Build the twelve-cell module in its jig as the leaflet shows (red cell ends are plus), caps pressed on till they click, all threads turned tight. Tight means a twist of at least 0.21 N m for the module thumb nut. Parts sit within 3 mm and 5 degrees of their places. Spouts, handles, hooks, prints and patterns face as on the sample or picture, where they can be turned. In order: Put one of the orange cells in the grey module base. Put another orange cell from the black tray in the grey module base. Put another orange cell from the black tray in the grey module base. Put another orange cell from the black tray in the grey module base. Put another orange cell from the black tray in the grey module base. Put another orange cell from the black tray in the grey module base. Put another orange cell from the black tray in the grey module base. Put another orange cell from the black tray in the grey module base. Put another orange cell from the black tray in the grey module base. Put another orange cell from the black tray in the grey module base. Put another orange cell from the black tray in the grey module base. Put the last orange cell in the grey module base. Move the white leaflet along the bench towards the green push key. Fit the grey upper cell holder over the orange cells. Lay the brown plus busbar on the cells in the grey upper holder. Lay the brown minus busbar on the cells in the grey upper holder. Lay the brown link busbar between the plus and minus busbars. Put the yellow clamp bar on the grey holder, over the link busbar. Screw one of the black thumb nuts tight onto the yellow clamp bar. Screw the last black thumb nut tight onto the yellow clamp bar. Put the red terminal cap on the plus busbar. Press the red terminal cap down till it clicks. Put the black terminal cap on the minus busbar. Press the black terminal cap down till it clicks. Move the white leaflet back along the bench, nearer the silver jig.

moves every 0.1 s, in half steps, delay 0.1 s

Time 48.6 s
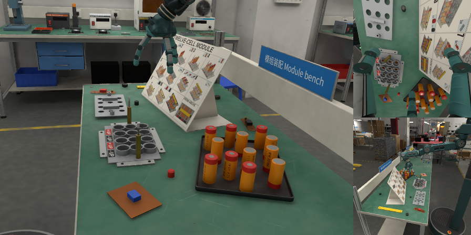C523 R484557513500600500599500490148t500416653i573542653m427542653e444480484

hold
R499500504
R493504518
R481512544500500497500
R464520574497500494500e471528542
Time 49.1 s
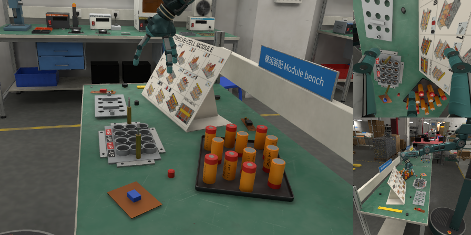C523 R483557515501600500599499489148t500416653i573542653m427542653e444481485

R443524602499498493500e455544557
R419530623499498493500e438558566
R393534637499498493500e424566568
R366536641500498494500e409572567
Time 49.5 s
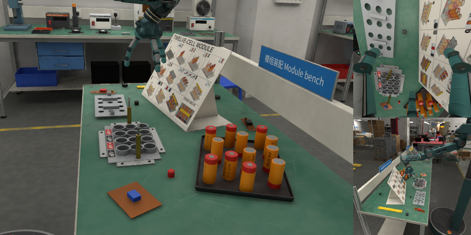C523 R471563537505600499599495490148t500416653i573542653m427542653e435489495

R341534635501498496500
R317532622504498499500
R301530602504498501500
R295526576504498504500
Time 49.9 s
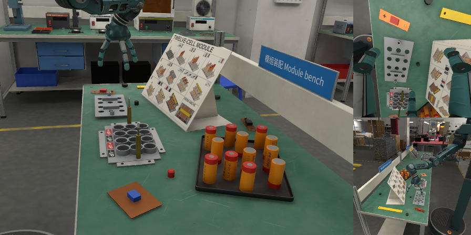C523 R437570564508600499599492492148t500416653i573542653m427542653e415504508

R298520551503496506500
R313516528501496507500
R334512510500496508500
R364510498500496508500
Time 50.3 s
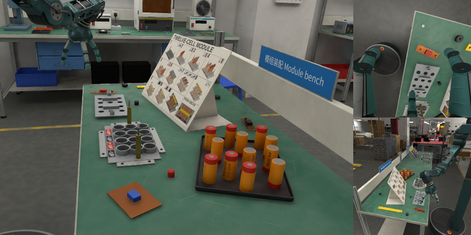C523 R397573573505600500600495494148t500416653i573542653m427542653e392518510

R397506491
R434502492500498506500
R469500497
hold
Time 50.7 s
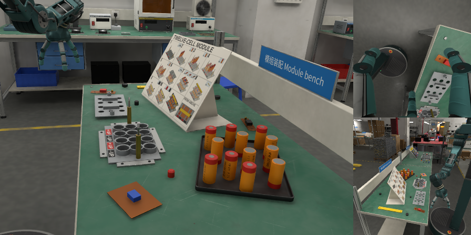C523 R378574572501600500600499496148t500416653i573542653m427542653e381524507

hold
hold
R501500499
hold
R500490500e500490500
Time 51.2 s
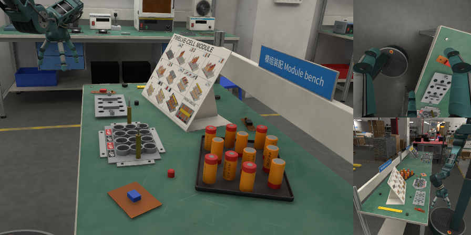C523 R377575572500600500600500496148t500416653i573542653m427542653e381524507

R500474500e500474500
R500458500e500460500
R499446499e500454500
R500444500e500454500
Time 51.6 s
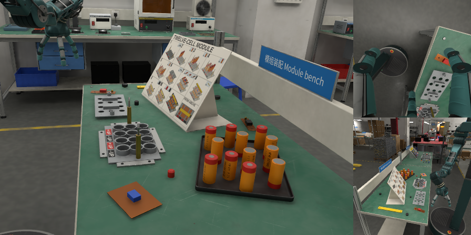C523 R377568572500600500600500496148t500416653i573542653m427542653e381520507

R500452500e500456500
R500458500e500458500
R500460500e500458500
R500460500e500458500
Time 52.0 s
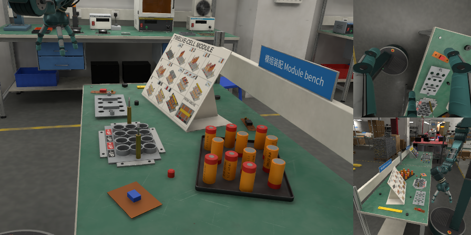C523 R377558572500600500600500496148t500416653i573542653m427542653e381511507

R500462500e500458500
R500470500e500460497
Re500474497
R501496499
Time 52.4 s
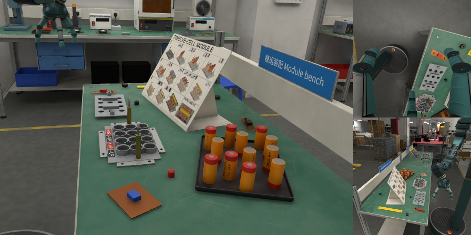C523 R377551572500600500600500496148t500416653i573542653m427542653e381502507

hold
R500498500
hold
B501500499
B508500490
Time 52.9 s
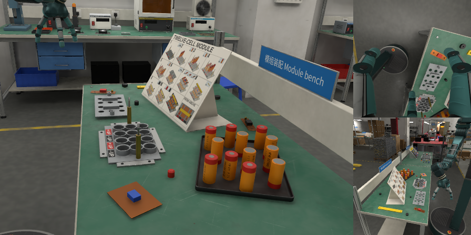C523 R377551572500600500600500496148t500416653i573542653m427542653e381501507

B521500474
R507500499 B536499455
B548497440
B555497432
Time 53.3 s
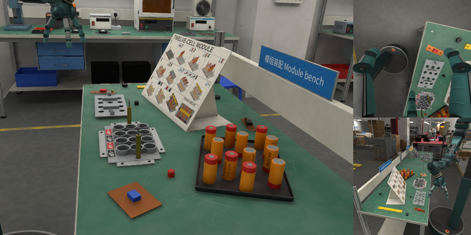C523 R390551569501600500599499490148t500416653i573542653m427542653e392501504

R511498495 B555497433
B549497441
B539498451
B525499471
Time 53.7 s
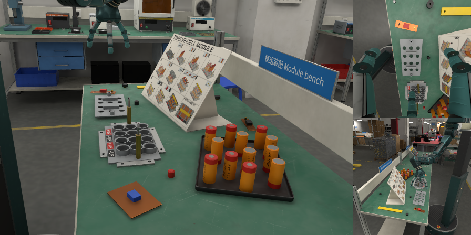C523 R437552554500600500596500471148t500416653i573542653m427542653e423501491

B512499490
R490500507 B510500503
B521500511
B538500517
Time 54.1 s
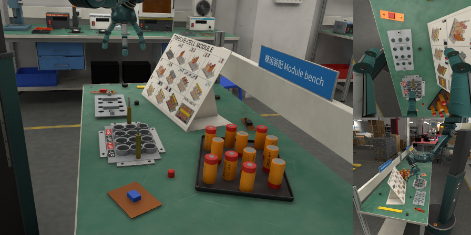C523 R448551548500600500594500466148t500416653i573542653m427542653e432501485

B551501522
B560501526
R511500495 B563501527
B563501525
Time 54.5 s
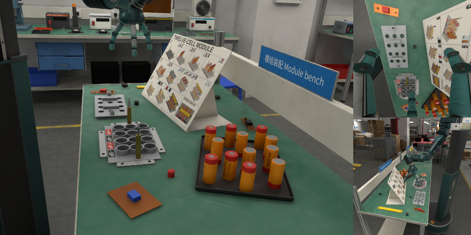C523 R459551545500600500596500472148t500416653i573542653m427542653e447501481

B558501525
B549501521
B536501516
R499500499 B522500509
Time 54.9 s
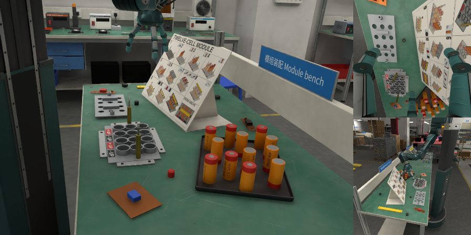C523 R474551541500600500598500478148t500416653i573542653m427542653e466501477

hold
hold
hold
hold
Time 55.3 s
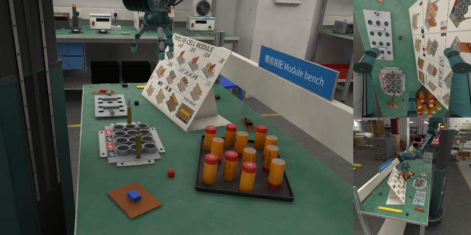C523 R478552540500600500598500480148t500416653i573542653m427542653e471501476

hold
hold
R512504486500504500500t500504500i496498500m504498500
R516508471500510500500t500510500i492495500m508495500
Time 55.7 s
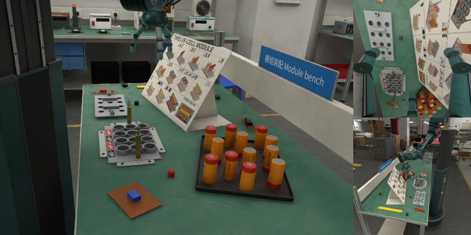C523 R477552541500600500598500480148t500416653i573542653m427542653e470501476

R525516451500518500500t500512500i490494500m510494500
R535520435500524500500t500510500i491495500m509495500
R545524423500528500500t500507500i491495500m509495500
R551526417500530500500t500505500i491495500m509495500
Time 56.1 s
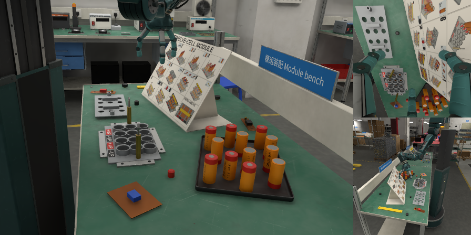C523 R482554532500600500595500469127t500428653i562536653m438536653e471508467

R551526414500530500500t500505500i491495500m509495500
R549526416500530500500t500506500i491495500m509495500
R546528416500530500500t500507500i490494500m510494500
R549528416499530499500t500508500i490494500m510494500
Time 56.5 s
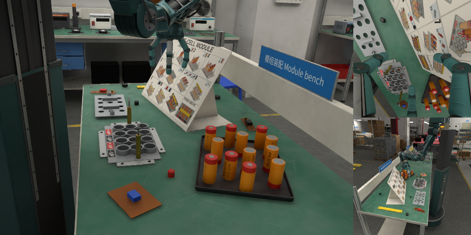C523 R493560515500600501586501450106t500435653i552530653m448530653e471516452

R551528414497532500500t500508500i490494500m510494500
R551526414499532501500t500508500i490494500m510494500
R551526414500532500500t500508500i490494500m510494500
R549528416499530499500t500508500i489494500m511494500
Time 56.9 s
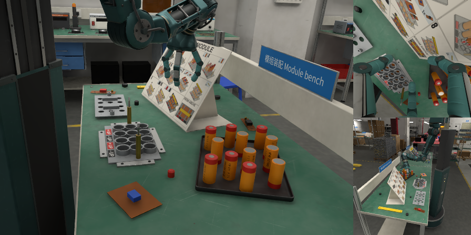C523 R503565497499600500573501432081t500445653i540523653m460523653e469521440

R549528416499530499500t500511500i490495500m510495500
R549528416499530499500t500512500i495497500m505497500
R549530416499530499500t500512500i497498500m503498500
R548532417499530499500t500503499i495497499m505497499
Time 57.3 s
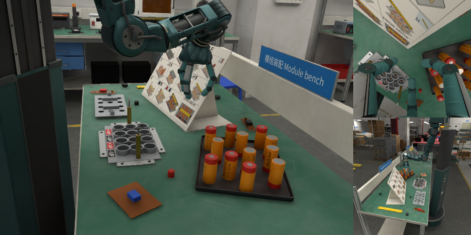C523 R513571480500600501557501417055t500458653i529517653m471517653e467523431

R545534423500528500500t500510497i486492495m514492495
R541534433500526500500t500505500i500500499m500500499
R532534444499522499500t500507499i495497498m505497498
R525532459499518499500t500500501i507504502m493504502
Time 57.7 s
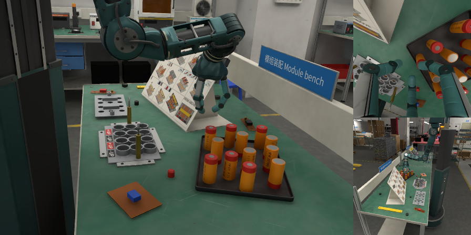C523 R522578464499600501539501408035t500468651i520512650m480512650e467523426

R515528475499514499500
R507520487500508500500
R501512496500504500500
hold
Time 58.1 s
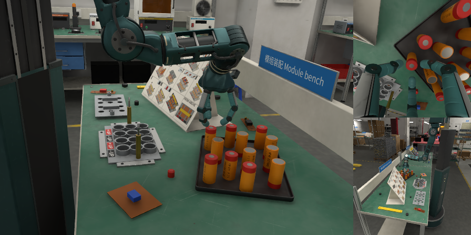C523 R526583458500600501529501404044t500469652i526515652m474515652e467523425

hold
hold
hold
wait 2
R499516501497500500500
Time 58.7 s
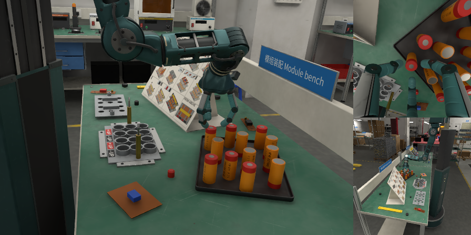C523 R526584458500600501529501404045t500469652i527515652m473515652e467523425

R497532500
R497534500
R500526500
R500514500
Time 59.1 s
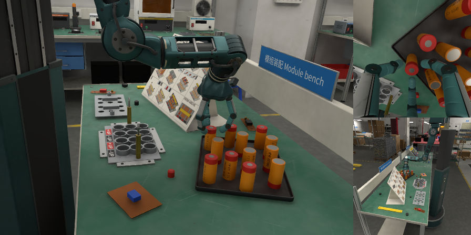C523 R525589458500600499529499404046t500469652i527515652m473515652e467523425

hold
hold
Rt500502500i498499500m502499500
Rt500508500i493496500m507496500
Rt500511500i490494500m510494500
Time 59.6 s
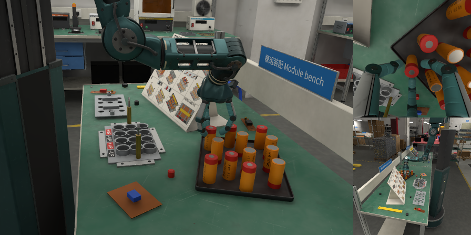C523 R525590458500600499529499404044t500470652i526515652m474515652e467523425

Rt500502499i497498499m503498499
Rt500511496i486492494m514492494
Rt500518491i478487487m523487486
Rt500522490i474485484m526485484
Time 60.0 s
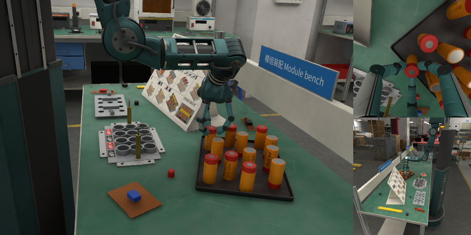C523 R525591458500600499529499404027t500477651i518511651m481511651e467523425

Rt500518492i478487487m522487487
Rt500516493i480489489m520488489
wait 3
R499484501500498500500
R493468504500494500500
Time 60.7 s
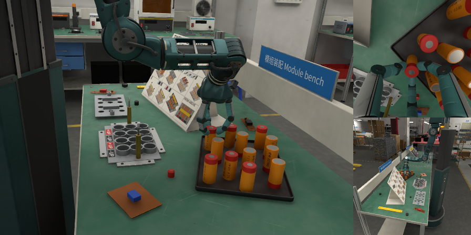C523 R525591458500600499529499404026t500478651i518510651m482510651e467523425

R470456512500488500500
R442456523500480500500
R417468533500474500500t500519491i477487486m523487486
R405484537500472500500t500522489i475485483m526485483
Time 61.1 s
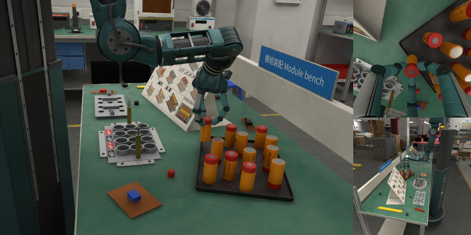C523 R520583460500600499536499407026t500478651i518510651m482510651e463524425

R400492538501472501500t500524487i472484481m529483480
R400494538501472501500
R400492538501472501500
R402492540500474500500
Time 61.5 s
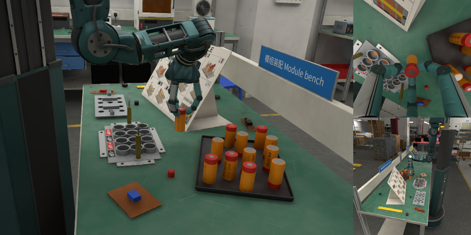C523 R500580468500600500554500416025t500478651i518510651m482510651e452526422

R400492541501474501500
R400494541501472501500
R403496538501472501500
R412500536501476501500
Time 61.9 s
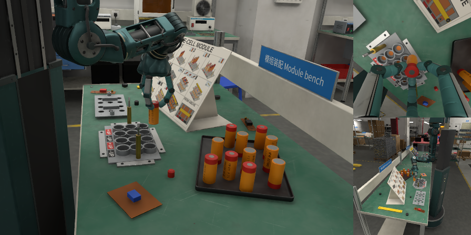C523 R479579476501600500569499428025t500478651i518510651m482510651e445525417

R429510527501480501500
R450522521501484501500
R474526511501490501500
R491520506501494501500
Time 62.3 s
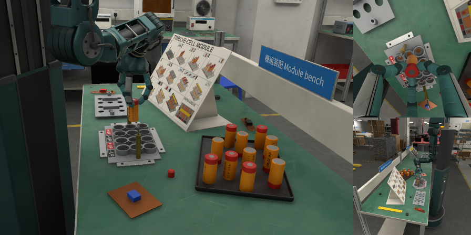C523 R464581482501600500579499439025t500478651i518510651m482510651e445525414

R499510501
hold
R500500500
hold
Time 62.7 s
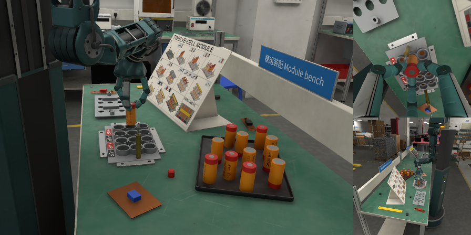C523 R463584483500600500581500441025t500478651i518510651m482510651e445525414

hold
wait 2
R501514499499500501500
R501528499500500503500
R501530499
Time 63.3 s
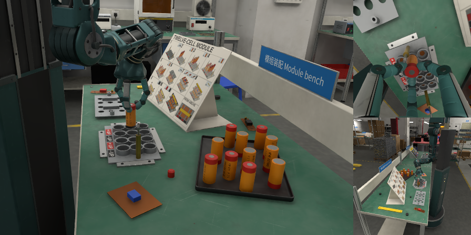C523 R463586482500600500581500441025t500478651i518510651m482510651e446525415

R500522500
R500512500
hold
hold
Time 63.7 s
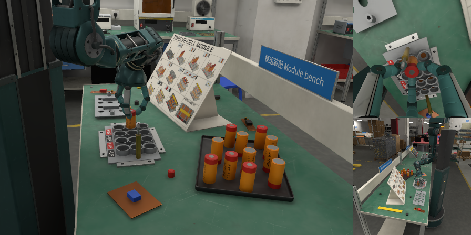C523 R463590482499600500581501441025t500478651i518510651m482510651e446525415

hold
R500500500t500512494i485491492m515491492
Rt500500501i499500500m501500500
Rt500499500i501500500m499500500
Rt500499500i501501500m499501500
Rt500499499i501501499m499501499
Rt500498500i502501500m498501500
Rt500498500i502501500m498501500
hold
R500498500t500497500i503502500m497502500
R500484497t500496501i505503501m495503501
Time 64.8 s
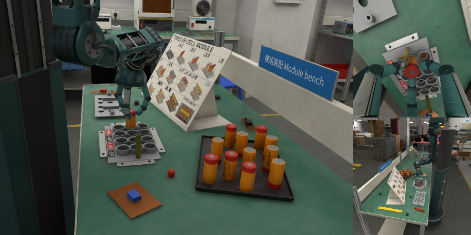C523 R463590482499600500581501441034t500474652i521512651m478513651e446525415

R503466494500502500500t500496501
R516446482499508501500
R530438465497516500500t500498500
R547454443499528499500i501501500
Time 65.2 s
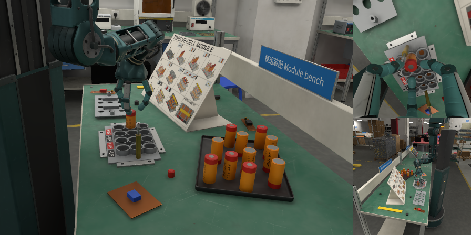C523 R464584481499600500580501440043t500470653i526515652m474515652e445525414

R562478426499540499500
R570494418500548500500
R572498416499552499500
R572502416499554499500
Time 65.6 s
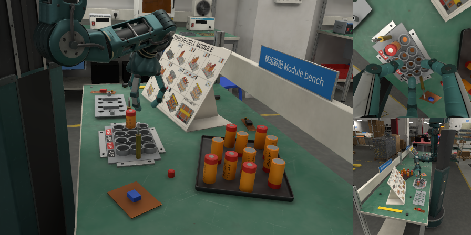C523 R476577468499600500562501422045t500469652i527515652m474515652e438524411

R572502416496556499500
R572502416496558499500
R573500415497558497500
R573500415499554499500
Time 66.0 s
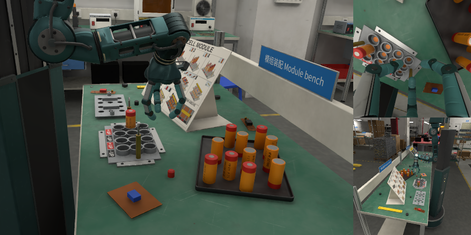C523 R490577451499600500527500404045t500469652i527515652m474515652e433524416

R573500415499552499500
R575502416499548499500
R573502418499544499500
R572502419499540499500
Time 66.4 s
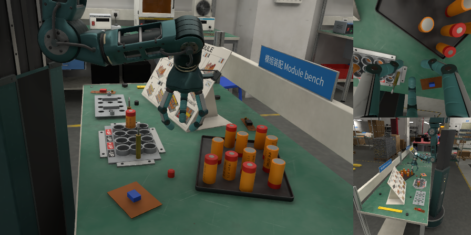C523 R505577433499600501491501400045t500469652i527515652m474515652e438525421

R566506425496534499500
R553516437496524499500
R537526455499516499500
R520526475
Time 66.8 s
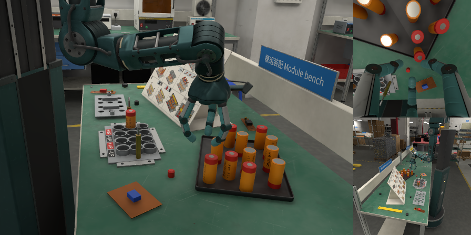C523 R518579418499600500468499405045t500469652i527515652m474515652e449526420

R509520492499504499500
R501512499
hold
hold
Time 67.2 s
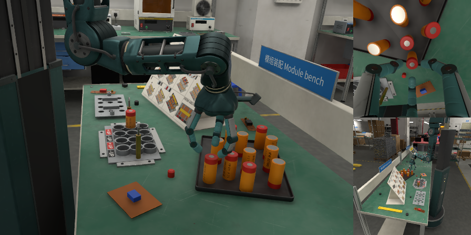C523 R521583415500600499464499407045t500469652i527515652m474515652e452526419

hold
hold
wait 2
R503510500501498501500
R504522501
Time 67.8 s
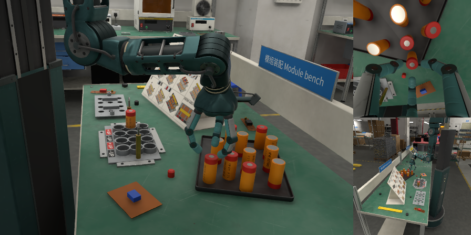C523 R521583415500600499464499407045t500469652i527515652m474515652e452526419

R503528500
R501530499
R501524499501500499500
R500518500
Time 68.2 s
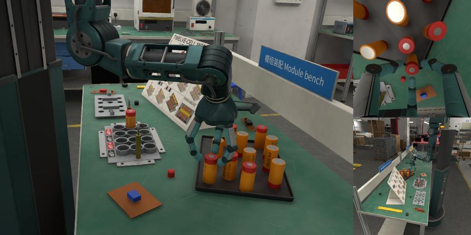C523 R521589415499600500465500406045t500469652i527515652m474515652e453525419

hold
hold
R500500500
Rt500505500i496498500m505497500
Rt500511500i491495500m509495500
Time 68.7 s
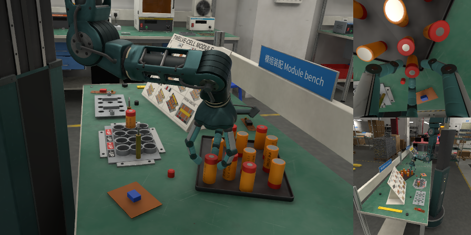C523 R521591415500600501465501407045t500469652i527515652m474515652e453525419

Rt500511500i491495500m509495500
Rt500506498i492495497m508495497
Rt500513493i483490491m518489490
Rt500514493i481489490m520489489
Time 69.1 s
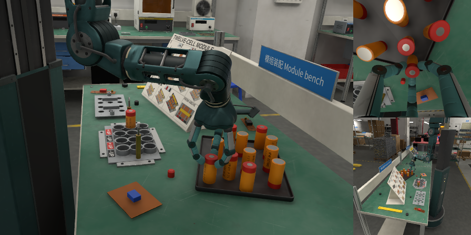C523 R521591415500600501465500406028t500478652i519511652m481511652e453525419

Rt500514493
Rt500516493i480488489m521488488
Ri479488488m522487487
Rt500516492i479488487
Ri478487487m523487486
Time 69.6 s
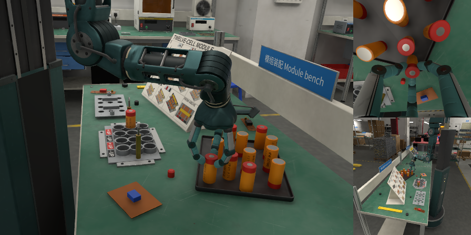C523 R521591415500600501465500406026t500479651i519511651m482511652e453525419

Rt500517492
hold
Rt500517491i477487486m524486485
hold
R500490503t500518491i476486485m525485484
R497474506500498500500t500519490i475486484m526485483
R487460524500496500500i474485484
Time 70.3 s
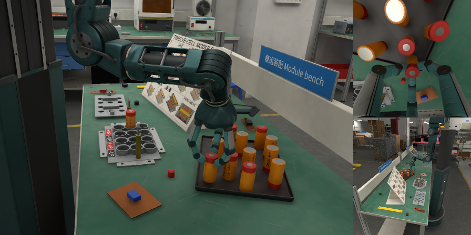C523 R521590415500600501465501406025t500480651i519511651m482511652e453525419

R472452549500492500500t500520490i474485483m527484482
R458456577500490500500t500520489i473484482m528484481
R451462590500488500500
R446470597500488500500
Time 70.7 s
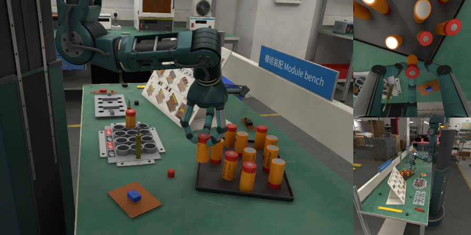C523 R515581427500600500470500405025t500480651i518511651m482511651e446526421

R445476598500488500500
R441480594501488501500
R435480591501486501500
R429478585503486500500
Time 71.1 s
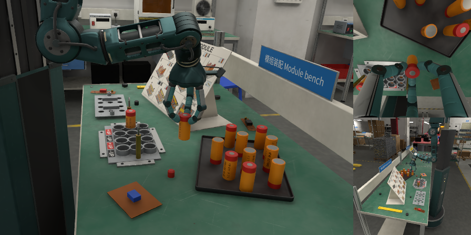C523 R504576446500600499479499402025t500480651i519511651m482511651e436525419

R422478581503488500500
R415478574501488501500
R410478568500488500500
R407478562500488500500
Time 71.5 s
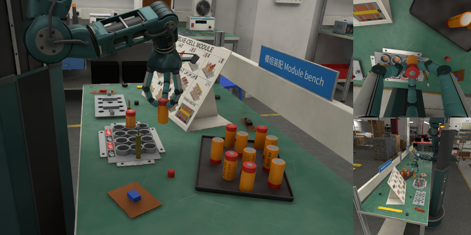C523 R487571462500600499488499401025t500480651i518511651m482511651e431523410

R403480555501488501500
R403482552501488501500
R403486550501488501500
R410494545501488501500
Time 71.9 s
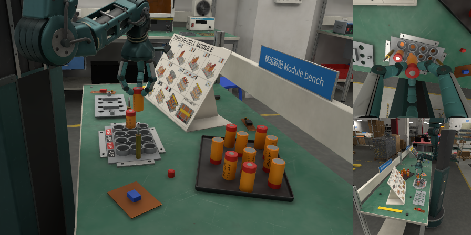C523 R468568473500600499496499400025t500480651i518511651m482511651e436522399

R426504536501490501500
R449512525501494501500
R473518512501496501500
R490516504
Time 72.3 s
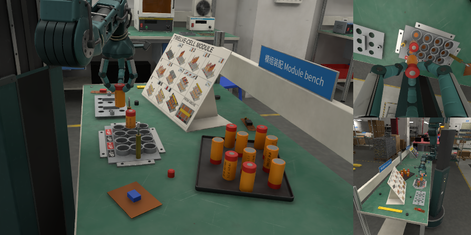C523 R454569480500600500502500400025t500480651i518511651m482511651e445523398

hold
hold
hold
hold
hold
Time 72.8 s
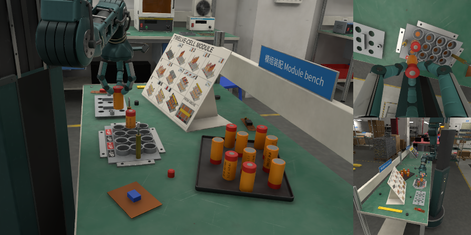C523 R454570480500600500503500400025t500480651i518511651m482511651e446523398

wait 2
R500516500
R499536501497500500500
R497558500
R499568501
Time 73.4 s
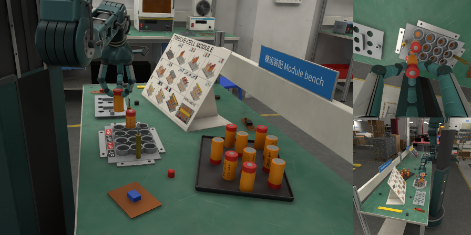C523 R454574480500600499503499400025t500480651i518511651m482511651e446523398

R501566499
R501556499
R500540500
R500526500
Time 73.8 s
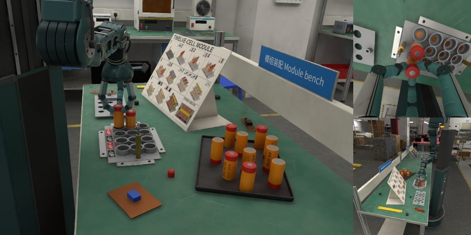C523 R454587480500600498503498400025t500480651i519511651m482511651e446523398

hold
R500502500
hold
hold
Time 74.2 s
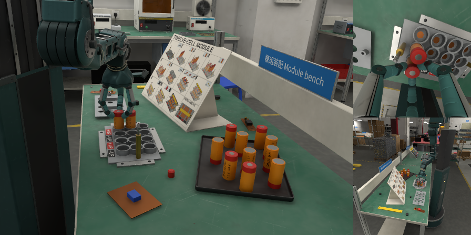C523 R454591480500600498503498400025t500480651i519511651m482511651e446523399

R500500500t500515493i478488487m522487486
Rt500505498i492495497m508495497
Rt500499500i501500500m499500500
Rt500499500
Rt500499500i501501500m499501500
Rt500498500i501501500m499501500
Rt500497500i502501500m498501500
Ri502501499m498501499
Ri502501500m497501500
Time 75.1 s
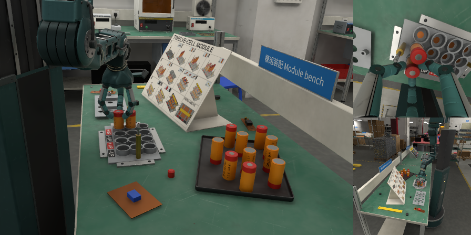C523 R454591480500600499503499400033t500475651i522513652m479512652e446523399

R500496500t500498500i502501500
R500482500t500498501i502501501m498501501
R501462499t500497501
R514436497
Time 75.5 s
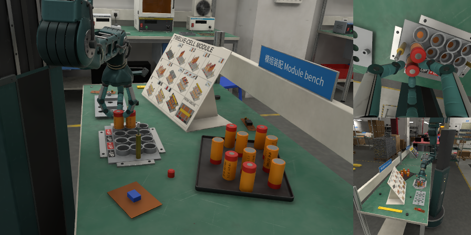C523 R454588480500600499503499400038t500473652i524514652m476514652e446523399

R533422493t500496500i503502500m497502500
R564430488t500497500
R589450483500500500500
R606470480
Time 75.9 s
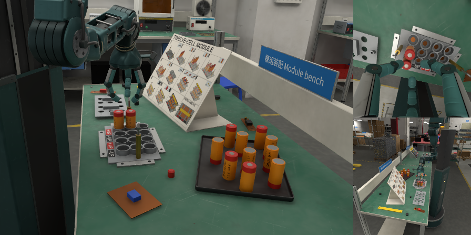C523 R463574478500600499503499400044t500469652i526515652m474515652e442523399

R613484479
R615494478
R616498479
R615500478
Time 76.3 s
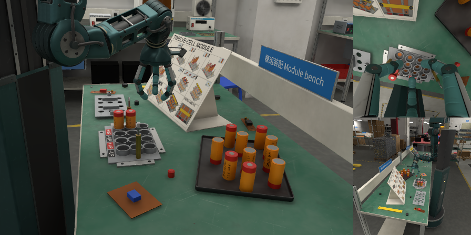C523 R485571474499600499503499400045t500469652i527516652m473515652e439524410

R615500478500500500500
R615500478
R615500478
R615504478500500497500
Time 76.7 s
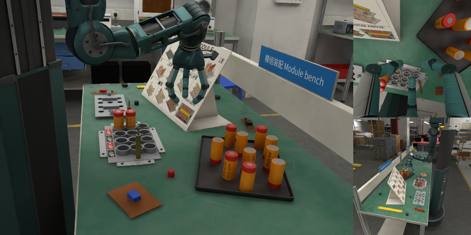C523 R509571470499600500503500400045t500469652i527516652m473515652e450526421

R612510478
R608520479
R599530482
R575540486
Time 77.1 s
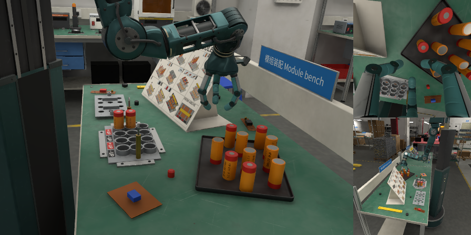C523 R531574465499600500503500400045t500469652i527516652m473515652e468523427

R550546491
R524540496
R510528499
R501514499
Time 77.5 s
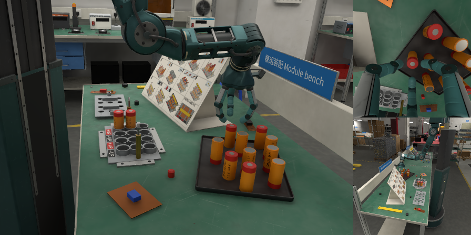C523 R541583464500600500503500400045t500469652i527516652m473516652e478520428

hold
hold
hold
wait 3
R499510501
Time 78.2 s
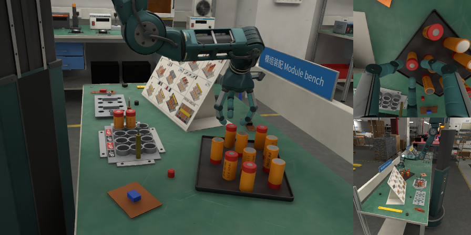C523 R541584464500600500503500400045t500469652i527516652m473516652e478520428

R500520503
R501526501
R503526500
R500522500
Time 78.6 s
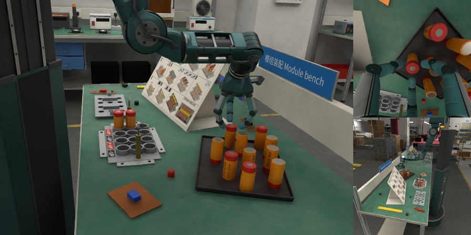C523 R541588464500600500503500400045t500469652i527516652m473515652e479520429

R500516500
R500510500
R500504500
hold
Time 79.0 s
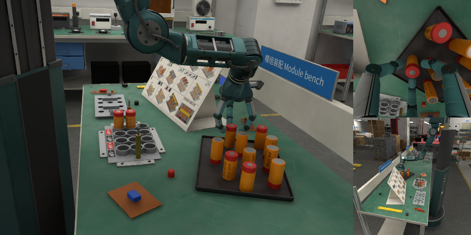C523 R541591464500600500503500400045t500469652i527516652m473516652e479519429

Rt500502500i498499500m502499500
Rt500508500i494496500m507496500
Rt500511500i490495500m510494500
Rt500503499i497498499m504498499
Rt500511496i486492494m515492493
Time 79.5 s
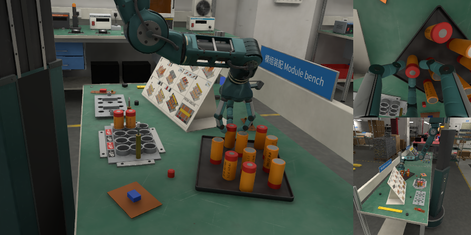C523 R541591464500600500503500400033t500476652i522513652m478512653e479519429

Rt500517491i478487487m523487486
Rt500516493i479488489m521488488
Rt500516492i479488488m522487487
Rt500517492i478487487
Rm523487486
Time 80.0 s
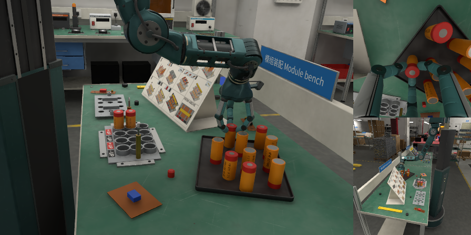C523 R541591464500600500503500400026t500479651i519511651m482511651e479519429

Rt500518491i477487486
Ri476486486m524486485
Rt500519491m525486485
Rt500519490i475486485m525485484
Rt500520490i475486484
R500496500i474485483m527485482
R496482501500498500500t500521489i473485483
R486466503500494500500i473484482m528484482
R460454511500486500500t500522488m528484481
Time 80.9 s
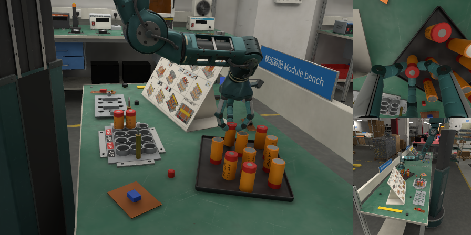C523 R541589464500600500504500400025t500479651i518511651m482511651e479520429

R433450520500480500500t500523488i471484481m529483480
R411454526501476501500
R401458530501474501500
R396466531500472500500
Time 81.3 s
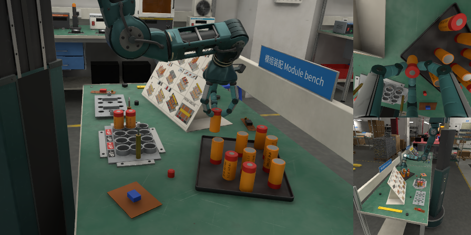C523 R527579468500600501518501402025t500480651i518511651m482510651e470523428

R395470532499472501500
R396472531499472501500
R396472531501472501500
R396472531501474501500
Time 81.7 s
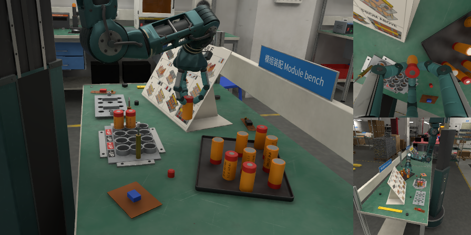C523 R505573475501600500537500407025t500480651i518511651m482510651e457525425

R395474532500474503500
R396478531500474503500
R402484528501474501500
R418494524501478501500
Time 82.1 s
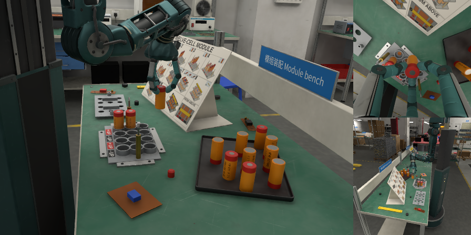C523 R484568481500600500554500416025t500480651i518511651m482510651e449526421

R436502520501484501500
R460512514501490501500
R482516507500494500500
hold
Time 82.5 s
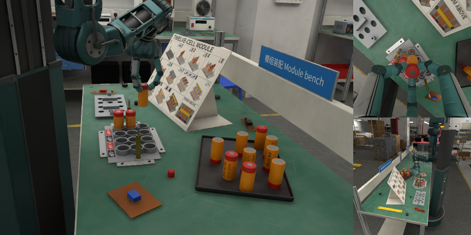C523 R472569485500600500562500422025t500480651i518511651m482510651e447526418

R500504500
R501500501501500501500
hold
hold
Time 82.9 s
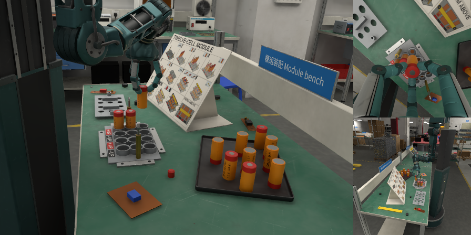C523 R472570485500600500563500422025t500480651i518511651m482510651e447526417

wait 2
R501516499
R501536499501500499500
R499558499
R499568499
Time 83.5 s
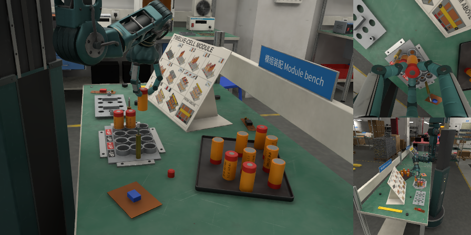C523 R472574485500600501563501422025t500480651i518511651m482510651e446525417

R499566499
R500556500
R500540500
R500526500i471484480
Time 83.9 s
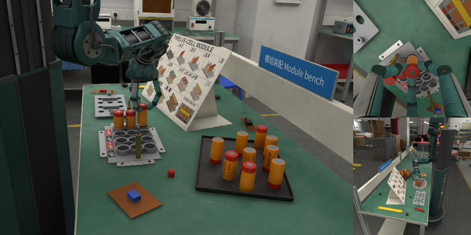C523 R472587485500600501563501422025t500480651i518511651m482510651e446525416

R500512500
hold
hold
Rt500517491i477488486m523487486
Rt500506498i492496497m508495497
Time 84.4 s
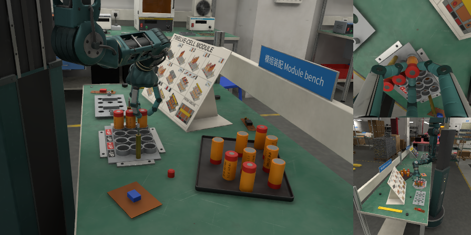C523 R472590485500600501563501422025t500479651i519511651m482511651e446525416

Rt500499500i501500500m499500500
Rt500499500
Rt500499500i501501500m499501500
Rt500498500i501501500m499501500
Rt500498499i502501499m498501499
Rt500498499
R500498500t500499500i501501500m498501500
R501482499t500498501i502501501m498501501
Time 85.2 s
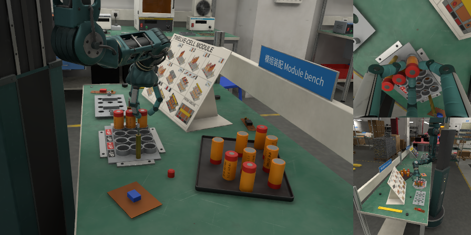C523 R472590485500600501563501422034t500475651i522513651m478513651e446525416

R503464497500502500500t500497501m498501501
R519446485500508500500t500497501i502501501m498501501
R539440468500514500500t500495501i504502501m496502501
R562454449500522500500
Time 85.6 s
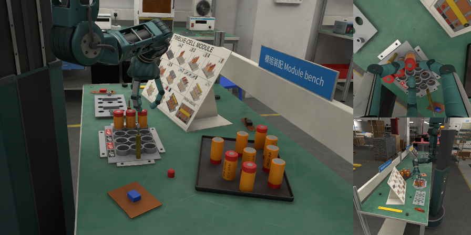C523 R474582483500600501560501420039t500472652i524514652m476514652e445525416

R579476435499526501500
R589492428499528501500
R593498426499528501500
R593500426497530500500
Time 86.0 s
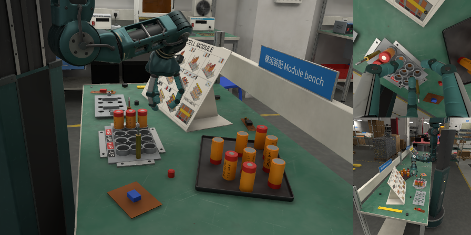C523 R490577470499600502545502411045t500469653i527515652m474515653e443525416

R592502428499530499500
R590504426499528499500
R592504425497528500500
R592506428497528500500
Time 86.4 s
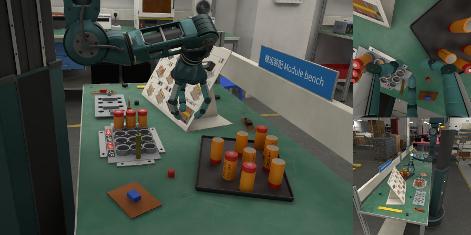C523 R509578455499600502526502403045t500469653i527515652m473515653e448526420

R584512432497528500500
R570518443499524499500
R554522456499518499500
R534524472499512499500
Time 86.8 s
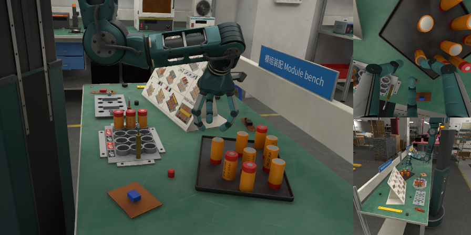C523 R525580442499600501508501400045t500469653i527515652m473515653e460525421

R517520486499508499500
R506512494
R501504499
hold
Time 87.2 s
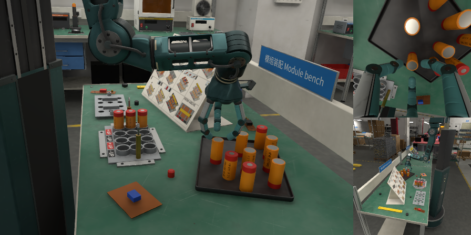C523 R528584439500600501503501400045t500469653i527515652m473515653e463524420

hold
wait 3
R499510501
R500520503497500500500
R500528503
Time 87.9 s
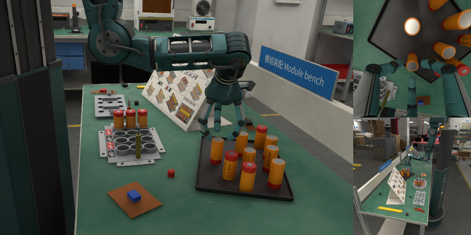C523 R528585439500600500503500400045t500469653i527515652m473515653e463524420

R501528501
R500522500
R500516500
hold
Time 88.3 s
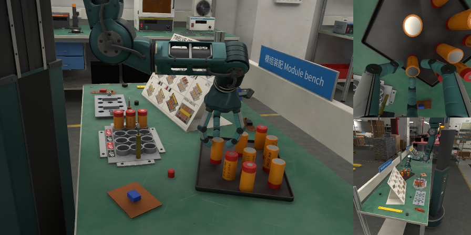C523 R528590439500600499503499400045t500469653i527515652m473515653e463524420

hold
hold
R500500500t500506500i495497500m505497500
Rt500511500i490494500m510494500
Rt500504499i495497498m506497498
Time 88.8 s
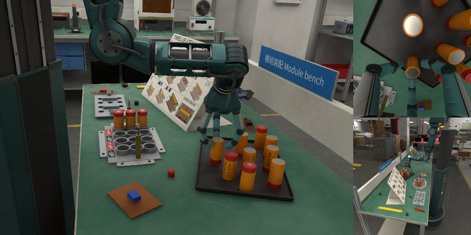C523 R528591439500600499503499400043t500470653i526515653m474515653e463524420

Rt500512495i484491493m516491493
Rt500504500i499500500m501500500
Rt500508498i490494496m510494496
Rt500517493i478487488m522487488
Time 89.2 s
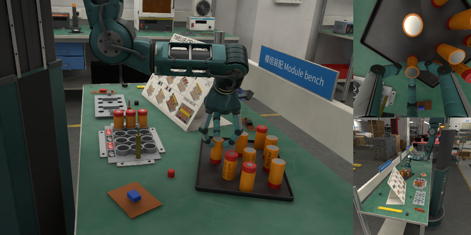C523 R528591439500600499503499400028t500478651i520511652m481511652e463524420

Rt500524487i469482479m531482479
Rt500522488i472484481m528484481
Rt500520489i474485483m526485483
Rt500518490i476486485m524486484
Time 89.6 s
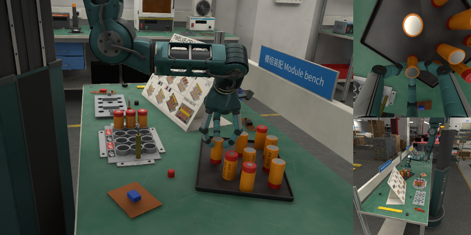C523 R528591439500600499503499400025t500479652i519511651m482510652e463524420

Rt500518491m524487485
hold
Ri475486485m524486485
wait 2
R496484501500498500500
R489468505500494500500
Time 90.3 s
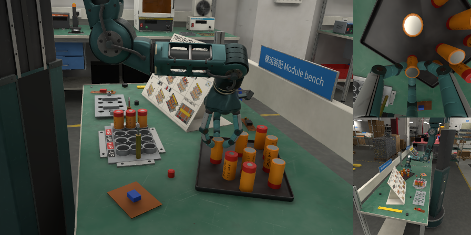C523 R528591439500600499503499400025t500479651i519511651m482510652e463524420

R464460518500486500500
R439464532500476500500
R416470543500470500500
R407478548501468501500
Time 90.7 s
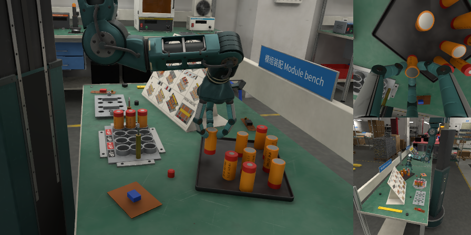C523 R522584442500600499512499401025t500479651i519511651m482510652e458525421

R403486550501466501500
R406490550501466501500
R406492550500466500500
R406494550501468501500
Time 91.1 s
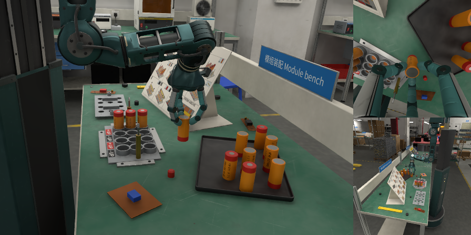C523 R502581452500600500535499406025t500479651i519511651m482510652e445525419

R403494550501468501500
R403496550501468501500
R407500548501468501500
R415504544501470501500
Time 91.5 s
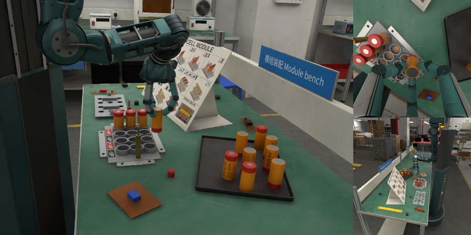C523 R483580463501600499556499417025t500479651i519511651m482510652e437524413

R430510537501474501500
R447516529501480501500
R470520518501488501500
R486518508501494501500i475486485m525487485
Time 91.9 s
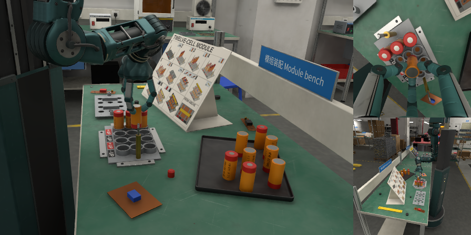C523 R468582470501600499570499429025t500479651i519511651m482510652e438524407

R497512503i475486485m525487485
Ri475486485m525487485
Ri475486485m525487485
Ri475486485m525487485
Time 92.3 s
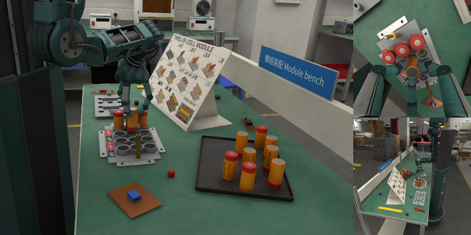C523 R466584471500600500572500431025t500479651i519511652m482510652e438524407

Ri475486485m525487485
Ri475487485m525488485
Rm525488485
Rm525488485
Ri475486485m525488485
Ri475486485m525488485
R500500500i475487485m525488485
R499512501i475487485m525488485
R499524501497498500500i475487485m525488485
R499528501i475487485m525488485
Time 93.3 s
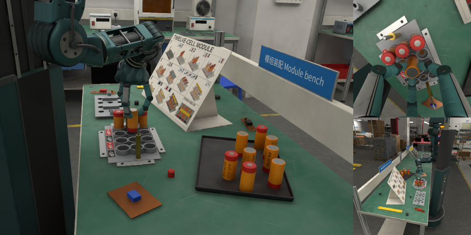C523 R466586471500600500572500431025t500479651i519511651m482510652e438524407

R501522501i475487485m525488485
R500512500i475487485m525488485
R500504500i475487485m525488485
R500500500500500500500i475487485m525488485
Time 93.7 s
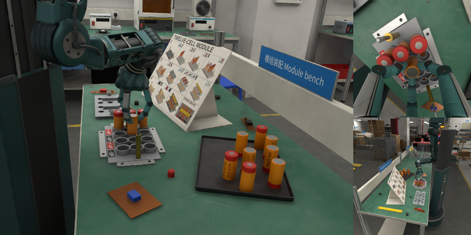C523 R466590471500600498573499431025t500479651i519511651m482510652e439524408

Ri475487485m525488485
Rt500514493i480490489m520491489
Rt500505498i493496497m507497497
Rt500499500i501500500m499500500
Rt500499500
Rt500498500i501501500m499501500
Rt500498500i501501500m499501500
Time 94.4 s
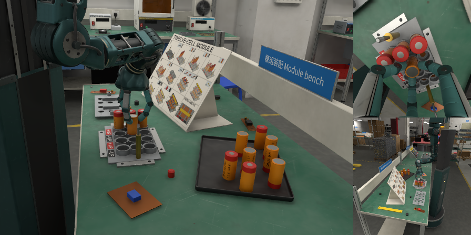C523 R466590471500600498573499431030t500477652i521512652m480511652e439524408

R500500500t500496500i503502500m497502500
Rt500498500
hold
hold
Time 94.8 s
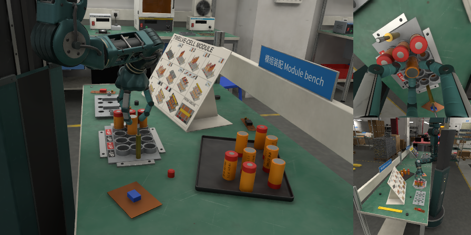C523 R466590471500600498573499431036t500474652i523513652m477513652e439524408

R500482500m499500500
R506464500500498500500t500499500m499501500
R535458502501482499500t500498500i501500500
R568468504504464496500t500496500i502501500m497502500
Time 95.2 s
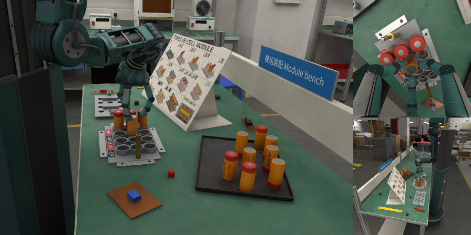C523 R467585471500600499574499433038t500473652i524514652m476514652e439524408

R590492504507448490500t500496500i503502500m497502500
R595516500509438486500
R586532494509434480500
R574540490509434477500
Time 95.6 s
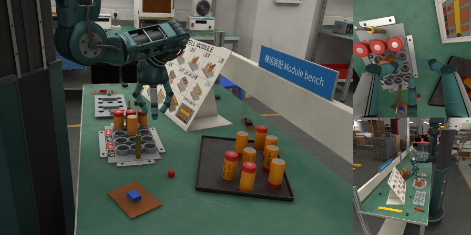C523 R485585472507600506593496464045t500469652i526515652m473515652e446526418

R564542485505434476500
R560540484502434476500
R560534484499434476500
R561530482495434477500
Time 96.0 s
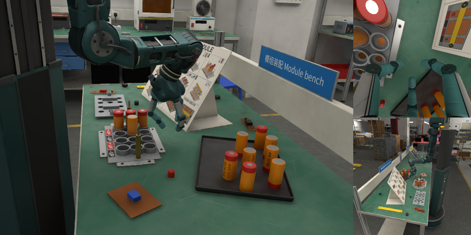C523 R498593469518597515598481509045t500469652i527515652m473515652e452525423

R564520480490434479500
R565510478486434483500
R567500477483434488500
R570492477479434493500
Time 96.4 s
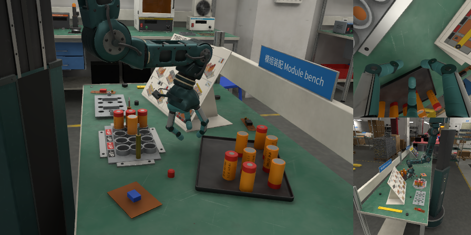C523 R512597465523596518579471553045t500469652i527515652m473515652e458525427

R571486476476434495500
R571480476476434498500
R570476477477434503500
R568474476477434505500
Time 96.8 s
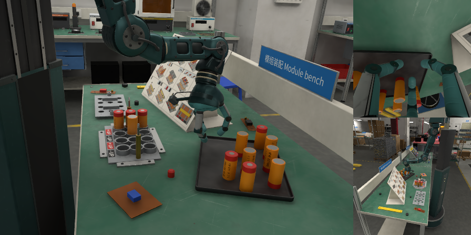C523 R526594459517598513545481587045t500469652i527515652m473515652e468522432

R564472477479434507500
R561470477480432508500
R554472478483434508500
R547476479487436510500
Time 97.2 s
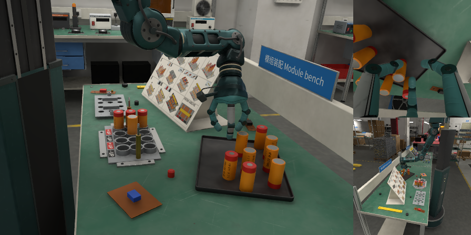C523 R539588454508600505501495600045t500469652i527515652m473515652e477519437

R536480485491444508500
R527482488494454506500
R516488490496470504500
R509494494497482503500
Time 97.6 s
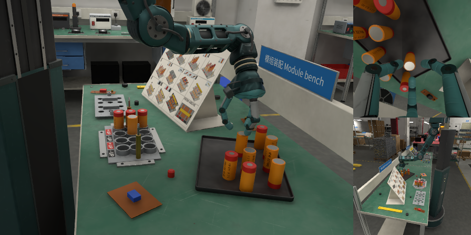C523 R546584451501600500465500593045t500469652i527515652m473515652e481517437

R504498499499492501500
R501500499500496500500
R500500500
hold
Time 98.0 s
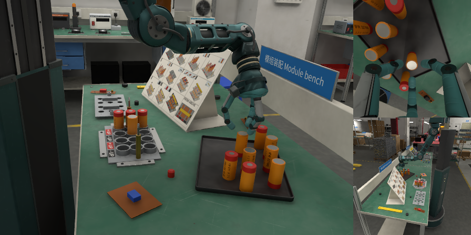C523 R547584451500600500459500591045t500469652i527515652m473515652e482517437

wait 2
R500510500
R500520500
R500526500501502501500
R500528500
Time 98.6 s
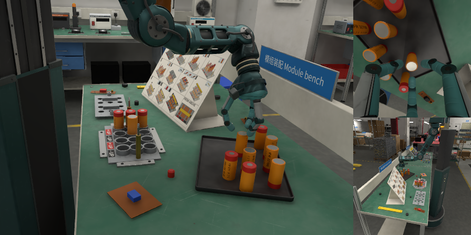C523 R547586451500600500459500591045t500469652i527515652m473515652e482517437

R500524500
R500516500
R500508500
hold
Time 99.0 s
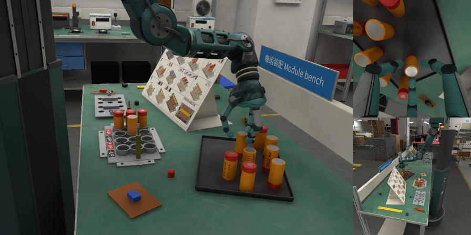C523 R547590451499600500460499592045t500469652i527515652m473515652e483516438

hold
Rt500502500i498499500m502499500
Rt500507500i493496500m507496500
Rt500511500i490494500m510494500
Rt500502500i497498499m503498499
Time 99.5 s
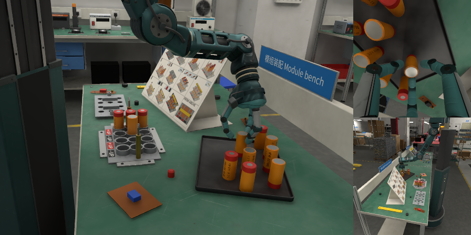C523 R547591451499600500460500592041t500471652i525514652m475514652e483516438

Rt500509496i487492494m513492494
Rt500517491i478487486m522487486
Rt500524487i472484481m528484481
hold
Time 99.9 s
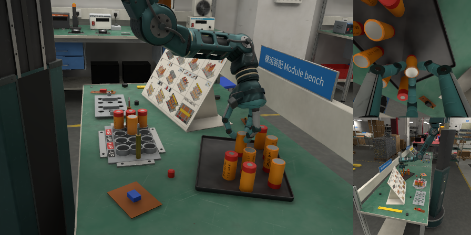C523 R547591451499600500460500592026t500477651i518510651m482510651e483516438

Rt500523488i473484482
hold
Ri473484482
Ri473484482
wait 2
R496482501500494500500
R489468503500486500500
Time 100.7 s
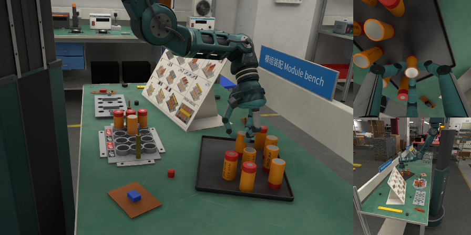C523 R547591451499600500460500591025t500478651i518510650m483510650e483516438

R466458508500468500500
R440458510500452500500
R419460514500442500500
R411466514501438499500i473483482m526484483
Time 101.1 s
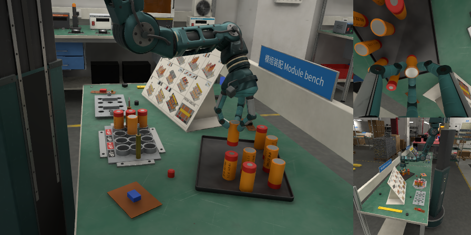C523 R539582452499600500438500578025t500478651i518510650m483510650e473521434

R408472517501436499500i473483482m526484483
R408478517500434500500i473483482m526484483
R409480519500434500500i473483482m526484483
R408480517500436500500i474483482m526484483
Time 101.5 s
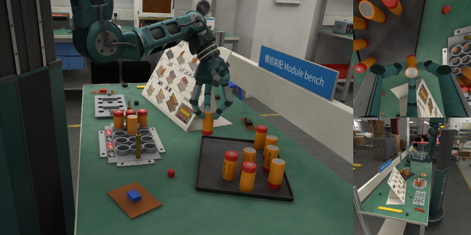C523 R520577456500600500409500543025t500478651i518510650m483510650e454525424

R406480518500436500500i474483482m526484483
R405482517501436501500i474483481m526484483
R405482517501436501500i474482481m526484483
R406482518501436501500i474482482m525484483
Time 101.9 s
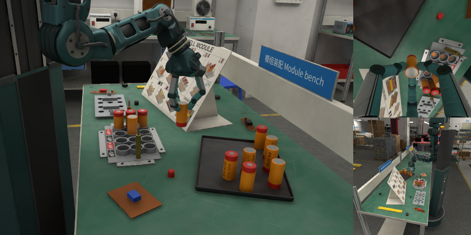C523 R500573459501600500400501498025t500478651i518510650m483510650e441525412

R408482520501436501500i474482482m525484483
R406482518500436503500i474482481m525484483
R405484520500436503500i474482481m525484483
R405486520501436501500i474482481m525484483
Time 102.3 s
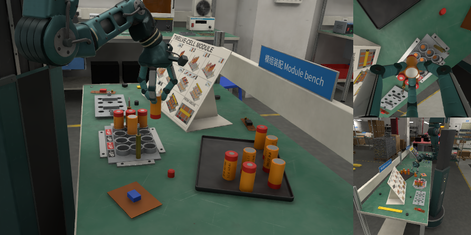C523 R481569463501600500411500454025t500478651i518510650m483510650e437522398

R406490518501438501500i474482481m525484483
R412494516500440503500i474482481m525484483
R426502516499450501500i474482481m525484483
R443510513500460503500i474482481m525484483
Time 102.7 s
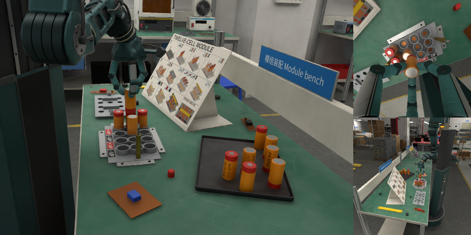C523 R463567466501600500439500421025t500478651i518510650m483510650e444519388

R465516509500476503500i474482481m525483483
R484516504501486501500i474481481m525483483
R496512501i474481481m525483483
Ri474481481m525483483
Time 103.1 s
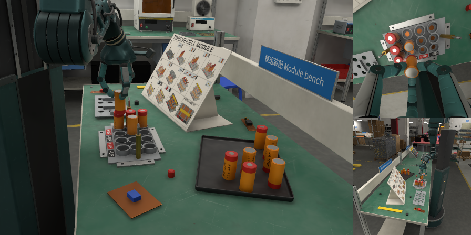C523 R457570468501600500453500412025t500478651i518510650m483510650e449519387

Ri474481481m525483483
Ri474481481m525483483
Ri474481481m525483483
Ri474481481m525483483
R500502500i475481481m525483483
R499516501499500501500i475481481m525483483
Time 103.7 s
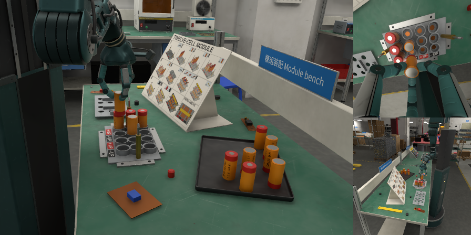C523 R457571468501600500453500412025t500478651i518510650m483510650e449519387

R499534501i475481481m525483483
R499554501497502500500i475481481m525483483
R499566501i475480481m524483483
R500564500500500500500i475480482m524483484
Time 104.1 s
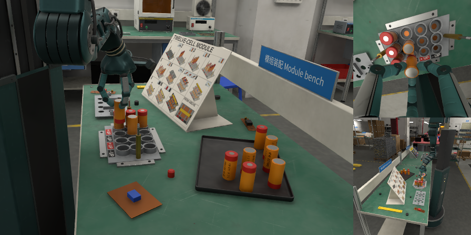C523 R457579468500600498452499412025t500478651i518510650m483510650e449519387

R500554500t500523488i475480482m524483484
R500540500i475480481m524483483
R500526500i475480481m524483483
Ri475480481m524483483
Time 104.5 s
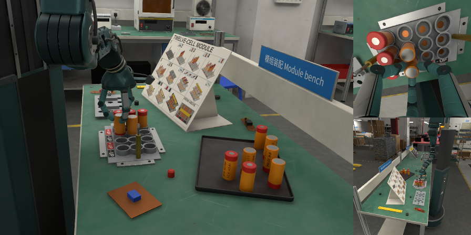C523 R457590468500600499452499412025t500478651i518510650m483510650e449520389

R500502500i475480482m524483484
Ri475480481m524483484
Ri475480481m524483484
R500500500t500518491i480485487m519487489
Rt500506498i493494497m507495497
Rt500499500i501500500m499500500
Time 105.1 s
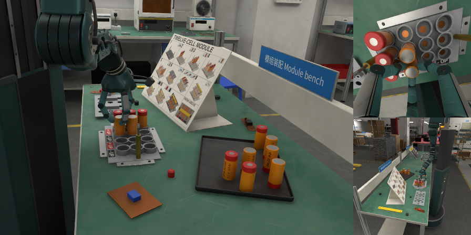C523 R457591468500600499452499412025t500478651i518510650m482510651e449520389

Rt500499500
Rt500499500i501501500m499501500
Rt500499500m499501500
hold
Rt500499499i500500499
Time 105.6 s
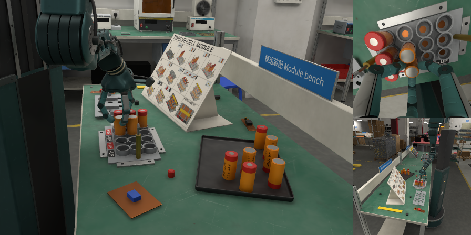C523 R457590468500600499452499412031t500475651i520512651m480511651e449520389

hold
R500498500t500501499
R500482500t500501500
R506464497500504500500t500498501i503502501m497502500
R534454492500520500500t500496501i505503501m495503500
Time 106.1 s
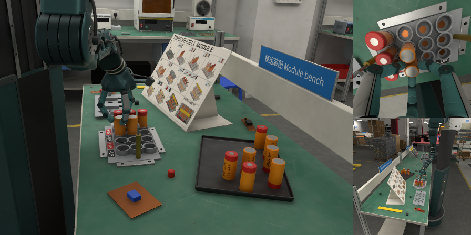C523 R457589468500600499452499412031t500475650i520512650m480512651e449519388

R568456487500540500500t500495502m494503501
R595468480499554499500i504502501
R608480479499560499500t500497501
R615492478500560497500i502501501
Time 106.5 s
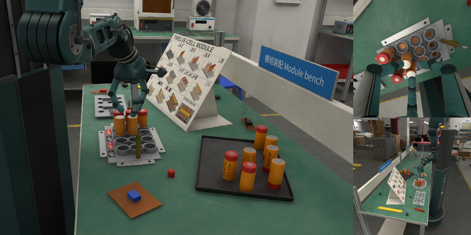C523 R468581466499600499433499426042t500470652i525514651m475515652e441519389

R618498478500556497500m499501500
R616500476499550499500
R616500476499546499500
R616500476500540497500
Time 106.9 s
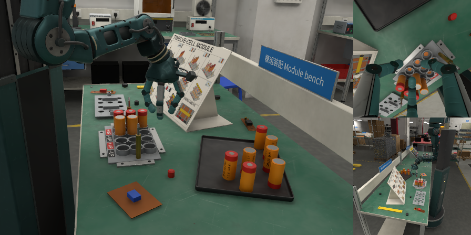C523 R491580461499600500410499457045t500469652i527515652m473515652e434523403

R618500478500536497500
R618500478499532499500
R616500476499528499500
R616500476499524499500
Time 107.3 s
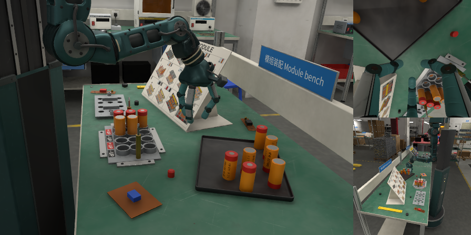C523 R515580456499600500402499482046t500469652i527515652m473516652e443525416

R616500476499522499500
R615498478499520499500
R613500476500518497500
R609502478500514497500
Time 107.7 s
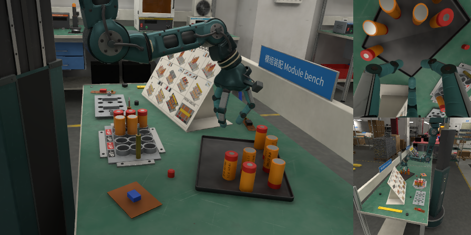C523 R538580452499600500400499499046t500469652i527515652m473516652e461525425

R605504479500512497500
R591508481499510499500
R572512485499508499500
R547514491
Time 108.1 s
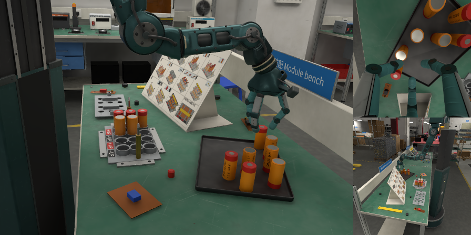C523 R560581447500600500400500508046t500469652i527515652m473516652e479519429

R526512495501504499500
R509508497
hold
hold
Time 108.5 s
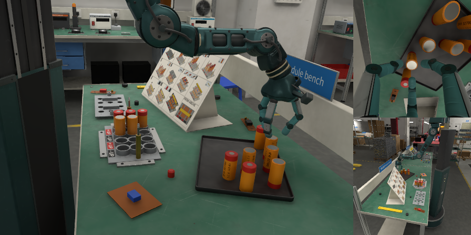C523 R566583446500600500401500511046t500469652i527515652m473516652e486516430

R504510499499498499500
R507520496
R507528496
R504530499
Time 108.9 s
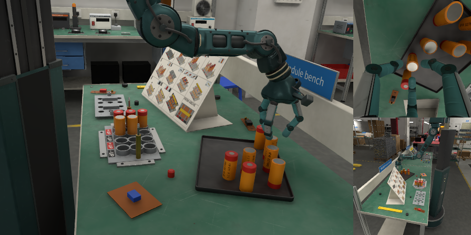C523 R567585445500600500400500510046t500469652i527515652m473516652e487516430

R500526500
R499518501
hold
R500502500
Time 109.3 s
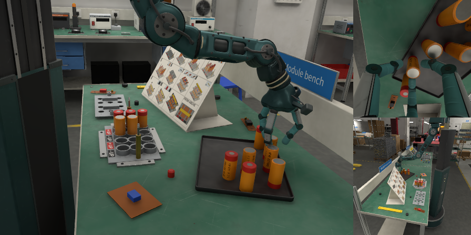C523 R567590445500600500401500510046t500469652i527515652m473516652e488515431

hold
Rt500506500i495497500m504498500
Rt500511500i491495500m509495500
Rt500511500i491495500m510494500
Rt500506498i492495497m508495497
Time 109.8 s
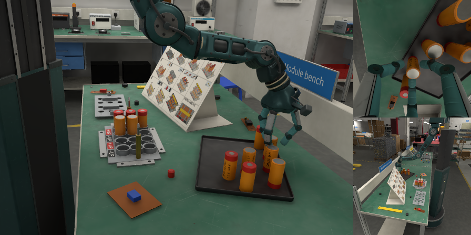C523 R567591445500600500400500510037t500474653i523513653m476514652e488515431

Rt500511493i483490490m517490490
Rt500511493i482490489m517490489
Rt500513493i480488488m520488488
Rt500515493i478487487m522487487
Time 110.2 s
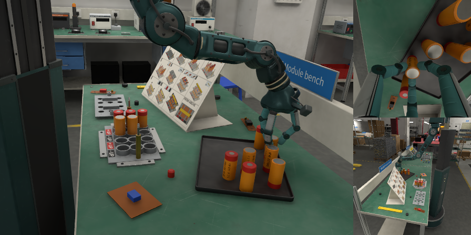C523 R567591445500600500400500510026t500480650i519511651m480511651e488515431

Rt500512494i481489489m519489489
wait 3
R496482501500498500500
R487464504500494500500
R459454512500490500500
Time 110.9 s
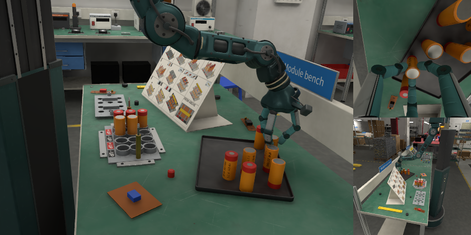C523 R567590445500600500400500510026t500480650i519511651m480511651e488515431

R429454522500484500500t500513494i479488487m521488488
R406460527500480500500t500516492i476486485m524486485
R398466530499480501500t500518491i474485482m526484483
R393472531500480503500t500519490i472484481m528484482
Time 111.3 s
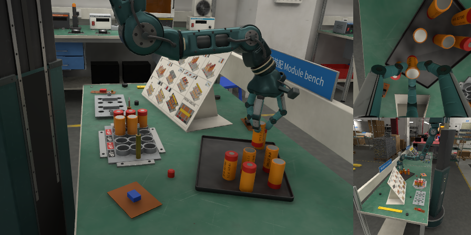C523 R555581449501600500400501499026t500480650i518511651m480511651e474521429

R395476532501478501500
R395478532501478501500m528483481
R392480532500480503500
R393478531500480503500
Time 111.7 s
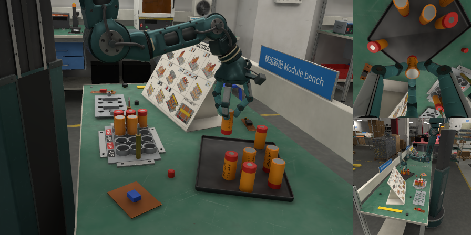C523 R533576456501600500401501485025t500480650i518510651m481511651e456525424

R392480532501480501500
R393480534500478500500
R395480532500478500500
R395480532501480501500
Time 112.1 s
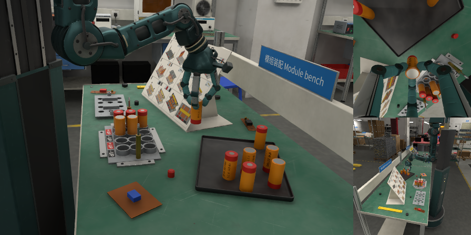C523 R511571462501600500405501470025t500480650i518510651m481511651e444525416

R393482534500480503500
R395486532500480503500
R402490531501480501500
R415500527501484501500
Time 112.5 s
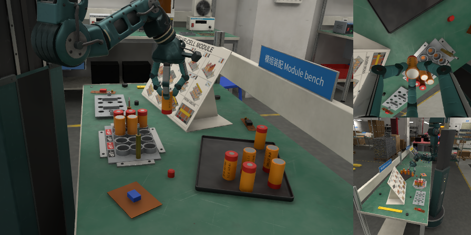C523 R490568469501600499410501457025t500480650i518510651m481511651e440524406

R433508520500488503500
R460516514500492503500
R482518507
R494512503501498501500
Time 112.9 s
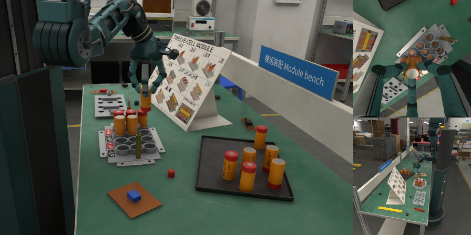C523 R476569473501600499414500448025t500480650i518510651m481511651e443523401

hold
hold
hold
R503516503499500501500
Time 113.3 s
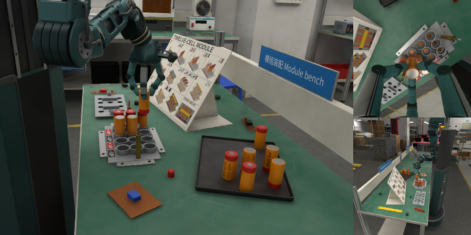C523 R475570473500600500415500448025t500480650i518510651m481511651e443523401

R504536504i473484481m527483481
R503558503m527483481
R501568501m527483481
R501566499m527483481
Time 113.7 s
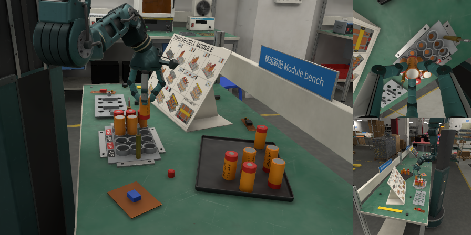C523 R476577474499600499415499448025t500480650i518510651m481511651e443523401

R500556500m527483481
R500540500m527483481
R500526500501500501500m527483481
R500512500m527483481
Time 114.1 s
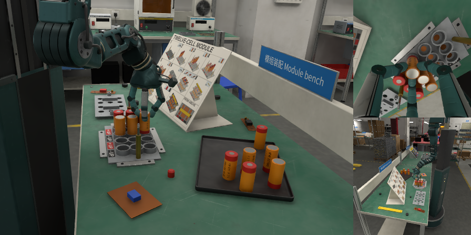C523 R476589473499600499415499448025t500480650i518510651m481511651e443523402

Rm527482481
Rm527482481
Rm527482481
R500500500t500514493i479487487m521486487
Rt500505498i492495497m508495497
Rt500499500i501500500m499500500
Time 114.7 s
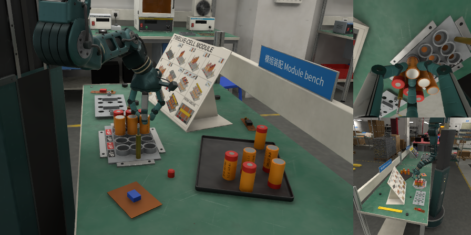C523 R476591473499600500415499448025t500480650i518511651m481511651e443523402

Rt500499500
Rt500498500i501501500m499501500
Rt500498500i501501500m499501500
hold
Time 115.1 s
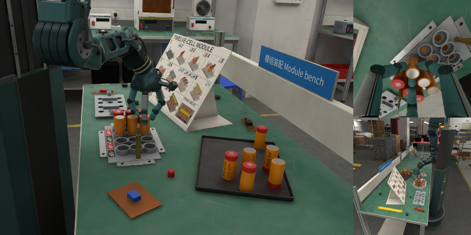C523 R476591473499600500415499448030t500478651i521512651m479512651e443523402

Rm499501499
hold
R500498500
R500484500m499501500
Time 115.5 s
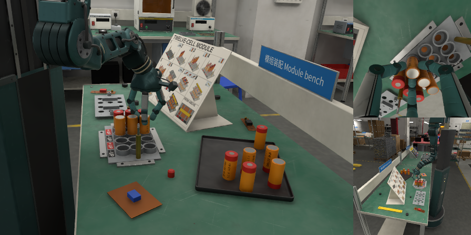C523 R476591473499600500415499448032t500477651i521512651m478513651e443523402

R503466497499502499500
R517452483499508499500t500499500i501501500
R537448467500518500500t500496501i504502500m498501501
R559460446500526500500t500494501i505503500m497502501
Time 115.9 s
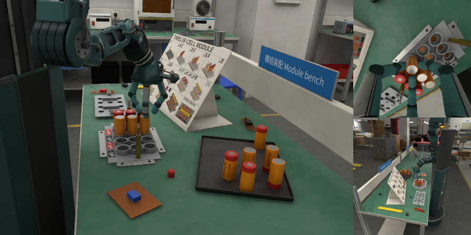C523 R478583471499600500413499451034t500476651i522512651m477513651e443523401

R573476432499528499500t500494502i504502501
R579490426499528499500t500496501i503502501m497502501
R582494426499530499500
R582498426499530499500t500499500
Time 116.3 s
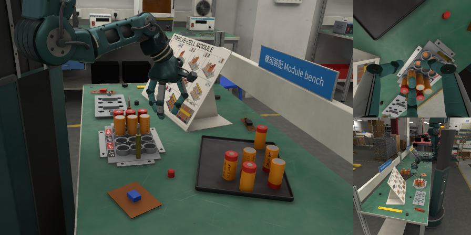C523 R493579458499600500405499469044t500470652i526515652m474515652e434522402

R582498426499530499500
R582500426499530499500
R582500426499530499500
R582500426499530496500
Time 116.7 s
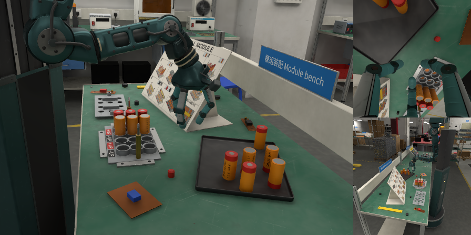C523 R509578443499600500400499490045t500469652i527515652m473516652e432524411

R582502426497530497500
R579506429499528499500
R575508433499526499500
R562512446499524499500
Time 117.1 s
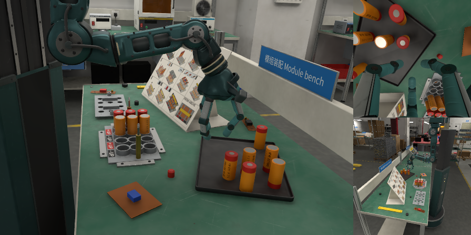C523 R525579428500600500401500511045t500469652i527515652m473516652e441525419

R549514458499518499500
R530516474499512499500
R516516485499508499500
hold
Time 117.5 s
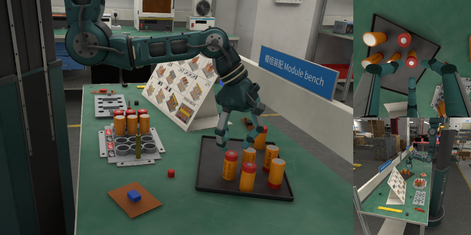C523 R534582420500600500402500522045t500469652i527515652m473516652e451526420

hold
hold
hold
R500512500
R501522499
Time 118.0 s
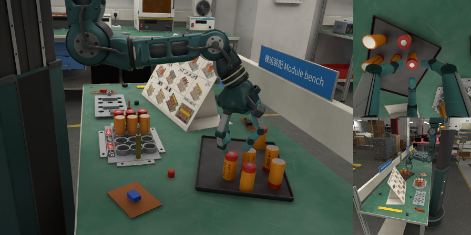C523 R534583420500600499403500523045t500469652i527515652m473516652e451526420

R501530499
R503530500
R500526500
R500518500
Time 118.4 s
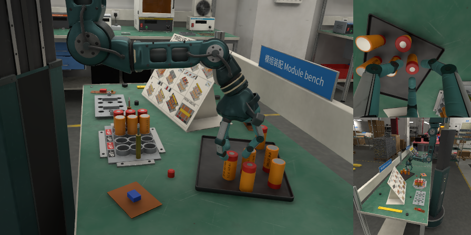C523 R535588420500600500403500523045t500469652i527515652m473516652e452526420

R500510500
hold
hold
Rt500503500i498499500m502499500
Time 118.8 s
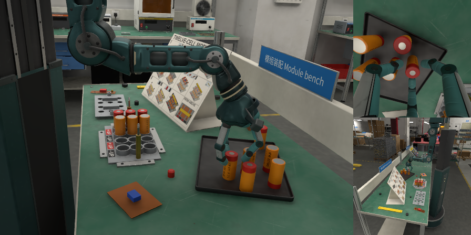C523 R535591420500600499403500523045t500469652i527515652m473516652e452526420

Rt500508500i493496500m507496500
Rt500511500i490494500m510494500
Rt500503499i496497499m504498499
Rt500512495i485491493m514492493
Rt500518491i477487486m523487486
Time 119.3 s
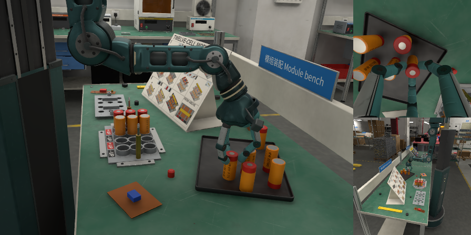C523 R535591420500600499403500523030t500478652i520512653m479512652e452526420

Rt500522489i472484482m527484483
Rt500523488i471483480m529483481
Rt500523487
hold
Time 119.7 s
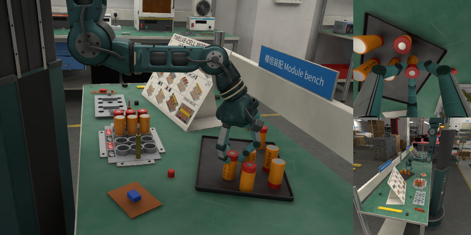C523 R535591420500600499403500523025t500479651i518510651m481511651e452526420

Rt500523488i472484481
hold
hold
R497482503500498500500
R493466510500492500500
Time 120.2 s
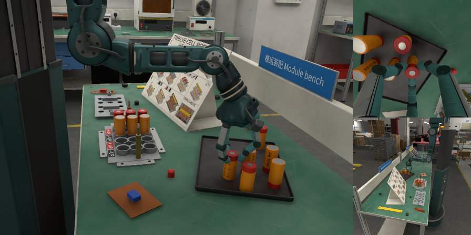C523 R535591420500600499403500523025t500480651i518510651m481511651e452526420

R477458531501482501500
R458462555501472501500
R442470573500464500500
R437480581500462500500
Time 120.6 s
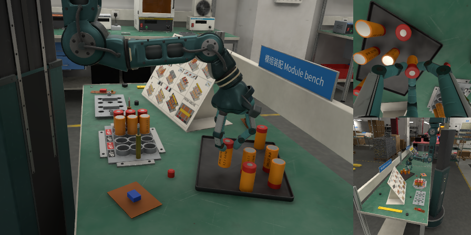C523 R530584426500600500401500512025t500480651i518510651m481511651e447526420

R432488582500462500500
R430492580501462501500
R421494571501462501500
R416494562503462500500
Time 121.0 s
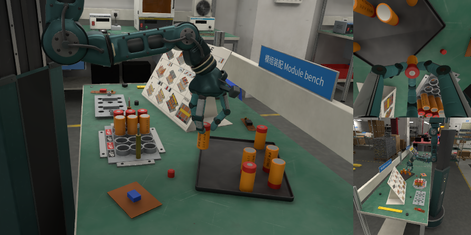C523 R517581442500600499401500485025t500480651i518510651m481511651e438525416

R409494552503462500500
R403494544501462501500
R398494535501462501500
R396496528501462501500
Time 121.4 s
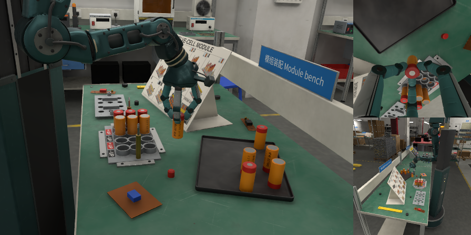C523 R499579453501600499409500459025t500480651i518510651m481511651e430522406

R398500521501462501500
R404504518501464501500
R421512513501470501500
R440518510501476501500
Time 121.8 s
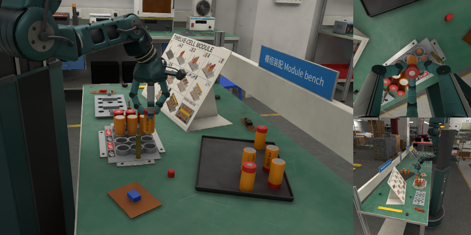C523 R478579458501600500423500437025t500480651i518510651m481511651e431518390

R465524507500486503500
R483520505501492501500
R494512503
R497504500
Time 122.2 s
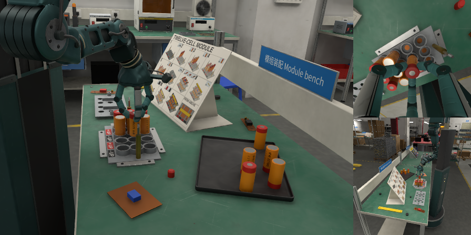C523 R470583459500600500431500428025t500480651i518510651m481511651e437517384

hold
hold
hold
R500510500
R500520500
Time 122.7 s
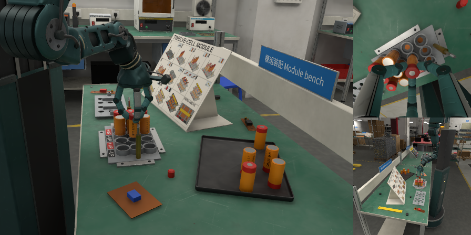C523 R469584459500600501431501428025t500480651i518510651m481511651e437517384

R500526500
R500524500
R500520500
R500514500501500499500
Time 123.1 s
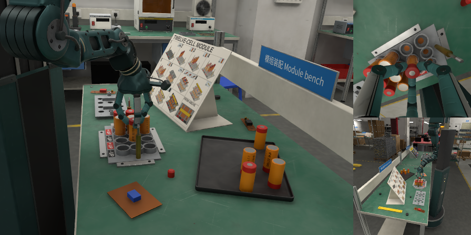C523 R469589459500600500431500428025t500480651i518510651m481511651e437517385

R500508500
hold
hold
Rt500518491i478488487m522487487
Rt500506498i492496497m508495497
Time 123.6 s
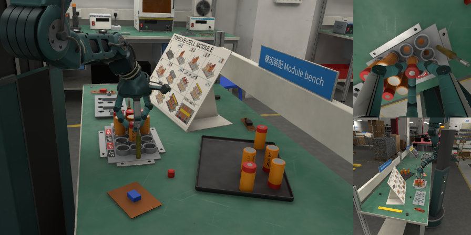C523 R469591459501600501431501428025t500480651i518510651m481511651e438517385

Rt500499500i501500500m499500500
Rt500499500
Rt500499500i501501500m499501500
Rt500498500i501501500m499501500
Rt500497500i502501500m498501500
Rt500498499
R500498500t500498500i502501500
R500482500t500498500i503502500m498501500
R504466499500502500500t500496501i504502501m497502501
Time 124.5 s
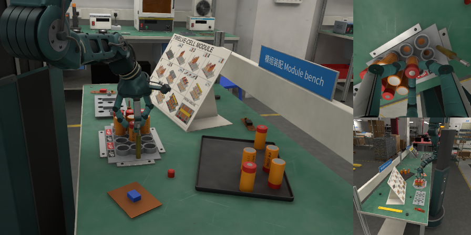C523 R469590459501600501431501428034t500475651i522513652m478513651e438517385

R521456493500512500500t500495501i504503501m496502501
R538458488499524501500
R554472484499534501500
R563488481500538500500m499501500
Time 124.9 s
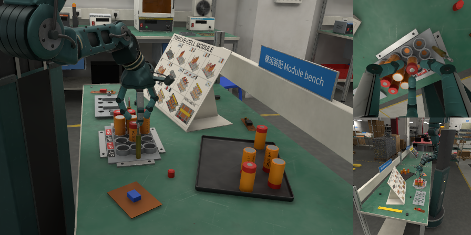C523 R473583458501600501425501433043t500470652i526515653m474515652e434517386

R570496480499538499500
R574498478499538499500
R582498476499538499500
R585500470500538500500
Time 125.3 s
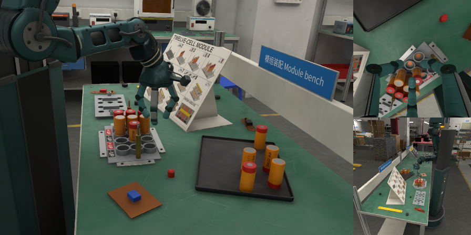C523 R487581454500600501410501456045t500469652i526515653m473515652e428519396

R591500465500536500500
R593500457499536499500
R594500448499538499500
R591500439499538499500
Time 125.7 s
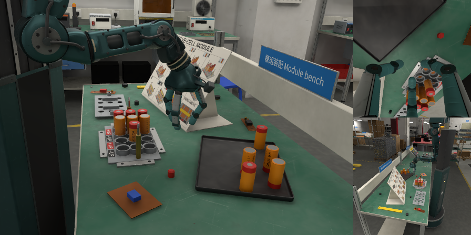C523 R505581447500600501402500481045t500469652i526515653m473516652e431523410

R586498431499536499500
R580498425497534500500
R576500418497534500500
R572500413499532499500
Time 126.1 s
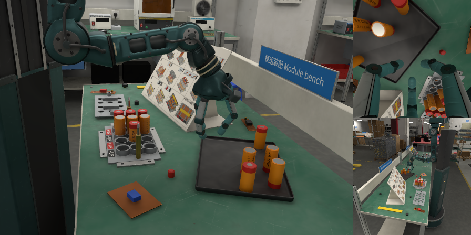C523 R523581433500600501400500506045t500469652i526515653m473516652e441525418

R566500413499530499500
R561500419499526499500
R552502430497522500500
R540506444497516500500
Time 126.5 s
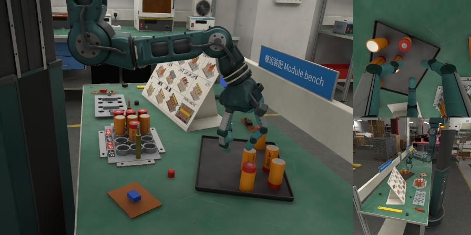C523 R537581416500600500404500528045t500469652i526515653m473516652e454525420

R527510465499510499500
R514512480
hold
hold
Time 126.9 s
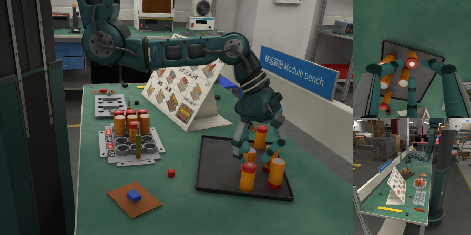C523 R543583408500600500406500535045t500469652i526515653m473516652e460525419

hold
hold
R500512500499502501500
R500522500
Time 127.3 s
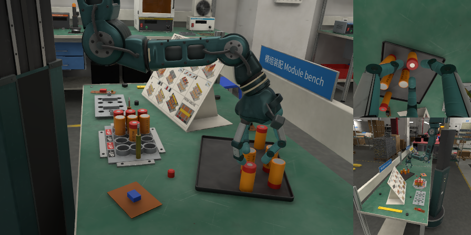C523 R543583407501600500406501535045t500469652i526515653m473516652e460525419

R500530500501502501500
R500530500
R500524500
R500516500
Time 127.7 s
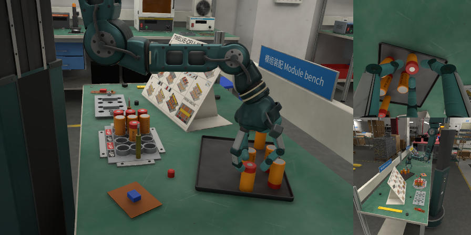C523 R543588407499600500407499536045t500469652i526515653m473516652e461525419

R500508500
hold
hold
Rt500502500i497498500m502499500
Rt500508500i492496500m507496500
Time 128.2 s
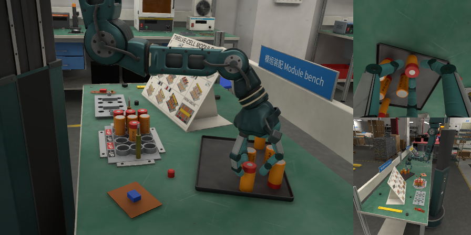C523 R543591407500600500407500536045t500469652i526515653m473516652e461525419

Rt500506500i495497500m505497500
Rt500507498i491495496m509495497
Rt500501500i498499500m501499500
Rt500504501m503498501
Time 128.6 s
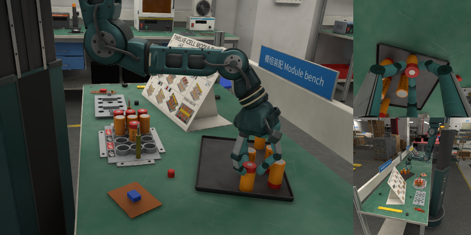C523 R543591407500600500407500536029t500477652i519511651m480512651e461525419

Rt500508497i490494496m510494496
Rt500517491i477487486m522487487
Rt500519489i474485483m525486483
R501500499t500513494i482489490m518490490
R501500499500498500500t500514494i481489489m518490490
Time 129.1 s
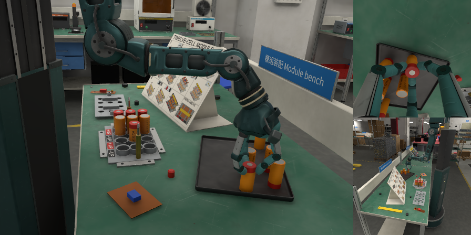C523 R543591407500600500407500536025t500479651i518510651m482511651e461525419

Rt500515493i480488488m519489489
R500498500500500500500
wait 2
R500500500
hold
R499496501
R497482506
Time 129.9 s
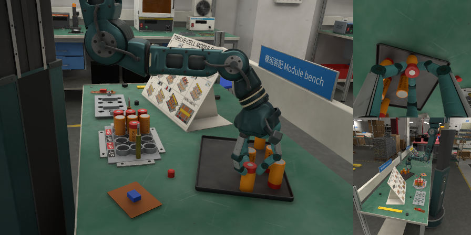C523 R543591407499600500407500536026t500479651i518511651m482511651e462525419

R491466514500496500500
R480456539500488500500
R464454569500478500500t500516492i478487487m521488488
R452462591500470500500t500518490i475486484m524487485
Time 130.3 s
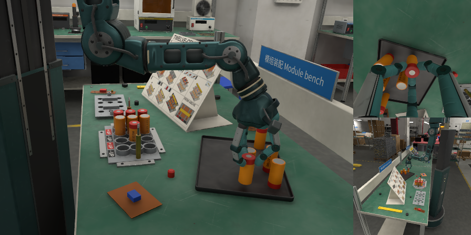C523 R541585411500600500406500533026t500479651i518511651m482511651e459525420

R448470598500466500500t500521489i473484482m526485483
R445476601501464501500t500522488i471483480m528485481
R443480600501462501500m528484480
R439482595501460501500
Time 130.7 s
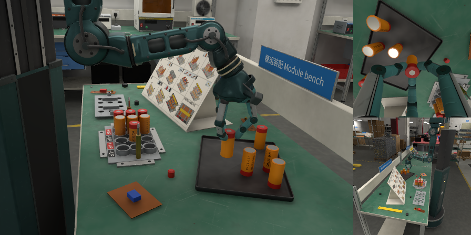C523 R531578430500600499401500511025t500479651i518510651m482510651e449526420

R431482590501460501500
R418480579501460501500
R407478568501460501500
R399478554503460500500
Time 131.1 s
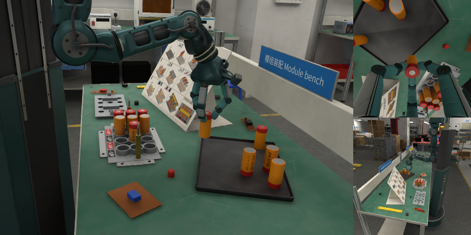C523 R517574448500600499401500483025t500479651i518510651m482510651e441525416

R393480539501462501500
R389482524501462501500
R390482513501460501500
R395486504501460501500
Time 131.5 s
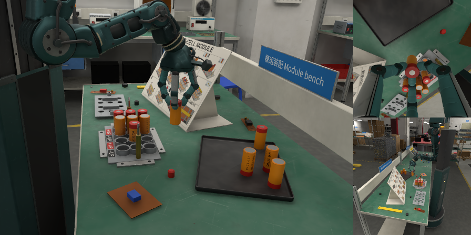C523 R496570457501600499410500457025t500479651i518510651m482510651e432523405

R402488500501460501500
R412490499501460501500
R422494500500460503500
R431498500500462503500
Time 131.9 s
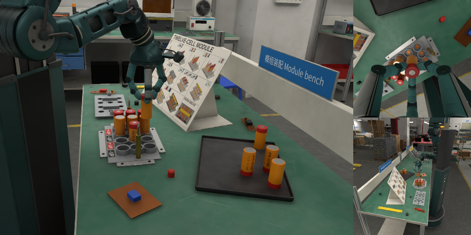C523 R476567457501600500426501433025t500479651i518510651m482510651e431517388

R438502499500462503500
R449506499501468501500
R462510501500474500500
R475516500500484500500i471483479m528485481
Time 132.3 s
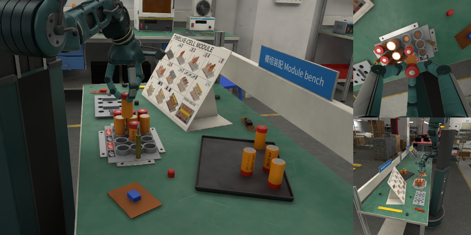C523 R463568457501600500445500416025t500479651i518510651m482510651e440514378

R487516501500492500500
R496512499500498503500
Ri471483479m529485481
Rm529485481
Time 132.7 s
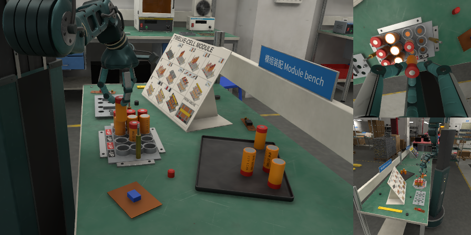C523 R460571457500600499452500412025t500479651i518510651m482510651e443513376

Rm529485481
Rm529485481
Rm529485481
R500502500m529485481
R499516501500498497500m529485481
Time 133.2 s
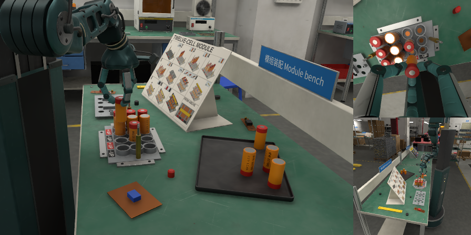C523 R460571457500600500452500412025t500479651i518510651m482510651e442513376

R499534501m529485481
R499554501499500499500i471483479m529485481
R500566500m529485481
R500566500m529485481
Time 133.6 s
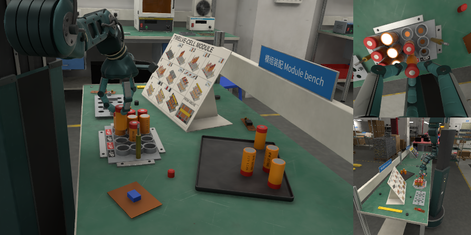C523 R460579457501600499453499412025t500479651i518510651m482510651e444514377

R500556500i471482479m529485481
R500538500m529485481
R500524500m529485481
Rm529485481
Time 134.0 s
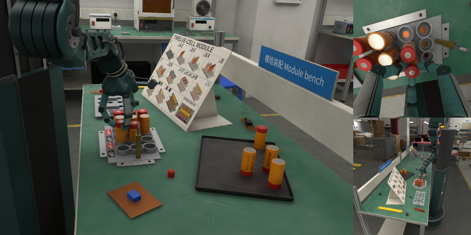C523 R460589457501600499453499412025t500479651i518510651m482510651e444515379

R501504501501500499500m529485481
Rm529485481
Rm529485481
Rt500517492i477486486m523489487
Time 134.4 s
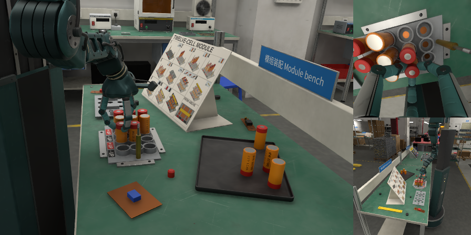C523 R460590457502600499452500412026t500479651i518511651m482511651e445515379

Rt500506498i492495497m508496497
Rt500499500i501500500m499500500
Rt500499500
Rt500498500i501501500m499501500
Rt500498500i501501500m499501500
Rt500498500i502501500m498501500
hold
Ri501501499
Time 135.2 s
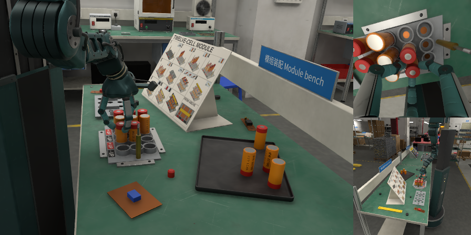C523 R460590457502600499453500412033t500475652i522512652m479512651e445515379

Ri501501500
R500498500t500498500i502501500m498501500
R500482500i502501501m498501501
R503466500500502500500t500496501i503502501m496502501
R520458500500514500500t500496501i504502501m496502501
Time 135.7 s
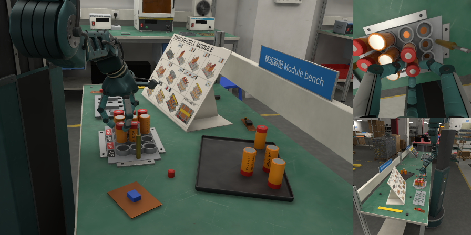C523 R460588457502600499452500412037t500473652i524514652m477513652e445515379

R537462501500526500500
R551472504500534500500t500498500
R558482505500536500500
R566488505500538500500
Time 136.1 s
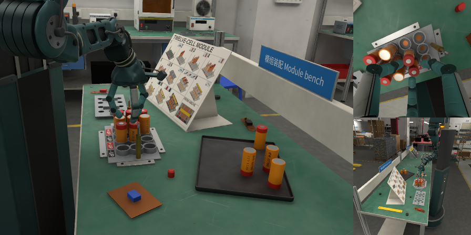C523 R468581458501600499437500422045t500469652i527515653m474515653e438515381

R572492505500538500500
R581496505500538500500
R589498506500538500500
R599498504499538499500
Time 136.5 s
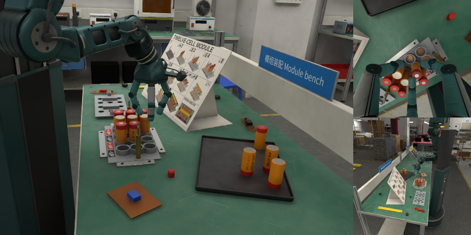C523 R483580459500600500419500442045t500469652i527516653m474515653e431519393

R606498506499538499500
R610498507500534497500
R613500507501530499500
R614500506500526500500
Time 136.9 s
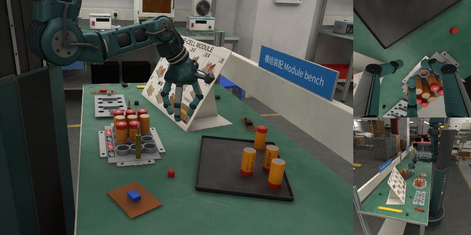C523 R505580460500600500407500464045t500469652i527516653m474515653e436524409

R613500507499524499500
R613500507499522499500
R613500507499520499500
R613498507501518499500
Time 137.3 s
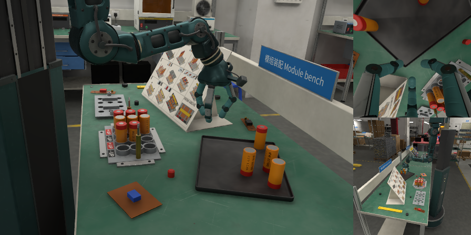C523 R528580461500600499402500481045t500469652i527516653m474515653e452525422

R613500507501516499500
R609502506500514500500
R603504506499512499500
R588508504499510499500
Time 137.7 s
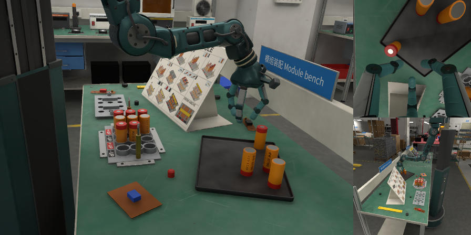C523 R551580463499600500400499492045t500469652i527516653m474515653e472522432

R569512505500508497500
R544514502501506499500
R524512502
R508508500
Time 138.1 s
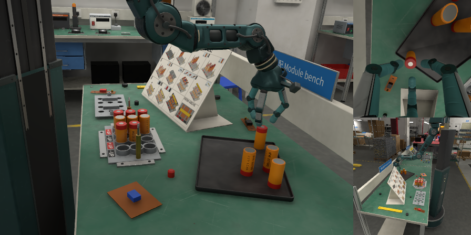C523 R563583463499600500400499497045t500469652i527516653m474515653e486515437

hold
hold
hold
hold
R499510499
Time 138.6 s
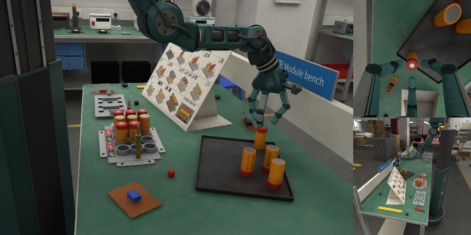C523 R564583464500600500400500497045t500469652i527516653m474515653e487515437

R499520499500502500500
R500528497
R501528499
R500524500
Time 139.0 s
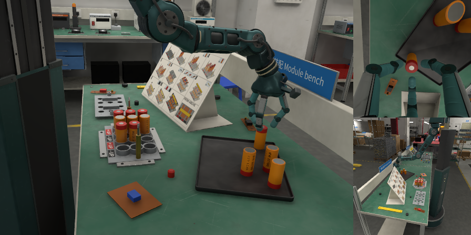C523 R564587463500600500400500498045t500469652i527516653m474515653e488514437

R500516500
R500508500
hold
hold
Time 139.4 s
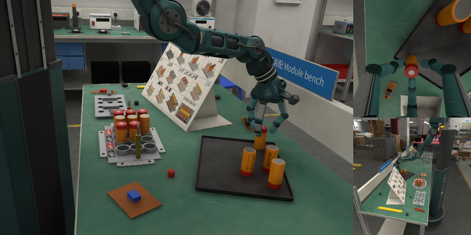C523 R564591463500600500400500498045t500469652i527516653m474515653e489514438

Rt500502500i497499500m503499500
Rt500508500i493496500m507496500
Rt500507500i495497500m505497500
Rt500507497i490494496m510494496
Rt500501500i498499500m502499500
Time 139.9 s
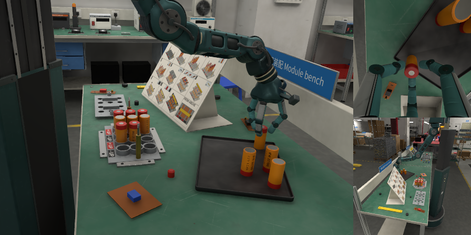C523 R564591463500600500400500498034t500475652i522513653m478513653e489514438

Rt500499501i497498501m500500501
Rt500506498i493496497m508495496
R500500500t500516493i481489489m521488488
Rt500518492i479488487m523487487
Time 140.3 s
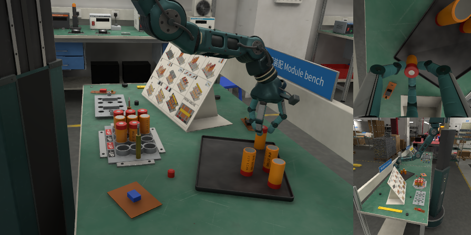C523 R564591463500600500400500498029t500476652i518511652m480512652e489514438

Rt500516492i481489488m521488488
hold
hold
hold
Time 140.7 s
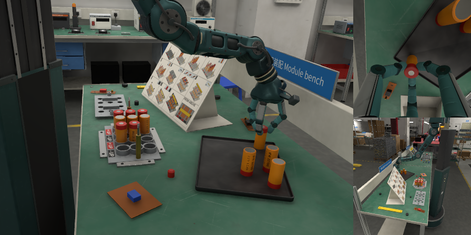C523 R564591463500600500400500498025t500478651i517510651m481511651e489514438

hold
R496482501500498500500
R486464500500496500500
R458454499500490500500
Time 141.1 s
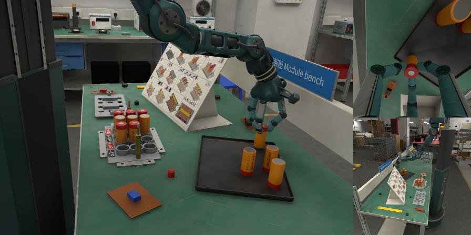C523 R564589463500600500400500497025t500478651i517510651m481511651e488514437

R425452498500486500500
R402456497500482500500t500518491i479488486m524486485
R391462497500480500500t500521490i476486484m527485483
R388470497499480501500t500523488i473484482m529483480
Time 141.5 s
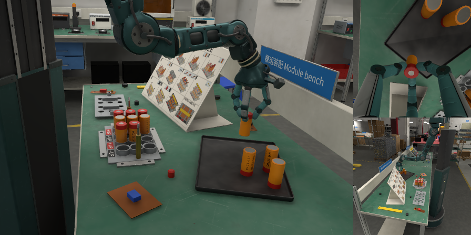C523 R548579463501600500401501487025t500478651i517510651m481511651e474521432

R388474497499480501500
R390478498499482501500
R387478498501482501500i474485482
R387476498501480501500
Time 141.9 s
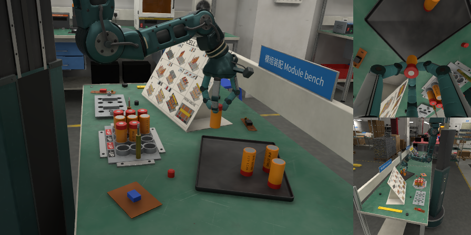C523 R526574462501600499404501473025t500478651i517510651m482511651e455525424

R387476498501480501500
R388478497499480501500
R388480497499482501500
R391484497500482503500
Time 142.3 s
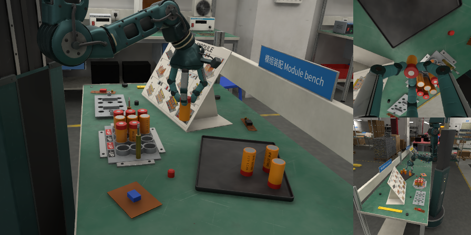C523 R502569462501600499408501460025t500478651i517510650m482511651e440525412

R395488499501482501500
R409496499501484501500
R429506499501488501500
R458514499500494503500
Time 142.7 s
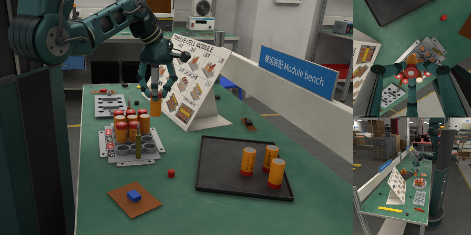C523 R482568461501600500414501450025t500478651i517510650m482511651e435521397

R480518500499496501500
R496512501
hold
hold
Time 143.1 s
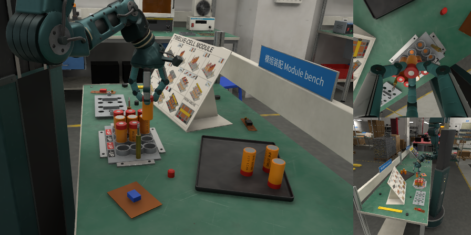C523 R478570461501600499415500447025t500478651i517510650m482511651e436520392

hold
R499514499506500500500
R497532500508500500500
R497556497
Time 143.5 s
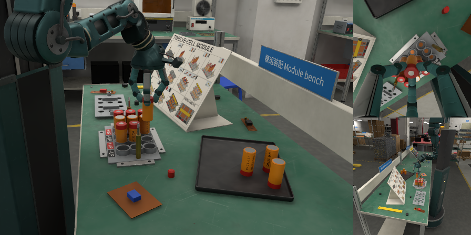C523 R478572461500600502415501447025t500478651i517510650m482511651e436520392

R500568500
R500568500
R500558503
R500542500
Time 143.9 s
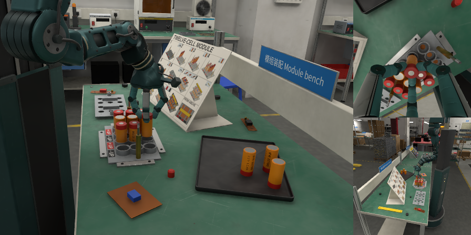C523 R478585461500600503415502447025t500478651i517510650m482511651e435519391

R500526500
R500512500
hold
hold
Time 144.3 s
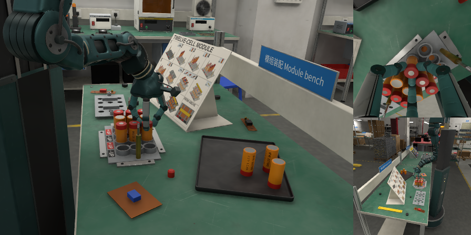C523 R478591461500600503415502447025t500478651i517510650m482511651e435520392

Rt500518491i480488488m523487486
Rt500506498i493496497m508495497
Rt500499500i501500500m499500500
Rt500499500
Rt500498500i501501500m499501500
Rt500498500i501501500m499501500
Ri502501500m498501500
Rm498501499
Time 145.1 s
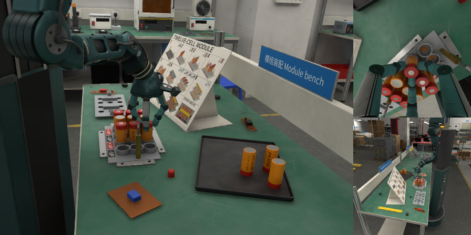C523 R478590461500600503415502447031t500475652i519511651m479512652e435520392

Rt500500499
hold
R500490500t500501500
R500474500
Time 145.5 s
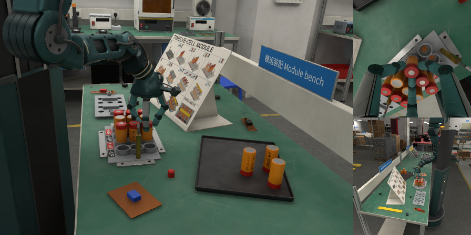C523 R478590461500600503415502447033t500474651i520512651m478513651e435520392

R511456495500506500500t500500501i501501500m499501501
R529444483500512500500t500498500i503502500
R556448471499520501500t500495501i506503501m496502501
R577466459499526501500t500495501m496502501
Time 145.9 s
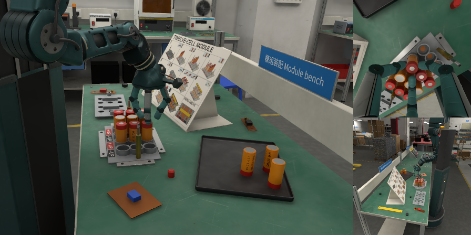C523 R481582460500600503413502451035t500474652i521512651m477513651e433519392

R591482453499530501500t500496501i504502501
R597492450497530500500
R598496449497530500500
R600498448497532500500
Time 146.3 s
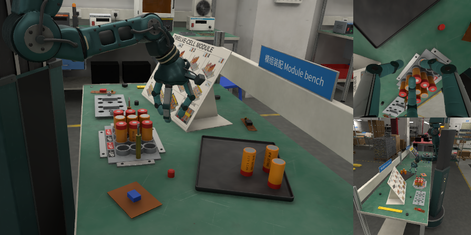C523 R498578451500600503405501469045t500469652i526515652m474515652e428522405

R597500448497532500500
R597500448499530499500
R595502449499530499500
R597502450497530500500
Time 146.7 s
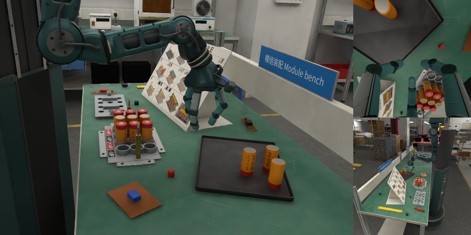C523 R518577441500600502401500490045t500469653i527515652m473515652e438525417

R595506452497530500500
R591510453497530500500
R577514459499526499500
R560518467499520499500
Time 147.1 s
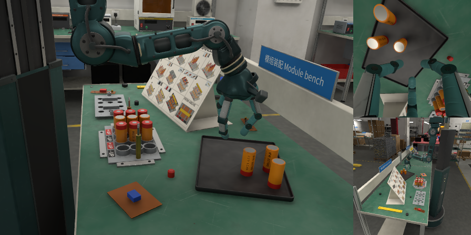C523 R537579430499600501401499511045t500469653i527515652m473515652e455525421

R538522479499514499500
R520520489499510499500
R507514496499506499500
hold
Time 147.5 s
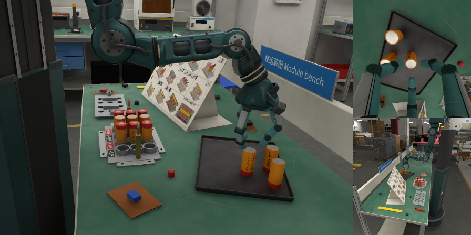C523 R546583426499600501403499523045t500469653i527515652m473515652e464524422

hold
R500500500
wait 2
R500502500
R501510501
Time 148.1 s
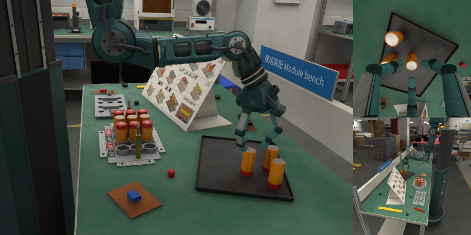C523 R547584425500600500403500524045t500469653i527515652m473515652e464524422

R501518501499498501500
R501526501
R500528500
R500524500
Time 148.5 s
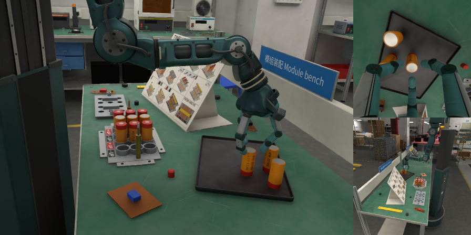C523 R547587425499600500403499523045t500469653i527515652m473515652e465524422

R500516500
R500508500
hold
hold
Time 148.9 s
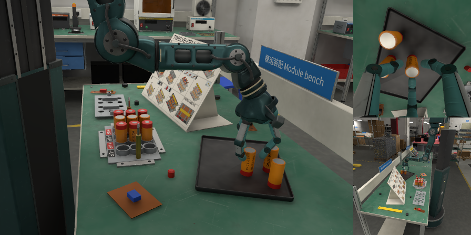C523 R547591425499600500403500523045t500469653i527515652m473515652e465524422

Rt500503500i498499500m502499500
Rt500509500i493496500m507496500
Rt500507500i495497500m505497500
Rt500507498i491495497m510494497
Rt500502500i499499500m501499500
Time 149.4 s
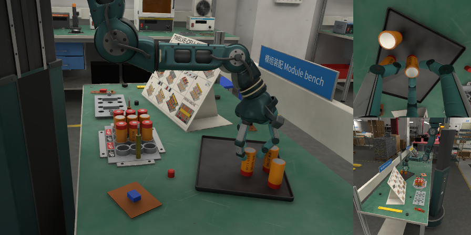C523 R547591425499600500403500523034t500476653i522513652m478513652e465524422

Ri497498500m503498500
Rt500508497i490494496m510494496
Rt500518491i478487487m522487487
Rt500525486i471483480m529483480
Rt500522488i473485482m527485482
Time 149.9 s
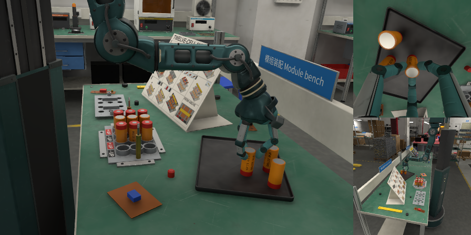C523 R547591425499600500403499523026t500479652i519511651m482510651e465524422

Ri474485483
hold
Ri473484482
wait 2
R500480500
R499458501500496500500
R493430504500492500500
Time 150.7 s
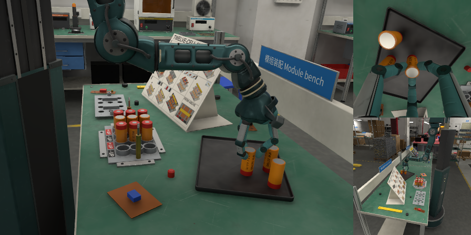C523 R547590425499600500403500523025t500479651i518511651m482510651e465524422

R483414511500488500500
R461416529500484500500
R437438547500484500500m527484482
R418466562500484500500
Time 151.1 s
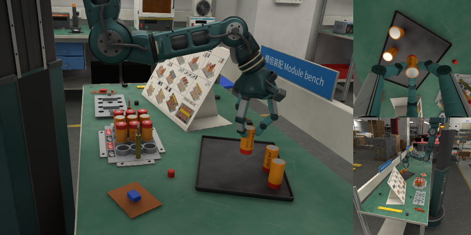C523 R543574428500600500401500515025t500479651i518511651m482510651e461525422

R410488568500484500500
R404500565501482501500
R400502558501482501500
R396502548501484501500
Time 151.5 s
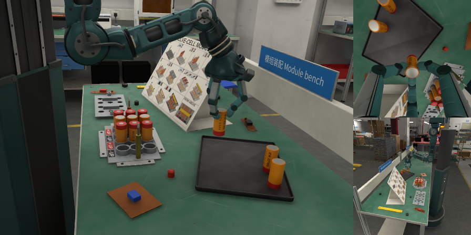C523 R525570441501600499400501503025t500479651i518511651m482510651e447526420

R391500537501484501500
R388500522501484501500
R385500511501484501500
R384502501501484501500
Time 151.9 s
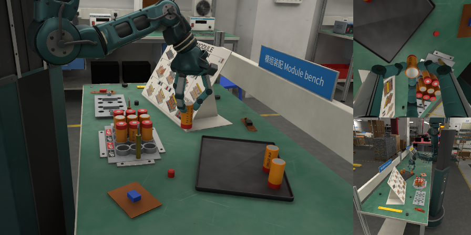C523 R503570449501600500400501492025t500479651i518511651m482510651e433523409

R384504496500482500500
R394520491500484500500
R411538492500484503500
R442556495500486503500
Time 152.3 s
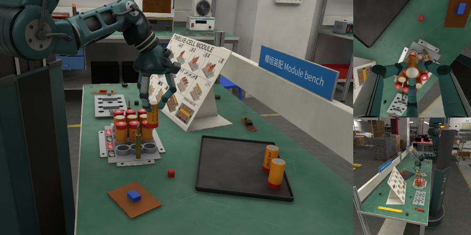C523 R480571449502600500402502480025t500479651i518511651m482510651e431517387

R469560500501490501500
R487550501501494501500
R496532501
R499514501500498500500
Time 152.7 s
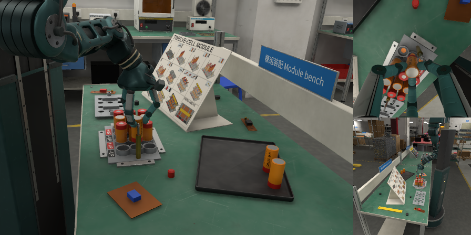C523 R472583448501600500404501473025t500479651i518511651m482510651e438515380

hold
hold
hold
hold
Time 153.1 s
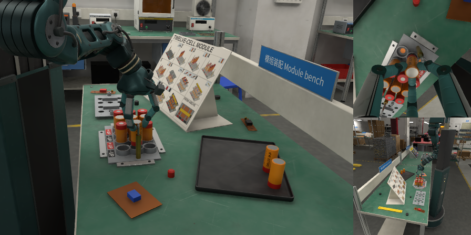C523 R472585448501600500404501472025t500479651i518511651m482510651e438515380

hold
R500512500500500503500
R503526500
R503530500
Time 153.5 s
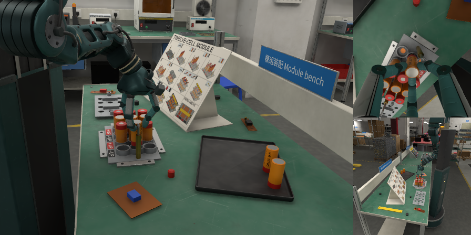C523 R472585448500600500404500472025t500479651i518511651m482510651e437515381

R500524500499500501500
hold
R500504500500500500500
hold
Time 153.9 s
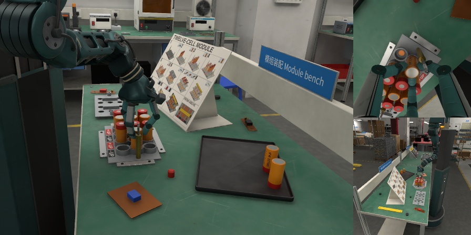C523 R472590448499600499404499472025t500479651i518511651m482510651e437516382

hold
Rt500517492i479487487m521488487
Rt500506498i492495497m508496497
Rt500499500i501500500m499500500
Rt500499500
Rt500498500i501501500m499501500
Ri501501500m499501500
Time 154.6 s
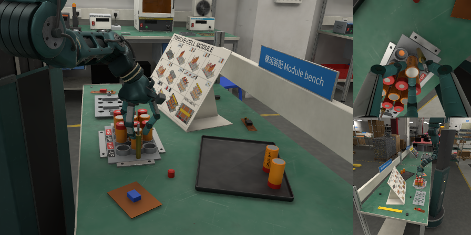C523 R472590448499600499404499472029t500477652i520512652m480511652e437516382

Rt500497500i502501500m497501500
Rt500498499
Rm497502500
R499498501
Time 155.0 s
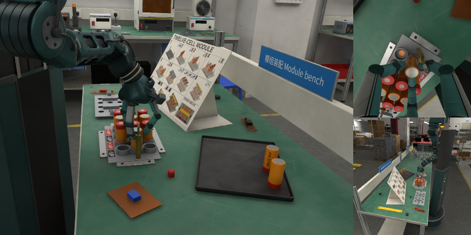C523 R472590448499600500404499472033t500474651i522513652m479512651e437516382

R499484501
R500464500m498501500
R503436500t500499501
R510420499500504500500t500496501i504502500m497502500
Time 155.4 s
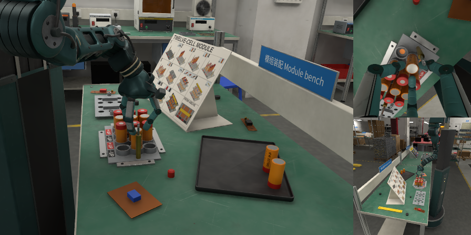C523 R472585448499600500404499472036t500474651i522513652m477513651e437515381

R531434495500518500500t500495501m497502501
R557462489500530500500i504502501m497502501
R578484486499536499500
R592492483499538499500
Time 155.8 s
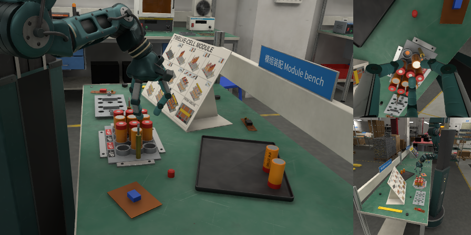C523 R480574446499600500401499485044t500469652i526515652m474515652e430516386

R602500482499536499500
R609502480500530500500
R612504478499524499500
R612504478499520499500
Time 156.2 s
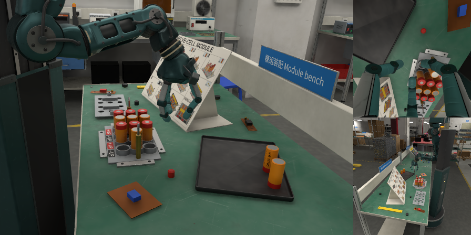C523 R501574443499600500400499509045t500469652i527515653m473515652e428522405

R611506479499516499500
R611506479499514499500
R611506479500510497500
R609506480500508497500
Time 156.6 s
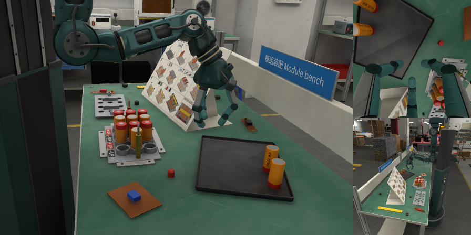C523 R524575438499600500402499520045t500469652i527515653m473515652e443525418

R608506479
R608508479499504499500
R605512479
R599516482
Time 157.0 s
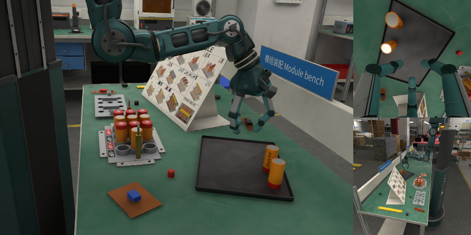C523 R546577434499600500403499523045t500469652i527515653m473515652e462524423

R581522486
R561526488
R535524493
R517518497
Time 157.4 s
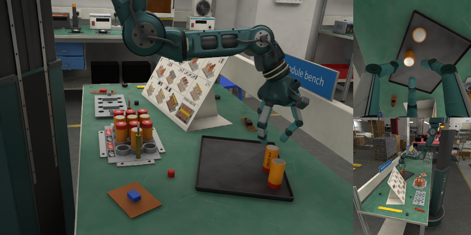C523 R561582431499600500403499523045t500469652i527515653m473515652e478520425

R504510499
hold
R500500500
hold
hold
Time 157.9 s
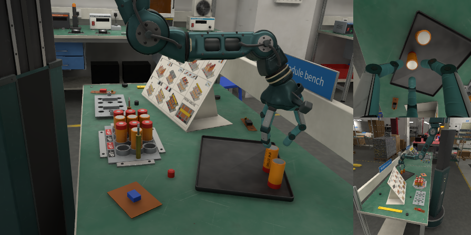C523 R563583431500600500403500523045t500469652i527515653m473515652e481519425

R500512500
R499522499503498500500
R499528499
R500528500
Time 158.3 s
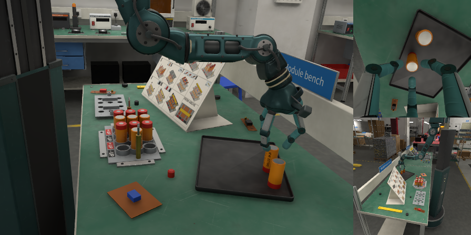C523 R563586431500600501403500523045t500469652i527515653m473515652e481519425

R500524500
R500518500
hold
hold
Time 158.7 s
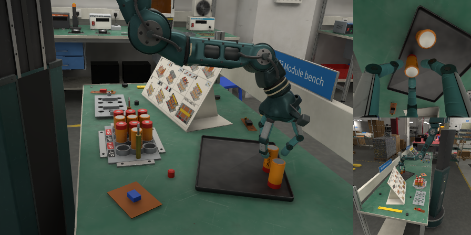C523 R562591431500600501403500523045t500469652i527515653m473515652e482519425

hold
R500500500t500505500i495497500m505497500
Rt500510500i490494500m509495500
Rt500506500i495497500m504497500
Rt500507498i490494496m509495496
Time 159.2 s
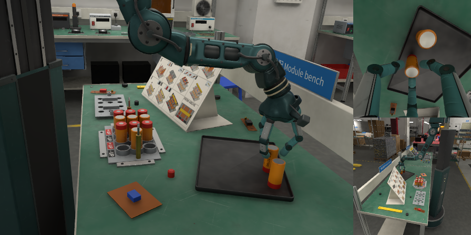C523 R563591431500600501403500523036t500474652i523513653m477513652e482519425

Rt500515494i480489489m519489490
Rt500515493m519489490
Rt500516493i480488489m519489490
Rt500517492i478487487m520489489
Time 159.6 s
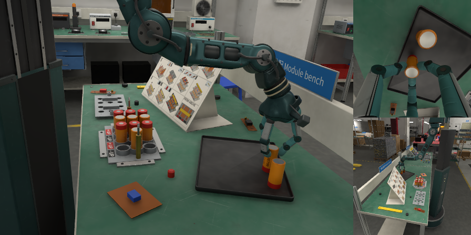C523 R563591431500600501403500523026t500478652i519511652m482510651e482519425

hold
Ri479488488
Rt500516492
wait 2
R497482503
R489466508500498500500
R467456526499490499500
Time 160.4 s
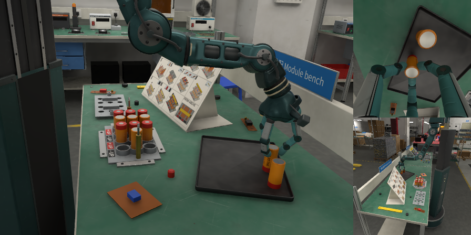C523 R562590431500600501403500523026t500478651i518511652m482510651e481519425

R443458544500482500500t500518492i478486487
R427462560500476500500t500520490i475485484m523486486
R418468565500472500500t500522488i472483481m526485483
R414476569499470501500t500523487i471482480m527484482
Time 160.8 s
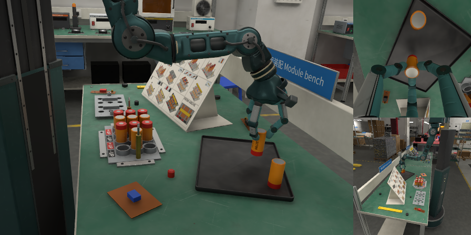C523 R553581439501600501401501512025t500478651i518511652m482510651e471522425

R414482569500468503500i472482480
R411484564501468501500i471482480
R406482558501466501500
R400482547500466500500
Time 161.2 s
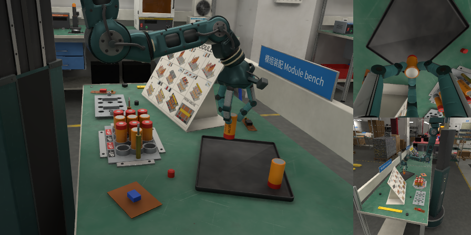C523 R535577453501600500401501490025t500479651i518511651m483510651e457525424

R396480537500468500500
R392482521501470501500
R392480510501470501500
R391482494500470503500i471482480m527484482
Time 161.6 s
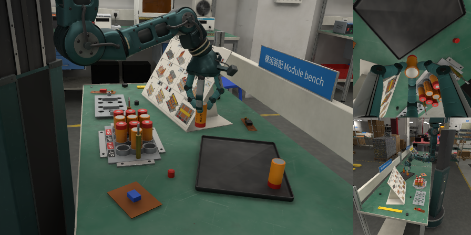C523 R514573460501600500405501468025t500479651i518511651m483510651e444525417

R393482481500472503500i471482480m527484482
R394484472500474503500i471482480m527484482
R396484465501474501500i471482480m527484482
R397486460501470501500i471482480m527484482
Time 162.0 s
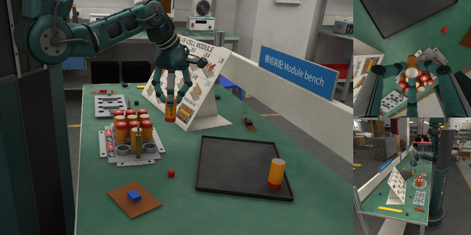C523 R492569457501600500414500449025t500479651i518511651m483510651e431522402

R400488460500468500500i471482480m527484482
R411494463499466501500i471482480m527484482
R425500469499466501500t500524487i471481480m527484482
R445506478500470503500i471481480m527484482
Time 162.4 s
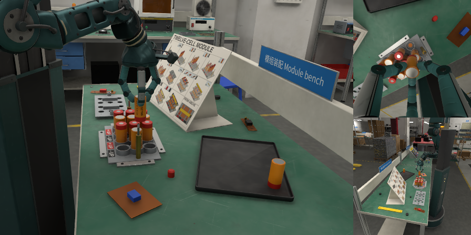C523 R472567449501600499427501431025t500479651i518511651m483510651e425512381

R461510485501476501500i471481480m527484482
R476516493501486501500i471481480m527484482
R487518496i472481480m527484482
R494512500499498501500t500523487i472481480m527484482
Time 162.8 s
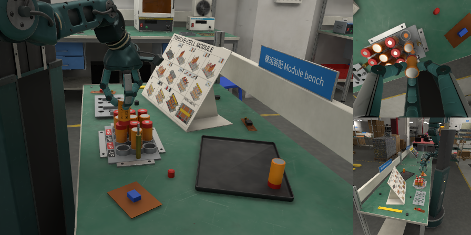C523 R463569446501600500440500420025t500479651i518511651m483510651e431507369

Ri472481480m527484482
Ri472481480m527484482
Ri472481480m527484482
Rt500524487i472481480m527484482
Ri471481480m527484482
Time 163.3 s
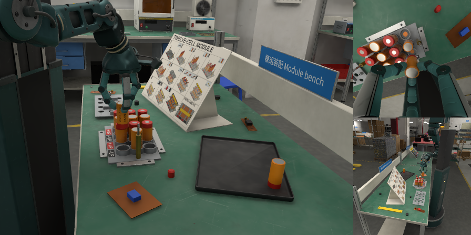C523 R463571446500600499441499419025t500479651i518511651m483510651e432507369

R500502500501500499500i472481480m527484482
R501516499i472481480m527484482
R501534496503498500500i472481480m527484482
R501554496i472481480m527484482
R499566499i472481480m527484482
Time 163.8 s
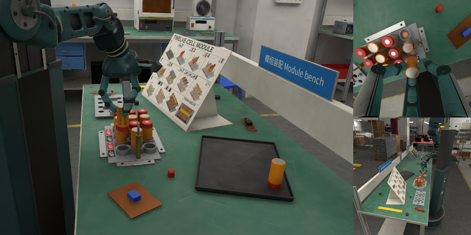C523 R463574445500600500441501419025t500479651i518511651m483510651e431507369

R499566501501500499500i472481480m527484482
R501556501i472481480m527484482
R503540500i472481480m527484482
R500524500i472481480m527484482
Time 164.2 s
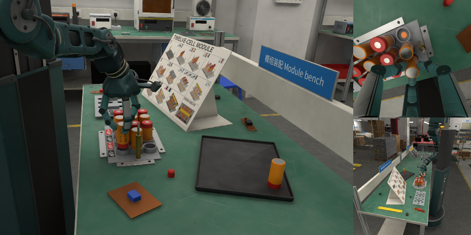C523 R463587445501600501442501419025t500479651i518511651m483510651e431508371

R499510501i472481480m527484482
Ri472481480m527484482
Ri472481480m527484482
Ri472481480m527484482
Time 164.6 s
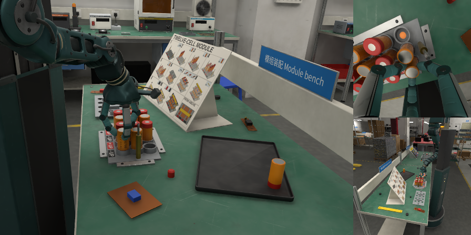C523 R463590445501600501441501419025t500479651i518511651m483510651e432509372

R501500501t500518491i478485486m521487488
Rt500506498i492494497m508495497
Rt500499500i501500500m499500500
Rt500499500
Rt500499499i501501499m499501499
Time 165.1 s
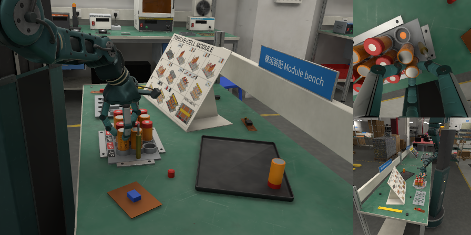C523 R463590445501600501441501419028t500477652i520511652m481511651e432509372

Rt500498499i501501499m499501499
Rt500498500i502501500m498501500
Rt500498500i502501500m498501500
Rt500499500
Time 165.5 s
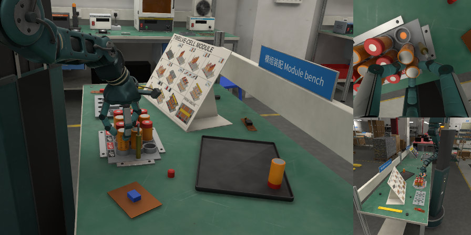C523 R463590446501600501441502419033t500475651i522513652m480512651e432509372

Rt500501500
R500498497t500499501i502501501m498501501
R500482497t500498501m497502501
R503462503500502500500t500497501
R511442520499510501500m498501501
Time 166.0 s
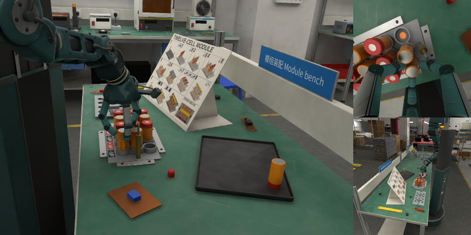C523 R463589445501600501441502419037t500473652i524514652m477513651e431509372

R525436537499518501500t500497500i503502500m497502501
R546450545497528500500t500497500
R564472541497536500500
R579488527499540501500
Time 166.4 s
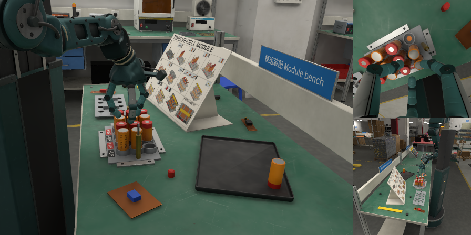C523 R468578451500600501432501426043t500470652i526515653m474515652e431512377

R588496510499540501500
R592502494499540499500
R596504484499540499500
R599506473499540499500
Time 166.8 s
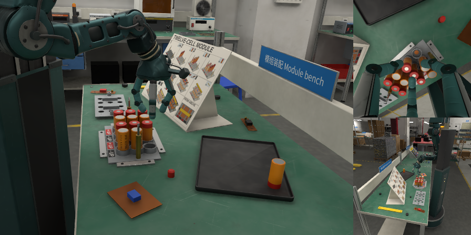C523 R485577454499600500414499448045t500469652i527516653m474515652e427519395

R602504465499540499500
R604504458499538499500
R605504451499538499500
R603504442499538499500
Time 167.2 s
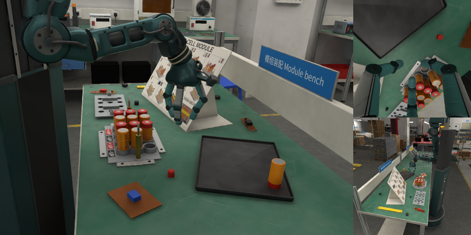C523 R506578448499600500403499474045t500469652i527516653m474515652e432523411

R600504439499536499500
R598504438499534499500
R598506438499532499500
R600510436499532499500
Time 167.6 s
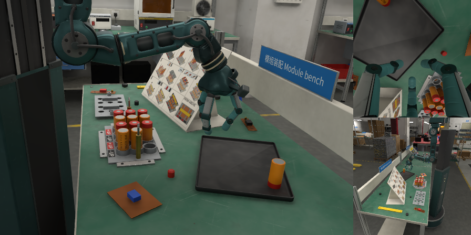C523 R526578436499600500400499500045t500469652i527516653m474515652e445526419

R598512438499530499500
R596514438499528499500
R590514440499526499500
R579512449499524499500
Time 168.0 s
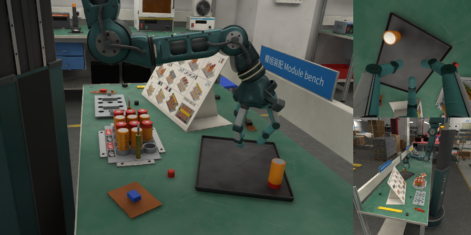C523 R546581423499600500402499521045t500469652i527516653m474515652e464524421

R563508458500518497500
R541506471499512499500
R526504483499508499500
R513502493
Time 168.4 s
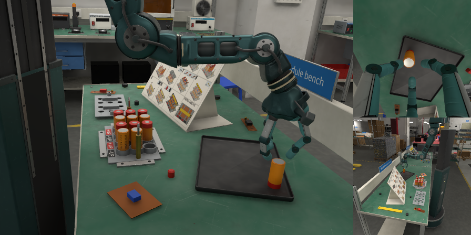C523 R560583414499600500406499534045t500469652i527516653m474515652e478520420

hold
hold
hold
R501510499
R504520499500500497500
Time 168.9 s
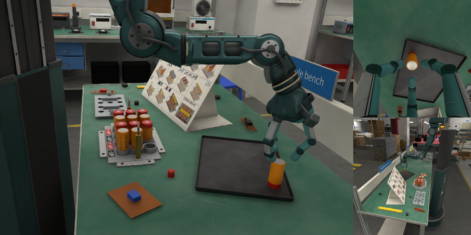C523 R561583413500600500407500536045t500469652i527516653m474515652e479520420

R504528499
R503530500
R500524500
R500516500
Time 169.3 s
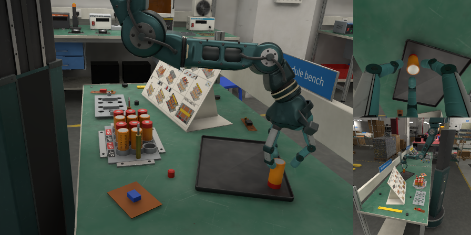C523 R562588412501600500407501536045t500469652i527516653m474515652e480519420

R499508499
R500504500
hold
Rt500502500i497499500m502499500
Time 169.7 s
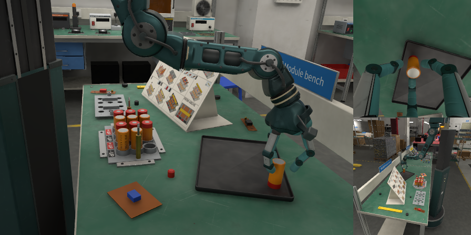C523 R562591412501600500407501536045t500469652i527516653m474515652e481519420

Rt500508500i493496500m507496500
Rt500507500i495497500m505497500
Rt500507498i491495497m509495497
Rt500501500i498499500m502499500
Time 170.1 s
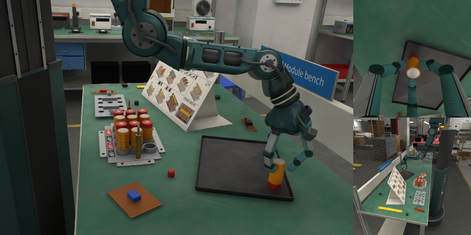C523 R562591412501600500407501536034t500475652i522513653m478513653e481519420

Rt500504500i500500501m499500500
Rt500502501
Ri498499499m501499499
Rt500508496i485491493m515492494
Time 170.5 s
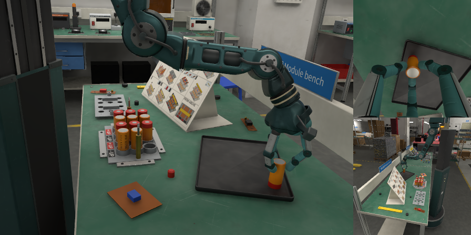C523 R562591412501600500407501536031t500479652i521512653m478513652e481519420

Rt500517491i475485485m525485486
Rt500520489i472484482m528484483
Rt500518490i474485483m526485484
Rt500517491i475485484
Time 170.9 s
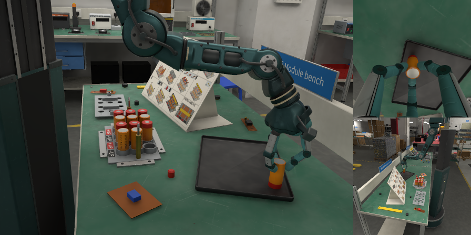C523 R562591412501600500407501536025t500481651i519511652m481511651e481519420

hold
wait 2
R499482501
R496464507500498500500
R483452528500490500500
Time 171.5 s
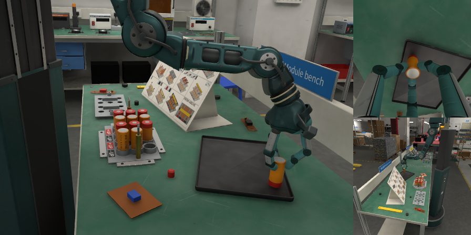C523 R562589413501600500407501536025t500481651i519511652m481511651e480519420

R468450553501484501500
R454460576501478501500
R446472588500474500500
R442480593500470500500
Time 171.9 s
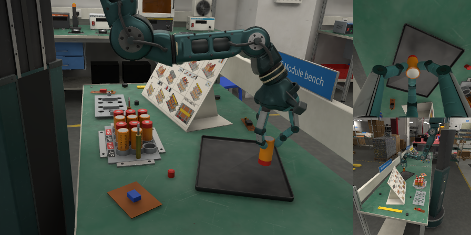C523 R555580424501600500403501524025t500481651i519511652m481511651e473522422

R441480591500468500500
R438480585501468501500
R431480581501470501500
R421478571501470501500
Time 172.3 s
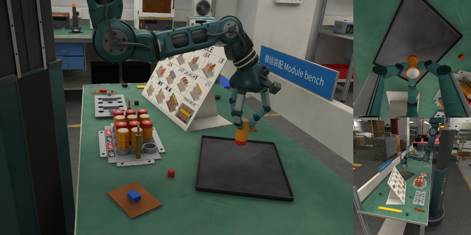C523 R543576442501600500400501502025t500481651i519511652m481511651e462524424

R411478558501470501500
R402478542501472501500
R396478528501474501500
R394480511500476503500
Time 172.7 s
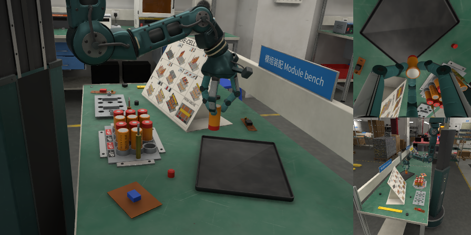C523 R524572454501600500402501482025t500481651i519511652m481511651e450526421

R394480500500478503500
R393482490501478501500
R393482484501478501500
R397484483501476501500t500516492
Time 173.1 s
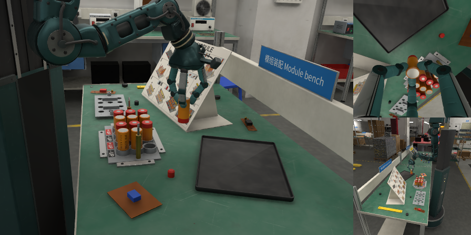C523 R502568453501600500406501466025t500481651i519511652m481511651e435524411

R404488484501474501500
R421502488500476503500
R441516491499482501500
R468522495500488500500
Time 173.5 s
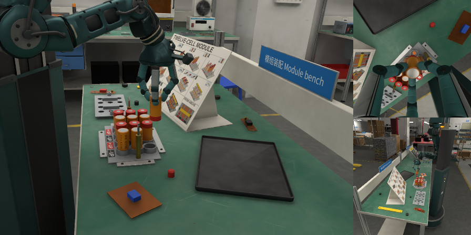C523 R484566450500600500413500451025t500481651i519511652m481511651e424518395

R487520498
R499512501
hold
hold
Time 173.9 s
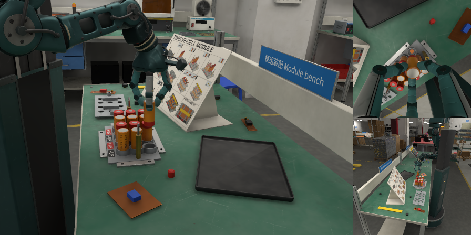C523 R481570450500600500415500447025t500481651i519511652m481511651e423516390

hold
R504516501500500503500
R507536502499500504500
R506558503
R501568501
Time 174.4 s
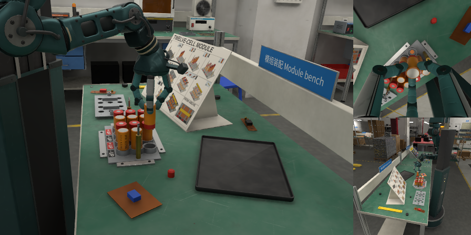C523 R482573450499600500415499447025t500481651i519511652m481511651e423517392

R500568500
R500558500
R500542500t500515492i475485484
R500526500i475485484
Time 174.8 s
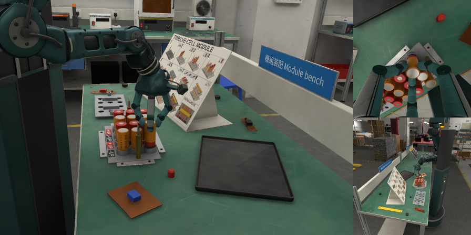C523 R482587450498600499415498447025t500481651i519511652m481511651e424517393

R500512500i475485484m526485483
Ri475485484
hold
hold
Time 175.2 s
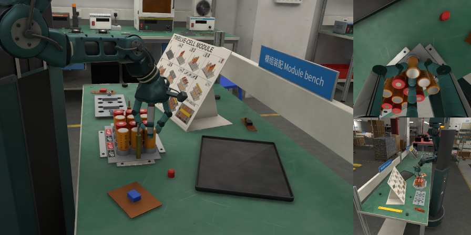C523 R482590450498600500415498447025t500481651i519511652m481511651e425518394

Rt500508496i486491493m514491493
Rt500501500i499500500m501500500
Rt500499500i501500500m499500500
Rt500499500i501501500m499501500
Rt500498499i501501499m499501499
Rt500498500i502501500m498501500
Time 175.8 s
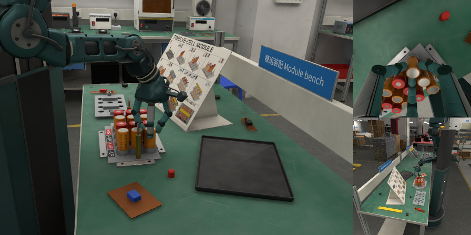C523 R482590450498600500415498447030t500479651i521512652m479512652e424518394

Rt500496500i503502500m497502500
Rt500497500i502501500
Rt500499500m497502500
hold
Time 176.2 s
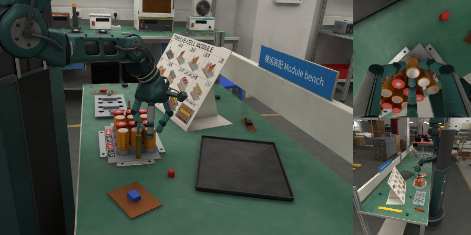C523 R482590450498600500415498447035t500475651i523513652m477513652e424518394

hold
R500484500t500497501m497502501
R501468501t500500501i496498499m502499500
R503458511500498500500t500505499i491495497m509495498
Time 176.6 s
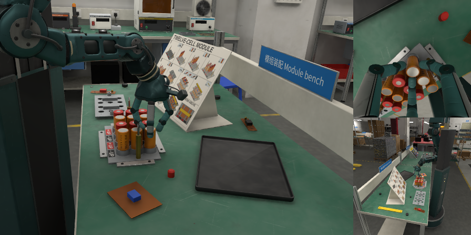C523 R482588450498600500415498447037t500475651i523513652m475514652e424518394

R504460521500494500500t500510496i486492494m515492494
R507470524500492500500t500498501i502501501m499501501
R505484520500492500500t500494502i507504503
R504494513
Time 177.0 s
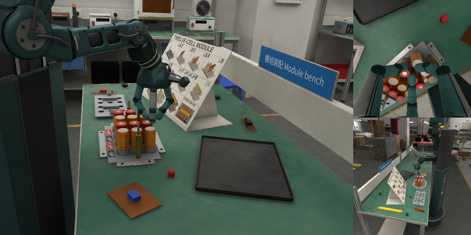C523 R483581454498600500417499444023t500478651i516509650m483510650e426518394

Rt500497501
hold
hold
Rt500497501i503502501m497502501
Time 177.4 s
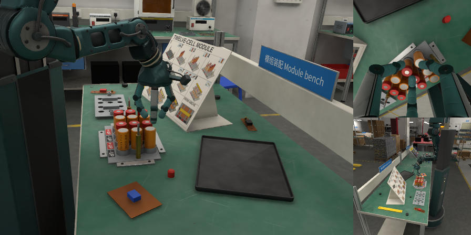C523 R483581455499600500418499443036t500474652i522513652m477513652e427519395

Rt500483504i515509504m485508504
Rt500467505i533519505m468519505
Rt500452500i540523500m460523500
Rt500460496i536521496m464521496
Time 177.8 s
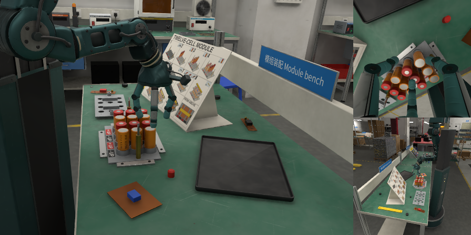C523 R483581455498600500418499443085t500449658i544525658m456525658e427519395

Rt500476495
Rt500490497
Rt500496499
hold
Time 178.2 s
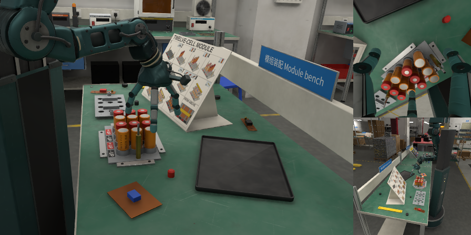C523 R483581455499600500418499443148t500416653i572542653m428542653e427519395

hold
R505494511t500503500i499500500m501500500
R510486524t500511500i495497500m505497500
R516476540500502500500t500512500i490494500m510494500
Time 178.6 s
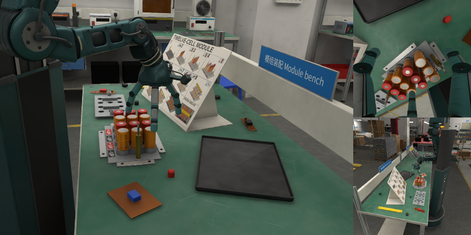C523 R484580456499600500418499443148t500417653i572542653m428542653e428519395

R520472553t500510500i491495500m509495500
R525466563500502500500t500507499i491495499m509495499
R524464568500502500500t500505499i491495499m509495499
R526460573501504499500t500505500i491495500m509495500
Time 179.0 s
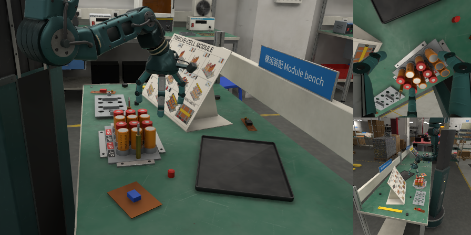C523 R488574467499600500417499444121t500431652i560534653m440535653e436523402

R527460574t500506500i490494500m510494500
R527458574500504500500t500507500i489494500m511494500
R527458574t500508500i490494500m510494500
R527458574500504500500t500508500i490494500m510494500
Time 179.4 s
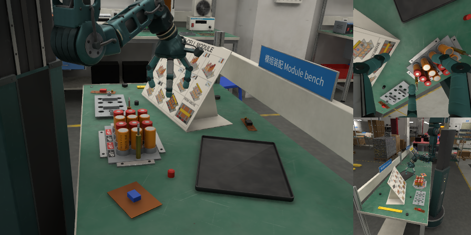C523 R493566482499600500416499446098t500438652i547527652m452527652e446525416

R527458574t500508500i490494496m510494496
R527458574501504499500t500508500i490494492m510494492
R527458574500504500500t500508500i490494487m510494487
R526458573500504500500t500511497i491495488m509495488
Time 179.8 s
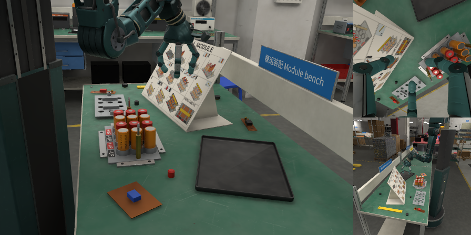C523 R499557498500600500414500449071t500449652i534520647m466520647e455525432

R527458574500504500500t500512492i496498493m504498493
R527458574t500511489i497499496m503498496
R527458574501504499500t500511488
R529458573t500510497i494497497m506497497
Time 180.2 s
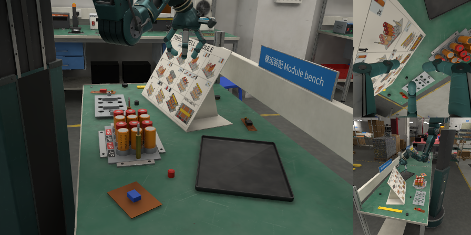C523 R504549513499600500413499450050t500463643i528516637m472516637e462520448

R529458573500502500500t500498502i499500500m501500500
R530462574500502500500t500499498
R531466575t500502497i497498499m503499499
R531474575501502499500t500509495i491495495m509495495
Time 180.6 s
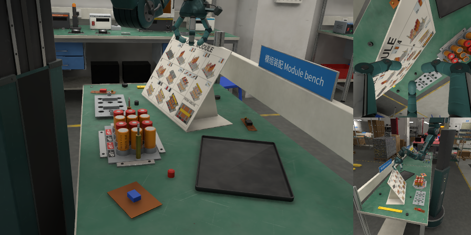C523 R510541528499600500412499452045t500467640i526515636m474515636e469511463

R530482574501502499500t500501498i502501501m498501501
R529494567501502499500i505503502m495503502
R525502560501502499500
R521510550
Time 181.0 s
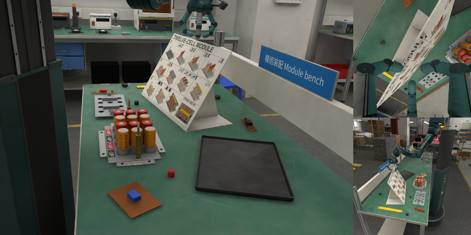C523 R517538542500600500411500453043t500469637i525515636m474515636e474500476

R516512540501502501500
R512512527
R508508517501502499500
hold
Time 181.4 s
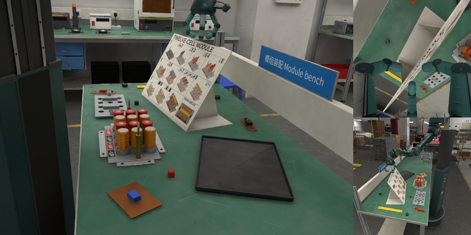C523 R520540550499600500411499455046t500468637i527516636m473516636e477492482

hold
R500500500
hold
hold
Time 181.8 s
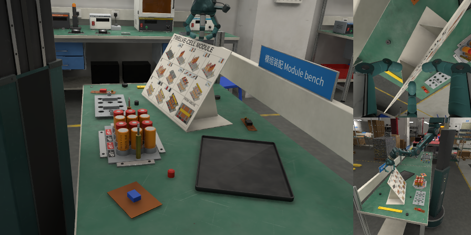C523 R520541551500600500411500455046t500468637i527516636m473516636e477491483

hold
R494510497
R489522497
R483530497
R480532497
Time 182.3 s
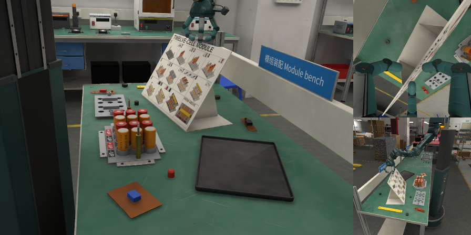C523 R519543550500600500411500455046t500468637i527516636m473516636e477492482

R482532495
R486526497
R492516497
hold
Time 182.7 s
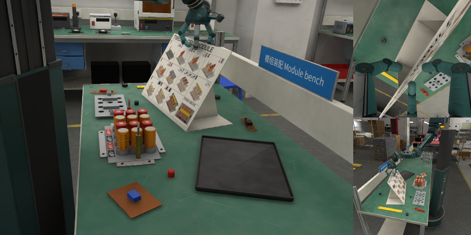C523 R515549550500600500411500455046t500468637i527516636m473516636e474495481

R500500500
Rt500502500i498499500m502499500
Rt500504500i496498500m504498500
hold
Rt500506500i496498500m504498500
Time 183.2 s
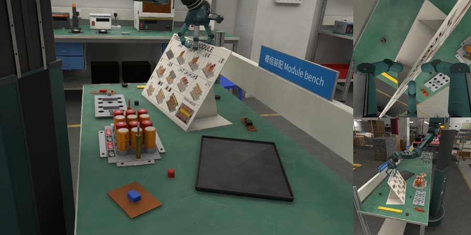C523 R515550550500600500411500455041t500471637i525514636m475514636e474495481

Ri496498500m504498500
Rt500504500i496498500m504498500
Rt500503500i496498500m504498500
Rt500503500i496498500m504498500
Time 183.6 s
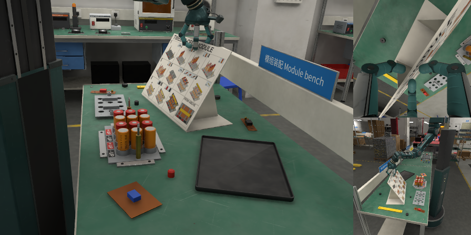C523 R515550550500600500411500455031t500476637i521512636m479512636e474495481

Rt500503500i496498500m504497500
Rt500504500i496497500m504497500
Rt500504500i496497500m505497500
Rt500504500i496497500m505497500
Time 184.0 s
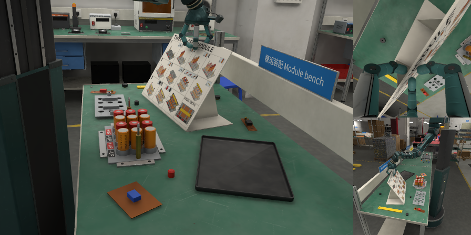C523 R515550550500600500411500455022t500481637i517510637m483510637e474495481

Rt500504500i495497500m505497500
Rt500504500i495497500m505497500
Rt500505500i495497500m505497500
Rt500499499i495497499m505497499
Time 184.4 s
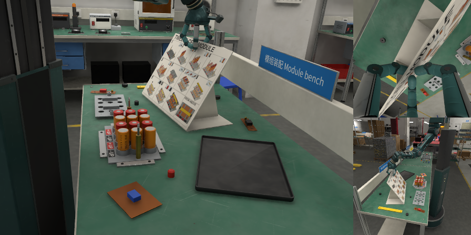C523 R515550550500600500411500455013t500484638i512507637m488507637e474495481

Ri495497499m506497499
Ri494497499m506497499
Ri495497500m505497500
Rt500503499i499500499m501499499
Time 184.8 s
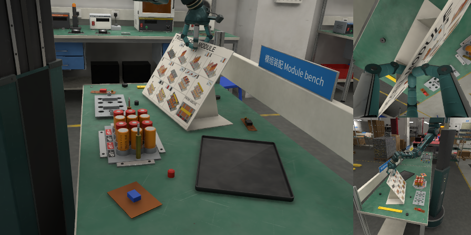C523 R515550550500600500411500455007t500482638i508504637m492505637e474495481

Rt500505497i497498497m503498496
Rt500507496i495497495m505497495
Ri495497496
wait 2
R492494494
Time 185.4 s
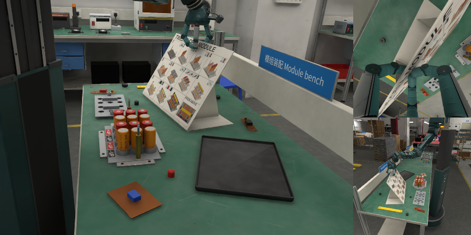C523 R515550550500600500411500455005t500483637i507504635m493504636e474495481

R479488490
R463480483
R451476475t500505497i497498498
R440476469
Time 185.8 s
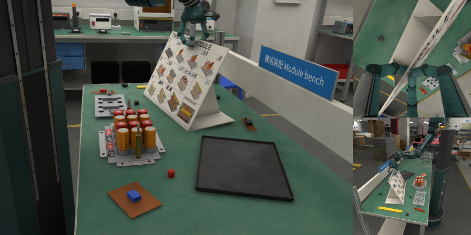C523 R510547547500600500411500455004t500484637i506504635m493504636e472498479

R435478468
R438484468
R444490471
R455494477i496498498
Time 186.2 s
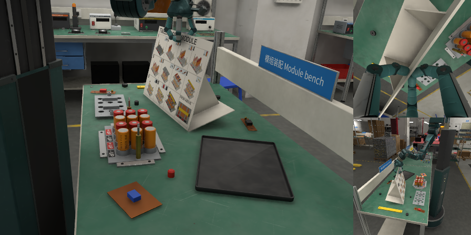C523 R498543541500600501411501455003t500485636i506504635m493504636e465505473

R465498481
R475500488
R483500491
hold
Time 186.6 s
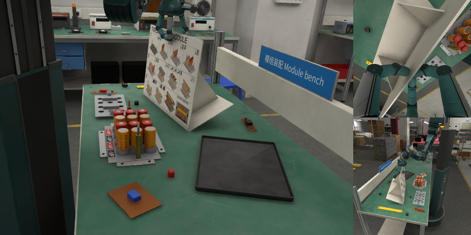C523 R491542537500600501411500455002t500486635i506504635m494504636e461509470

hold
R500502500
hold
R500500500t500503498i495497496m506497496
R500488500t500507496i490494492m511494492
R500476497t500511493i485491487m516491486
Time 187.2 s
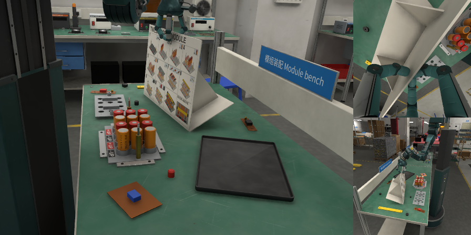C523 R490542537500600500411500455002t500486635i506504635m494504636e460509470

R506462486500502500500
R512456466t500512492i484491486m516491485
R519462445500504500500
R524474430500506500500
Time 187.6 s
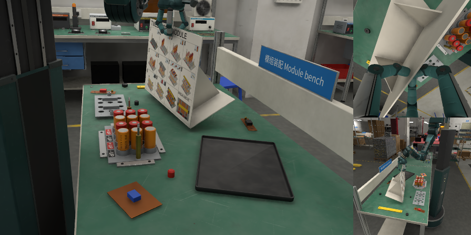C523 R491536534500600500410499456001t500488635i506503636m494503636e461509470

R525484423500508500500
R525490420500508500500
R525492423499510499500
R525492423499510499500
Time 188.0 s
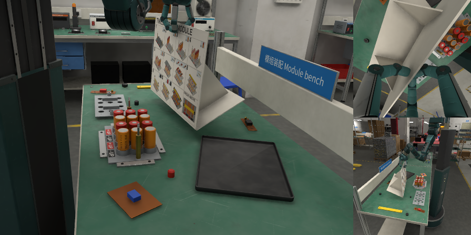C523 R496532519499600500408499460001t500488635i506503636m494503636e463513462

R525492423499510499500
R524494421500510500500
R524496421500512500500
R524498421499514499500
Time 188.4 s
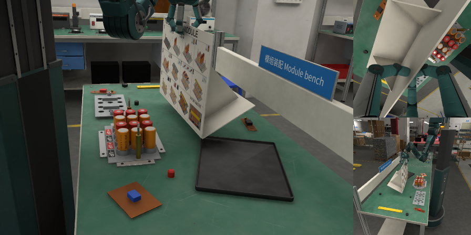C523 R502531503499600500406500467001t500488635i506503636m494503636e464517453

R525498423499514499500
R525498423499514499500
R524498421500516500500
R524498421500516500500
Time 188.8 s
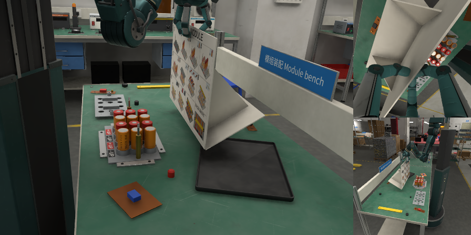C523 R507531487499600500403500476001t500488635i506503636m494503636e465520445

R522498423499516499500
R522500423499518499500
R521500421499520499500
R521500421499520499500
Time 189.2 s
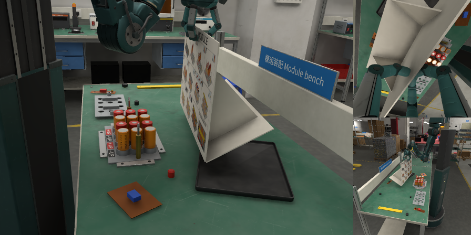C523 R511531471499600500401499488001t500488635i506503636m494503636e464522437

R521498421499520499500
R521498421499520499500
R521500421499522499500
R520500420499524499500
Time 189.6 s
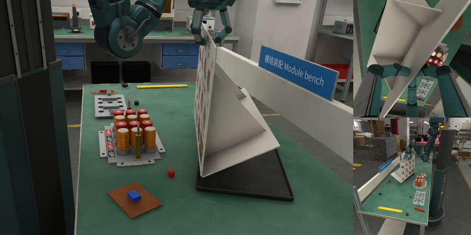C523 R516531455500600500400499502001t500488635i506503636m494503636e464524431

R520498420500524500500
R518496421500526500500
R517496422499526499500
R515498424499528499500
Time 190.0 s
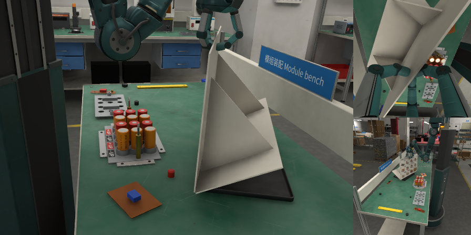C523 R520531439499600501402499520001t500488635i506503636m494503636e464524426

R514498425497528500500
R514496428497528500500
R512494429499528499500
R512494432499528499500
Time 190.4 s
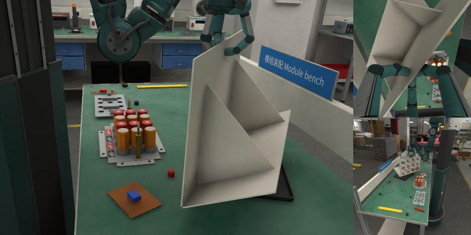C523 R523531423499600501408499538001t500488635i506503636m494503636e466524423

R511496434499528499500
R509496435499526499500
R509496435499526499500
R509494438497528500500
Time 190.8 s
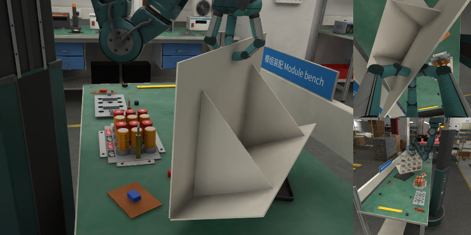C523 R525530410499600501417499556001t500488635i506503636m494503636e469523420

R508496439497528500500
R508496439499528499500
R508498439499528499500
R509498441499528499500
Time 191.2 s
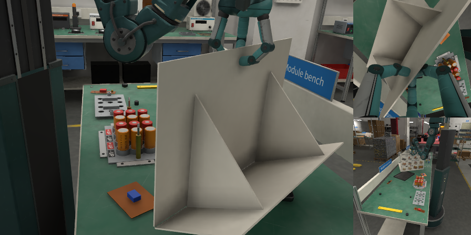C523 R527530397499600501430499571001t500488635i506503636m494503636e473522416

R508500442497528500500
R508500442499528499500
R508504442500526500500
R508506442499526499500
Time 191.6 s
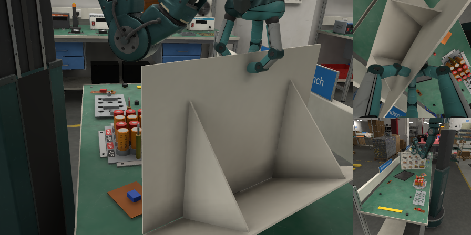C523 R529530385500600501445499583000t500488635i506503636m494503636e476521412

R508510442497528500500
R509512444497528500500
R509522449499524499500
R508534459499520499500
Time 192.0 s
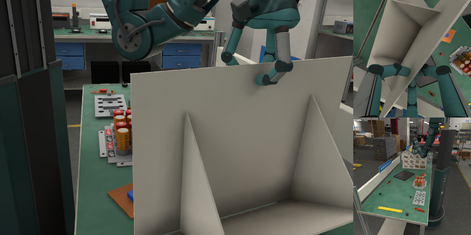C523 R531532373499600501462499593000t500488635i506503636m494503636e479519407

R503540477
R502536493
R499526501
R500518503
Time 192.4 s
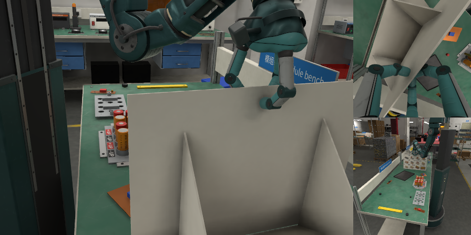C523 R532540367500600501471499596000t500488635i506503636m494503636e477519407

R499508501
hold
hold
hold
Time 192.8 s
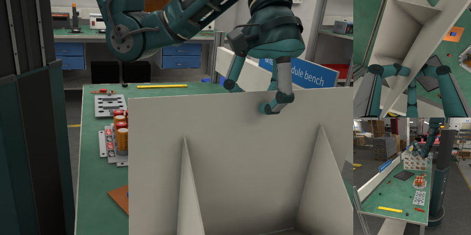C523 R532541367501600500470500596001t500488635i506503636m494503636e476520407

R503508489t500509494i487493489m513492489
R507508476t500507496i489494492m511494492
R513512459t500506496i491495493m509495493
R516516445t500505497i492496494m508495494
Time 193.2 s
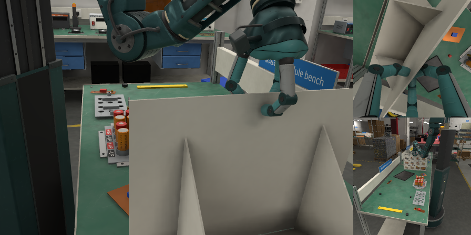C523 R532541365501600500470500596001t500487635i506503636m494503636e477519406

R518522435t500504497i493496495m507496495
R518526432t500504498i494496496m506496496
R518530438
R515530446i495497497m506497497
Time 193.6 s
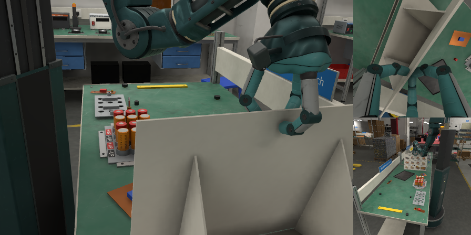C523 R536544352501600500470500596002t500485636i506503635m494503636e481516400

R511530456m505497497
R508526468
R505522479t500506497
R502516490t500506497
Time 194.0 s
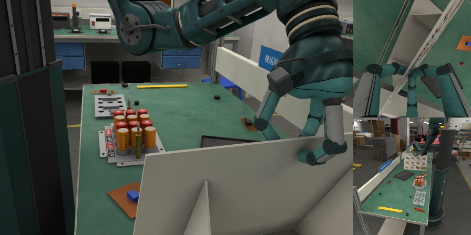C523 R539548342500600500470500596003t500484637i506503636m494503636e484514395

R500512497
hold
hold
hold
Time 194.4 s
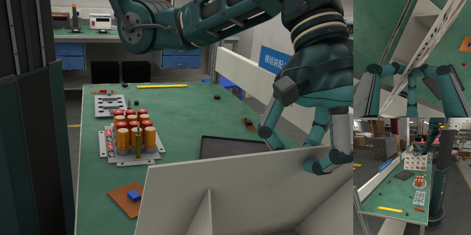C523 R540549340501600500470500596003t500484638i506503636m494503636e484513394

R501498501500500500500
hold
Ri496497497
hold
R500498500
hold
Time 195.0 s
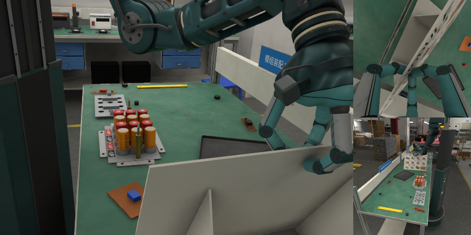C523 R540549340501600500470500596004t500484638i506503636m494504636e485513394

hold
Rm504497497
Ri496498497
hold
Rm504498497
Ri497498497
hold
R499502501t500505496i498499497m502499497
R496506504t500498499i507504500m494504500
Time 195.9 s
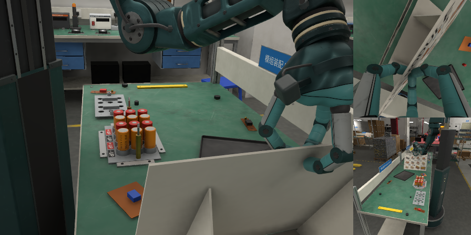C523 R540549340501600500470500596004t500484638i506504636m494504636e485513394

R494510506500500503500t500489500i518510501m483510501
Rt500485500i521512502m479512501
R499502501500502500500t500486500
Rt500491499m491505500
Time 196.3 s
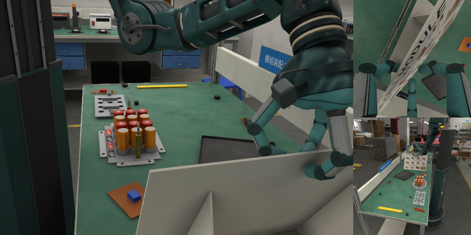C523 R540550341499600500470500596038t500471638i523513636m477513636e484513394

R500500500500500500500t500495499
hold
R501496499t500500499
R501486496t500502498m501500500
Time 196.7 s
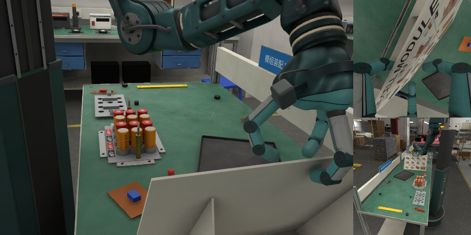C523 R540550341500600500471500596051t500464637i528516637m472516636e484513394

R503476489t500503498
R505466482t500503499i499500500
R506462480t500503499
R506468483t500503500
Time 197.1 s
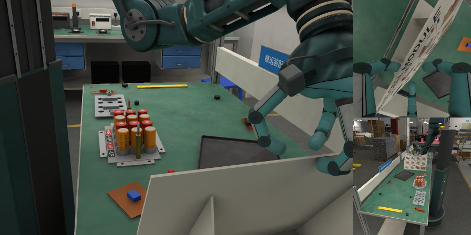C523 R540545338500600500471500596048t500466636i528516637m472516636e486512392

R503476489
hold
Rt500500501
R500500500
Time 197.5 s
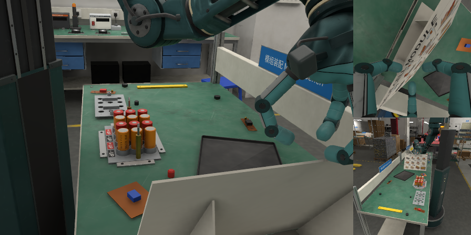C523 R541541336500600500471500596046t500469636i527516637m472516636e488510390

hold
R500496503t500503500i496498500m504498500
R494486511t500504500
R487478527t500504500i496497500m504498500
R475478552500498500500i499499500
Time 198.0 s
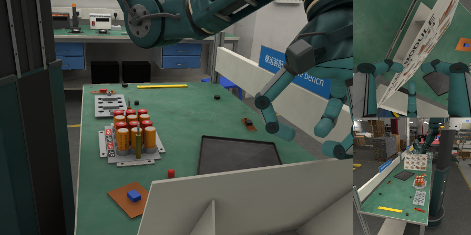C523 R540539337500600500471500596040t500472637i524514637m475514636e488510390

R464488574500496500500t500502499i497498499m503499499
R458500589500496500500t500500499i499499500m501500500
R458518589500496500500
R465542573t500502500i497498499m503498499
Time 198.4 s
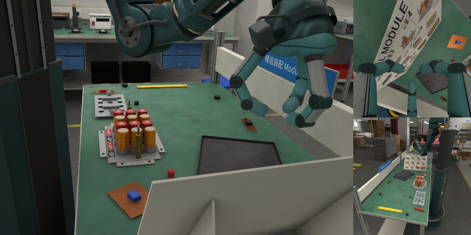C523 R533537352500600499469501595035t500473636i522513636m478513636e482515398

R472558552501498501500t500503501i499499500m501499501
R485562531501496501500t500501500i497499499m502499499
R494554514t500500501i501500501m500500501
R499538504t500501500
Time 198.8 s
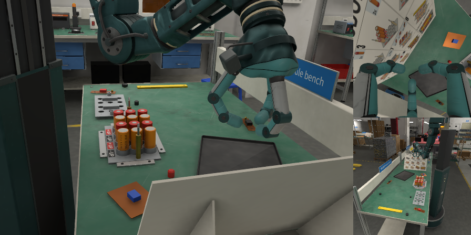C523 R528548362500600499466500594031t500475636i520512636m479512636e472521407

R500522500
Rt500501500
hold
R500500500
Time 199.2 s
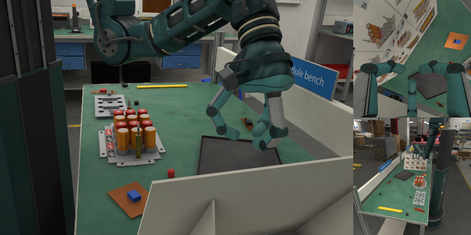C523 R528552362500600500466500594032t500476636i521512637m479512637e470522408

hold
B499500498
B494500491
B485500480
B475501465
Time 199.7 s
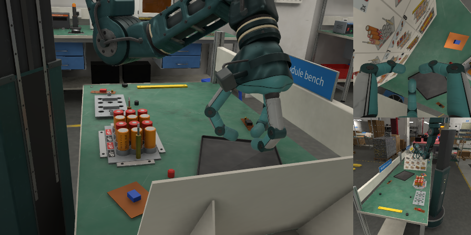C523 R527553362499600500467500594032t500476636i521512637m479512637e469522408

R492496500 B466502451
B458503440
B451503432
B446504425
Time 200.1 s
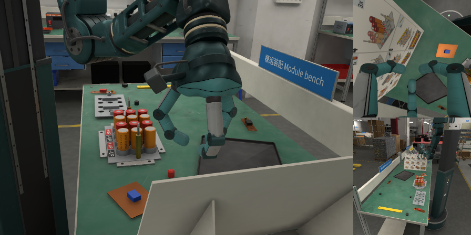C523 R503553354499600500480500598032t500476636i521512637m479512637e455522408

R499500501 B442505419
B440506416
B438506416
R499498501 B438506417
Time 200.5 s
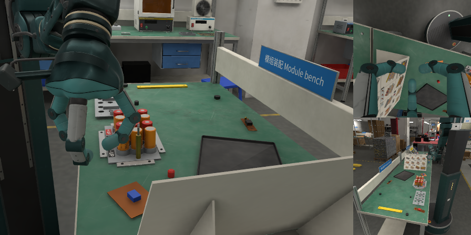C523 R463553347500600500503500600032t500476636i521512637m479512637e429522411

B439506420
B442505424
R504500501 B447504432
B453504440
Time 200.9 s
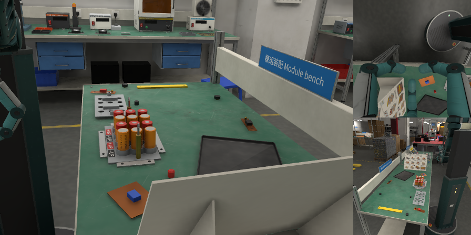C523 R421552351500600500525500597032t500476636i521512637m479512637e402522420

B460503448
R504502499 B468503460
R504502499 B477502472
B486502484
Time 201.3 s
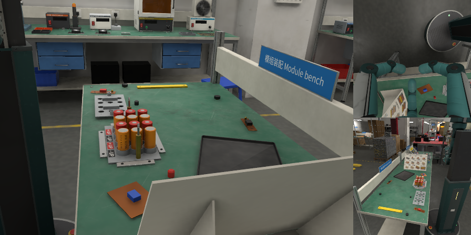C523 R396552359500600500539500592032t500476636i521512637m479512637e386522431

R507502496 B493501496
B492501508
B483501522
B469500539
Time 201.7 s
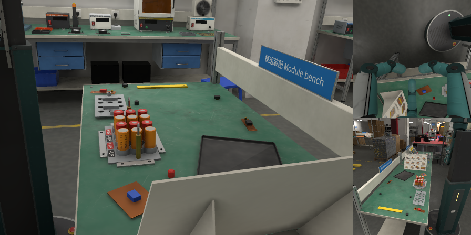C523 R394553361500600500539500592032t500476636i521512637m479512637e383522434

R496494510 B457499558
B448498572
R497494511 B442496580
R500500503 B439495585
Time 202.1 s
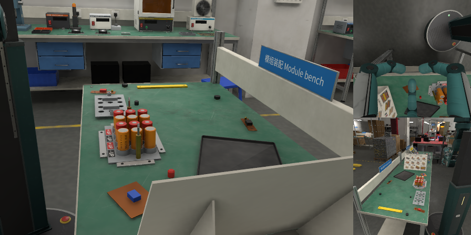C523 R399552382500600500526500597032t500476636i521512637m479512637e378522449

B437495586
B439495582
B443495577
B450496568
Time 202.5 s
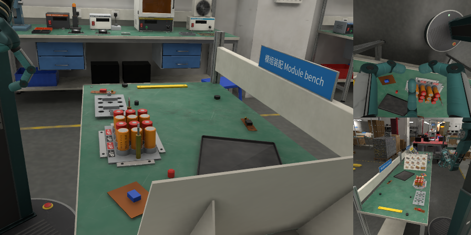C523 R405553412500600500504500600032t500476636i521512637m479512637e369522473

B459497554
B470497539
R504504493 B481498524
R504504493 B494498510
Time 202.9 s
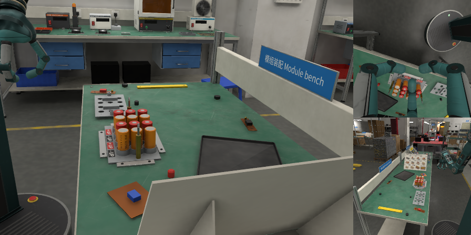C523 R404552432500600499489501599032t500476636i521512637m479512637e359522489

R502502493 B505498507
R503502494 B516499516
R506502497 B524499530
B533500543
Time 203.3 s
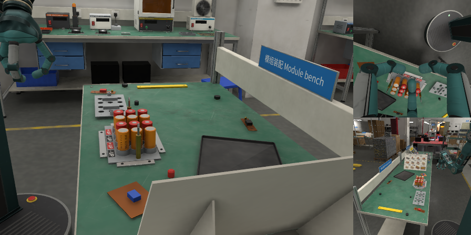C523 R409552432500600500486500599032t500476636i521512637m479512637e360522489

R507502502 B540500554
B547501564
B553502572
B558503580
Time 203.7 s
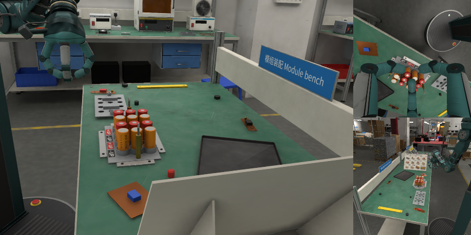C523 R436552439500600500472500596032t500476636i521512637m479512637e377522488

B562504585
R503500503500498500500 B565505589
B567506591
R501500504 B567506590
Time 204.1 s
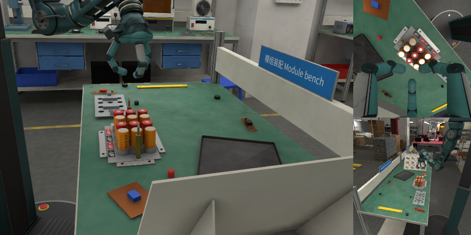C523 R474552457500600500450500587032t500476636i521512637m479512637e405522491

B566506587
B563506583
B560506578
B555505570
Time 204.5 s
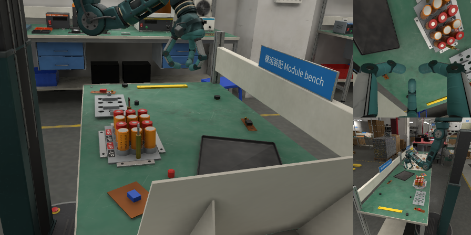C523 R509553485500600500430500572032t500476636i521512637m479512637e433522502

B550504561
B543503552
R497498497 B535503543
B527502532
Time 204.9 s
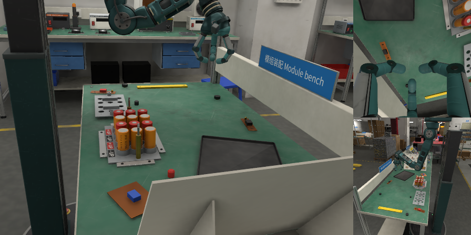C523 R529553510500600500419500559032t500476636i521512637m479512637e453522514

B518502521
R494498497 B509502509
R496498496501502499500
hold
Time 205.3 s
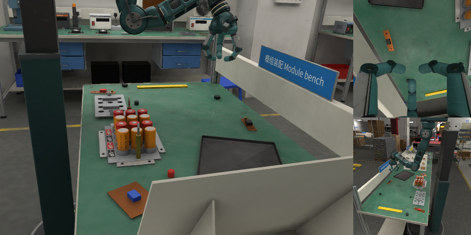C523 R535553519500600500416500554032t500476636i521512637m479512637e460522520

hold
hold
hold
hold
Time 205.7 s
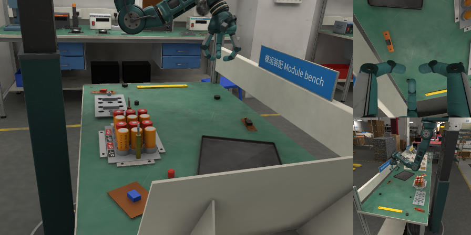C523 R534552518500600500417500555032t500476636i521512637m479512637e460522520

R500500500
hold
hold
hold
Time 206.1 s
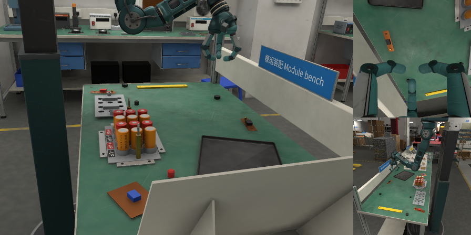C523 R534552518500600500416500555032t500476636i521512637m479512637e460522520

R488506514500498500500 B500500500
R476512529500494500500
R454522550500488500500
R438528566500484500500
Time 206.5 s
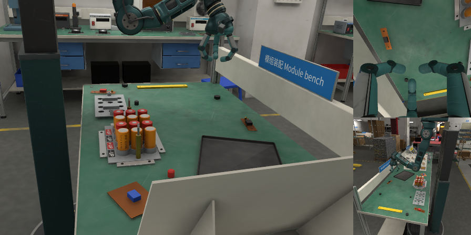C523 R531554522500600500415500553032t500476636i521512637m479512637e457523520

R428532575500480500500
R425534578500478500500
R424536580501476501500
R424536580501474501500
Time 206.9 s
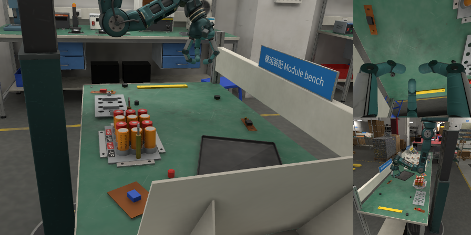C523 R516561537501600500408501540032t500476636i521512637m479512637e445525520

R418538574501472501500
R414538567500472500500
R407538557501472501500
R402540548501470501500
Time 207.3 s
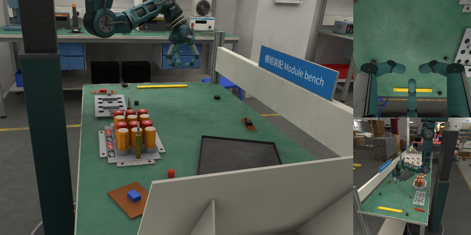C523 R500568552501600499402501521032t500476636i521512637m479512637e434526515

R396540534501470501500
R394540523501468501500
R392538510501468501500
R391540503501466501500
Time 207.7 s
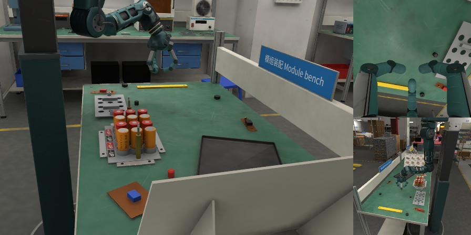C523 R478576558501600499400501500032t500476636i521512637m479512637e428524504

R393538493501464501500
R396536484503462503500
R405532483503462503500
R417530483500462503500
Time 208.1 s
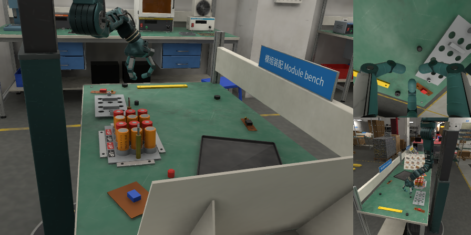C523 R457584557501600500403501474032t500476636i521512637m479512637e432521488

R427530485499462501500
R432530488500460503500
R438530488500460503500
R444530491500464503500
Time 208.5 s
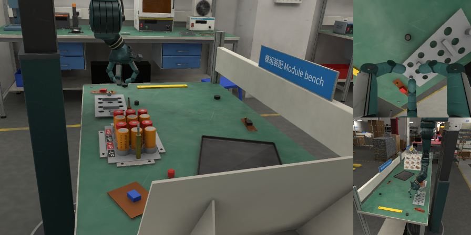C523 R442590554501600500414501449032t500476636i521512637m479512637e446518483

R452530491499470501500
R463528494500476503500
R476526495501482501500
R486522497500490500500
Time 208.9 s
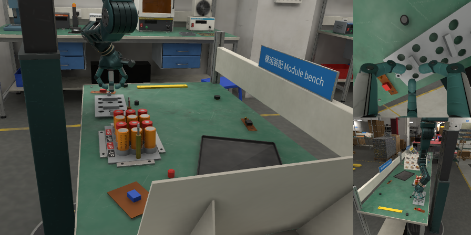C523 R433596552500600500426500432032t500476636i521512637m479512637e455518487

R493512498
hold
hold
hold
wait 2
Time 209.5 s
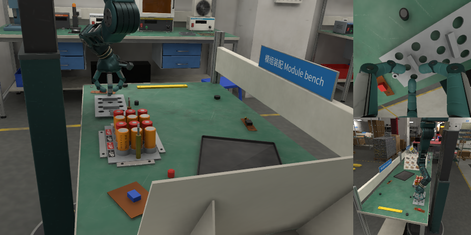C523 R432598552500600500428500430032t500476636i521512637m479512637e456519489

hold
R500512500501500501500
R500522500
R500530500
R500530500
R500524500
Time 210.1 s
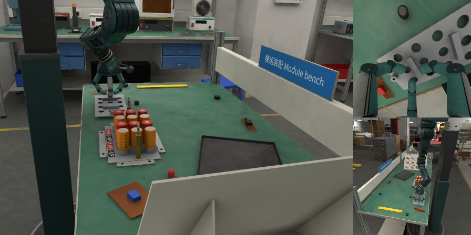C523 R432602552500600500428500430032t500476636i521512637m479512637e456519490

R500516500
R500508500
R500504500
hold
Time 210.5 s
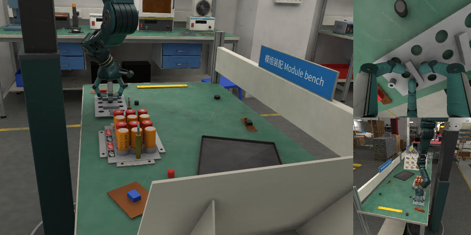C523 R432606552500600500428500430032t500476636i521512637m479512637e455519491

Rt500503500i497498500m503498500
Rt500505500i495497500m505497500
hold
Rt500504500i495497500m505497500
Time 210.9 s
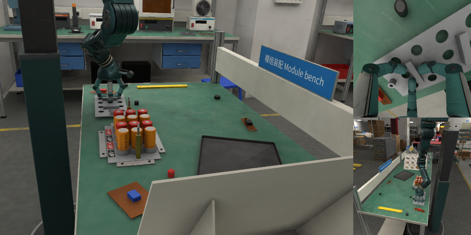C523 R432606552500600500428500430025t500480636i518511637m482510637e455519491

Rt500503500i500500499m505497500
Rt500503500m505497500
Rt500504500m505497500
Rt500504500m505497500
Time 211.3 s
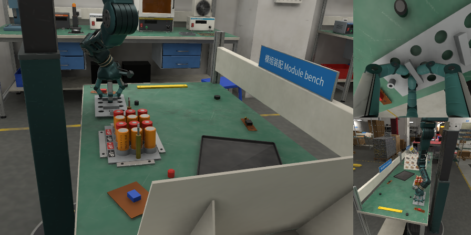C523 R432606552500600500428500430018t500483637i518510636m487507637e455519491

Rt500504500m500500499
Rt500504500
Rt500505500
Rt500505500
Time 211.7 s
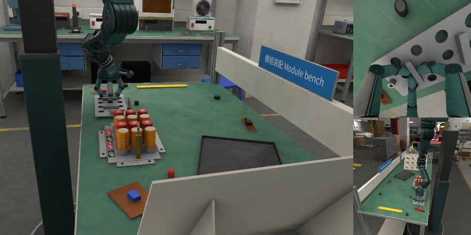C523 R432606552500600500428500430014t500488637i518510636m488507636e455519491

Rt500505499
Rt500505499
Rt500505496i492496496m507496496
Rt500510491i485491490m514492489
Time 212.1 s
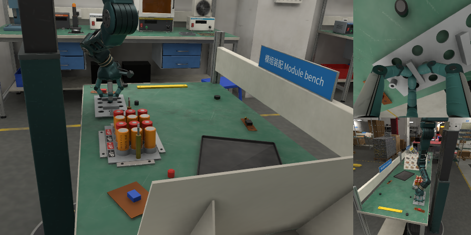C523 R432606552500600500428500430012t500492637i519511636m488507636e455519491

Rt500514486i479488483m519489483
Rt500511490i484490488m511493490
Rt500509492i485491490m509495492
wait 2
R504484501500504500500
R513470504500512500500
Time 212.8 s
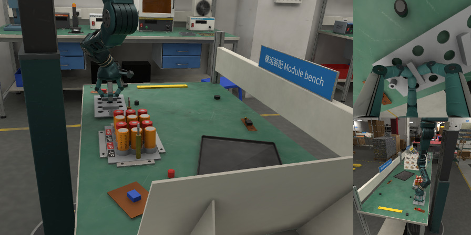C523 R432606552500600500428500430008t500493636i518510636m493504634e455519491

R530464507499530501500
R546466513499548501500
R561470514499562499500t500511491i483490488m511494490
R566474514499566499500t500512489i481489486m513493488
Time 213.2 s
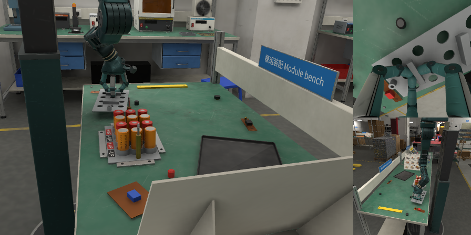C523 R438599553499600500416499445008t500493636i518510636m493504634e450519487

R572474508499566499500t500513488i480488484m515492486
R576474501497566500500
R582472496497568500500
R586470489499568499500
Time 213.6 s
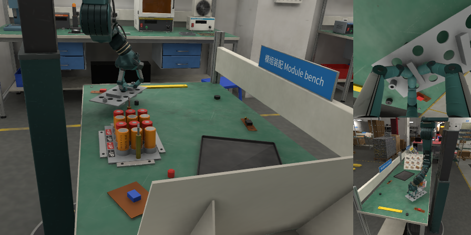C523 R452594555499600500401499489008t500493636i518510636m493504634e437521489

R588468479497566497500
R587466469496566499500
R584464457497566500500
R580462445499566499500
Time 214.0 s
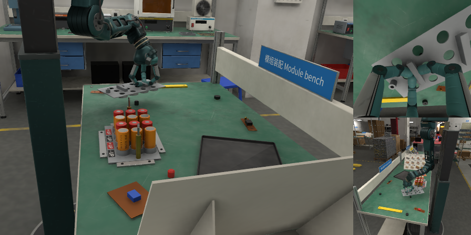C523 R469588551498600499407499536007t500493636i518510636m493504634e427523497

R569464427497566497500
R559464415496566499500
R545466403497564500500
R534468397499562499500
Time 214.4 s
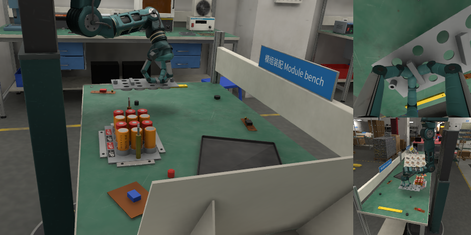C523 R484581537498600500433499574007t500493636i518510636m493504634e424524506

R521472393497560497500
R513474390496556499500
R503478388497554500500
R497480388497554500500
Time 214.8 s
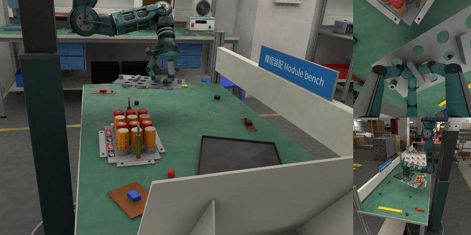C523 R489575515499600500469500595007t500493636i518510636m493504634e422524512

R490484387497554500500
R483488388497554500500
R476492389497552500500
R472494391497552500500
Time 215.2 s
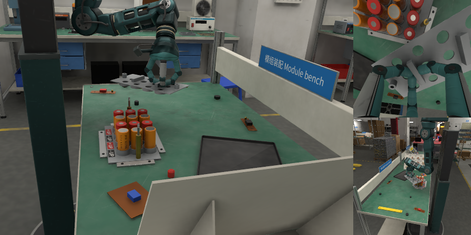C523 R487572493499600501507500600007t500493636i518510636m493504634e424525518

R466498391497554500500
R462504392497554500500
R459508398497552500500
R458512405499548501500
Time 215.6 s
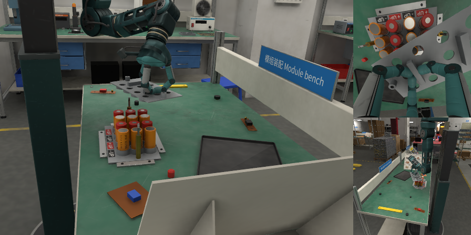C523 R481571471500600500543500590007t500493636i518510636m493504634e432525519

R462516420499542501500
R468518439499532501500
R482520464499520501500
R493518484499510501500
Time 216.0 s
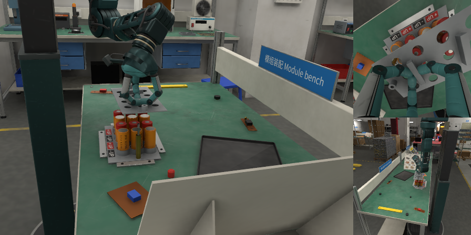C523 R473574454500600500568500573007t500493636i518510636m493504634e439525514

R499512496
hold
hold
hold
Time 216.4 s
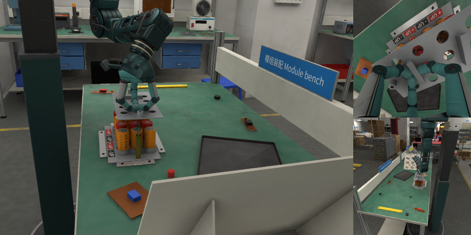C523 R472577452500600500571500570007t500493636i518510636m493504634e440525513

hold
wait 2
R497502497504500501500
R494508494507500502500
R494512494506500500500
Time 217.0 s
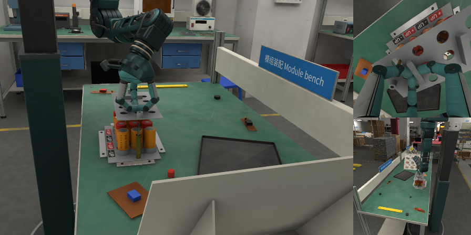C523 R471577452499600501571500570007t500493636i518510636m493504634e440525512

R497514497
hold
R500502500
hold
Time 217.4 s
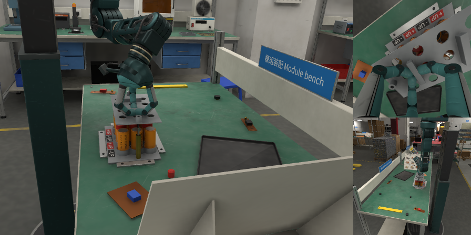C523 R471580451499600503571499570007t500493636i518510636m493504634e440525512

hold
R500500500503500500500
hold
R499502501
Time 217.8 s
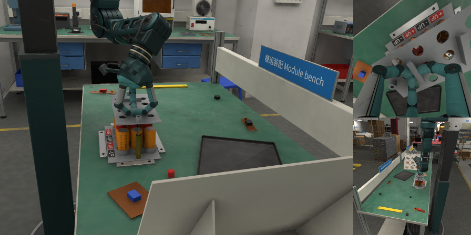C523 R471580451500600503571498570007t500493636i518510636m493504634e440525512

R499506501
R499510501
R500510500
R500510500
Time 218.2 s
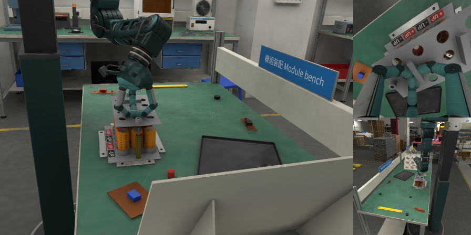C523 R471581451500600503571498570007t500493636i518510636m493504634e440525512

R500510500
R500510500
R500510500
R500510500
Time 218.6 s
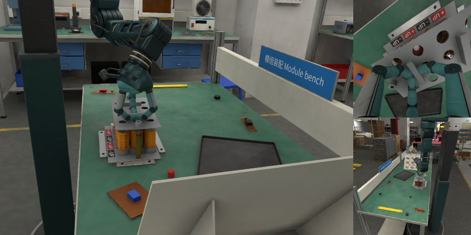C523 R471584451500600503571498570007t500493636i518510636m493504634e440525512

R500510500
R500510500
R500510500
R500510500
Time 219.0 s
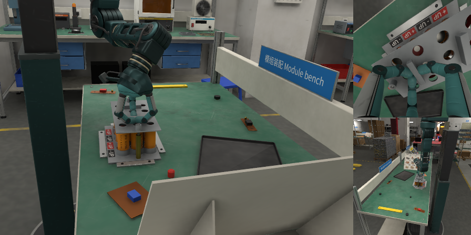C523 R471586451500600503571498570007t500493636i518510636m493504634e440525512

R500510500
R500510500
R500510500
R500508500
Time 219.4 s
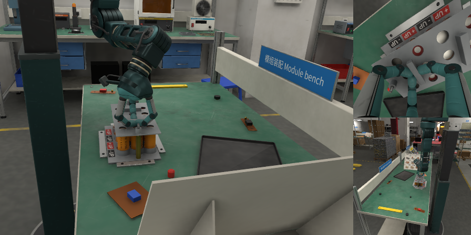C523 R471588451500600503571498570007t500493636i518510636m493504634e441525511

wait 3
Rt500511490i481489486m512493488
Rt500501496i489493493m503498495
Rt500489500i498499499m492505501
Rt500485503i501501501m488507503
Rt500484504m487508504
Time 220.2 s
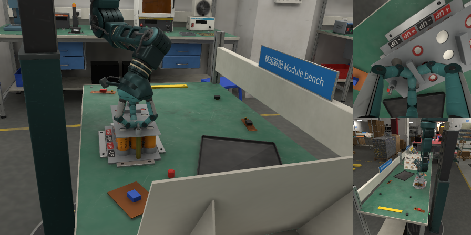C523 R471589451499600504571498570010t500491634i518510636m492505633e441525511

Rt500492502i502501501m492505503
Rt500495501m497502501
Rt500497500
hold
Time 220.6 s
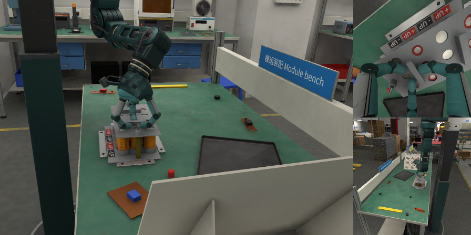C523 R471589451500600503571498570029t500478636i520511637m480511636e441525511

Ri499500500
Rt500499501
Rt500500501m501500500
Rt500501500i497499498m502499499
R500492500t500504499i495497497m505497498
R500476503500498500500
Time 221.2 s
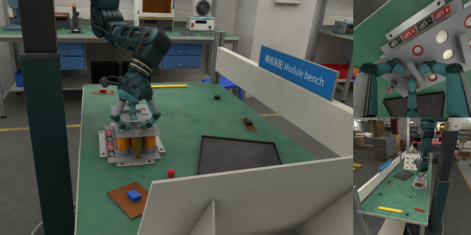C523 R471589451499600504571498570028t500476636i519511636m481511636e441525511

R512464521499488499500t500502499i497498498m502499499
R529464553499468499500t500497500i502501500m496502500
R540474584497452500500t500492501i508505502m491505502
R544484600497444500500t500492501i510505502m490506502
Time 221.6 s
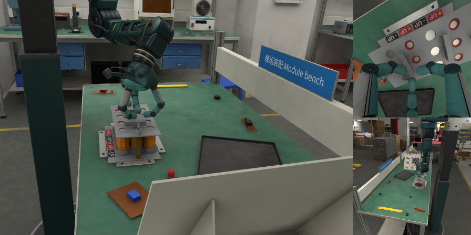C523 R474582458500600502560498580025t500477635i517510635m483510635e438526515

R544496605499444499500
R542504607500444497500
R539508607500444497500
R535512608501446499500
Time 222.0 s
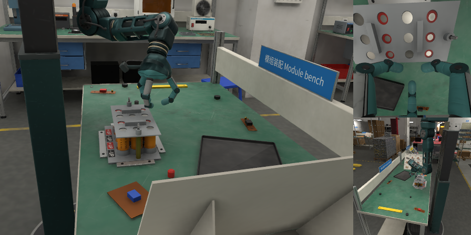C523 R483581479499600500525500597043t500471636i526515637m474515637e428525520

R532514611501446499500
R530516611501446499500
R522518612501444499500
R517518612503442500500
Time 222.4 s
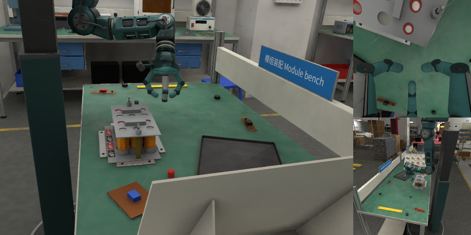C523 R489584501500600499487501599043t500470636i526515637m474515637e421524517

R508520615503440500500
R500518615503438500500
R489518612503436500500
R476516607503434500500
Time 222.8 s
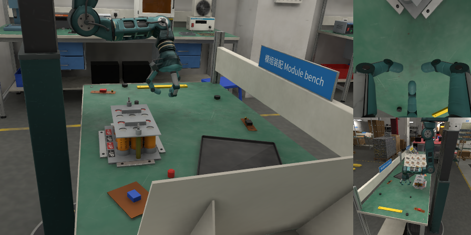C523 R490587524500600499446501584043t500470636i526515637m474515637e422524510

R463514603503434500500
R453512596503432500500
R445512587504432501500
R439512578503432503500
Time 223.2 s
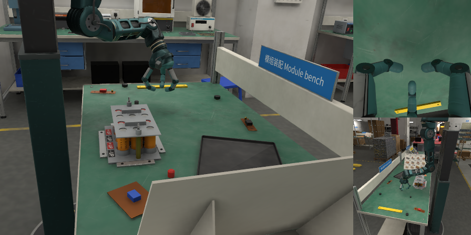C523 R483590544501600499414501551043t500470636i526515637m474515637e425524505

R435510571501432501500
R433510566501432501500
R430510560501432501500
R427512554501432501500
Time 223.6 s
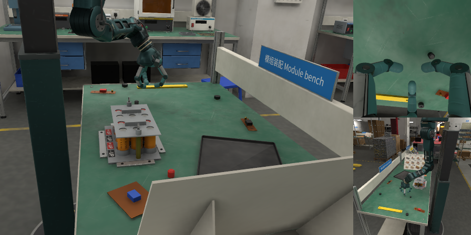C523 R470592558501600499400501506043t500470636i526515637m474515637e429523499

R426512550501432501500
R427510546503432503500
R429510541503432503500
R429512539500434503500
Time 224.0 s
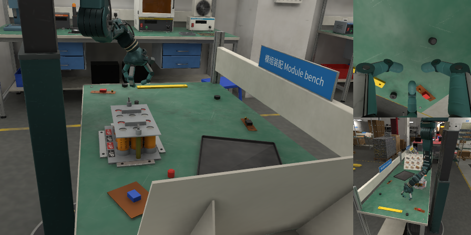C523 R455594568501600500409501459043t500470636i526515637m474515637e434523497

R429512536500434503500
R429510536501432501500
R430510534501432501500
R430512532501432501500
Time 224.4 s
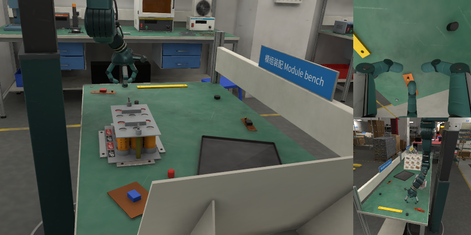C523 R440596575501600500438500421043t500470636i526515637m474515637e438523498

R433512529501434501500
R433510526500436503500
R440508525500442503500
R450508521501452501500
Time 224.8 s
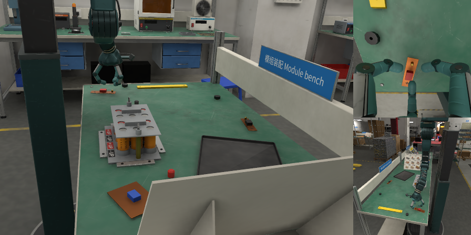C523 R426598581500600500480500402043t500470636i526515637m474515637e440524502

R462506515501464501500
R476504510500476500500
R487502504500488500500
hold
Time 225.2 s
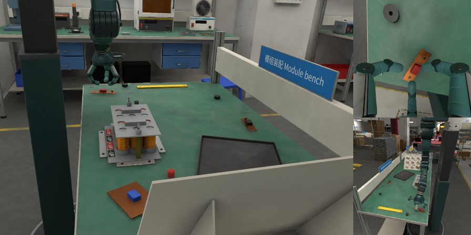C523 R420599584501600500503500400043t500470636i526515637m474515637e440525505

hold
R500500500
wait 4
R499514499499498501500
R497528500
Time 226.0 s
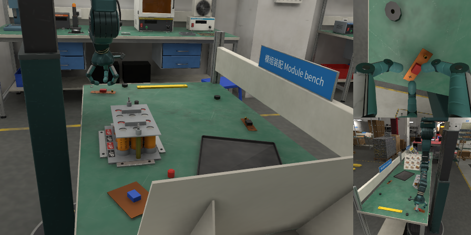C523 R419599584500600500504500400043t500470636i526515637m474515637e440525506

R497532500
R499524501
R500514500
hold
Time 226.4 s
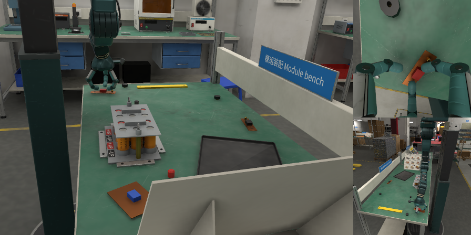C523 R419605584500600499504500400043t500470636i526515637m474515637e439525508

hold
Rt500504500i497498500m503499500
Rt500507500i495497500m504497500
hold
Ri495497500m504497500
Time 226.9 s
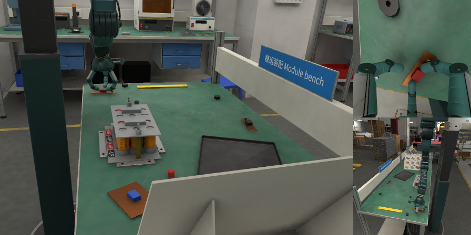C523 R419605584500600500504500400038t500474636i524514637m476514637e439525508

Rt500502500m504497500
Rt500498500i499499499m501499499
Rt500500499i496498498m504498498
Ri496497497m504497497
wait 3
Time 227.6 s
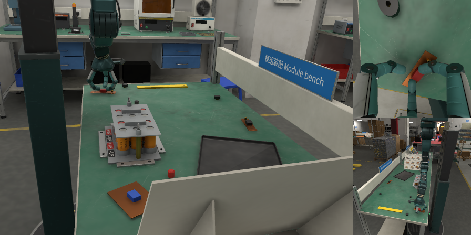C523 R419605584500600500504500400031t500477635i520512637m479512637e439525508

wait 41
R507484499500504500500
R518468496500510500500
R548458489500526500500
R579458484500540500500
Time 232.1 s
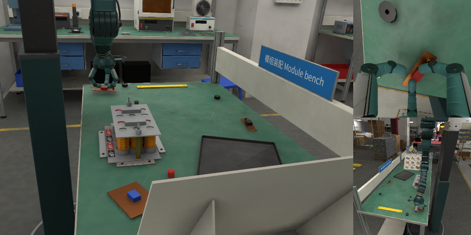C523 R421601584499600500500500400031t500477635i520512637m479512637e439525506

R599460479499550501500
R606462475499556501500
R608462470497558500500
R608462468497558500500
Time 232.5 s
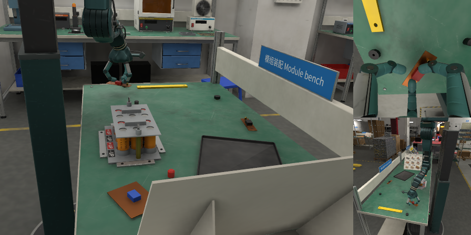C523 R441593579498600500464499407031t500477635i520512637m479512637e437524499

R607464463497556500500
R605464459497556500500
R604464452494558500500
R600462445494558500500
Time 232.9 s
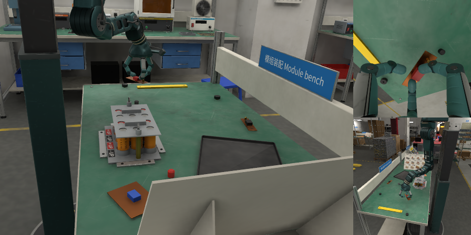C523 R462586571496600499431497428031t500477635i520512637m479512637e429523497

R594462439494556503500
R589462431494556503500
R580466422494556503500
R571468412493556501500
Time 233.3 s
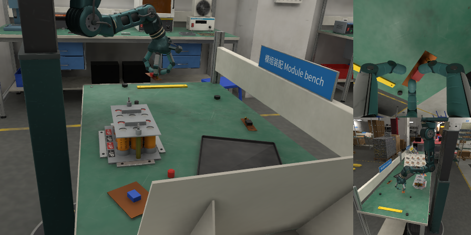C523 R481578558493600498408493461031t500477635i520512637m479512637e425524503

R562472403493556501500
R552476396493556501500
R540482389493556501500
R529488386494556500500
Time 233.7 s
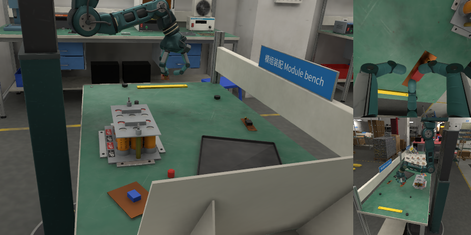C523 R493573538490599498400490499031t500477635i520512637m479512637e423524509

R517492383496556499500
R507496381496554499500
R496500381496554499500
R488504381496554499500
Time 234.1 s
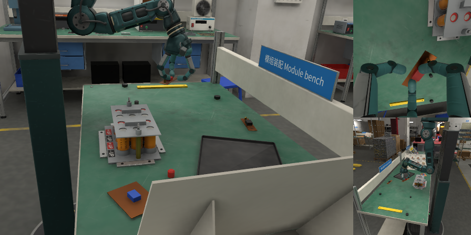C523 R495571515490600500408491537031t500477635i520512637m479512637e420524515

R476506384497556497500
R463508388496558496500
R445510397496562496500
R428512411493562496500
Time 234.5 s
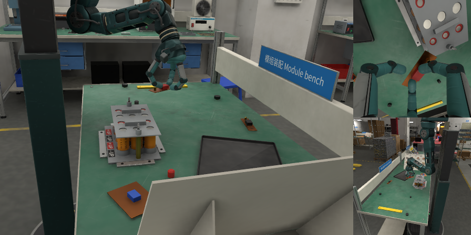C523 R490573492493600503430493571031t500477635i520512637m479512637e419524521

R410514434493560496500
R403516455494554494500
R411520475494544494500
R427522490493534496500
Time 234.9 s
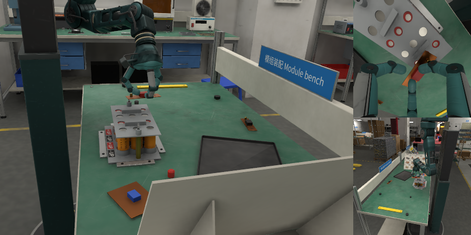C523 R472576479498600503463497593031t500477635i520512637m479512637e414521531

R455522499496520499500
R479520501
R496514499
R499506499
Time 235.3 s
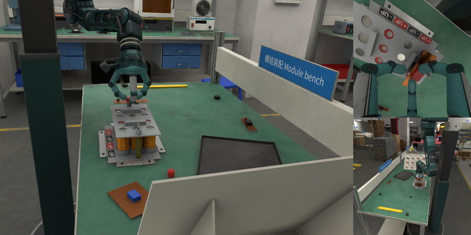C523 R464580479500600500474500597031t500477635i520512637m479512637e410518539

hold
hold
hold
hold
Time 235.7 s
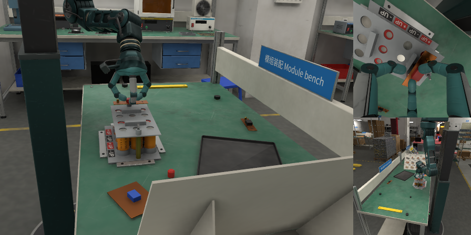C523 R464580479500600500474500597031t500477635i520512637m479512637e410518539

hold
R501510499499502499500
R499520499499504499500
R499524499
R500522500
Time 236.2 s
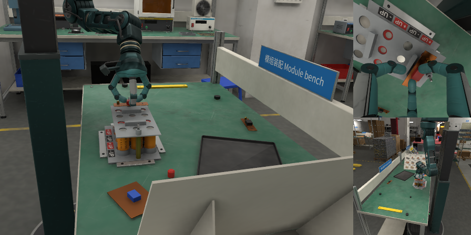C523 R464582479500600500476500597031t500477635i520512637m479512637e410518539

R500518500
R500514500
hold
R500502500
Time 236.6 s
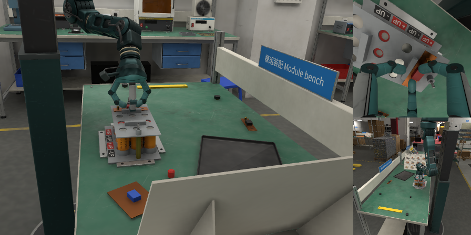C523 R464586479500600500476500597031t500477635i520512637m479512637e410519539

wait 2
Rm504498498
Rt500498501i499500499m501499499
Rt500496501i502501500m498501500
Rt500495501i504502500m497502500
hold
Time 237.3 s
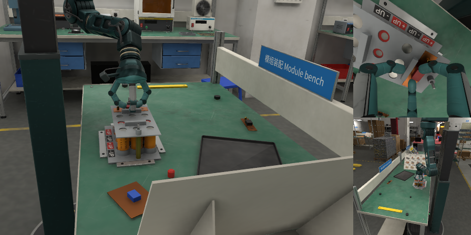C523 R464586479500600500476500597033t500475636i521512636m478513636e411519539

hold
hold
hold
R506482500
R516466499500496500500t500498500i502501500m499501500
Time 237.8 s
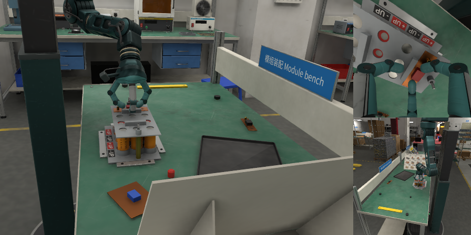C523 R464586479500600500476500597039t500472636i524514637m476514637e410519539

R548458498500488500500
R581462500500478500500
R606470500500476500500
R615480500501478499500
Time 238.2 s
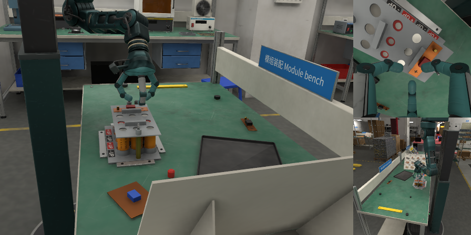C523 R473579479500600499468501595042t500471636i526515637m475515637e412521533

R619488502501482499500
R619490505500486500500
R617490512500488500500
R616490519501490499500
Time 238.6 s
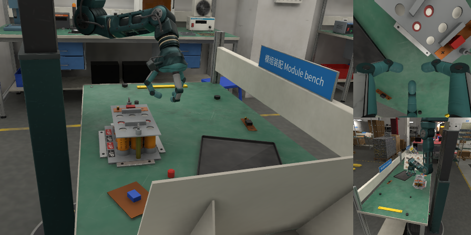C523 R496576479500600499456501590043t500470636i526515637m474515637e428525520

R614492526501490499500
R613492533501490499500
R610492541500490500500
R607490547500492500500
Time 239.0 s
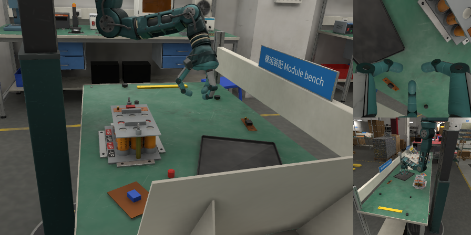C523 R520574484500600500449500586043t500470636i526515637m474515637e447525514

R604490555501494499500
R600490559501494499500
R597492562500494497500
R594492559
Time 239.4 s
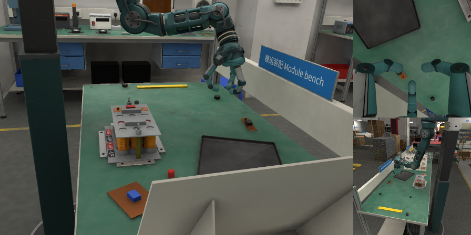C523 R541573495500600500445500584043t500470636i526515637m474515637e466520514

R578494552500498500500
R563494542500498500500
R543496527
R528496517
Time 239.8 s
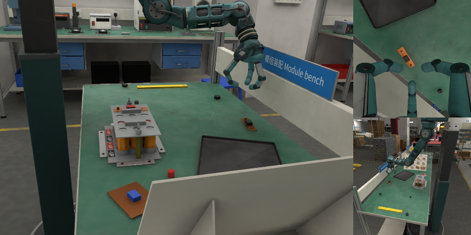C523 R558571505500600500443500582043t500470636i526515637m474515637e482512518

R513498507
hold
hold
hold
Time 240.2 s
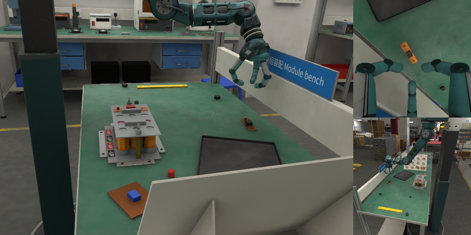C523 R562571508500600500443500582043t500470636i526515637m474515637e486510519

R500508500e499510499
R500522500e499522499
R500538500e499536499
R500548500e500544500
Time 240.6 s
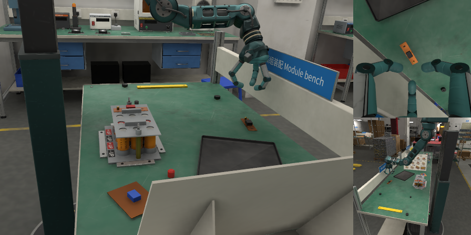C523 R562574508500600500443500582043t500470636i526515637m474515637e486512519

R500556500e500546500
R500550500e500546500
R500546500e500546500
R500544500e500546500
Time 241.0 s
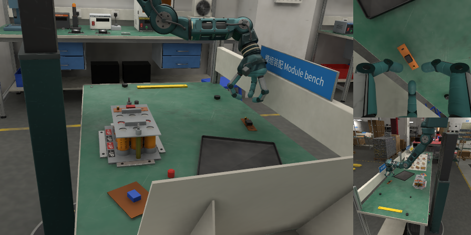C523 R562585508500600500443500582043t500470636i526515637m474515637e486521519

R500546500e500546500
R500544500e500546500
R500544500e500546500
R500540500e499546499
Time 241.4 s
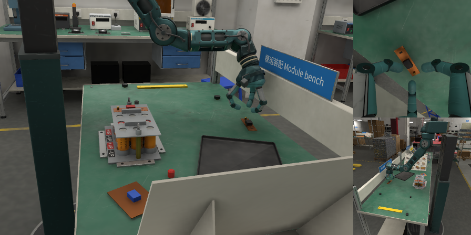C523 R562594508500600500443500582043t500470636i526515637m474515637e486530519

R500528500e499542499
hold
hold
hold
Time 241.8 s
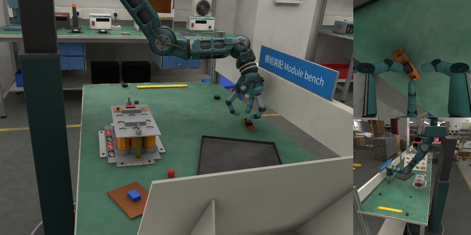C523 R562599508500600500443500582043t500470636i526515637m474515637e486538519

hold
hold
R500504500
R500506500
R500504500501500501500
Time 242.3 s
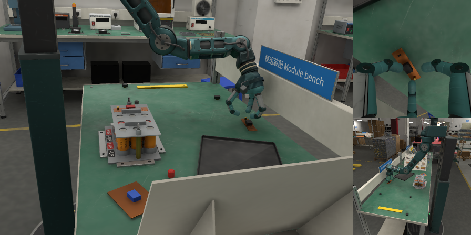C523 R562599508500600500443500582043t500470636i526515637m474515637e486538519

hold
hold
hold
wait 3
R500516503
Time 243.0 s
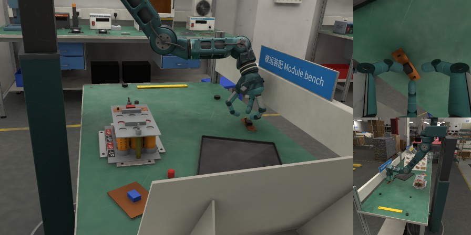C523 R562599508500600500443500582043t500470636i526515637m474515637e486537519

R500530503
R500532503499500499500
R500524500
R499514501
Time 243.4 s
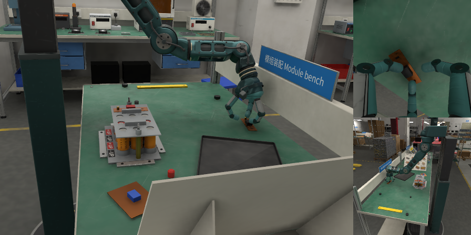C523 R562604508500600500443500582043t500470636i526515637m474515637e486537519

hold
hold
Rt500504500i497498500m503498500
Rt500506500i495497500m505497500
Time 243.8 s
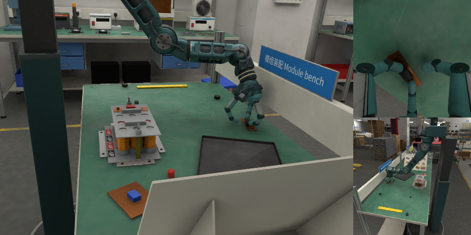C523 R561606508500600500443500582043t500470636i526515637m475515637e486537519

hold
Rt500504500i495497500m505497500
Rt500499500i499499499m501499499
Rt500500498i497498497m503498497
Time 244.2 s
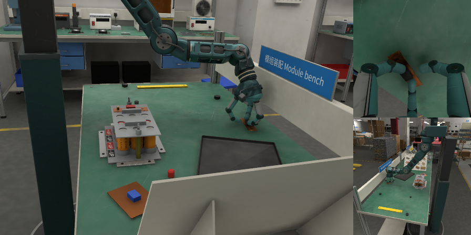C523 R562605508500600500443500582031t500476637i520512637m479512637e486537519

Ri498499498
Rt500503499i497498499m504497498
hold
hold
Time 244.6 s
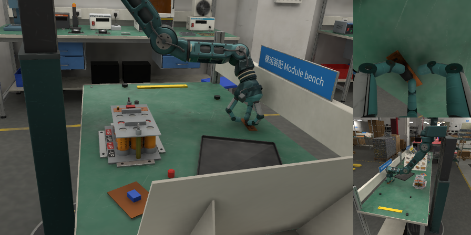C523 R562606508500600500443500582030t500475636i518510635m480512636e486537519

hold
R497490500
R489482500
R467482501t500504498
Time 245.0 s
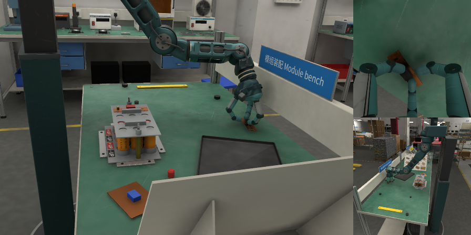C523 R561604508500600500443500582029t500475637i517510635m480512636e486537519

R448492503501500501500
R443502505
R453508504
R472514502
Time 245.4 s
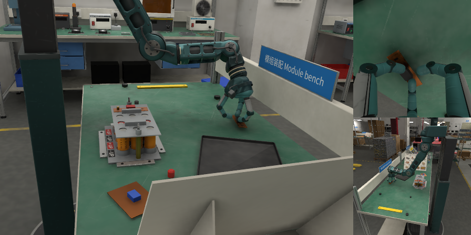C523 R552603509500600500443500582029t500475637i517510635m480512637e477543519

R487514501
R499508501
R500504500
hold
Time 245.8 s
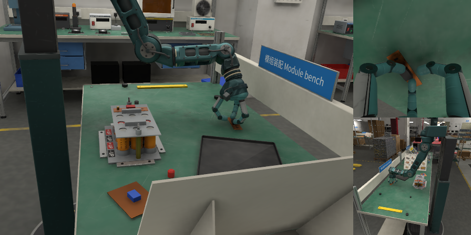C523 R549605509500600500443500582029t500475637i517510635m480512637e473545519

hold
Rt500502499m502498499
Rt500500499m501500500
Rt500499500i501501500m499501500
Rt500498500i502501500m498501500
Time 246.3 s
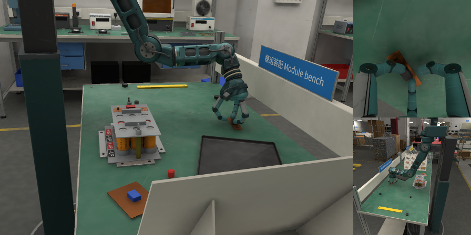C523 R549605509500600500443500582029t500475637i517510635m480512637e473545519

Rt500497500i503502500m497502500
Rt500495500i507504501m495503500
hold
Rt500498500i505503501
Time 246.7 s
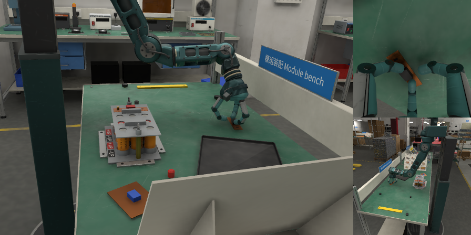C523 R549605509500600500443500582036t500472636i520512635m477514637e473545519

Ri503502501
R503496500500510500500
R504494501500520500500
R510490502500536500500
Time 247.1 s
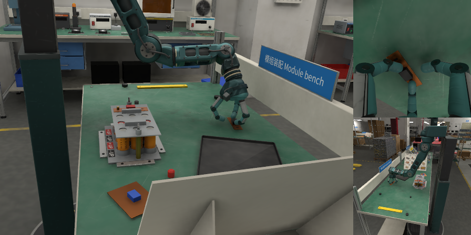C523 R549605509500600500445499584043t500470636i525515636m474515637e474545519

R513486502500550500500
R517484503500558500500
R518486505499562501500
R520486503499562501500
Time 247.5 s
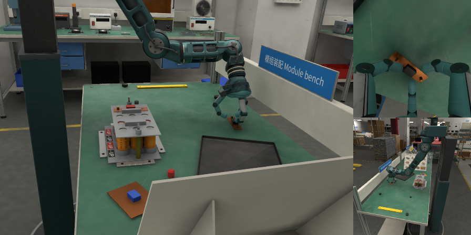C523 R551603510500600501474499597043t500470636i526515636m474515637e481541521

R517486503500558500500
R514488503500548500500
R513490502500538500500
R510492502500528500500
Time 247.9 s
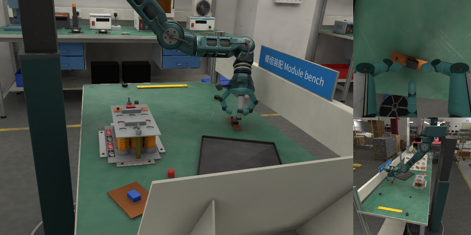C523 R555600510500600500514500599043t500470636i526515636m474515637e492532522

R506496500500518500500
hold
hold
hold
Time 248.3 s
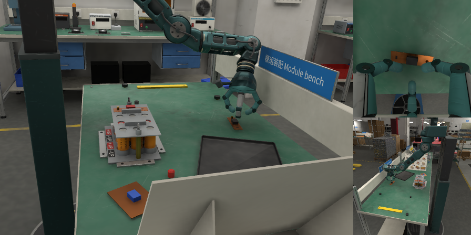C523 R557599510500600500528500596043t500470636i526515636m474515637e497528522

hold
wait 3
R499514501
R499528501501498501500
R501532501
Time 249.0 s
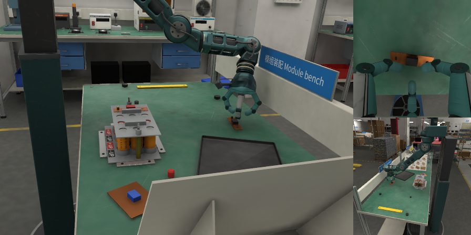C523 R556601510500600500528500596043t500470636i526515636m474515637e497528522

R503524500
R501514499
hold
hold
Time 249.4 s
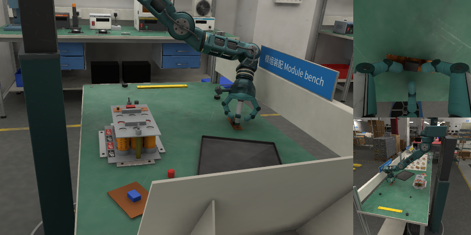C523 R556606510500600501527499596043t500470636i526515636m474515637e500525522

Rt500504500i498499500m503498500
Rt500506500i496498500m505497500
hold
Rt500504500i496498500m505497500
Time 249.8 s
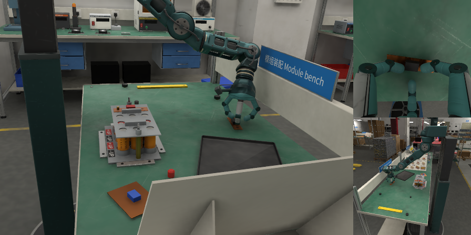C523 R556606510500600501527499596036t500474636i523514636m477513637e500525522

Rt500498500i496498500
Rt500499499i499499499m502499498
Rt500501498i497498497m503498497
Rt500504499i496498498m504498498
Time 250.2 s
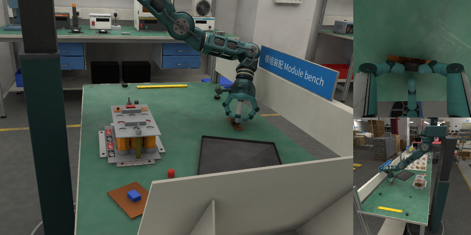C523 R556605510500600501527500596031t500474636i520512636m481511636e499525522

hold
hold
hold
hold
R500486497499504499500
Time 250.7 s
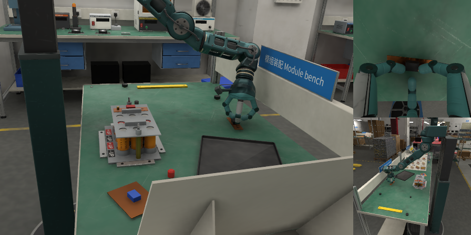C523 R556605510500600501527500596028t500475636i521512636m484509634e500525522

R497470491499512499500
R493468476499532496500
R488476464499550493500
R489486460500560492500
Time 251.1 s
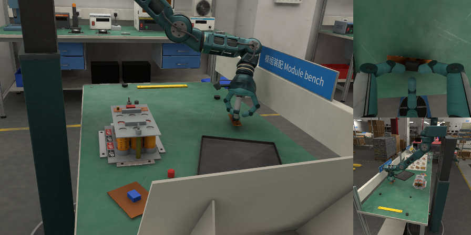C523 R555601507502600499541500591028t500475637i521512636m484509634e498527521

R495492463502564490500
R499496467503568492500
R500496472503568492500
R503498475504566493500
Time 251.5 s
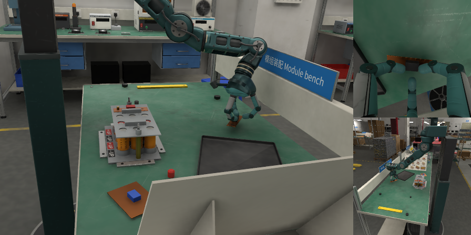C523 R555599500508600498577495563028t500475637i521512636m484509634e499526515

R505500479506566492500
R506498480507568493500
R505498482507568493500
R506498483507566493500
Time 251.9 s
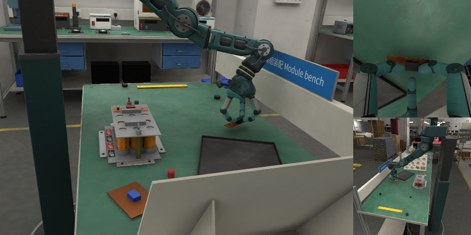C523 R556599496512599497597488521028t500475637i521512636m484509634e503521509

R506500483507566493500
R504498485509566492500
R503498486510566493500
R500498486510566493500
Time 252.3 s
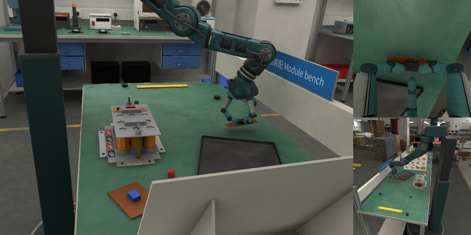C523 R557599493516599496595483474028t500475637i521512636m484509634e503520504

R500496486510566493500
R495494486513566493500
R493492484513566493500
R487492484513566496500
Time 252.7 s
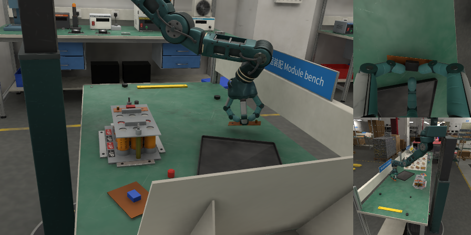C523 R557598490518598496572483432028t500475637i521512636m484509634e498525499

R485490484513566496500
R479488484513566496500
R472484483513566496500
R462480481513566499500
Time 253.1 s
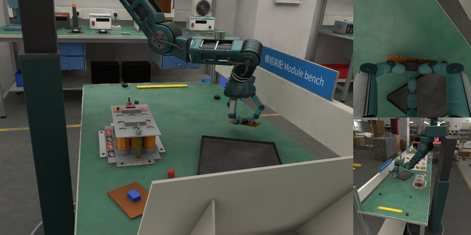C523 R553596486519598495532489406028t500475637i521512636m484509634e488533497

R452476477513568502500
R442472475514568503500
R431468472513566504500
R420464469511566506500
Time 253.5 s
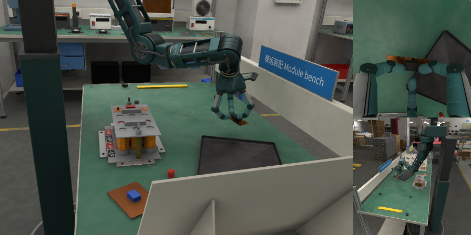C523 R543591482516599496485499401028t500475637i521512636m484509634e475541497

R411462466510566507500
R404462465510564507500
R399464465508560509500
R397466463507558507500
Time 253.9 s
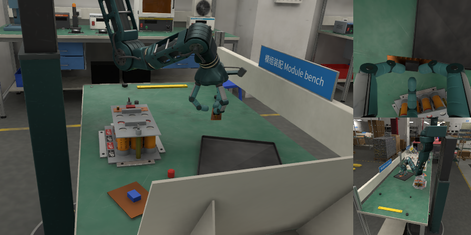C523 R524583475510599498443504418028t500475637i521512636m484509634e461548499

R397468460506556509500t500503498i495499498
R396474459506556509500i495499498
R396480456503558509500i495499498
R396486456503560509500i495499498
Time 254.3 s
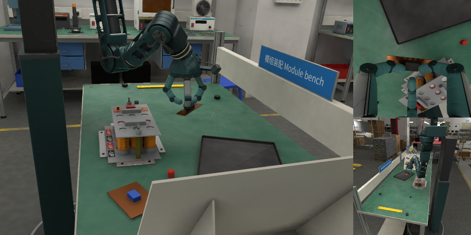C523 R503577467505600499415504447028t500475637i521512637m484509634e449551502

R396490453501560507500i495499498
R399498450500558506500i495499498
R405504451501558504500i495499497
R419512456500550503500i495499497
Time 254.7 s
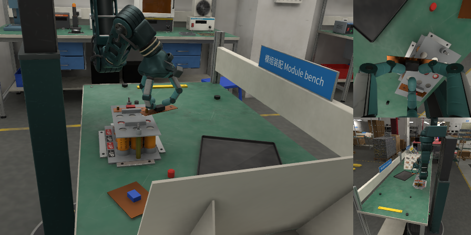C523 R482575458501600500401501486028t500475636i521512637m484509634e441553506

R437518467500540503500i495499497
R462520478497524503500i495499498
R482520490i495499498
R496512496499502501500i495499498
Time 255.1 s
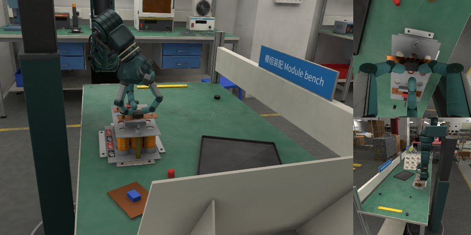C523 R471579452501600500401501511028t500475636i521512637m484509634e438553509

Ri495499498
Ri495499497
R500500500i495499497
Ri495499497
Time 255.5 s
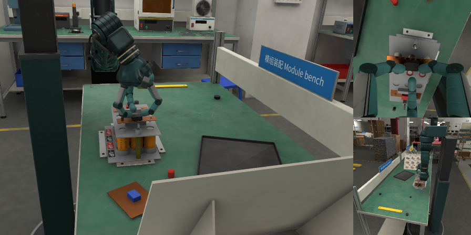C523 R471580451500600500401500511028t500475636i520512637m484509634e438553510

Ri495499498
Ri495499498
Ri495499498
Ri495499498
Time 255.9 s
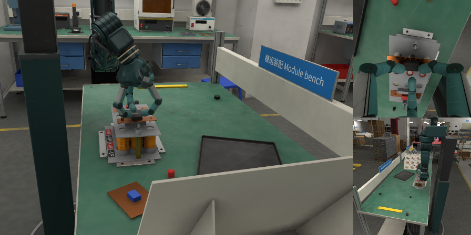C523 R471580452500600500401500511028t500475637i520512637m484509634e438553510

Ri495499497
R500500500i495499497
R501506499500504500500i495499497
R500514497500508500500i495499498
R501522499i495499498
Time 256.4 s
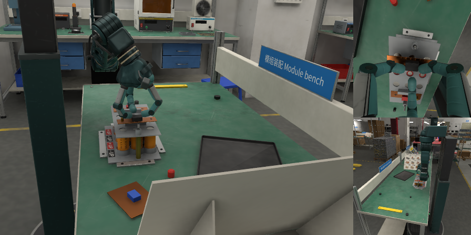C523 R471581451500600500401500513028t500475637i520512636m484509634e438553510

R500526500i495499498
R500524500i495499497
R500516500i495499497
R500508500i495499497
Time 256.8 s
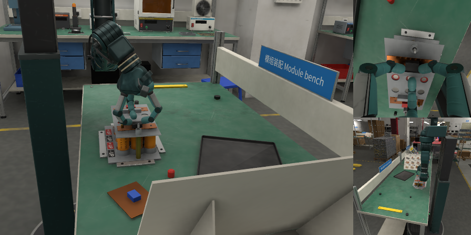C523 R471586451500600500401500515028t500475637i520512636m484509634e437553512

Ri495499498
Ri495500498
Ri495500498
R500502500t500502499i496500499
Rt500501500i499500500
Rt500499500i501500500
Rt500498500i501501500m499501500
Rt500497500i502501500m498501500
Rt500497500i503502500m496502501
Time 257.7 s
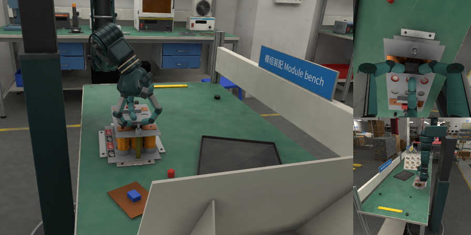C523 R471586451500600500401500515029t500474636i521512636m484509634e437553513

Rm496502501
Rm496502501
Rm496502501
R500498500
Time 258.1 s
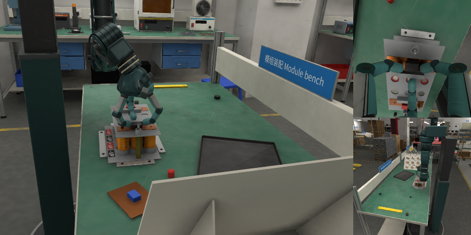C523 R471586451500600500401500515035t500471636i524514636m481511634e437553513

R501482499
R507464493500496500500m497502501
R530452471499484499500m497502501
R552454447497468500500
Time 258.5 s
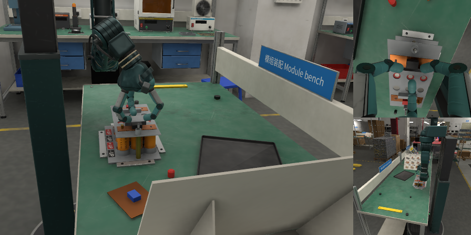C523 R472582450500600500401500512038t500471636i524514636m478513635e438553511

R570472426496454499500i501500500m498501501
R573492415494446497500
R571510409492440497500t500501500
R564520408489436497500
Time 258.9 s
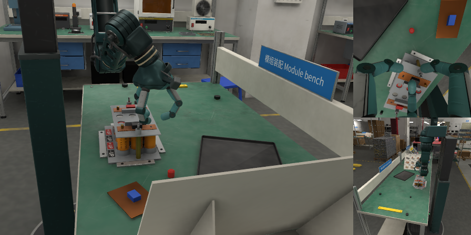C523 R486577435502600497402501479040t500471636i524514636m476514636e445549491

R549530410487434498500
R537536414486434500500
R521540424484432501500
R509542432484432501500
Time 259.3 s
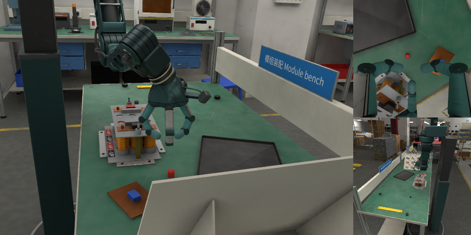C523 R495584416505599489422497438039t500472636i524514636m476514636e454540473

R499540448486432503500
R494534459487432507500
R489528469489430508500
R488522476490430510500
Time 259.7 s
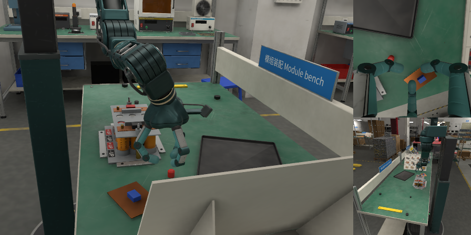C523 R495591406508598484460488409039t500472636i524514636m476514636e458529461

R485520484493432513500
R482516490494432514500
R480512494494432514500
R480510497496432513500
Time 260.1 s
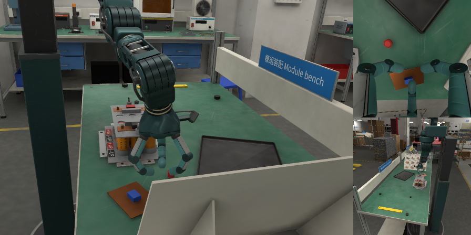C523 R492595402508598483508482402039t500472636i524514636m476514636e462520454

R482508501497432514500
R480506500497432514500
R482506501498432513500
R482506501500430514500
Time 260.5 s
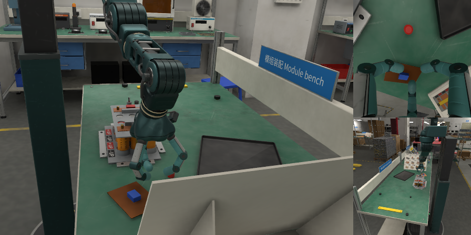C523 R487597402507598484554483418039t500472636i524514636m476514636e466518454

R483504500501430513500
R482504498501432513500
R483504497501432513500
R485504496503432511500
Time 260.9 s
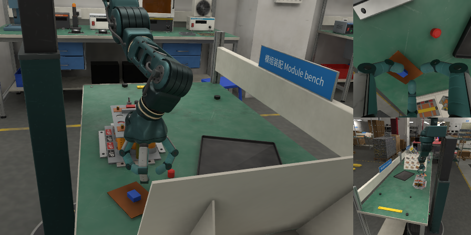C523 R484598402505599488588490453039t500472636i524514636m476514636e467520456

R486502491503432509500
R486504488503432509500
R487504487503430509500
R490504484506430509500
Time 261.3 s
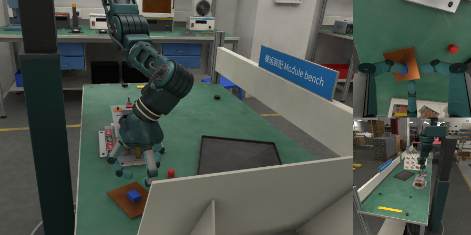C523 R481599400503600493600497500039t500472636i524514636m476514636e466525461

R492504483506432509500
R490504481506436506500
R490504484504444504500
R493502487504456501500
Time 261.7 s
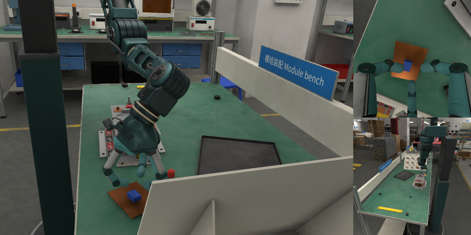C523 R479599397501600498589500545039t500472636i524514636m476514636e464528463

R497500491501470501500
R497500494501480501500
R499502499
hold
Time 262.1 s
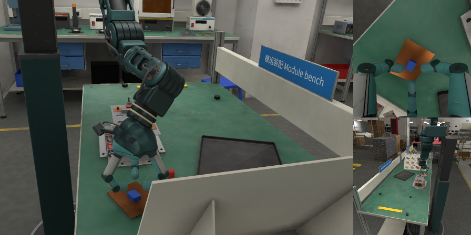C523 R478600395500600500578500563039t500472636i524514636m476514636e463530464

hold
hold
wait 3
R503516500
R503532500501498499500
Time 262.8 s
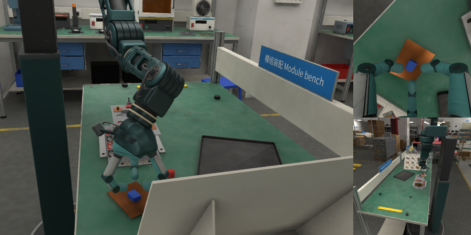C523 R478600395500600500578500562039t500472636i524514636m476514636e463530464

R503536500
R501528499
hold
R500504500
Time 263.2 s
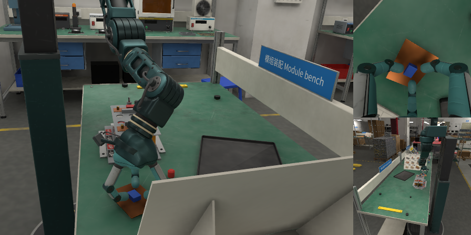C523 R478606395500600501578499563039t500472636i524514636m476514636e464528462

R500500500
Rt500506500i495497500m504497500
Rt500511500i490494500m509495500
Rt500511500i490494500m510494500
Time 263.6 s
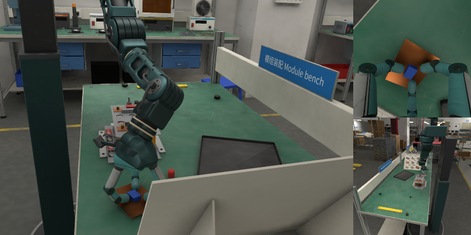C523 R478607395500600500578499563034t500475636i522513636m478513636e464527462

Ri490494500m510494500
Rt500499497i496498496m502499497
Rt500503495i491495492m507496493
Rt500507492i488493488m511494489
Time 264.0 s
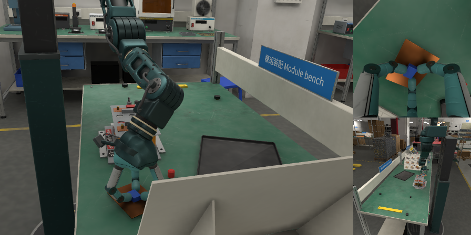C523 R478607395500600500578499563025t500478637i517510637m483510637e464527462

Ri490494492m510494493
Rt500508495m509494493
hold
hold
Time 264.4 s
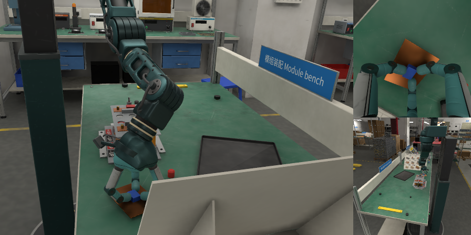C523 R478607395500600501578499563024t500478635i517510636m483510635e464527462

Rt500507496i490493493
hold
R500496500
hold
Ri490493492m509494493
Ri490493492m509494493
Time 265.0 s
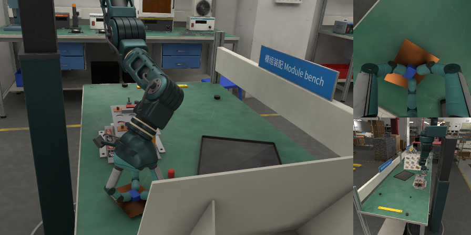C523 R478606395500600500578499563024t500478635i517510636m483510635e464527462

Ri490493492m509493493
R500496500i490493492m509493493
R500482500500496500500i490493492m509493493
R500464503500492500500i490492492m509493493
R498440507500482500500i491492492m509493493
R498422516500474500500i491492492m509493493
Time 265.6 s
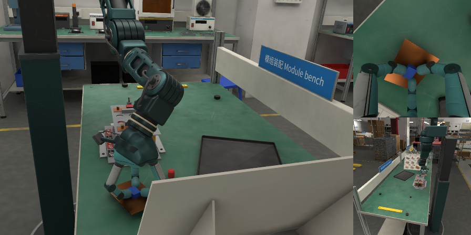C523 R478603395500600501576499565024t500478635i517510636m483510635e463529464

R495412532500466500500i491492492m509493493
R492416549500464500500i491492492m509493493
R489428566500462500500i491492492m509493493
R488442579500462500500i491492492m508493493
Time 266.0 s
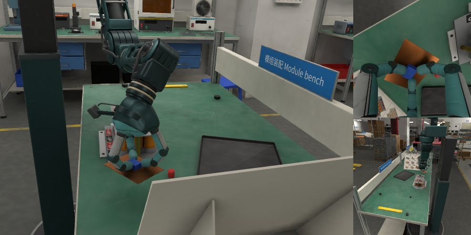C523 R477587401500600500560500580024t500478635i517510636m483510635e458538473

R486458589500462500500i491492492m508492493
R485470593500464500500i491492492m508492493
R486482597500464500500i491491492m508492493
R487490599500464500500i491491492m508492493
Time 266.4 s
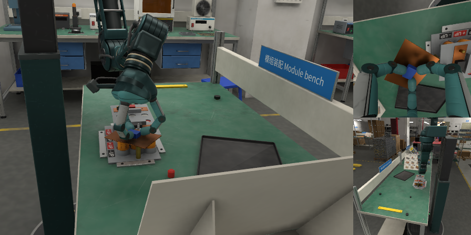C523 R475578418500600500537500593024t500478635i517510636m483510635e452547488

R486496600500462500500i491491492m508492493
R484496599500462500500i491491492m508492493
R484498599501462499500i491491492m508492493
R486500597503464500500i491491492m508492493
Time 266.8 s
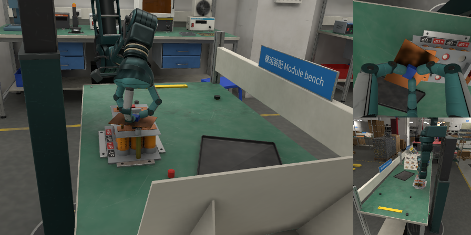C523 R472576439500600499512501599024t500478635i517510636m483510635e443552505

R486502595501466501500i491491492m508492493
R486506589500466500500i491491492m508492493
R488512573501472499500i491491492m508492493
R491518556501478499500i491491492m508492493
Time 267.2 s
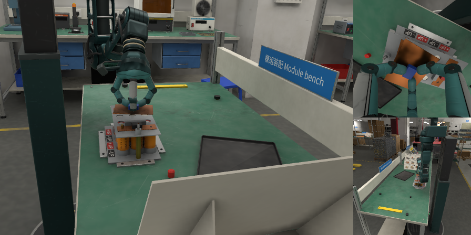C523 R469577458500600499486501599024t500478635i517510636m483510635e433553521

R495520532500486500500i491491492m508492493
R498518516500492500500i491491492m508492493
R499512504i491491492m508492493
R500504500i492491492m508492493
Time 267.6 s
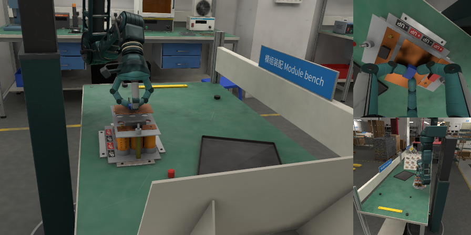C523 R467581466500600499475501597024t500478635i517510636m483510635e425552530

Ri492491492m508491493
Ri492490492m508491493
Ri492490492m508491493
Ri492490492m507491493
Ri492490492m507491493
Ri492490492m507491493
Ri492490492m507491493
Rt500508496i492490492m507491493
R500500500i492490492m507491493
R500508503501498501500i492490492m507491493
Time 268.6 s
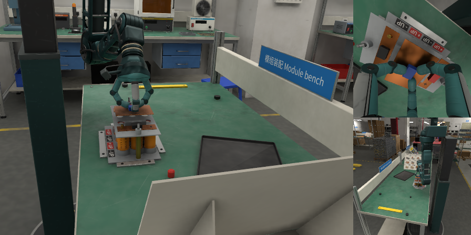C523 R467581466500600499475501597024t500478635i517510636m483510635e425552530

R499518504504496501500i492490492m507491493
R500524503i492490492m507491493
R499524501501500501500i492490492m507491493
R499520501i492490492m507491493
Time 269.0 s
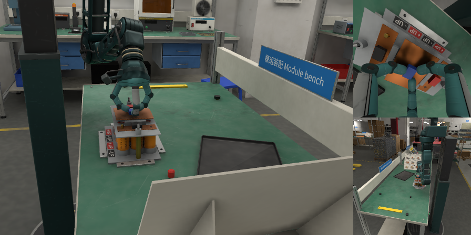C523 R467585467499600501473499596024t500478635i517510636m483510635e425552531

R500512500i492490492m507491493
R500506500i492490492m507491493
Rt500507496i492490492m507491493
Ri492490492m507491493
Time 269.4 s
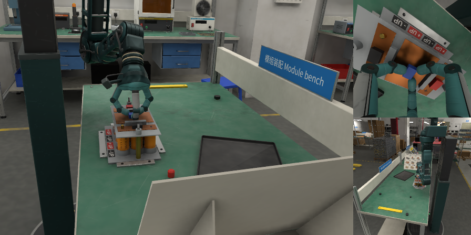C523 R467587467499600501473499596024t500478635i517510636m483510635e424551531

Rt500508496i492490492m507491493
R500502500t500506497i494493494m505494495
Rt500502499i498497498m502498498
Rt500499500i501500500m499500500
Rt500498500i501501500
Rt500498500i502501500m498501500
Rt500497500i502501500m498501500
Ri502501500m498501500
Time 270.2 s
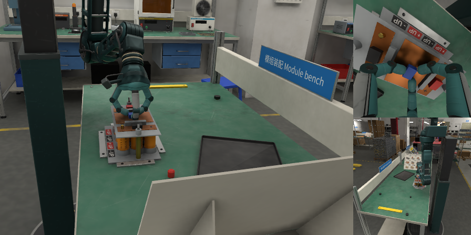C523 R467588467499600501474499596028t500477635i519511636m481511635e424551532

Rt500497501
Rt500497501
Rt500496501
hold
Rt500496502
hold
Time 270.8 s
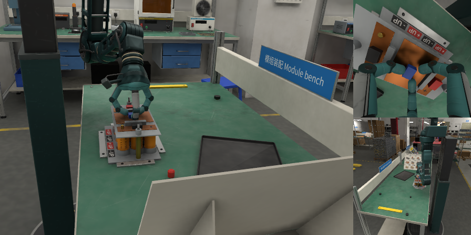C523 R467588467499600501473499596031t500475634i520512636m480512635e424551532

hold
R500500497t500497502
R500498497500500500500
R500498497
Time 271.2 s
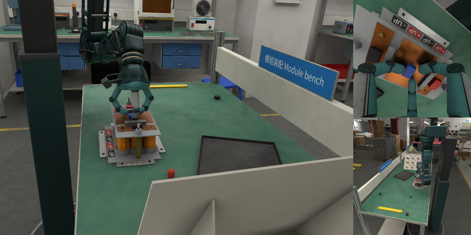C523 R467587467499600501473499596032t500474635i520512636m480512635e424551532

R500500497t500503501i498499501m501499501
Rt500506500i497498501m503498501
R500500500499498499500t500507500i496498501m503498501
Rt500505500m503498501
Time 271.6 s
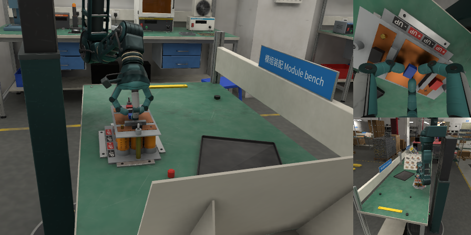C523 R467587466499600500473500596029t500475637i519511636m481511636e424551532

R500500500500500500500t500500499i499500500m501500500
Rt500501498i497498497m503498498
Rt500503498i495497497m504498497
hold
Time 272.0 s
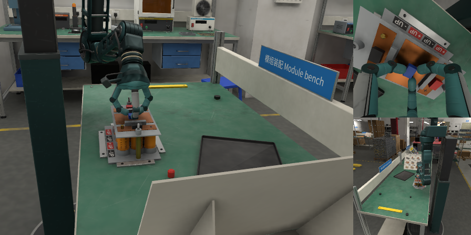C523 R467587466500600500473500596025t500477636i517510636m483510636e424551532

Rm504498498
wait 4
R500502500
hold
hold
Ri497498499m503498498
Rt500501500i499499500m501499500
Rt500499500i501500500m499500500
hold
R500498500t500499500i501501500m499501500
R500496500t500498500i502501500m498501500
Rt500497500i503501500m497501500
Rt500498500i503502500
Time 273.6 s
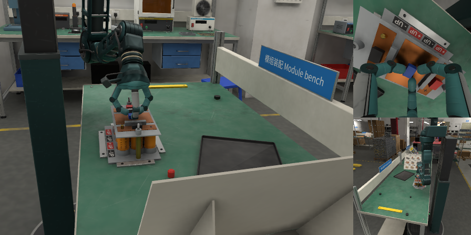C523 R467587466500600500473500596028t500476637i518510637m481511636e424551532

Rt500500499m498501500
Rt500501500
R501496501
R506486506
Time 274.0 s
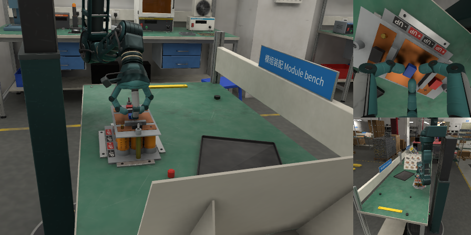C523 R467587466500600500473500596033t500475636i521512637m479512636e424551532

R513474516t500498500i502501500m498501500
R531474540t500493501i507504501m493504501
R549480567501498499500t500492501i507504501m493504501
R558490589501496499500
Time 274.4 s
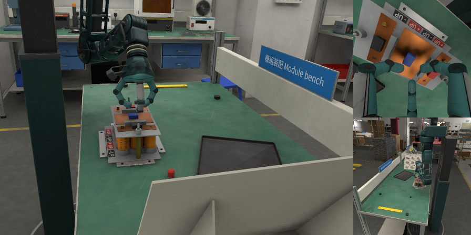C523 R471582472500600500473500596041t500471637i525514637m475514637e423551530

R558496597501494499500t500498500
R555500603500492500500
R548502607501488499500
R537506609503484500500
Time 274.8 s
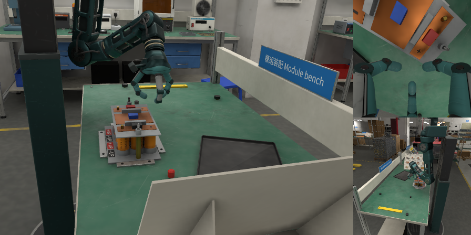C523 R483581492500600499468501595049t500467637i528516638m472516637e418552521

R527510611503480500500
R518514613503476500500
R512516616503472500500
R507518616501470501500
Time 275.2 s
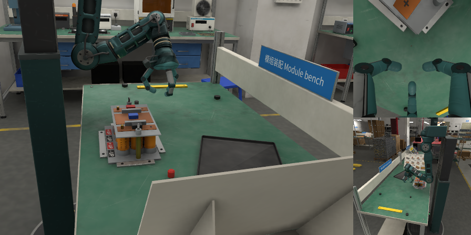C523 R488583514501600499455501589049t500467637i528516638m472516637e421552513

R503520615501468501500
R500524615503466500500
R497524615503466500500
R497524615501466501500
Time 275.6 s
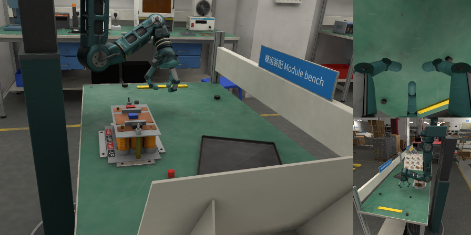C523 R488587538501600499436501577049t500467637i528516638m472516637e429553511

R497524615501468501500
R497524615503468500500
R494524614503470500500
R493522613501470501500
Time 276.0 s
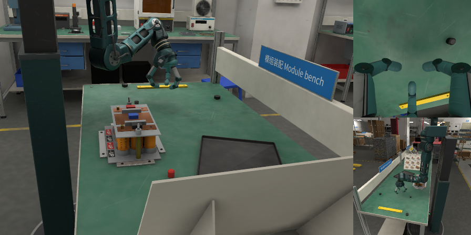C523 R487592561501600499420501561049t500467637i528516638m472516637e437554518

R494520614501472501500
R496520613501474501500
R494520612501474501500
R493520610501476501500
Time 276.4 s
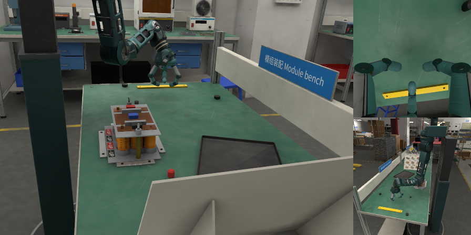C523 R486596584501600499410501544049t500467637i528516638m472516637e443552531

R493518605503478500500
R494514589503482500500
R496510571503486500500
R498508549501490501500
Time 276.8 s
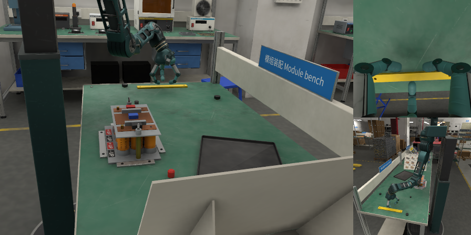C523 R485600604500600500405500531049t500467637i528516638m472516637e446548546

R498504530500494500500
R500502514
R500500506501498499500
hold
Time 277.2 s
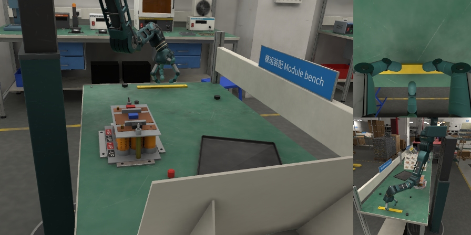C523 R484601610500600500404500527049t500467637i528516638m472516637e447545552

R500500497
hold
hold
hold
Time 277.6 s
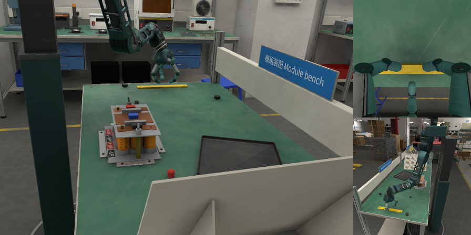C523 R484601610501600500404500526049t500467637i528516638m472516637e447545551

R499510499
R497520497
R497528497500500503500
R499528499
R500524500500500500500
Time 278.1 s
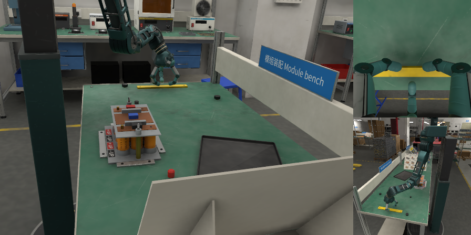C523 R484604609500600500404500526049t500467637i528516638m472516637e447546551

R500518500
hold
R500504500
R500500500
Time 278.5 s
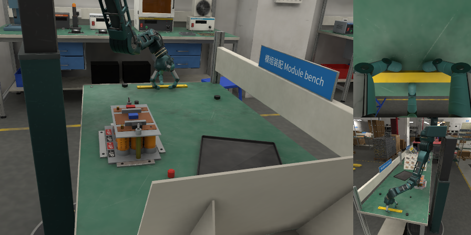C523 R484608609500600500404500526049t500467637i528516638m472516637e447545551

Rt500506499i496497499m505497499
Rt500511499i491495499m510494499
Rt500511499i491495499m499500500
Rt500511500i490494500
Rt500501499i499500499m504497498
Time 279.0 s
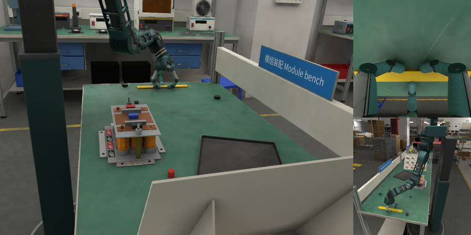C523 R484608609500600500404500526036t500475637i522513637m475514638e447545551

Rt500499498i499499497m509495496
Rt500498498i499500497m510494496
Rm508496497
Rt500501499
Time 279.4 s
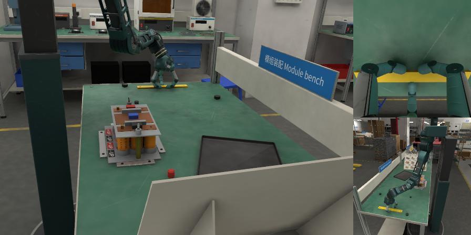C523 R484608609500600500404500526033t500477636i520511635m475515637e447545551

hold
hold
R501482496t500502499i498498498
R503466486i498498498m508495496
R510456459500502500500i498498498
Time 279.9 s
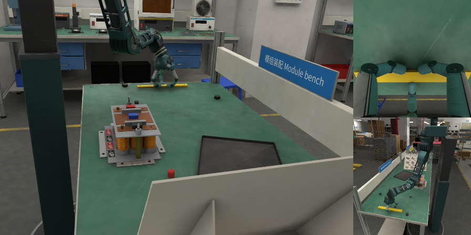C523 R484606609500600500404500526033t500477635i520511635m475515637e447546551

R519456428500506500500i498497498
R525460406500510500500i497497498m509495496
R527468396500512500500t500503499i497497498
R528474392499516501500i497496498
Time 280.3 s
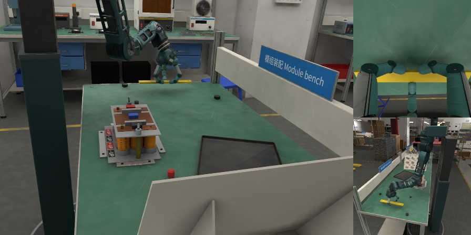C523 R488598594500600501405500531033t500477635i520511635m475515637e446549541

R528478392499518501500i497496498
R530480393499520499500i497496498
R528482392499522499500i497496498m509494495
R524480390499526499500i497496498
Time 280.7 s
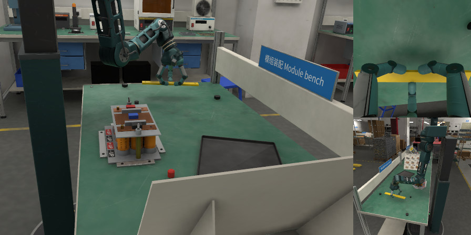C523 R494593572500600501410500543033t500478636i520511635m475515637e443553528

R519480390499526501500i497496498
R513480390499528501500i498496498
R506480388499530499500i498496498
R499480390499532499500i498496498
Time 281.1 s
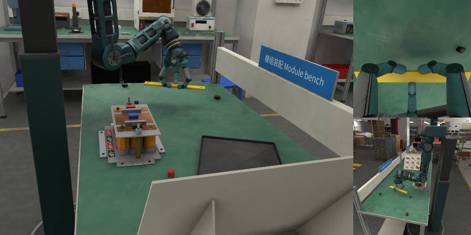C523 R498589549499600501420499560033t500478636i520511636m475515636e438553519

R492478388497532500500i498496498
R485478389497534500500t500503498i498496497
R479480392499536499500i498496497
R475480396500538500500i498496497m509495496
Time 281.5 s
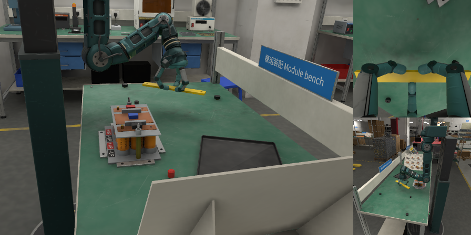C523 R495585526500600501436499577033t500478636i520511635m475515636e431553514

R470480401499540501500i498496498
R466482408497540500500i498495498
R462484415497538500500i498495498
R460484419497538500500i498495498m508495496
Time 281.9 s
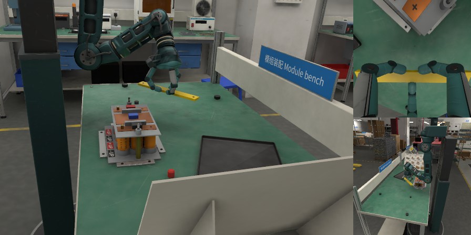C523 R489581507500600501459499591033t500478636i520511635m475515636e424553515

R460484422499538501500i498495498m508495496
R459486423499540501500i498495498m508495496
R460486424499540501500i498495498
R459486423497540500500i498495498
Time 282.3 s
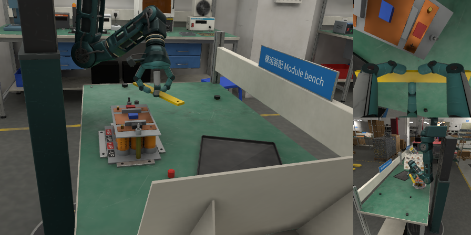C523 R480578491500600501485499599033t500478636i520511635m475515636e421552519

R459486423499538501500i498495498
R459490420499536501500i498495498
R459494420499536501500i498495498
R463502427499530501500i498495498
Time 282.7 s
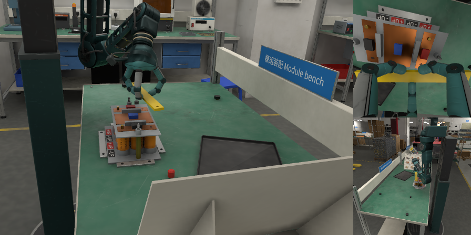C523 R471575475500600501512499599033t500478636i520511635m475515636e426553523

R468508439499524501500i498495498
R479514462497514500500i498495498
R492518483i498495498
R499514496i498495498
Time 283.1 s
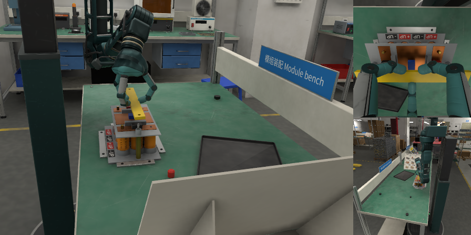C523 R465577465500600501526499596033t500478636i519511636m475515636e431553522

Ri498495498
Ri498495498
Rt500503497i498495497
Ri498495497
Ri498495498m508495497
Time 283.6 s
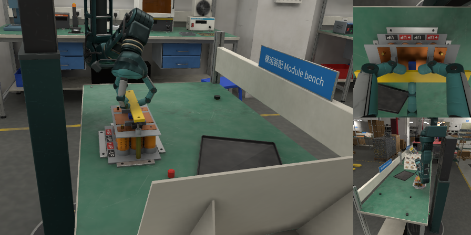C523 R465578464500600500526500597033t500478636i519511636m475515636e430553523

Ri498495498
Rt500503499i498495498
Ri498495498
Ri498495498m508494496
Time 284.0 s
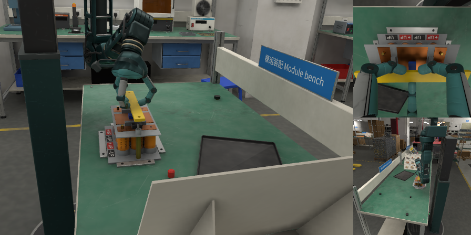C523 R465578464500600500526500597033t500478635i519511635m474515637e430553523

Ri498495498
R499502501500502500500i498495498
R499506501500504500500i498495498m508494496
R499508501i498495498m508494496
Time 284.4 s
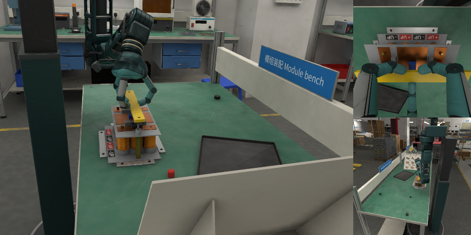C523 R465578464500600500527500596032t500478635i519511635m474515637e430553523

R500508500i498495498m508494496
Ri498495498m508494496
Ri498495498m508494496
Ri498495498m508494496
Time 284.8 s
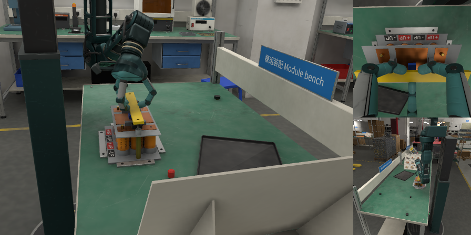C523 R465580464500600500528500596032t500478635i519511635m474515637e430553523

Ri498495497m508494495
Ri498495497m508494495
R499500499i498495498m508494496
R499502499i498495498m508494496
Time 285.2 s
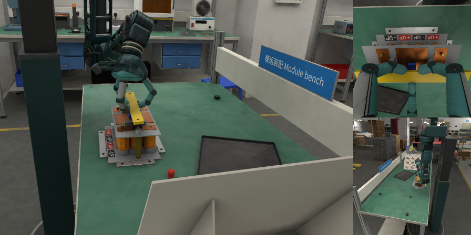C523 R465580464500600500528500596032t500478635i519511635m475515636e430553523

R497506500i498495498m508494496
R499510501i498495498m508494496
R500510500i498495498m508494496
R500510500i498495498m508494496
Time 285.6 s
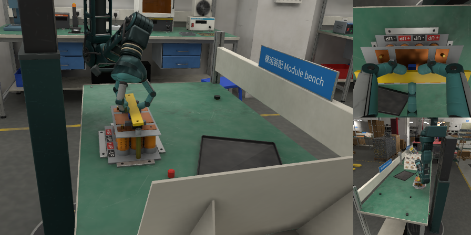C523 R465581464500600500528500596032t500478635i519511636m475515636e429553524

R500512500i498495497m508494496
R500512500i498495497m508494496
R500510500i498495497m508494496
R500510500i498495497m508494496
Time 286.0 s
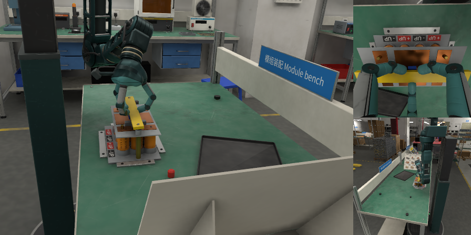C523 R465584464500600500528500596032t500478635i519511635m475515636e428553525

Ri498495498m508494496
Ri498495498m508494496
Ri498496498m508494496
Ri498496498m508494496
R500500500i498496498m508494496
Ri498496499m508494496
Ri498496499m508494496
Ri498496498m508494496
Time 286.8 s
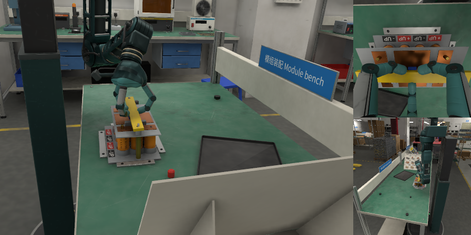C523 R465584464500600500528500596032t500479635i519511635m474515636e428553525

R500500500i498496498m508494496
Ri498496498m508494496
Ri498496498m508494496
Ri498496498m508494496
Ri498496498m508494496
Rt500501499i499498499m504497498
Rt500499500i501500500m501500500
Rm499500500
Rt500498500i502501500m499501500
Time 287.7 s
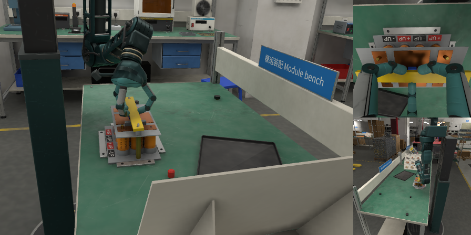C523 R465584464500600500528500596033t500478635i519511635m474515636e428553525

Rt500497500i502501500m498501501
Rt500496500i503502500m497502503
Rt500493501i506504501m496502505
Rt500494501m498501502
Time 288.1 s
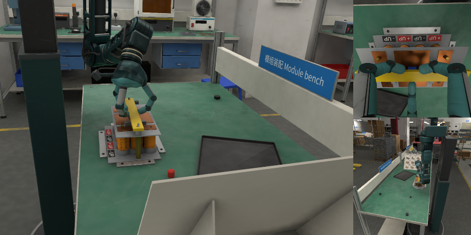C523 R465584464500600500528500596040t500474635i522513635m471517638e428553525

Rt500495501m501499498
Ri502501501m503498496
hold
Ri501501500
hold
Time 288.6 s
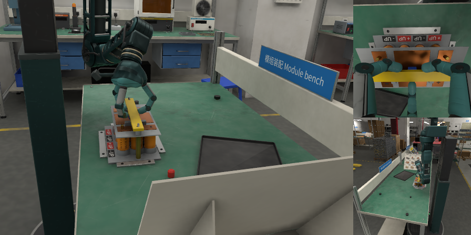C523 R465584464500600500528500596046t500468636i527516636m472516637e428553525

hold
R503484503
R507470510499496501500t500502500i498499500m503499500
R525470534499486501500t500504500i496498500m504498500
R543482561500474500500
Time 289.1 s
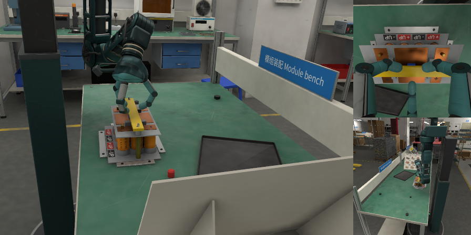C523 R466581466500600499526501597045t500469636i527515636m474515637e429553524

R554494579503466500500t500502500i499500500m501499500
R555502583503462500500t500503499i497498499m504498498
R557508581500462500500t500501500i499499500m501499500
R555510580501462499500t500502499i496498498m504498498
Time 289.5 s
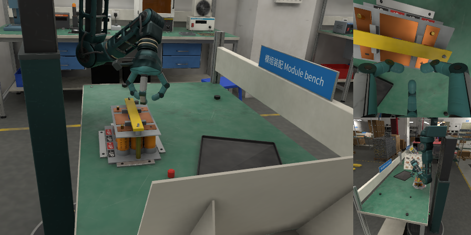C523 R477580481499600500502500600037t500473636i523514636m477513636e425553522

R555512580501462499500t500499501i501500501m499501501
R557514581503460500500
R560516584503460500500
R564516589503462500500
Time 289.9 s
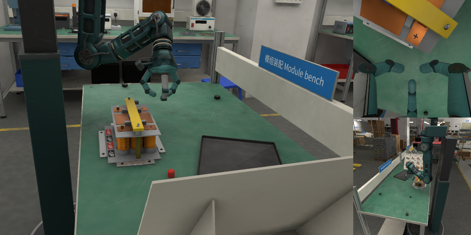C523 R488582497499600499475501597037t500473637i523513636m477513636e424553518

R565516590501466499500
R565516593501468499500
R567516594501472499500
R567514594503474500500
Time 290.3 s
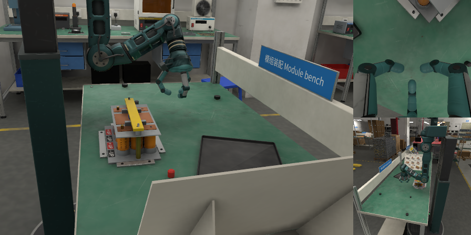C523 R501585516499600499453501588038t500473637i523514637m477513636e433553516

R567514594503478500500
R565514593501482499500
R565516593501486499500
R565516593501490499500
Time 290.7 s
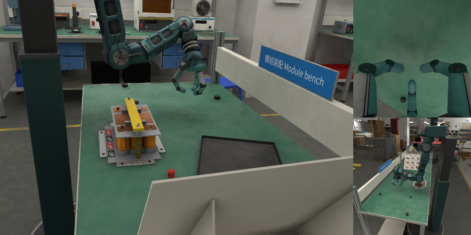C523 R514588535499600499441500580038t500473637i523514637m477513636e447553522

R565514593501492499500
R565514590501494499500
R565516590
R564518591501498499500
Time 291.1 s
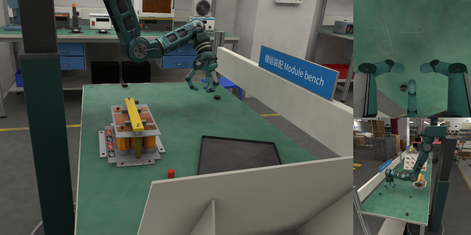C523 R528592554499600499436500577038t500473637i523514637m477513637e461548532

R562520590
R558524583
R547528566
R535530550500502500500
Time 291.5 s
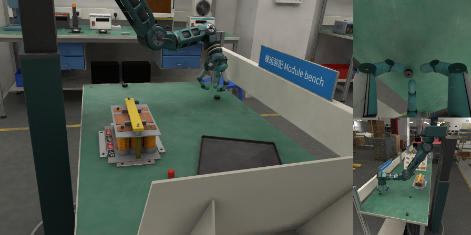C523 R540596572500600499436500577038t500473637i523514637m477513637e475539545

R521528530
R510522516
R503514506
hold
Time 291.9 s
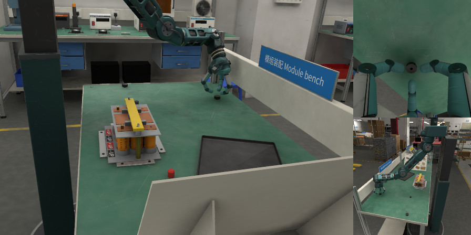C523 R544601577499600499437500577038t500473637i523514637m477513637e482531552

hold
hold
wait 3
R499516499501502501500
R500530497503502500500
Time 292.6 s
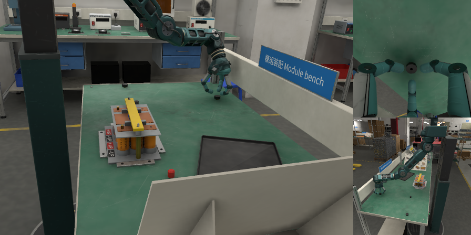C523 R544602577500600499437500577038t500473637i523514637m477513637e482531552

R500534497
R500526500
R500514500
hold
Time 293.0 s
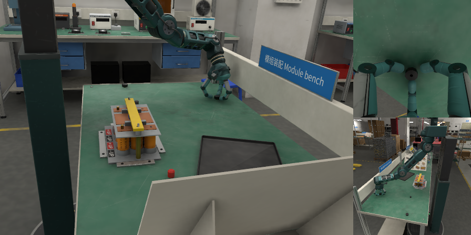C523 R544607577500600501437499578038t500473637i523514637m477513637e483530553

hold
Rt500503500i497498500m502499500
Rt500506500i495497500m504497500
hold
Rt500504500i495497500m504497500
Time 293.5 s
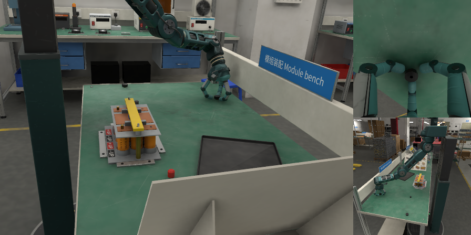C523 R544608577500600501437499578033t500475637i521512637m478513637e483530553

Rt500503500m504498500
Rt500500499i498499499m502499499
Rt500502498i496498497m504497497
Rt500503497i495497496m506497496
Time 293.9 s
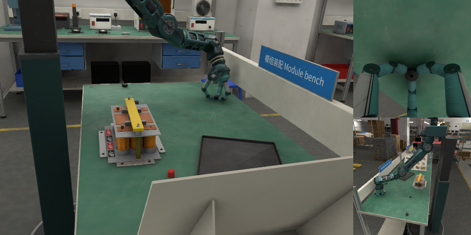C523 R544608577500600501437499578025t500479637i517510637m482511637e483530553

Ri495497496m506496496
hold
Ri496498498
hold
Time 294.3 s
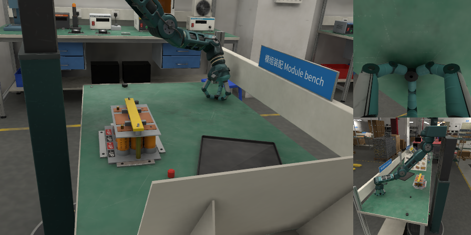C523 R544608577500600501437499578022t500480635i516509635m483510636e483530553

hold
R500492500m505497497
R500486500
R500488500
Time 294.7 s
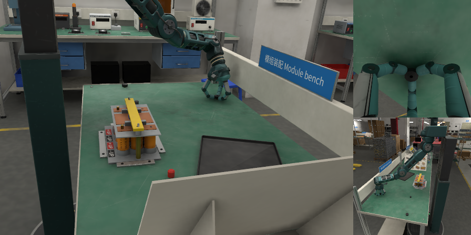C523 R544608577500600501437499578022t500480635i516509635m483510635e483530553

hold
hold
hold
R500496500
R500484500e501484501
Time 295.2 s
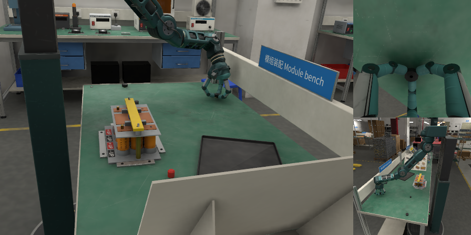C523 R544606577500600501437499578022t500480635i516509635m483510635e483530552

R500470500i497498499e501468501
R501454501e501456501
R500446500e497458500
R500446500i497497498m504496497e497458500
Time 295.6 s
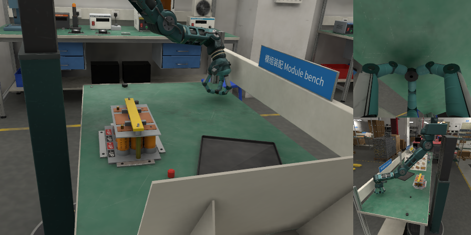C523 R544600577500600501437499578022t500480635i516509635m483510635e483525552

R499454499i497497498m504496497e499458499
R499456499t500502499i497497498m504496497e500456500
R500454500i497497498m504496497e500454500
R500454500e501454501
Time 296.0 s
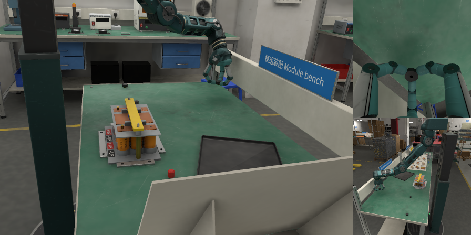C523 R544590577500600501437499578022t500480635i516509636m483510635e482517552

R500454500e501454501
R500456500i498497498m504496497e501454501
R500464500i498497498m504496497e503452503
R500480500i498497498m504496497e504462504
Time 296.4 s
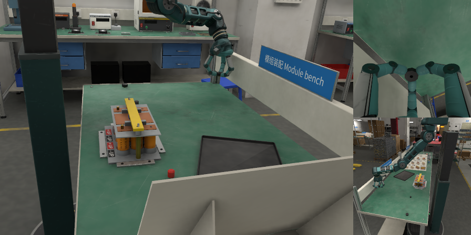C523 R544581577500600501437499578023t500479635i516509635m483510635e482507552

Ri498497498m504496497
Ri498497498m504496497
Ri498497498m504496497
Ri498497498m504496497
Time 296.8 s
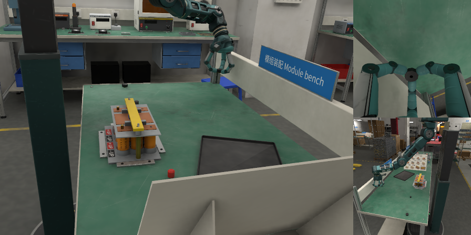C523 R544578577500600501437499578023t500479635i516509635m483510635e483502552

Ri498497498m504496497
R496492493i498497498m504496497
R490478484500502500500i498497499m504496497
R479470462500504500500i498497499m504496497
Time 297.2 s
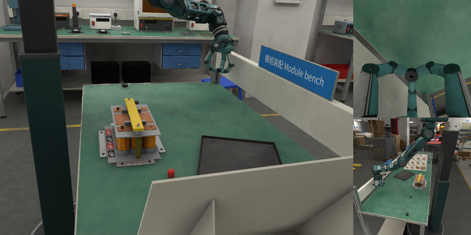C523 R544577576500600501437499578023t500479635i516509635m483510635e482503552

R466472433500506500500i497497499m504496497
R452478407500508500500t500503498i496496497m505495496
R446484396500508500500t500504498i496495497m506494496
R445490392499508501500t500504497i495495496m506494495
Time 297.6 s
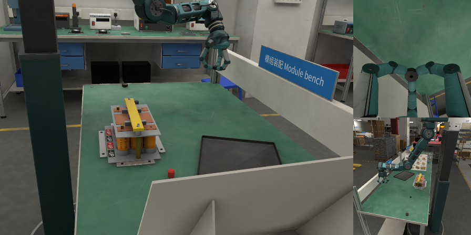C523 R536572562500600501441499581022t500480635i516509635m483510635e473513542

R445496392499508501500i495495497m506494496
R446498393499510501500t500504498i496495497m506494496
R446498393499510501500i496495497m506494496
R446496393499508501500i496495496m506494495
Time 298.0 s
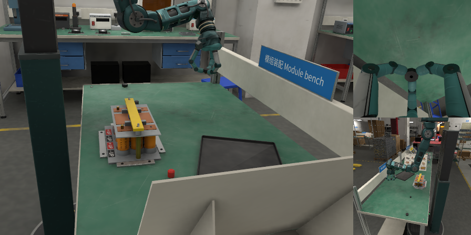C523 R525571540500600501446499584022t500480635i515509635m483510635e459522528

R445496395499508501500i496495497m506494496
R445496395499508499500i496495497m506494496
R446498393499508499500i496495497m506494496
R446498393497508500500i496495497m506494496
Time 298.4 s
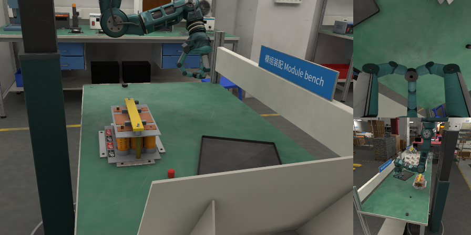C523 R514570518500600501451499587022t500480635i515509635m483510635e445525519

R446498396499508501500i496495497m506494496
R446496396499508501500i496495497m506494496
R448496395499508501500i496495498m506494496
R446496393497510500500i496495498m506494496
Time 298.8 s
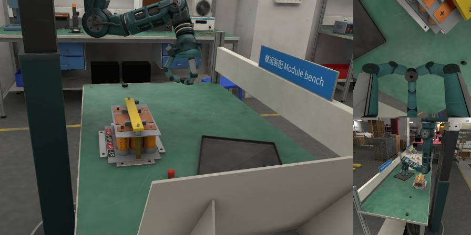C523 R503569497500600501456499590022t500480635i515509635m483510635e432526517

R445498395497510500500i496495497m505494496
R445498395497508500500i496495497m505494496
R446496393497508500500i497495497m505494496
R446496393497508500500i497495497m505494496
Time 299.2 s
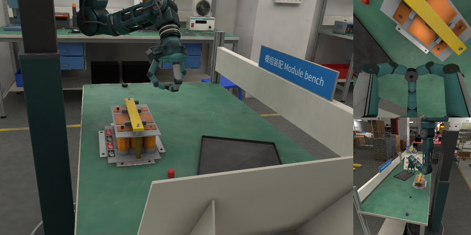C523 R492569475500600500462500592022t500480635i515509635m483510635e428525520

R448498392499508501500i497495497m505494496
R448502395500508500500i497495497m505494496
R449504396500508500500i497495497m505494496
R453508406497508500500i497495497m505494496
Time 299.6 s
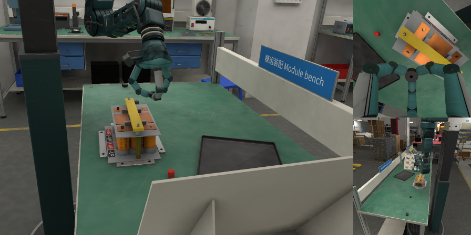C523 R481569454500600501467499594022t500480635i516509635m483510635e433526520

R461514423497508500500i497495497m505494496
R474520447i497495497m505494496
R486522472499502501500i497495497m505494496
R494518491t500502499i499497499m502496498
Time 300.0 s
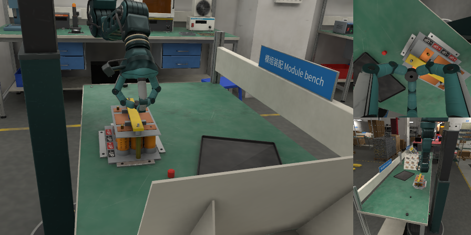C523 R474572439501600500471500596022t500480635i516509635m483510635e438526514

Ri499497499m502496498
Ri499497499m503496498
R500500500i498496498m503495497
Rt500503498i498496498m503495497
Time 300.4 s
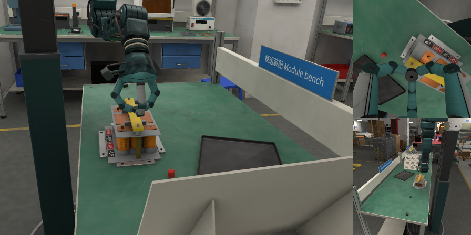C523 R474574439500600500471500596023t500480635i516509635m483510635e438526513

Ri498496498m503495497
Ri498496498m503495497
Ri498496498m503495498
Ri498496498m504495498
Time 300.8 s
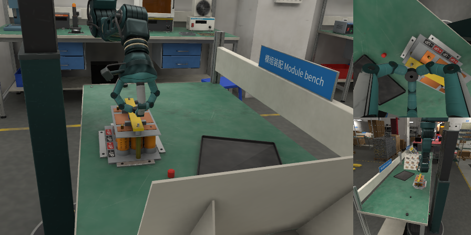C523 R474574439500600500471500596022t500480635i516509635m483510635e438526513

Ri498496498m504495498
Ri498496498m504495497
R500504500i498496498m504495497
R500512500500502500500i498496498m503495497
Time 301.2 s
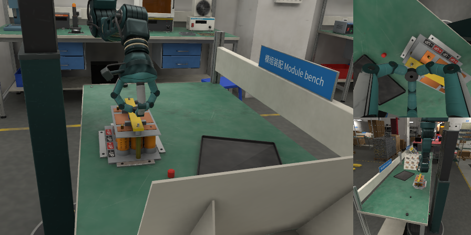C523 R474574439500600500471500596022t500480635i516509635m483510635e438526513

R501522501i498496498m503495497
R501526501i498496498m503495497
R503524500i498496498m503495497
R500518500i498496498m503495497
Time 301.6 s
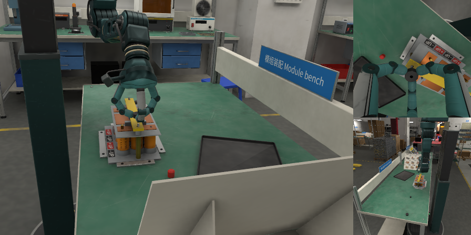C523 R474578439500600500472500596022t500480635i516509635m483510635e438526514

R500512500i498496498m503495497
Ri498496498m503495497
Ri498496498m503495497
Ri498496498m503495497
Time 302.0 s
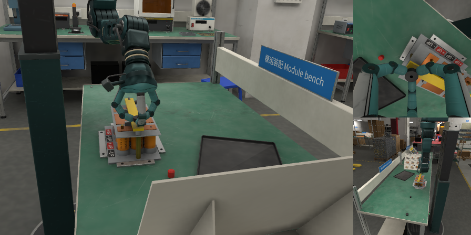C523 R474580439500600500472500596022t500480635i516509635m483510635e438526514

Ri498495498m503495498
R500502500i498495498m503495498
R500506500i498495498m504495498
R500510500501498501500i498495498m504494497
R500510500i498495498m504494497
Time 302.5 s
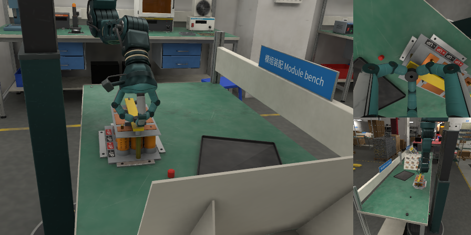C523 R474581439500600500472500596022t500480635i516509635m483510635e438526514

R500506500i498496498m503495497
Ri498496498m503495497
R500500500t500503499i498496498m503495497
Ri498496498m503495497
Ri498496498m503495497
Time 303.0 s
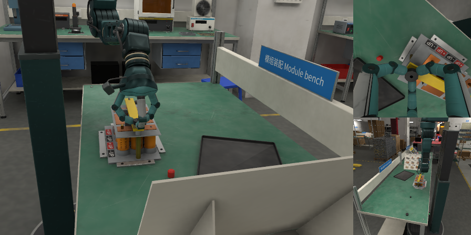C523 R474582439499600500471500596022t500480635i516509635m483510635e438526514

R501500499500522497500i498496498m503495497
R503502500500562497500i498496498m503495497
R504502501500594500500i498495498m503495497
R503502500500612500500t500503498i497495497m504494497
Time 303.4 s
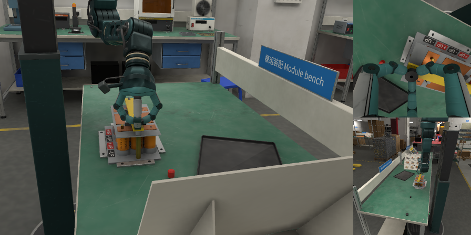C523 R474582439501600500498500600022t500480635i516509635m483510635e438526513

R504502499500622500500t500504498i496494497m505493497
R504502499500626500500t500505497i495493496m506493495
R503500497501626501500t500503499i497495498m504495497
R503500497501626501500t500501499i499499499m501499499
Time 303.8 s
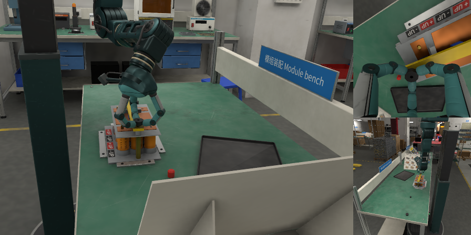C523 R474582439501600500573499568022t500480635i516509635m483510635e445524505

R503500497501604501500t500499500i501500500m499500500
R501498499501520501500t500498500i501501500m499501500
R501498499501432501500t500498500i501501500m498501500
R500498500500384500500
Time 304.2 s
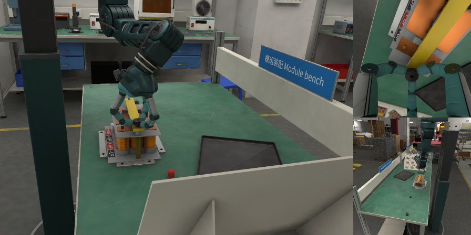C523 R475582439501600500594499533025t500478635i518510635m482510635e451522497

R499498501500374500500
R499498501500374500500m501500500
R497500500499376499500t500503502i501501501m501499502
R499500499499384499500t500502501i499499500m500500501
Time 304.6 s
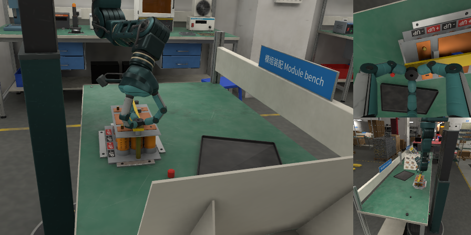C523 R475582439500600501535499594027t500477635i518511635m481511635e443525507

R499500499497394500500t500504499i495497498m504498498
R500500500497454500500t500507496i490494495m508495495
R500500500499534499500t500507496i490494494m509495494
R501500499500590500500i491495495m507496496
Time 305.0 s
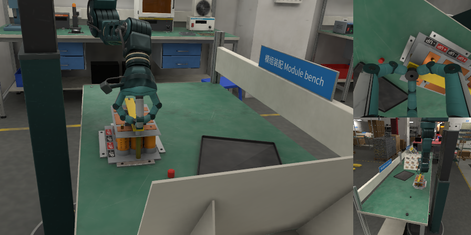C523 R474582439501600500485500599022t500480636i517510635m484510635e438526513

R501500499501614501500t500505498i494497497m504498498
R501500499501622501500
R501500499500626500500
R501500499501628501500t500503499i496498498m503498499
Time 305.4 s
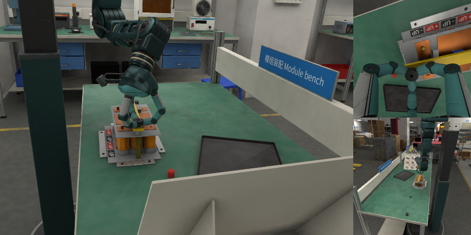C523 R475582439501600500559499581022t500480636i517510635m484509635e443525507

R501500499501628501500t500501500i499499500m501500500
R499500499503590503500t500499500i501500500m499500500
R500500500501500501500t500498500i501501500m499501500
R500500500501420501500t500498499i501501499m498501499
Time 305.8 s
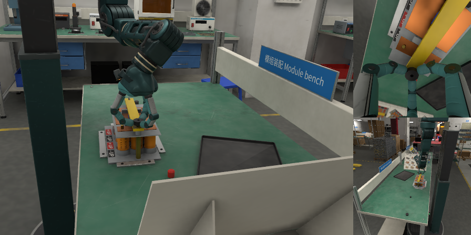C523 R475582439501600500597499523024t500479636i518510636m483510635e451522496

R499500501499382501500
R497498503499374501500
R497500503500374500500
R500500500499378499500t500503501i498499501m502499502
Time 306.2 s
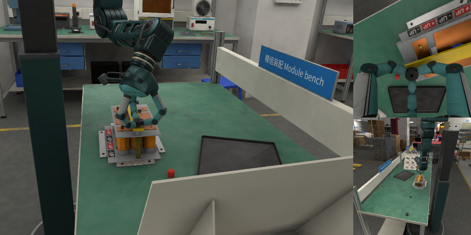C523 R475582439500600501551499586027t500477635i519511635m481511634e445524505

R499500499499386499500t500502500i499499500m500500501
R499500499497402500500t500505498i495497497m504498498
R499500499497470500500t500507496i492495495m507496495
R500500500499546499500i492495494m508496495
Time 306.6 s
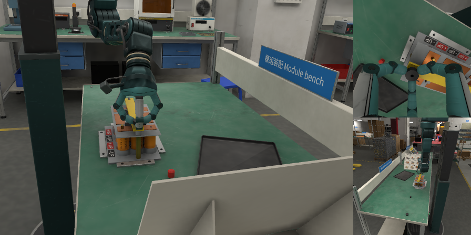C523 R474582439500600500480500598023t500480635i517510635m483510635e438526513

R500498500500596500500t500507497i491495496m508495496
R500498500501616501500t500506497i493496496m506496497
R500498500501624501500m507496496
R500500500500626500500i494496496m506496496
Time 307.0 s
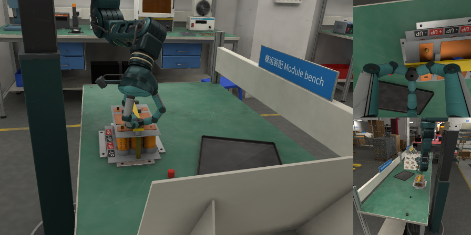C523 R475582439501600500545499589022t500480636i516509635m483510635e442525509

R500498500500626500500t500503498i497498498m503498498
R500498500501626501500t500500501i499500500m501500500
R500498500501572501500t500499500i501500500m499500500
R500500500501478501500t500498500i501501500m499501500
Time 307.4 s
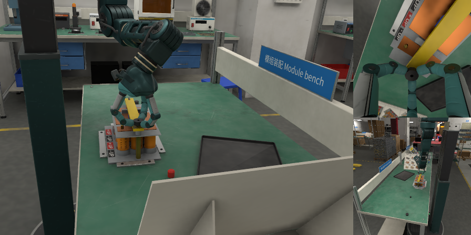C523 R475582439501600500597499524023t500480636i517510636m483510635e451522497

R499500501500406500500t500498499i501501499m498501499
R499500501499378499500
R499500501499374499500
R500500500499374499500
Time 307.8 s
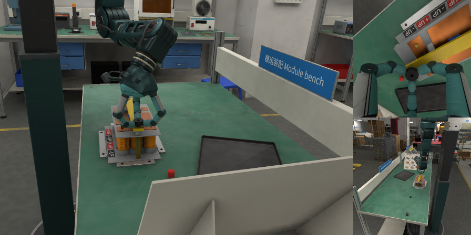C523 R475582439501600501565499576027t500477636i519511635m481511635e447524503

R500500500499378499500t500501501i500500501m500500502
R499500499497388500500t500503500i498499500m501499501
R499500499497404500500t500505498i494497497m505497498
R499498499497440500500t500508495i491495494m509495494
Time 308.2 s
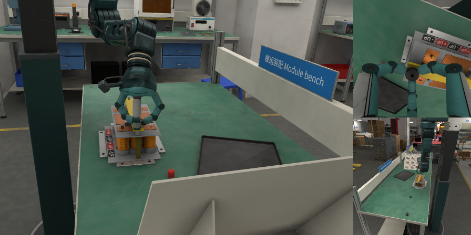C523 R475582439500600501489500599026t500479636i518511636m481511636e439526512

Rt500506496
Rt500504498i494497497m505497497
Rm504497498
R500498500500510500500i495497498
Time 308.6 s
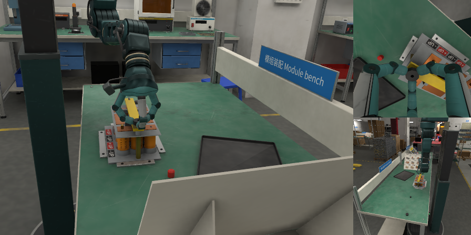C523 R475582439500600500471500596022t500481635i517510635m483510635e438526514

R500500500501544499500t500504498i494496497
R500500500501580499500t500503499i496497498m503498498
R500500500501606501500
R500500500501618501500
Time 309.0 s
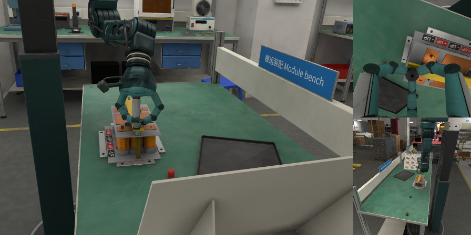C523 R475582439501600500508500600023t500480636i517510635m483510635e439526512

R500500500500624500500t500504498m504498498
R500500500500626500500
R500498500501626501500t500501499i498499499m502499499
R501498501503622500500t500499500i500500501m499500500
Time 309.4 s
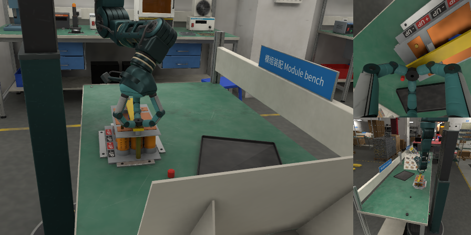C523 R474582439501600500581499558023t500481636i517510635m483510635e447524503

R501500501501556501500t500499500i501501500
R500500500500462500500t500498500i502501500m498501500
R500500503500396500500
R499498504500376500500
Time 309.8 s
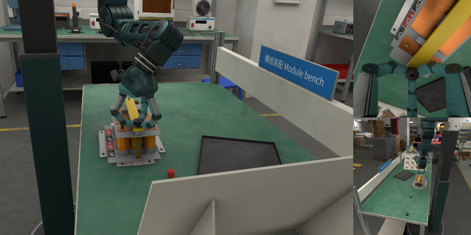C523 R475582439501600500590499545027t500478636i519511636m481511635e451522497

R499500501499374499500
R499500499499374499500m500500501
R499500499497380500500t500502500
R500500500497388500500t500504499i496498499m503498499
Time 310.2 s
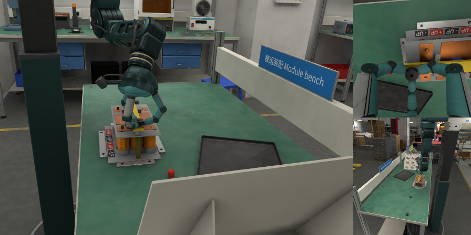C523 R475582439500600501522499597028t500477636i519511636m481511636e442525509

R499500499497426500500t500506497i493496496m507496496
R499500499499502499500t500508496i490494494m509495494
R500500500500570500500t500505497i493496496m506497496
R500500500500606500500t500503498i496498498m504498498
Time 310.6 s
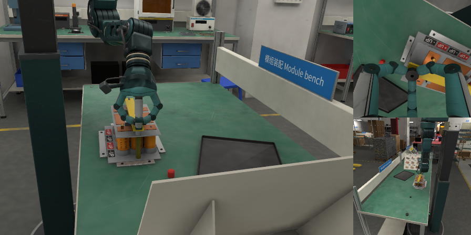C523 R475582439501600500494500600022t500480635i517510635m483510635e438526513

R500498500500620500500
R500498500500626500500t500504498i495497497
R500498500501626501500t500503498i496497497
R501498501501626501500t500501499i498499499m501499499
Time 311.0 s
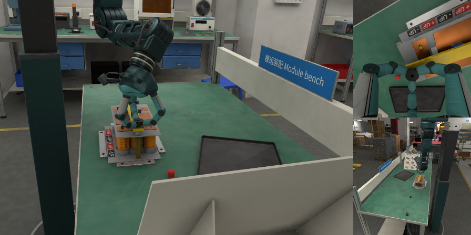C523 R475582439501600500570499571022t500480636i517510635m483510635e445525505

R501498501501614501500t500499500i501500500m499500500
R500498500500536500500t500499500
R500500500500444500500t500498500i502501500m498501500
R500500503500388500500
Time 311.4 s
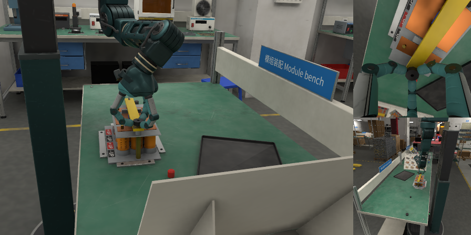C523 R475582439501600500595499530025t500479636i518511636m482510635e452522496

R499500504500376500500
R499500501499374499500
R499500499499376499500t500501501i499499501m501500501
R499500499497382500500t500502500i499500500
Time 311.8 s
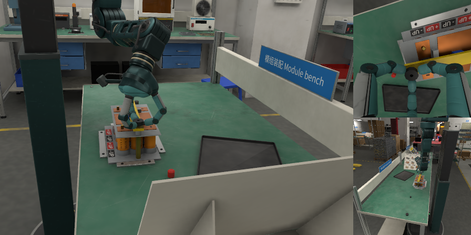C523 R475582439501600501539499592028t500477636i519511636m481511635e443525507

R499500499497390500500t500504498i496498498m504498498
R499498499497440500500t500507496i492496495m507496495
R500498500499518499500t500508496i491495494m509495494
R501500501500580500500t500505497i494496496m506496496
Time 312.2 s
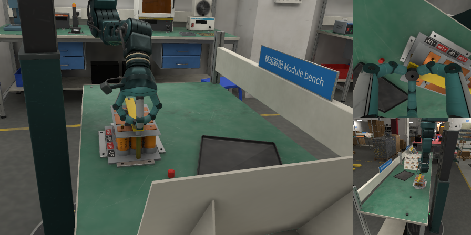C523 R474582439500600500483500599023t500480635i517510635m483510635e438526513

R500498500500610500500t500504498i495497497m505497497
R500498500500622500500
R500498500500628500500t500505498i494497497m506497497
R501498501501628501500t500504498i495497497m504497497
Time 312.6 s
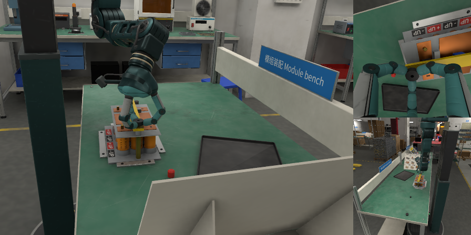C523 R475582439502600500556499583022t500480635i517510635m484509635e443525508

R501498501501626501500t500501499i499499499m501499499
R500498500503604503500t500499500i501500500m499500500
R500498500501520501500t500499500i501501500m499501500
R501498501501432501500t500498500i502501500m498501500
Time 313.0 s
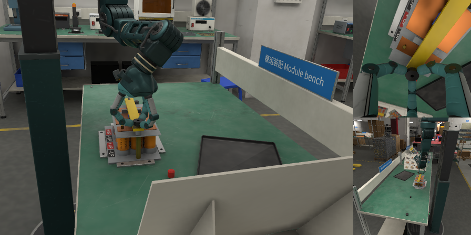C523 R474582439501600500598499521025t500479636i518510635m483510635e451522496

R500500503500384500500
R497500503499376501500
R499500501497376500500
R500500500499376499500t500503501i498499501m502499501
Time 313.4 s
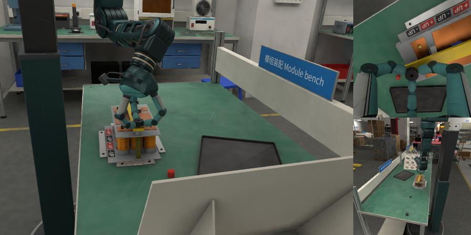C523 R475582439500600501555499584028t500477636i519511635m481511635e445524505

R499500499499384499500t500503500i499499500m501499500
R499500499497392500500t500505498i495497497m505497497
R499498499497424500500t500507495i491495494m509495494
R500498500497464500500t500507496
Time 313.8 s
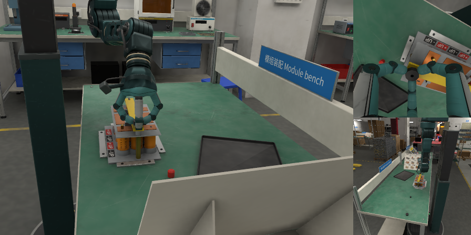C523 R474582439500600500479500598024t500480636i518510635m483510635e438526513

Rt500506497i494496497m506497497
Rt500504498i496497498m505497498
hold
R500500500501530499500t500503498i496498498m504498498
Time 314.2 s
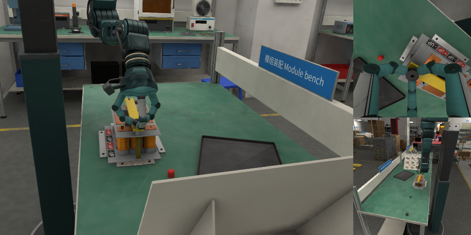C523 R474582439500600500471501596022t500481636i517510635m483510635e437526514

R501500501503568500500i497498498m503498498
R501500501501598501500t500502499
R501500501501614501500t500503498
R500500500500624500500i496498498
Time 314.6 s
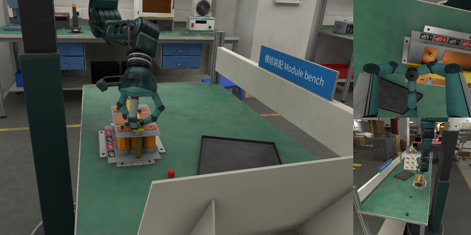C523 R474582439501600501520499598023t500480636i517510635m483510635e440525511

R500500500501626501500t500504498m504498498
R500500500501626501500t500502499i497498499m503499499
R501498501501626501500t500501500i499500500m501500500
R500498500501590501500t500499500i501500500m499500500
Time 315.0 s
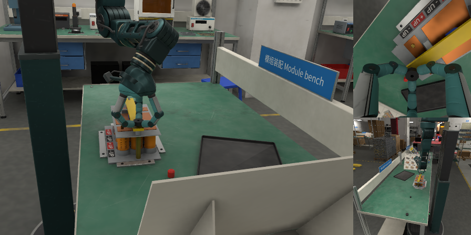C523 R474582439502600499588499547023t500480636i518510635m483510635e448523501

R500500500503500503500t500498500i502501500m499501500
R501500501501418501500t500498499m498501499
R500500503500380500500m498501500
R499500504500374500500t500499500
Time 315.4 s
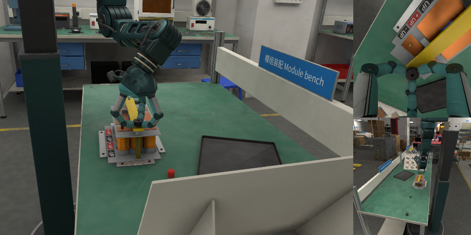C523 R475582439501600500583499556027t500478636i519511636m482511635e449523499

R499500501499374501500m499501501
R499500499497378500500t500503501i497498501m502499501
R499500499499386499500t500503499i498499499m502499499
R499500499499402499500t500505498i494497497m506497497
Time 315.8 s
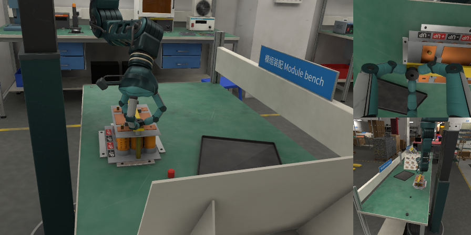C523 R475582439500600501510499599026t500478636i518511636m481511636e441525510

R500500500499470499500t500507496i491495494m508495495
R500500500500546500500m508495495
R500500500500596500500t500506497i493496496m506496497
R500500500500616500500t500505498i495497497m505497498
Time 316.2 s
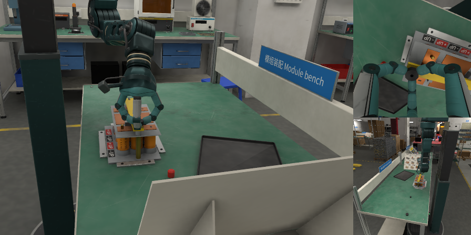C523 R475582439501600501505499600022t500480636i517510635m484509635e439526512

R500500500501624501500i494497497
R500500500501626501500m505497497
R500500500501626501500t500502499i497498499m503498499
R500500500501626501500t500500499i499500500m501500500
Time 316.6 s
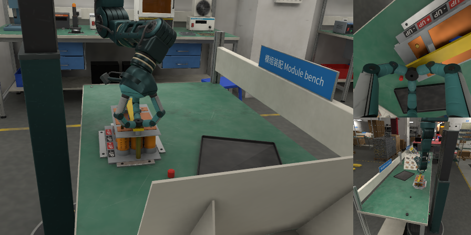C523 R475582439501600500579499562022t500480636i517510636m484509635e446524503

R500498500501574501500t500499500i501500500m499500500
R500500500500480500500t500499500i501501500m498501500
R499500501500406500500t500498499i502501499
R499500501500376500500
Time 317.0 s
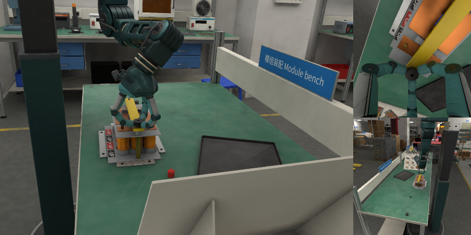C523 R475583439501600500591499540026t500478636i519511636m483510635e451522497

R499498501499374499500t500499500m499501500
R499500501499374499500
R500500500497378500500t500500501i501500501m500500501
R499500499497388500500t500503499i498499499m503498499
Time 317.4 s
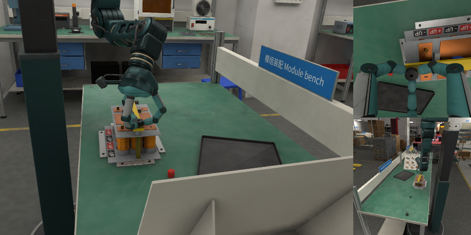C523 R475582439500600501526499596028t500477636i520511635m481511635e442525508

R499500499499412499500t500503500i499499501m501499501
R499500499499486499500t500502500i498499500m501499500
R500500500500558500500t500503498i495497497m505497497
R500500500500602500500t500506497i492495495m509495494
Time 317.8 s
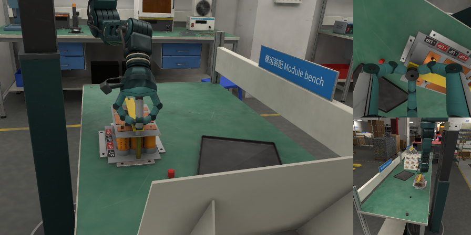C523 R475582439501600500491500600025t500479636i518511636m482510636e438526513

R500500500500618500500t500506496i492495495
R500498500500624500500i493496496
R500498500501626501500t500505497i494497496m506496496
R500498500501626501500t500502499i497498499m503498499
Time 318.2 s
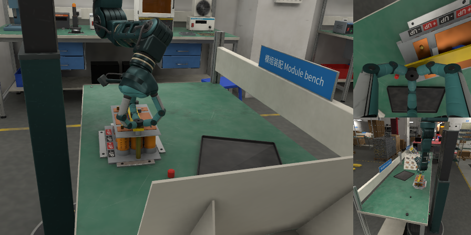C523 R475583439501600500567499575022t500480635i517510635m484509635e444525506

R500498500501622501500t500499500i500500501m500500501
R499498501500556500500t500499500i501501500m499501500
R499500501500462500500t500498500i502501499m498501499
R500500503500396500500
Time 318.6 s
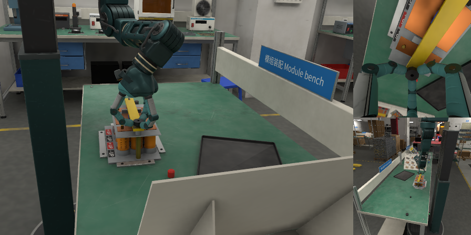C523 R475582439501600500596499527025t500479635i518510635m483510636e452522496

R499500501499376501500
R499498501499374501500
R499500501499374499500t500500501i501501502m499500502
R500500500499380499500t500501501
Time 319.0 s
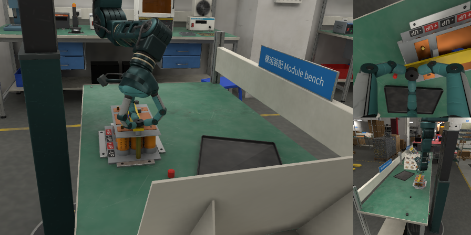C523 R475582439500600501543499590027t500477635i519511635m482511635e444525506

R499500499499388499500t500504499i497498499m503498499
R499498499497410500500t500503500i497498500m502499500
R499500499497450500500t500502499i498499499m503498499
R500500500499482499500t500504498i495497497m506497497
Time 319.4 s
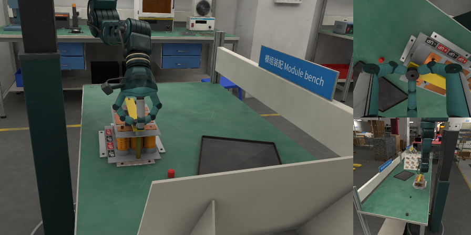C523 R475582439500600500474500597024t500480636i518511636m482510636e438526513

Rt500505497i493496495m508495495
R499500499500500500500m507496495
R497500500501516501500t500503498i494497496m505497496
R499500501501552501500i494497497
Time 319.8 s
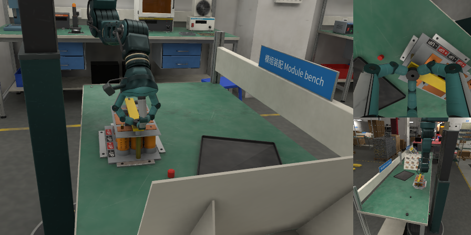C523 R475583439501600500472500596022t500481635i518510635m484509635e438526514

R499500501501588501500
R499500501500610500500i495497497
R499500501500620500500
R499498501500624500500
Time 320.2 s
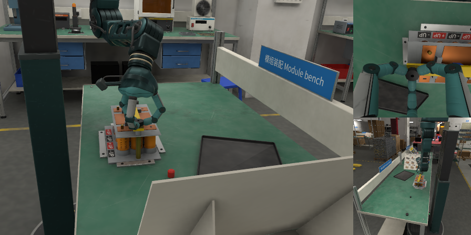C523 R475583439501600500533500594022t500481635i517510635m484509635e441525510

R500498500500626500500t500502499i496498498m504498498
R501498501501626501500t500501499i499499499m502499499
R500498503503614500500t500499500i501500500m499500500
R500498503501538501500t500499500
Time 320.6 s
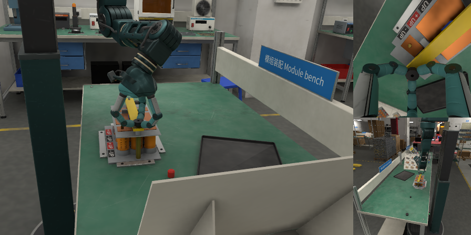C523 R475582439501600500594500535023t500480635i518510635m483510635e450523499

R501500501500446500500t500498500i501501500m498501500
R501500501500388500500i501501500
R499500504499374499500
R499498501499374499500
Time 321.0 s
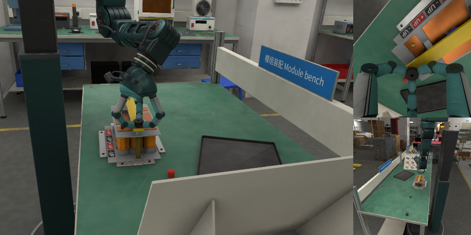C523 R475583439500600501575499567027t500478635i519511635m482511636e448523501

R499500499499376499500t500500501i499500501m501499501
R499500499497382500500t500501500i499500500m501500500
R500500500497390500500t500504499i495497498m505497498
R500498500497438500500t500508497i491495495m509495495
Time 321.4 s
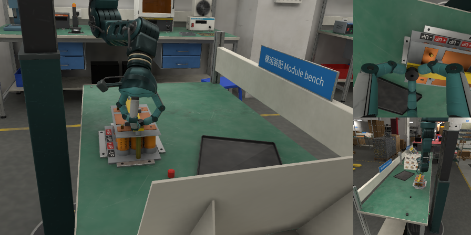C523 R475583439500600501499499600027t500478636i519511636m482510636e440525511

R499500499499518499500t500508496i491495494m509495494
R500500500500580500500t500506497i493496496m507496496
R500500500501612501500t500504498i495497498m504497498
R499500501501622501500i495497497m505497497
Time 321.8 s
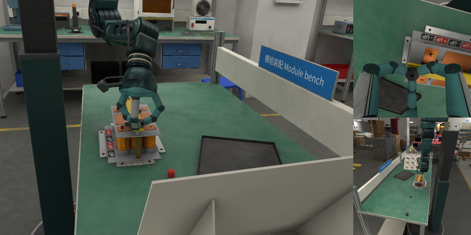C523 R475583439501600500516500599022t500480635i517510635m484509635e439525512

R499500501500626500500t500505498i494497497
R499500501500626500500t500504499i496497498m504498498
R499500501501626501500t500501499i499499499m501499499
R499498501501602501500t500499500i501500500m499500500
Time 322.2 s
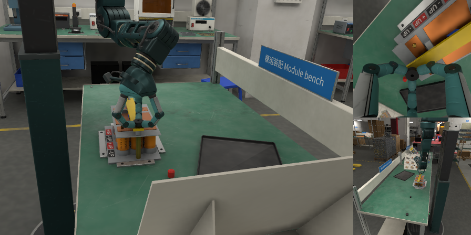C523 R475583439501600500586499550022t500480636i517510635m484509635e448524502

R500500503501518501500t500498500i501501500m499501500
R501500501500430500500t500498500i502501500m499501500
R500500503500384500500m499501500
R499498501499374499500
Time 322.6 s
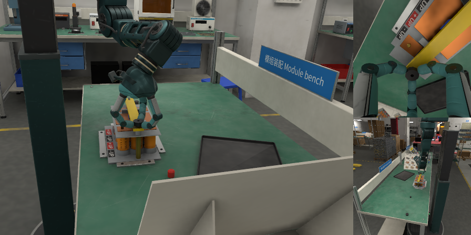C523 R475583439501600500585499552026t500478636i519511636m482510636e450523499

R499498501499372499500m498501500
R499500499497376500500i498499501m501499501
R500500497497384500500t500503499i498499499m502499499
R500498497497394497500t500506498i495497497m506496497
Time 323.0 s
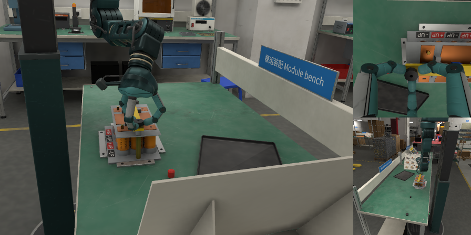C523 R474583439500600501515499599027t500477636i519511636m482511636e441525510

R501498499497454497500t500508496i491495494m509495494
R500498500499532499500t500507496m509495494
R500498500500588500500t500506497i493496496m508495495
R500498500500614500500
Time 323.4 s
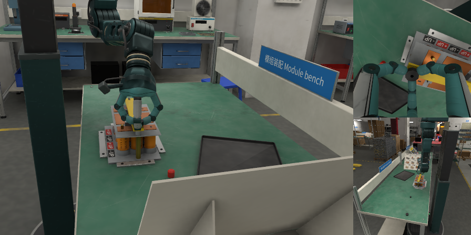C523 R474583439501600501501499600022t500480635i517510635m484509635e438526513

R501498501501624501500
R501498501501626501500i494497497m507496496
R500498500501626501500t500503498i496498498m504498498
R500498500501626501500t500501500i499500500m501499500
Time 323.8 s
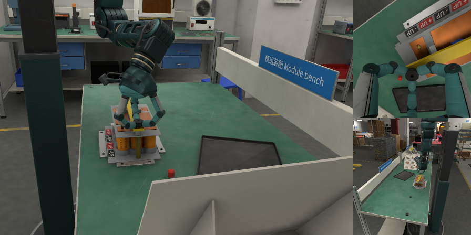C523 R474583439502600500576499565022t500480636i517510635m484509635e446524504

R500498500500590503500t500499500i501500500m499500500
R501498501500500503500t500498500i501501500m499501500
R501500501501420501500t500498499i501501499m498501499
R500500500500382500500
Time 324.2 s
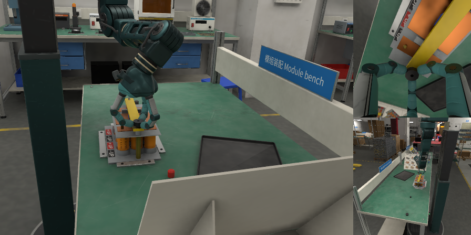C523 R475583439501600500593499538026t500478636i518511635m482510636e451522497

R499500501500374500500
R499500501500374500500
R499500501497378500500t500503501i502501501m502499501
R499500499497386500500t500503500i498499500m502499500
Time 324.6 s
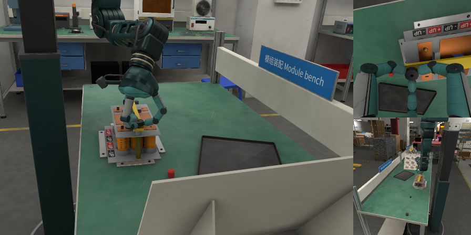C523 R475583439500600501531499595028t500477635i519511635m481511635e443525508

R499500499497398500500t500505498i494497498m506497497
R499498499499432499500t500507496i490494495m509495494
hold
Rt500506498i493496497m506496497
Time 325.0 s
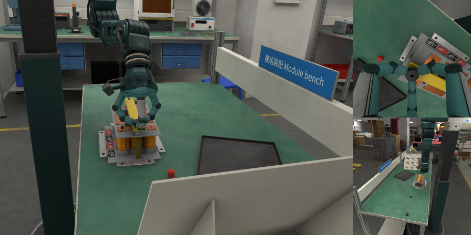C523 R474583439501600500472500596022t500481635i517510635m484509635e438526514

Rt500504499i495497498m505497498
R500498500500504500500i496497498m504497498
R500500500500536500500t500503498m504498498
R500500500501574501500t500502498i497498498m503498498
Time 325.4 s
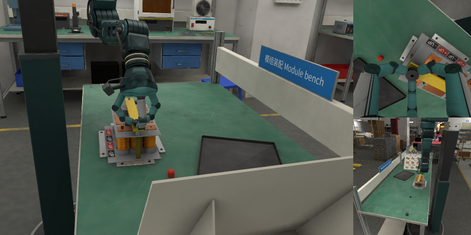C523 R474582439501600500474500597023t500481636i518510636m483510636e438526514

R500500500501602501500m502498498
R500500500500616500500
R500500500500624500500
R500500500500626500500t500504498i496498498m504498498
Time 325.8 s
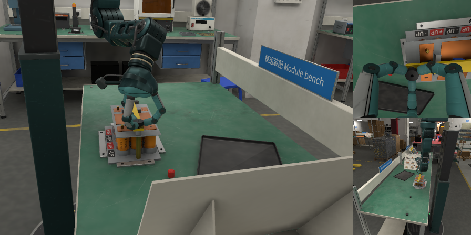C523 R474583439501600500545500590023t500480636i518510635m483510635e442525509

R500500500500626500500t500502499i498499499m502499499
R500500500501626501500t500499500i500500501m501500500
R500498500501574501500i501501500m499500500
R500500500501480501500t500498500i502501500m498501500
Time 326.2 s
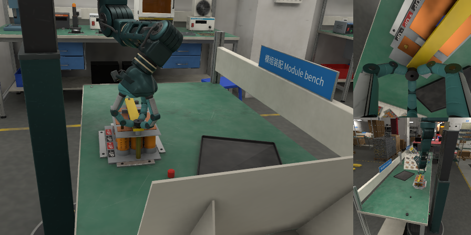C523 R475583439501600500597499524024t500479636i518510636m483510636e451522497

R501500501500406500500t500498500
R500500503500376500500
R499498501499374499500
R499500501499374499500t500499500m499501500
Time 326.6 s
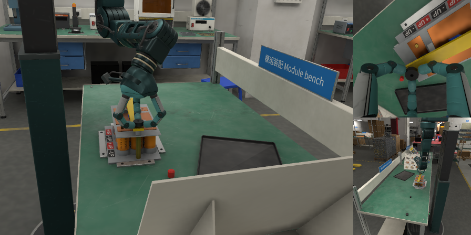C523 R475583439500600501565499576028t500477636i520511636m481511636e447524503

R500500500499380499500t500501501i499500501m500500501
R499500499499388499500t500503499i498499499m502499499
R499500499497412500500t500506497i494497497m506496497
R499500499497484500500t500508496i491495494m510494494
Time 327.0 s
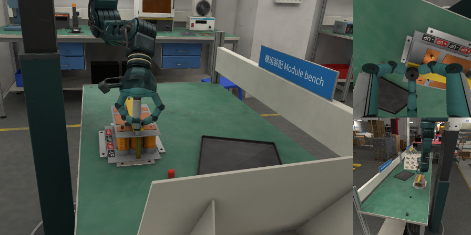C523 R475583439500600501489499599026t500479636i519511636m482511635e439526512

R500500500500558500500i491495495
R500498500500602500500t500506497
R500498500500618500500i493496496m507496496
R500498500500624500500
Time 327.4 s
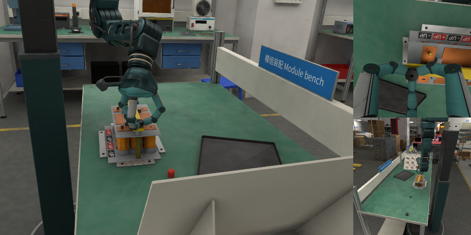C523 R475583439501600500528500596022t500481635i517510635m484509635e440525511

R500498500500626500500t500505498i494497497m506496497
R500498500501626501500t500502499i497498499m503498499
R500498500501622501500t500499500i500500499m500500499
R500500500501556501500i501500500m499500500
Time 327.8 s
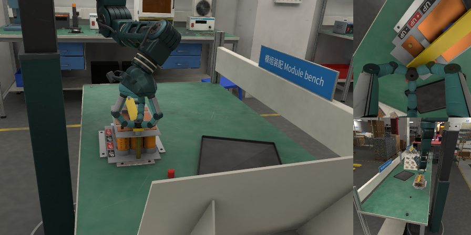C523 R475583439501600500592499539022t500480636i517510635m483510635e449523500

R500500500500462500500t500498499i501501499m499501499
R499500501501396499500m499501500
R497500503500376500500i501500500
R499500501499374499500
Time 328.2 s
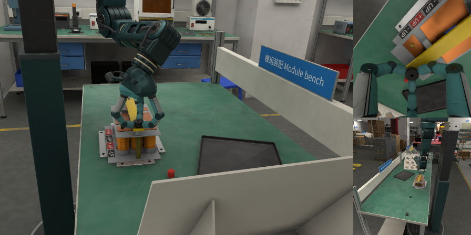C523 R475583439501600501578499563026t500478635i519511635m482510635e449523500

R500500500499374499500t500501501i501500501m499500501
R500500500497380500500t500500501
R500500500497388500500t500503500i496498499m504498499
R499500499499424499500t500506497i492495496m508495496
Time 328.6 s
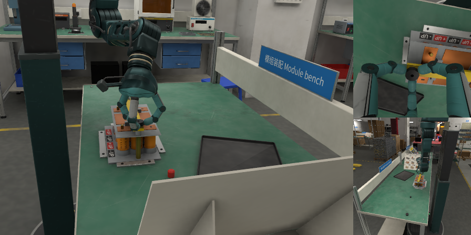C523 R475583439500600501503499600027t500478636i519511636m481511636e440525511

R497500500499502499500t500508496i490494494m510494494
R500498500500570500500t500505497i493496496m507496496
R500498500500608500500
R499498499500620500500
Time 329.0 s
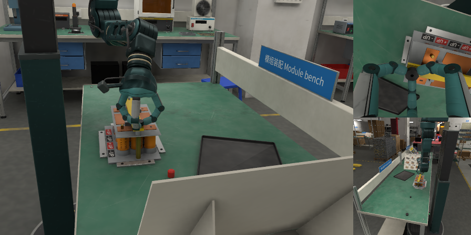C523 R475583439501600501512499599022t500480635i517510635m484509635e439526512

R500498500500626500500i494497496m506497496
R500498500501626501500t500503498i496497497m505497497
R500498500501626501500t500501499i498499499m502499499
R499498501501614501500t500499500i501500500m499500500
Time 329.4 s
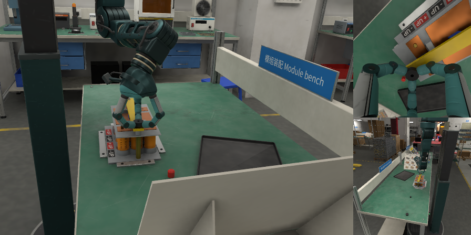C523 R475583439501600500584499554022t500480635i517510635m484509635e447524502

R499498501501536501500t500499500
R499500501500444500500t500498500i501501500m499501500
R500500503500388500500m499501500
R499500504499376501500
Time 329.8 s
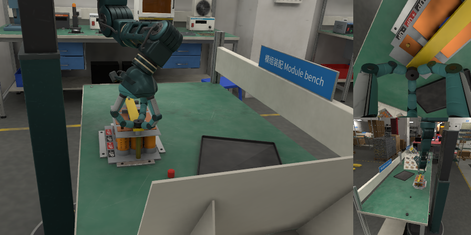C523 R475583439501600500587499549026t500478635i519511636m483510636e450522498

R499498501499374499500
R499500499499376499500t500500501i499499501m501499501
R499500499499382499500t500502500i499499500m501499500
R500500500497390500500t500505498i495497497m505497497
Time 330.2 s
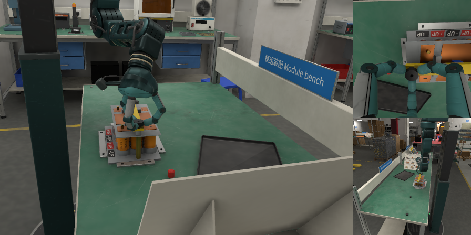C523 R475583439500600501518499598027t500477636i519511636m482510636e441525509

R500498497496418499500t500508496i491495494m509495494
R499498499497458500500i491495494m509495494
R499498499t500504498i493496496m506496496
R499498499500498500500t500504498
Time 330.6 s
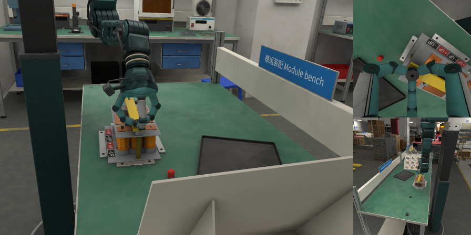C523 R475583439500600500472500596022t500480635i517510635m484509635e438526514

Rt500502499i496498498m504498498
Ri495497498
R500498500500522500500t500503498i495497497
R500500500503562500500
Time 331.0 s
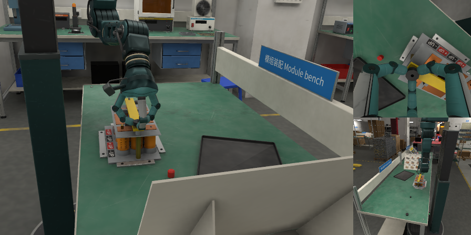C523 R475583439501600500472501596022t500480636i517510636m484509635e437526514

R500500500503594500500t500502499i496498498m503499498
R500500500501612501500i497498498
R500500500500620500500i496498498m503498498
R500500500500624500500t500503498
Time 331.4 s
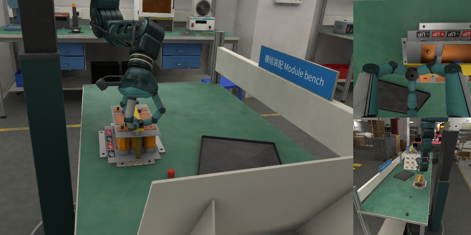C523 R475583439501600501537499593023t500480636i517510636m484509635e441525510

R500500500500626500500t500502499i497498498m503499498
R500500500501626501500t500501500i499500500m501500500
R500498500501604501500t500499500i501500500m499500500
R499498501501518501500t500498500i501501500m499501500
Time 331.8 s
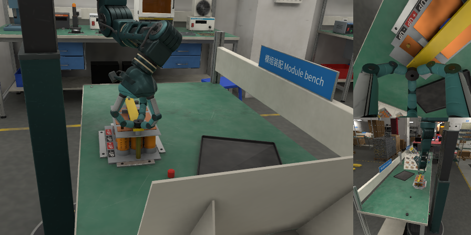C523 R475583439501600500595499531024t500479636i518510636m483510636e450523498

R500500503500430500500t500498500i502501500m498501500
R500500503500382500500t500498500
R500500503500374500500t500499500
R499500501499374499500m498501500
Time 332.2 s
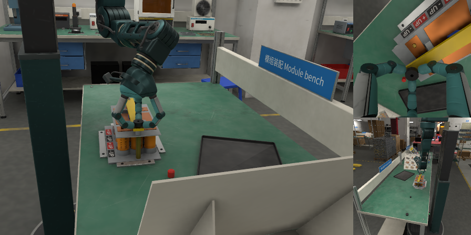C523 R475583439500600501572499570028t500477636i520511636m482511636e448524502

R499500499499376499500t500504501i497499501m502499501
R499500499497384500500t500502500i498499500m502499500
R500498497496394499500t500504498i495497497m506497497
R500498500497454497500t500506496i491495494m509495494
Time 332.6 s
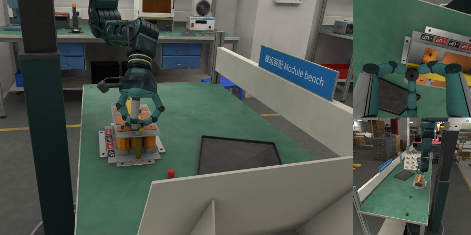C523 R475583439500600501496499600025t500479636i519511637m483510636e439525511

R500498500499532499500t500507496i491495494
R500500500501588501500t500506497i493496496
R500498500501614501500t500504498i495497497m505497497
R500498500500624500500t500504498
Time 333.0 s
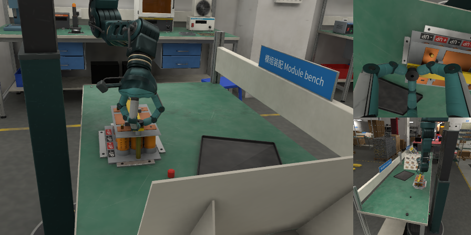C523 R475583439501600501520499598022t500480635i517510635m484509635e440525511

R500498500500628500500
R500498500501628501500t500503499i497498498m503498498
R501498501501626501500t500501500i499500500m501500500
R501498501503588503500t500499500i501500500m499500500
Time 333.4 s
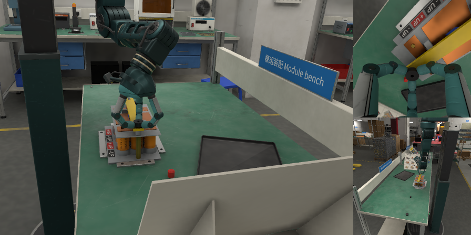C523 R474583439502600500588499547023t500480636i517510636m484509636e448523501

R501500501501500501500t500498500i501501500m499501500
R501500501501420501500t500498499i502501499m498501499
R500500503499380501500
R497498503499374501500
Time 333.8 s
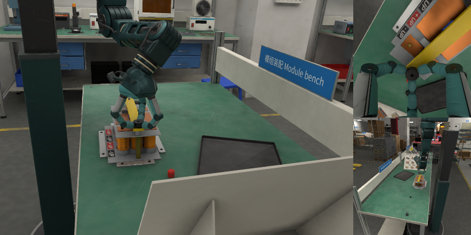C523 R475583439501600501583499556027t500477636i519511636m482510635e449523499

R497500503500374500500m499501500
R499500499499378499500t500501501i497498501m502499501
R499500499499386499500t500503500i498499500m502499500
R499500499497402500500t500505498i495497497m506497497
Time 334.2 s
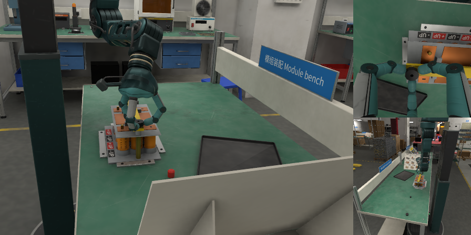C523 R475583439500600501510499599027t500477636i519511636m482510636e441525510

R499500499497470500500t500508496i491495494m509495494
R500500500499546499500
R500498500501596499500t500506498i493496497m507496497
R501498499500616500500t500505498i495497497m505497497
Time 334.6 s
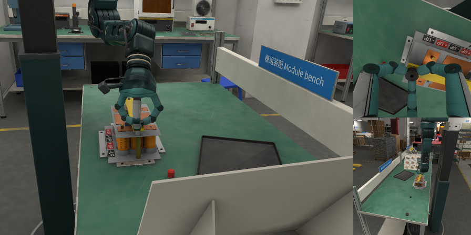C523 R474583439501600500504500600022t500480635i517510635m484509635e439526513

R500498500501624501500i494497497m506497497
R500500500501626501500
R500500500501628501500t500503498i497498498m503498498
R500498500501626501500t500500499i499500500m501500500
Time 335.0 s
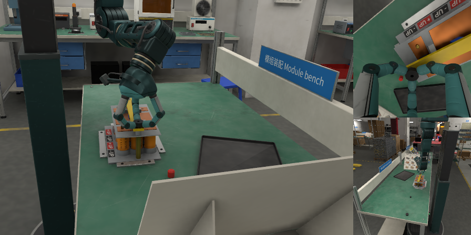C523 R474583439502600500578499562022t500480636i517510635m484509635e446524504

R500498500501574501500t500499500i501500500m499500500
R500500500501480501500t500498500i501501500m499501500
R500500500500406500500t500498500i502501500m498501500
R499500501500378500500
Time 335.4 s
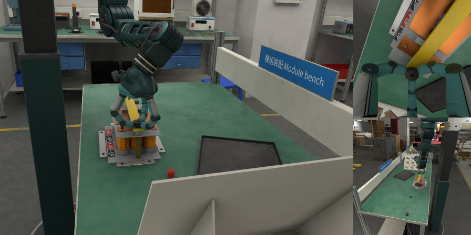C523 R475583439501600500591499541026t500478636i519511636m483510635e451522497

R500500503499374501500m499501500
R499500501497374500500m499501500
R500500500499380499500t500501501i499500501m500500501
R499500499499388499500t500503500i497499499m503499499
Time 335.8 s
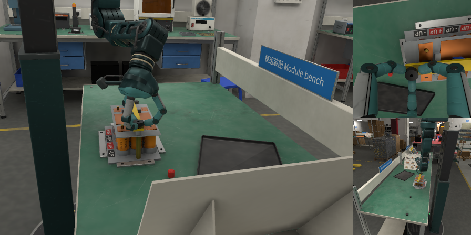C523 R475583439500600501527499596029t500477636i520511636m481511636e442525508

R499500499499402499500t500506498i494496497m506496497
R499498499497440500500t500508496i490494494m510494494
R500498497497476500500
Rt500507496
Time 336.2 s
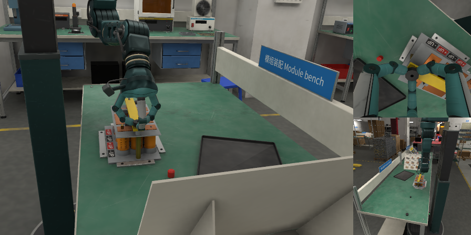C523 R475583439500600500472500596022t500480636i517510635m484509635e438526514

Rt500505497i493496496m506496497
R501498499500510500500
R500498500501546499500i494497497m505497497
R500498500503582500500t500504498i495497498m504497498
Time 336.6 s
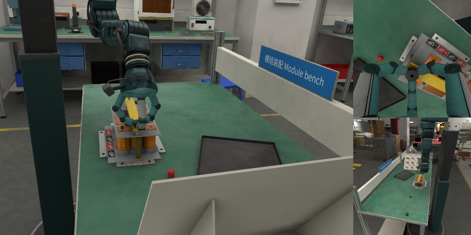C523 R475583439500600500476500597022t500481636i517510635m484509635e438526514

R500500500501608501500t500502499i497498499m503498499
R500500500501618501500i498499499m502499499
R500500500500624500500t500502499i499499499
R499500499500626500500t500502499m501499499
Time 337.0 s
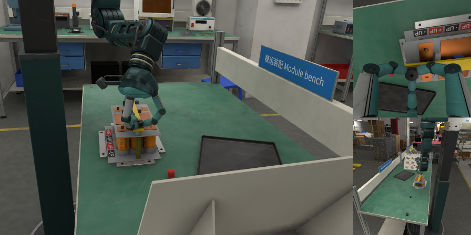C523 R475583439501600500548499588023t500480636i517510636m484509636e442525508

R499500499501626501500t500501500i499500500m501499500
R501500501501624501500t500500499i499500500m501500500
R501498501501556501500t500499500i501500500m499500500
R500500500501462501500t500498500i501501500
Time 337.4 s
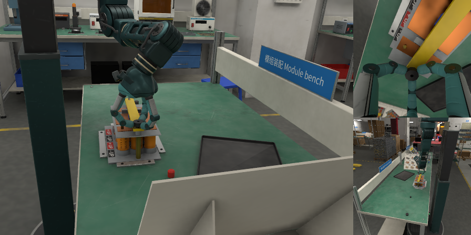C523 R475583439501600499598500521024t500479636i518510636m483510636e451522497

R499500501501396499500t500498500i502501500m498501500
R497498503499376499500t500498500m498501500
R497498503499374499500
R500500500497374500500t500502500i499500500m501500500
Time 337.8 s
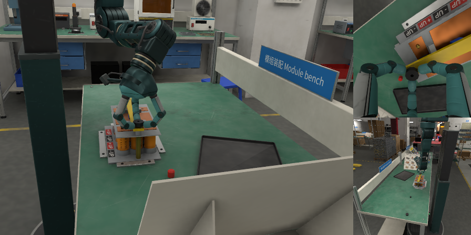C523 R474583439501600501562499579029t500477636i520511636m481511636e446524503

R501500499497380500500i499499499
R501500499499388499500t500504499i496497498m504497498
R500500500499410499500t500501500i497499500m502499500
R499500499497450500500t500502499i497498499m503498499
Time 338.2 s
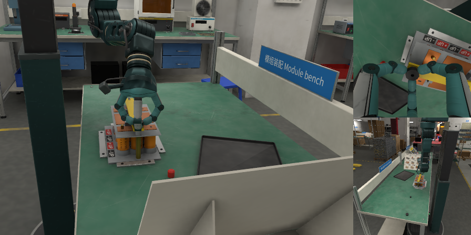C523 R475583439500600501485499599024t500479636i518511636m483510636e439526512

Rt500505497i494496496m506496496
R499500499500498500500t500507496i491495494m509495494
Rt500505497i492496495m507496495
Rt500503498i494497496m505497496
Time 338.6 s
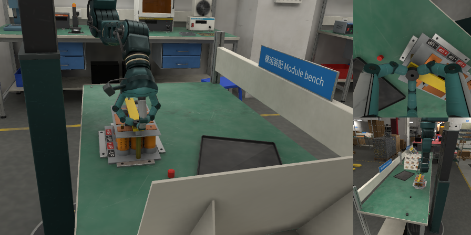C523 R475583439500600500471500596022t500481635i517510635m484509635e438526514

R499498499500502500500t500506497i491495494m509495494
R499498499500506500500t500511493i485491488m515491488
R499498499500520500500t500513491i482490486m517490486
R499498499500548500500t500512492
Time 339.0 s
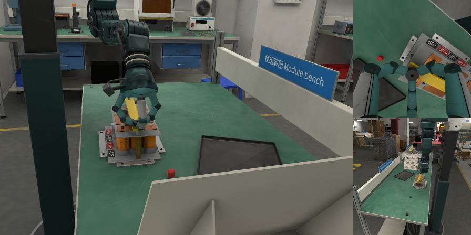C523 R475583439501600500474500597021t500481635i517510635m484509635e438526514

R499498499500572500500i484491487m516491487
R500498500500582500500i484491488m516491488
R500498500503584500500t500511493
R499498501503586500500
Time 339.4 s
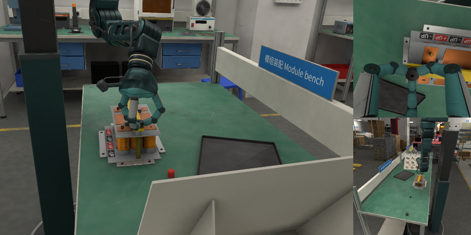C523 R475583439501600499522500598020t500482635i517510635m485509635e440525511

R499498501500586500500
R499498501500586500500
R499498501500586500500
R499498501501586499500
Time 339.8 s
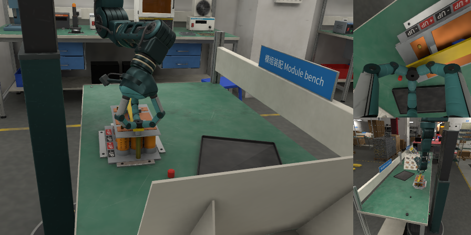C523 R475583439501600500573500568020t500482635i517510635m485509635e446524504

R500496503501574501500
R500496503501542501500
R501498501500516500500
Rt500510494i484491489m514492489
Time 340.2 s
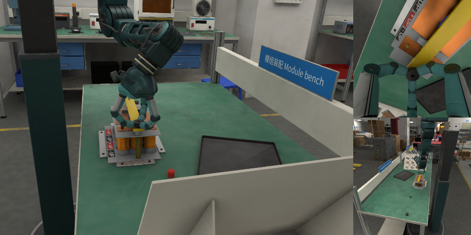C523 R474583439500600500594500535020t500482635i517510635m485509635e451522497

R500498503500500500500
hold
hold
hold
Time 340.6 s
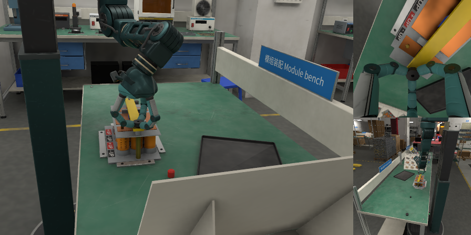C523 R474583438500600500594500535020t500482635i517510635m485509635e451522497

hold
R500498503500532500500
R500498503500558500500
R500498503500550500500
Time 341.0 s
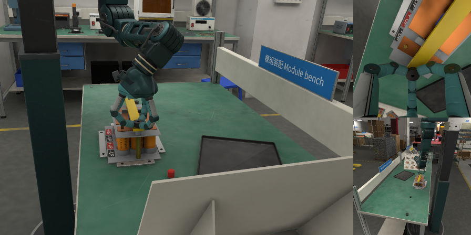C523 R474583439500600500597500523020t500482635i517510635m485509635e451522496

hold
hold
Rt500509494i487493489
Rt500507495i490494492m512493492
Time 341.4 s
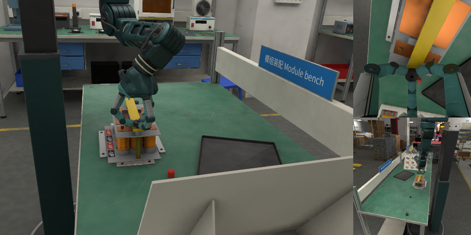C523 R474583439500600500600500509020t500482635i515509635m483510635e453521494

Rt500502499i496498498m505497498
Rt500499500i500500501m501500500
Rt500499500i501500500m499500500
R500500497500498500500t500498499i501501499
R499502499500480500500i501501499m498501500
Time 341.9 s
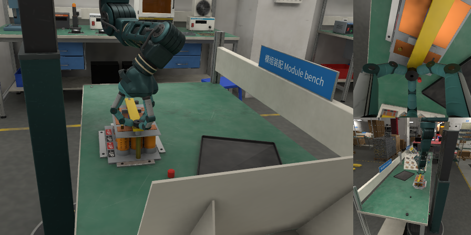C523 R474583439500600500600500508024t500480636i517510636m482510636e453521494

R500502500500462500500t500495500i504502499m496503500
R500500500500468500500t500495501i504503500
Ri505503501
Ri502501501m498501501
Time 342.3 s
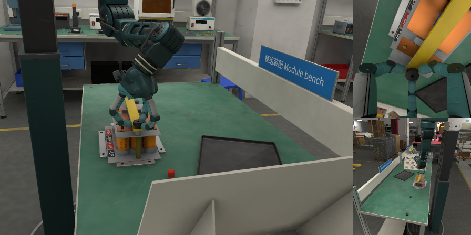C523 R474583439500600500596500527033t500475636i521512635m478512636e452522496

hold
R500498500
R500482500
R501466507500498500500t500499501i501500501m499501500
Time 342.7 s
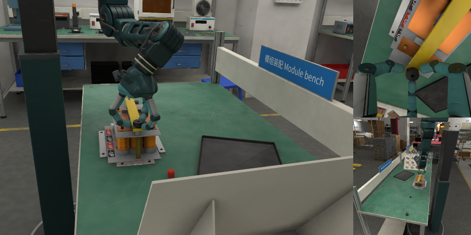C523 R474583439500600500596500527036t500474636i523513636m477513637e451522496

R505462537500484500500
R509470572501468501500t500499500
R513486599501456501500
R514500609500452500500
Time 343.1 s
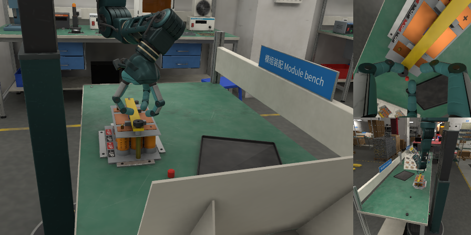C523 R476576448500600500591500541038t500473637i523513637m476514637e449524502

R515512613500452500500
R517516612501452501500
R517520609503454500500
R518524608503456500500
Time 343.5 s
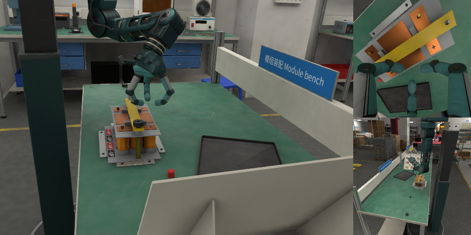C523 R479578471499600499572502569038t500472636i523513637m476514637e437526516

R515526611501456499500
R513526610501456499500
R508528612504454499500
R504528610503454500500
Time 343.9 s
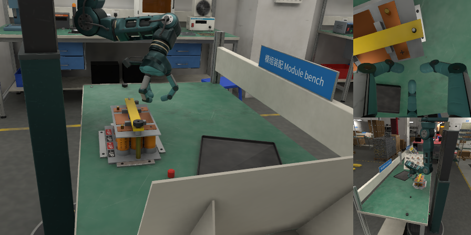C523 R482583493499600499547502588038t500472636i523513637m476514637e426525519

R498526610503452500500
R493524610503450500500
R486524612504450499500
R481524613504450499500
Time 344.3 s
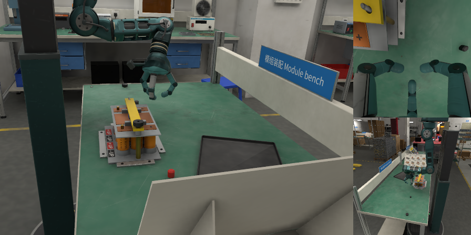C523 R481588515499600499514501599038t500472636i523513637m476514637e422524513

R477522611503448500500
R473520610503448500500
R466518608503450500500
R463516608503454500500
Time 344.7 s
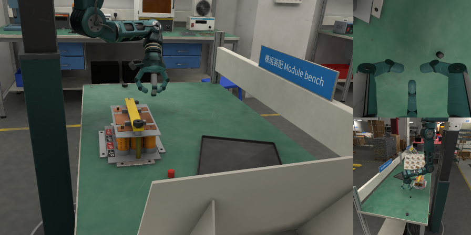C523 R476592538500600499478501597038t500472636i523513637m476514637e427525508

R457516608501456501500
R455514608501458501500
R452514605503460500500
R450512604503462500500
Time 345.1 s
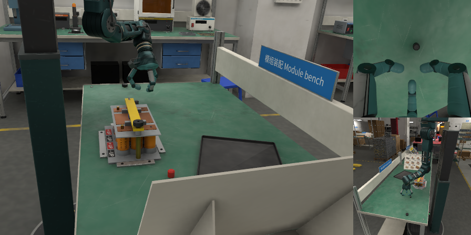C523 R467595559500600499449501586038t500472636i523513637m476514637e434526513

R446512602501464501500
R445512601501466501500
R442512598501468501500
R442510595501470501500
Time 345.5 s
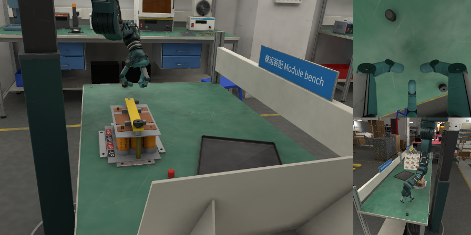C523 R456598579501600499429501570038t500472636i523513637m476514637e437525526

R443508594501470501500
R445508590501472501500
R451506576501478501500
R461504560501484501500
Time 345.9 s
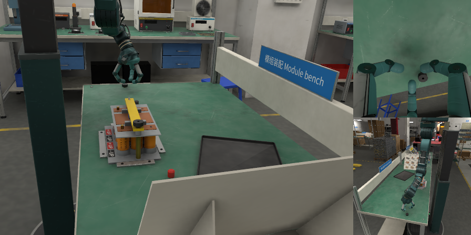C523 R444600598500600500416500554038t500472636i523513637m476514637e434521543

R475504541501488501500
R485502525500492500500
R493500510
R497500503
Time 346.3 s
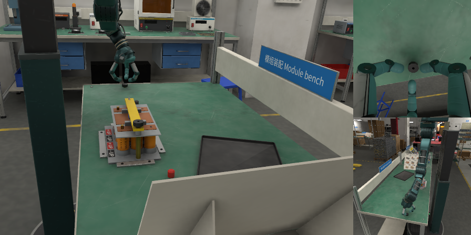C523 R439600606500600500412500548038t500472636i523513637m476514637e431517554

hold
hold
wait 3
R499510501
R499520501
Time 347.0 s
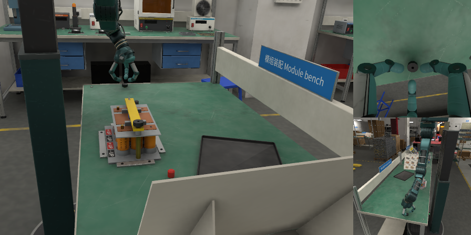C523 R439601606500600500412500548038t500472636i523513637m476514637e431517554

R499528501
R500530500
R500526500501498501500
R500518500
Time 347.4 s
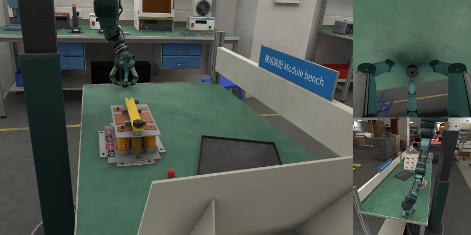C523 R439606606500600500412500548038t500472636i523513637m476514637e431515558

R500508500500500500500
hold
hold
Rt500503500i497498500m503499500
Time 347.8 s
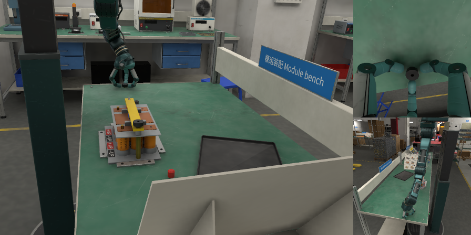C523 R439608606500600500412500548038t500472636i523513637m476514637e430514560

Rt500505500i495497500m504497500
Rt500505500
Rt500504500i495497500m504497500
Rt500503500m504498500
Rt500503500
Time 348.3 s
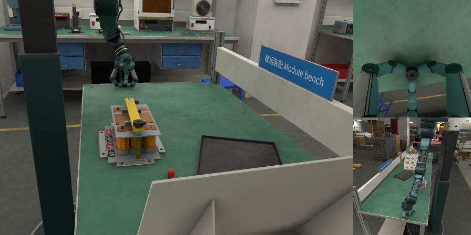C523 R439608606500600500412500548027t500478636i518511637m480511637e430514560

Rt500499499i498499498m502499498
Rt500502498i494496496m505497496
Rt500505496i490494493m509495494
hold
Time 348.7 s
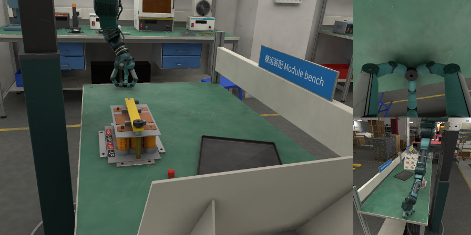C523 R439608606500600500412500548024t500479636i516509636m483510636e430514560

hold
R501488501500492500500i493496496m507496496
R504474501500482500500
R510462499500464500500t500504498m506496496
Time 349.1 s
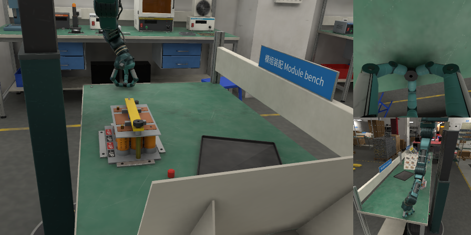C523 R439607607500600500411500546022t500479635i515509636m483510635e430514559

R514458497500448500500i494496496
R517456497500436500500m506496497
R520456500500432500500t500503498i494496496m505496497
R523456500500430500500i495496496
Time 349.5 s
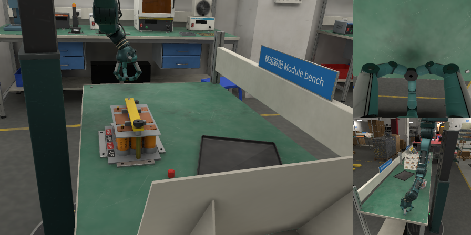C523 R441599606500600500401500515022t500479635i515509636m483510635e432520547

R523454500500432500500i495496497
R521454499500432500500m505496497
R523454500501432499500m505496497
R523456500501430499500
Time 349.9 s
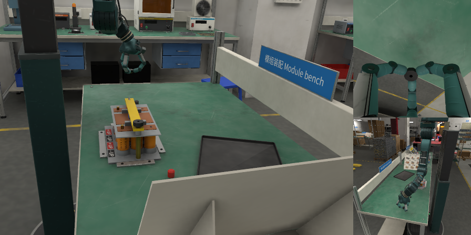C523 R446589607499600500406499467022t500479635i516509636m483510635e434524536

R521456499500430500500
R521456499500432500500
R521458502500436500500
R518464502500444500500
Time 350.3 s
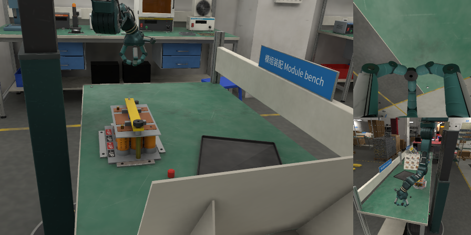C523 R450580607500600500432500426022t500479635i516509636m483510635e436525528

R516470502500456500500
R510480499500468500500
R507488499500480500500
Ri495496496m504496497
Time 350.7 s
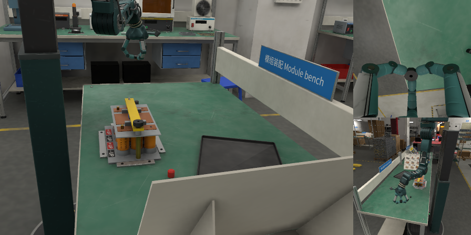C523 R453574607500600500459500409022t500479635i516509636m483510635e437525526

R501498499500498500500i495496496m504496497
R500500500i495496496m504496497
Ri495496497m505496497
Ri495496497m505495497 B499500499
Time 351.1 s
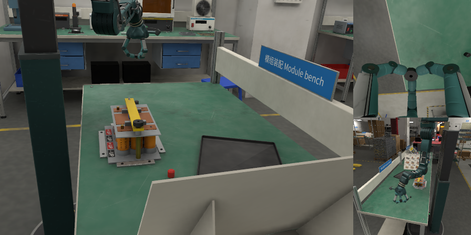C523 R453573607500600500463500407022t500479635i515509636m483510635e437525526

Ri495496497m505495497 B495500494
Ri495495496m505495496 B486500485
Ri495495496m505495496 B475501472
Ri495495496m505495496 B465501460
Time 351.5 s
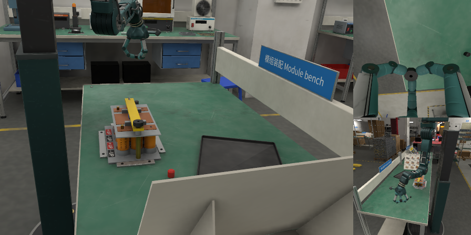C523 R454574606499600500462500408022t500479635i516509636m483510635e436525525

R493496496i495495497m505495497 B455502450
R496498496i495495497m505495497 B447503442
Ri495495497m505495497 B440504433
Ri495495496m505495497 B435504428
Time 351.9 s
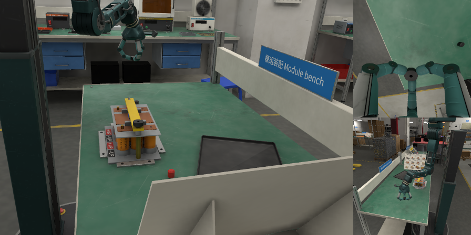C523 R450573594499600500449500414022t500479635i516509636m483510635e421525517

Ri495495496m505495497 B431505425
Ri495495496m504495497 B428505421
R499498501i495495497m504495497 B427505420
Ri496495497m504495497 B428505421
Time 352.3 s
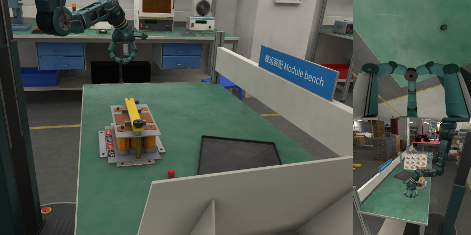C523 R440573578499600500432500427022t500479635i516509636m483510636e396525508

R500500503499500499500i496495497m504495497 B431505423
Ri495495497m504495497 B435505427
Ri496495497m504495497 B440504435
Ri496495497m504495497 B447503443
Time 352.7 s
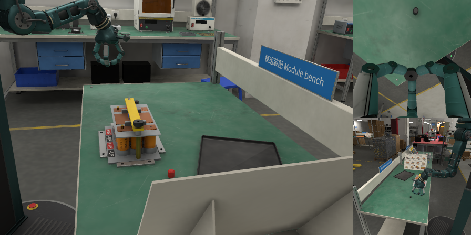C523 R427573563500600500418500443022t500479635i516509636m483510636e369525505

Ri496495496m504495497 B456503452
Ri496495496m504495497 B465502461
Ri496495497m504495497 B475502473
Ri496495497m504495497 B485501486
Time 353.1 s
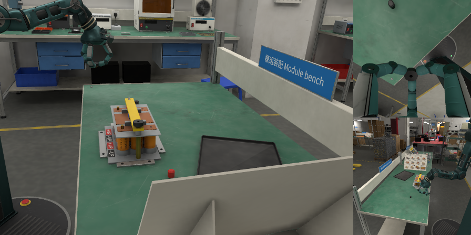C523 R416573556500600500410500456022t500479635i516509636m483510636e350525507

R504502501t500504498i495495497m505495497 B496501492
Ri495495497m504495497 B509501486
Ri495495497m504495497 B524500469
Ri496495497m504495497 B537499448
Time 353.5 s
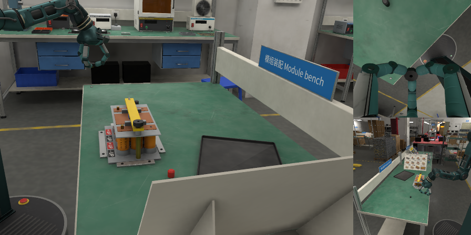C523 R415573555500600500409500459022t500479635i516509636m483510636e348525507

R507502493i496495497m504495497 B547498433
Ri496495497m504495497 B554497426
R504500493i496495497m504495497 B557496422
Ri496495497m504495497 B555496424
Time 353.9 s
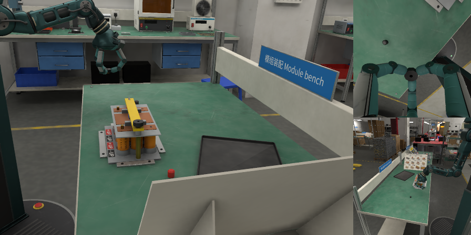C523 R437573532500600500404500473022t500479635i516509636m483510636e363525495

Ri496495497m504495497 B550496431
R494498503i496495497m504495497 B542497444
Ri496495497m504495497 B531498459
Ri496495497m504495497 B517499478
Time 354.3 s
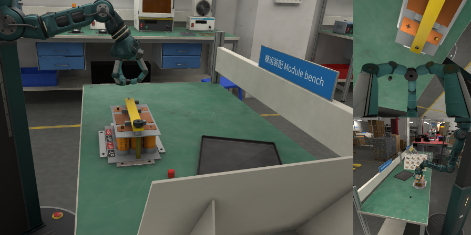C523 R458573499500600500400500492022t500479635i516509636m483510636e378525478

Ri496495497m504495497
R494498508i496495497m504495497
Ri496495497m504495497
Ri496495497m504495497
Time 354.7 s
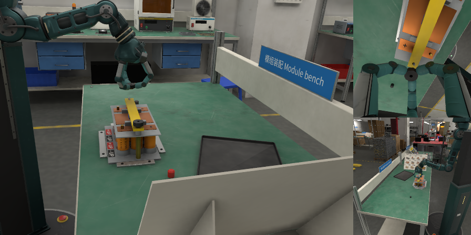C523 R462573492500600500400500496022t500479635i516509636m483510636e381525474

Ri496495497m504495497
Ri496495497m504495497
Ri496495497m504495497
Ri496495497m503495497
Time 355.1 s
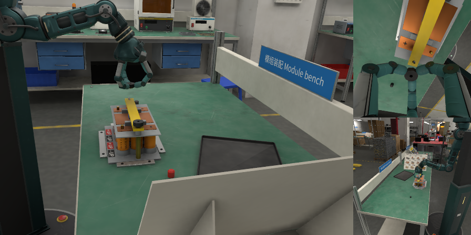C523 R461573493500600500400500496022t500479635i516509636m483510636e381525475

Ri496495497m503495497
Ri496495497m503495497
R500500497i496495497m504494497
R500500492500502500500i496495497m504494497
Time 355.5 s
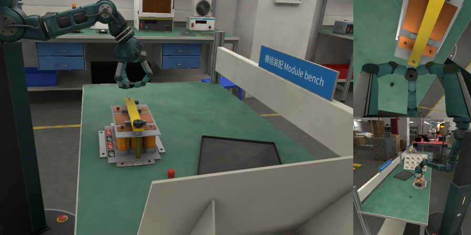C523 R461573493500600500400500496022t500479635i516509636m483510635e381525475

R497500489i496495497m504494497
R497502491500502500500i496495497m504494497
R497506497i496495497m504494497
Ri496495497m504494497
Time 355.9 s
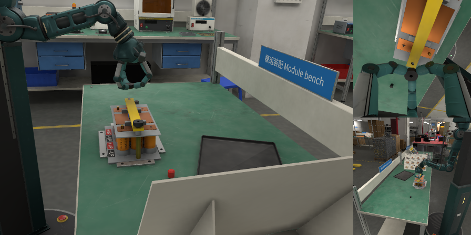C523 R461573491500600500400500497022t500479635i516509636m483510635e380525474

Ri496495497m504494497
Ri496495497m504494497
Ri496495497m504494497
Ri496495497m504494497
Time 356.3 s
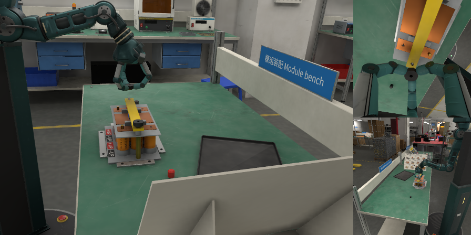C523 R461574491500600500400500497022t500479635i516509636m483510635e380525474

Ri496495497m504494497
Ri496495497m504494497
Ri496495497m504494497
Ri496495497m503494497
Ri496495497m503494497
R499502499i496495497m503494497
R497510497i496495497m503494497
R497518497503502500500i496495497m503494497
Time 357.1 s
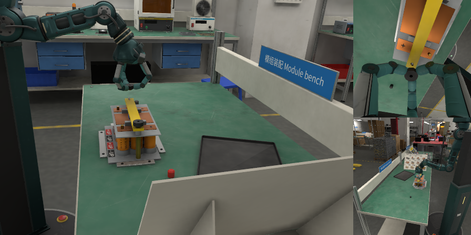C523 R461574491500600500400500497022t500479635i516509636m483510635e380525474

R497522497i496494497m503494497
R499522499501500499500i496494496m503494497
R500520500i496494496m503494497
R500514500i496494496m503494497
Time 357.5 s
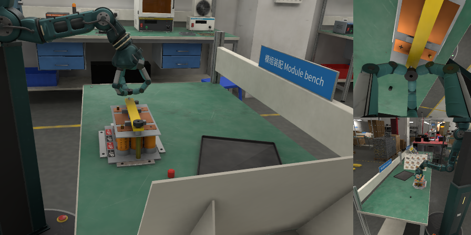C523 R460579491500600501400500498022t500479635i516509636m483510635e379525474

Ri497495497m504494497
Rt500504497i497494497m504494497
Ri496494497m504494497
Ri496494497m504494497
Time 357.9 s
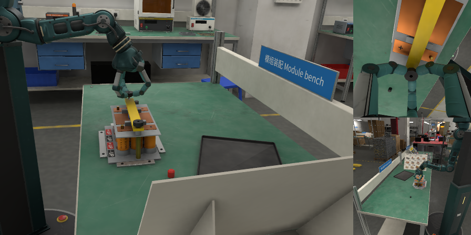C523 R460580491500600501400500497022t500480635i516509636m483510635e378525474

R500500500i496494497m504494497
R500504500t500505498i496494497m504493497
R500508500499500501500i496494497m504493497
R500510500i496494497m504493497
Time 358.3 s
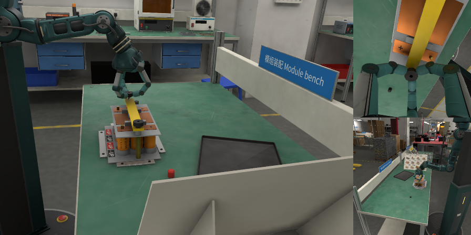C523 R460581491500600501400500497022t500480635i516509636m483510635e378525474

R501508501i496494496m504494496
Ri496494497m504494497
R500502500t500503498i497494497m503494497
Ri497494497m503494497
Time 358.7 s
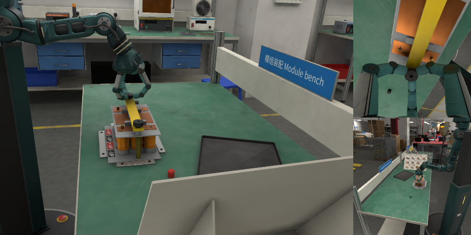C523 R460582491500600500400500497022t500480635i516509636m483510635e379525474

Rt500504498i497494497m503494497
R500502500500510500500i496494497m504494497
R501502501500544500500i496494497m504494497
R503502503499580501500i496494497m504494497
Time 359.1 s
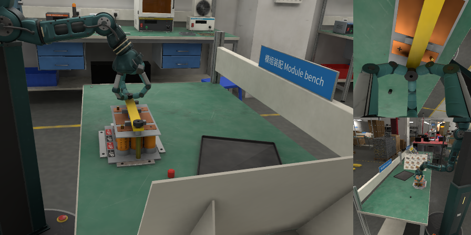C523 R460582491500600501400500503022t500480635i516509636m483510635e379525474

R503502503499606501500i496494497m504494497
R503502503500620500500i496494497m504494497
R504502501499626499500i496494497m504494497
R504502501499628499500i496495497m504495497
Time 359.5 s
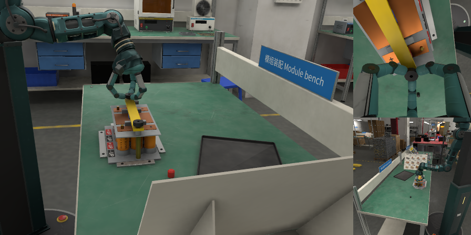C523 R460582491500600501428499570022t500480635i516509636m483510635e385524477

R504502501499628501500t500502499i498497499m502497499
R506502500499624501500t500499500i499500500m500500501
R504500499499556501500t500499500i501500500m499501500
R504500499499462501500t500498500i501501500m498501500
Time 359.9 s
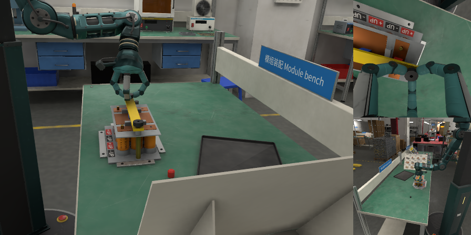C523 R461582491501600500504500600023t500479635i517510636m483510636e399521483

R501500499500396500500t500498500i501501500m498501500
R499500499500378500500
R499500499500376500500i500500499
R499500499500376500500t500501502i499500500m500500501
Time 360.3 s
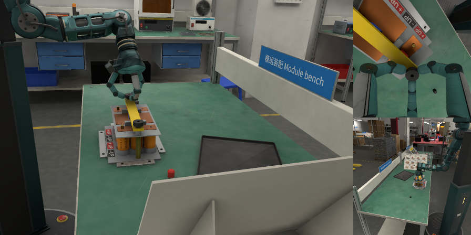C523 R461582491499600500440499580028t500477635i519511636m481511636e391523480

R500500497500380497500t500501501m501500500
R501500499500388497500t500503499i496498498m504498498
R501498499500424497500t500506497i492495495m508495495
R501498499499502499500t500507496i490494493m510494494
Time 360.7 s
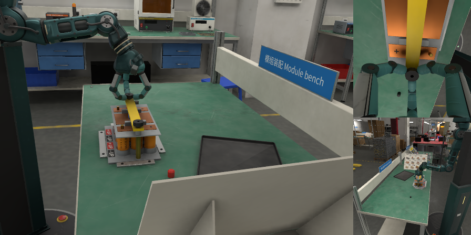C523 R461582491500600500401500512025t500479635i518510636m482510635e381525475

R501500499500570500500i490494494
R503500500500606500500t500505498i492496496m507496496
R503500500500620500500
R503498500500626500500
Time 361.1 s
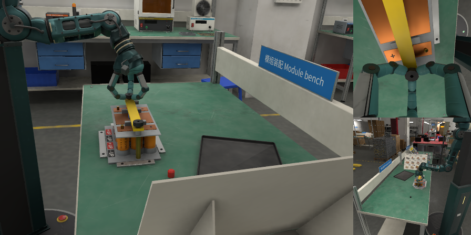C523 R461582491500600500417500556022t500480635i516509636m484509635e383525476

R501500499500626500500t500504498i494496496m505497497
R501500499499626501500t500501499i498499499m502499499
R501498499499616501500t500499500i500500499m500500499
R501498499499538501500t500499500i501500500m499501500
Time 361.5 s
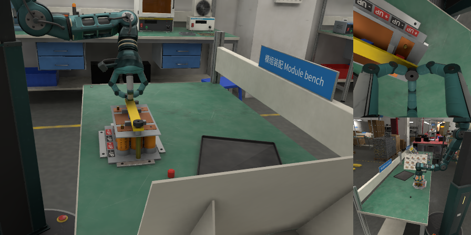C523 R461582491501600500490500600023t500480635i517510636m483510635e396522482

R501500499500446503500t500498500i501501500m498501500
R497500500500390503500
R496500499499376501500
R497500497500374500500
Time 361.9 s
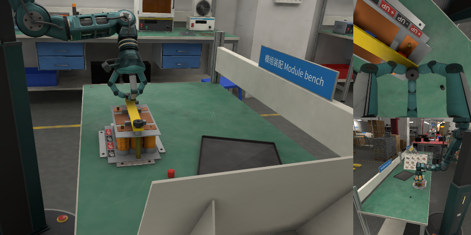C523 R461582491500600500455500589027t500477635i519511636m482511635e394522482

R500500497500376500500t500503501i498499500m501500501
R501500499501382499500t500502500i498499499m501499500
R500500500501390499500t500504498i494497496m505497497
R501500499500438497500t500506497i491495494m509495495
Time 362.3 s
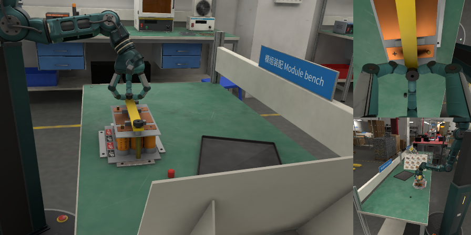C523 R461582491499600500403499525025t500479636i518511636m482510636e382525476

R500500500499518499500t500507496i491495494m508495494
R500500500500580500500t500504498i493496496m506496496
R500500500500612500500t500503498i495497497m504497497
R500498500500622500500
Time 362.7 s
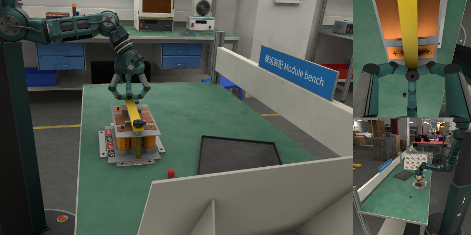C523 R461582491500600500409500541022t500481635i517510635m484509635e382525476

R500498500500626500500t500504498i494496497m505497497
R500498500499626501500t500503499i496497498m504498498
R501498501499626501500t500501499i499499499m501499499
R500498500499604501500t500499500i501500500m499500500
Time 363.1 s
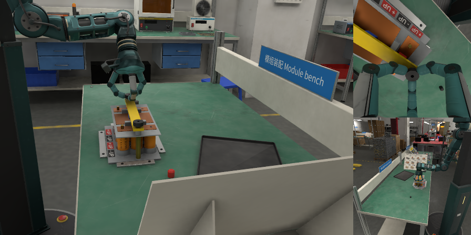C523 R461582491501600501473500596023t500480635i517510635m483510635e393523481

R500498500499520501500t500499500m499501500
R500500500499432501500t500498500i501501500m498501500
R499500501499384501500
R497500500500374500500
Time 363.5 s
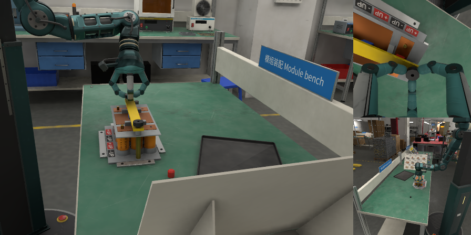C523 R461582491500600500472500596027t500478635i519511636m482510635e397521483

R499500499500374500500i500500499
R500500497500376500500t500503501i501500500m502499501
R500500497500384500500t500502500i498499499m501499500
R501500499501394499500t500500501i501500501m499500501
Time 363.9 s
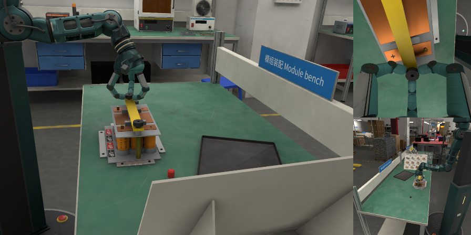C523 R461582491499600500408500540027t500479636i520511636m482511636e384525477

R501500499500424497500t500499500m500500501
R501500499500464497500t500503498i497498498m504498498
R499500499t500507496i492496495m508495495
Rt500508496i490494494m510494493
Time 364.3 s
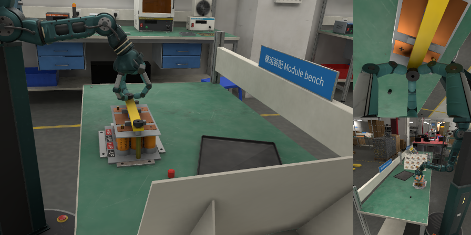C523 R461582491501600500400501497024t500480635i518511635m482510636e379525474

R500500500500502500500t500504498i495497497m507496496
R499500499500530500500t500502499i496498498m505497497
R499498499500568500500
R499500499501598501500t500502499
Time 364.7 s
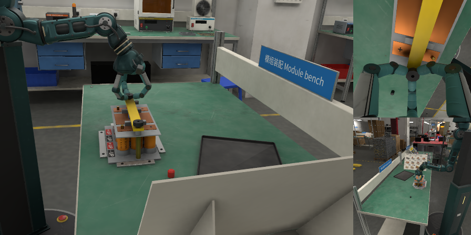C523 R461582491501600500401501510022t500481635i517510635m483510635e379525474

R500500500501614501500
R499500501500624500500
R499500501499626501500t500503499
R499500501500626500500t500502499i497498499m503498498
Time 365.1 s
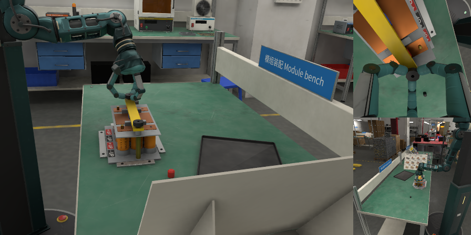C523 R461582491500600500439500579022t500481635i517510635m483510635e387524478

R500500503500624500500t500501500i499500500m501500500
R501498501499588501500t500499500i501500500m499500500
R500500503500498503500t500498500i501501500m499501500
R500500503501418501500t500498500i502501500m498501500
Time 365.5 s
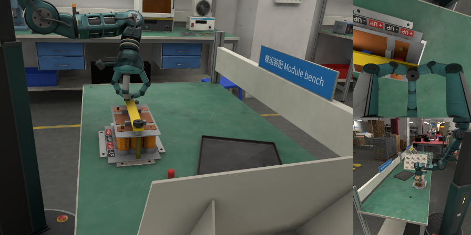C523 R461582491500600499504501600025t500480635i519511635m483510636e400520484

R499500501500380500500
R499500499500376500500
R499500499500374500500i500500499
R499500499501378499500t500500501i497498501m502499501
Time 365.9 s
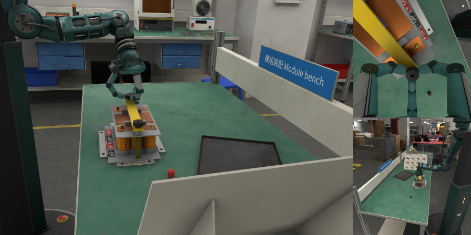C523 R461582491499600500430500572028t500478636i520512635m481511636e390524480

R500500500501386499500t500502500i498499500m503498499
R501500499501402499500t500501501i500500501m501499500
R501500499500468497500t500501500i499499500m502499499
R499500499499546499500t500504498i494497497m505497497
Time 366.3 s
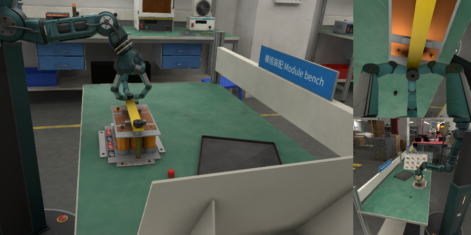C523 R461582491500600500400500506026t500479636i519511636m482510636e380525475

R497500500500598500500t500506496i491495494m509495494
R500500500500616500500t500507496m509495494
R503500500500624500500t500505497i493496496m507496495
R501498501500626500500i495497497m507496496
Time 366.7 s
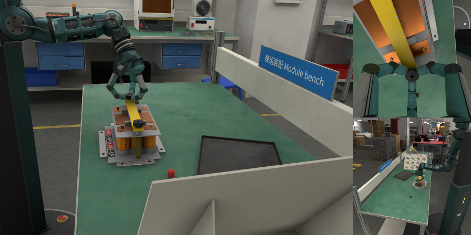C523 R461583491500600500425500566022t500481635i517510635m484509635e385525477

R501498501500626500500t500502499i497498498m503498498
R501498501500626500500t500499500i499500500m501500500
R503498500499574501500i501500500m499500500
R501498501499480501500t500498500i501501500m499501500
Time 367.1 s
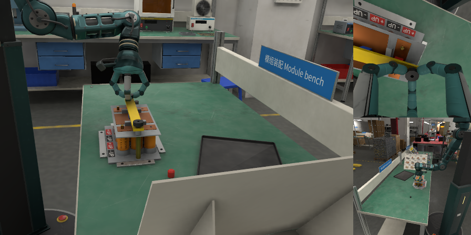C523 R461582491501600500502500600024t500479636i518510635m483510636e398521483

R500500500501406501500i501501499m498501499
R497500500501378501500
R497500497500374500500
R499500499500374500500
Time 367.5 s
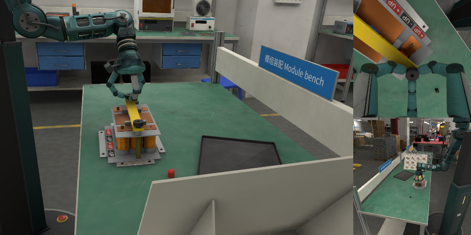C523 R461582491499600500444499583027t500478636i519511635m482511635e392523481

R501500499500380500500t500503501i497498502m502499502
R500500500501388499500t500503500i498499500m502499500
R500500500500412497500t500502500i500500501m501500501
R501500499500484497500t500501499i498499499m502499499
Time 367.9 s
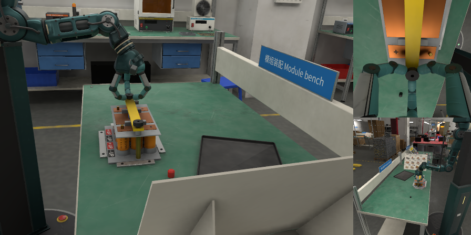C523 R461582491499600500401499516025t500480636i518511636m482510636e381525475

R500500500500556500500t500504497i494496496m505497496
R500500500500602500500t500506497i491495495m508496495
R501500501500618500500t500506497
R501500501500624500500t500505497i494496496
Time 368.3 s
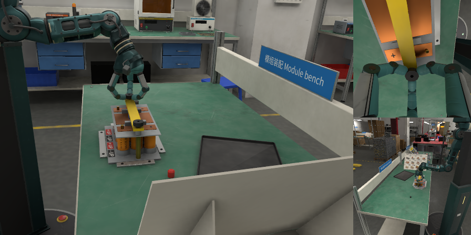C523 R461582491500600500415500553022t500481635i517510635m483510635e383525476

R503498500500626500500t500504498i495497497m506497497
R503498500500628500500t500502499i497499499m502499499
R503498500499624501500t500499500i500500501m499500500
R501498499499556501500i501500500
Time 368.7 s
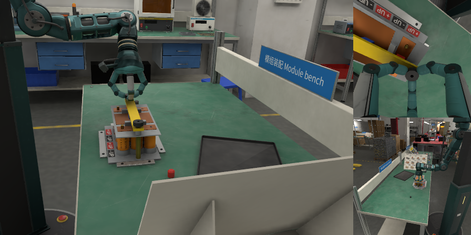C523 R461582491501600501486500599023t500480636i517510636m483510635e395522482

R501500499499462501500t500498500i501501500m499501500
R499502501500396503500m498501500
R497500500500376503500i500500499
R499500499500374500500
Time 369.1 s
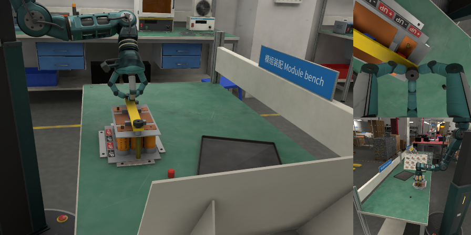C523 R461582491500600500459500591027t500478636i519511636m481511635e395522482

R499500499501376499500t500501501i500500501m500500501
R499500499501382499500t500501500i500500501
R501500499501388499500t500504499i496497498m504497498
R501500499500410497500t500507497i491495495m508495495
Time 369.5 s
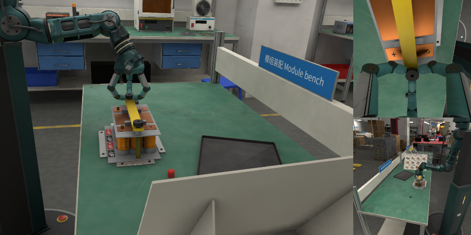C523 R461582491499600500404499529027t500479636i519511636m481511636e383525476

R501498499500448497500t500508496i490494494m510494494
hold
Ri492495495m508495495
R501498499t500504497i493496496m507496496
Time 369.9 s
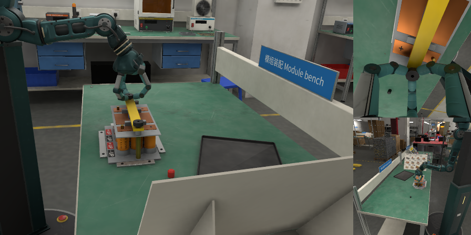C523 R461583491500600500400500497022t500482635i517510635m483510635e379525474

R501498499500516500500t500503498i494497497m505497497
R499498499499552501500m505497498
R500500500499586501500t500502499i495497498m504498498
R500500500500610500500i496498498
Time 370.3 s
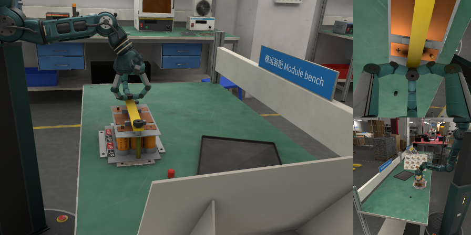C523 R461582491500600500402500520022t500481636i517510636m483510636e380525475

R500500500500620500500
R500500500500626500500t500502499m503498498
R500500500500626500500i497499498
R500500500500626500500t500501500i499499500m501499500
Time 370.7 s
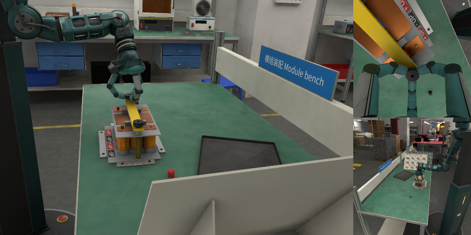C523 R461582491500600500450500586023t500481636i517510636m483510636e390524480

R500498500499614501500t500499500i501500500m499500500
R500498500499536501500
R500500500500444500500t500498500i501501500m498501500
R499502501500388500500t500498500i502501500m498501500
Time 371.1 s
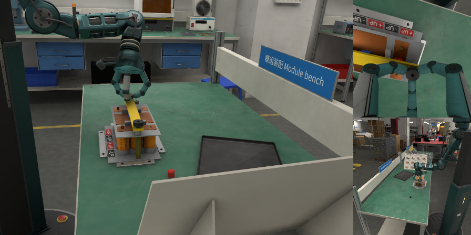C523 R461582491500600500496500600025t500479636i519511636m482510636e400520484

R497500500500376500500t500498500
R499500499500374500500i501501499
R499500499500376500500i498499500m502499500
R501500499501382499500t500502500i498499500m501499500
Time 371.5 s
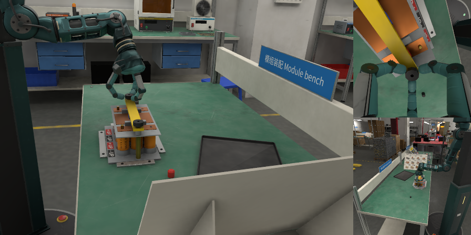C523 R461582491499600500421499561029t500477636i521512636m481511636e388524479

R501500499501390499500t500504499i495497498m504498498
R501498499500440497500t500503500i497498500m502499500
R499498499500518497500t500502499i497498498m503498498
R499500499500580500500t500503498i494496496m507496496
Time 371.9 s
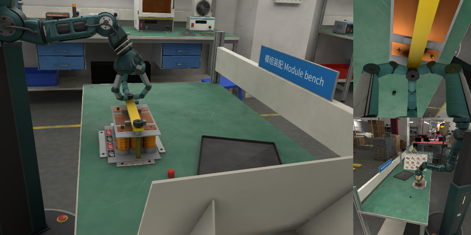C523 R461582491500600500400500510024t500480636i518510636m482510636e380525474

R500502500500610500500t500504497
R500500500499622501500t500505497i493496496m507496496
R500498500500626500500m507496496
R500498500500626500500t500504498i495497497m505497497
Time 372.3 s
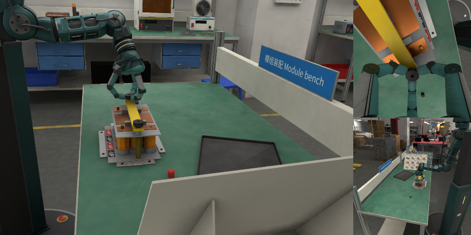C523 R461583491500600500435500576022t500480635i517510635m484509635e387524478

R500498500500626500500t500501499i499499499m501499499
R500498500499602501500t500499500i501500500m499500500
R500498500499518501500t500498500i501501500m499501500
R500500500500430500500t500498500i502501500m498501500
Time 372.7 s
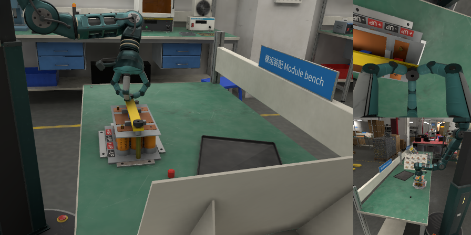C523 R461582491500600500505500600024t500479636i518511636m483510636e400520484

R499500501500384500500
R497500500500374500500
R499498499500374500500
R500500497501376499500t500500501i498499501m502499501
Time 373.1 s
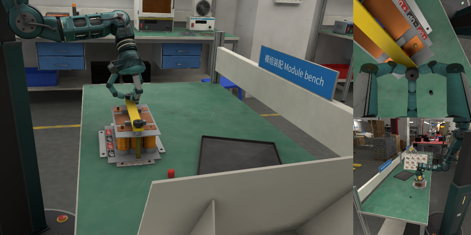C523 R461583491499600500433499574028t500477636i520511636m481511636e390523480

R501500499500384497500t500502500i498499500m502499500
R501500499500394497500t500505498i494497497m506497497
R501500499500454497500t500508496i491495494m509495494
R499500499500534500500i491495494
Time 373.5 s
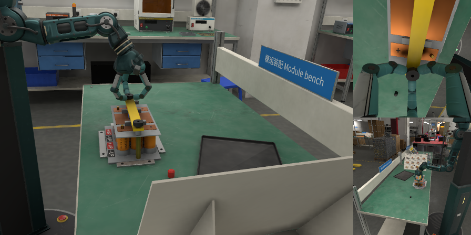C523 R461582491500600500400500507023t500480635i518510636m483510635e380525475

R499500499500590500500t500506497i491495495m509495495
R500500500500614500500i492496496m508496496
R500498500500624500500t500505498i493496496m507496496
R500498500500626500500t500504498m506497496
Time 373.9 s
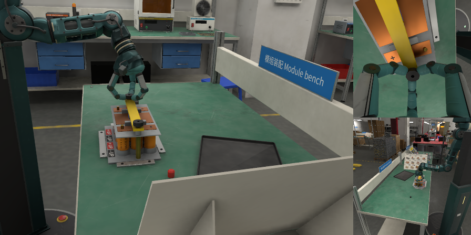C523 R461583491500600501423500563022t500481635i517510635m484509635e384525477

R500498500499626501500t500503499i496498498m504498498
R499500501499624501500t500501500i499500500m501499500
R500498500499588501500t500499500i501500500m499500500
R499500501500498500500t500499499
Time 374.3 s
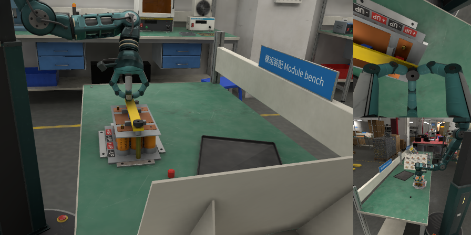C523 R461583491501600500498500600023t500480636i518510636m483510636e398521483

R500500503501418501500t500498499i501501499m498501499
R499500501500380500500
R499500499500374500500t500499500i501501500
R499500499500374500500
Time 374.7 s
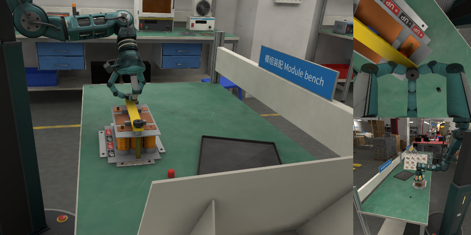C523 R461583491500600500447500585027t500478635i520511635m482511635e393523481

R500500497500378500500t500500501i497498501m502499501
R500500500500386497500t500502500i498499499m502499499
R500500500500398497500t500505498i494497497m506497497
R501498499500432497500t500508496i491495494m509495494
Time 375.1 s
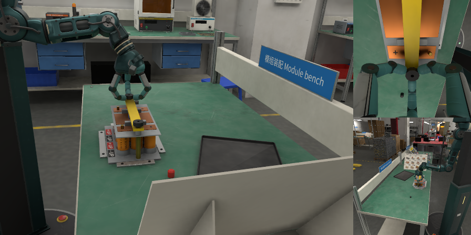C523 R461583491500600500402500518025t500479636i519511636m483510635e382525475

hold
Rt500506498i493496496m507496497
R501498499500500500500t500504498i494497497m506497497
Rt500503499i495497498m504497498
Ri496498498m504498498
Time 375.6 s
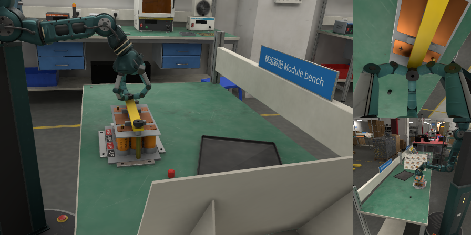C523 R461582491500600500400500497022t500481635i517510635m484509635e379525474

R501500499500504500500
R500500500500536500500
R499500499501576501500
R500502500501604501500t500502498i497498498m503498498
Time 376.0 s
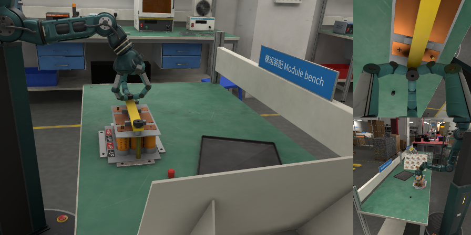C523 R461582491500600500401500513023t500481636i518510636m484510635e380525474

R500502500500616500500t500502499i498499499
R500500500499622501500i497499499
R500500500500626500500t500503499i496498498m504498498
R500500500500626500500t500502499i498499499m502499499
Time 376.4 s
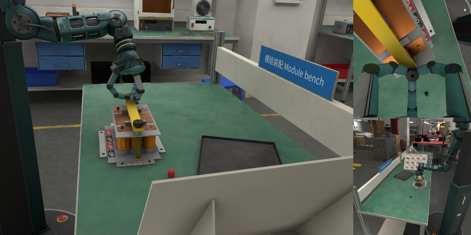C523 R461582491500600500442500581023t500480636i518510636m483510635e388524479

R500500500500626500500t500500499i499500500m501500500
R500500500499574501500t500499500i501500500m499500500
R501500501499480501500t500498500i502501500m498501500
R500500503501406501500t500498500
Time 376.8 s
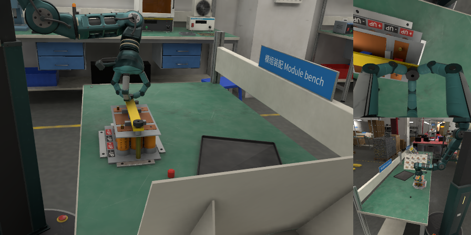C523 R461583491500600500502500600025t500479636i519511636m483510635e400520484

R497500500501378501500
R497500497500374500500
R499500499500374500500t500499500m499501500
R500500500501378499500t500501501i499500501m500500501
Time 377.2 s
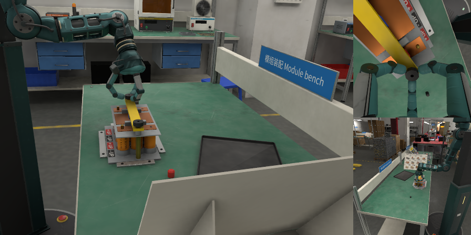C523 R461583491499600500427499569028t500477636i520511636m481511635e389524479

R501500499501386499500t500503499i497498499m502499499
R501500499500412497500t500503500i498499500m501499501
R501500499500486497500t500501499i498499499m501499499
R500500500501558499500t500503498i495497496m505497497
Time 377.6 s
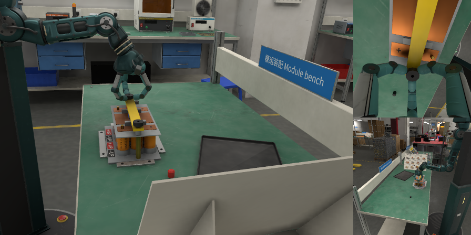C523 R461583491500600500400500506025t500480636i519511636m482510636e380525475

R499500501500602500500t500506497i491495495m508495495
R501500501500618500500t500506497i491495495m509495495
R503498500500626500500
R503498500500628500500t500505497i494496496m506496496
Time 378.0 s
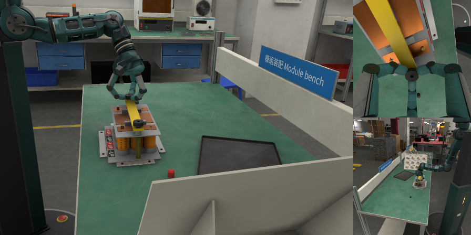C523 R461583491500600501428499570022t500481635i517510635m484509635e385524477

R503498500499626501500t500502499i497498498m503498498
R503498500499622501500t500499500i499500500m500500499
R501498499499556501500t500499500i501500500m499501500
R501498499499462501500t500498500i501501500m498501500
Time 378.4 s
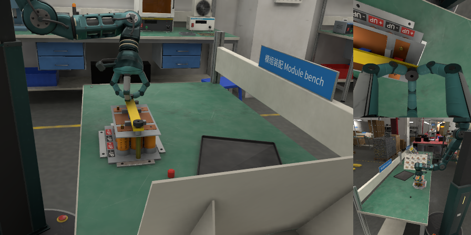C523 R461583491501600500504500600024t500480635i518510636m483510635e399521483

R500500500500396503500
R497500500500376503500i500500499
R499500499500374500500
R499500499501376499500t500501501i500500501m500500501
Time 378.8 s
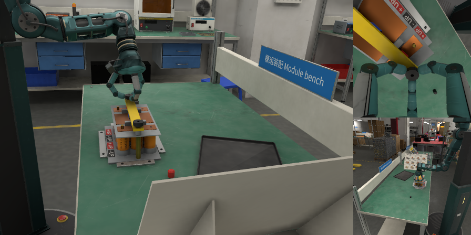C523 R461583491499600500440500580027t500478635i519511635m481511635e392523481

R499500499501382499500i500500501
R500500500500390500500t500503499i497498499m503498499
R501500499500424497500t500506497i493496496m507496496
R501500499500500497500t500508496i490494494m510494494
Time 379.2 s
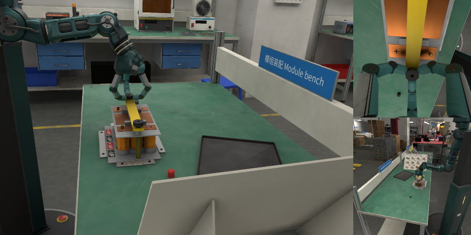C523 R461583491499600500401499513025t500480636i518511636m482510636e381525475

R501500499500570500500t500506497
R501500499500608500500t500505498i493496496m507496496
R501500499500620500500
R500500500500624500500
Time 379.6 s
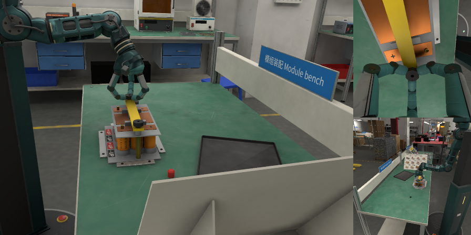C523 R461583491500600501417500556022t500481635i517510635m483510635e384525476

R500500500500626500500t500503498i495497497m505497497
R500500500499626501500t500501499i498499499m502499499
R500498500499616501500t500499500i501500500m499500500
R500498500499538501500t500499500
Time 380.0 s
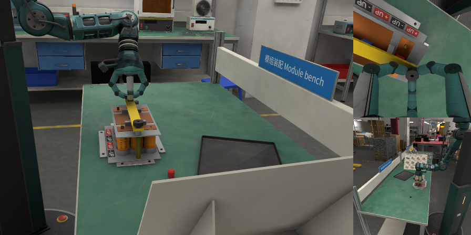C523 R461583491500600500491500600023t500480635i518510635m483510635e396521483

R500500500500444500500t500498500i501501500m499501500
R499500501500388500500i501501500m498501500
R497500497500376500500
R499500499500374500500
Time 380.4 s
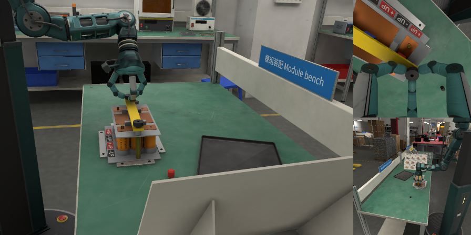C523 R461583491500600500455500590027t500478636i519511636m481511635e394522482

R500500500500376500500t500500501i499499501m501499501
R501500499501382499500t500501500i499500500m501500500
R501500499501390499500t500504499i496498498m504498498
R501498499500416497500t500507497i492495495m508496495
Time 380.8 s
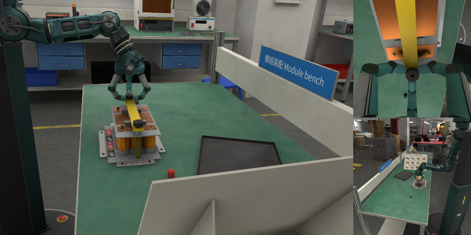C523 R461583491499600500403499526027t500478636i519511636m482511636e382525476

R501498499500456497500t500508496i490494494m509495494
Rt500505497i493496495m507496496
Rt500503498i495497497m505497497
Rt500502499i496498498m504498498
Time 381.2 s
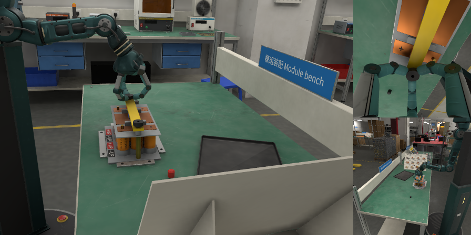C523 R461583491500600500400500497022t500482635i517510635m483510635e379525474

R499498499500522500500t500501499m503498498
R499500499500560500500t500502499
R499500499499594501500t500501499i497498498m503499498
R500500500499612501500m502499499
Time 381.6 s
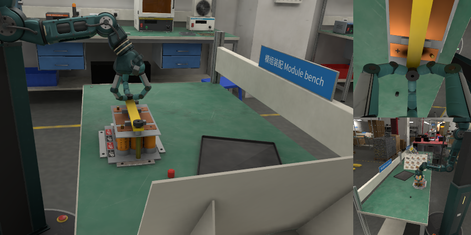C523 R461583491500600500403500523023t500481635i518510635m483510635e380525475

R500500500500622500500t500502499m503498498
R500500500501626499500i496498498m504498498
R500498500500626500500i497498498m503498498
R500498500500626500500t500501500i499499500m501500500
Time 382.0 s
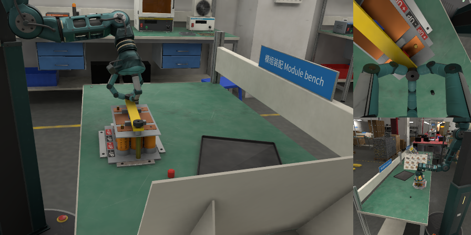C523 R461583491501600501454500589023t500481635i518510635m483510635e390523480

R500498500499602501500t500499500i501500500m499500500
R500500500499518501500t500498500i501501500m498501500
R499500501500430500500t500497500i502501500m498501500
R499500501500382500500
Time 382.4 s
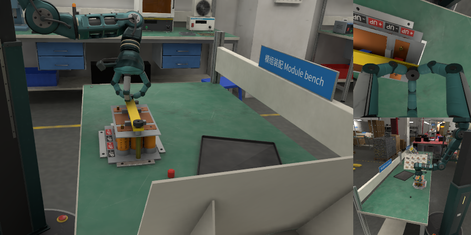C523 R461583491500600500493500600026t500479636i519511636m482510635e400520484

R497498500500374500500
R499500499500374500500
R500500497500378500500t500503500i498499500m502499501
R501500499501384499500t500502500m501500500
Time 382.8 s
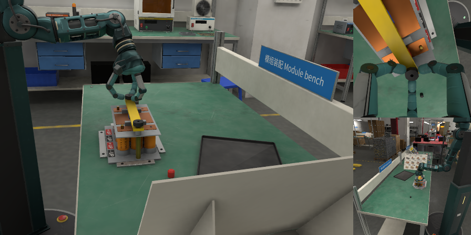C523 R461583491499600500419499558029t500477636i520512636m481511635e387524478

R501500499501394499500t500501501i500500501m500500501
R501500499500454497500i499500500m501500500
R499500499500532497500t500503499i496497498m504498498
R497500500500588500500t500506496i492495495m509495495
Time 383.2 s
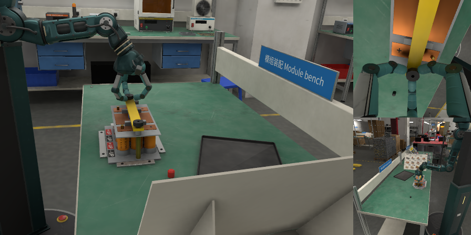C523 R461583491500600500401500512026t500479637i519511636m482511636e380525474

R500500500500614500500t500508495i491495494m510494494
R501500501500624500500t500507496i493496495m508496495
R501498501500626500500i493496496m507496496
R501498501500624500500t500504498i496498498m504497498
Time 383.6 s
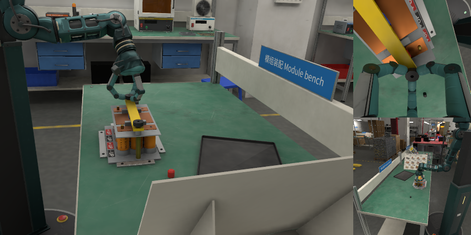C523 R461583491500600500439500579022t500480636i517510635m484509635e387524478

R501498501500626500500t500501500i499500500m501499500
R503498500499590501500t500499500i501500500m499500500
R501498501500500503500t500498500i501501500m499501500
R501500501501418501500t500498499i501501499m498501499
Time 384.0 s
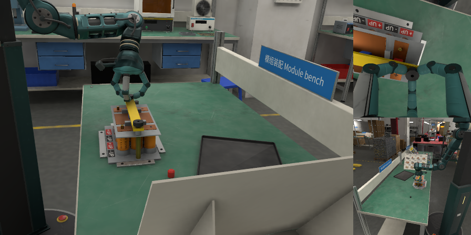C523 R461583491500600500504500600025t500479636i518511636m483510636e400520484

R499500501500380500500
R497500497500374500500
R497500497500374500500
R500500497500378500500t500503501i501501501m502499501
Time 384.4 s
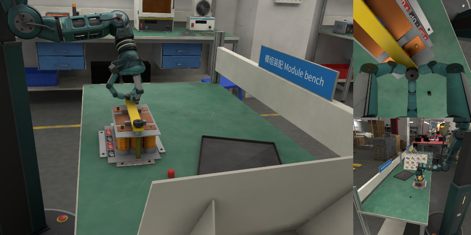C523 R461583491499600500430499572028t500477636i519511635m481511635e390524480

R500500500501386499500t500503500i498499500m502499500
R501500499500400497500t500506498i494496497m506496497
R500500500500468497500t500507496i490494494m509495494
R500500500500546500500t500506496
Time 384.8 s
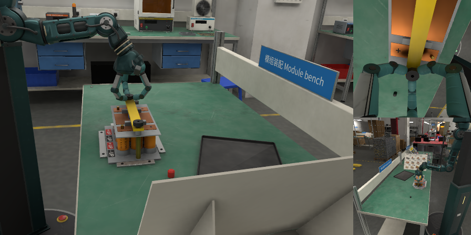C523 R461583491500600500400500506023t500481636i518510635m483510635e380525475

R500500500501598501500t500506497i492495496m509495495
R500500500500616500500i493496496
R501498501499624499500t500505498i493496497m507496496
R501498501500626500500t500504498i494497497m506496497
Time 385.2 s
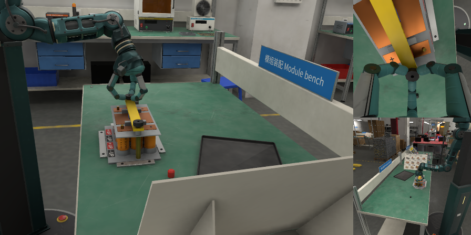C523 R461583491500600500425500566022t500482635i517510635m483510635e385525477

R501500501500626500500t500502499i497498499m503498499
R501500501499626501500t500500499i499500500m501500500
R501498501499574501500t500499500i501500500m499500500
R501500501500480503500t500499499i501501499m499501499
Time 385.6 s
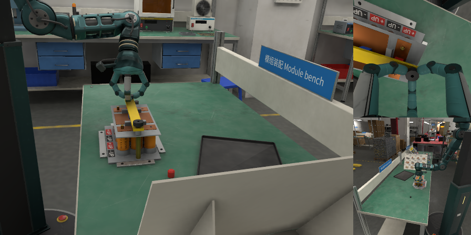C523 R461583491501600500502500600024t500480636i518510636m483510636e398521483

R501500501500406503500t500498499i501501499m498501499
R499500501499378501500
R496500499500374500500
R497500497500374500500
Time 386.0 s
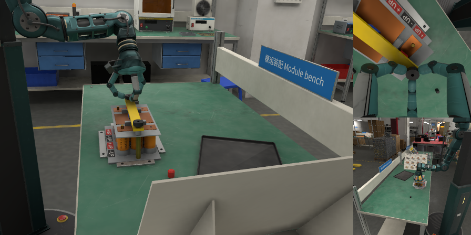C523 R461583491500600500444500583027t500478635i520511635m481511635e392523481

R500500497500380500500t500503502i497498502m502499502
R500500500500388497500
R501500499500404497500t500500501i501500501m500500501
R501500499500440497500t500502498i497498497m503498497
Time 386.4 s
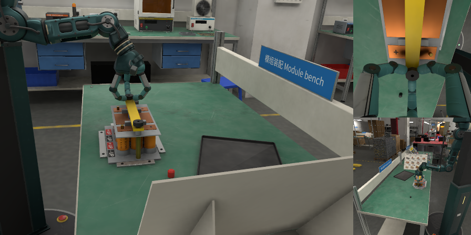C523 R461583491500600500401500515025t500480637i518511637m482510637e381525475

Rt500505496i493496495m507496495
Ri494496496m506496496
Rt500504498i495497497
R500498500500510500500t500503499m504498498
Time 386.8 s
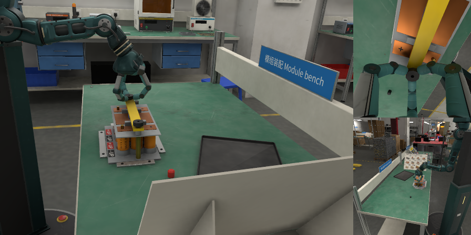C523 R461583491501600500400501498023t500481635i518510636m483510635e379525474

R500498500501544501500
R500500500501580501500t500502499i496498498
R500500500500606500500
R500500500499618501500
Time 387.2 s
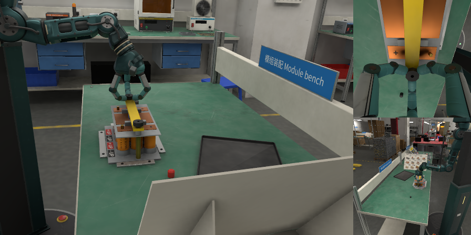C523 R461583491500600501406500534023t500481636i518510636m483510636e381525475

R501500501500624500500t500503499
R501500501500626500500
R501500501500626500500t500501499i498499499m502499499
R501498501500622500500t500499500i501500500m499500500
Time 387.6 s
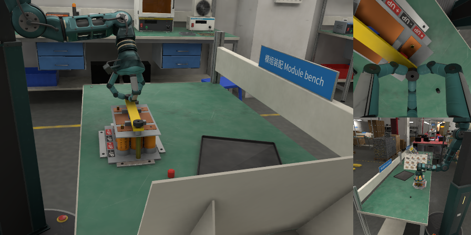C523 R461583491501600500465500594023t500481636i518510636m483510636e392523481

R501498501499556501500
R501500501500462503500t500498500i501501500m498501500
R499502501501396501500t500498500i501501500m498501500
R497500500500376500500
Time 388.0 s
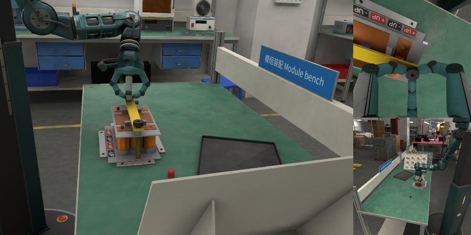C523 R461583491500600500480500598027t500478636i520511636m482511636e398521483

R499500499500374500500
R499500499500374500500t500501500i499500500
R500500500501380499500
R500500500501390499500t500503499i496498498m503498498
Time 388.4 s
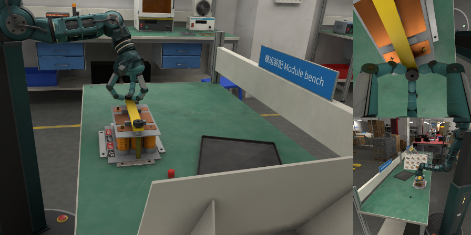C523 R461583491499600499412500547028t500478636i520512636m480511636e385524477

R501500499501426499500t500505497i493496496m507496496
R500500497501502499500t500507496i490494494m510494494
R500500500500568500500t500505498i493496496m507496497
R500500500500606500500m507496496
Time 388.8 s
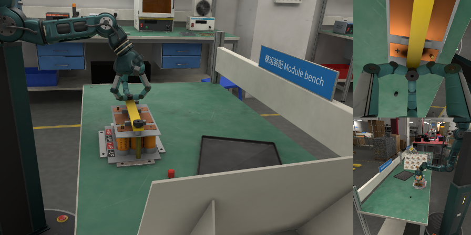C523 R461583491500600501402500521022t500481635i517510635m483510634e380525475

R501500499500620500500t500505497i493496496m507496496
R500500500500626500500i494496496
R500498500499626501500t500504498i495497497m505497497
R500498500499626501500t500501500i498499499m502499499
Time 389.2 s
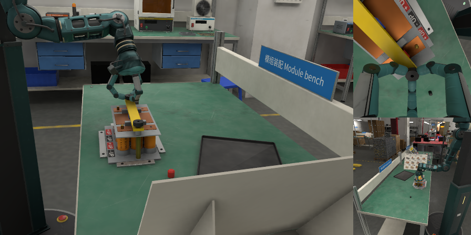C523 R461583491500600501449500586022t500481635i517510635m483510635e389524479

R500498500499614501500t500499500i501500500m499500500
R500500500500538500500t500499500
R500500500500446500500t500498500i501501500m499501500
R499500501500388500500
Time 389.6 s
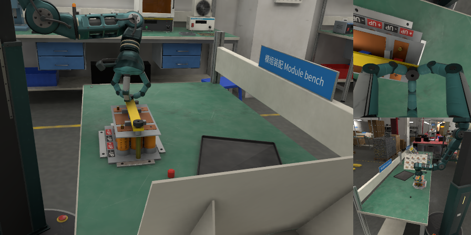C523 R461583491500600500496500600025t500479636i518511635m482510635e400520484

R499500499500374500500
R499500499500374500500
R500500497500376500500t500500501i499500501m500500502
R501500499500382497500t500501500i499500500m500500501
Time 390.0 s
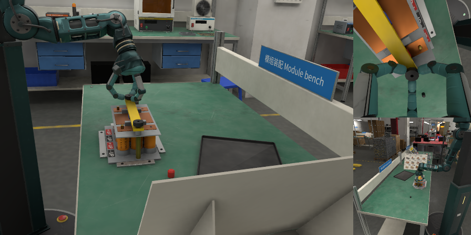C523 R461583491499600500421499562027t500478636i519511635m481511635e388524479

R501500499500390497500t500504498i496498498m504498498
R500498500500438497500t500507496i492495495m508495495
R501498499500518500500t500508496i490494494m509495494
R500500500500580500500t500505498i493496496m507496496
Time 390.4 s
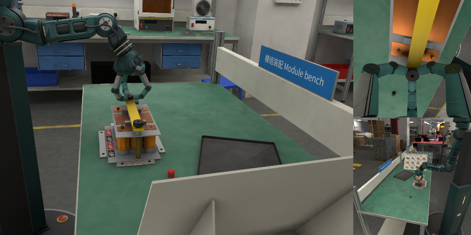C523 R461583491500600500400500509022t500481635i517510635m483510635e380525474

R500498500500610500500t500503499i495497497m505497497
R500498500500622500500
R500498500500626500500t500504498
R500498500499626499500t500503499i496498498m504498498
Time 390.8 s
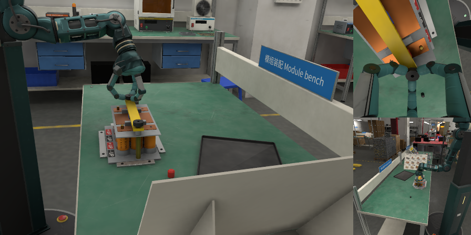C523 R461583491500600501435499576022t500481635i517510635m483510635e387524478

R500500500500626500500t500501499i499499499m501499499
R500498500499604501500t500499500i501500500m499500500
R500498500499518501500t500498500m499501500
R500500503500430500500t500498500i501501500m498501500
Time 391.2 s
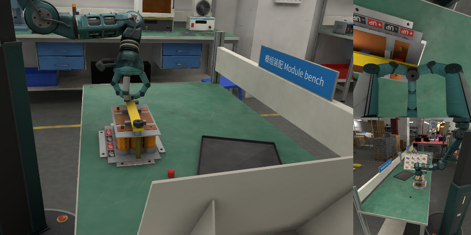C523 R461583491500600500506500600024t500480636i518511636m482510636e400520484

R499500501501384501500
R497500497500374500500t500499500
R499500499500374500500i501500499
R499500499500376500500t500500501i498499501m502499501
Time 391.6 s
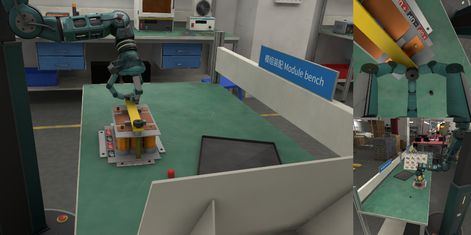C523 R461583491500600500433500574028t500478636i519511636m481511636e390523480

R501500499500384500500t500502499i498499499m502499499
R501500499500392497500t500500501i501500501m500500501
R501500499500424497500t500501500i499499500m501499500
R501498499500466497500t500503498i495497497m505497497
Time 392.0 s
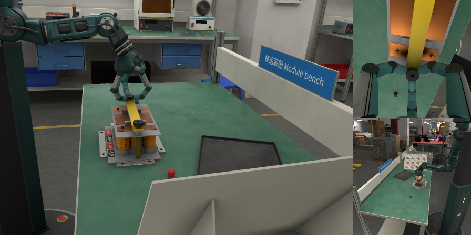C523 R461583491500600500400500505026t500478636i519511636m482510636e381525475

Rt500507496i491495494m509495494
Ri490494493m510494493
Rt500503499i494496497m506496496
R499500499500528500500t500501500i495497498m505497498
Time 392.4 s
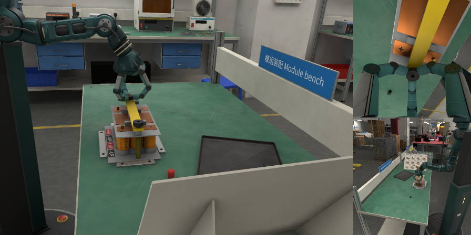C523 R461583491500600500400500498022t500482634i517510635m483510635e379525474

R499500499501568501500
R499500499501598501500i496498498m504498498
R500500500500614500500t500501499
R500500500500622500500i497498498
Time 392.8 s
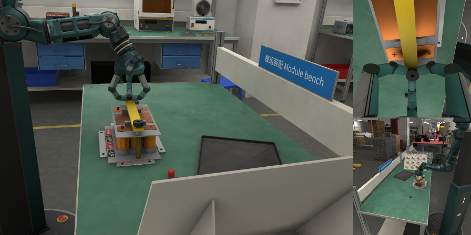C523 R461583491500600501411500545022t500481635i517510636m483510636e382525476

R500500500500626500500
R500500500500626500500t500501500i498499499m502499499
R501500501499626501500t500501500i499500500m501500500
R503498500499590501500t500499500i501500500m499500500
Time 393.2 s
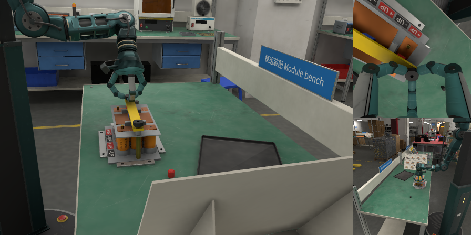C523 R461583491501600500478500597023t500480635i517510635m483510636e394522482

R501500499500500503500i502501500m499501500
R500500500501418501500t500498500i502501500m498501500
R497500500500380500500t500498500m498501500
R496498499500374500500t500499500
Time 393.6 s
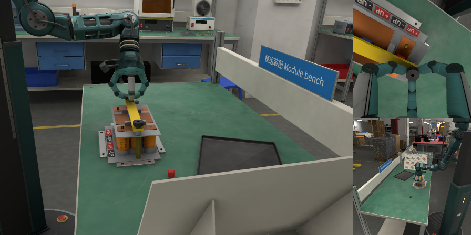C523 R461583491500600500468500595027t500478635i520511636m481511636e397521483

R499500499500374500500
R501500499501378499500t500503501i497498500m502499500
R501502499501386499500t500502500i498499499m503499499
R500500500500398497500t500501501i499500500m501499500
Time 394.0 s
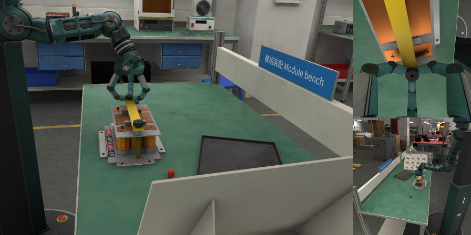C523 R461583491499600500407499536026t500479636i519511636m481511636e384525477

R500498500500432497500t500501500i498499499m502499499
Rt500504498i494497497m505497497
R501500499t500506496i491495495m508495495
R501500499500500500500t500504497i494497496m506496496
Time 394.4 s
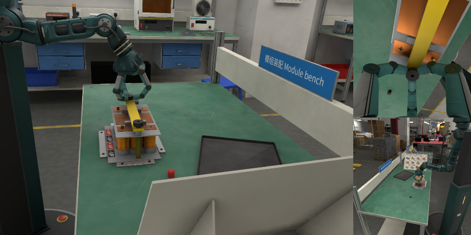C523 R461583491500600500400500497023t500480636i517510636m483510636e379525474

Rt500502498i495497497m505497497
Rt500502499
hold
R500500500500504500500t500507496i490494493m511494493
R500500500500510500500t500512493i484491488m517490487
R500500500500532500500t500512492i482490487m518490486
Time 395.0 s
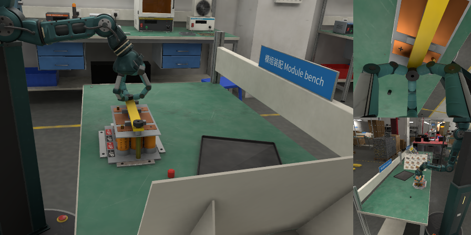C523 R461583491500600500400500498022t500481635i517510635m483510635e379525474

R499498499500556500500t500509494i486492490m513492490
R499498499500570500500t500508495i487492491m512493491
R499498499500572500500t500509494i485492490m514492490
R500498500500572500500t500511493i484491488m515491488
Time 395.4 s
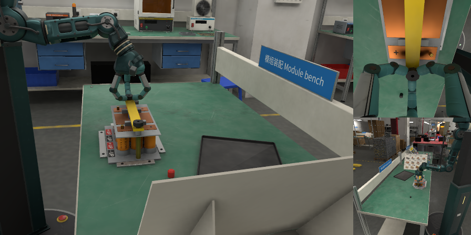C523 R461583491500600500405500531020t500482635i517510635m484509635e381525475

R500498500500572500500
R500498500500572500500t500510493
R500498500500574500500
R500498500500574500500
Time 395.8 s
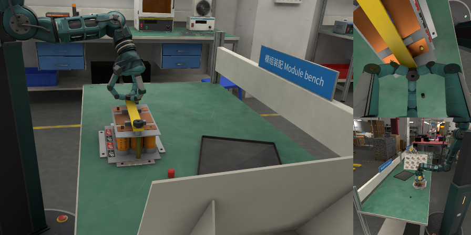C523 R461583491500600500431500573020t500482635i517510635m484509635e388524479

R499498501501574499500
R499498501501572499500
R500498503500570500500
R503498503500548500500t500510494i486492490
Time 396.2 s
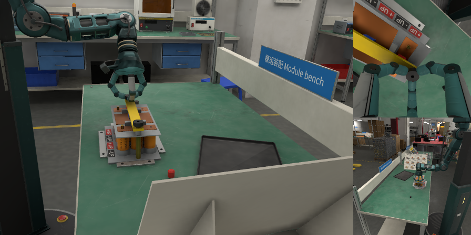C523 R461583491501600500475500597020t500482635i516509634m484510635e395522482

R504498501501522501500
hold
hold
R504498501500534500500
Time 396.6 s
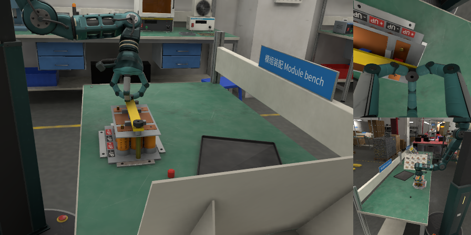C523 R460583491500600500495500600020t500482635i516509634m483510635e399521483

R504498501500560500500
R504498501500550500500
hold
Rt500511493m514492489
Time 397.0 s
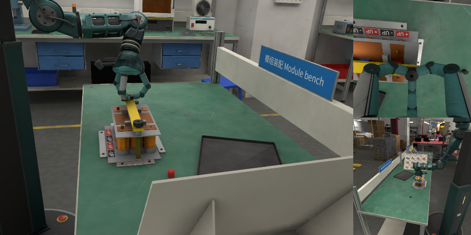C523 R461583491500600499522501598020t500481635i516509635m484509635e403519485

hold
Rt500509495i489494493m511494493
Rt500503499i496498498m504498498
Rt500499500i501500500m499500500
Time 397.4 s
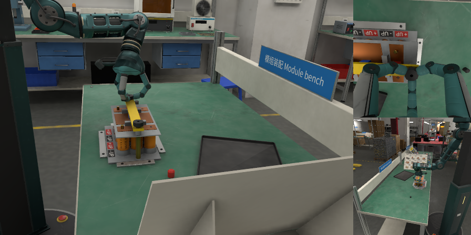C523 R461583491500600499523501597020t500480636i516509635m485509635e404518485

Rt500499500
R500500497501498499500t500498499i501501499m499501499
R499500499501480499500t500498499i501501499m499501499
R499500499500462500500t500495500i504502500m496503500
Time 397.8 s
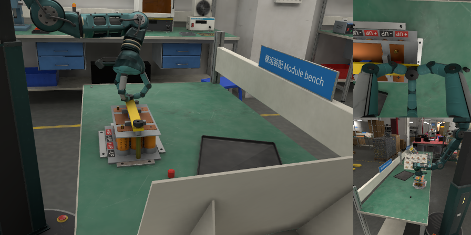C523 R461583491500600500523500597025t500478636i518510635m483510635e404519485

R500500500500468500500t500496501i504503501m494503501
R500500500500486500500i505503501
Ri502501501m498501501
hold
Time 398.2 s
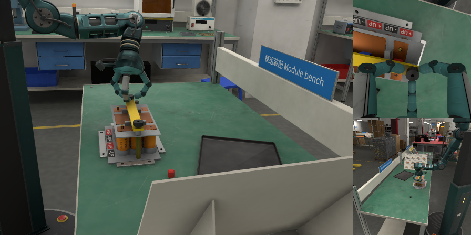C523 R461583491500600500504500600035t500474636i522513636m478513636e401520484

hold
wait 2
R499500501
hold
hold
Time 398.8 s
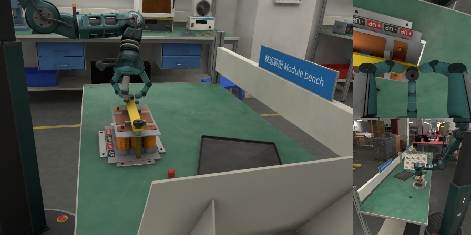C523 R461583491500600500504500600036t500474636i523513636m477513636e401520484

hold
R500484500
R503468494500502500500
R515456475500508500500
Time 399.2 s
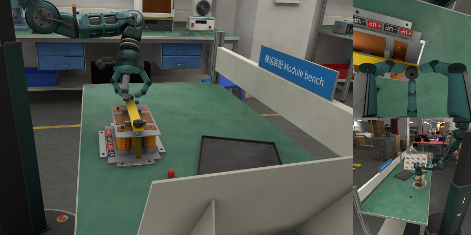C523 R461581491501600500504500600036t500474636i523513636m477513636e400520484

R528458448500518500500
R538466427500524500500
R541478421501524501500
R535484430500520500500
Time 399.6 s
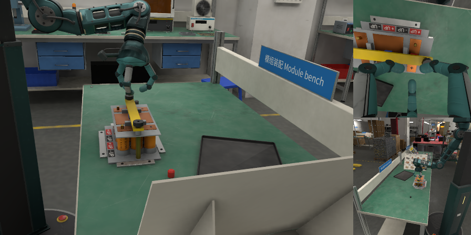C523 R467573480501600500517500599036t500474636i523513636m477513636e405519482

R529488444500516500500
R519492462499512501500
R512494478
R504498490499504499500
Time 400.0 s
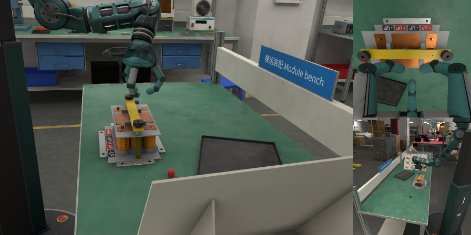C523 R472571470500600500527500596036t500474636i523513636m477513636e411516478

hold
R500500500
hold
Rm499500500
Rt500493506i506503506m494504506
Rt500478514i521512515m479512515
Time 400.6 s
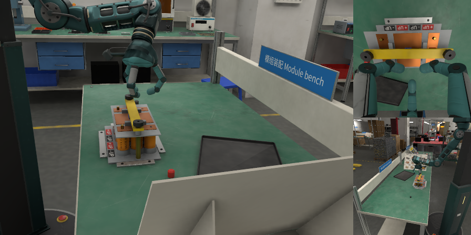C523 R472571469501600500528500596036t500474636i523513636m477513636e412516477

Rt500460516i534520516m466520516
Rt500456510i539522510m461522510
Rt500466502
Rt500480498i518510498m482510498
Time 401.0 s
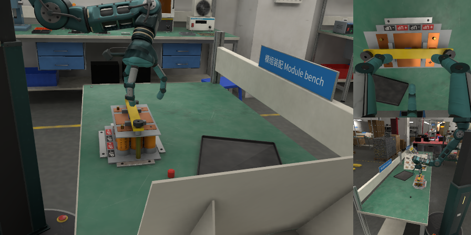C523 R472571469501600500528500596111t500435654i555532654m445532654e412516477

hold
hold
Rt500499500
hold
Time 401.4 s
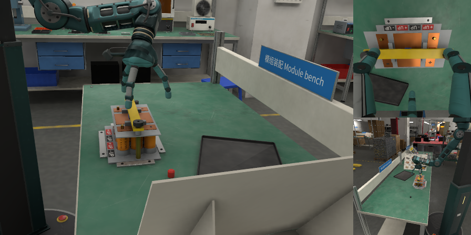C523 R472571469501600500528500596148t500416652i572542652m428542652e412516477

Rt500512500i495497500m505497500
R501500499t500514500i490494500m510494500
Ri490494500m511494500
Rt500507500i490494500m510494500
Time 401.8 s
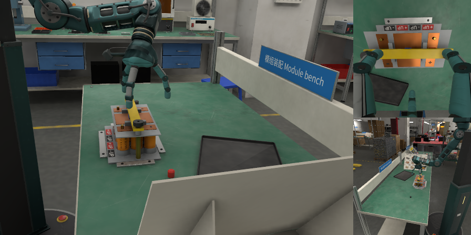C523 R472571469500600500528500596137t500425653i567539653m433539653e412516477

Rt500505500i490494500m510494500
Rt500505500i490494500m510494500
Rt500505500i490494500m510494500
Rt500507500i490494500m510494500
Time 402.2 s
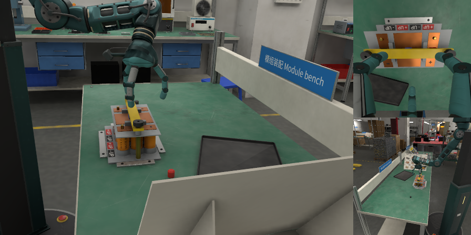C523 R473571469500600500528500596112t500433653i554531653m446531652e412516477

Rt500508500i490494500m510494500
Rt500508500i490494500m510494500
Rt500508500i490494500m510494500
Rt500509500i490494500m510494500
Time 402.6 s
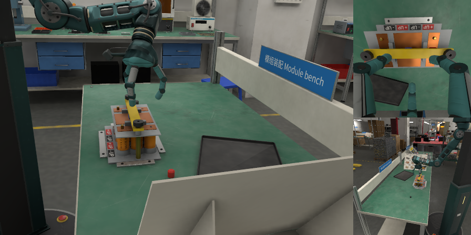C523 R473571469501600500528500596087t500442653i543525653m458525652e412516477

Rt500509500i490494500m510494500
Rt500511500i489494500m511494500
Rt500512500i489494500m511494500
Rt500512500i490494500m509495500
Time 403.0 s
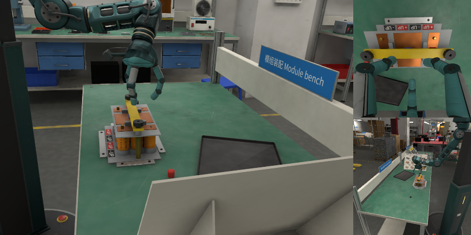C523 R473571469501600500528500596061t500454653i531518653m470518653e412516477

Rt500512500i495497500m505497500
Rt500512500i497498500m503498500
Rt500503499i496497498m504498498
Rt500509497i486492494m514492494
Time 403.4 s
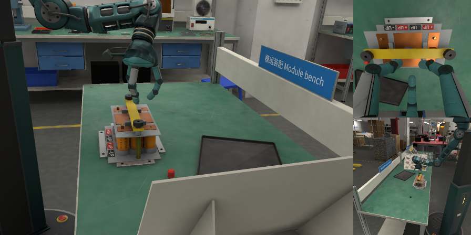C523 R473571469501600500528500596038t500469653i522513653m478513653e412516477

Rt500504500i499500500m501500500
Rt500506498i495497498m505497498
Rt500498502i507504503m493504503
Rt500500501
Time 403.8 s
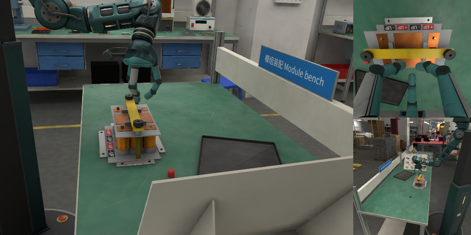C523 R473571469501600500528500596024t500476651i516509651m484509650e412516477

hold
hold
R500498497
hold
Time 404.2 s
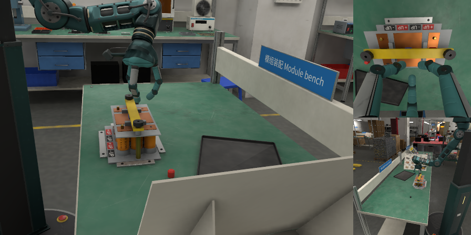C523 R473571469501600500528500596032t500476652i521512652m479512652e412516477

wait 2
R501500499
hold
R500500497
hold
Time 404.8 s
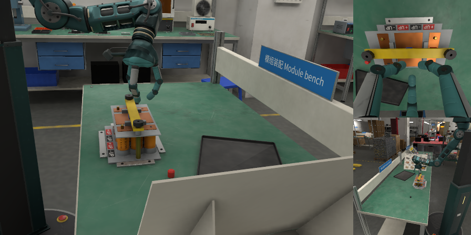C523 R473571469500600500528500596032t500476652i521512652m479512652e412516477

R500500497
hold
hold
R501500499
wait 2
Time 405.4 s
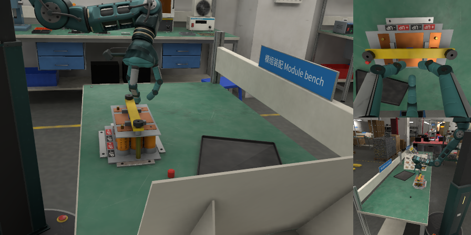C523 R473571468501600500528500596032t500476652i521512652m479512652e412516477

R500500497
hold
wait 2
R501500499
R501500499500502500500
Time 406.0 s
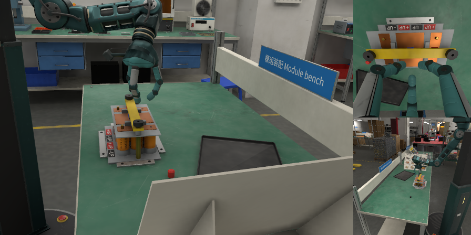C523 R473571468501600500528500596032t500476652i521512652m479512652e412516477

hold
hold
B501500501
B506500506
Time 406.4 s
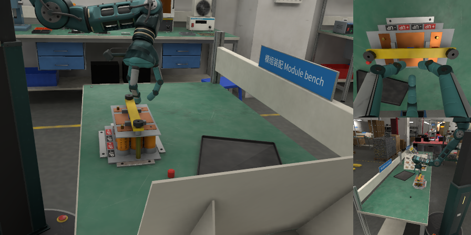C523 R473571467501600500529500596032t500476652i521512652m479512652e413515477

B516500515
B528501530
R504502496 B540502547
B550504559
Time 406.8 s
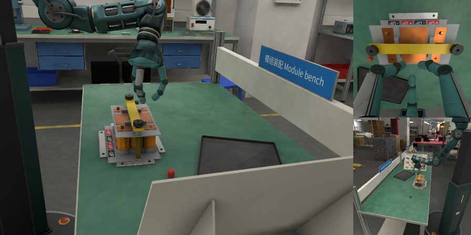C523 R478570466501600500526500597032t500476652i521512652m479512652e417515474

B559505565
R504502501 B565506570
B569506571
B571507571
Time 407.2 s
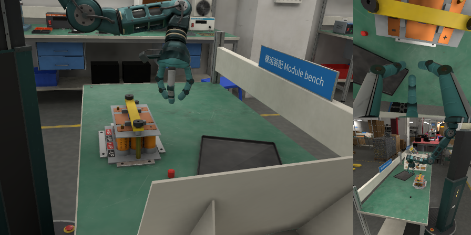C523 R499571471501600500509500600032t500476652i521512652m479512652e435515468

B570507570
B567507565
B562506557
B556505548
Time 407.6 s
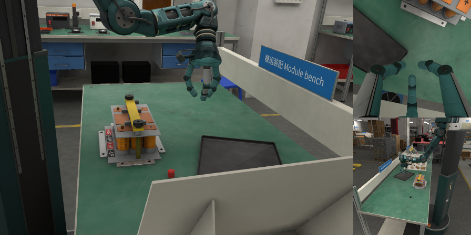C523 R521571481500600500490500599032t500476652i521512652m479512652e459515466

B546504539
B535503529
R496498499 B523503518
B512502507
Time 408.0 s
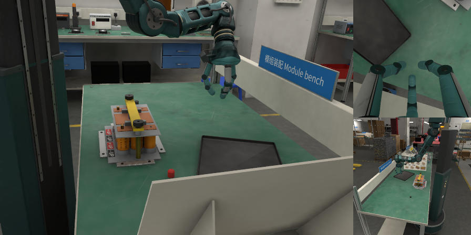C523 R535571488500600500478500598032t500476652i521512652m479512652e476515466

hold
hold
hold
hold
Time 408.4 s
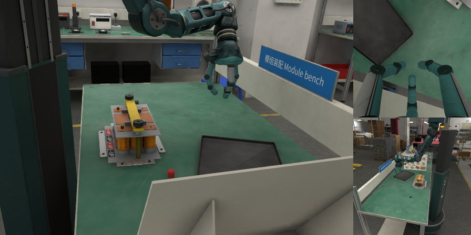C523 R535571487500600500478500598032t500476652i521512652m479512652e478515466

hold
hold
hold
hold
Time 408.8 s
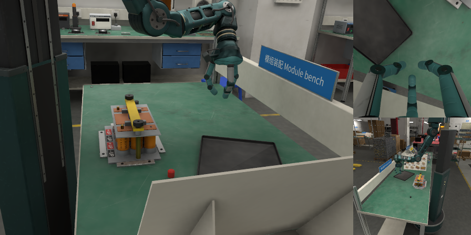C523 R536571488500600500478500598032t500476652i521512652m479512652e478515466

R490504484500496500500 B500500500
R481508466500492500500
R467516440500486500500
R456522420500482500500
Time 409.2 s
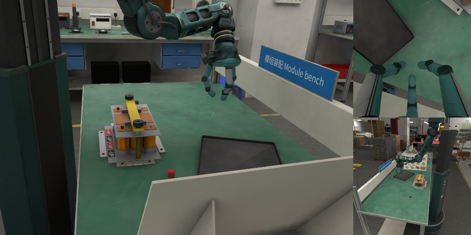C523 R533572484500600500474500597032t500476652i521512652m479512652e476517464

R448526406500482500500
R445526403500484500500
R445526403500484500500
R445528403499486499500
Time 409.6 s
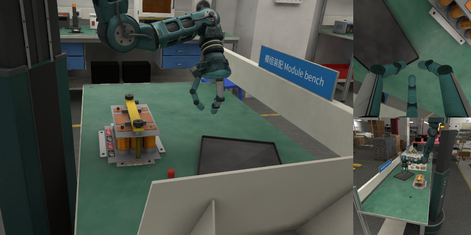C523 R523577465500600501463499593032t500476652i521512652m479512652e461524451

R446528402497490500500
R445528400
R445528403
R446530404
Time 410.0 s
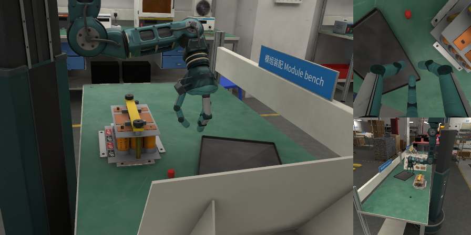C523 R511583445500600500457500590032t500476652i521512652m479512652e443526441

R448534406499504499500
R450536412499506499500
R459538429
R470538446
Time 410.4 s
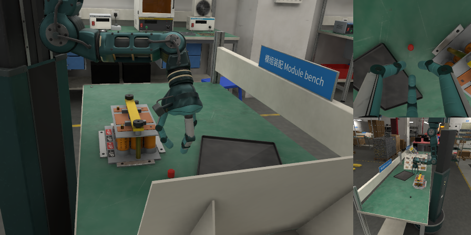C523 R501590426500600501459499591032t500476652i521512652m479512652e429524441

R484532466
R492524483
R497514494
hold
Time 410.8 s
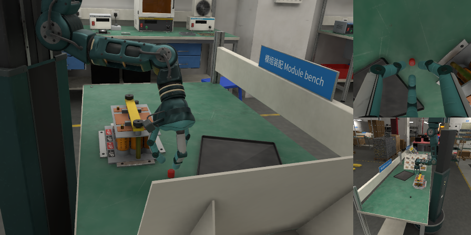C523 R498596420500600500460500591032t500476652i521512652m479512652e426524444

hold
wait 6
R501500499
hold
hold
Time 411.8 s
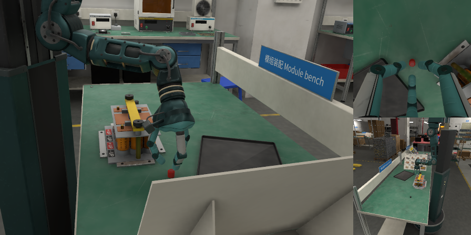C523 R498596420500600500460500591032t500476652i521512652m479512652e426524444

hold
R500516500501498501500
R500532500
R500536500
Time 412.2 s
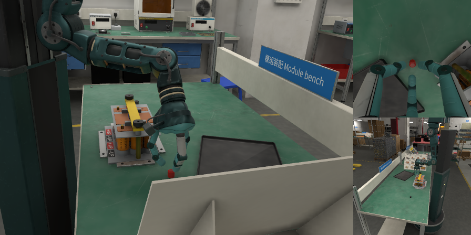C523 R498598420500600500459499591032t500476652i521512652m479512652e427524444

R500528500
hold
R500504500
hold
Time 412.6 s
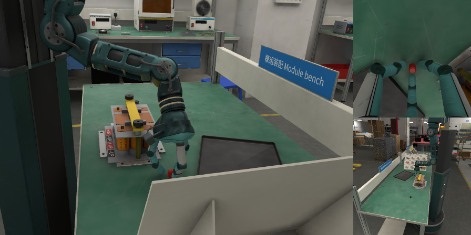C523 R498603420500600501459499591032t500476652i521512652m479512652e429524444

Rt500505500i495497500m505497500
Rt500511500i490494500m510495500
Rt500503499i498499499m502499499
Rt500506498i492496497m508496497
Rt500503500i496498500m503498500
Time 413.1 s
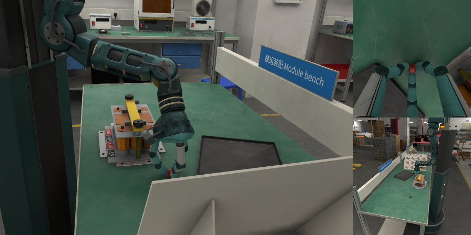C523 R498603420500600501459499591019t500483652i515509652m484509652e428524444

Rt500503501i497499501m502499501
Rt500499500i499499499m501499499
Rt500504497i492496495m508495495
Rt500509494i487492491m514492491
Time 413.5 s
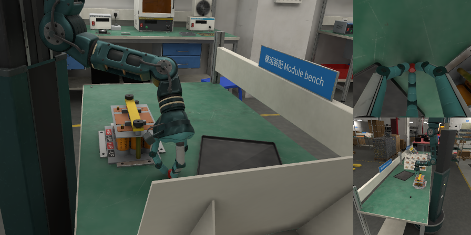C523 R498603420500600501459499591015t500484652i513508652m486508652e428524444

Rt500511494i486492491m514492491
Rt500509495m513492492
Ri487493493
Rt500506497i490494494m510494494
Rt500502500i495497498m505497498
Rt500501500i497498499m503498499
R504492501
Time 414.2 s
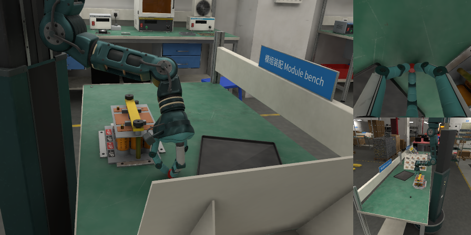C523 R498603420500600501459499591012t500485651i512507651m487507651e428524444

R507478504500496500500t500503498i495497497m505497497
R521468522500484500500
R540468547499468501500
R547468574499454501500
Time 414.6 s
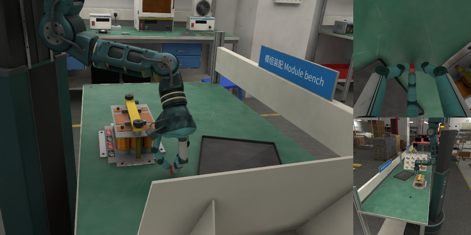C523 R499599421500600501455499589013t500485651i512507651m487508651e428524444

R535468594500446500500
R513466602501442499500
R491462603501442499500
R473460601501442501500
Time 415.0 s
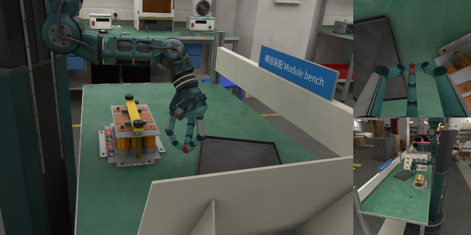C523 R507592439500600499427500568013t500485651i512507651m487508651e430524439

R460458597501442501500
R449460591501440501500
R439462584503438500500t500503499
R432466574501434501500
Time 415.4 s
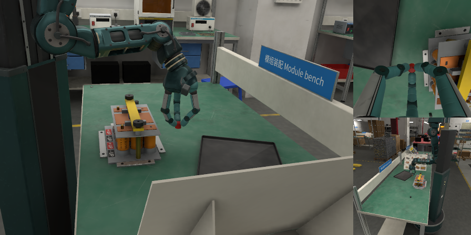C523 R500584459500600498405501533013t500485651i512507651m487508651e427523431

R427470560503434503500
R424474548503434503500
R422478537501434501500
R422482529501432501500
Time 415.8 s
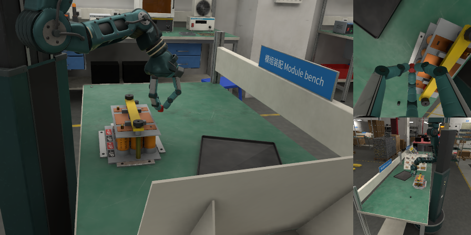C523 R485577472500600499401500487013t500485651i512507651m487508651e427520419

R423484522501432501500
R425486517501434501500m505496498
R428490515500434503500
R433492512500434503500
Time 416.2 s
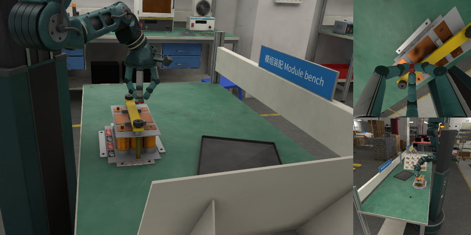C523 R470574477501600499418500443013t500485651i512507651m487508651e431517406

R439494512501436501500m505496497
R448500509501442501500m505496497
R457508508501452501500m505496497
R472514505500468503500m505496497
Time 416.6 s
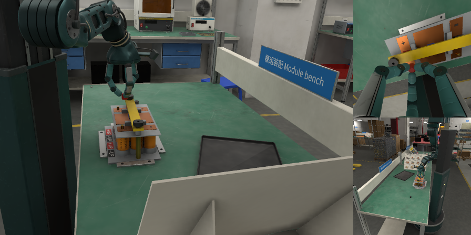C523 R458573479501600499451500413013t500485651i512507651m487507651e439514399

R484518501500482503500m505496497
R494514500m505496497
R499508499m505496497
Rm505496497
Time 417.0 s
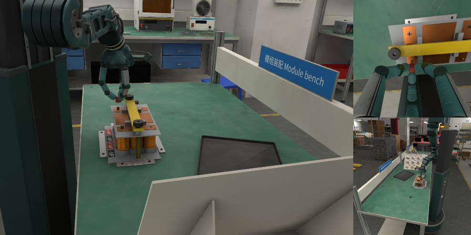C523 R454576480500600499465499406013t500485651i513507651m487507651e440514398

Rm505496497
Rm505496497
Rm505496497
Rm505496497
Rm505496497
Rm505496497
Rm505496497
Ri495496498m505496497
R500504500i495496498m505496497
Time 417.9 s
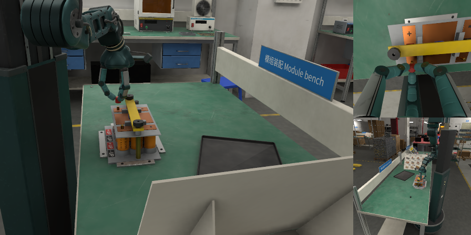C523 R454576480500600500465499406013t500485651i513507651m487507651e440514398

R499512501501498501500i495496497m505496497
R499516501i495496497m505496497
R499512501i495496497m505496497
R500508500i496496497m505496497
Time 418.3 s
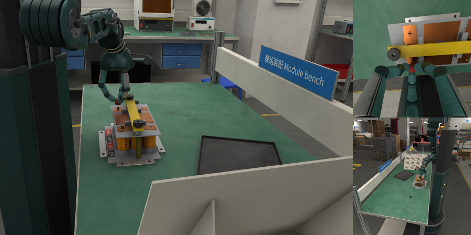C523 R454578480499600500466500406013t500485651i512507651m487507651e439514398

Ri496496497m505496497
Ri495496497m505496497
Ri495496498m505496497
Ri495496498m505496497
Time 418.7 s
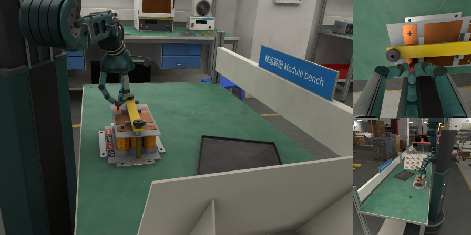C523 R454579480499600500466500406013t500485651i513507651m487507651e439514398

R499500499i495496497m505496497
R499502499499502501500i495496497m504496497
R499504499i495496497m504495497
R500506500i496496497m505495497
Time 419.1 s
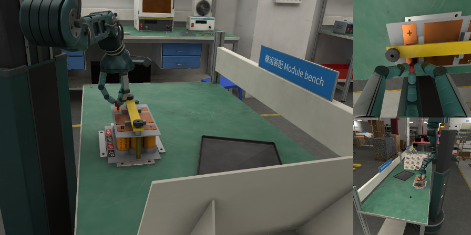C523 R453579480499600500465499406013t500485651i512507651m487507651e440514398

R500508500i496496497m505495497
R500508500i496496497m505495497
R500508500m505497498
R500508500t500502499i497498499m502499499
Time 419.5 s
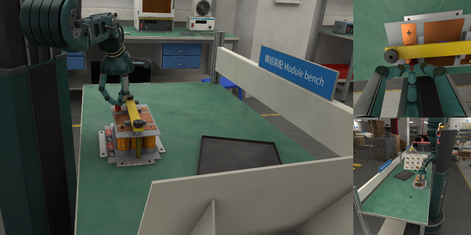C523 R453581480498600499465499406006t500487650i509505649m491505649e440514399

R500500500t500501500i499500500m500500501
hold
hold
hold
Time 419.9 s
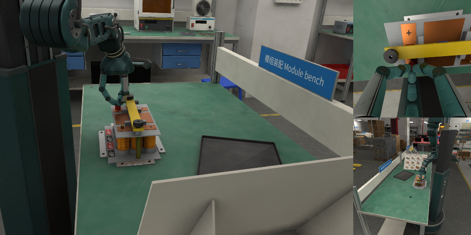C523 R453581480499600500465499406005t500488650i509505649m491505649e440514399

Ri499499500
hold
hold
hold
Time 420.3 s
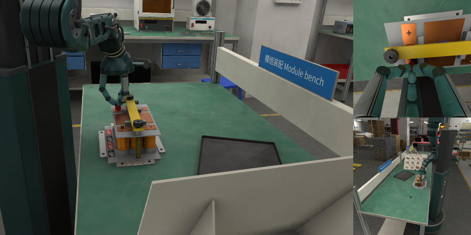C523 R453581480499600500465499406005t500488650i508505649m491505650e440514399

R501500501501498501500
hold
R500500500501500499500
R500502500m501499499
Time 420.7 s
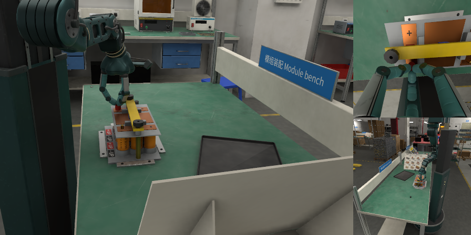C523 R453580480498600500466499406005t500488650i508505649m491505650e438514399

R501504501
R501508501
R500510500
R500500500
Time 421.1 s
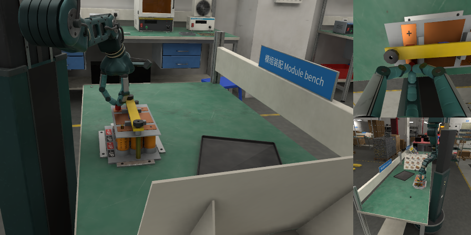C523 R453581480499600501465500406005t500488650i508505649m491505649e439514398

hold
hold
hold
hold
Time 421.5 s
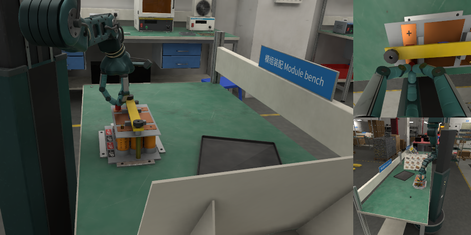C523 R453581480499600500465500406004t500488650i508505649m491505649e439514398

hold
hold
R500500503
R503498503499500501500
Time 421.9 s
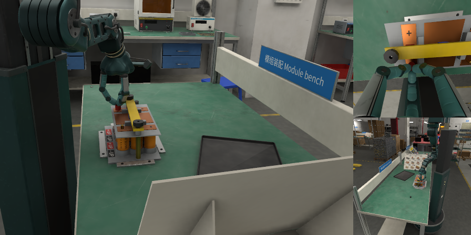C523 R453581480499600500465500406004t500488650i508505649m491505649e439514398

hold
R501500501
R500504500
R500506500
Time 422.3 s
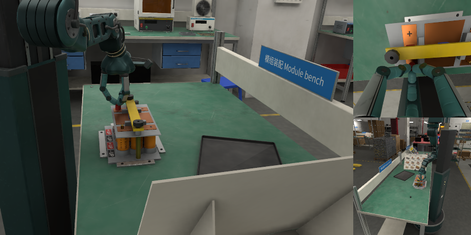C523 R454580480498600500465499406004t500488650i508505649m491505649e438514399

R500506500
hold
R501500501
hold
hold
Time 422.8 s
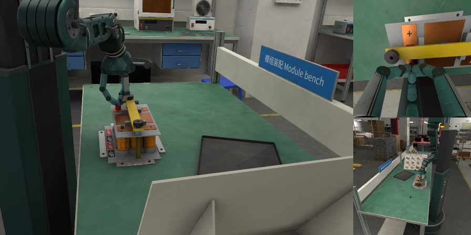C523 R454580480498600500465499406004t500488650i508504649m491505649e438514399

hold
hold
hold
hold
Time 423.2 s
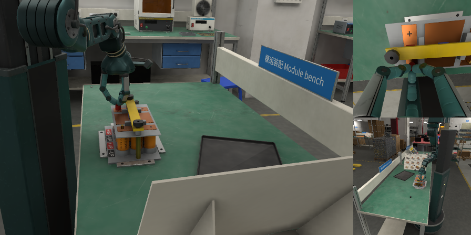C523 R454580480498600500465499406004t500488650i508504649m491505649e438514399

hold
hold
hold
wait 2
R497500500
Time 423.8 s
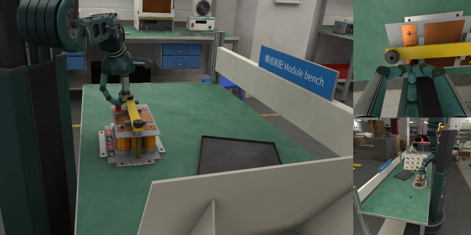C523 R454580480498600500465499406004t500488650i508504649m491505649e438514399

R496500499
hold
hold
R499504501
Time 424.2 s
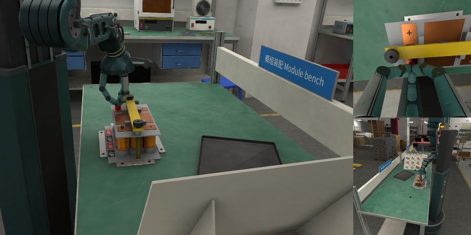C523 R453580480498600500465499406004t500488650i508505649m492505649e439514399

R499506501
R499510501
R499512501
R500500500
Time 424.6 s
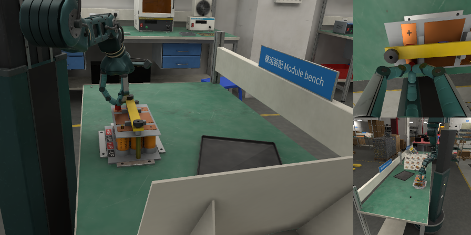C523 R453581480498600500465499406004t500488650i508505648m492505649e439514399

R500498500500500500500
R500500503
Rt500501500
hold
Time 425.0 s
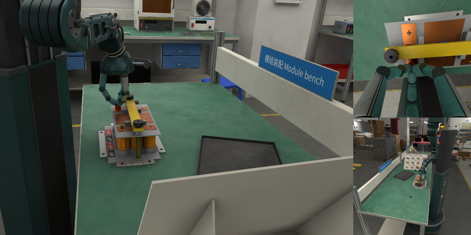C523 R453580480499600500465499406004t500488650i508505649m492505649e439514399

hold
hold
R500498500500500497500
R501494501
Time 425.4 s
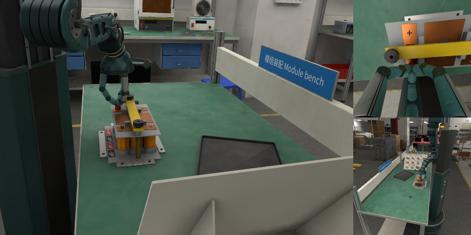C523 R453580480499600500465499406003t500489650i509505649m492505649e440514399

Ri498499500m501499500
Rt500501499i497498499m502499499
R501500499t500497502i504502503m496502503
Rt500500502i501501503m498501503
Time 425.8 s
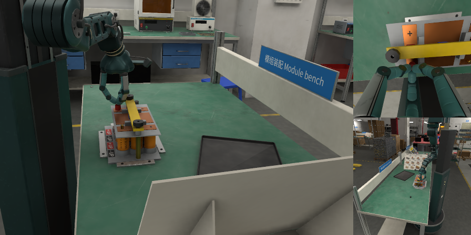C523 R453580480500600500465500406002t500489650i507504649m492504649e440514398

Rt500500503m499501503
Rt500503501i498499501m502499501
Rt500504500i496498500m503498500
Rt500505500i496498500m504498500
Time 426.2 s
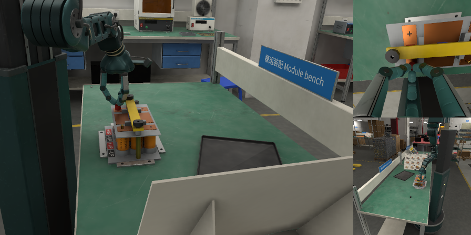C523 R454580480500600500465500406005t500489653i509505652m490506652e440514398

R500502500t500505500i496498500m504498500
R500506500t500504498i494496496m506497497
R500510500t500505497i492496495m507496496
R500516500
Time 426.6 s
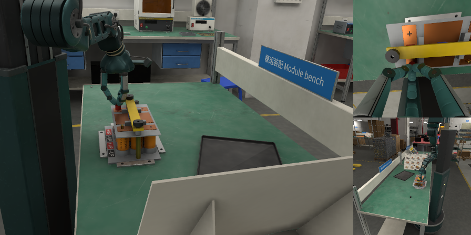C523 R454579480500600500465500406000t500492653i507504653m492505653e440514398

R500518500t500504497
R501522501
R501524501
R501526501
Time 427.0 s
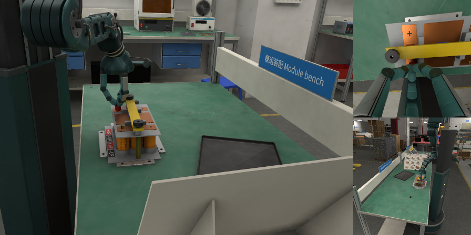C523 R454580480500600501465500406000t500493652i508504652m492505652e440514399

hold
R501526501
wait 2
R501512501
R501496501
R501484501
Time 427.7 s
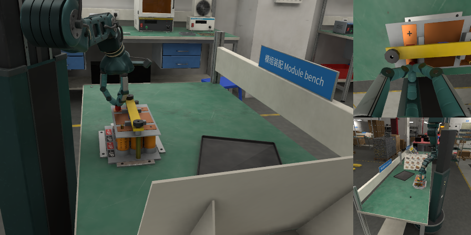C523 R454580480500600500465500406000t500493651i508505652m492505652e440514399

R501476501
R500482497t500505498i492495496m507496496
Rt500506497i491495495m508495495
Rt500507497i490494494m509495494
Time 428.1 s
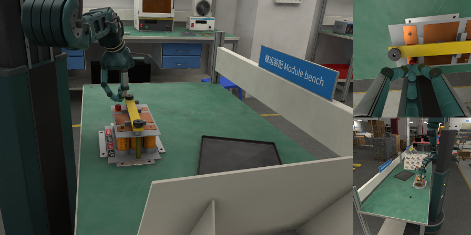C523 R454577480500600500465500406000t500492652i506504652m493504652e440514398

Rt500508496i489493493m510494494
R500496503500502500500t500507496i489494493
R501482507500506500500t500500498i497498496m502499497
R503468523500512500500t500489500i508505499m492505500
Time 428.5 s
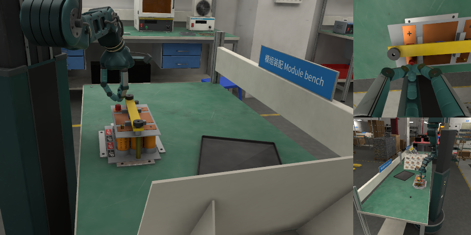C523 R454576480500600500465500406000t500493652i506504652m493504652e440514398

R505468554500520500500t500484501i514508501m486508501
R507476585500526500500t500486502i514508502
R510488605500530500500t500492501
R511496612499532499500
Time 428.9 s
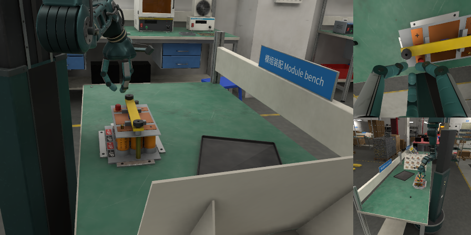C523 R455571489500600500453500412024t500478652i517510652m483510652e444519408

R510500613499534499500
R510500613500534500500
R510500610500532500500
R511498612500532500500
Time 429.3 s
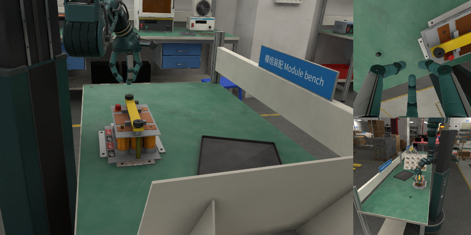C523 R457570513500600500434500425032t500476653i521512653m479512653e445525435

R511498612500532500500
R511508609501532499500
R510532596501532499500
R506558578501532499500
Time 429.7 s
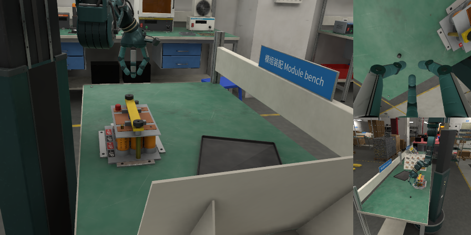C523 R459571535500600499419499442032t500476653i521512653m479512653e445524460

R504582550501532499500
R502592525501530499500
R500586508500524500500
R500568503501518501500
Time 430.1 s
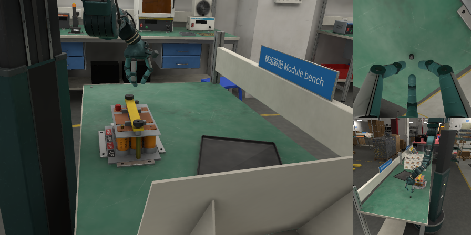C523 R460585547500600500408500462032t500476653i521512653m479512653e445519475

R500546500501512501500
R501528499501508499500
R499512499
hold
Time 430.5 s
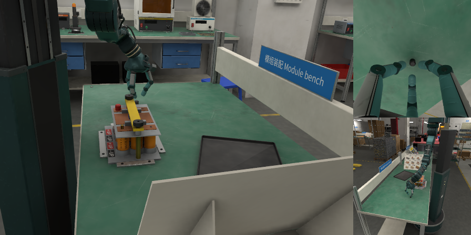C523 R460596548500600500404500471032t500476653i521512653m479512653e444517480

hold
R501500499
hold
hold
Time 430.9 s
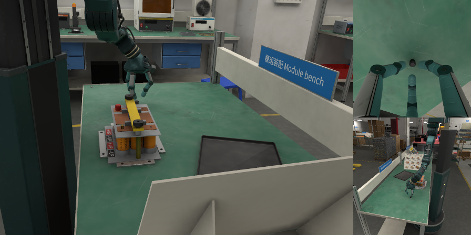C523 R460596548500600500404500471032t500476653i521512653m479512653e444517480

hold
R499510499
R500520497499502501500
R499526499
R500528500
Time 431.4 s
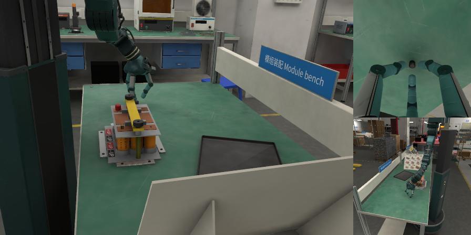C523 R460598547500600500404500472032t500476653i521512653m479512653e444516481

R500524500
R500516500
hold
R500502500
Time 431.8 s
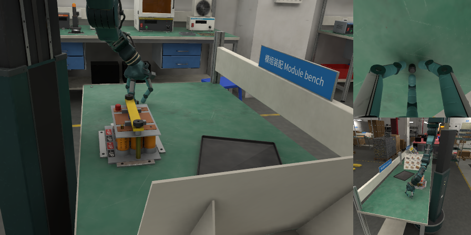C523 R460603548500600499404500472032t500476653i521512653m479512653e444514484

R500500500
Rt500506500i494497500m505497500
Rt500512500i489494500m510494500
Rt500503499i496497498m504498498
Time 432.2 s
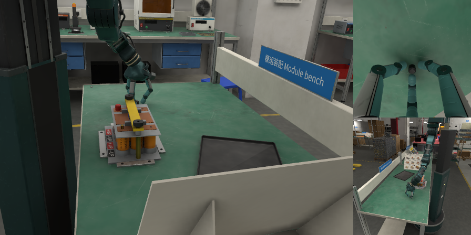C523 R460603547500600499404500472026t500479653i519511653m481511653e444514485

Rt500507497i490494495m510494495
Rt500502499i497498499m503499499
Rt500508498i492495497m508495497
Rt500511496i486492493m514492493
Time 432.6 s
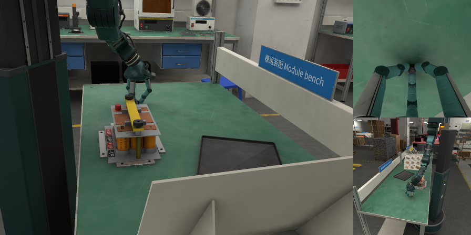C523 R460603547500600499404500472015t500484652i514508652m486508652e444514485

Rt500513494i483490490m517490490
hold
hold
R504482496500502500500m516491491
R509464486500506500500
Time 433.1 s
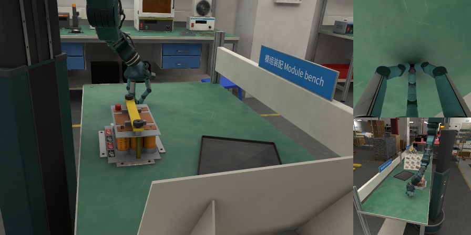C523 R460603547500600499404500472012t500485652i513507652m487507652e444514485

R525454459500514500500
R541454433500522500500
R554458412500526500500
R559464403500528500500
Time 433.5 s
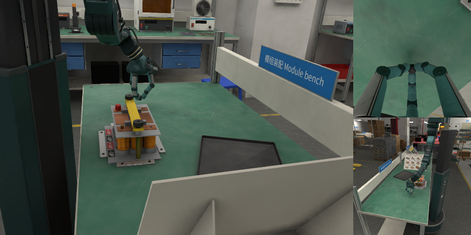C523 R464595540500600500402500481012t500485652i513507652m487507652e446520473

R561472399500530500500
R561476399500530500500
R552476396499528499500
R544474393499528499500
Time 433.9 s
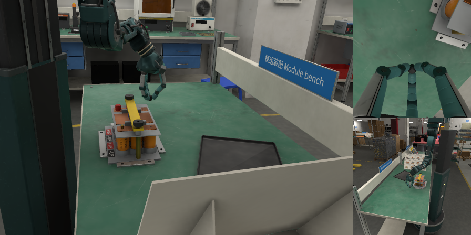C523 R477588521499600501400499501012t500485652i513507652m487507652e448525456

R531474389499528499500
R520474386500528500500
R503474385497528500500
R487474387497528500500
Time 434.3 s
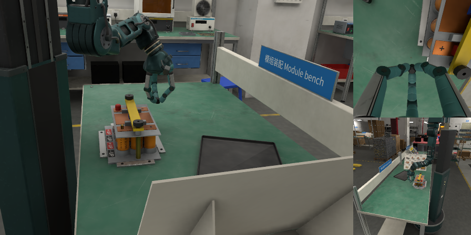C523 R483583498500600501402499520012t500485652i513507652m487507652e444526439

R473476389499528499500
R462476392500528500500
R453476395500528500500
R448478397499528501500
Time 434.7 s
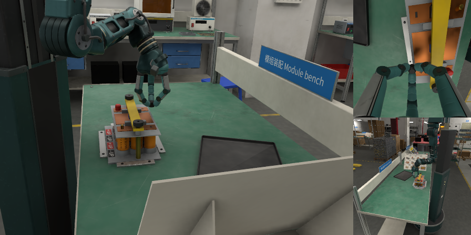C523 R479578475500600501408500539012t500485652i513507652m487507652e436523421

R446482399497528500500
R448488403499526501500
R455496416500522500500i483492490m517492490
R464506434500518500500i483492490m517492490
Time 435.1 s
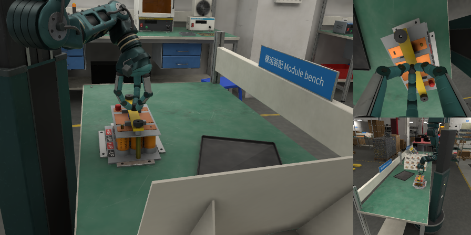C523 R468574455500600501418500557012t500485652i513507652m487507652e430515402

R478514460499512501500i483492490m517492490
R489518483499508501500i483492490m517492490
R496514496i483492490m517492490
R499506501i483492490m517492490
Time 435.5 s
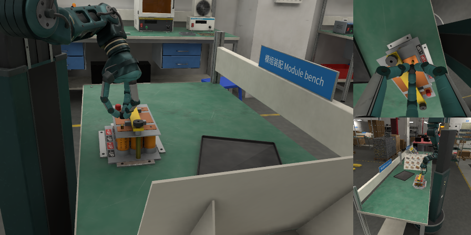C523 R463576445500600501424499565012t500485652i513507652m487507652e431509393

Ri483492490m517492490
Ri483492490m517492490
Ri483492490m517492490
Ri483492490m517492490
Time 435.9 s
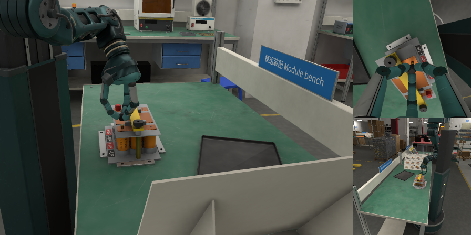C523 R463577445500600501424500565012t500485652i513507652m487507652e431509393

Ri483492490m517492490
Ri483492490m517492490
Ri483492490m517492490
Ri483492490m517492490
Ri483492490m517492490
R500508500i483492490m517492490
R500514500499500501500i483492490m517492490
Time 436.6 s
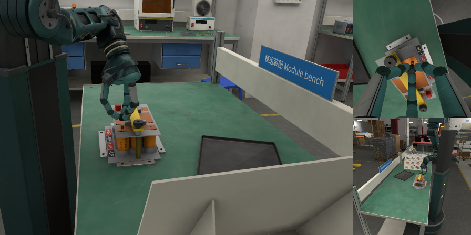C523 R463577445500600501424500565012t500485652i513507652m487507652e431509394

R500516500i483492490m517492490
R500510500i483492490m517492490
R500506500i483493490m517493490
Ri482493490m517493490
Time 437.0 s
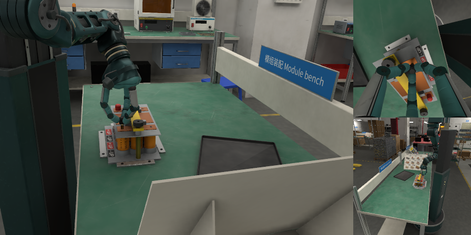C523 R463579445499600500424500565012t500485652i513507652m487507652e431510394

Ri483493490m517493490
Ri483493490m517493490
Ri482493490m517493490
R499500501499500499500i482493490m517493490
R499502501i482493490m517493490
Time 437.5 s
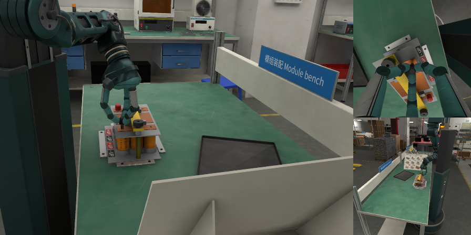C523 R463580445499600500424500565012t500485652i512507652m488507651e431510395

R500506500i482493490m517493490
R500508500i482493490m517493490
R500508500i482493490m517493490
R500508500i482493490m517493490
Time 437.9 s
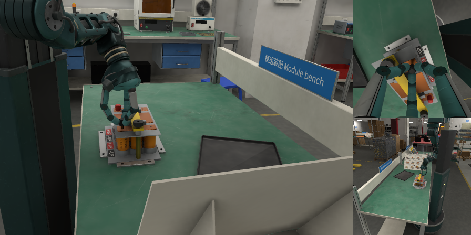C523 R463581445500600499424500565012t500485652i512507652m488507651e433510394

R500508500i482493490m517493490
R500508500i482493490m517493490
Ri482493490m517493490
Ri482493490m517493490
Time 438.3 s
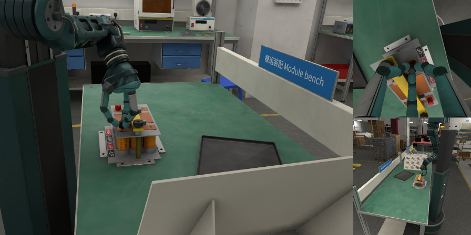C523 R463582445500600499424500565012t500485652i512507652m488507651e433510395

Ri482493490m517493491
Ri482493490m517493491
Rt500509496i486495493m513495493
R500500500500498500500t500503499i495498498m505498498
Rt500499500i501500500m499500500
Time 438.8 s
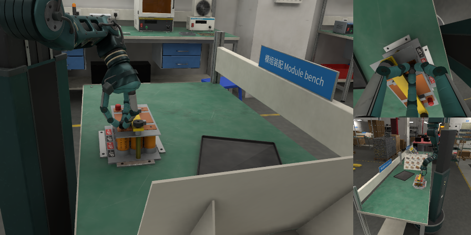C523 R463582445500600499424500565012t500485652i512507652m487507652e432510395

Rt500499500
Rt500498500i501501500m498501500
R499496501t500498499i501501499m498501500
R499492501t500496499i503502499m496503500
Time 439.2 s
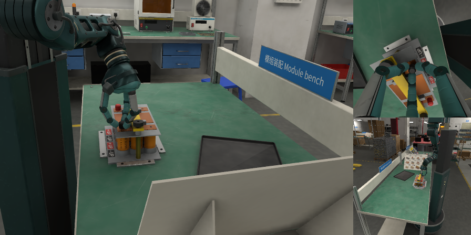C523 R463582445500600499423500564016t500483653i515508652m487508652e433510394

R500482500m496502500
R500476500i503502500
R500482500501502499500t500499501i502501501m498501501
Rt500499501
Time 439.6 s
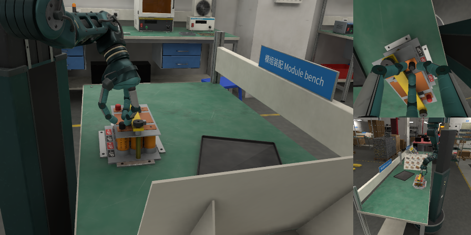C523 R462579445500600499423500564024t500479652i517510651m483510652e433510394

R500500500500500500500
R500500500t500502500i498499500m502499500
Rt500505500i496498500m504498500
Rt500505500i496498500m504498500
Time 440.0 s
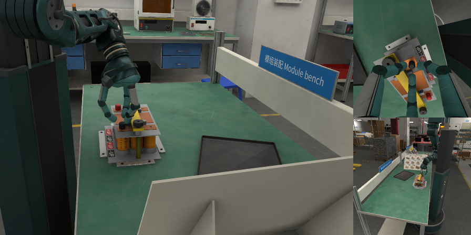C523 R462578445500600500424500564024t500480652i518510652m482510652e433510393

Rt500505500i496498500m504498500
Rt500505500i496498500m504498500
Rt500505500i496498500m504497500
Rt500505500i496498500m504497500
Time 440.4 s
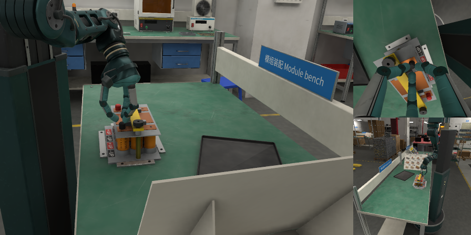C523 R462578445500600500424500564013t500486653i513508652m487508653e433510393

Rt500505500i496497500m505497500
Rt500505500i496497500m505497500
Rt500505500i495497500m505497500
Rt500504500i495497500m505497500
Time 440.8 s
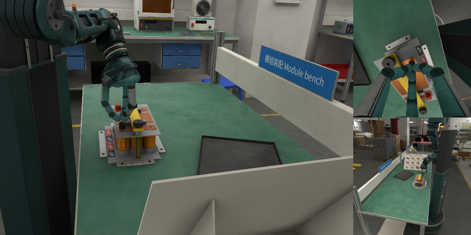C523 R462578445500600500424500564002t500492653i509505653m492505653e433510393

Rt500503499i497498499m503498499
Rt500506497i494496496m507496496
Ri494496496
Rt500506497m507496496
R500502500
R500506500
R500512500
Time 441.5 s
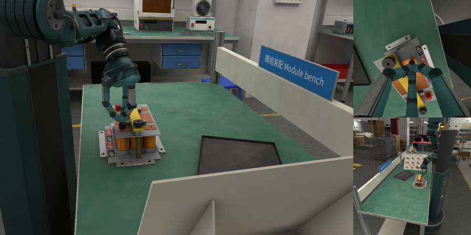C523 R462578445500600500424500564000t500493653i507504653m493504653e433510393

R500514500
R500514500t500508496i491495495m510494494
R500518500
R500522500
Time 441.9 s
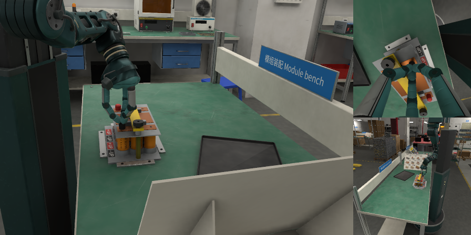C523 R462579445501600500424501564000t500493653i507504653m493504653e433510394

R501526499
R501528499m510494495
hold
hold
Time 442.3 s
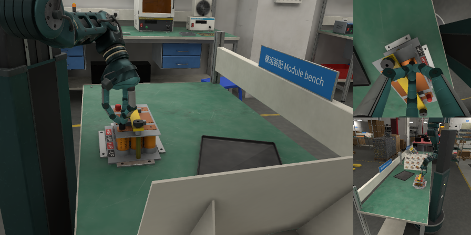C523 R462580445501600500424501564000t500493653i507504653m493504653e433510394

R501514499
R501498499
R501486499t500505498i494496497m507496496
R500478500t500499499i499500499m501500498
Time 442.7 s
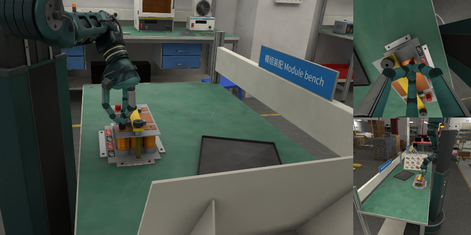C523 R462580445500600500423500564000t500493653i507504653m493504653e433510394

R499482499t500495499i503502499m496502499
hold
R500498500i503502500
hold
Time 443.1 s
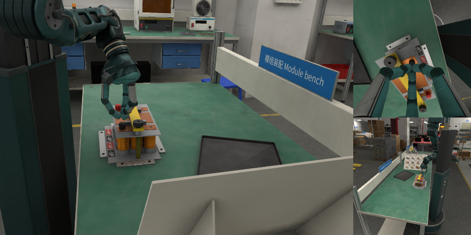C523 R462576445500600500424500564004t500489652i509505652m491505652e433509393

Ri501500500
R500498497500506500500
R500494494500514500500
R502492487500522500500
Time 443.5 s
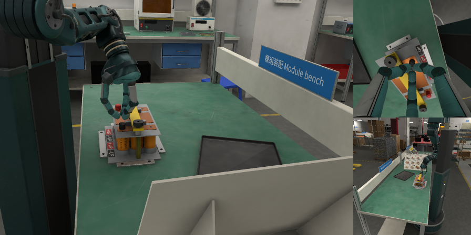C523 R463576445500600500424500565007t500488652i510506652m490506652e433510393

R503492483500528500500
R502492482500528500500
R502494484500524500500
R502496487500518500500
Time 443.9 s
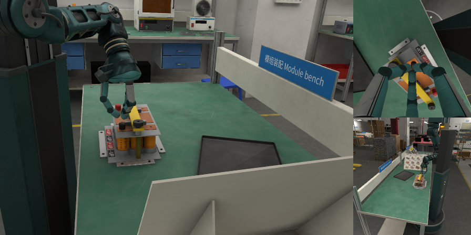C523 R463575442500600500437500578007t500488652i510506652m490506652e424509396

R502498493500512500500
hold
hold
R500500500i500500501
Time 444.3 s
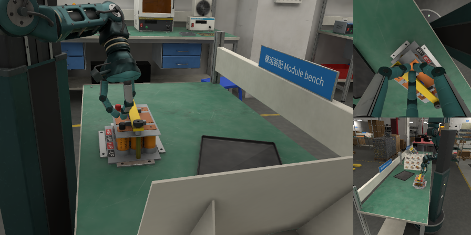C523 R463574440500600500445500583007t500488652i510506652m490506652e419509399

Rt500490504i509505504m491505503
Rt500467507i529517507m471517507
Rt500448505i549528504m451529504
Rt500444498i552530497m448530497
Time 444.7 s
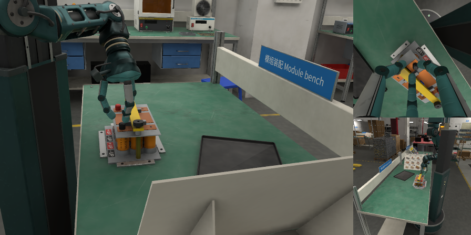C523 R463574440500600500444500583047t500467658i527516658m473516658e419509399

Rt500460494i537521493m463521493
Rt500476494
hold
Rt500496498
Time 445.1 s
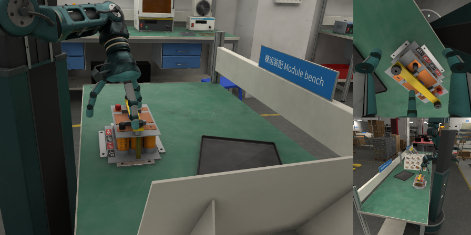C523 R463574440500600500444500583148t500416653i571541653m429541653e419509399

R503500503t500507499i499499499m501499499
R513496513500502500500t500514500i493496500m507496500
R529494527500504500500t500514500i490494500m510494500
R553488546500510500500t500510500i490494500m510494500
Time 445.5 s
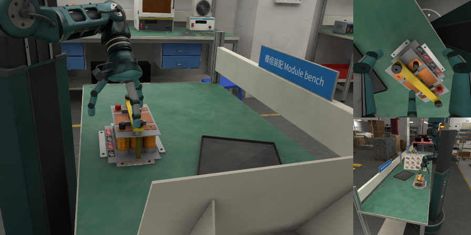C523 R465573442500600500445500584137t500425653i568539653m433539653e419510400

R574482556500512500500i491495500m509495500
R593474544500514500500t500504500i490494500m509495500
R603468514500514500500t500504500i490494500m510494500
R598464472500514500500t500506500i490494500m510494500
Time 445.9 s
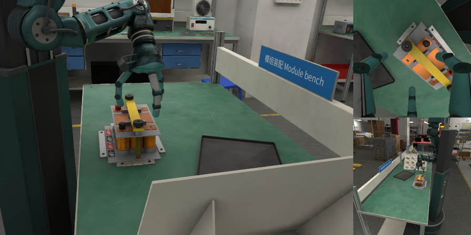C523 R480569451500600500452500588113t500433653i555532653m444532653e423520419

R587462438500512500500t500507500i490494500m510494500
R573464415499508499500t500508500i490494500m510494500
R564464408499506499500t500508500i490494499m510494499
R557466403499506499500t500508500i490494494m510494494
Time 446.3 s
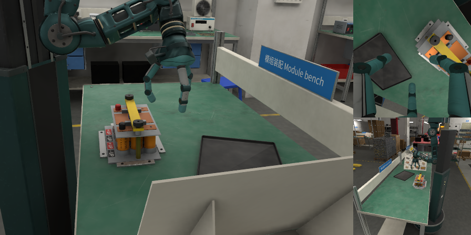C523 R498562438499600501459499591089t500442653i543525653m457525653e429524437

R554466400t500508500i490494489m510494489
R551466397497504500500t500509500i489494486m511494486
R550464399497504500500t500512494i496498493m504498493
R547462399t500512490i497498494m504498494
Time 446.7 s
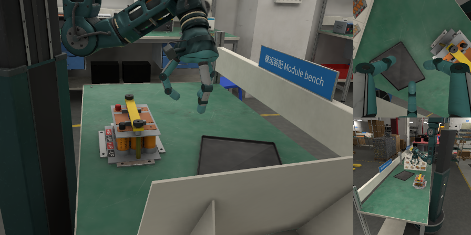C523 R509555418499600501463499593060t500453653i529517640m471517640e442526442

R547462399499502499500t500511486
R547462399t500510493i497498497m503498497
R547460399500502500500t500509500i490494495m510494495
R544460399t500499501i499500500m500500499
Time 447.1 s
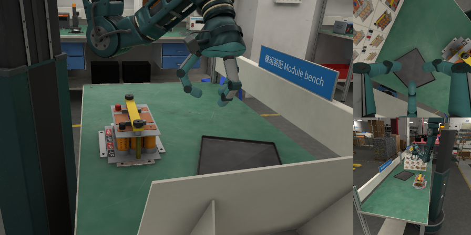C523 R518547397500600501464499593046t500468640i527515636m473515636e459524437

R544460399497502500500t500500496m499501501
R542462397497502500500t500498496i505503502m495503502
R544464396499502499500t500500497
R543468395499502499500t500500498
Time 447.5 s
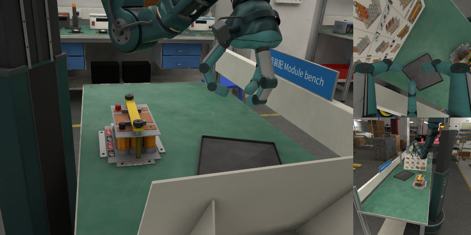C523 R527539376499600501465499594045t500468638i526515636m474515636e474519424

R541474393499504499500
R540482392
R538492390499504499500
R535506393
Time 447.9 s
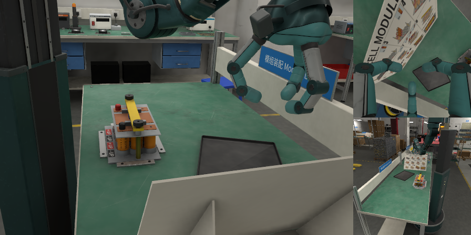C523 R536534354499600501467499594046t500469636i527516636m473516636e485509409

R531516397497504497500
R525524414497504497500
R518526432499504499500
R512524455499504499500
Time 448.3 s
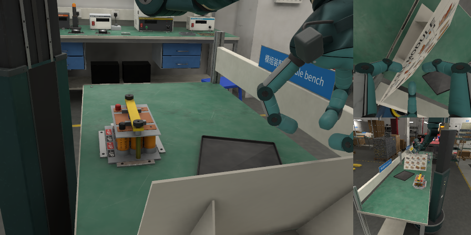C523 R541538334500600501469499595046t500469636i527516636m473516636e491497397

R507516473
R503508489
hold
hold
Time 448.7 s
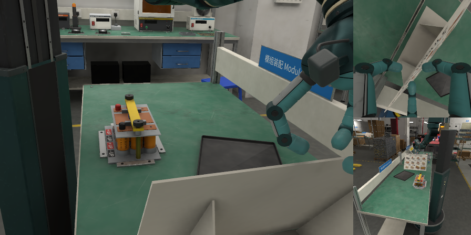C523 R543540329500600500471500596046t500469636i527516636m473516636e492492393

hold
R500512506
R500524511
R497532517
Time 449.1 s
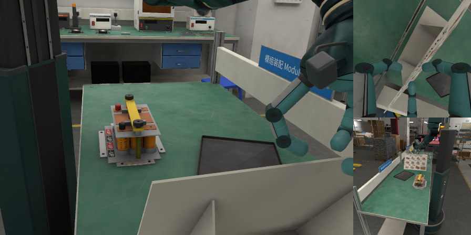C523 R542542329500600500471500596046t500469636i527516636m473516636e492493393

R495532518499500501500
R495532518
R496528515
R497518508
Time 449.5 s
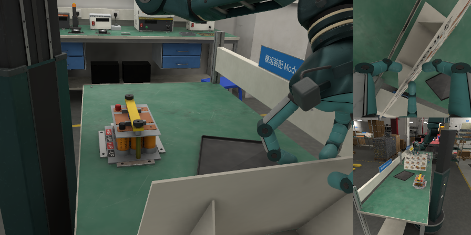C523 R542548333500600499471500596046t500469636i527516636m473516636e491497396

hold
hold
R500500500t500502500i498499500m502499500
Rt500504500i496498500m504498500
hold
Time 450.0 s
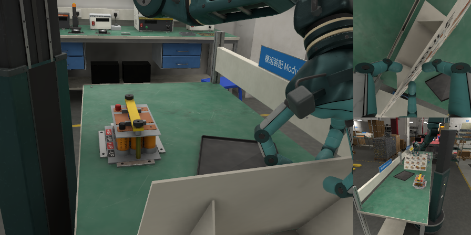C523 R541550333500600499471500596044t500470636i526515636m474515636e490498397

Rt500505500i496498500m504498500
Rt500504500i496498500m504498500
Ri496498500m504498500
Rt500503500i496498500m504498500
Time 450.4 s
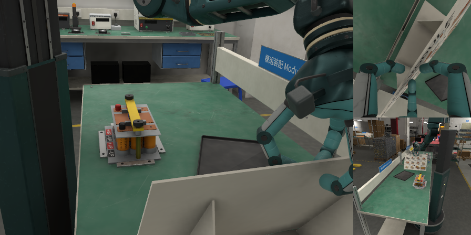C523 R541550334500600500471500596033t500475636i522513636m478513636e490498397

Rt500503500i496498500m504498500
Rt500503500i496498500m504498500
Rt500503500i496498500m504498500
Rt500504500i496497500m504498500
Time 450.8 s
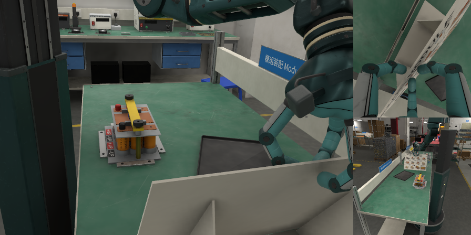C523 R541550334500600499471500596025t500478636i518510637m482510636e490498397

Rt500504500i496497500m504497500
Rt500504500i495497500m504497500
Rt500504500i495497500m504497500
Rt500504500i495497500m505497500
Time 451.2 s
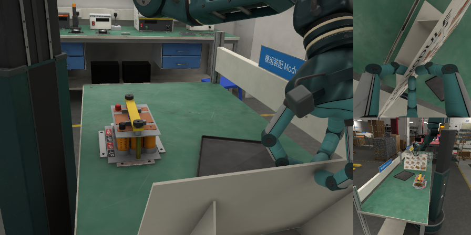C523 R541550334500600499471500596015t500483636i513508637m486508637e490498397

Rt500499500i495497500m505497500
Ri495497499m505497499
Ri494497499m505497499
Ri495497499m505497499
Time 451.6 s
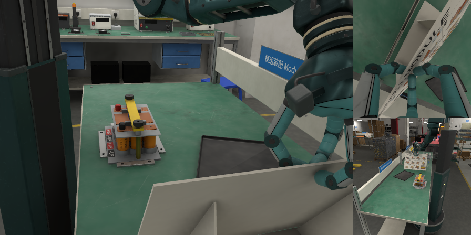C523 R541550334500600499471500596010t500482637i509505637m491505637e490498397

Ri495497499
Rt500503498i498499498m502499498
Rt500506497i496497496m504498496
Ri495497495
Rt500506497m505497497
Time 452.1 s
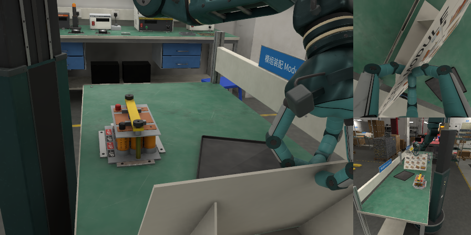C523 R541550334500600500471500596007t500482637i507504637m493504636e490498397

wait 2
R497496508
R493488521
R490480538m503498497
R485476554i496498497m503498498
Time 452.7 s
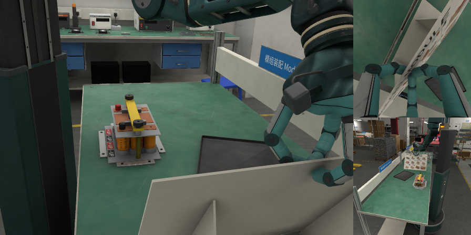C523 R541549335500600500471500596005t500483637i507504636m494504635e489500399

R481476566
R479478570
R481484566t500503498
R482490559t500503498i496497497m504498498
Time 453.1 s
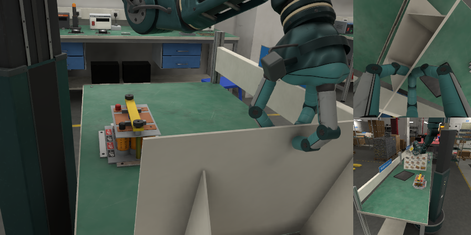C523 R537544347500600499471501596004t500484636i507504636m494504635e485507406

R485496548
R488498539
R491500528
R495500518
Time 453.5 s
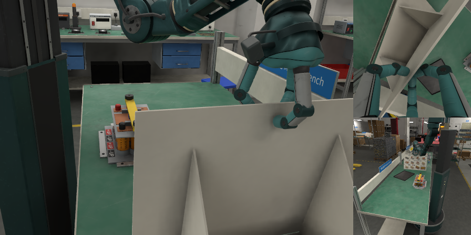C523 R534542358500600499471501596003t500486635i507504636m494504635e482512413

hold
hold
hold
R500490500t500505498i492495494m507496495
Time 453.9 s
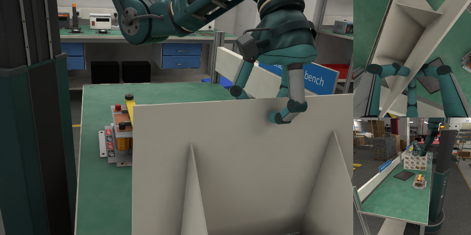C523 R533542360500600499471501596003t500486635i507504636m494504635e481513414

R500474503t500509495i487492489m513493490
R500460514500498500500t500511493i484491486m515491487
R498452530499492499500t500511492i484491486m516491486
R496460551500486500500t500512492i483490485
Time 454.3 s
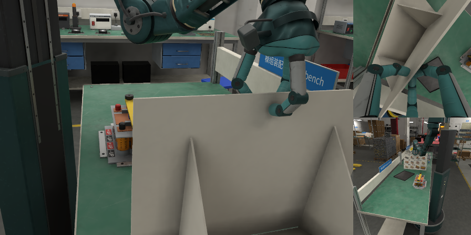C523 R533538361499600500470500596001t500487635i506503636m494503635e482512413

R493470568500482500500
R493482579500478500500m516491485
R493486582500476500500
R492492581500476500500
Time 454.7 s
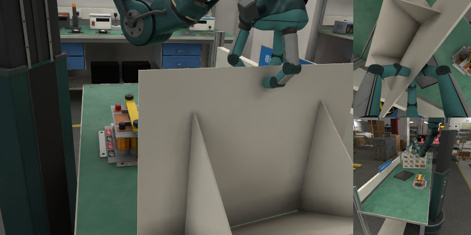C523 R532532374500600499459501591000t500488635i506503636m494503636e481514419

R490492579500476500500
R490494579500476500500
R490494579501474501500
R490498579501474501500
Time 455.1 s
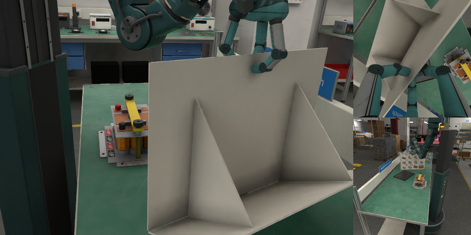C523 R531530390500600499444501583000t500488636i506503636m494503636e477518426

R490498579500474500500
R489498580500474500500
R489498580500474500500
R488500579501474499500
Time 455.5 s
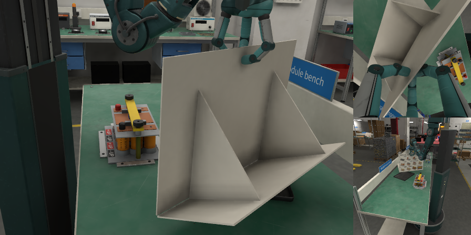C523 R529530406500600499430500571000t500488636i506503636m494503636e473520433

R488500579501472499500
R486500578501472501500
R488500579501474501500
R485500579500474500500
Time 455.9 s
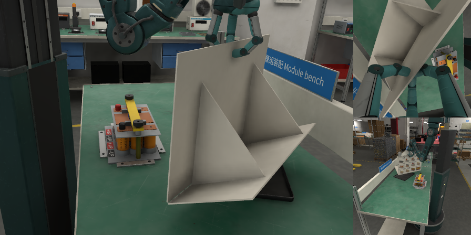C523 R526530423500600499417500556000t500488636i506503636m494503636e469522439

R485500579501474499500
R483500578501474499500
R483500578501476499500
R483502578500476500500
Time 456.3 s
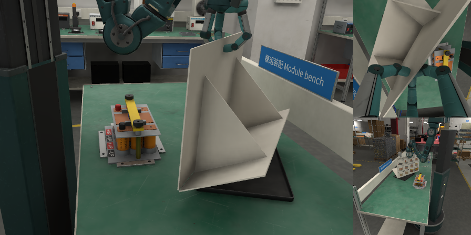C523 R523531439500600499408500540000t500488636i506503636m494503636e465523443

R481502578501476501500
R481502578501476501500
R479500576501476499500
R478502577501478499500
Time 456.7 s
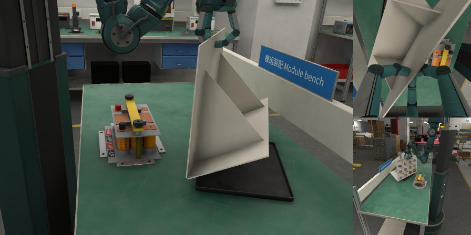C523 R519531455499600499403500524000t500488636i506503636m494503636e462524447

R478502577501478499500
R476502576500478500500
R476500576500478500500
R473500576501480501500
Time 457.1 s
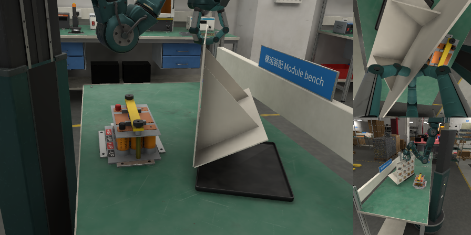C523 R515532470500600499400500508000t500488636i506503636m494503636e460524451

R473500576503480500500
R472502575503480500500
R471502573501480499500
R471502573500482500500
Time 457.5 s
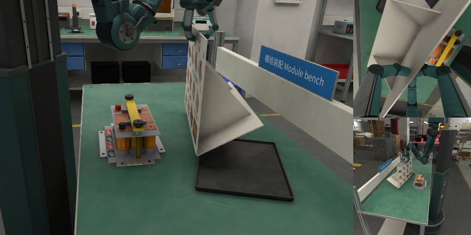C523 R509533486500600499400500493000t500488636i506503636m494503636e459523455

R471500573500482500500
R469500575503482500500
R468502573503482500500
R466502572501482499500
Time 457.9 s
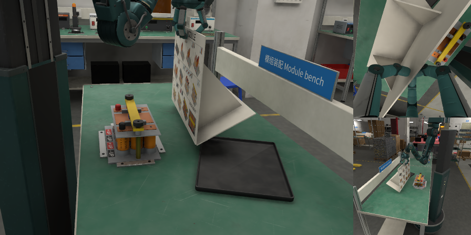C523 R503533501500600499402499480000t500488636i506503636m494503636e459522461

R465502570500482500500
R464502572500484500500
R464502572503484500500
R464504572503484500500
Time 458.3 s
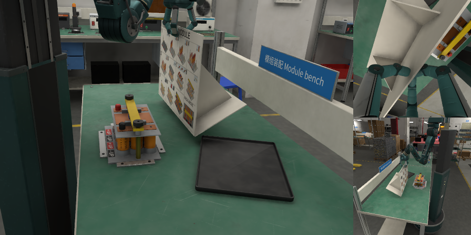C523 R496534516500600499405499468000t500488636i506503636m494503636e458521468

R465506567501484501500
R468512562500486500500
R472518549501488499500
R484528529
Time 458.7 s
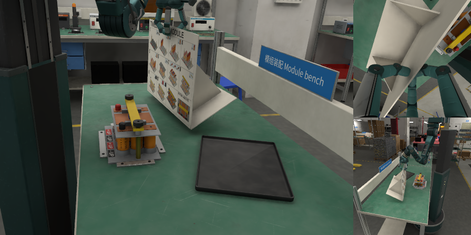C523 R489536530499600499409499458000t500488636i506503636m494503636e456519474

R493532510
R499528499
R500516497
R500516497
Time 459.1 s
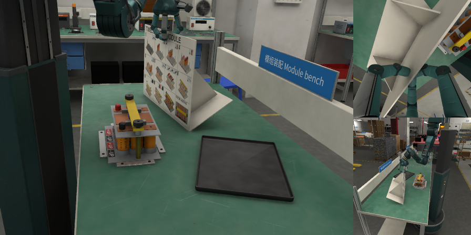C523 R487541534500600500411500455000t500488635i506503636m494503636e455519474

hold
hold
R513510504t500510494i485491487m515491488
R525508512t500508495i488493490m512493490
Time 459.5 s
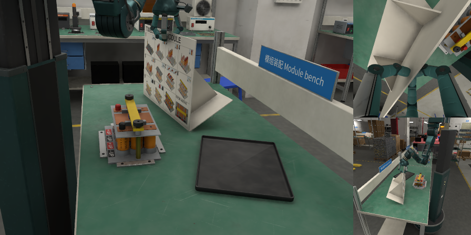C523 R487541534500600501411501455001t500488635i506503636m494503636e455519473

R542510520t500506496i490494492m510494492
R552512525t500505498i491495494m509495494
R559516529t500505498i492495495m508496495
R565520532t500505498i493496495m507496495
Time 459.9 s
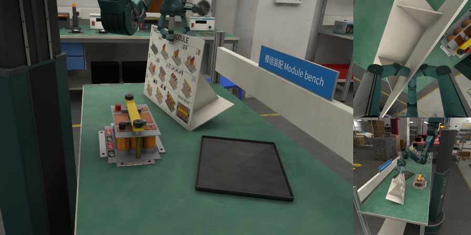C523 R494542538500600500410500455001t500487635i506503636m494503636e458517477

R566526531t500505498m506496496
R565530529t500505497i494496496
R556530526t500505497m506497496
R549530522m505497497
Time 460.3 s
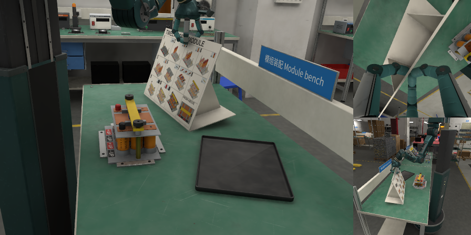C523 R508545545500600500411500455002t500485637i506503636m494503636e465513483

R539528518i495497497
R531524512
R521518507
R511514503
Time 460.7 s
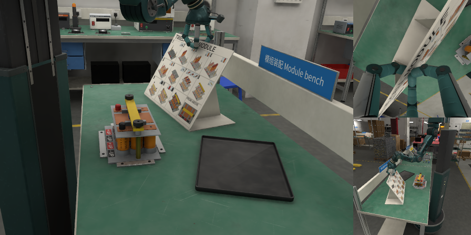C523 R516550549500600500411499455003t500483638i506503636m494503636e470509486

R507514502
hold
hold
R504502504
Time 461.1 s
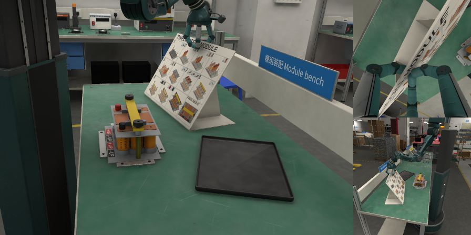C523 R517550550500600500411500455004t500483638i506503635m494503635e471508487

hold
R501504501
hold
hold
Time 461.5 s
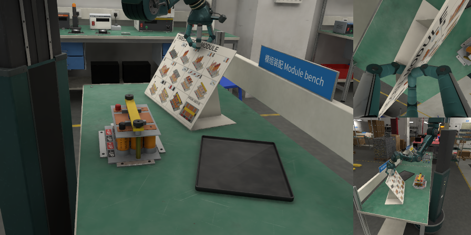C523 R518550550500600500410500455004t500483638i506503636m494503636e471508487

hold
hold
R501500501i495497497m504497497
hold
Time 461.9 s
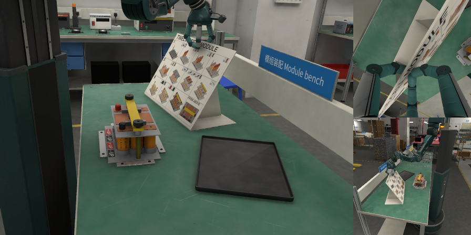C523 R518550550500600500410500455004t500483638i506503636m494503636e471508487

Ri496498497
Rm504498497
hold
hold
R500498500t500506496m503498498
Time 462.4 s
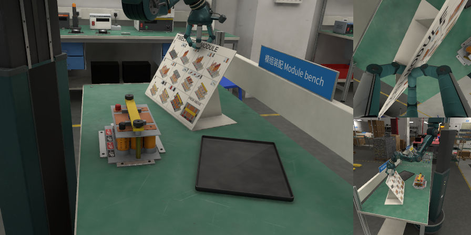C523 R518550550500600499410500455004t500483638i506504636m494504635e471508487

Ri497498497
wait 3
R500508497t500504496i500500498m500500498
R501516496t500496499i509505500m490506500
R500516494t500488499i520511502m480512502
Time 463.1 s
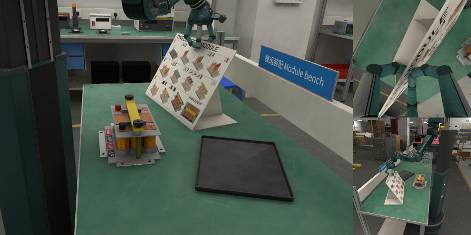C523 R518550551500600500411500455004t500484638i507504635m494504635e471508487

Rt500485501i521512502m478512503
hold
Rm493504500
Ri502501500m498501500
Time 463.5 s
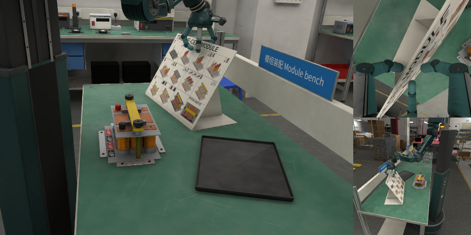C523 R518552550500600500410500455045t500470638i526515637m473516637e470509486

R501498501t500500499
R508484503m501499500
R515466507t500501499
R522444512
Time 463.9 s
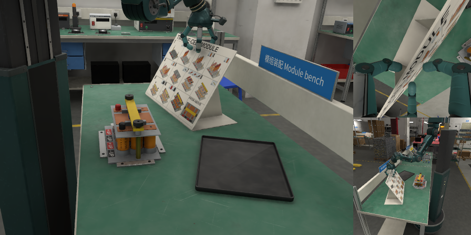C523 R519551550500600499411500455048t500468637i528516637m471517637e471508487

R522432512i499500500
R515426507i499499500
R506432503
R500448500
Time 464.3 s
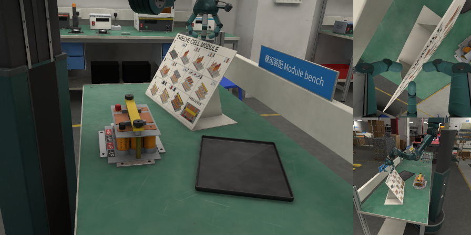C523 R523538552500600500410500455047t500469637i528516637m472516637e475503492

R499466499
R499484499
hold
hold
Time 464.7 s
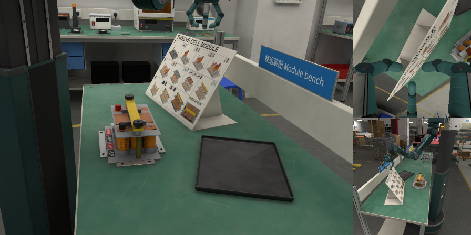C523 R522530552500600500410500455046t500469637i527516637m472516637e476501494

hold
hold
hold
hold
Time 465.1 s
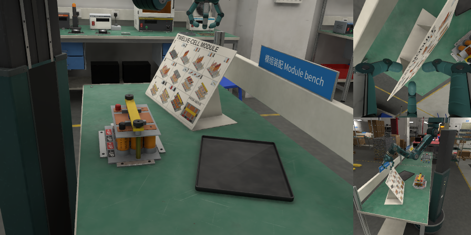C523 R523530552500600500410500455046t500469637i527516637m472516637e476501494

hold
hold
hold
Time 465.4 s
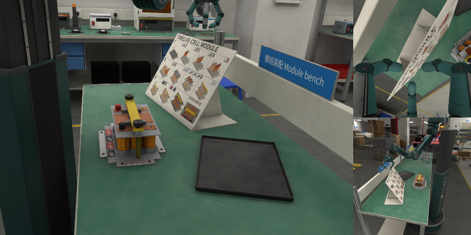C523 R522530552500600500410500455046t500469637i527516637m472516637e476501494

hold
hold
hold
hold
hold
hold
hold
hold
hold
hold
R500500500
done
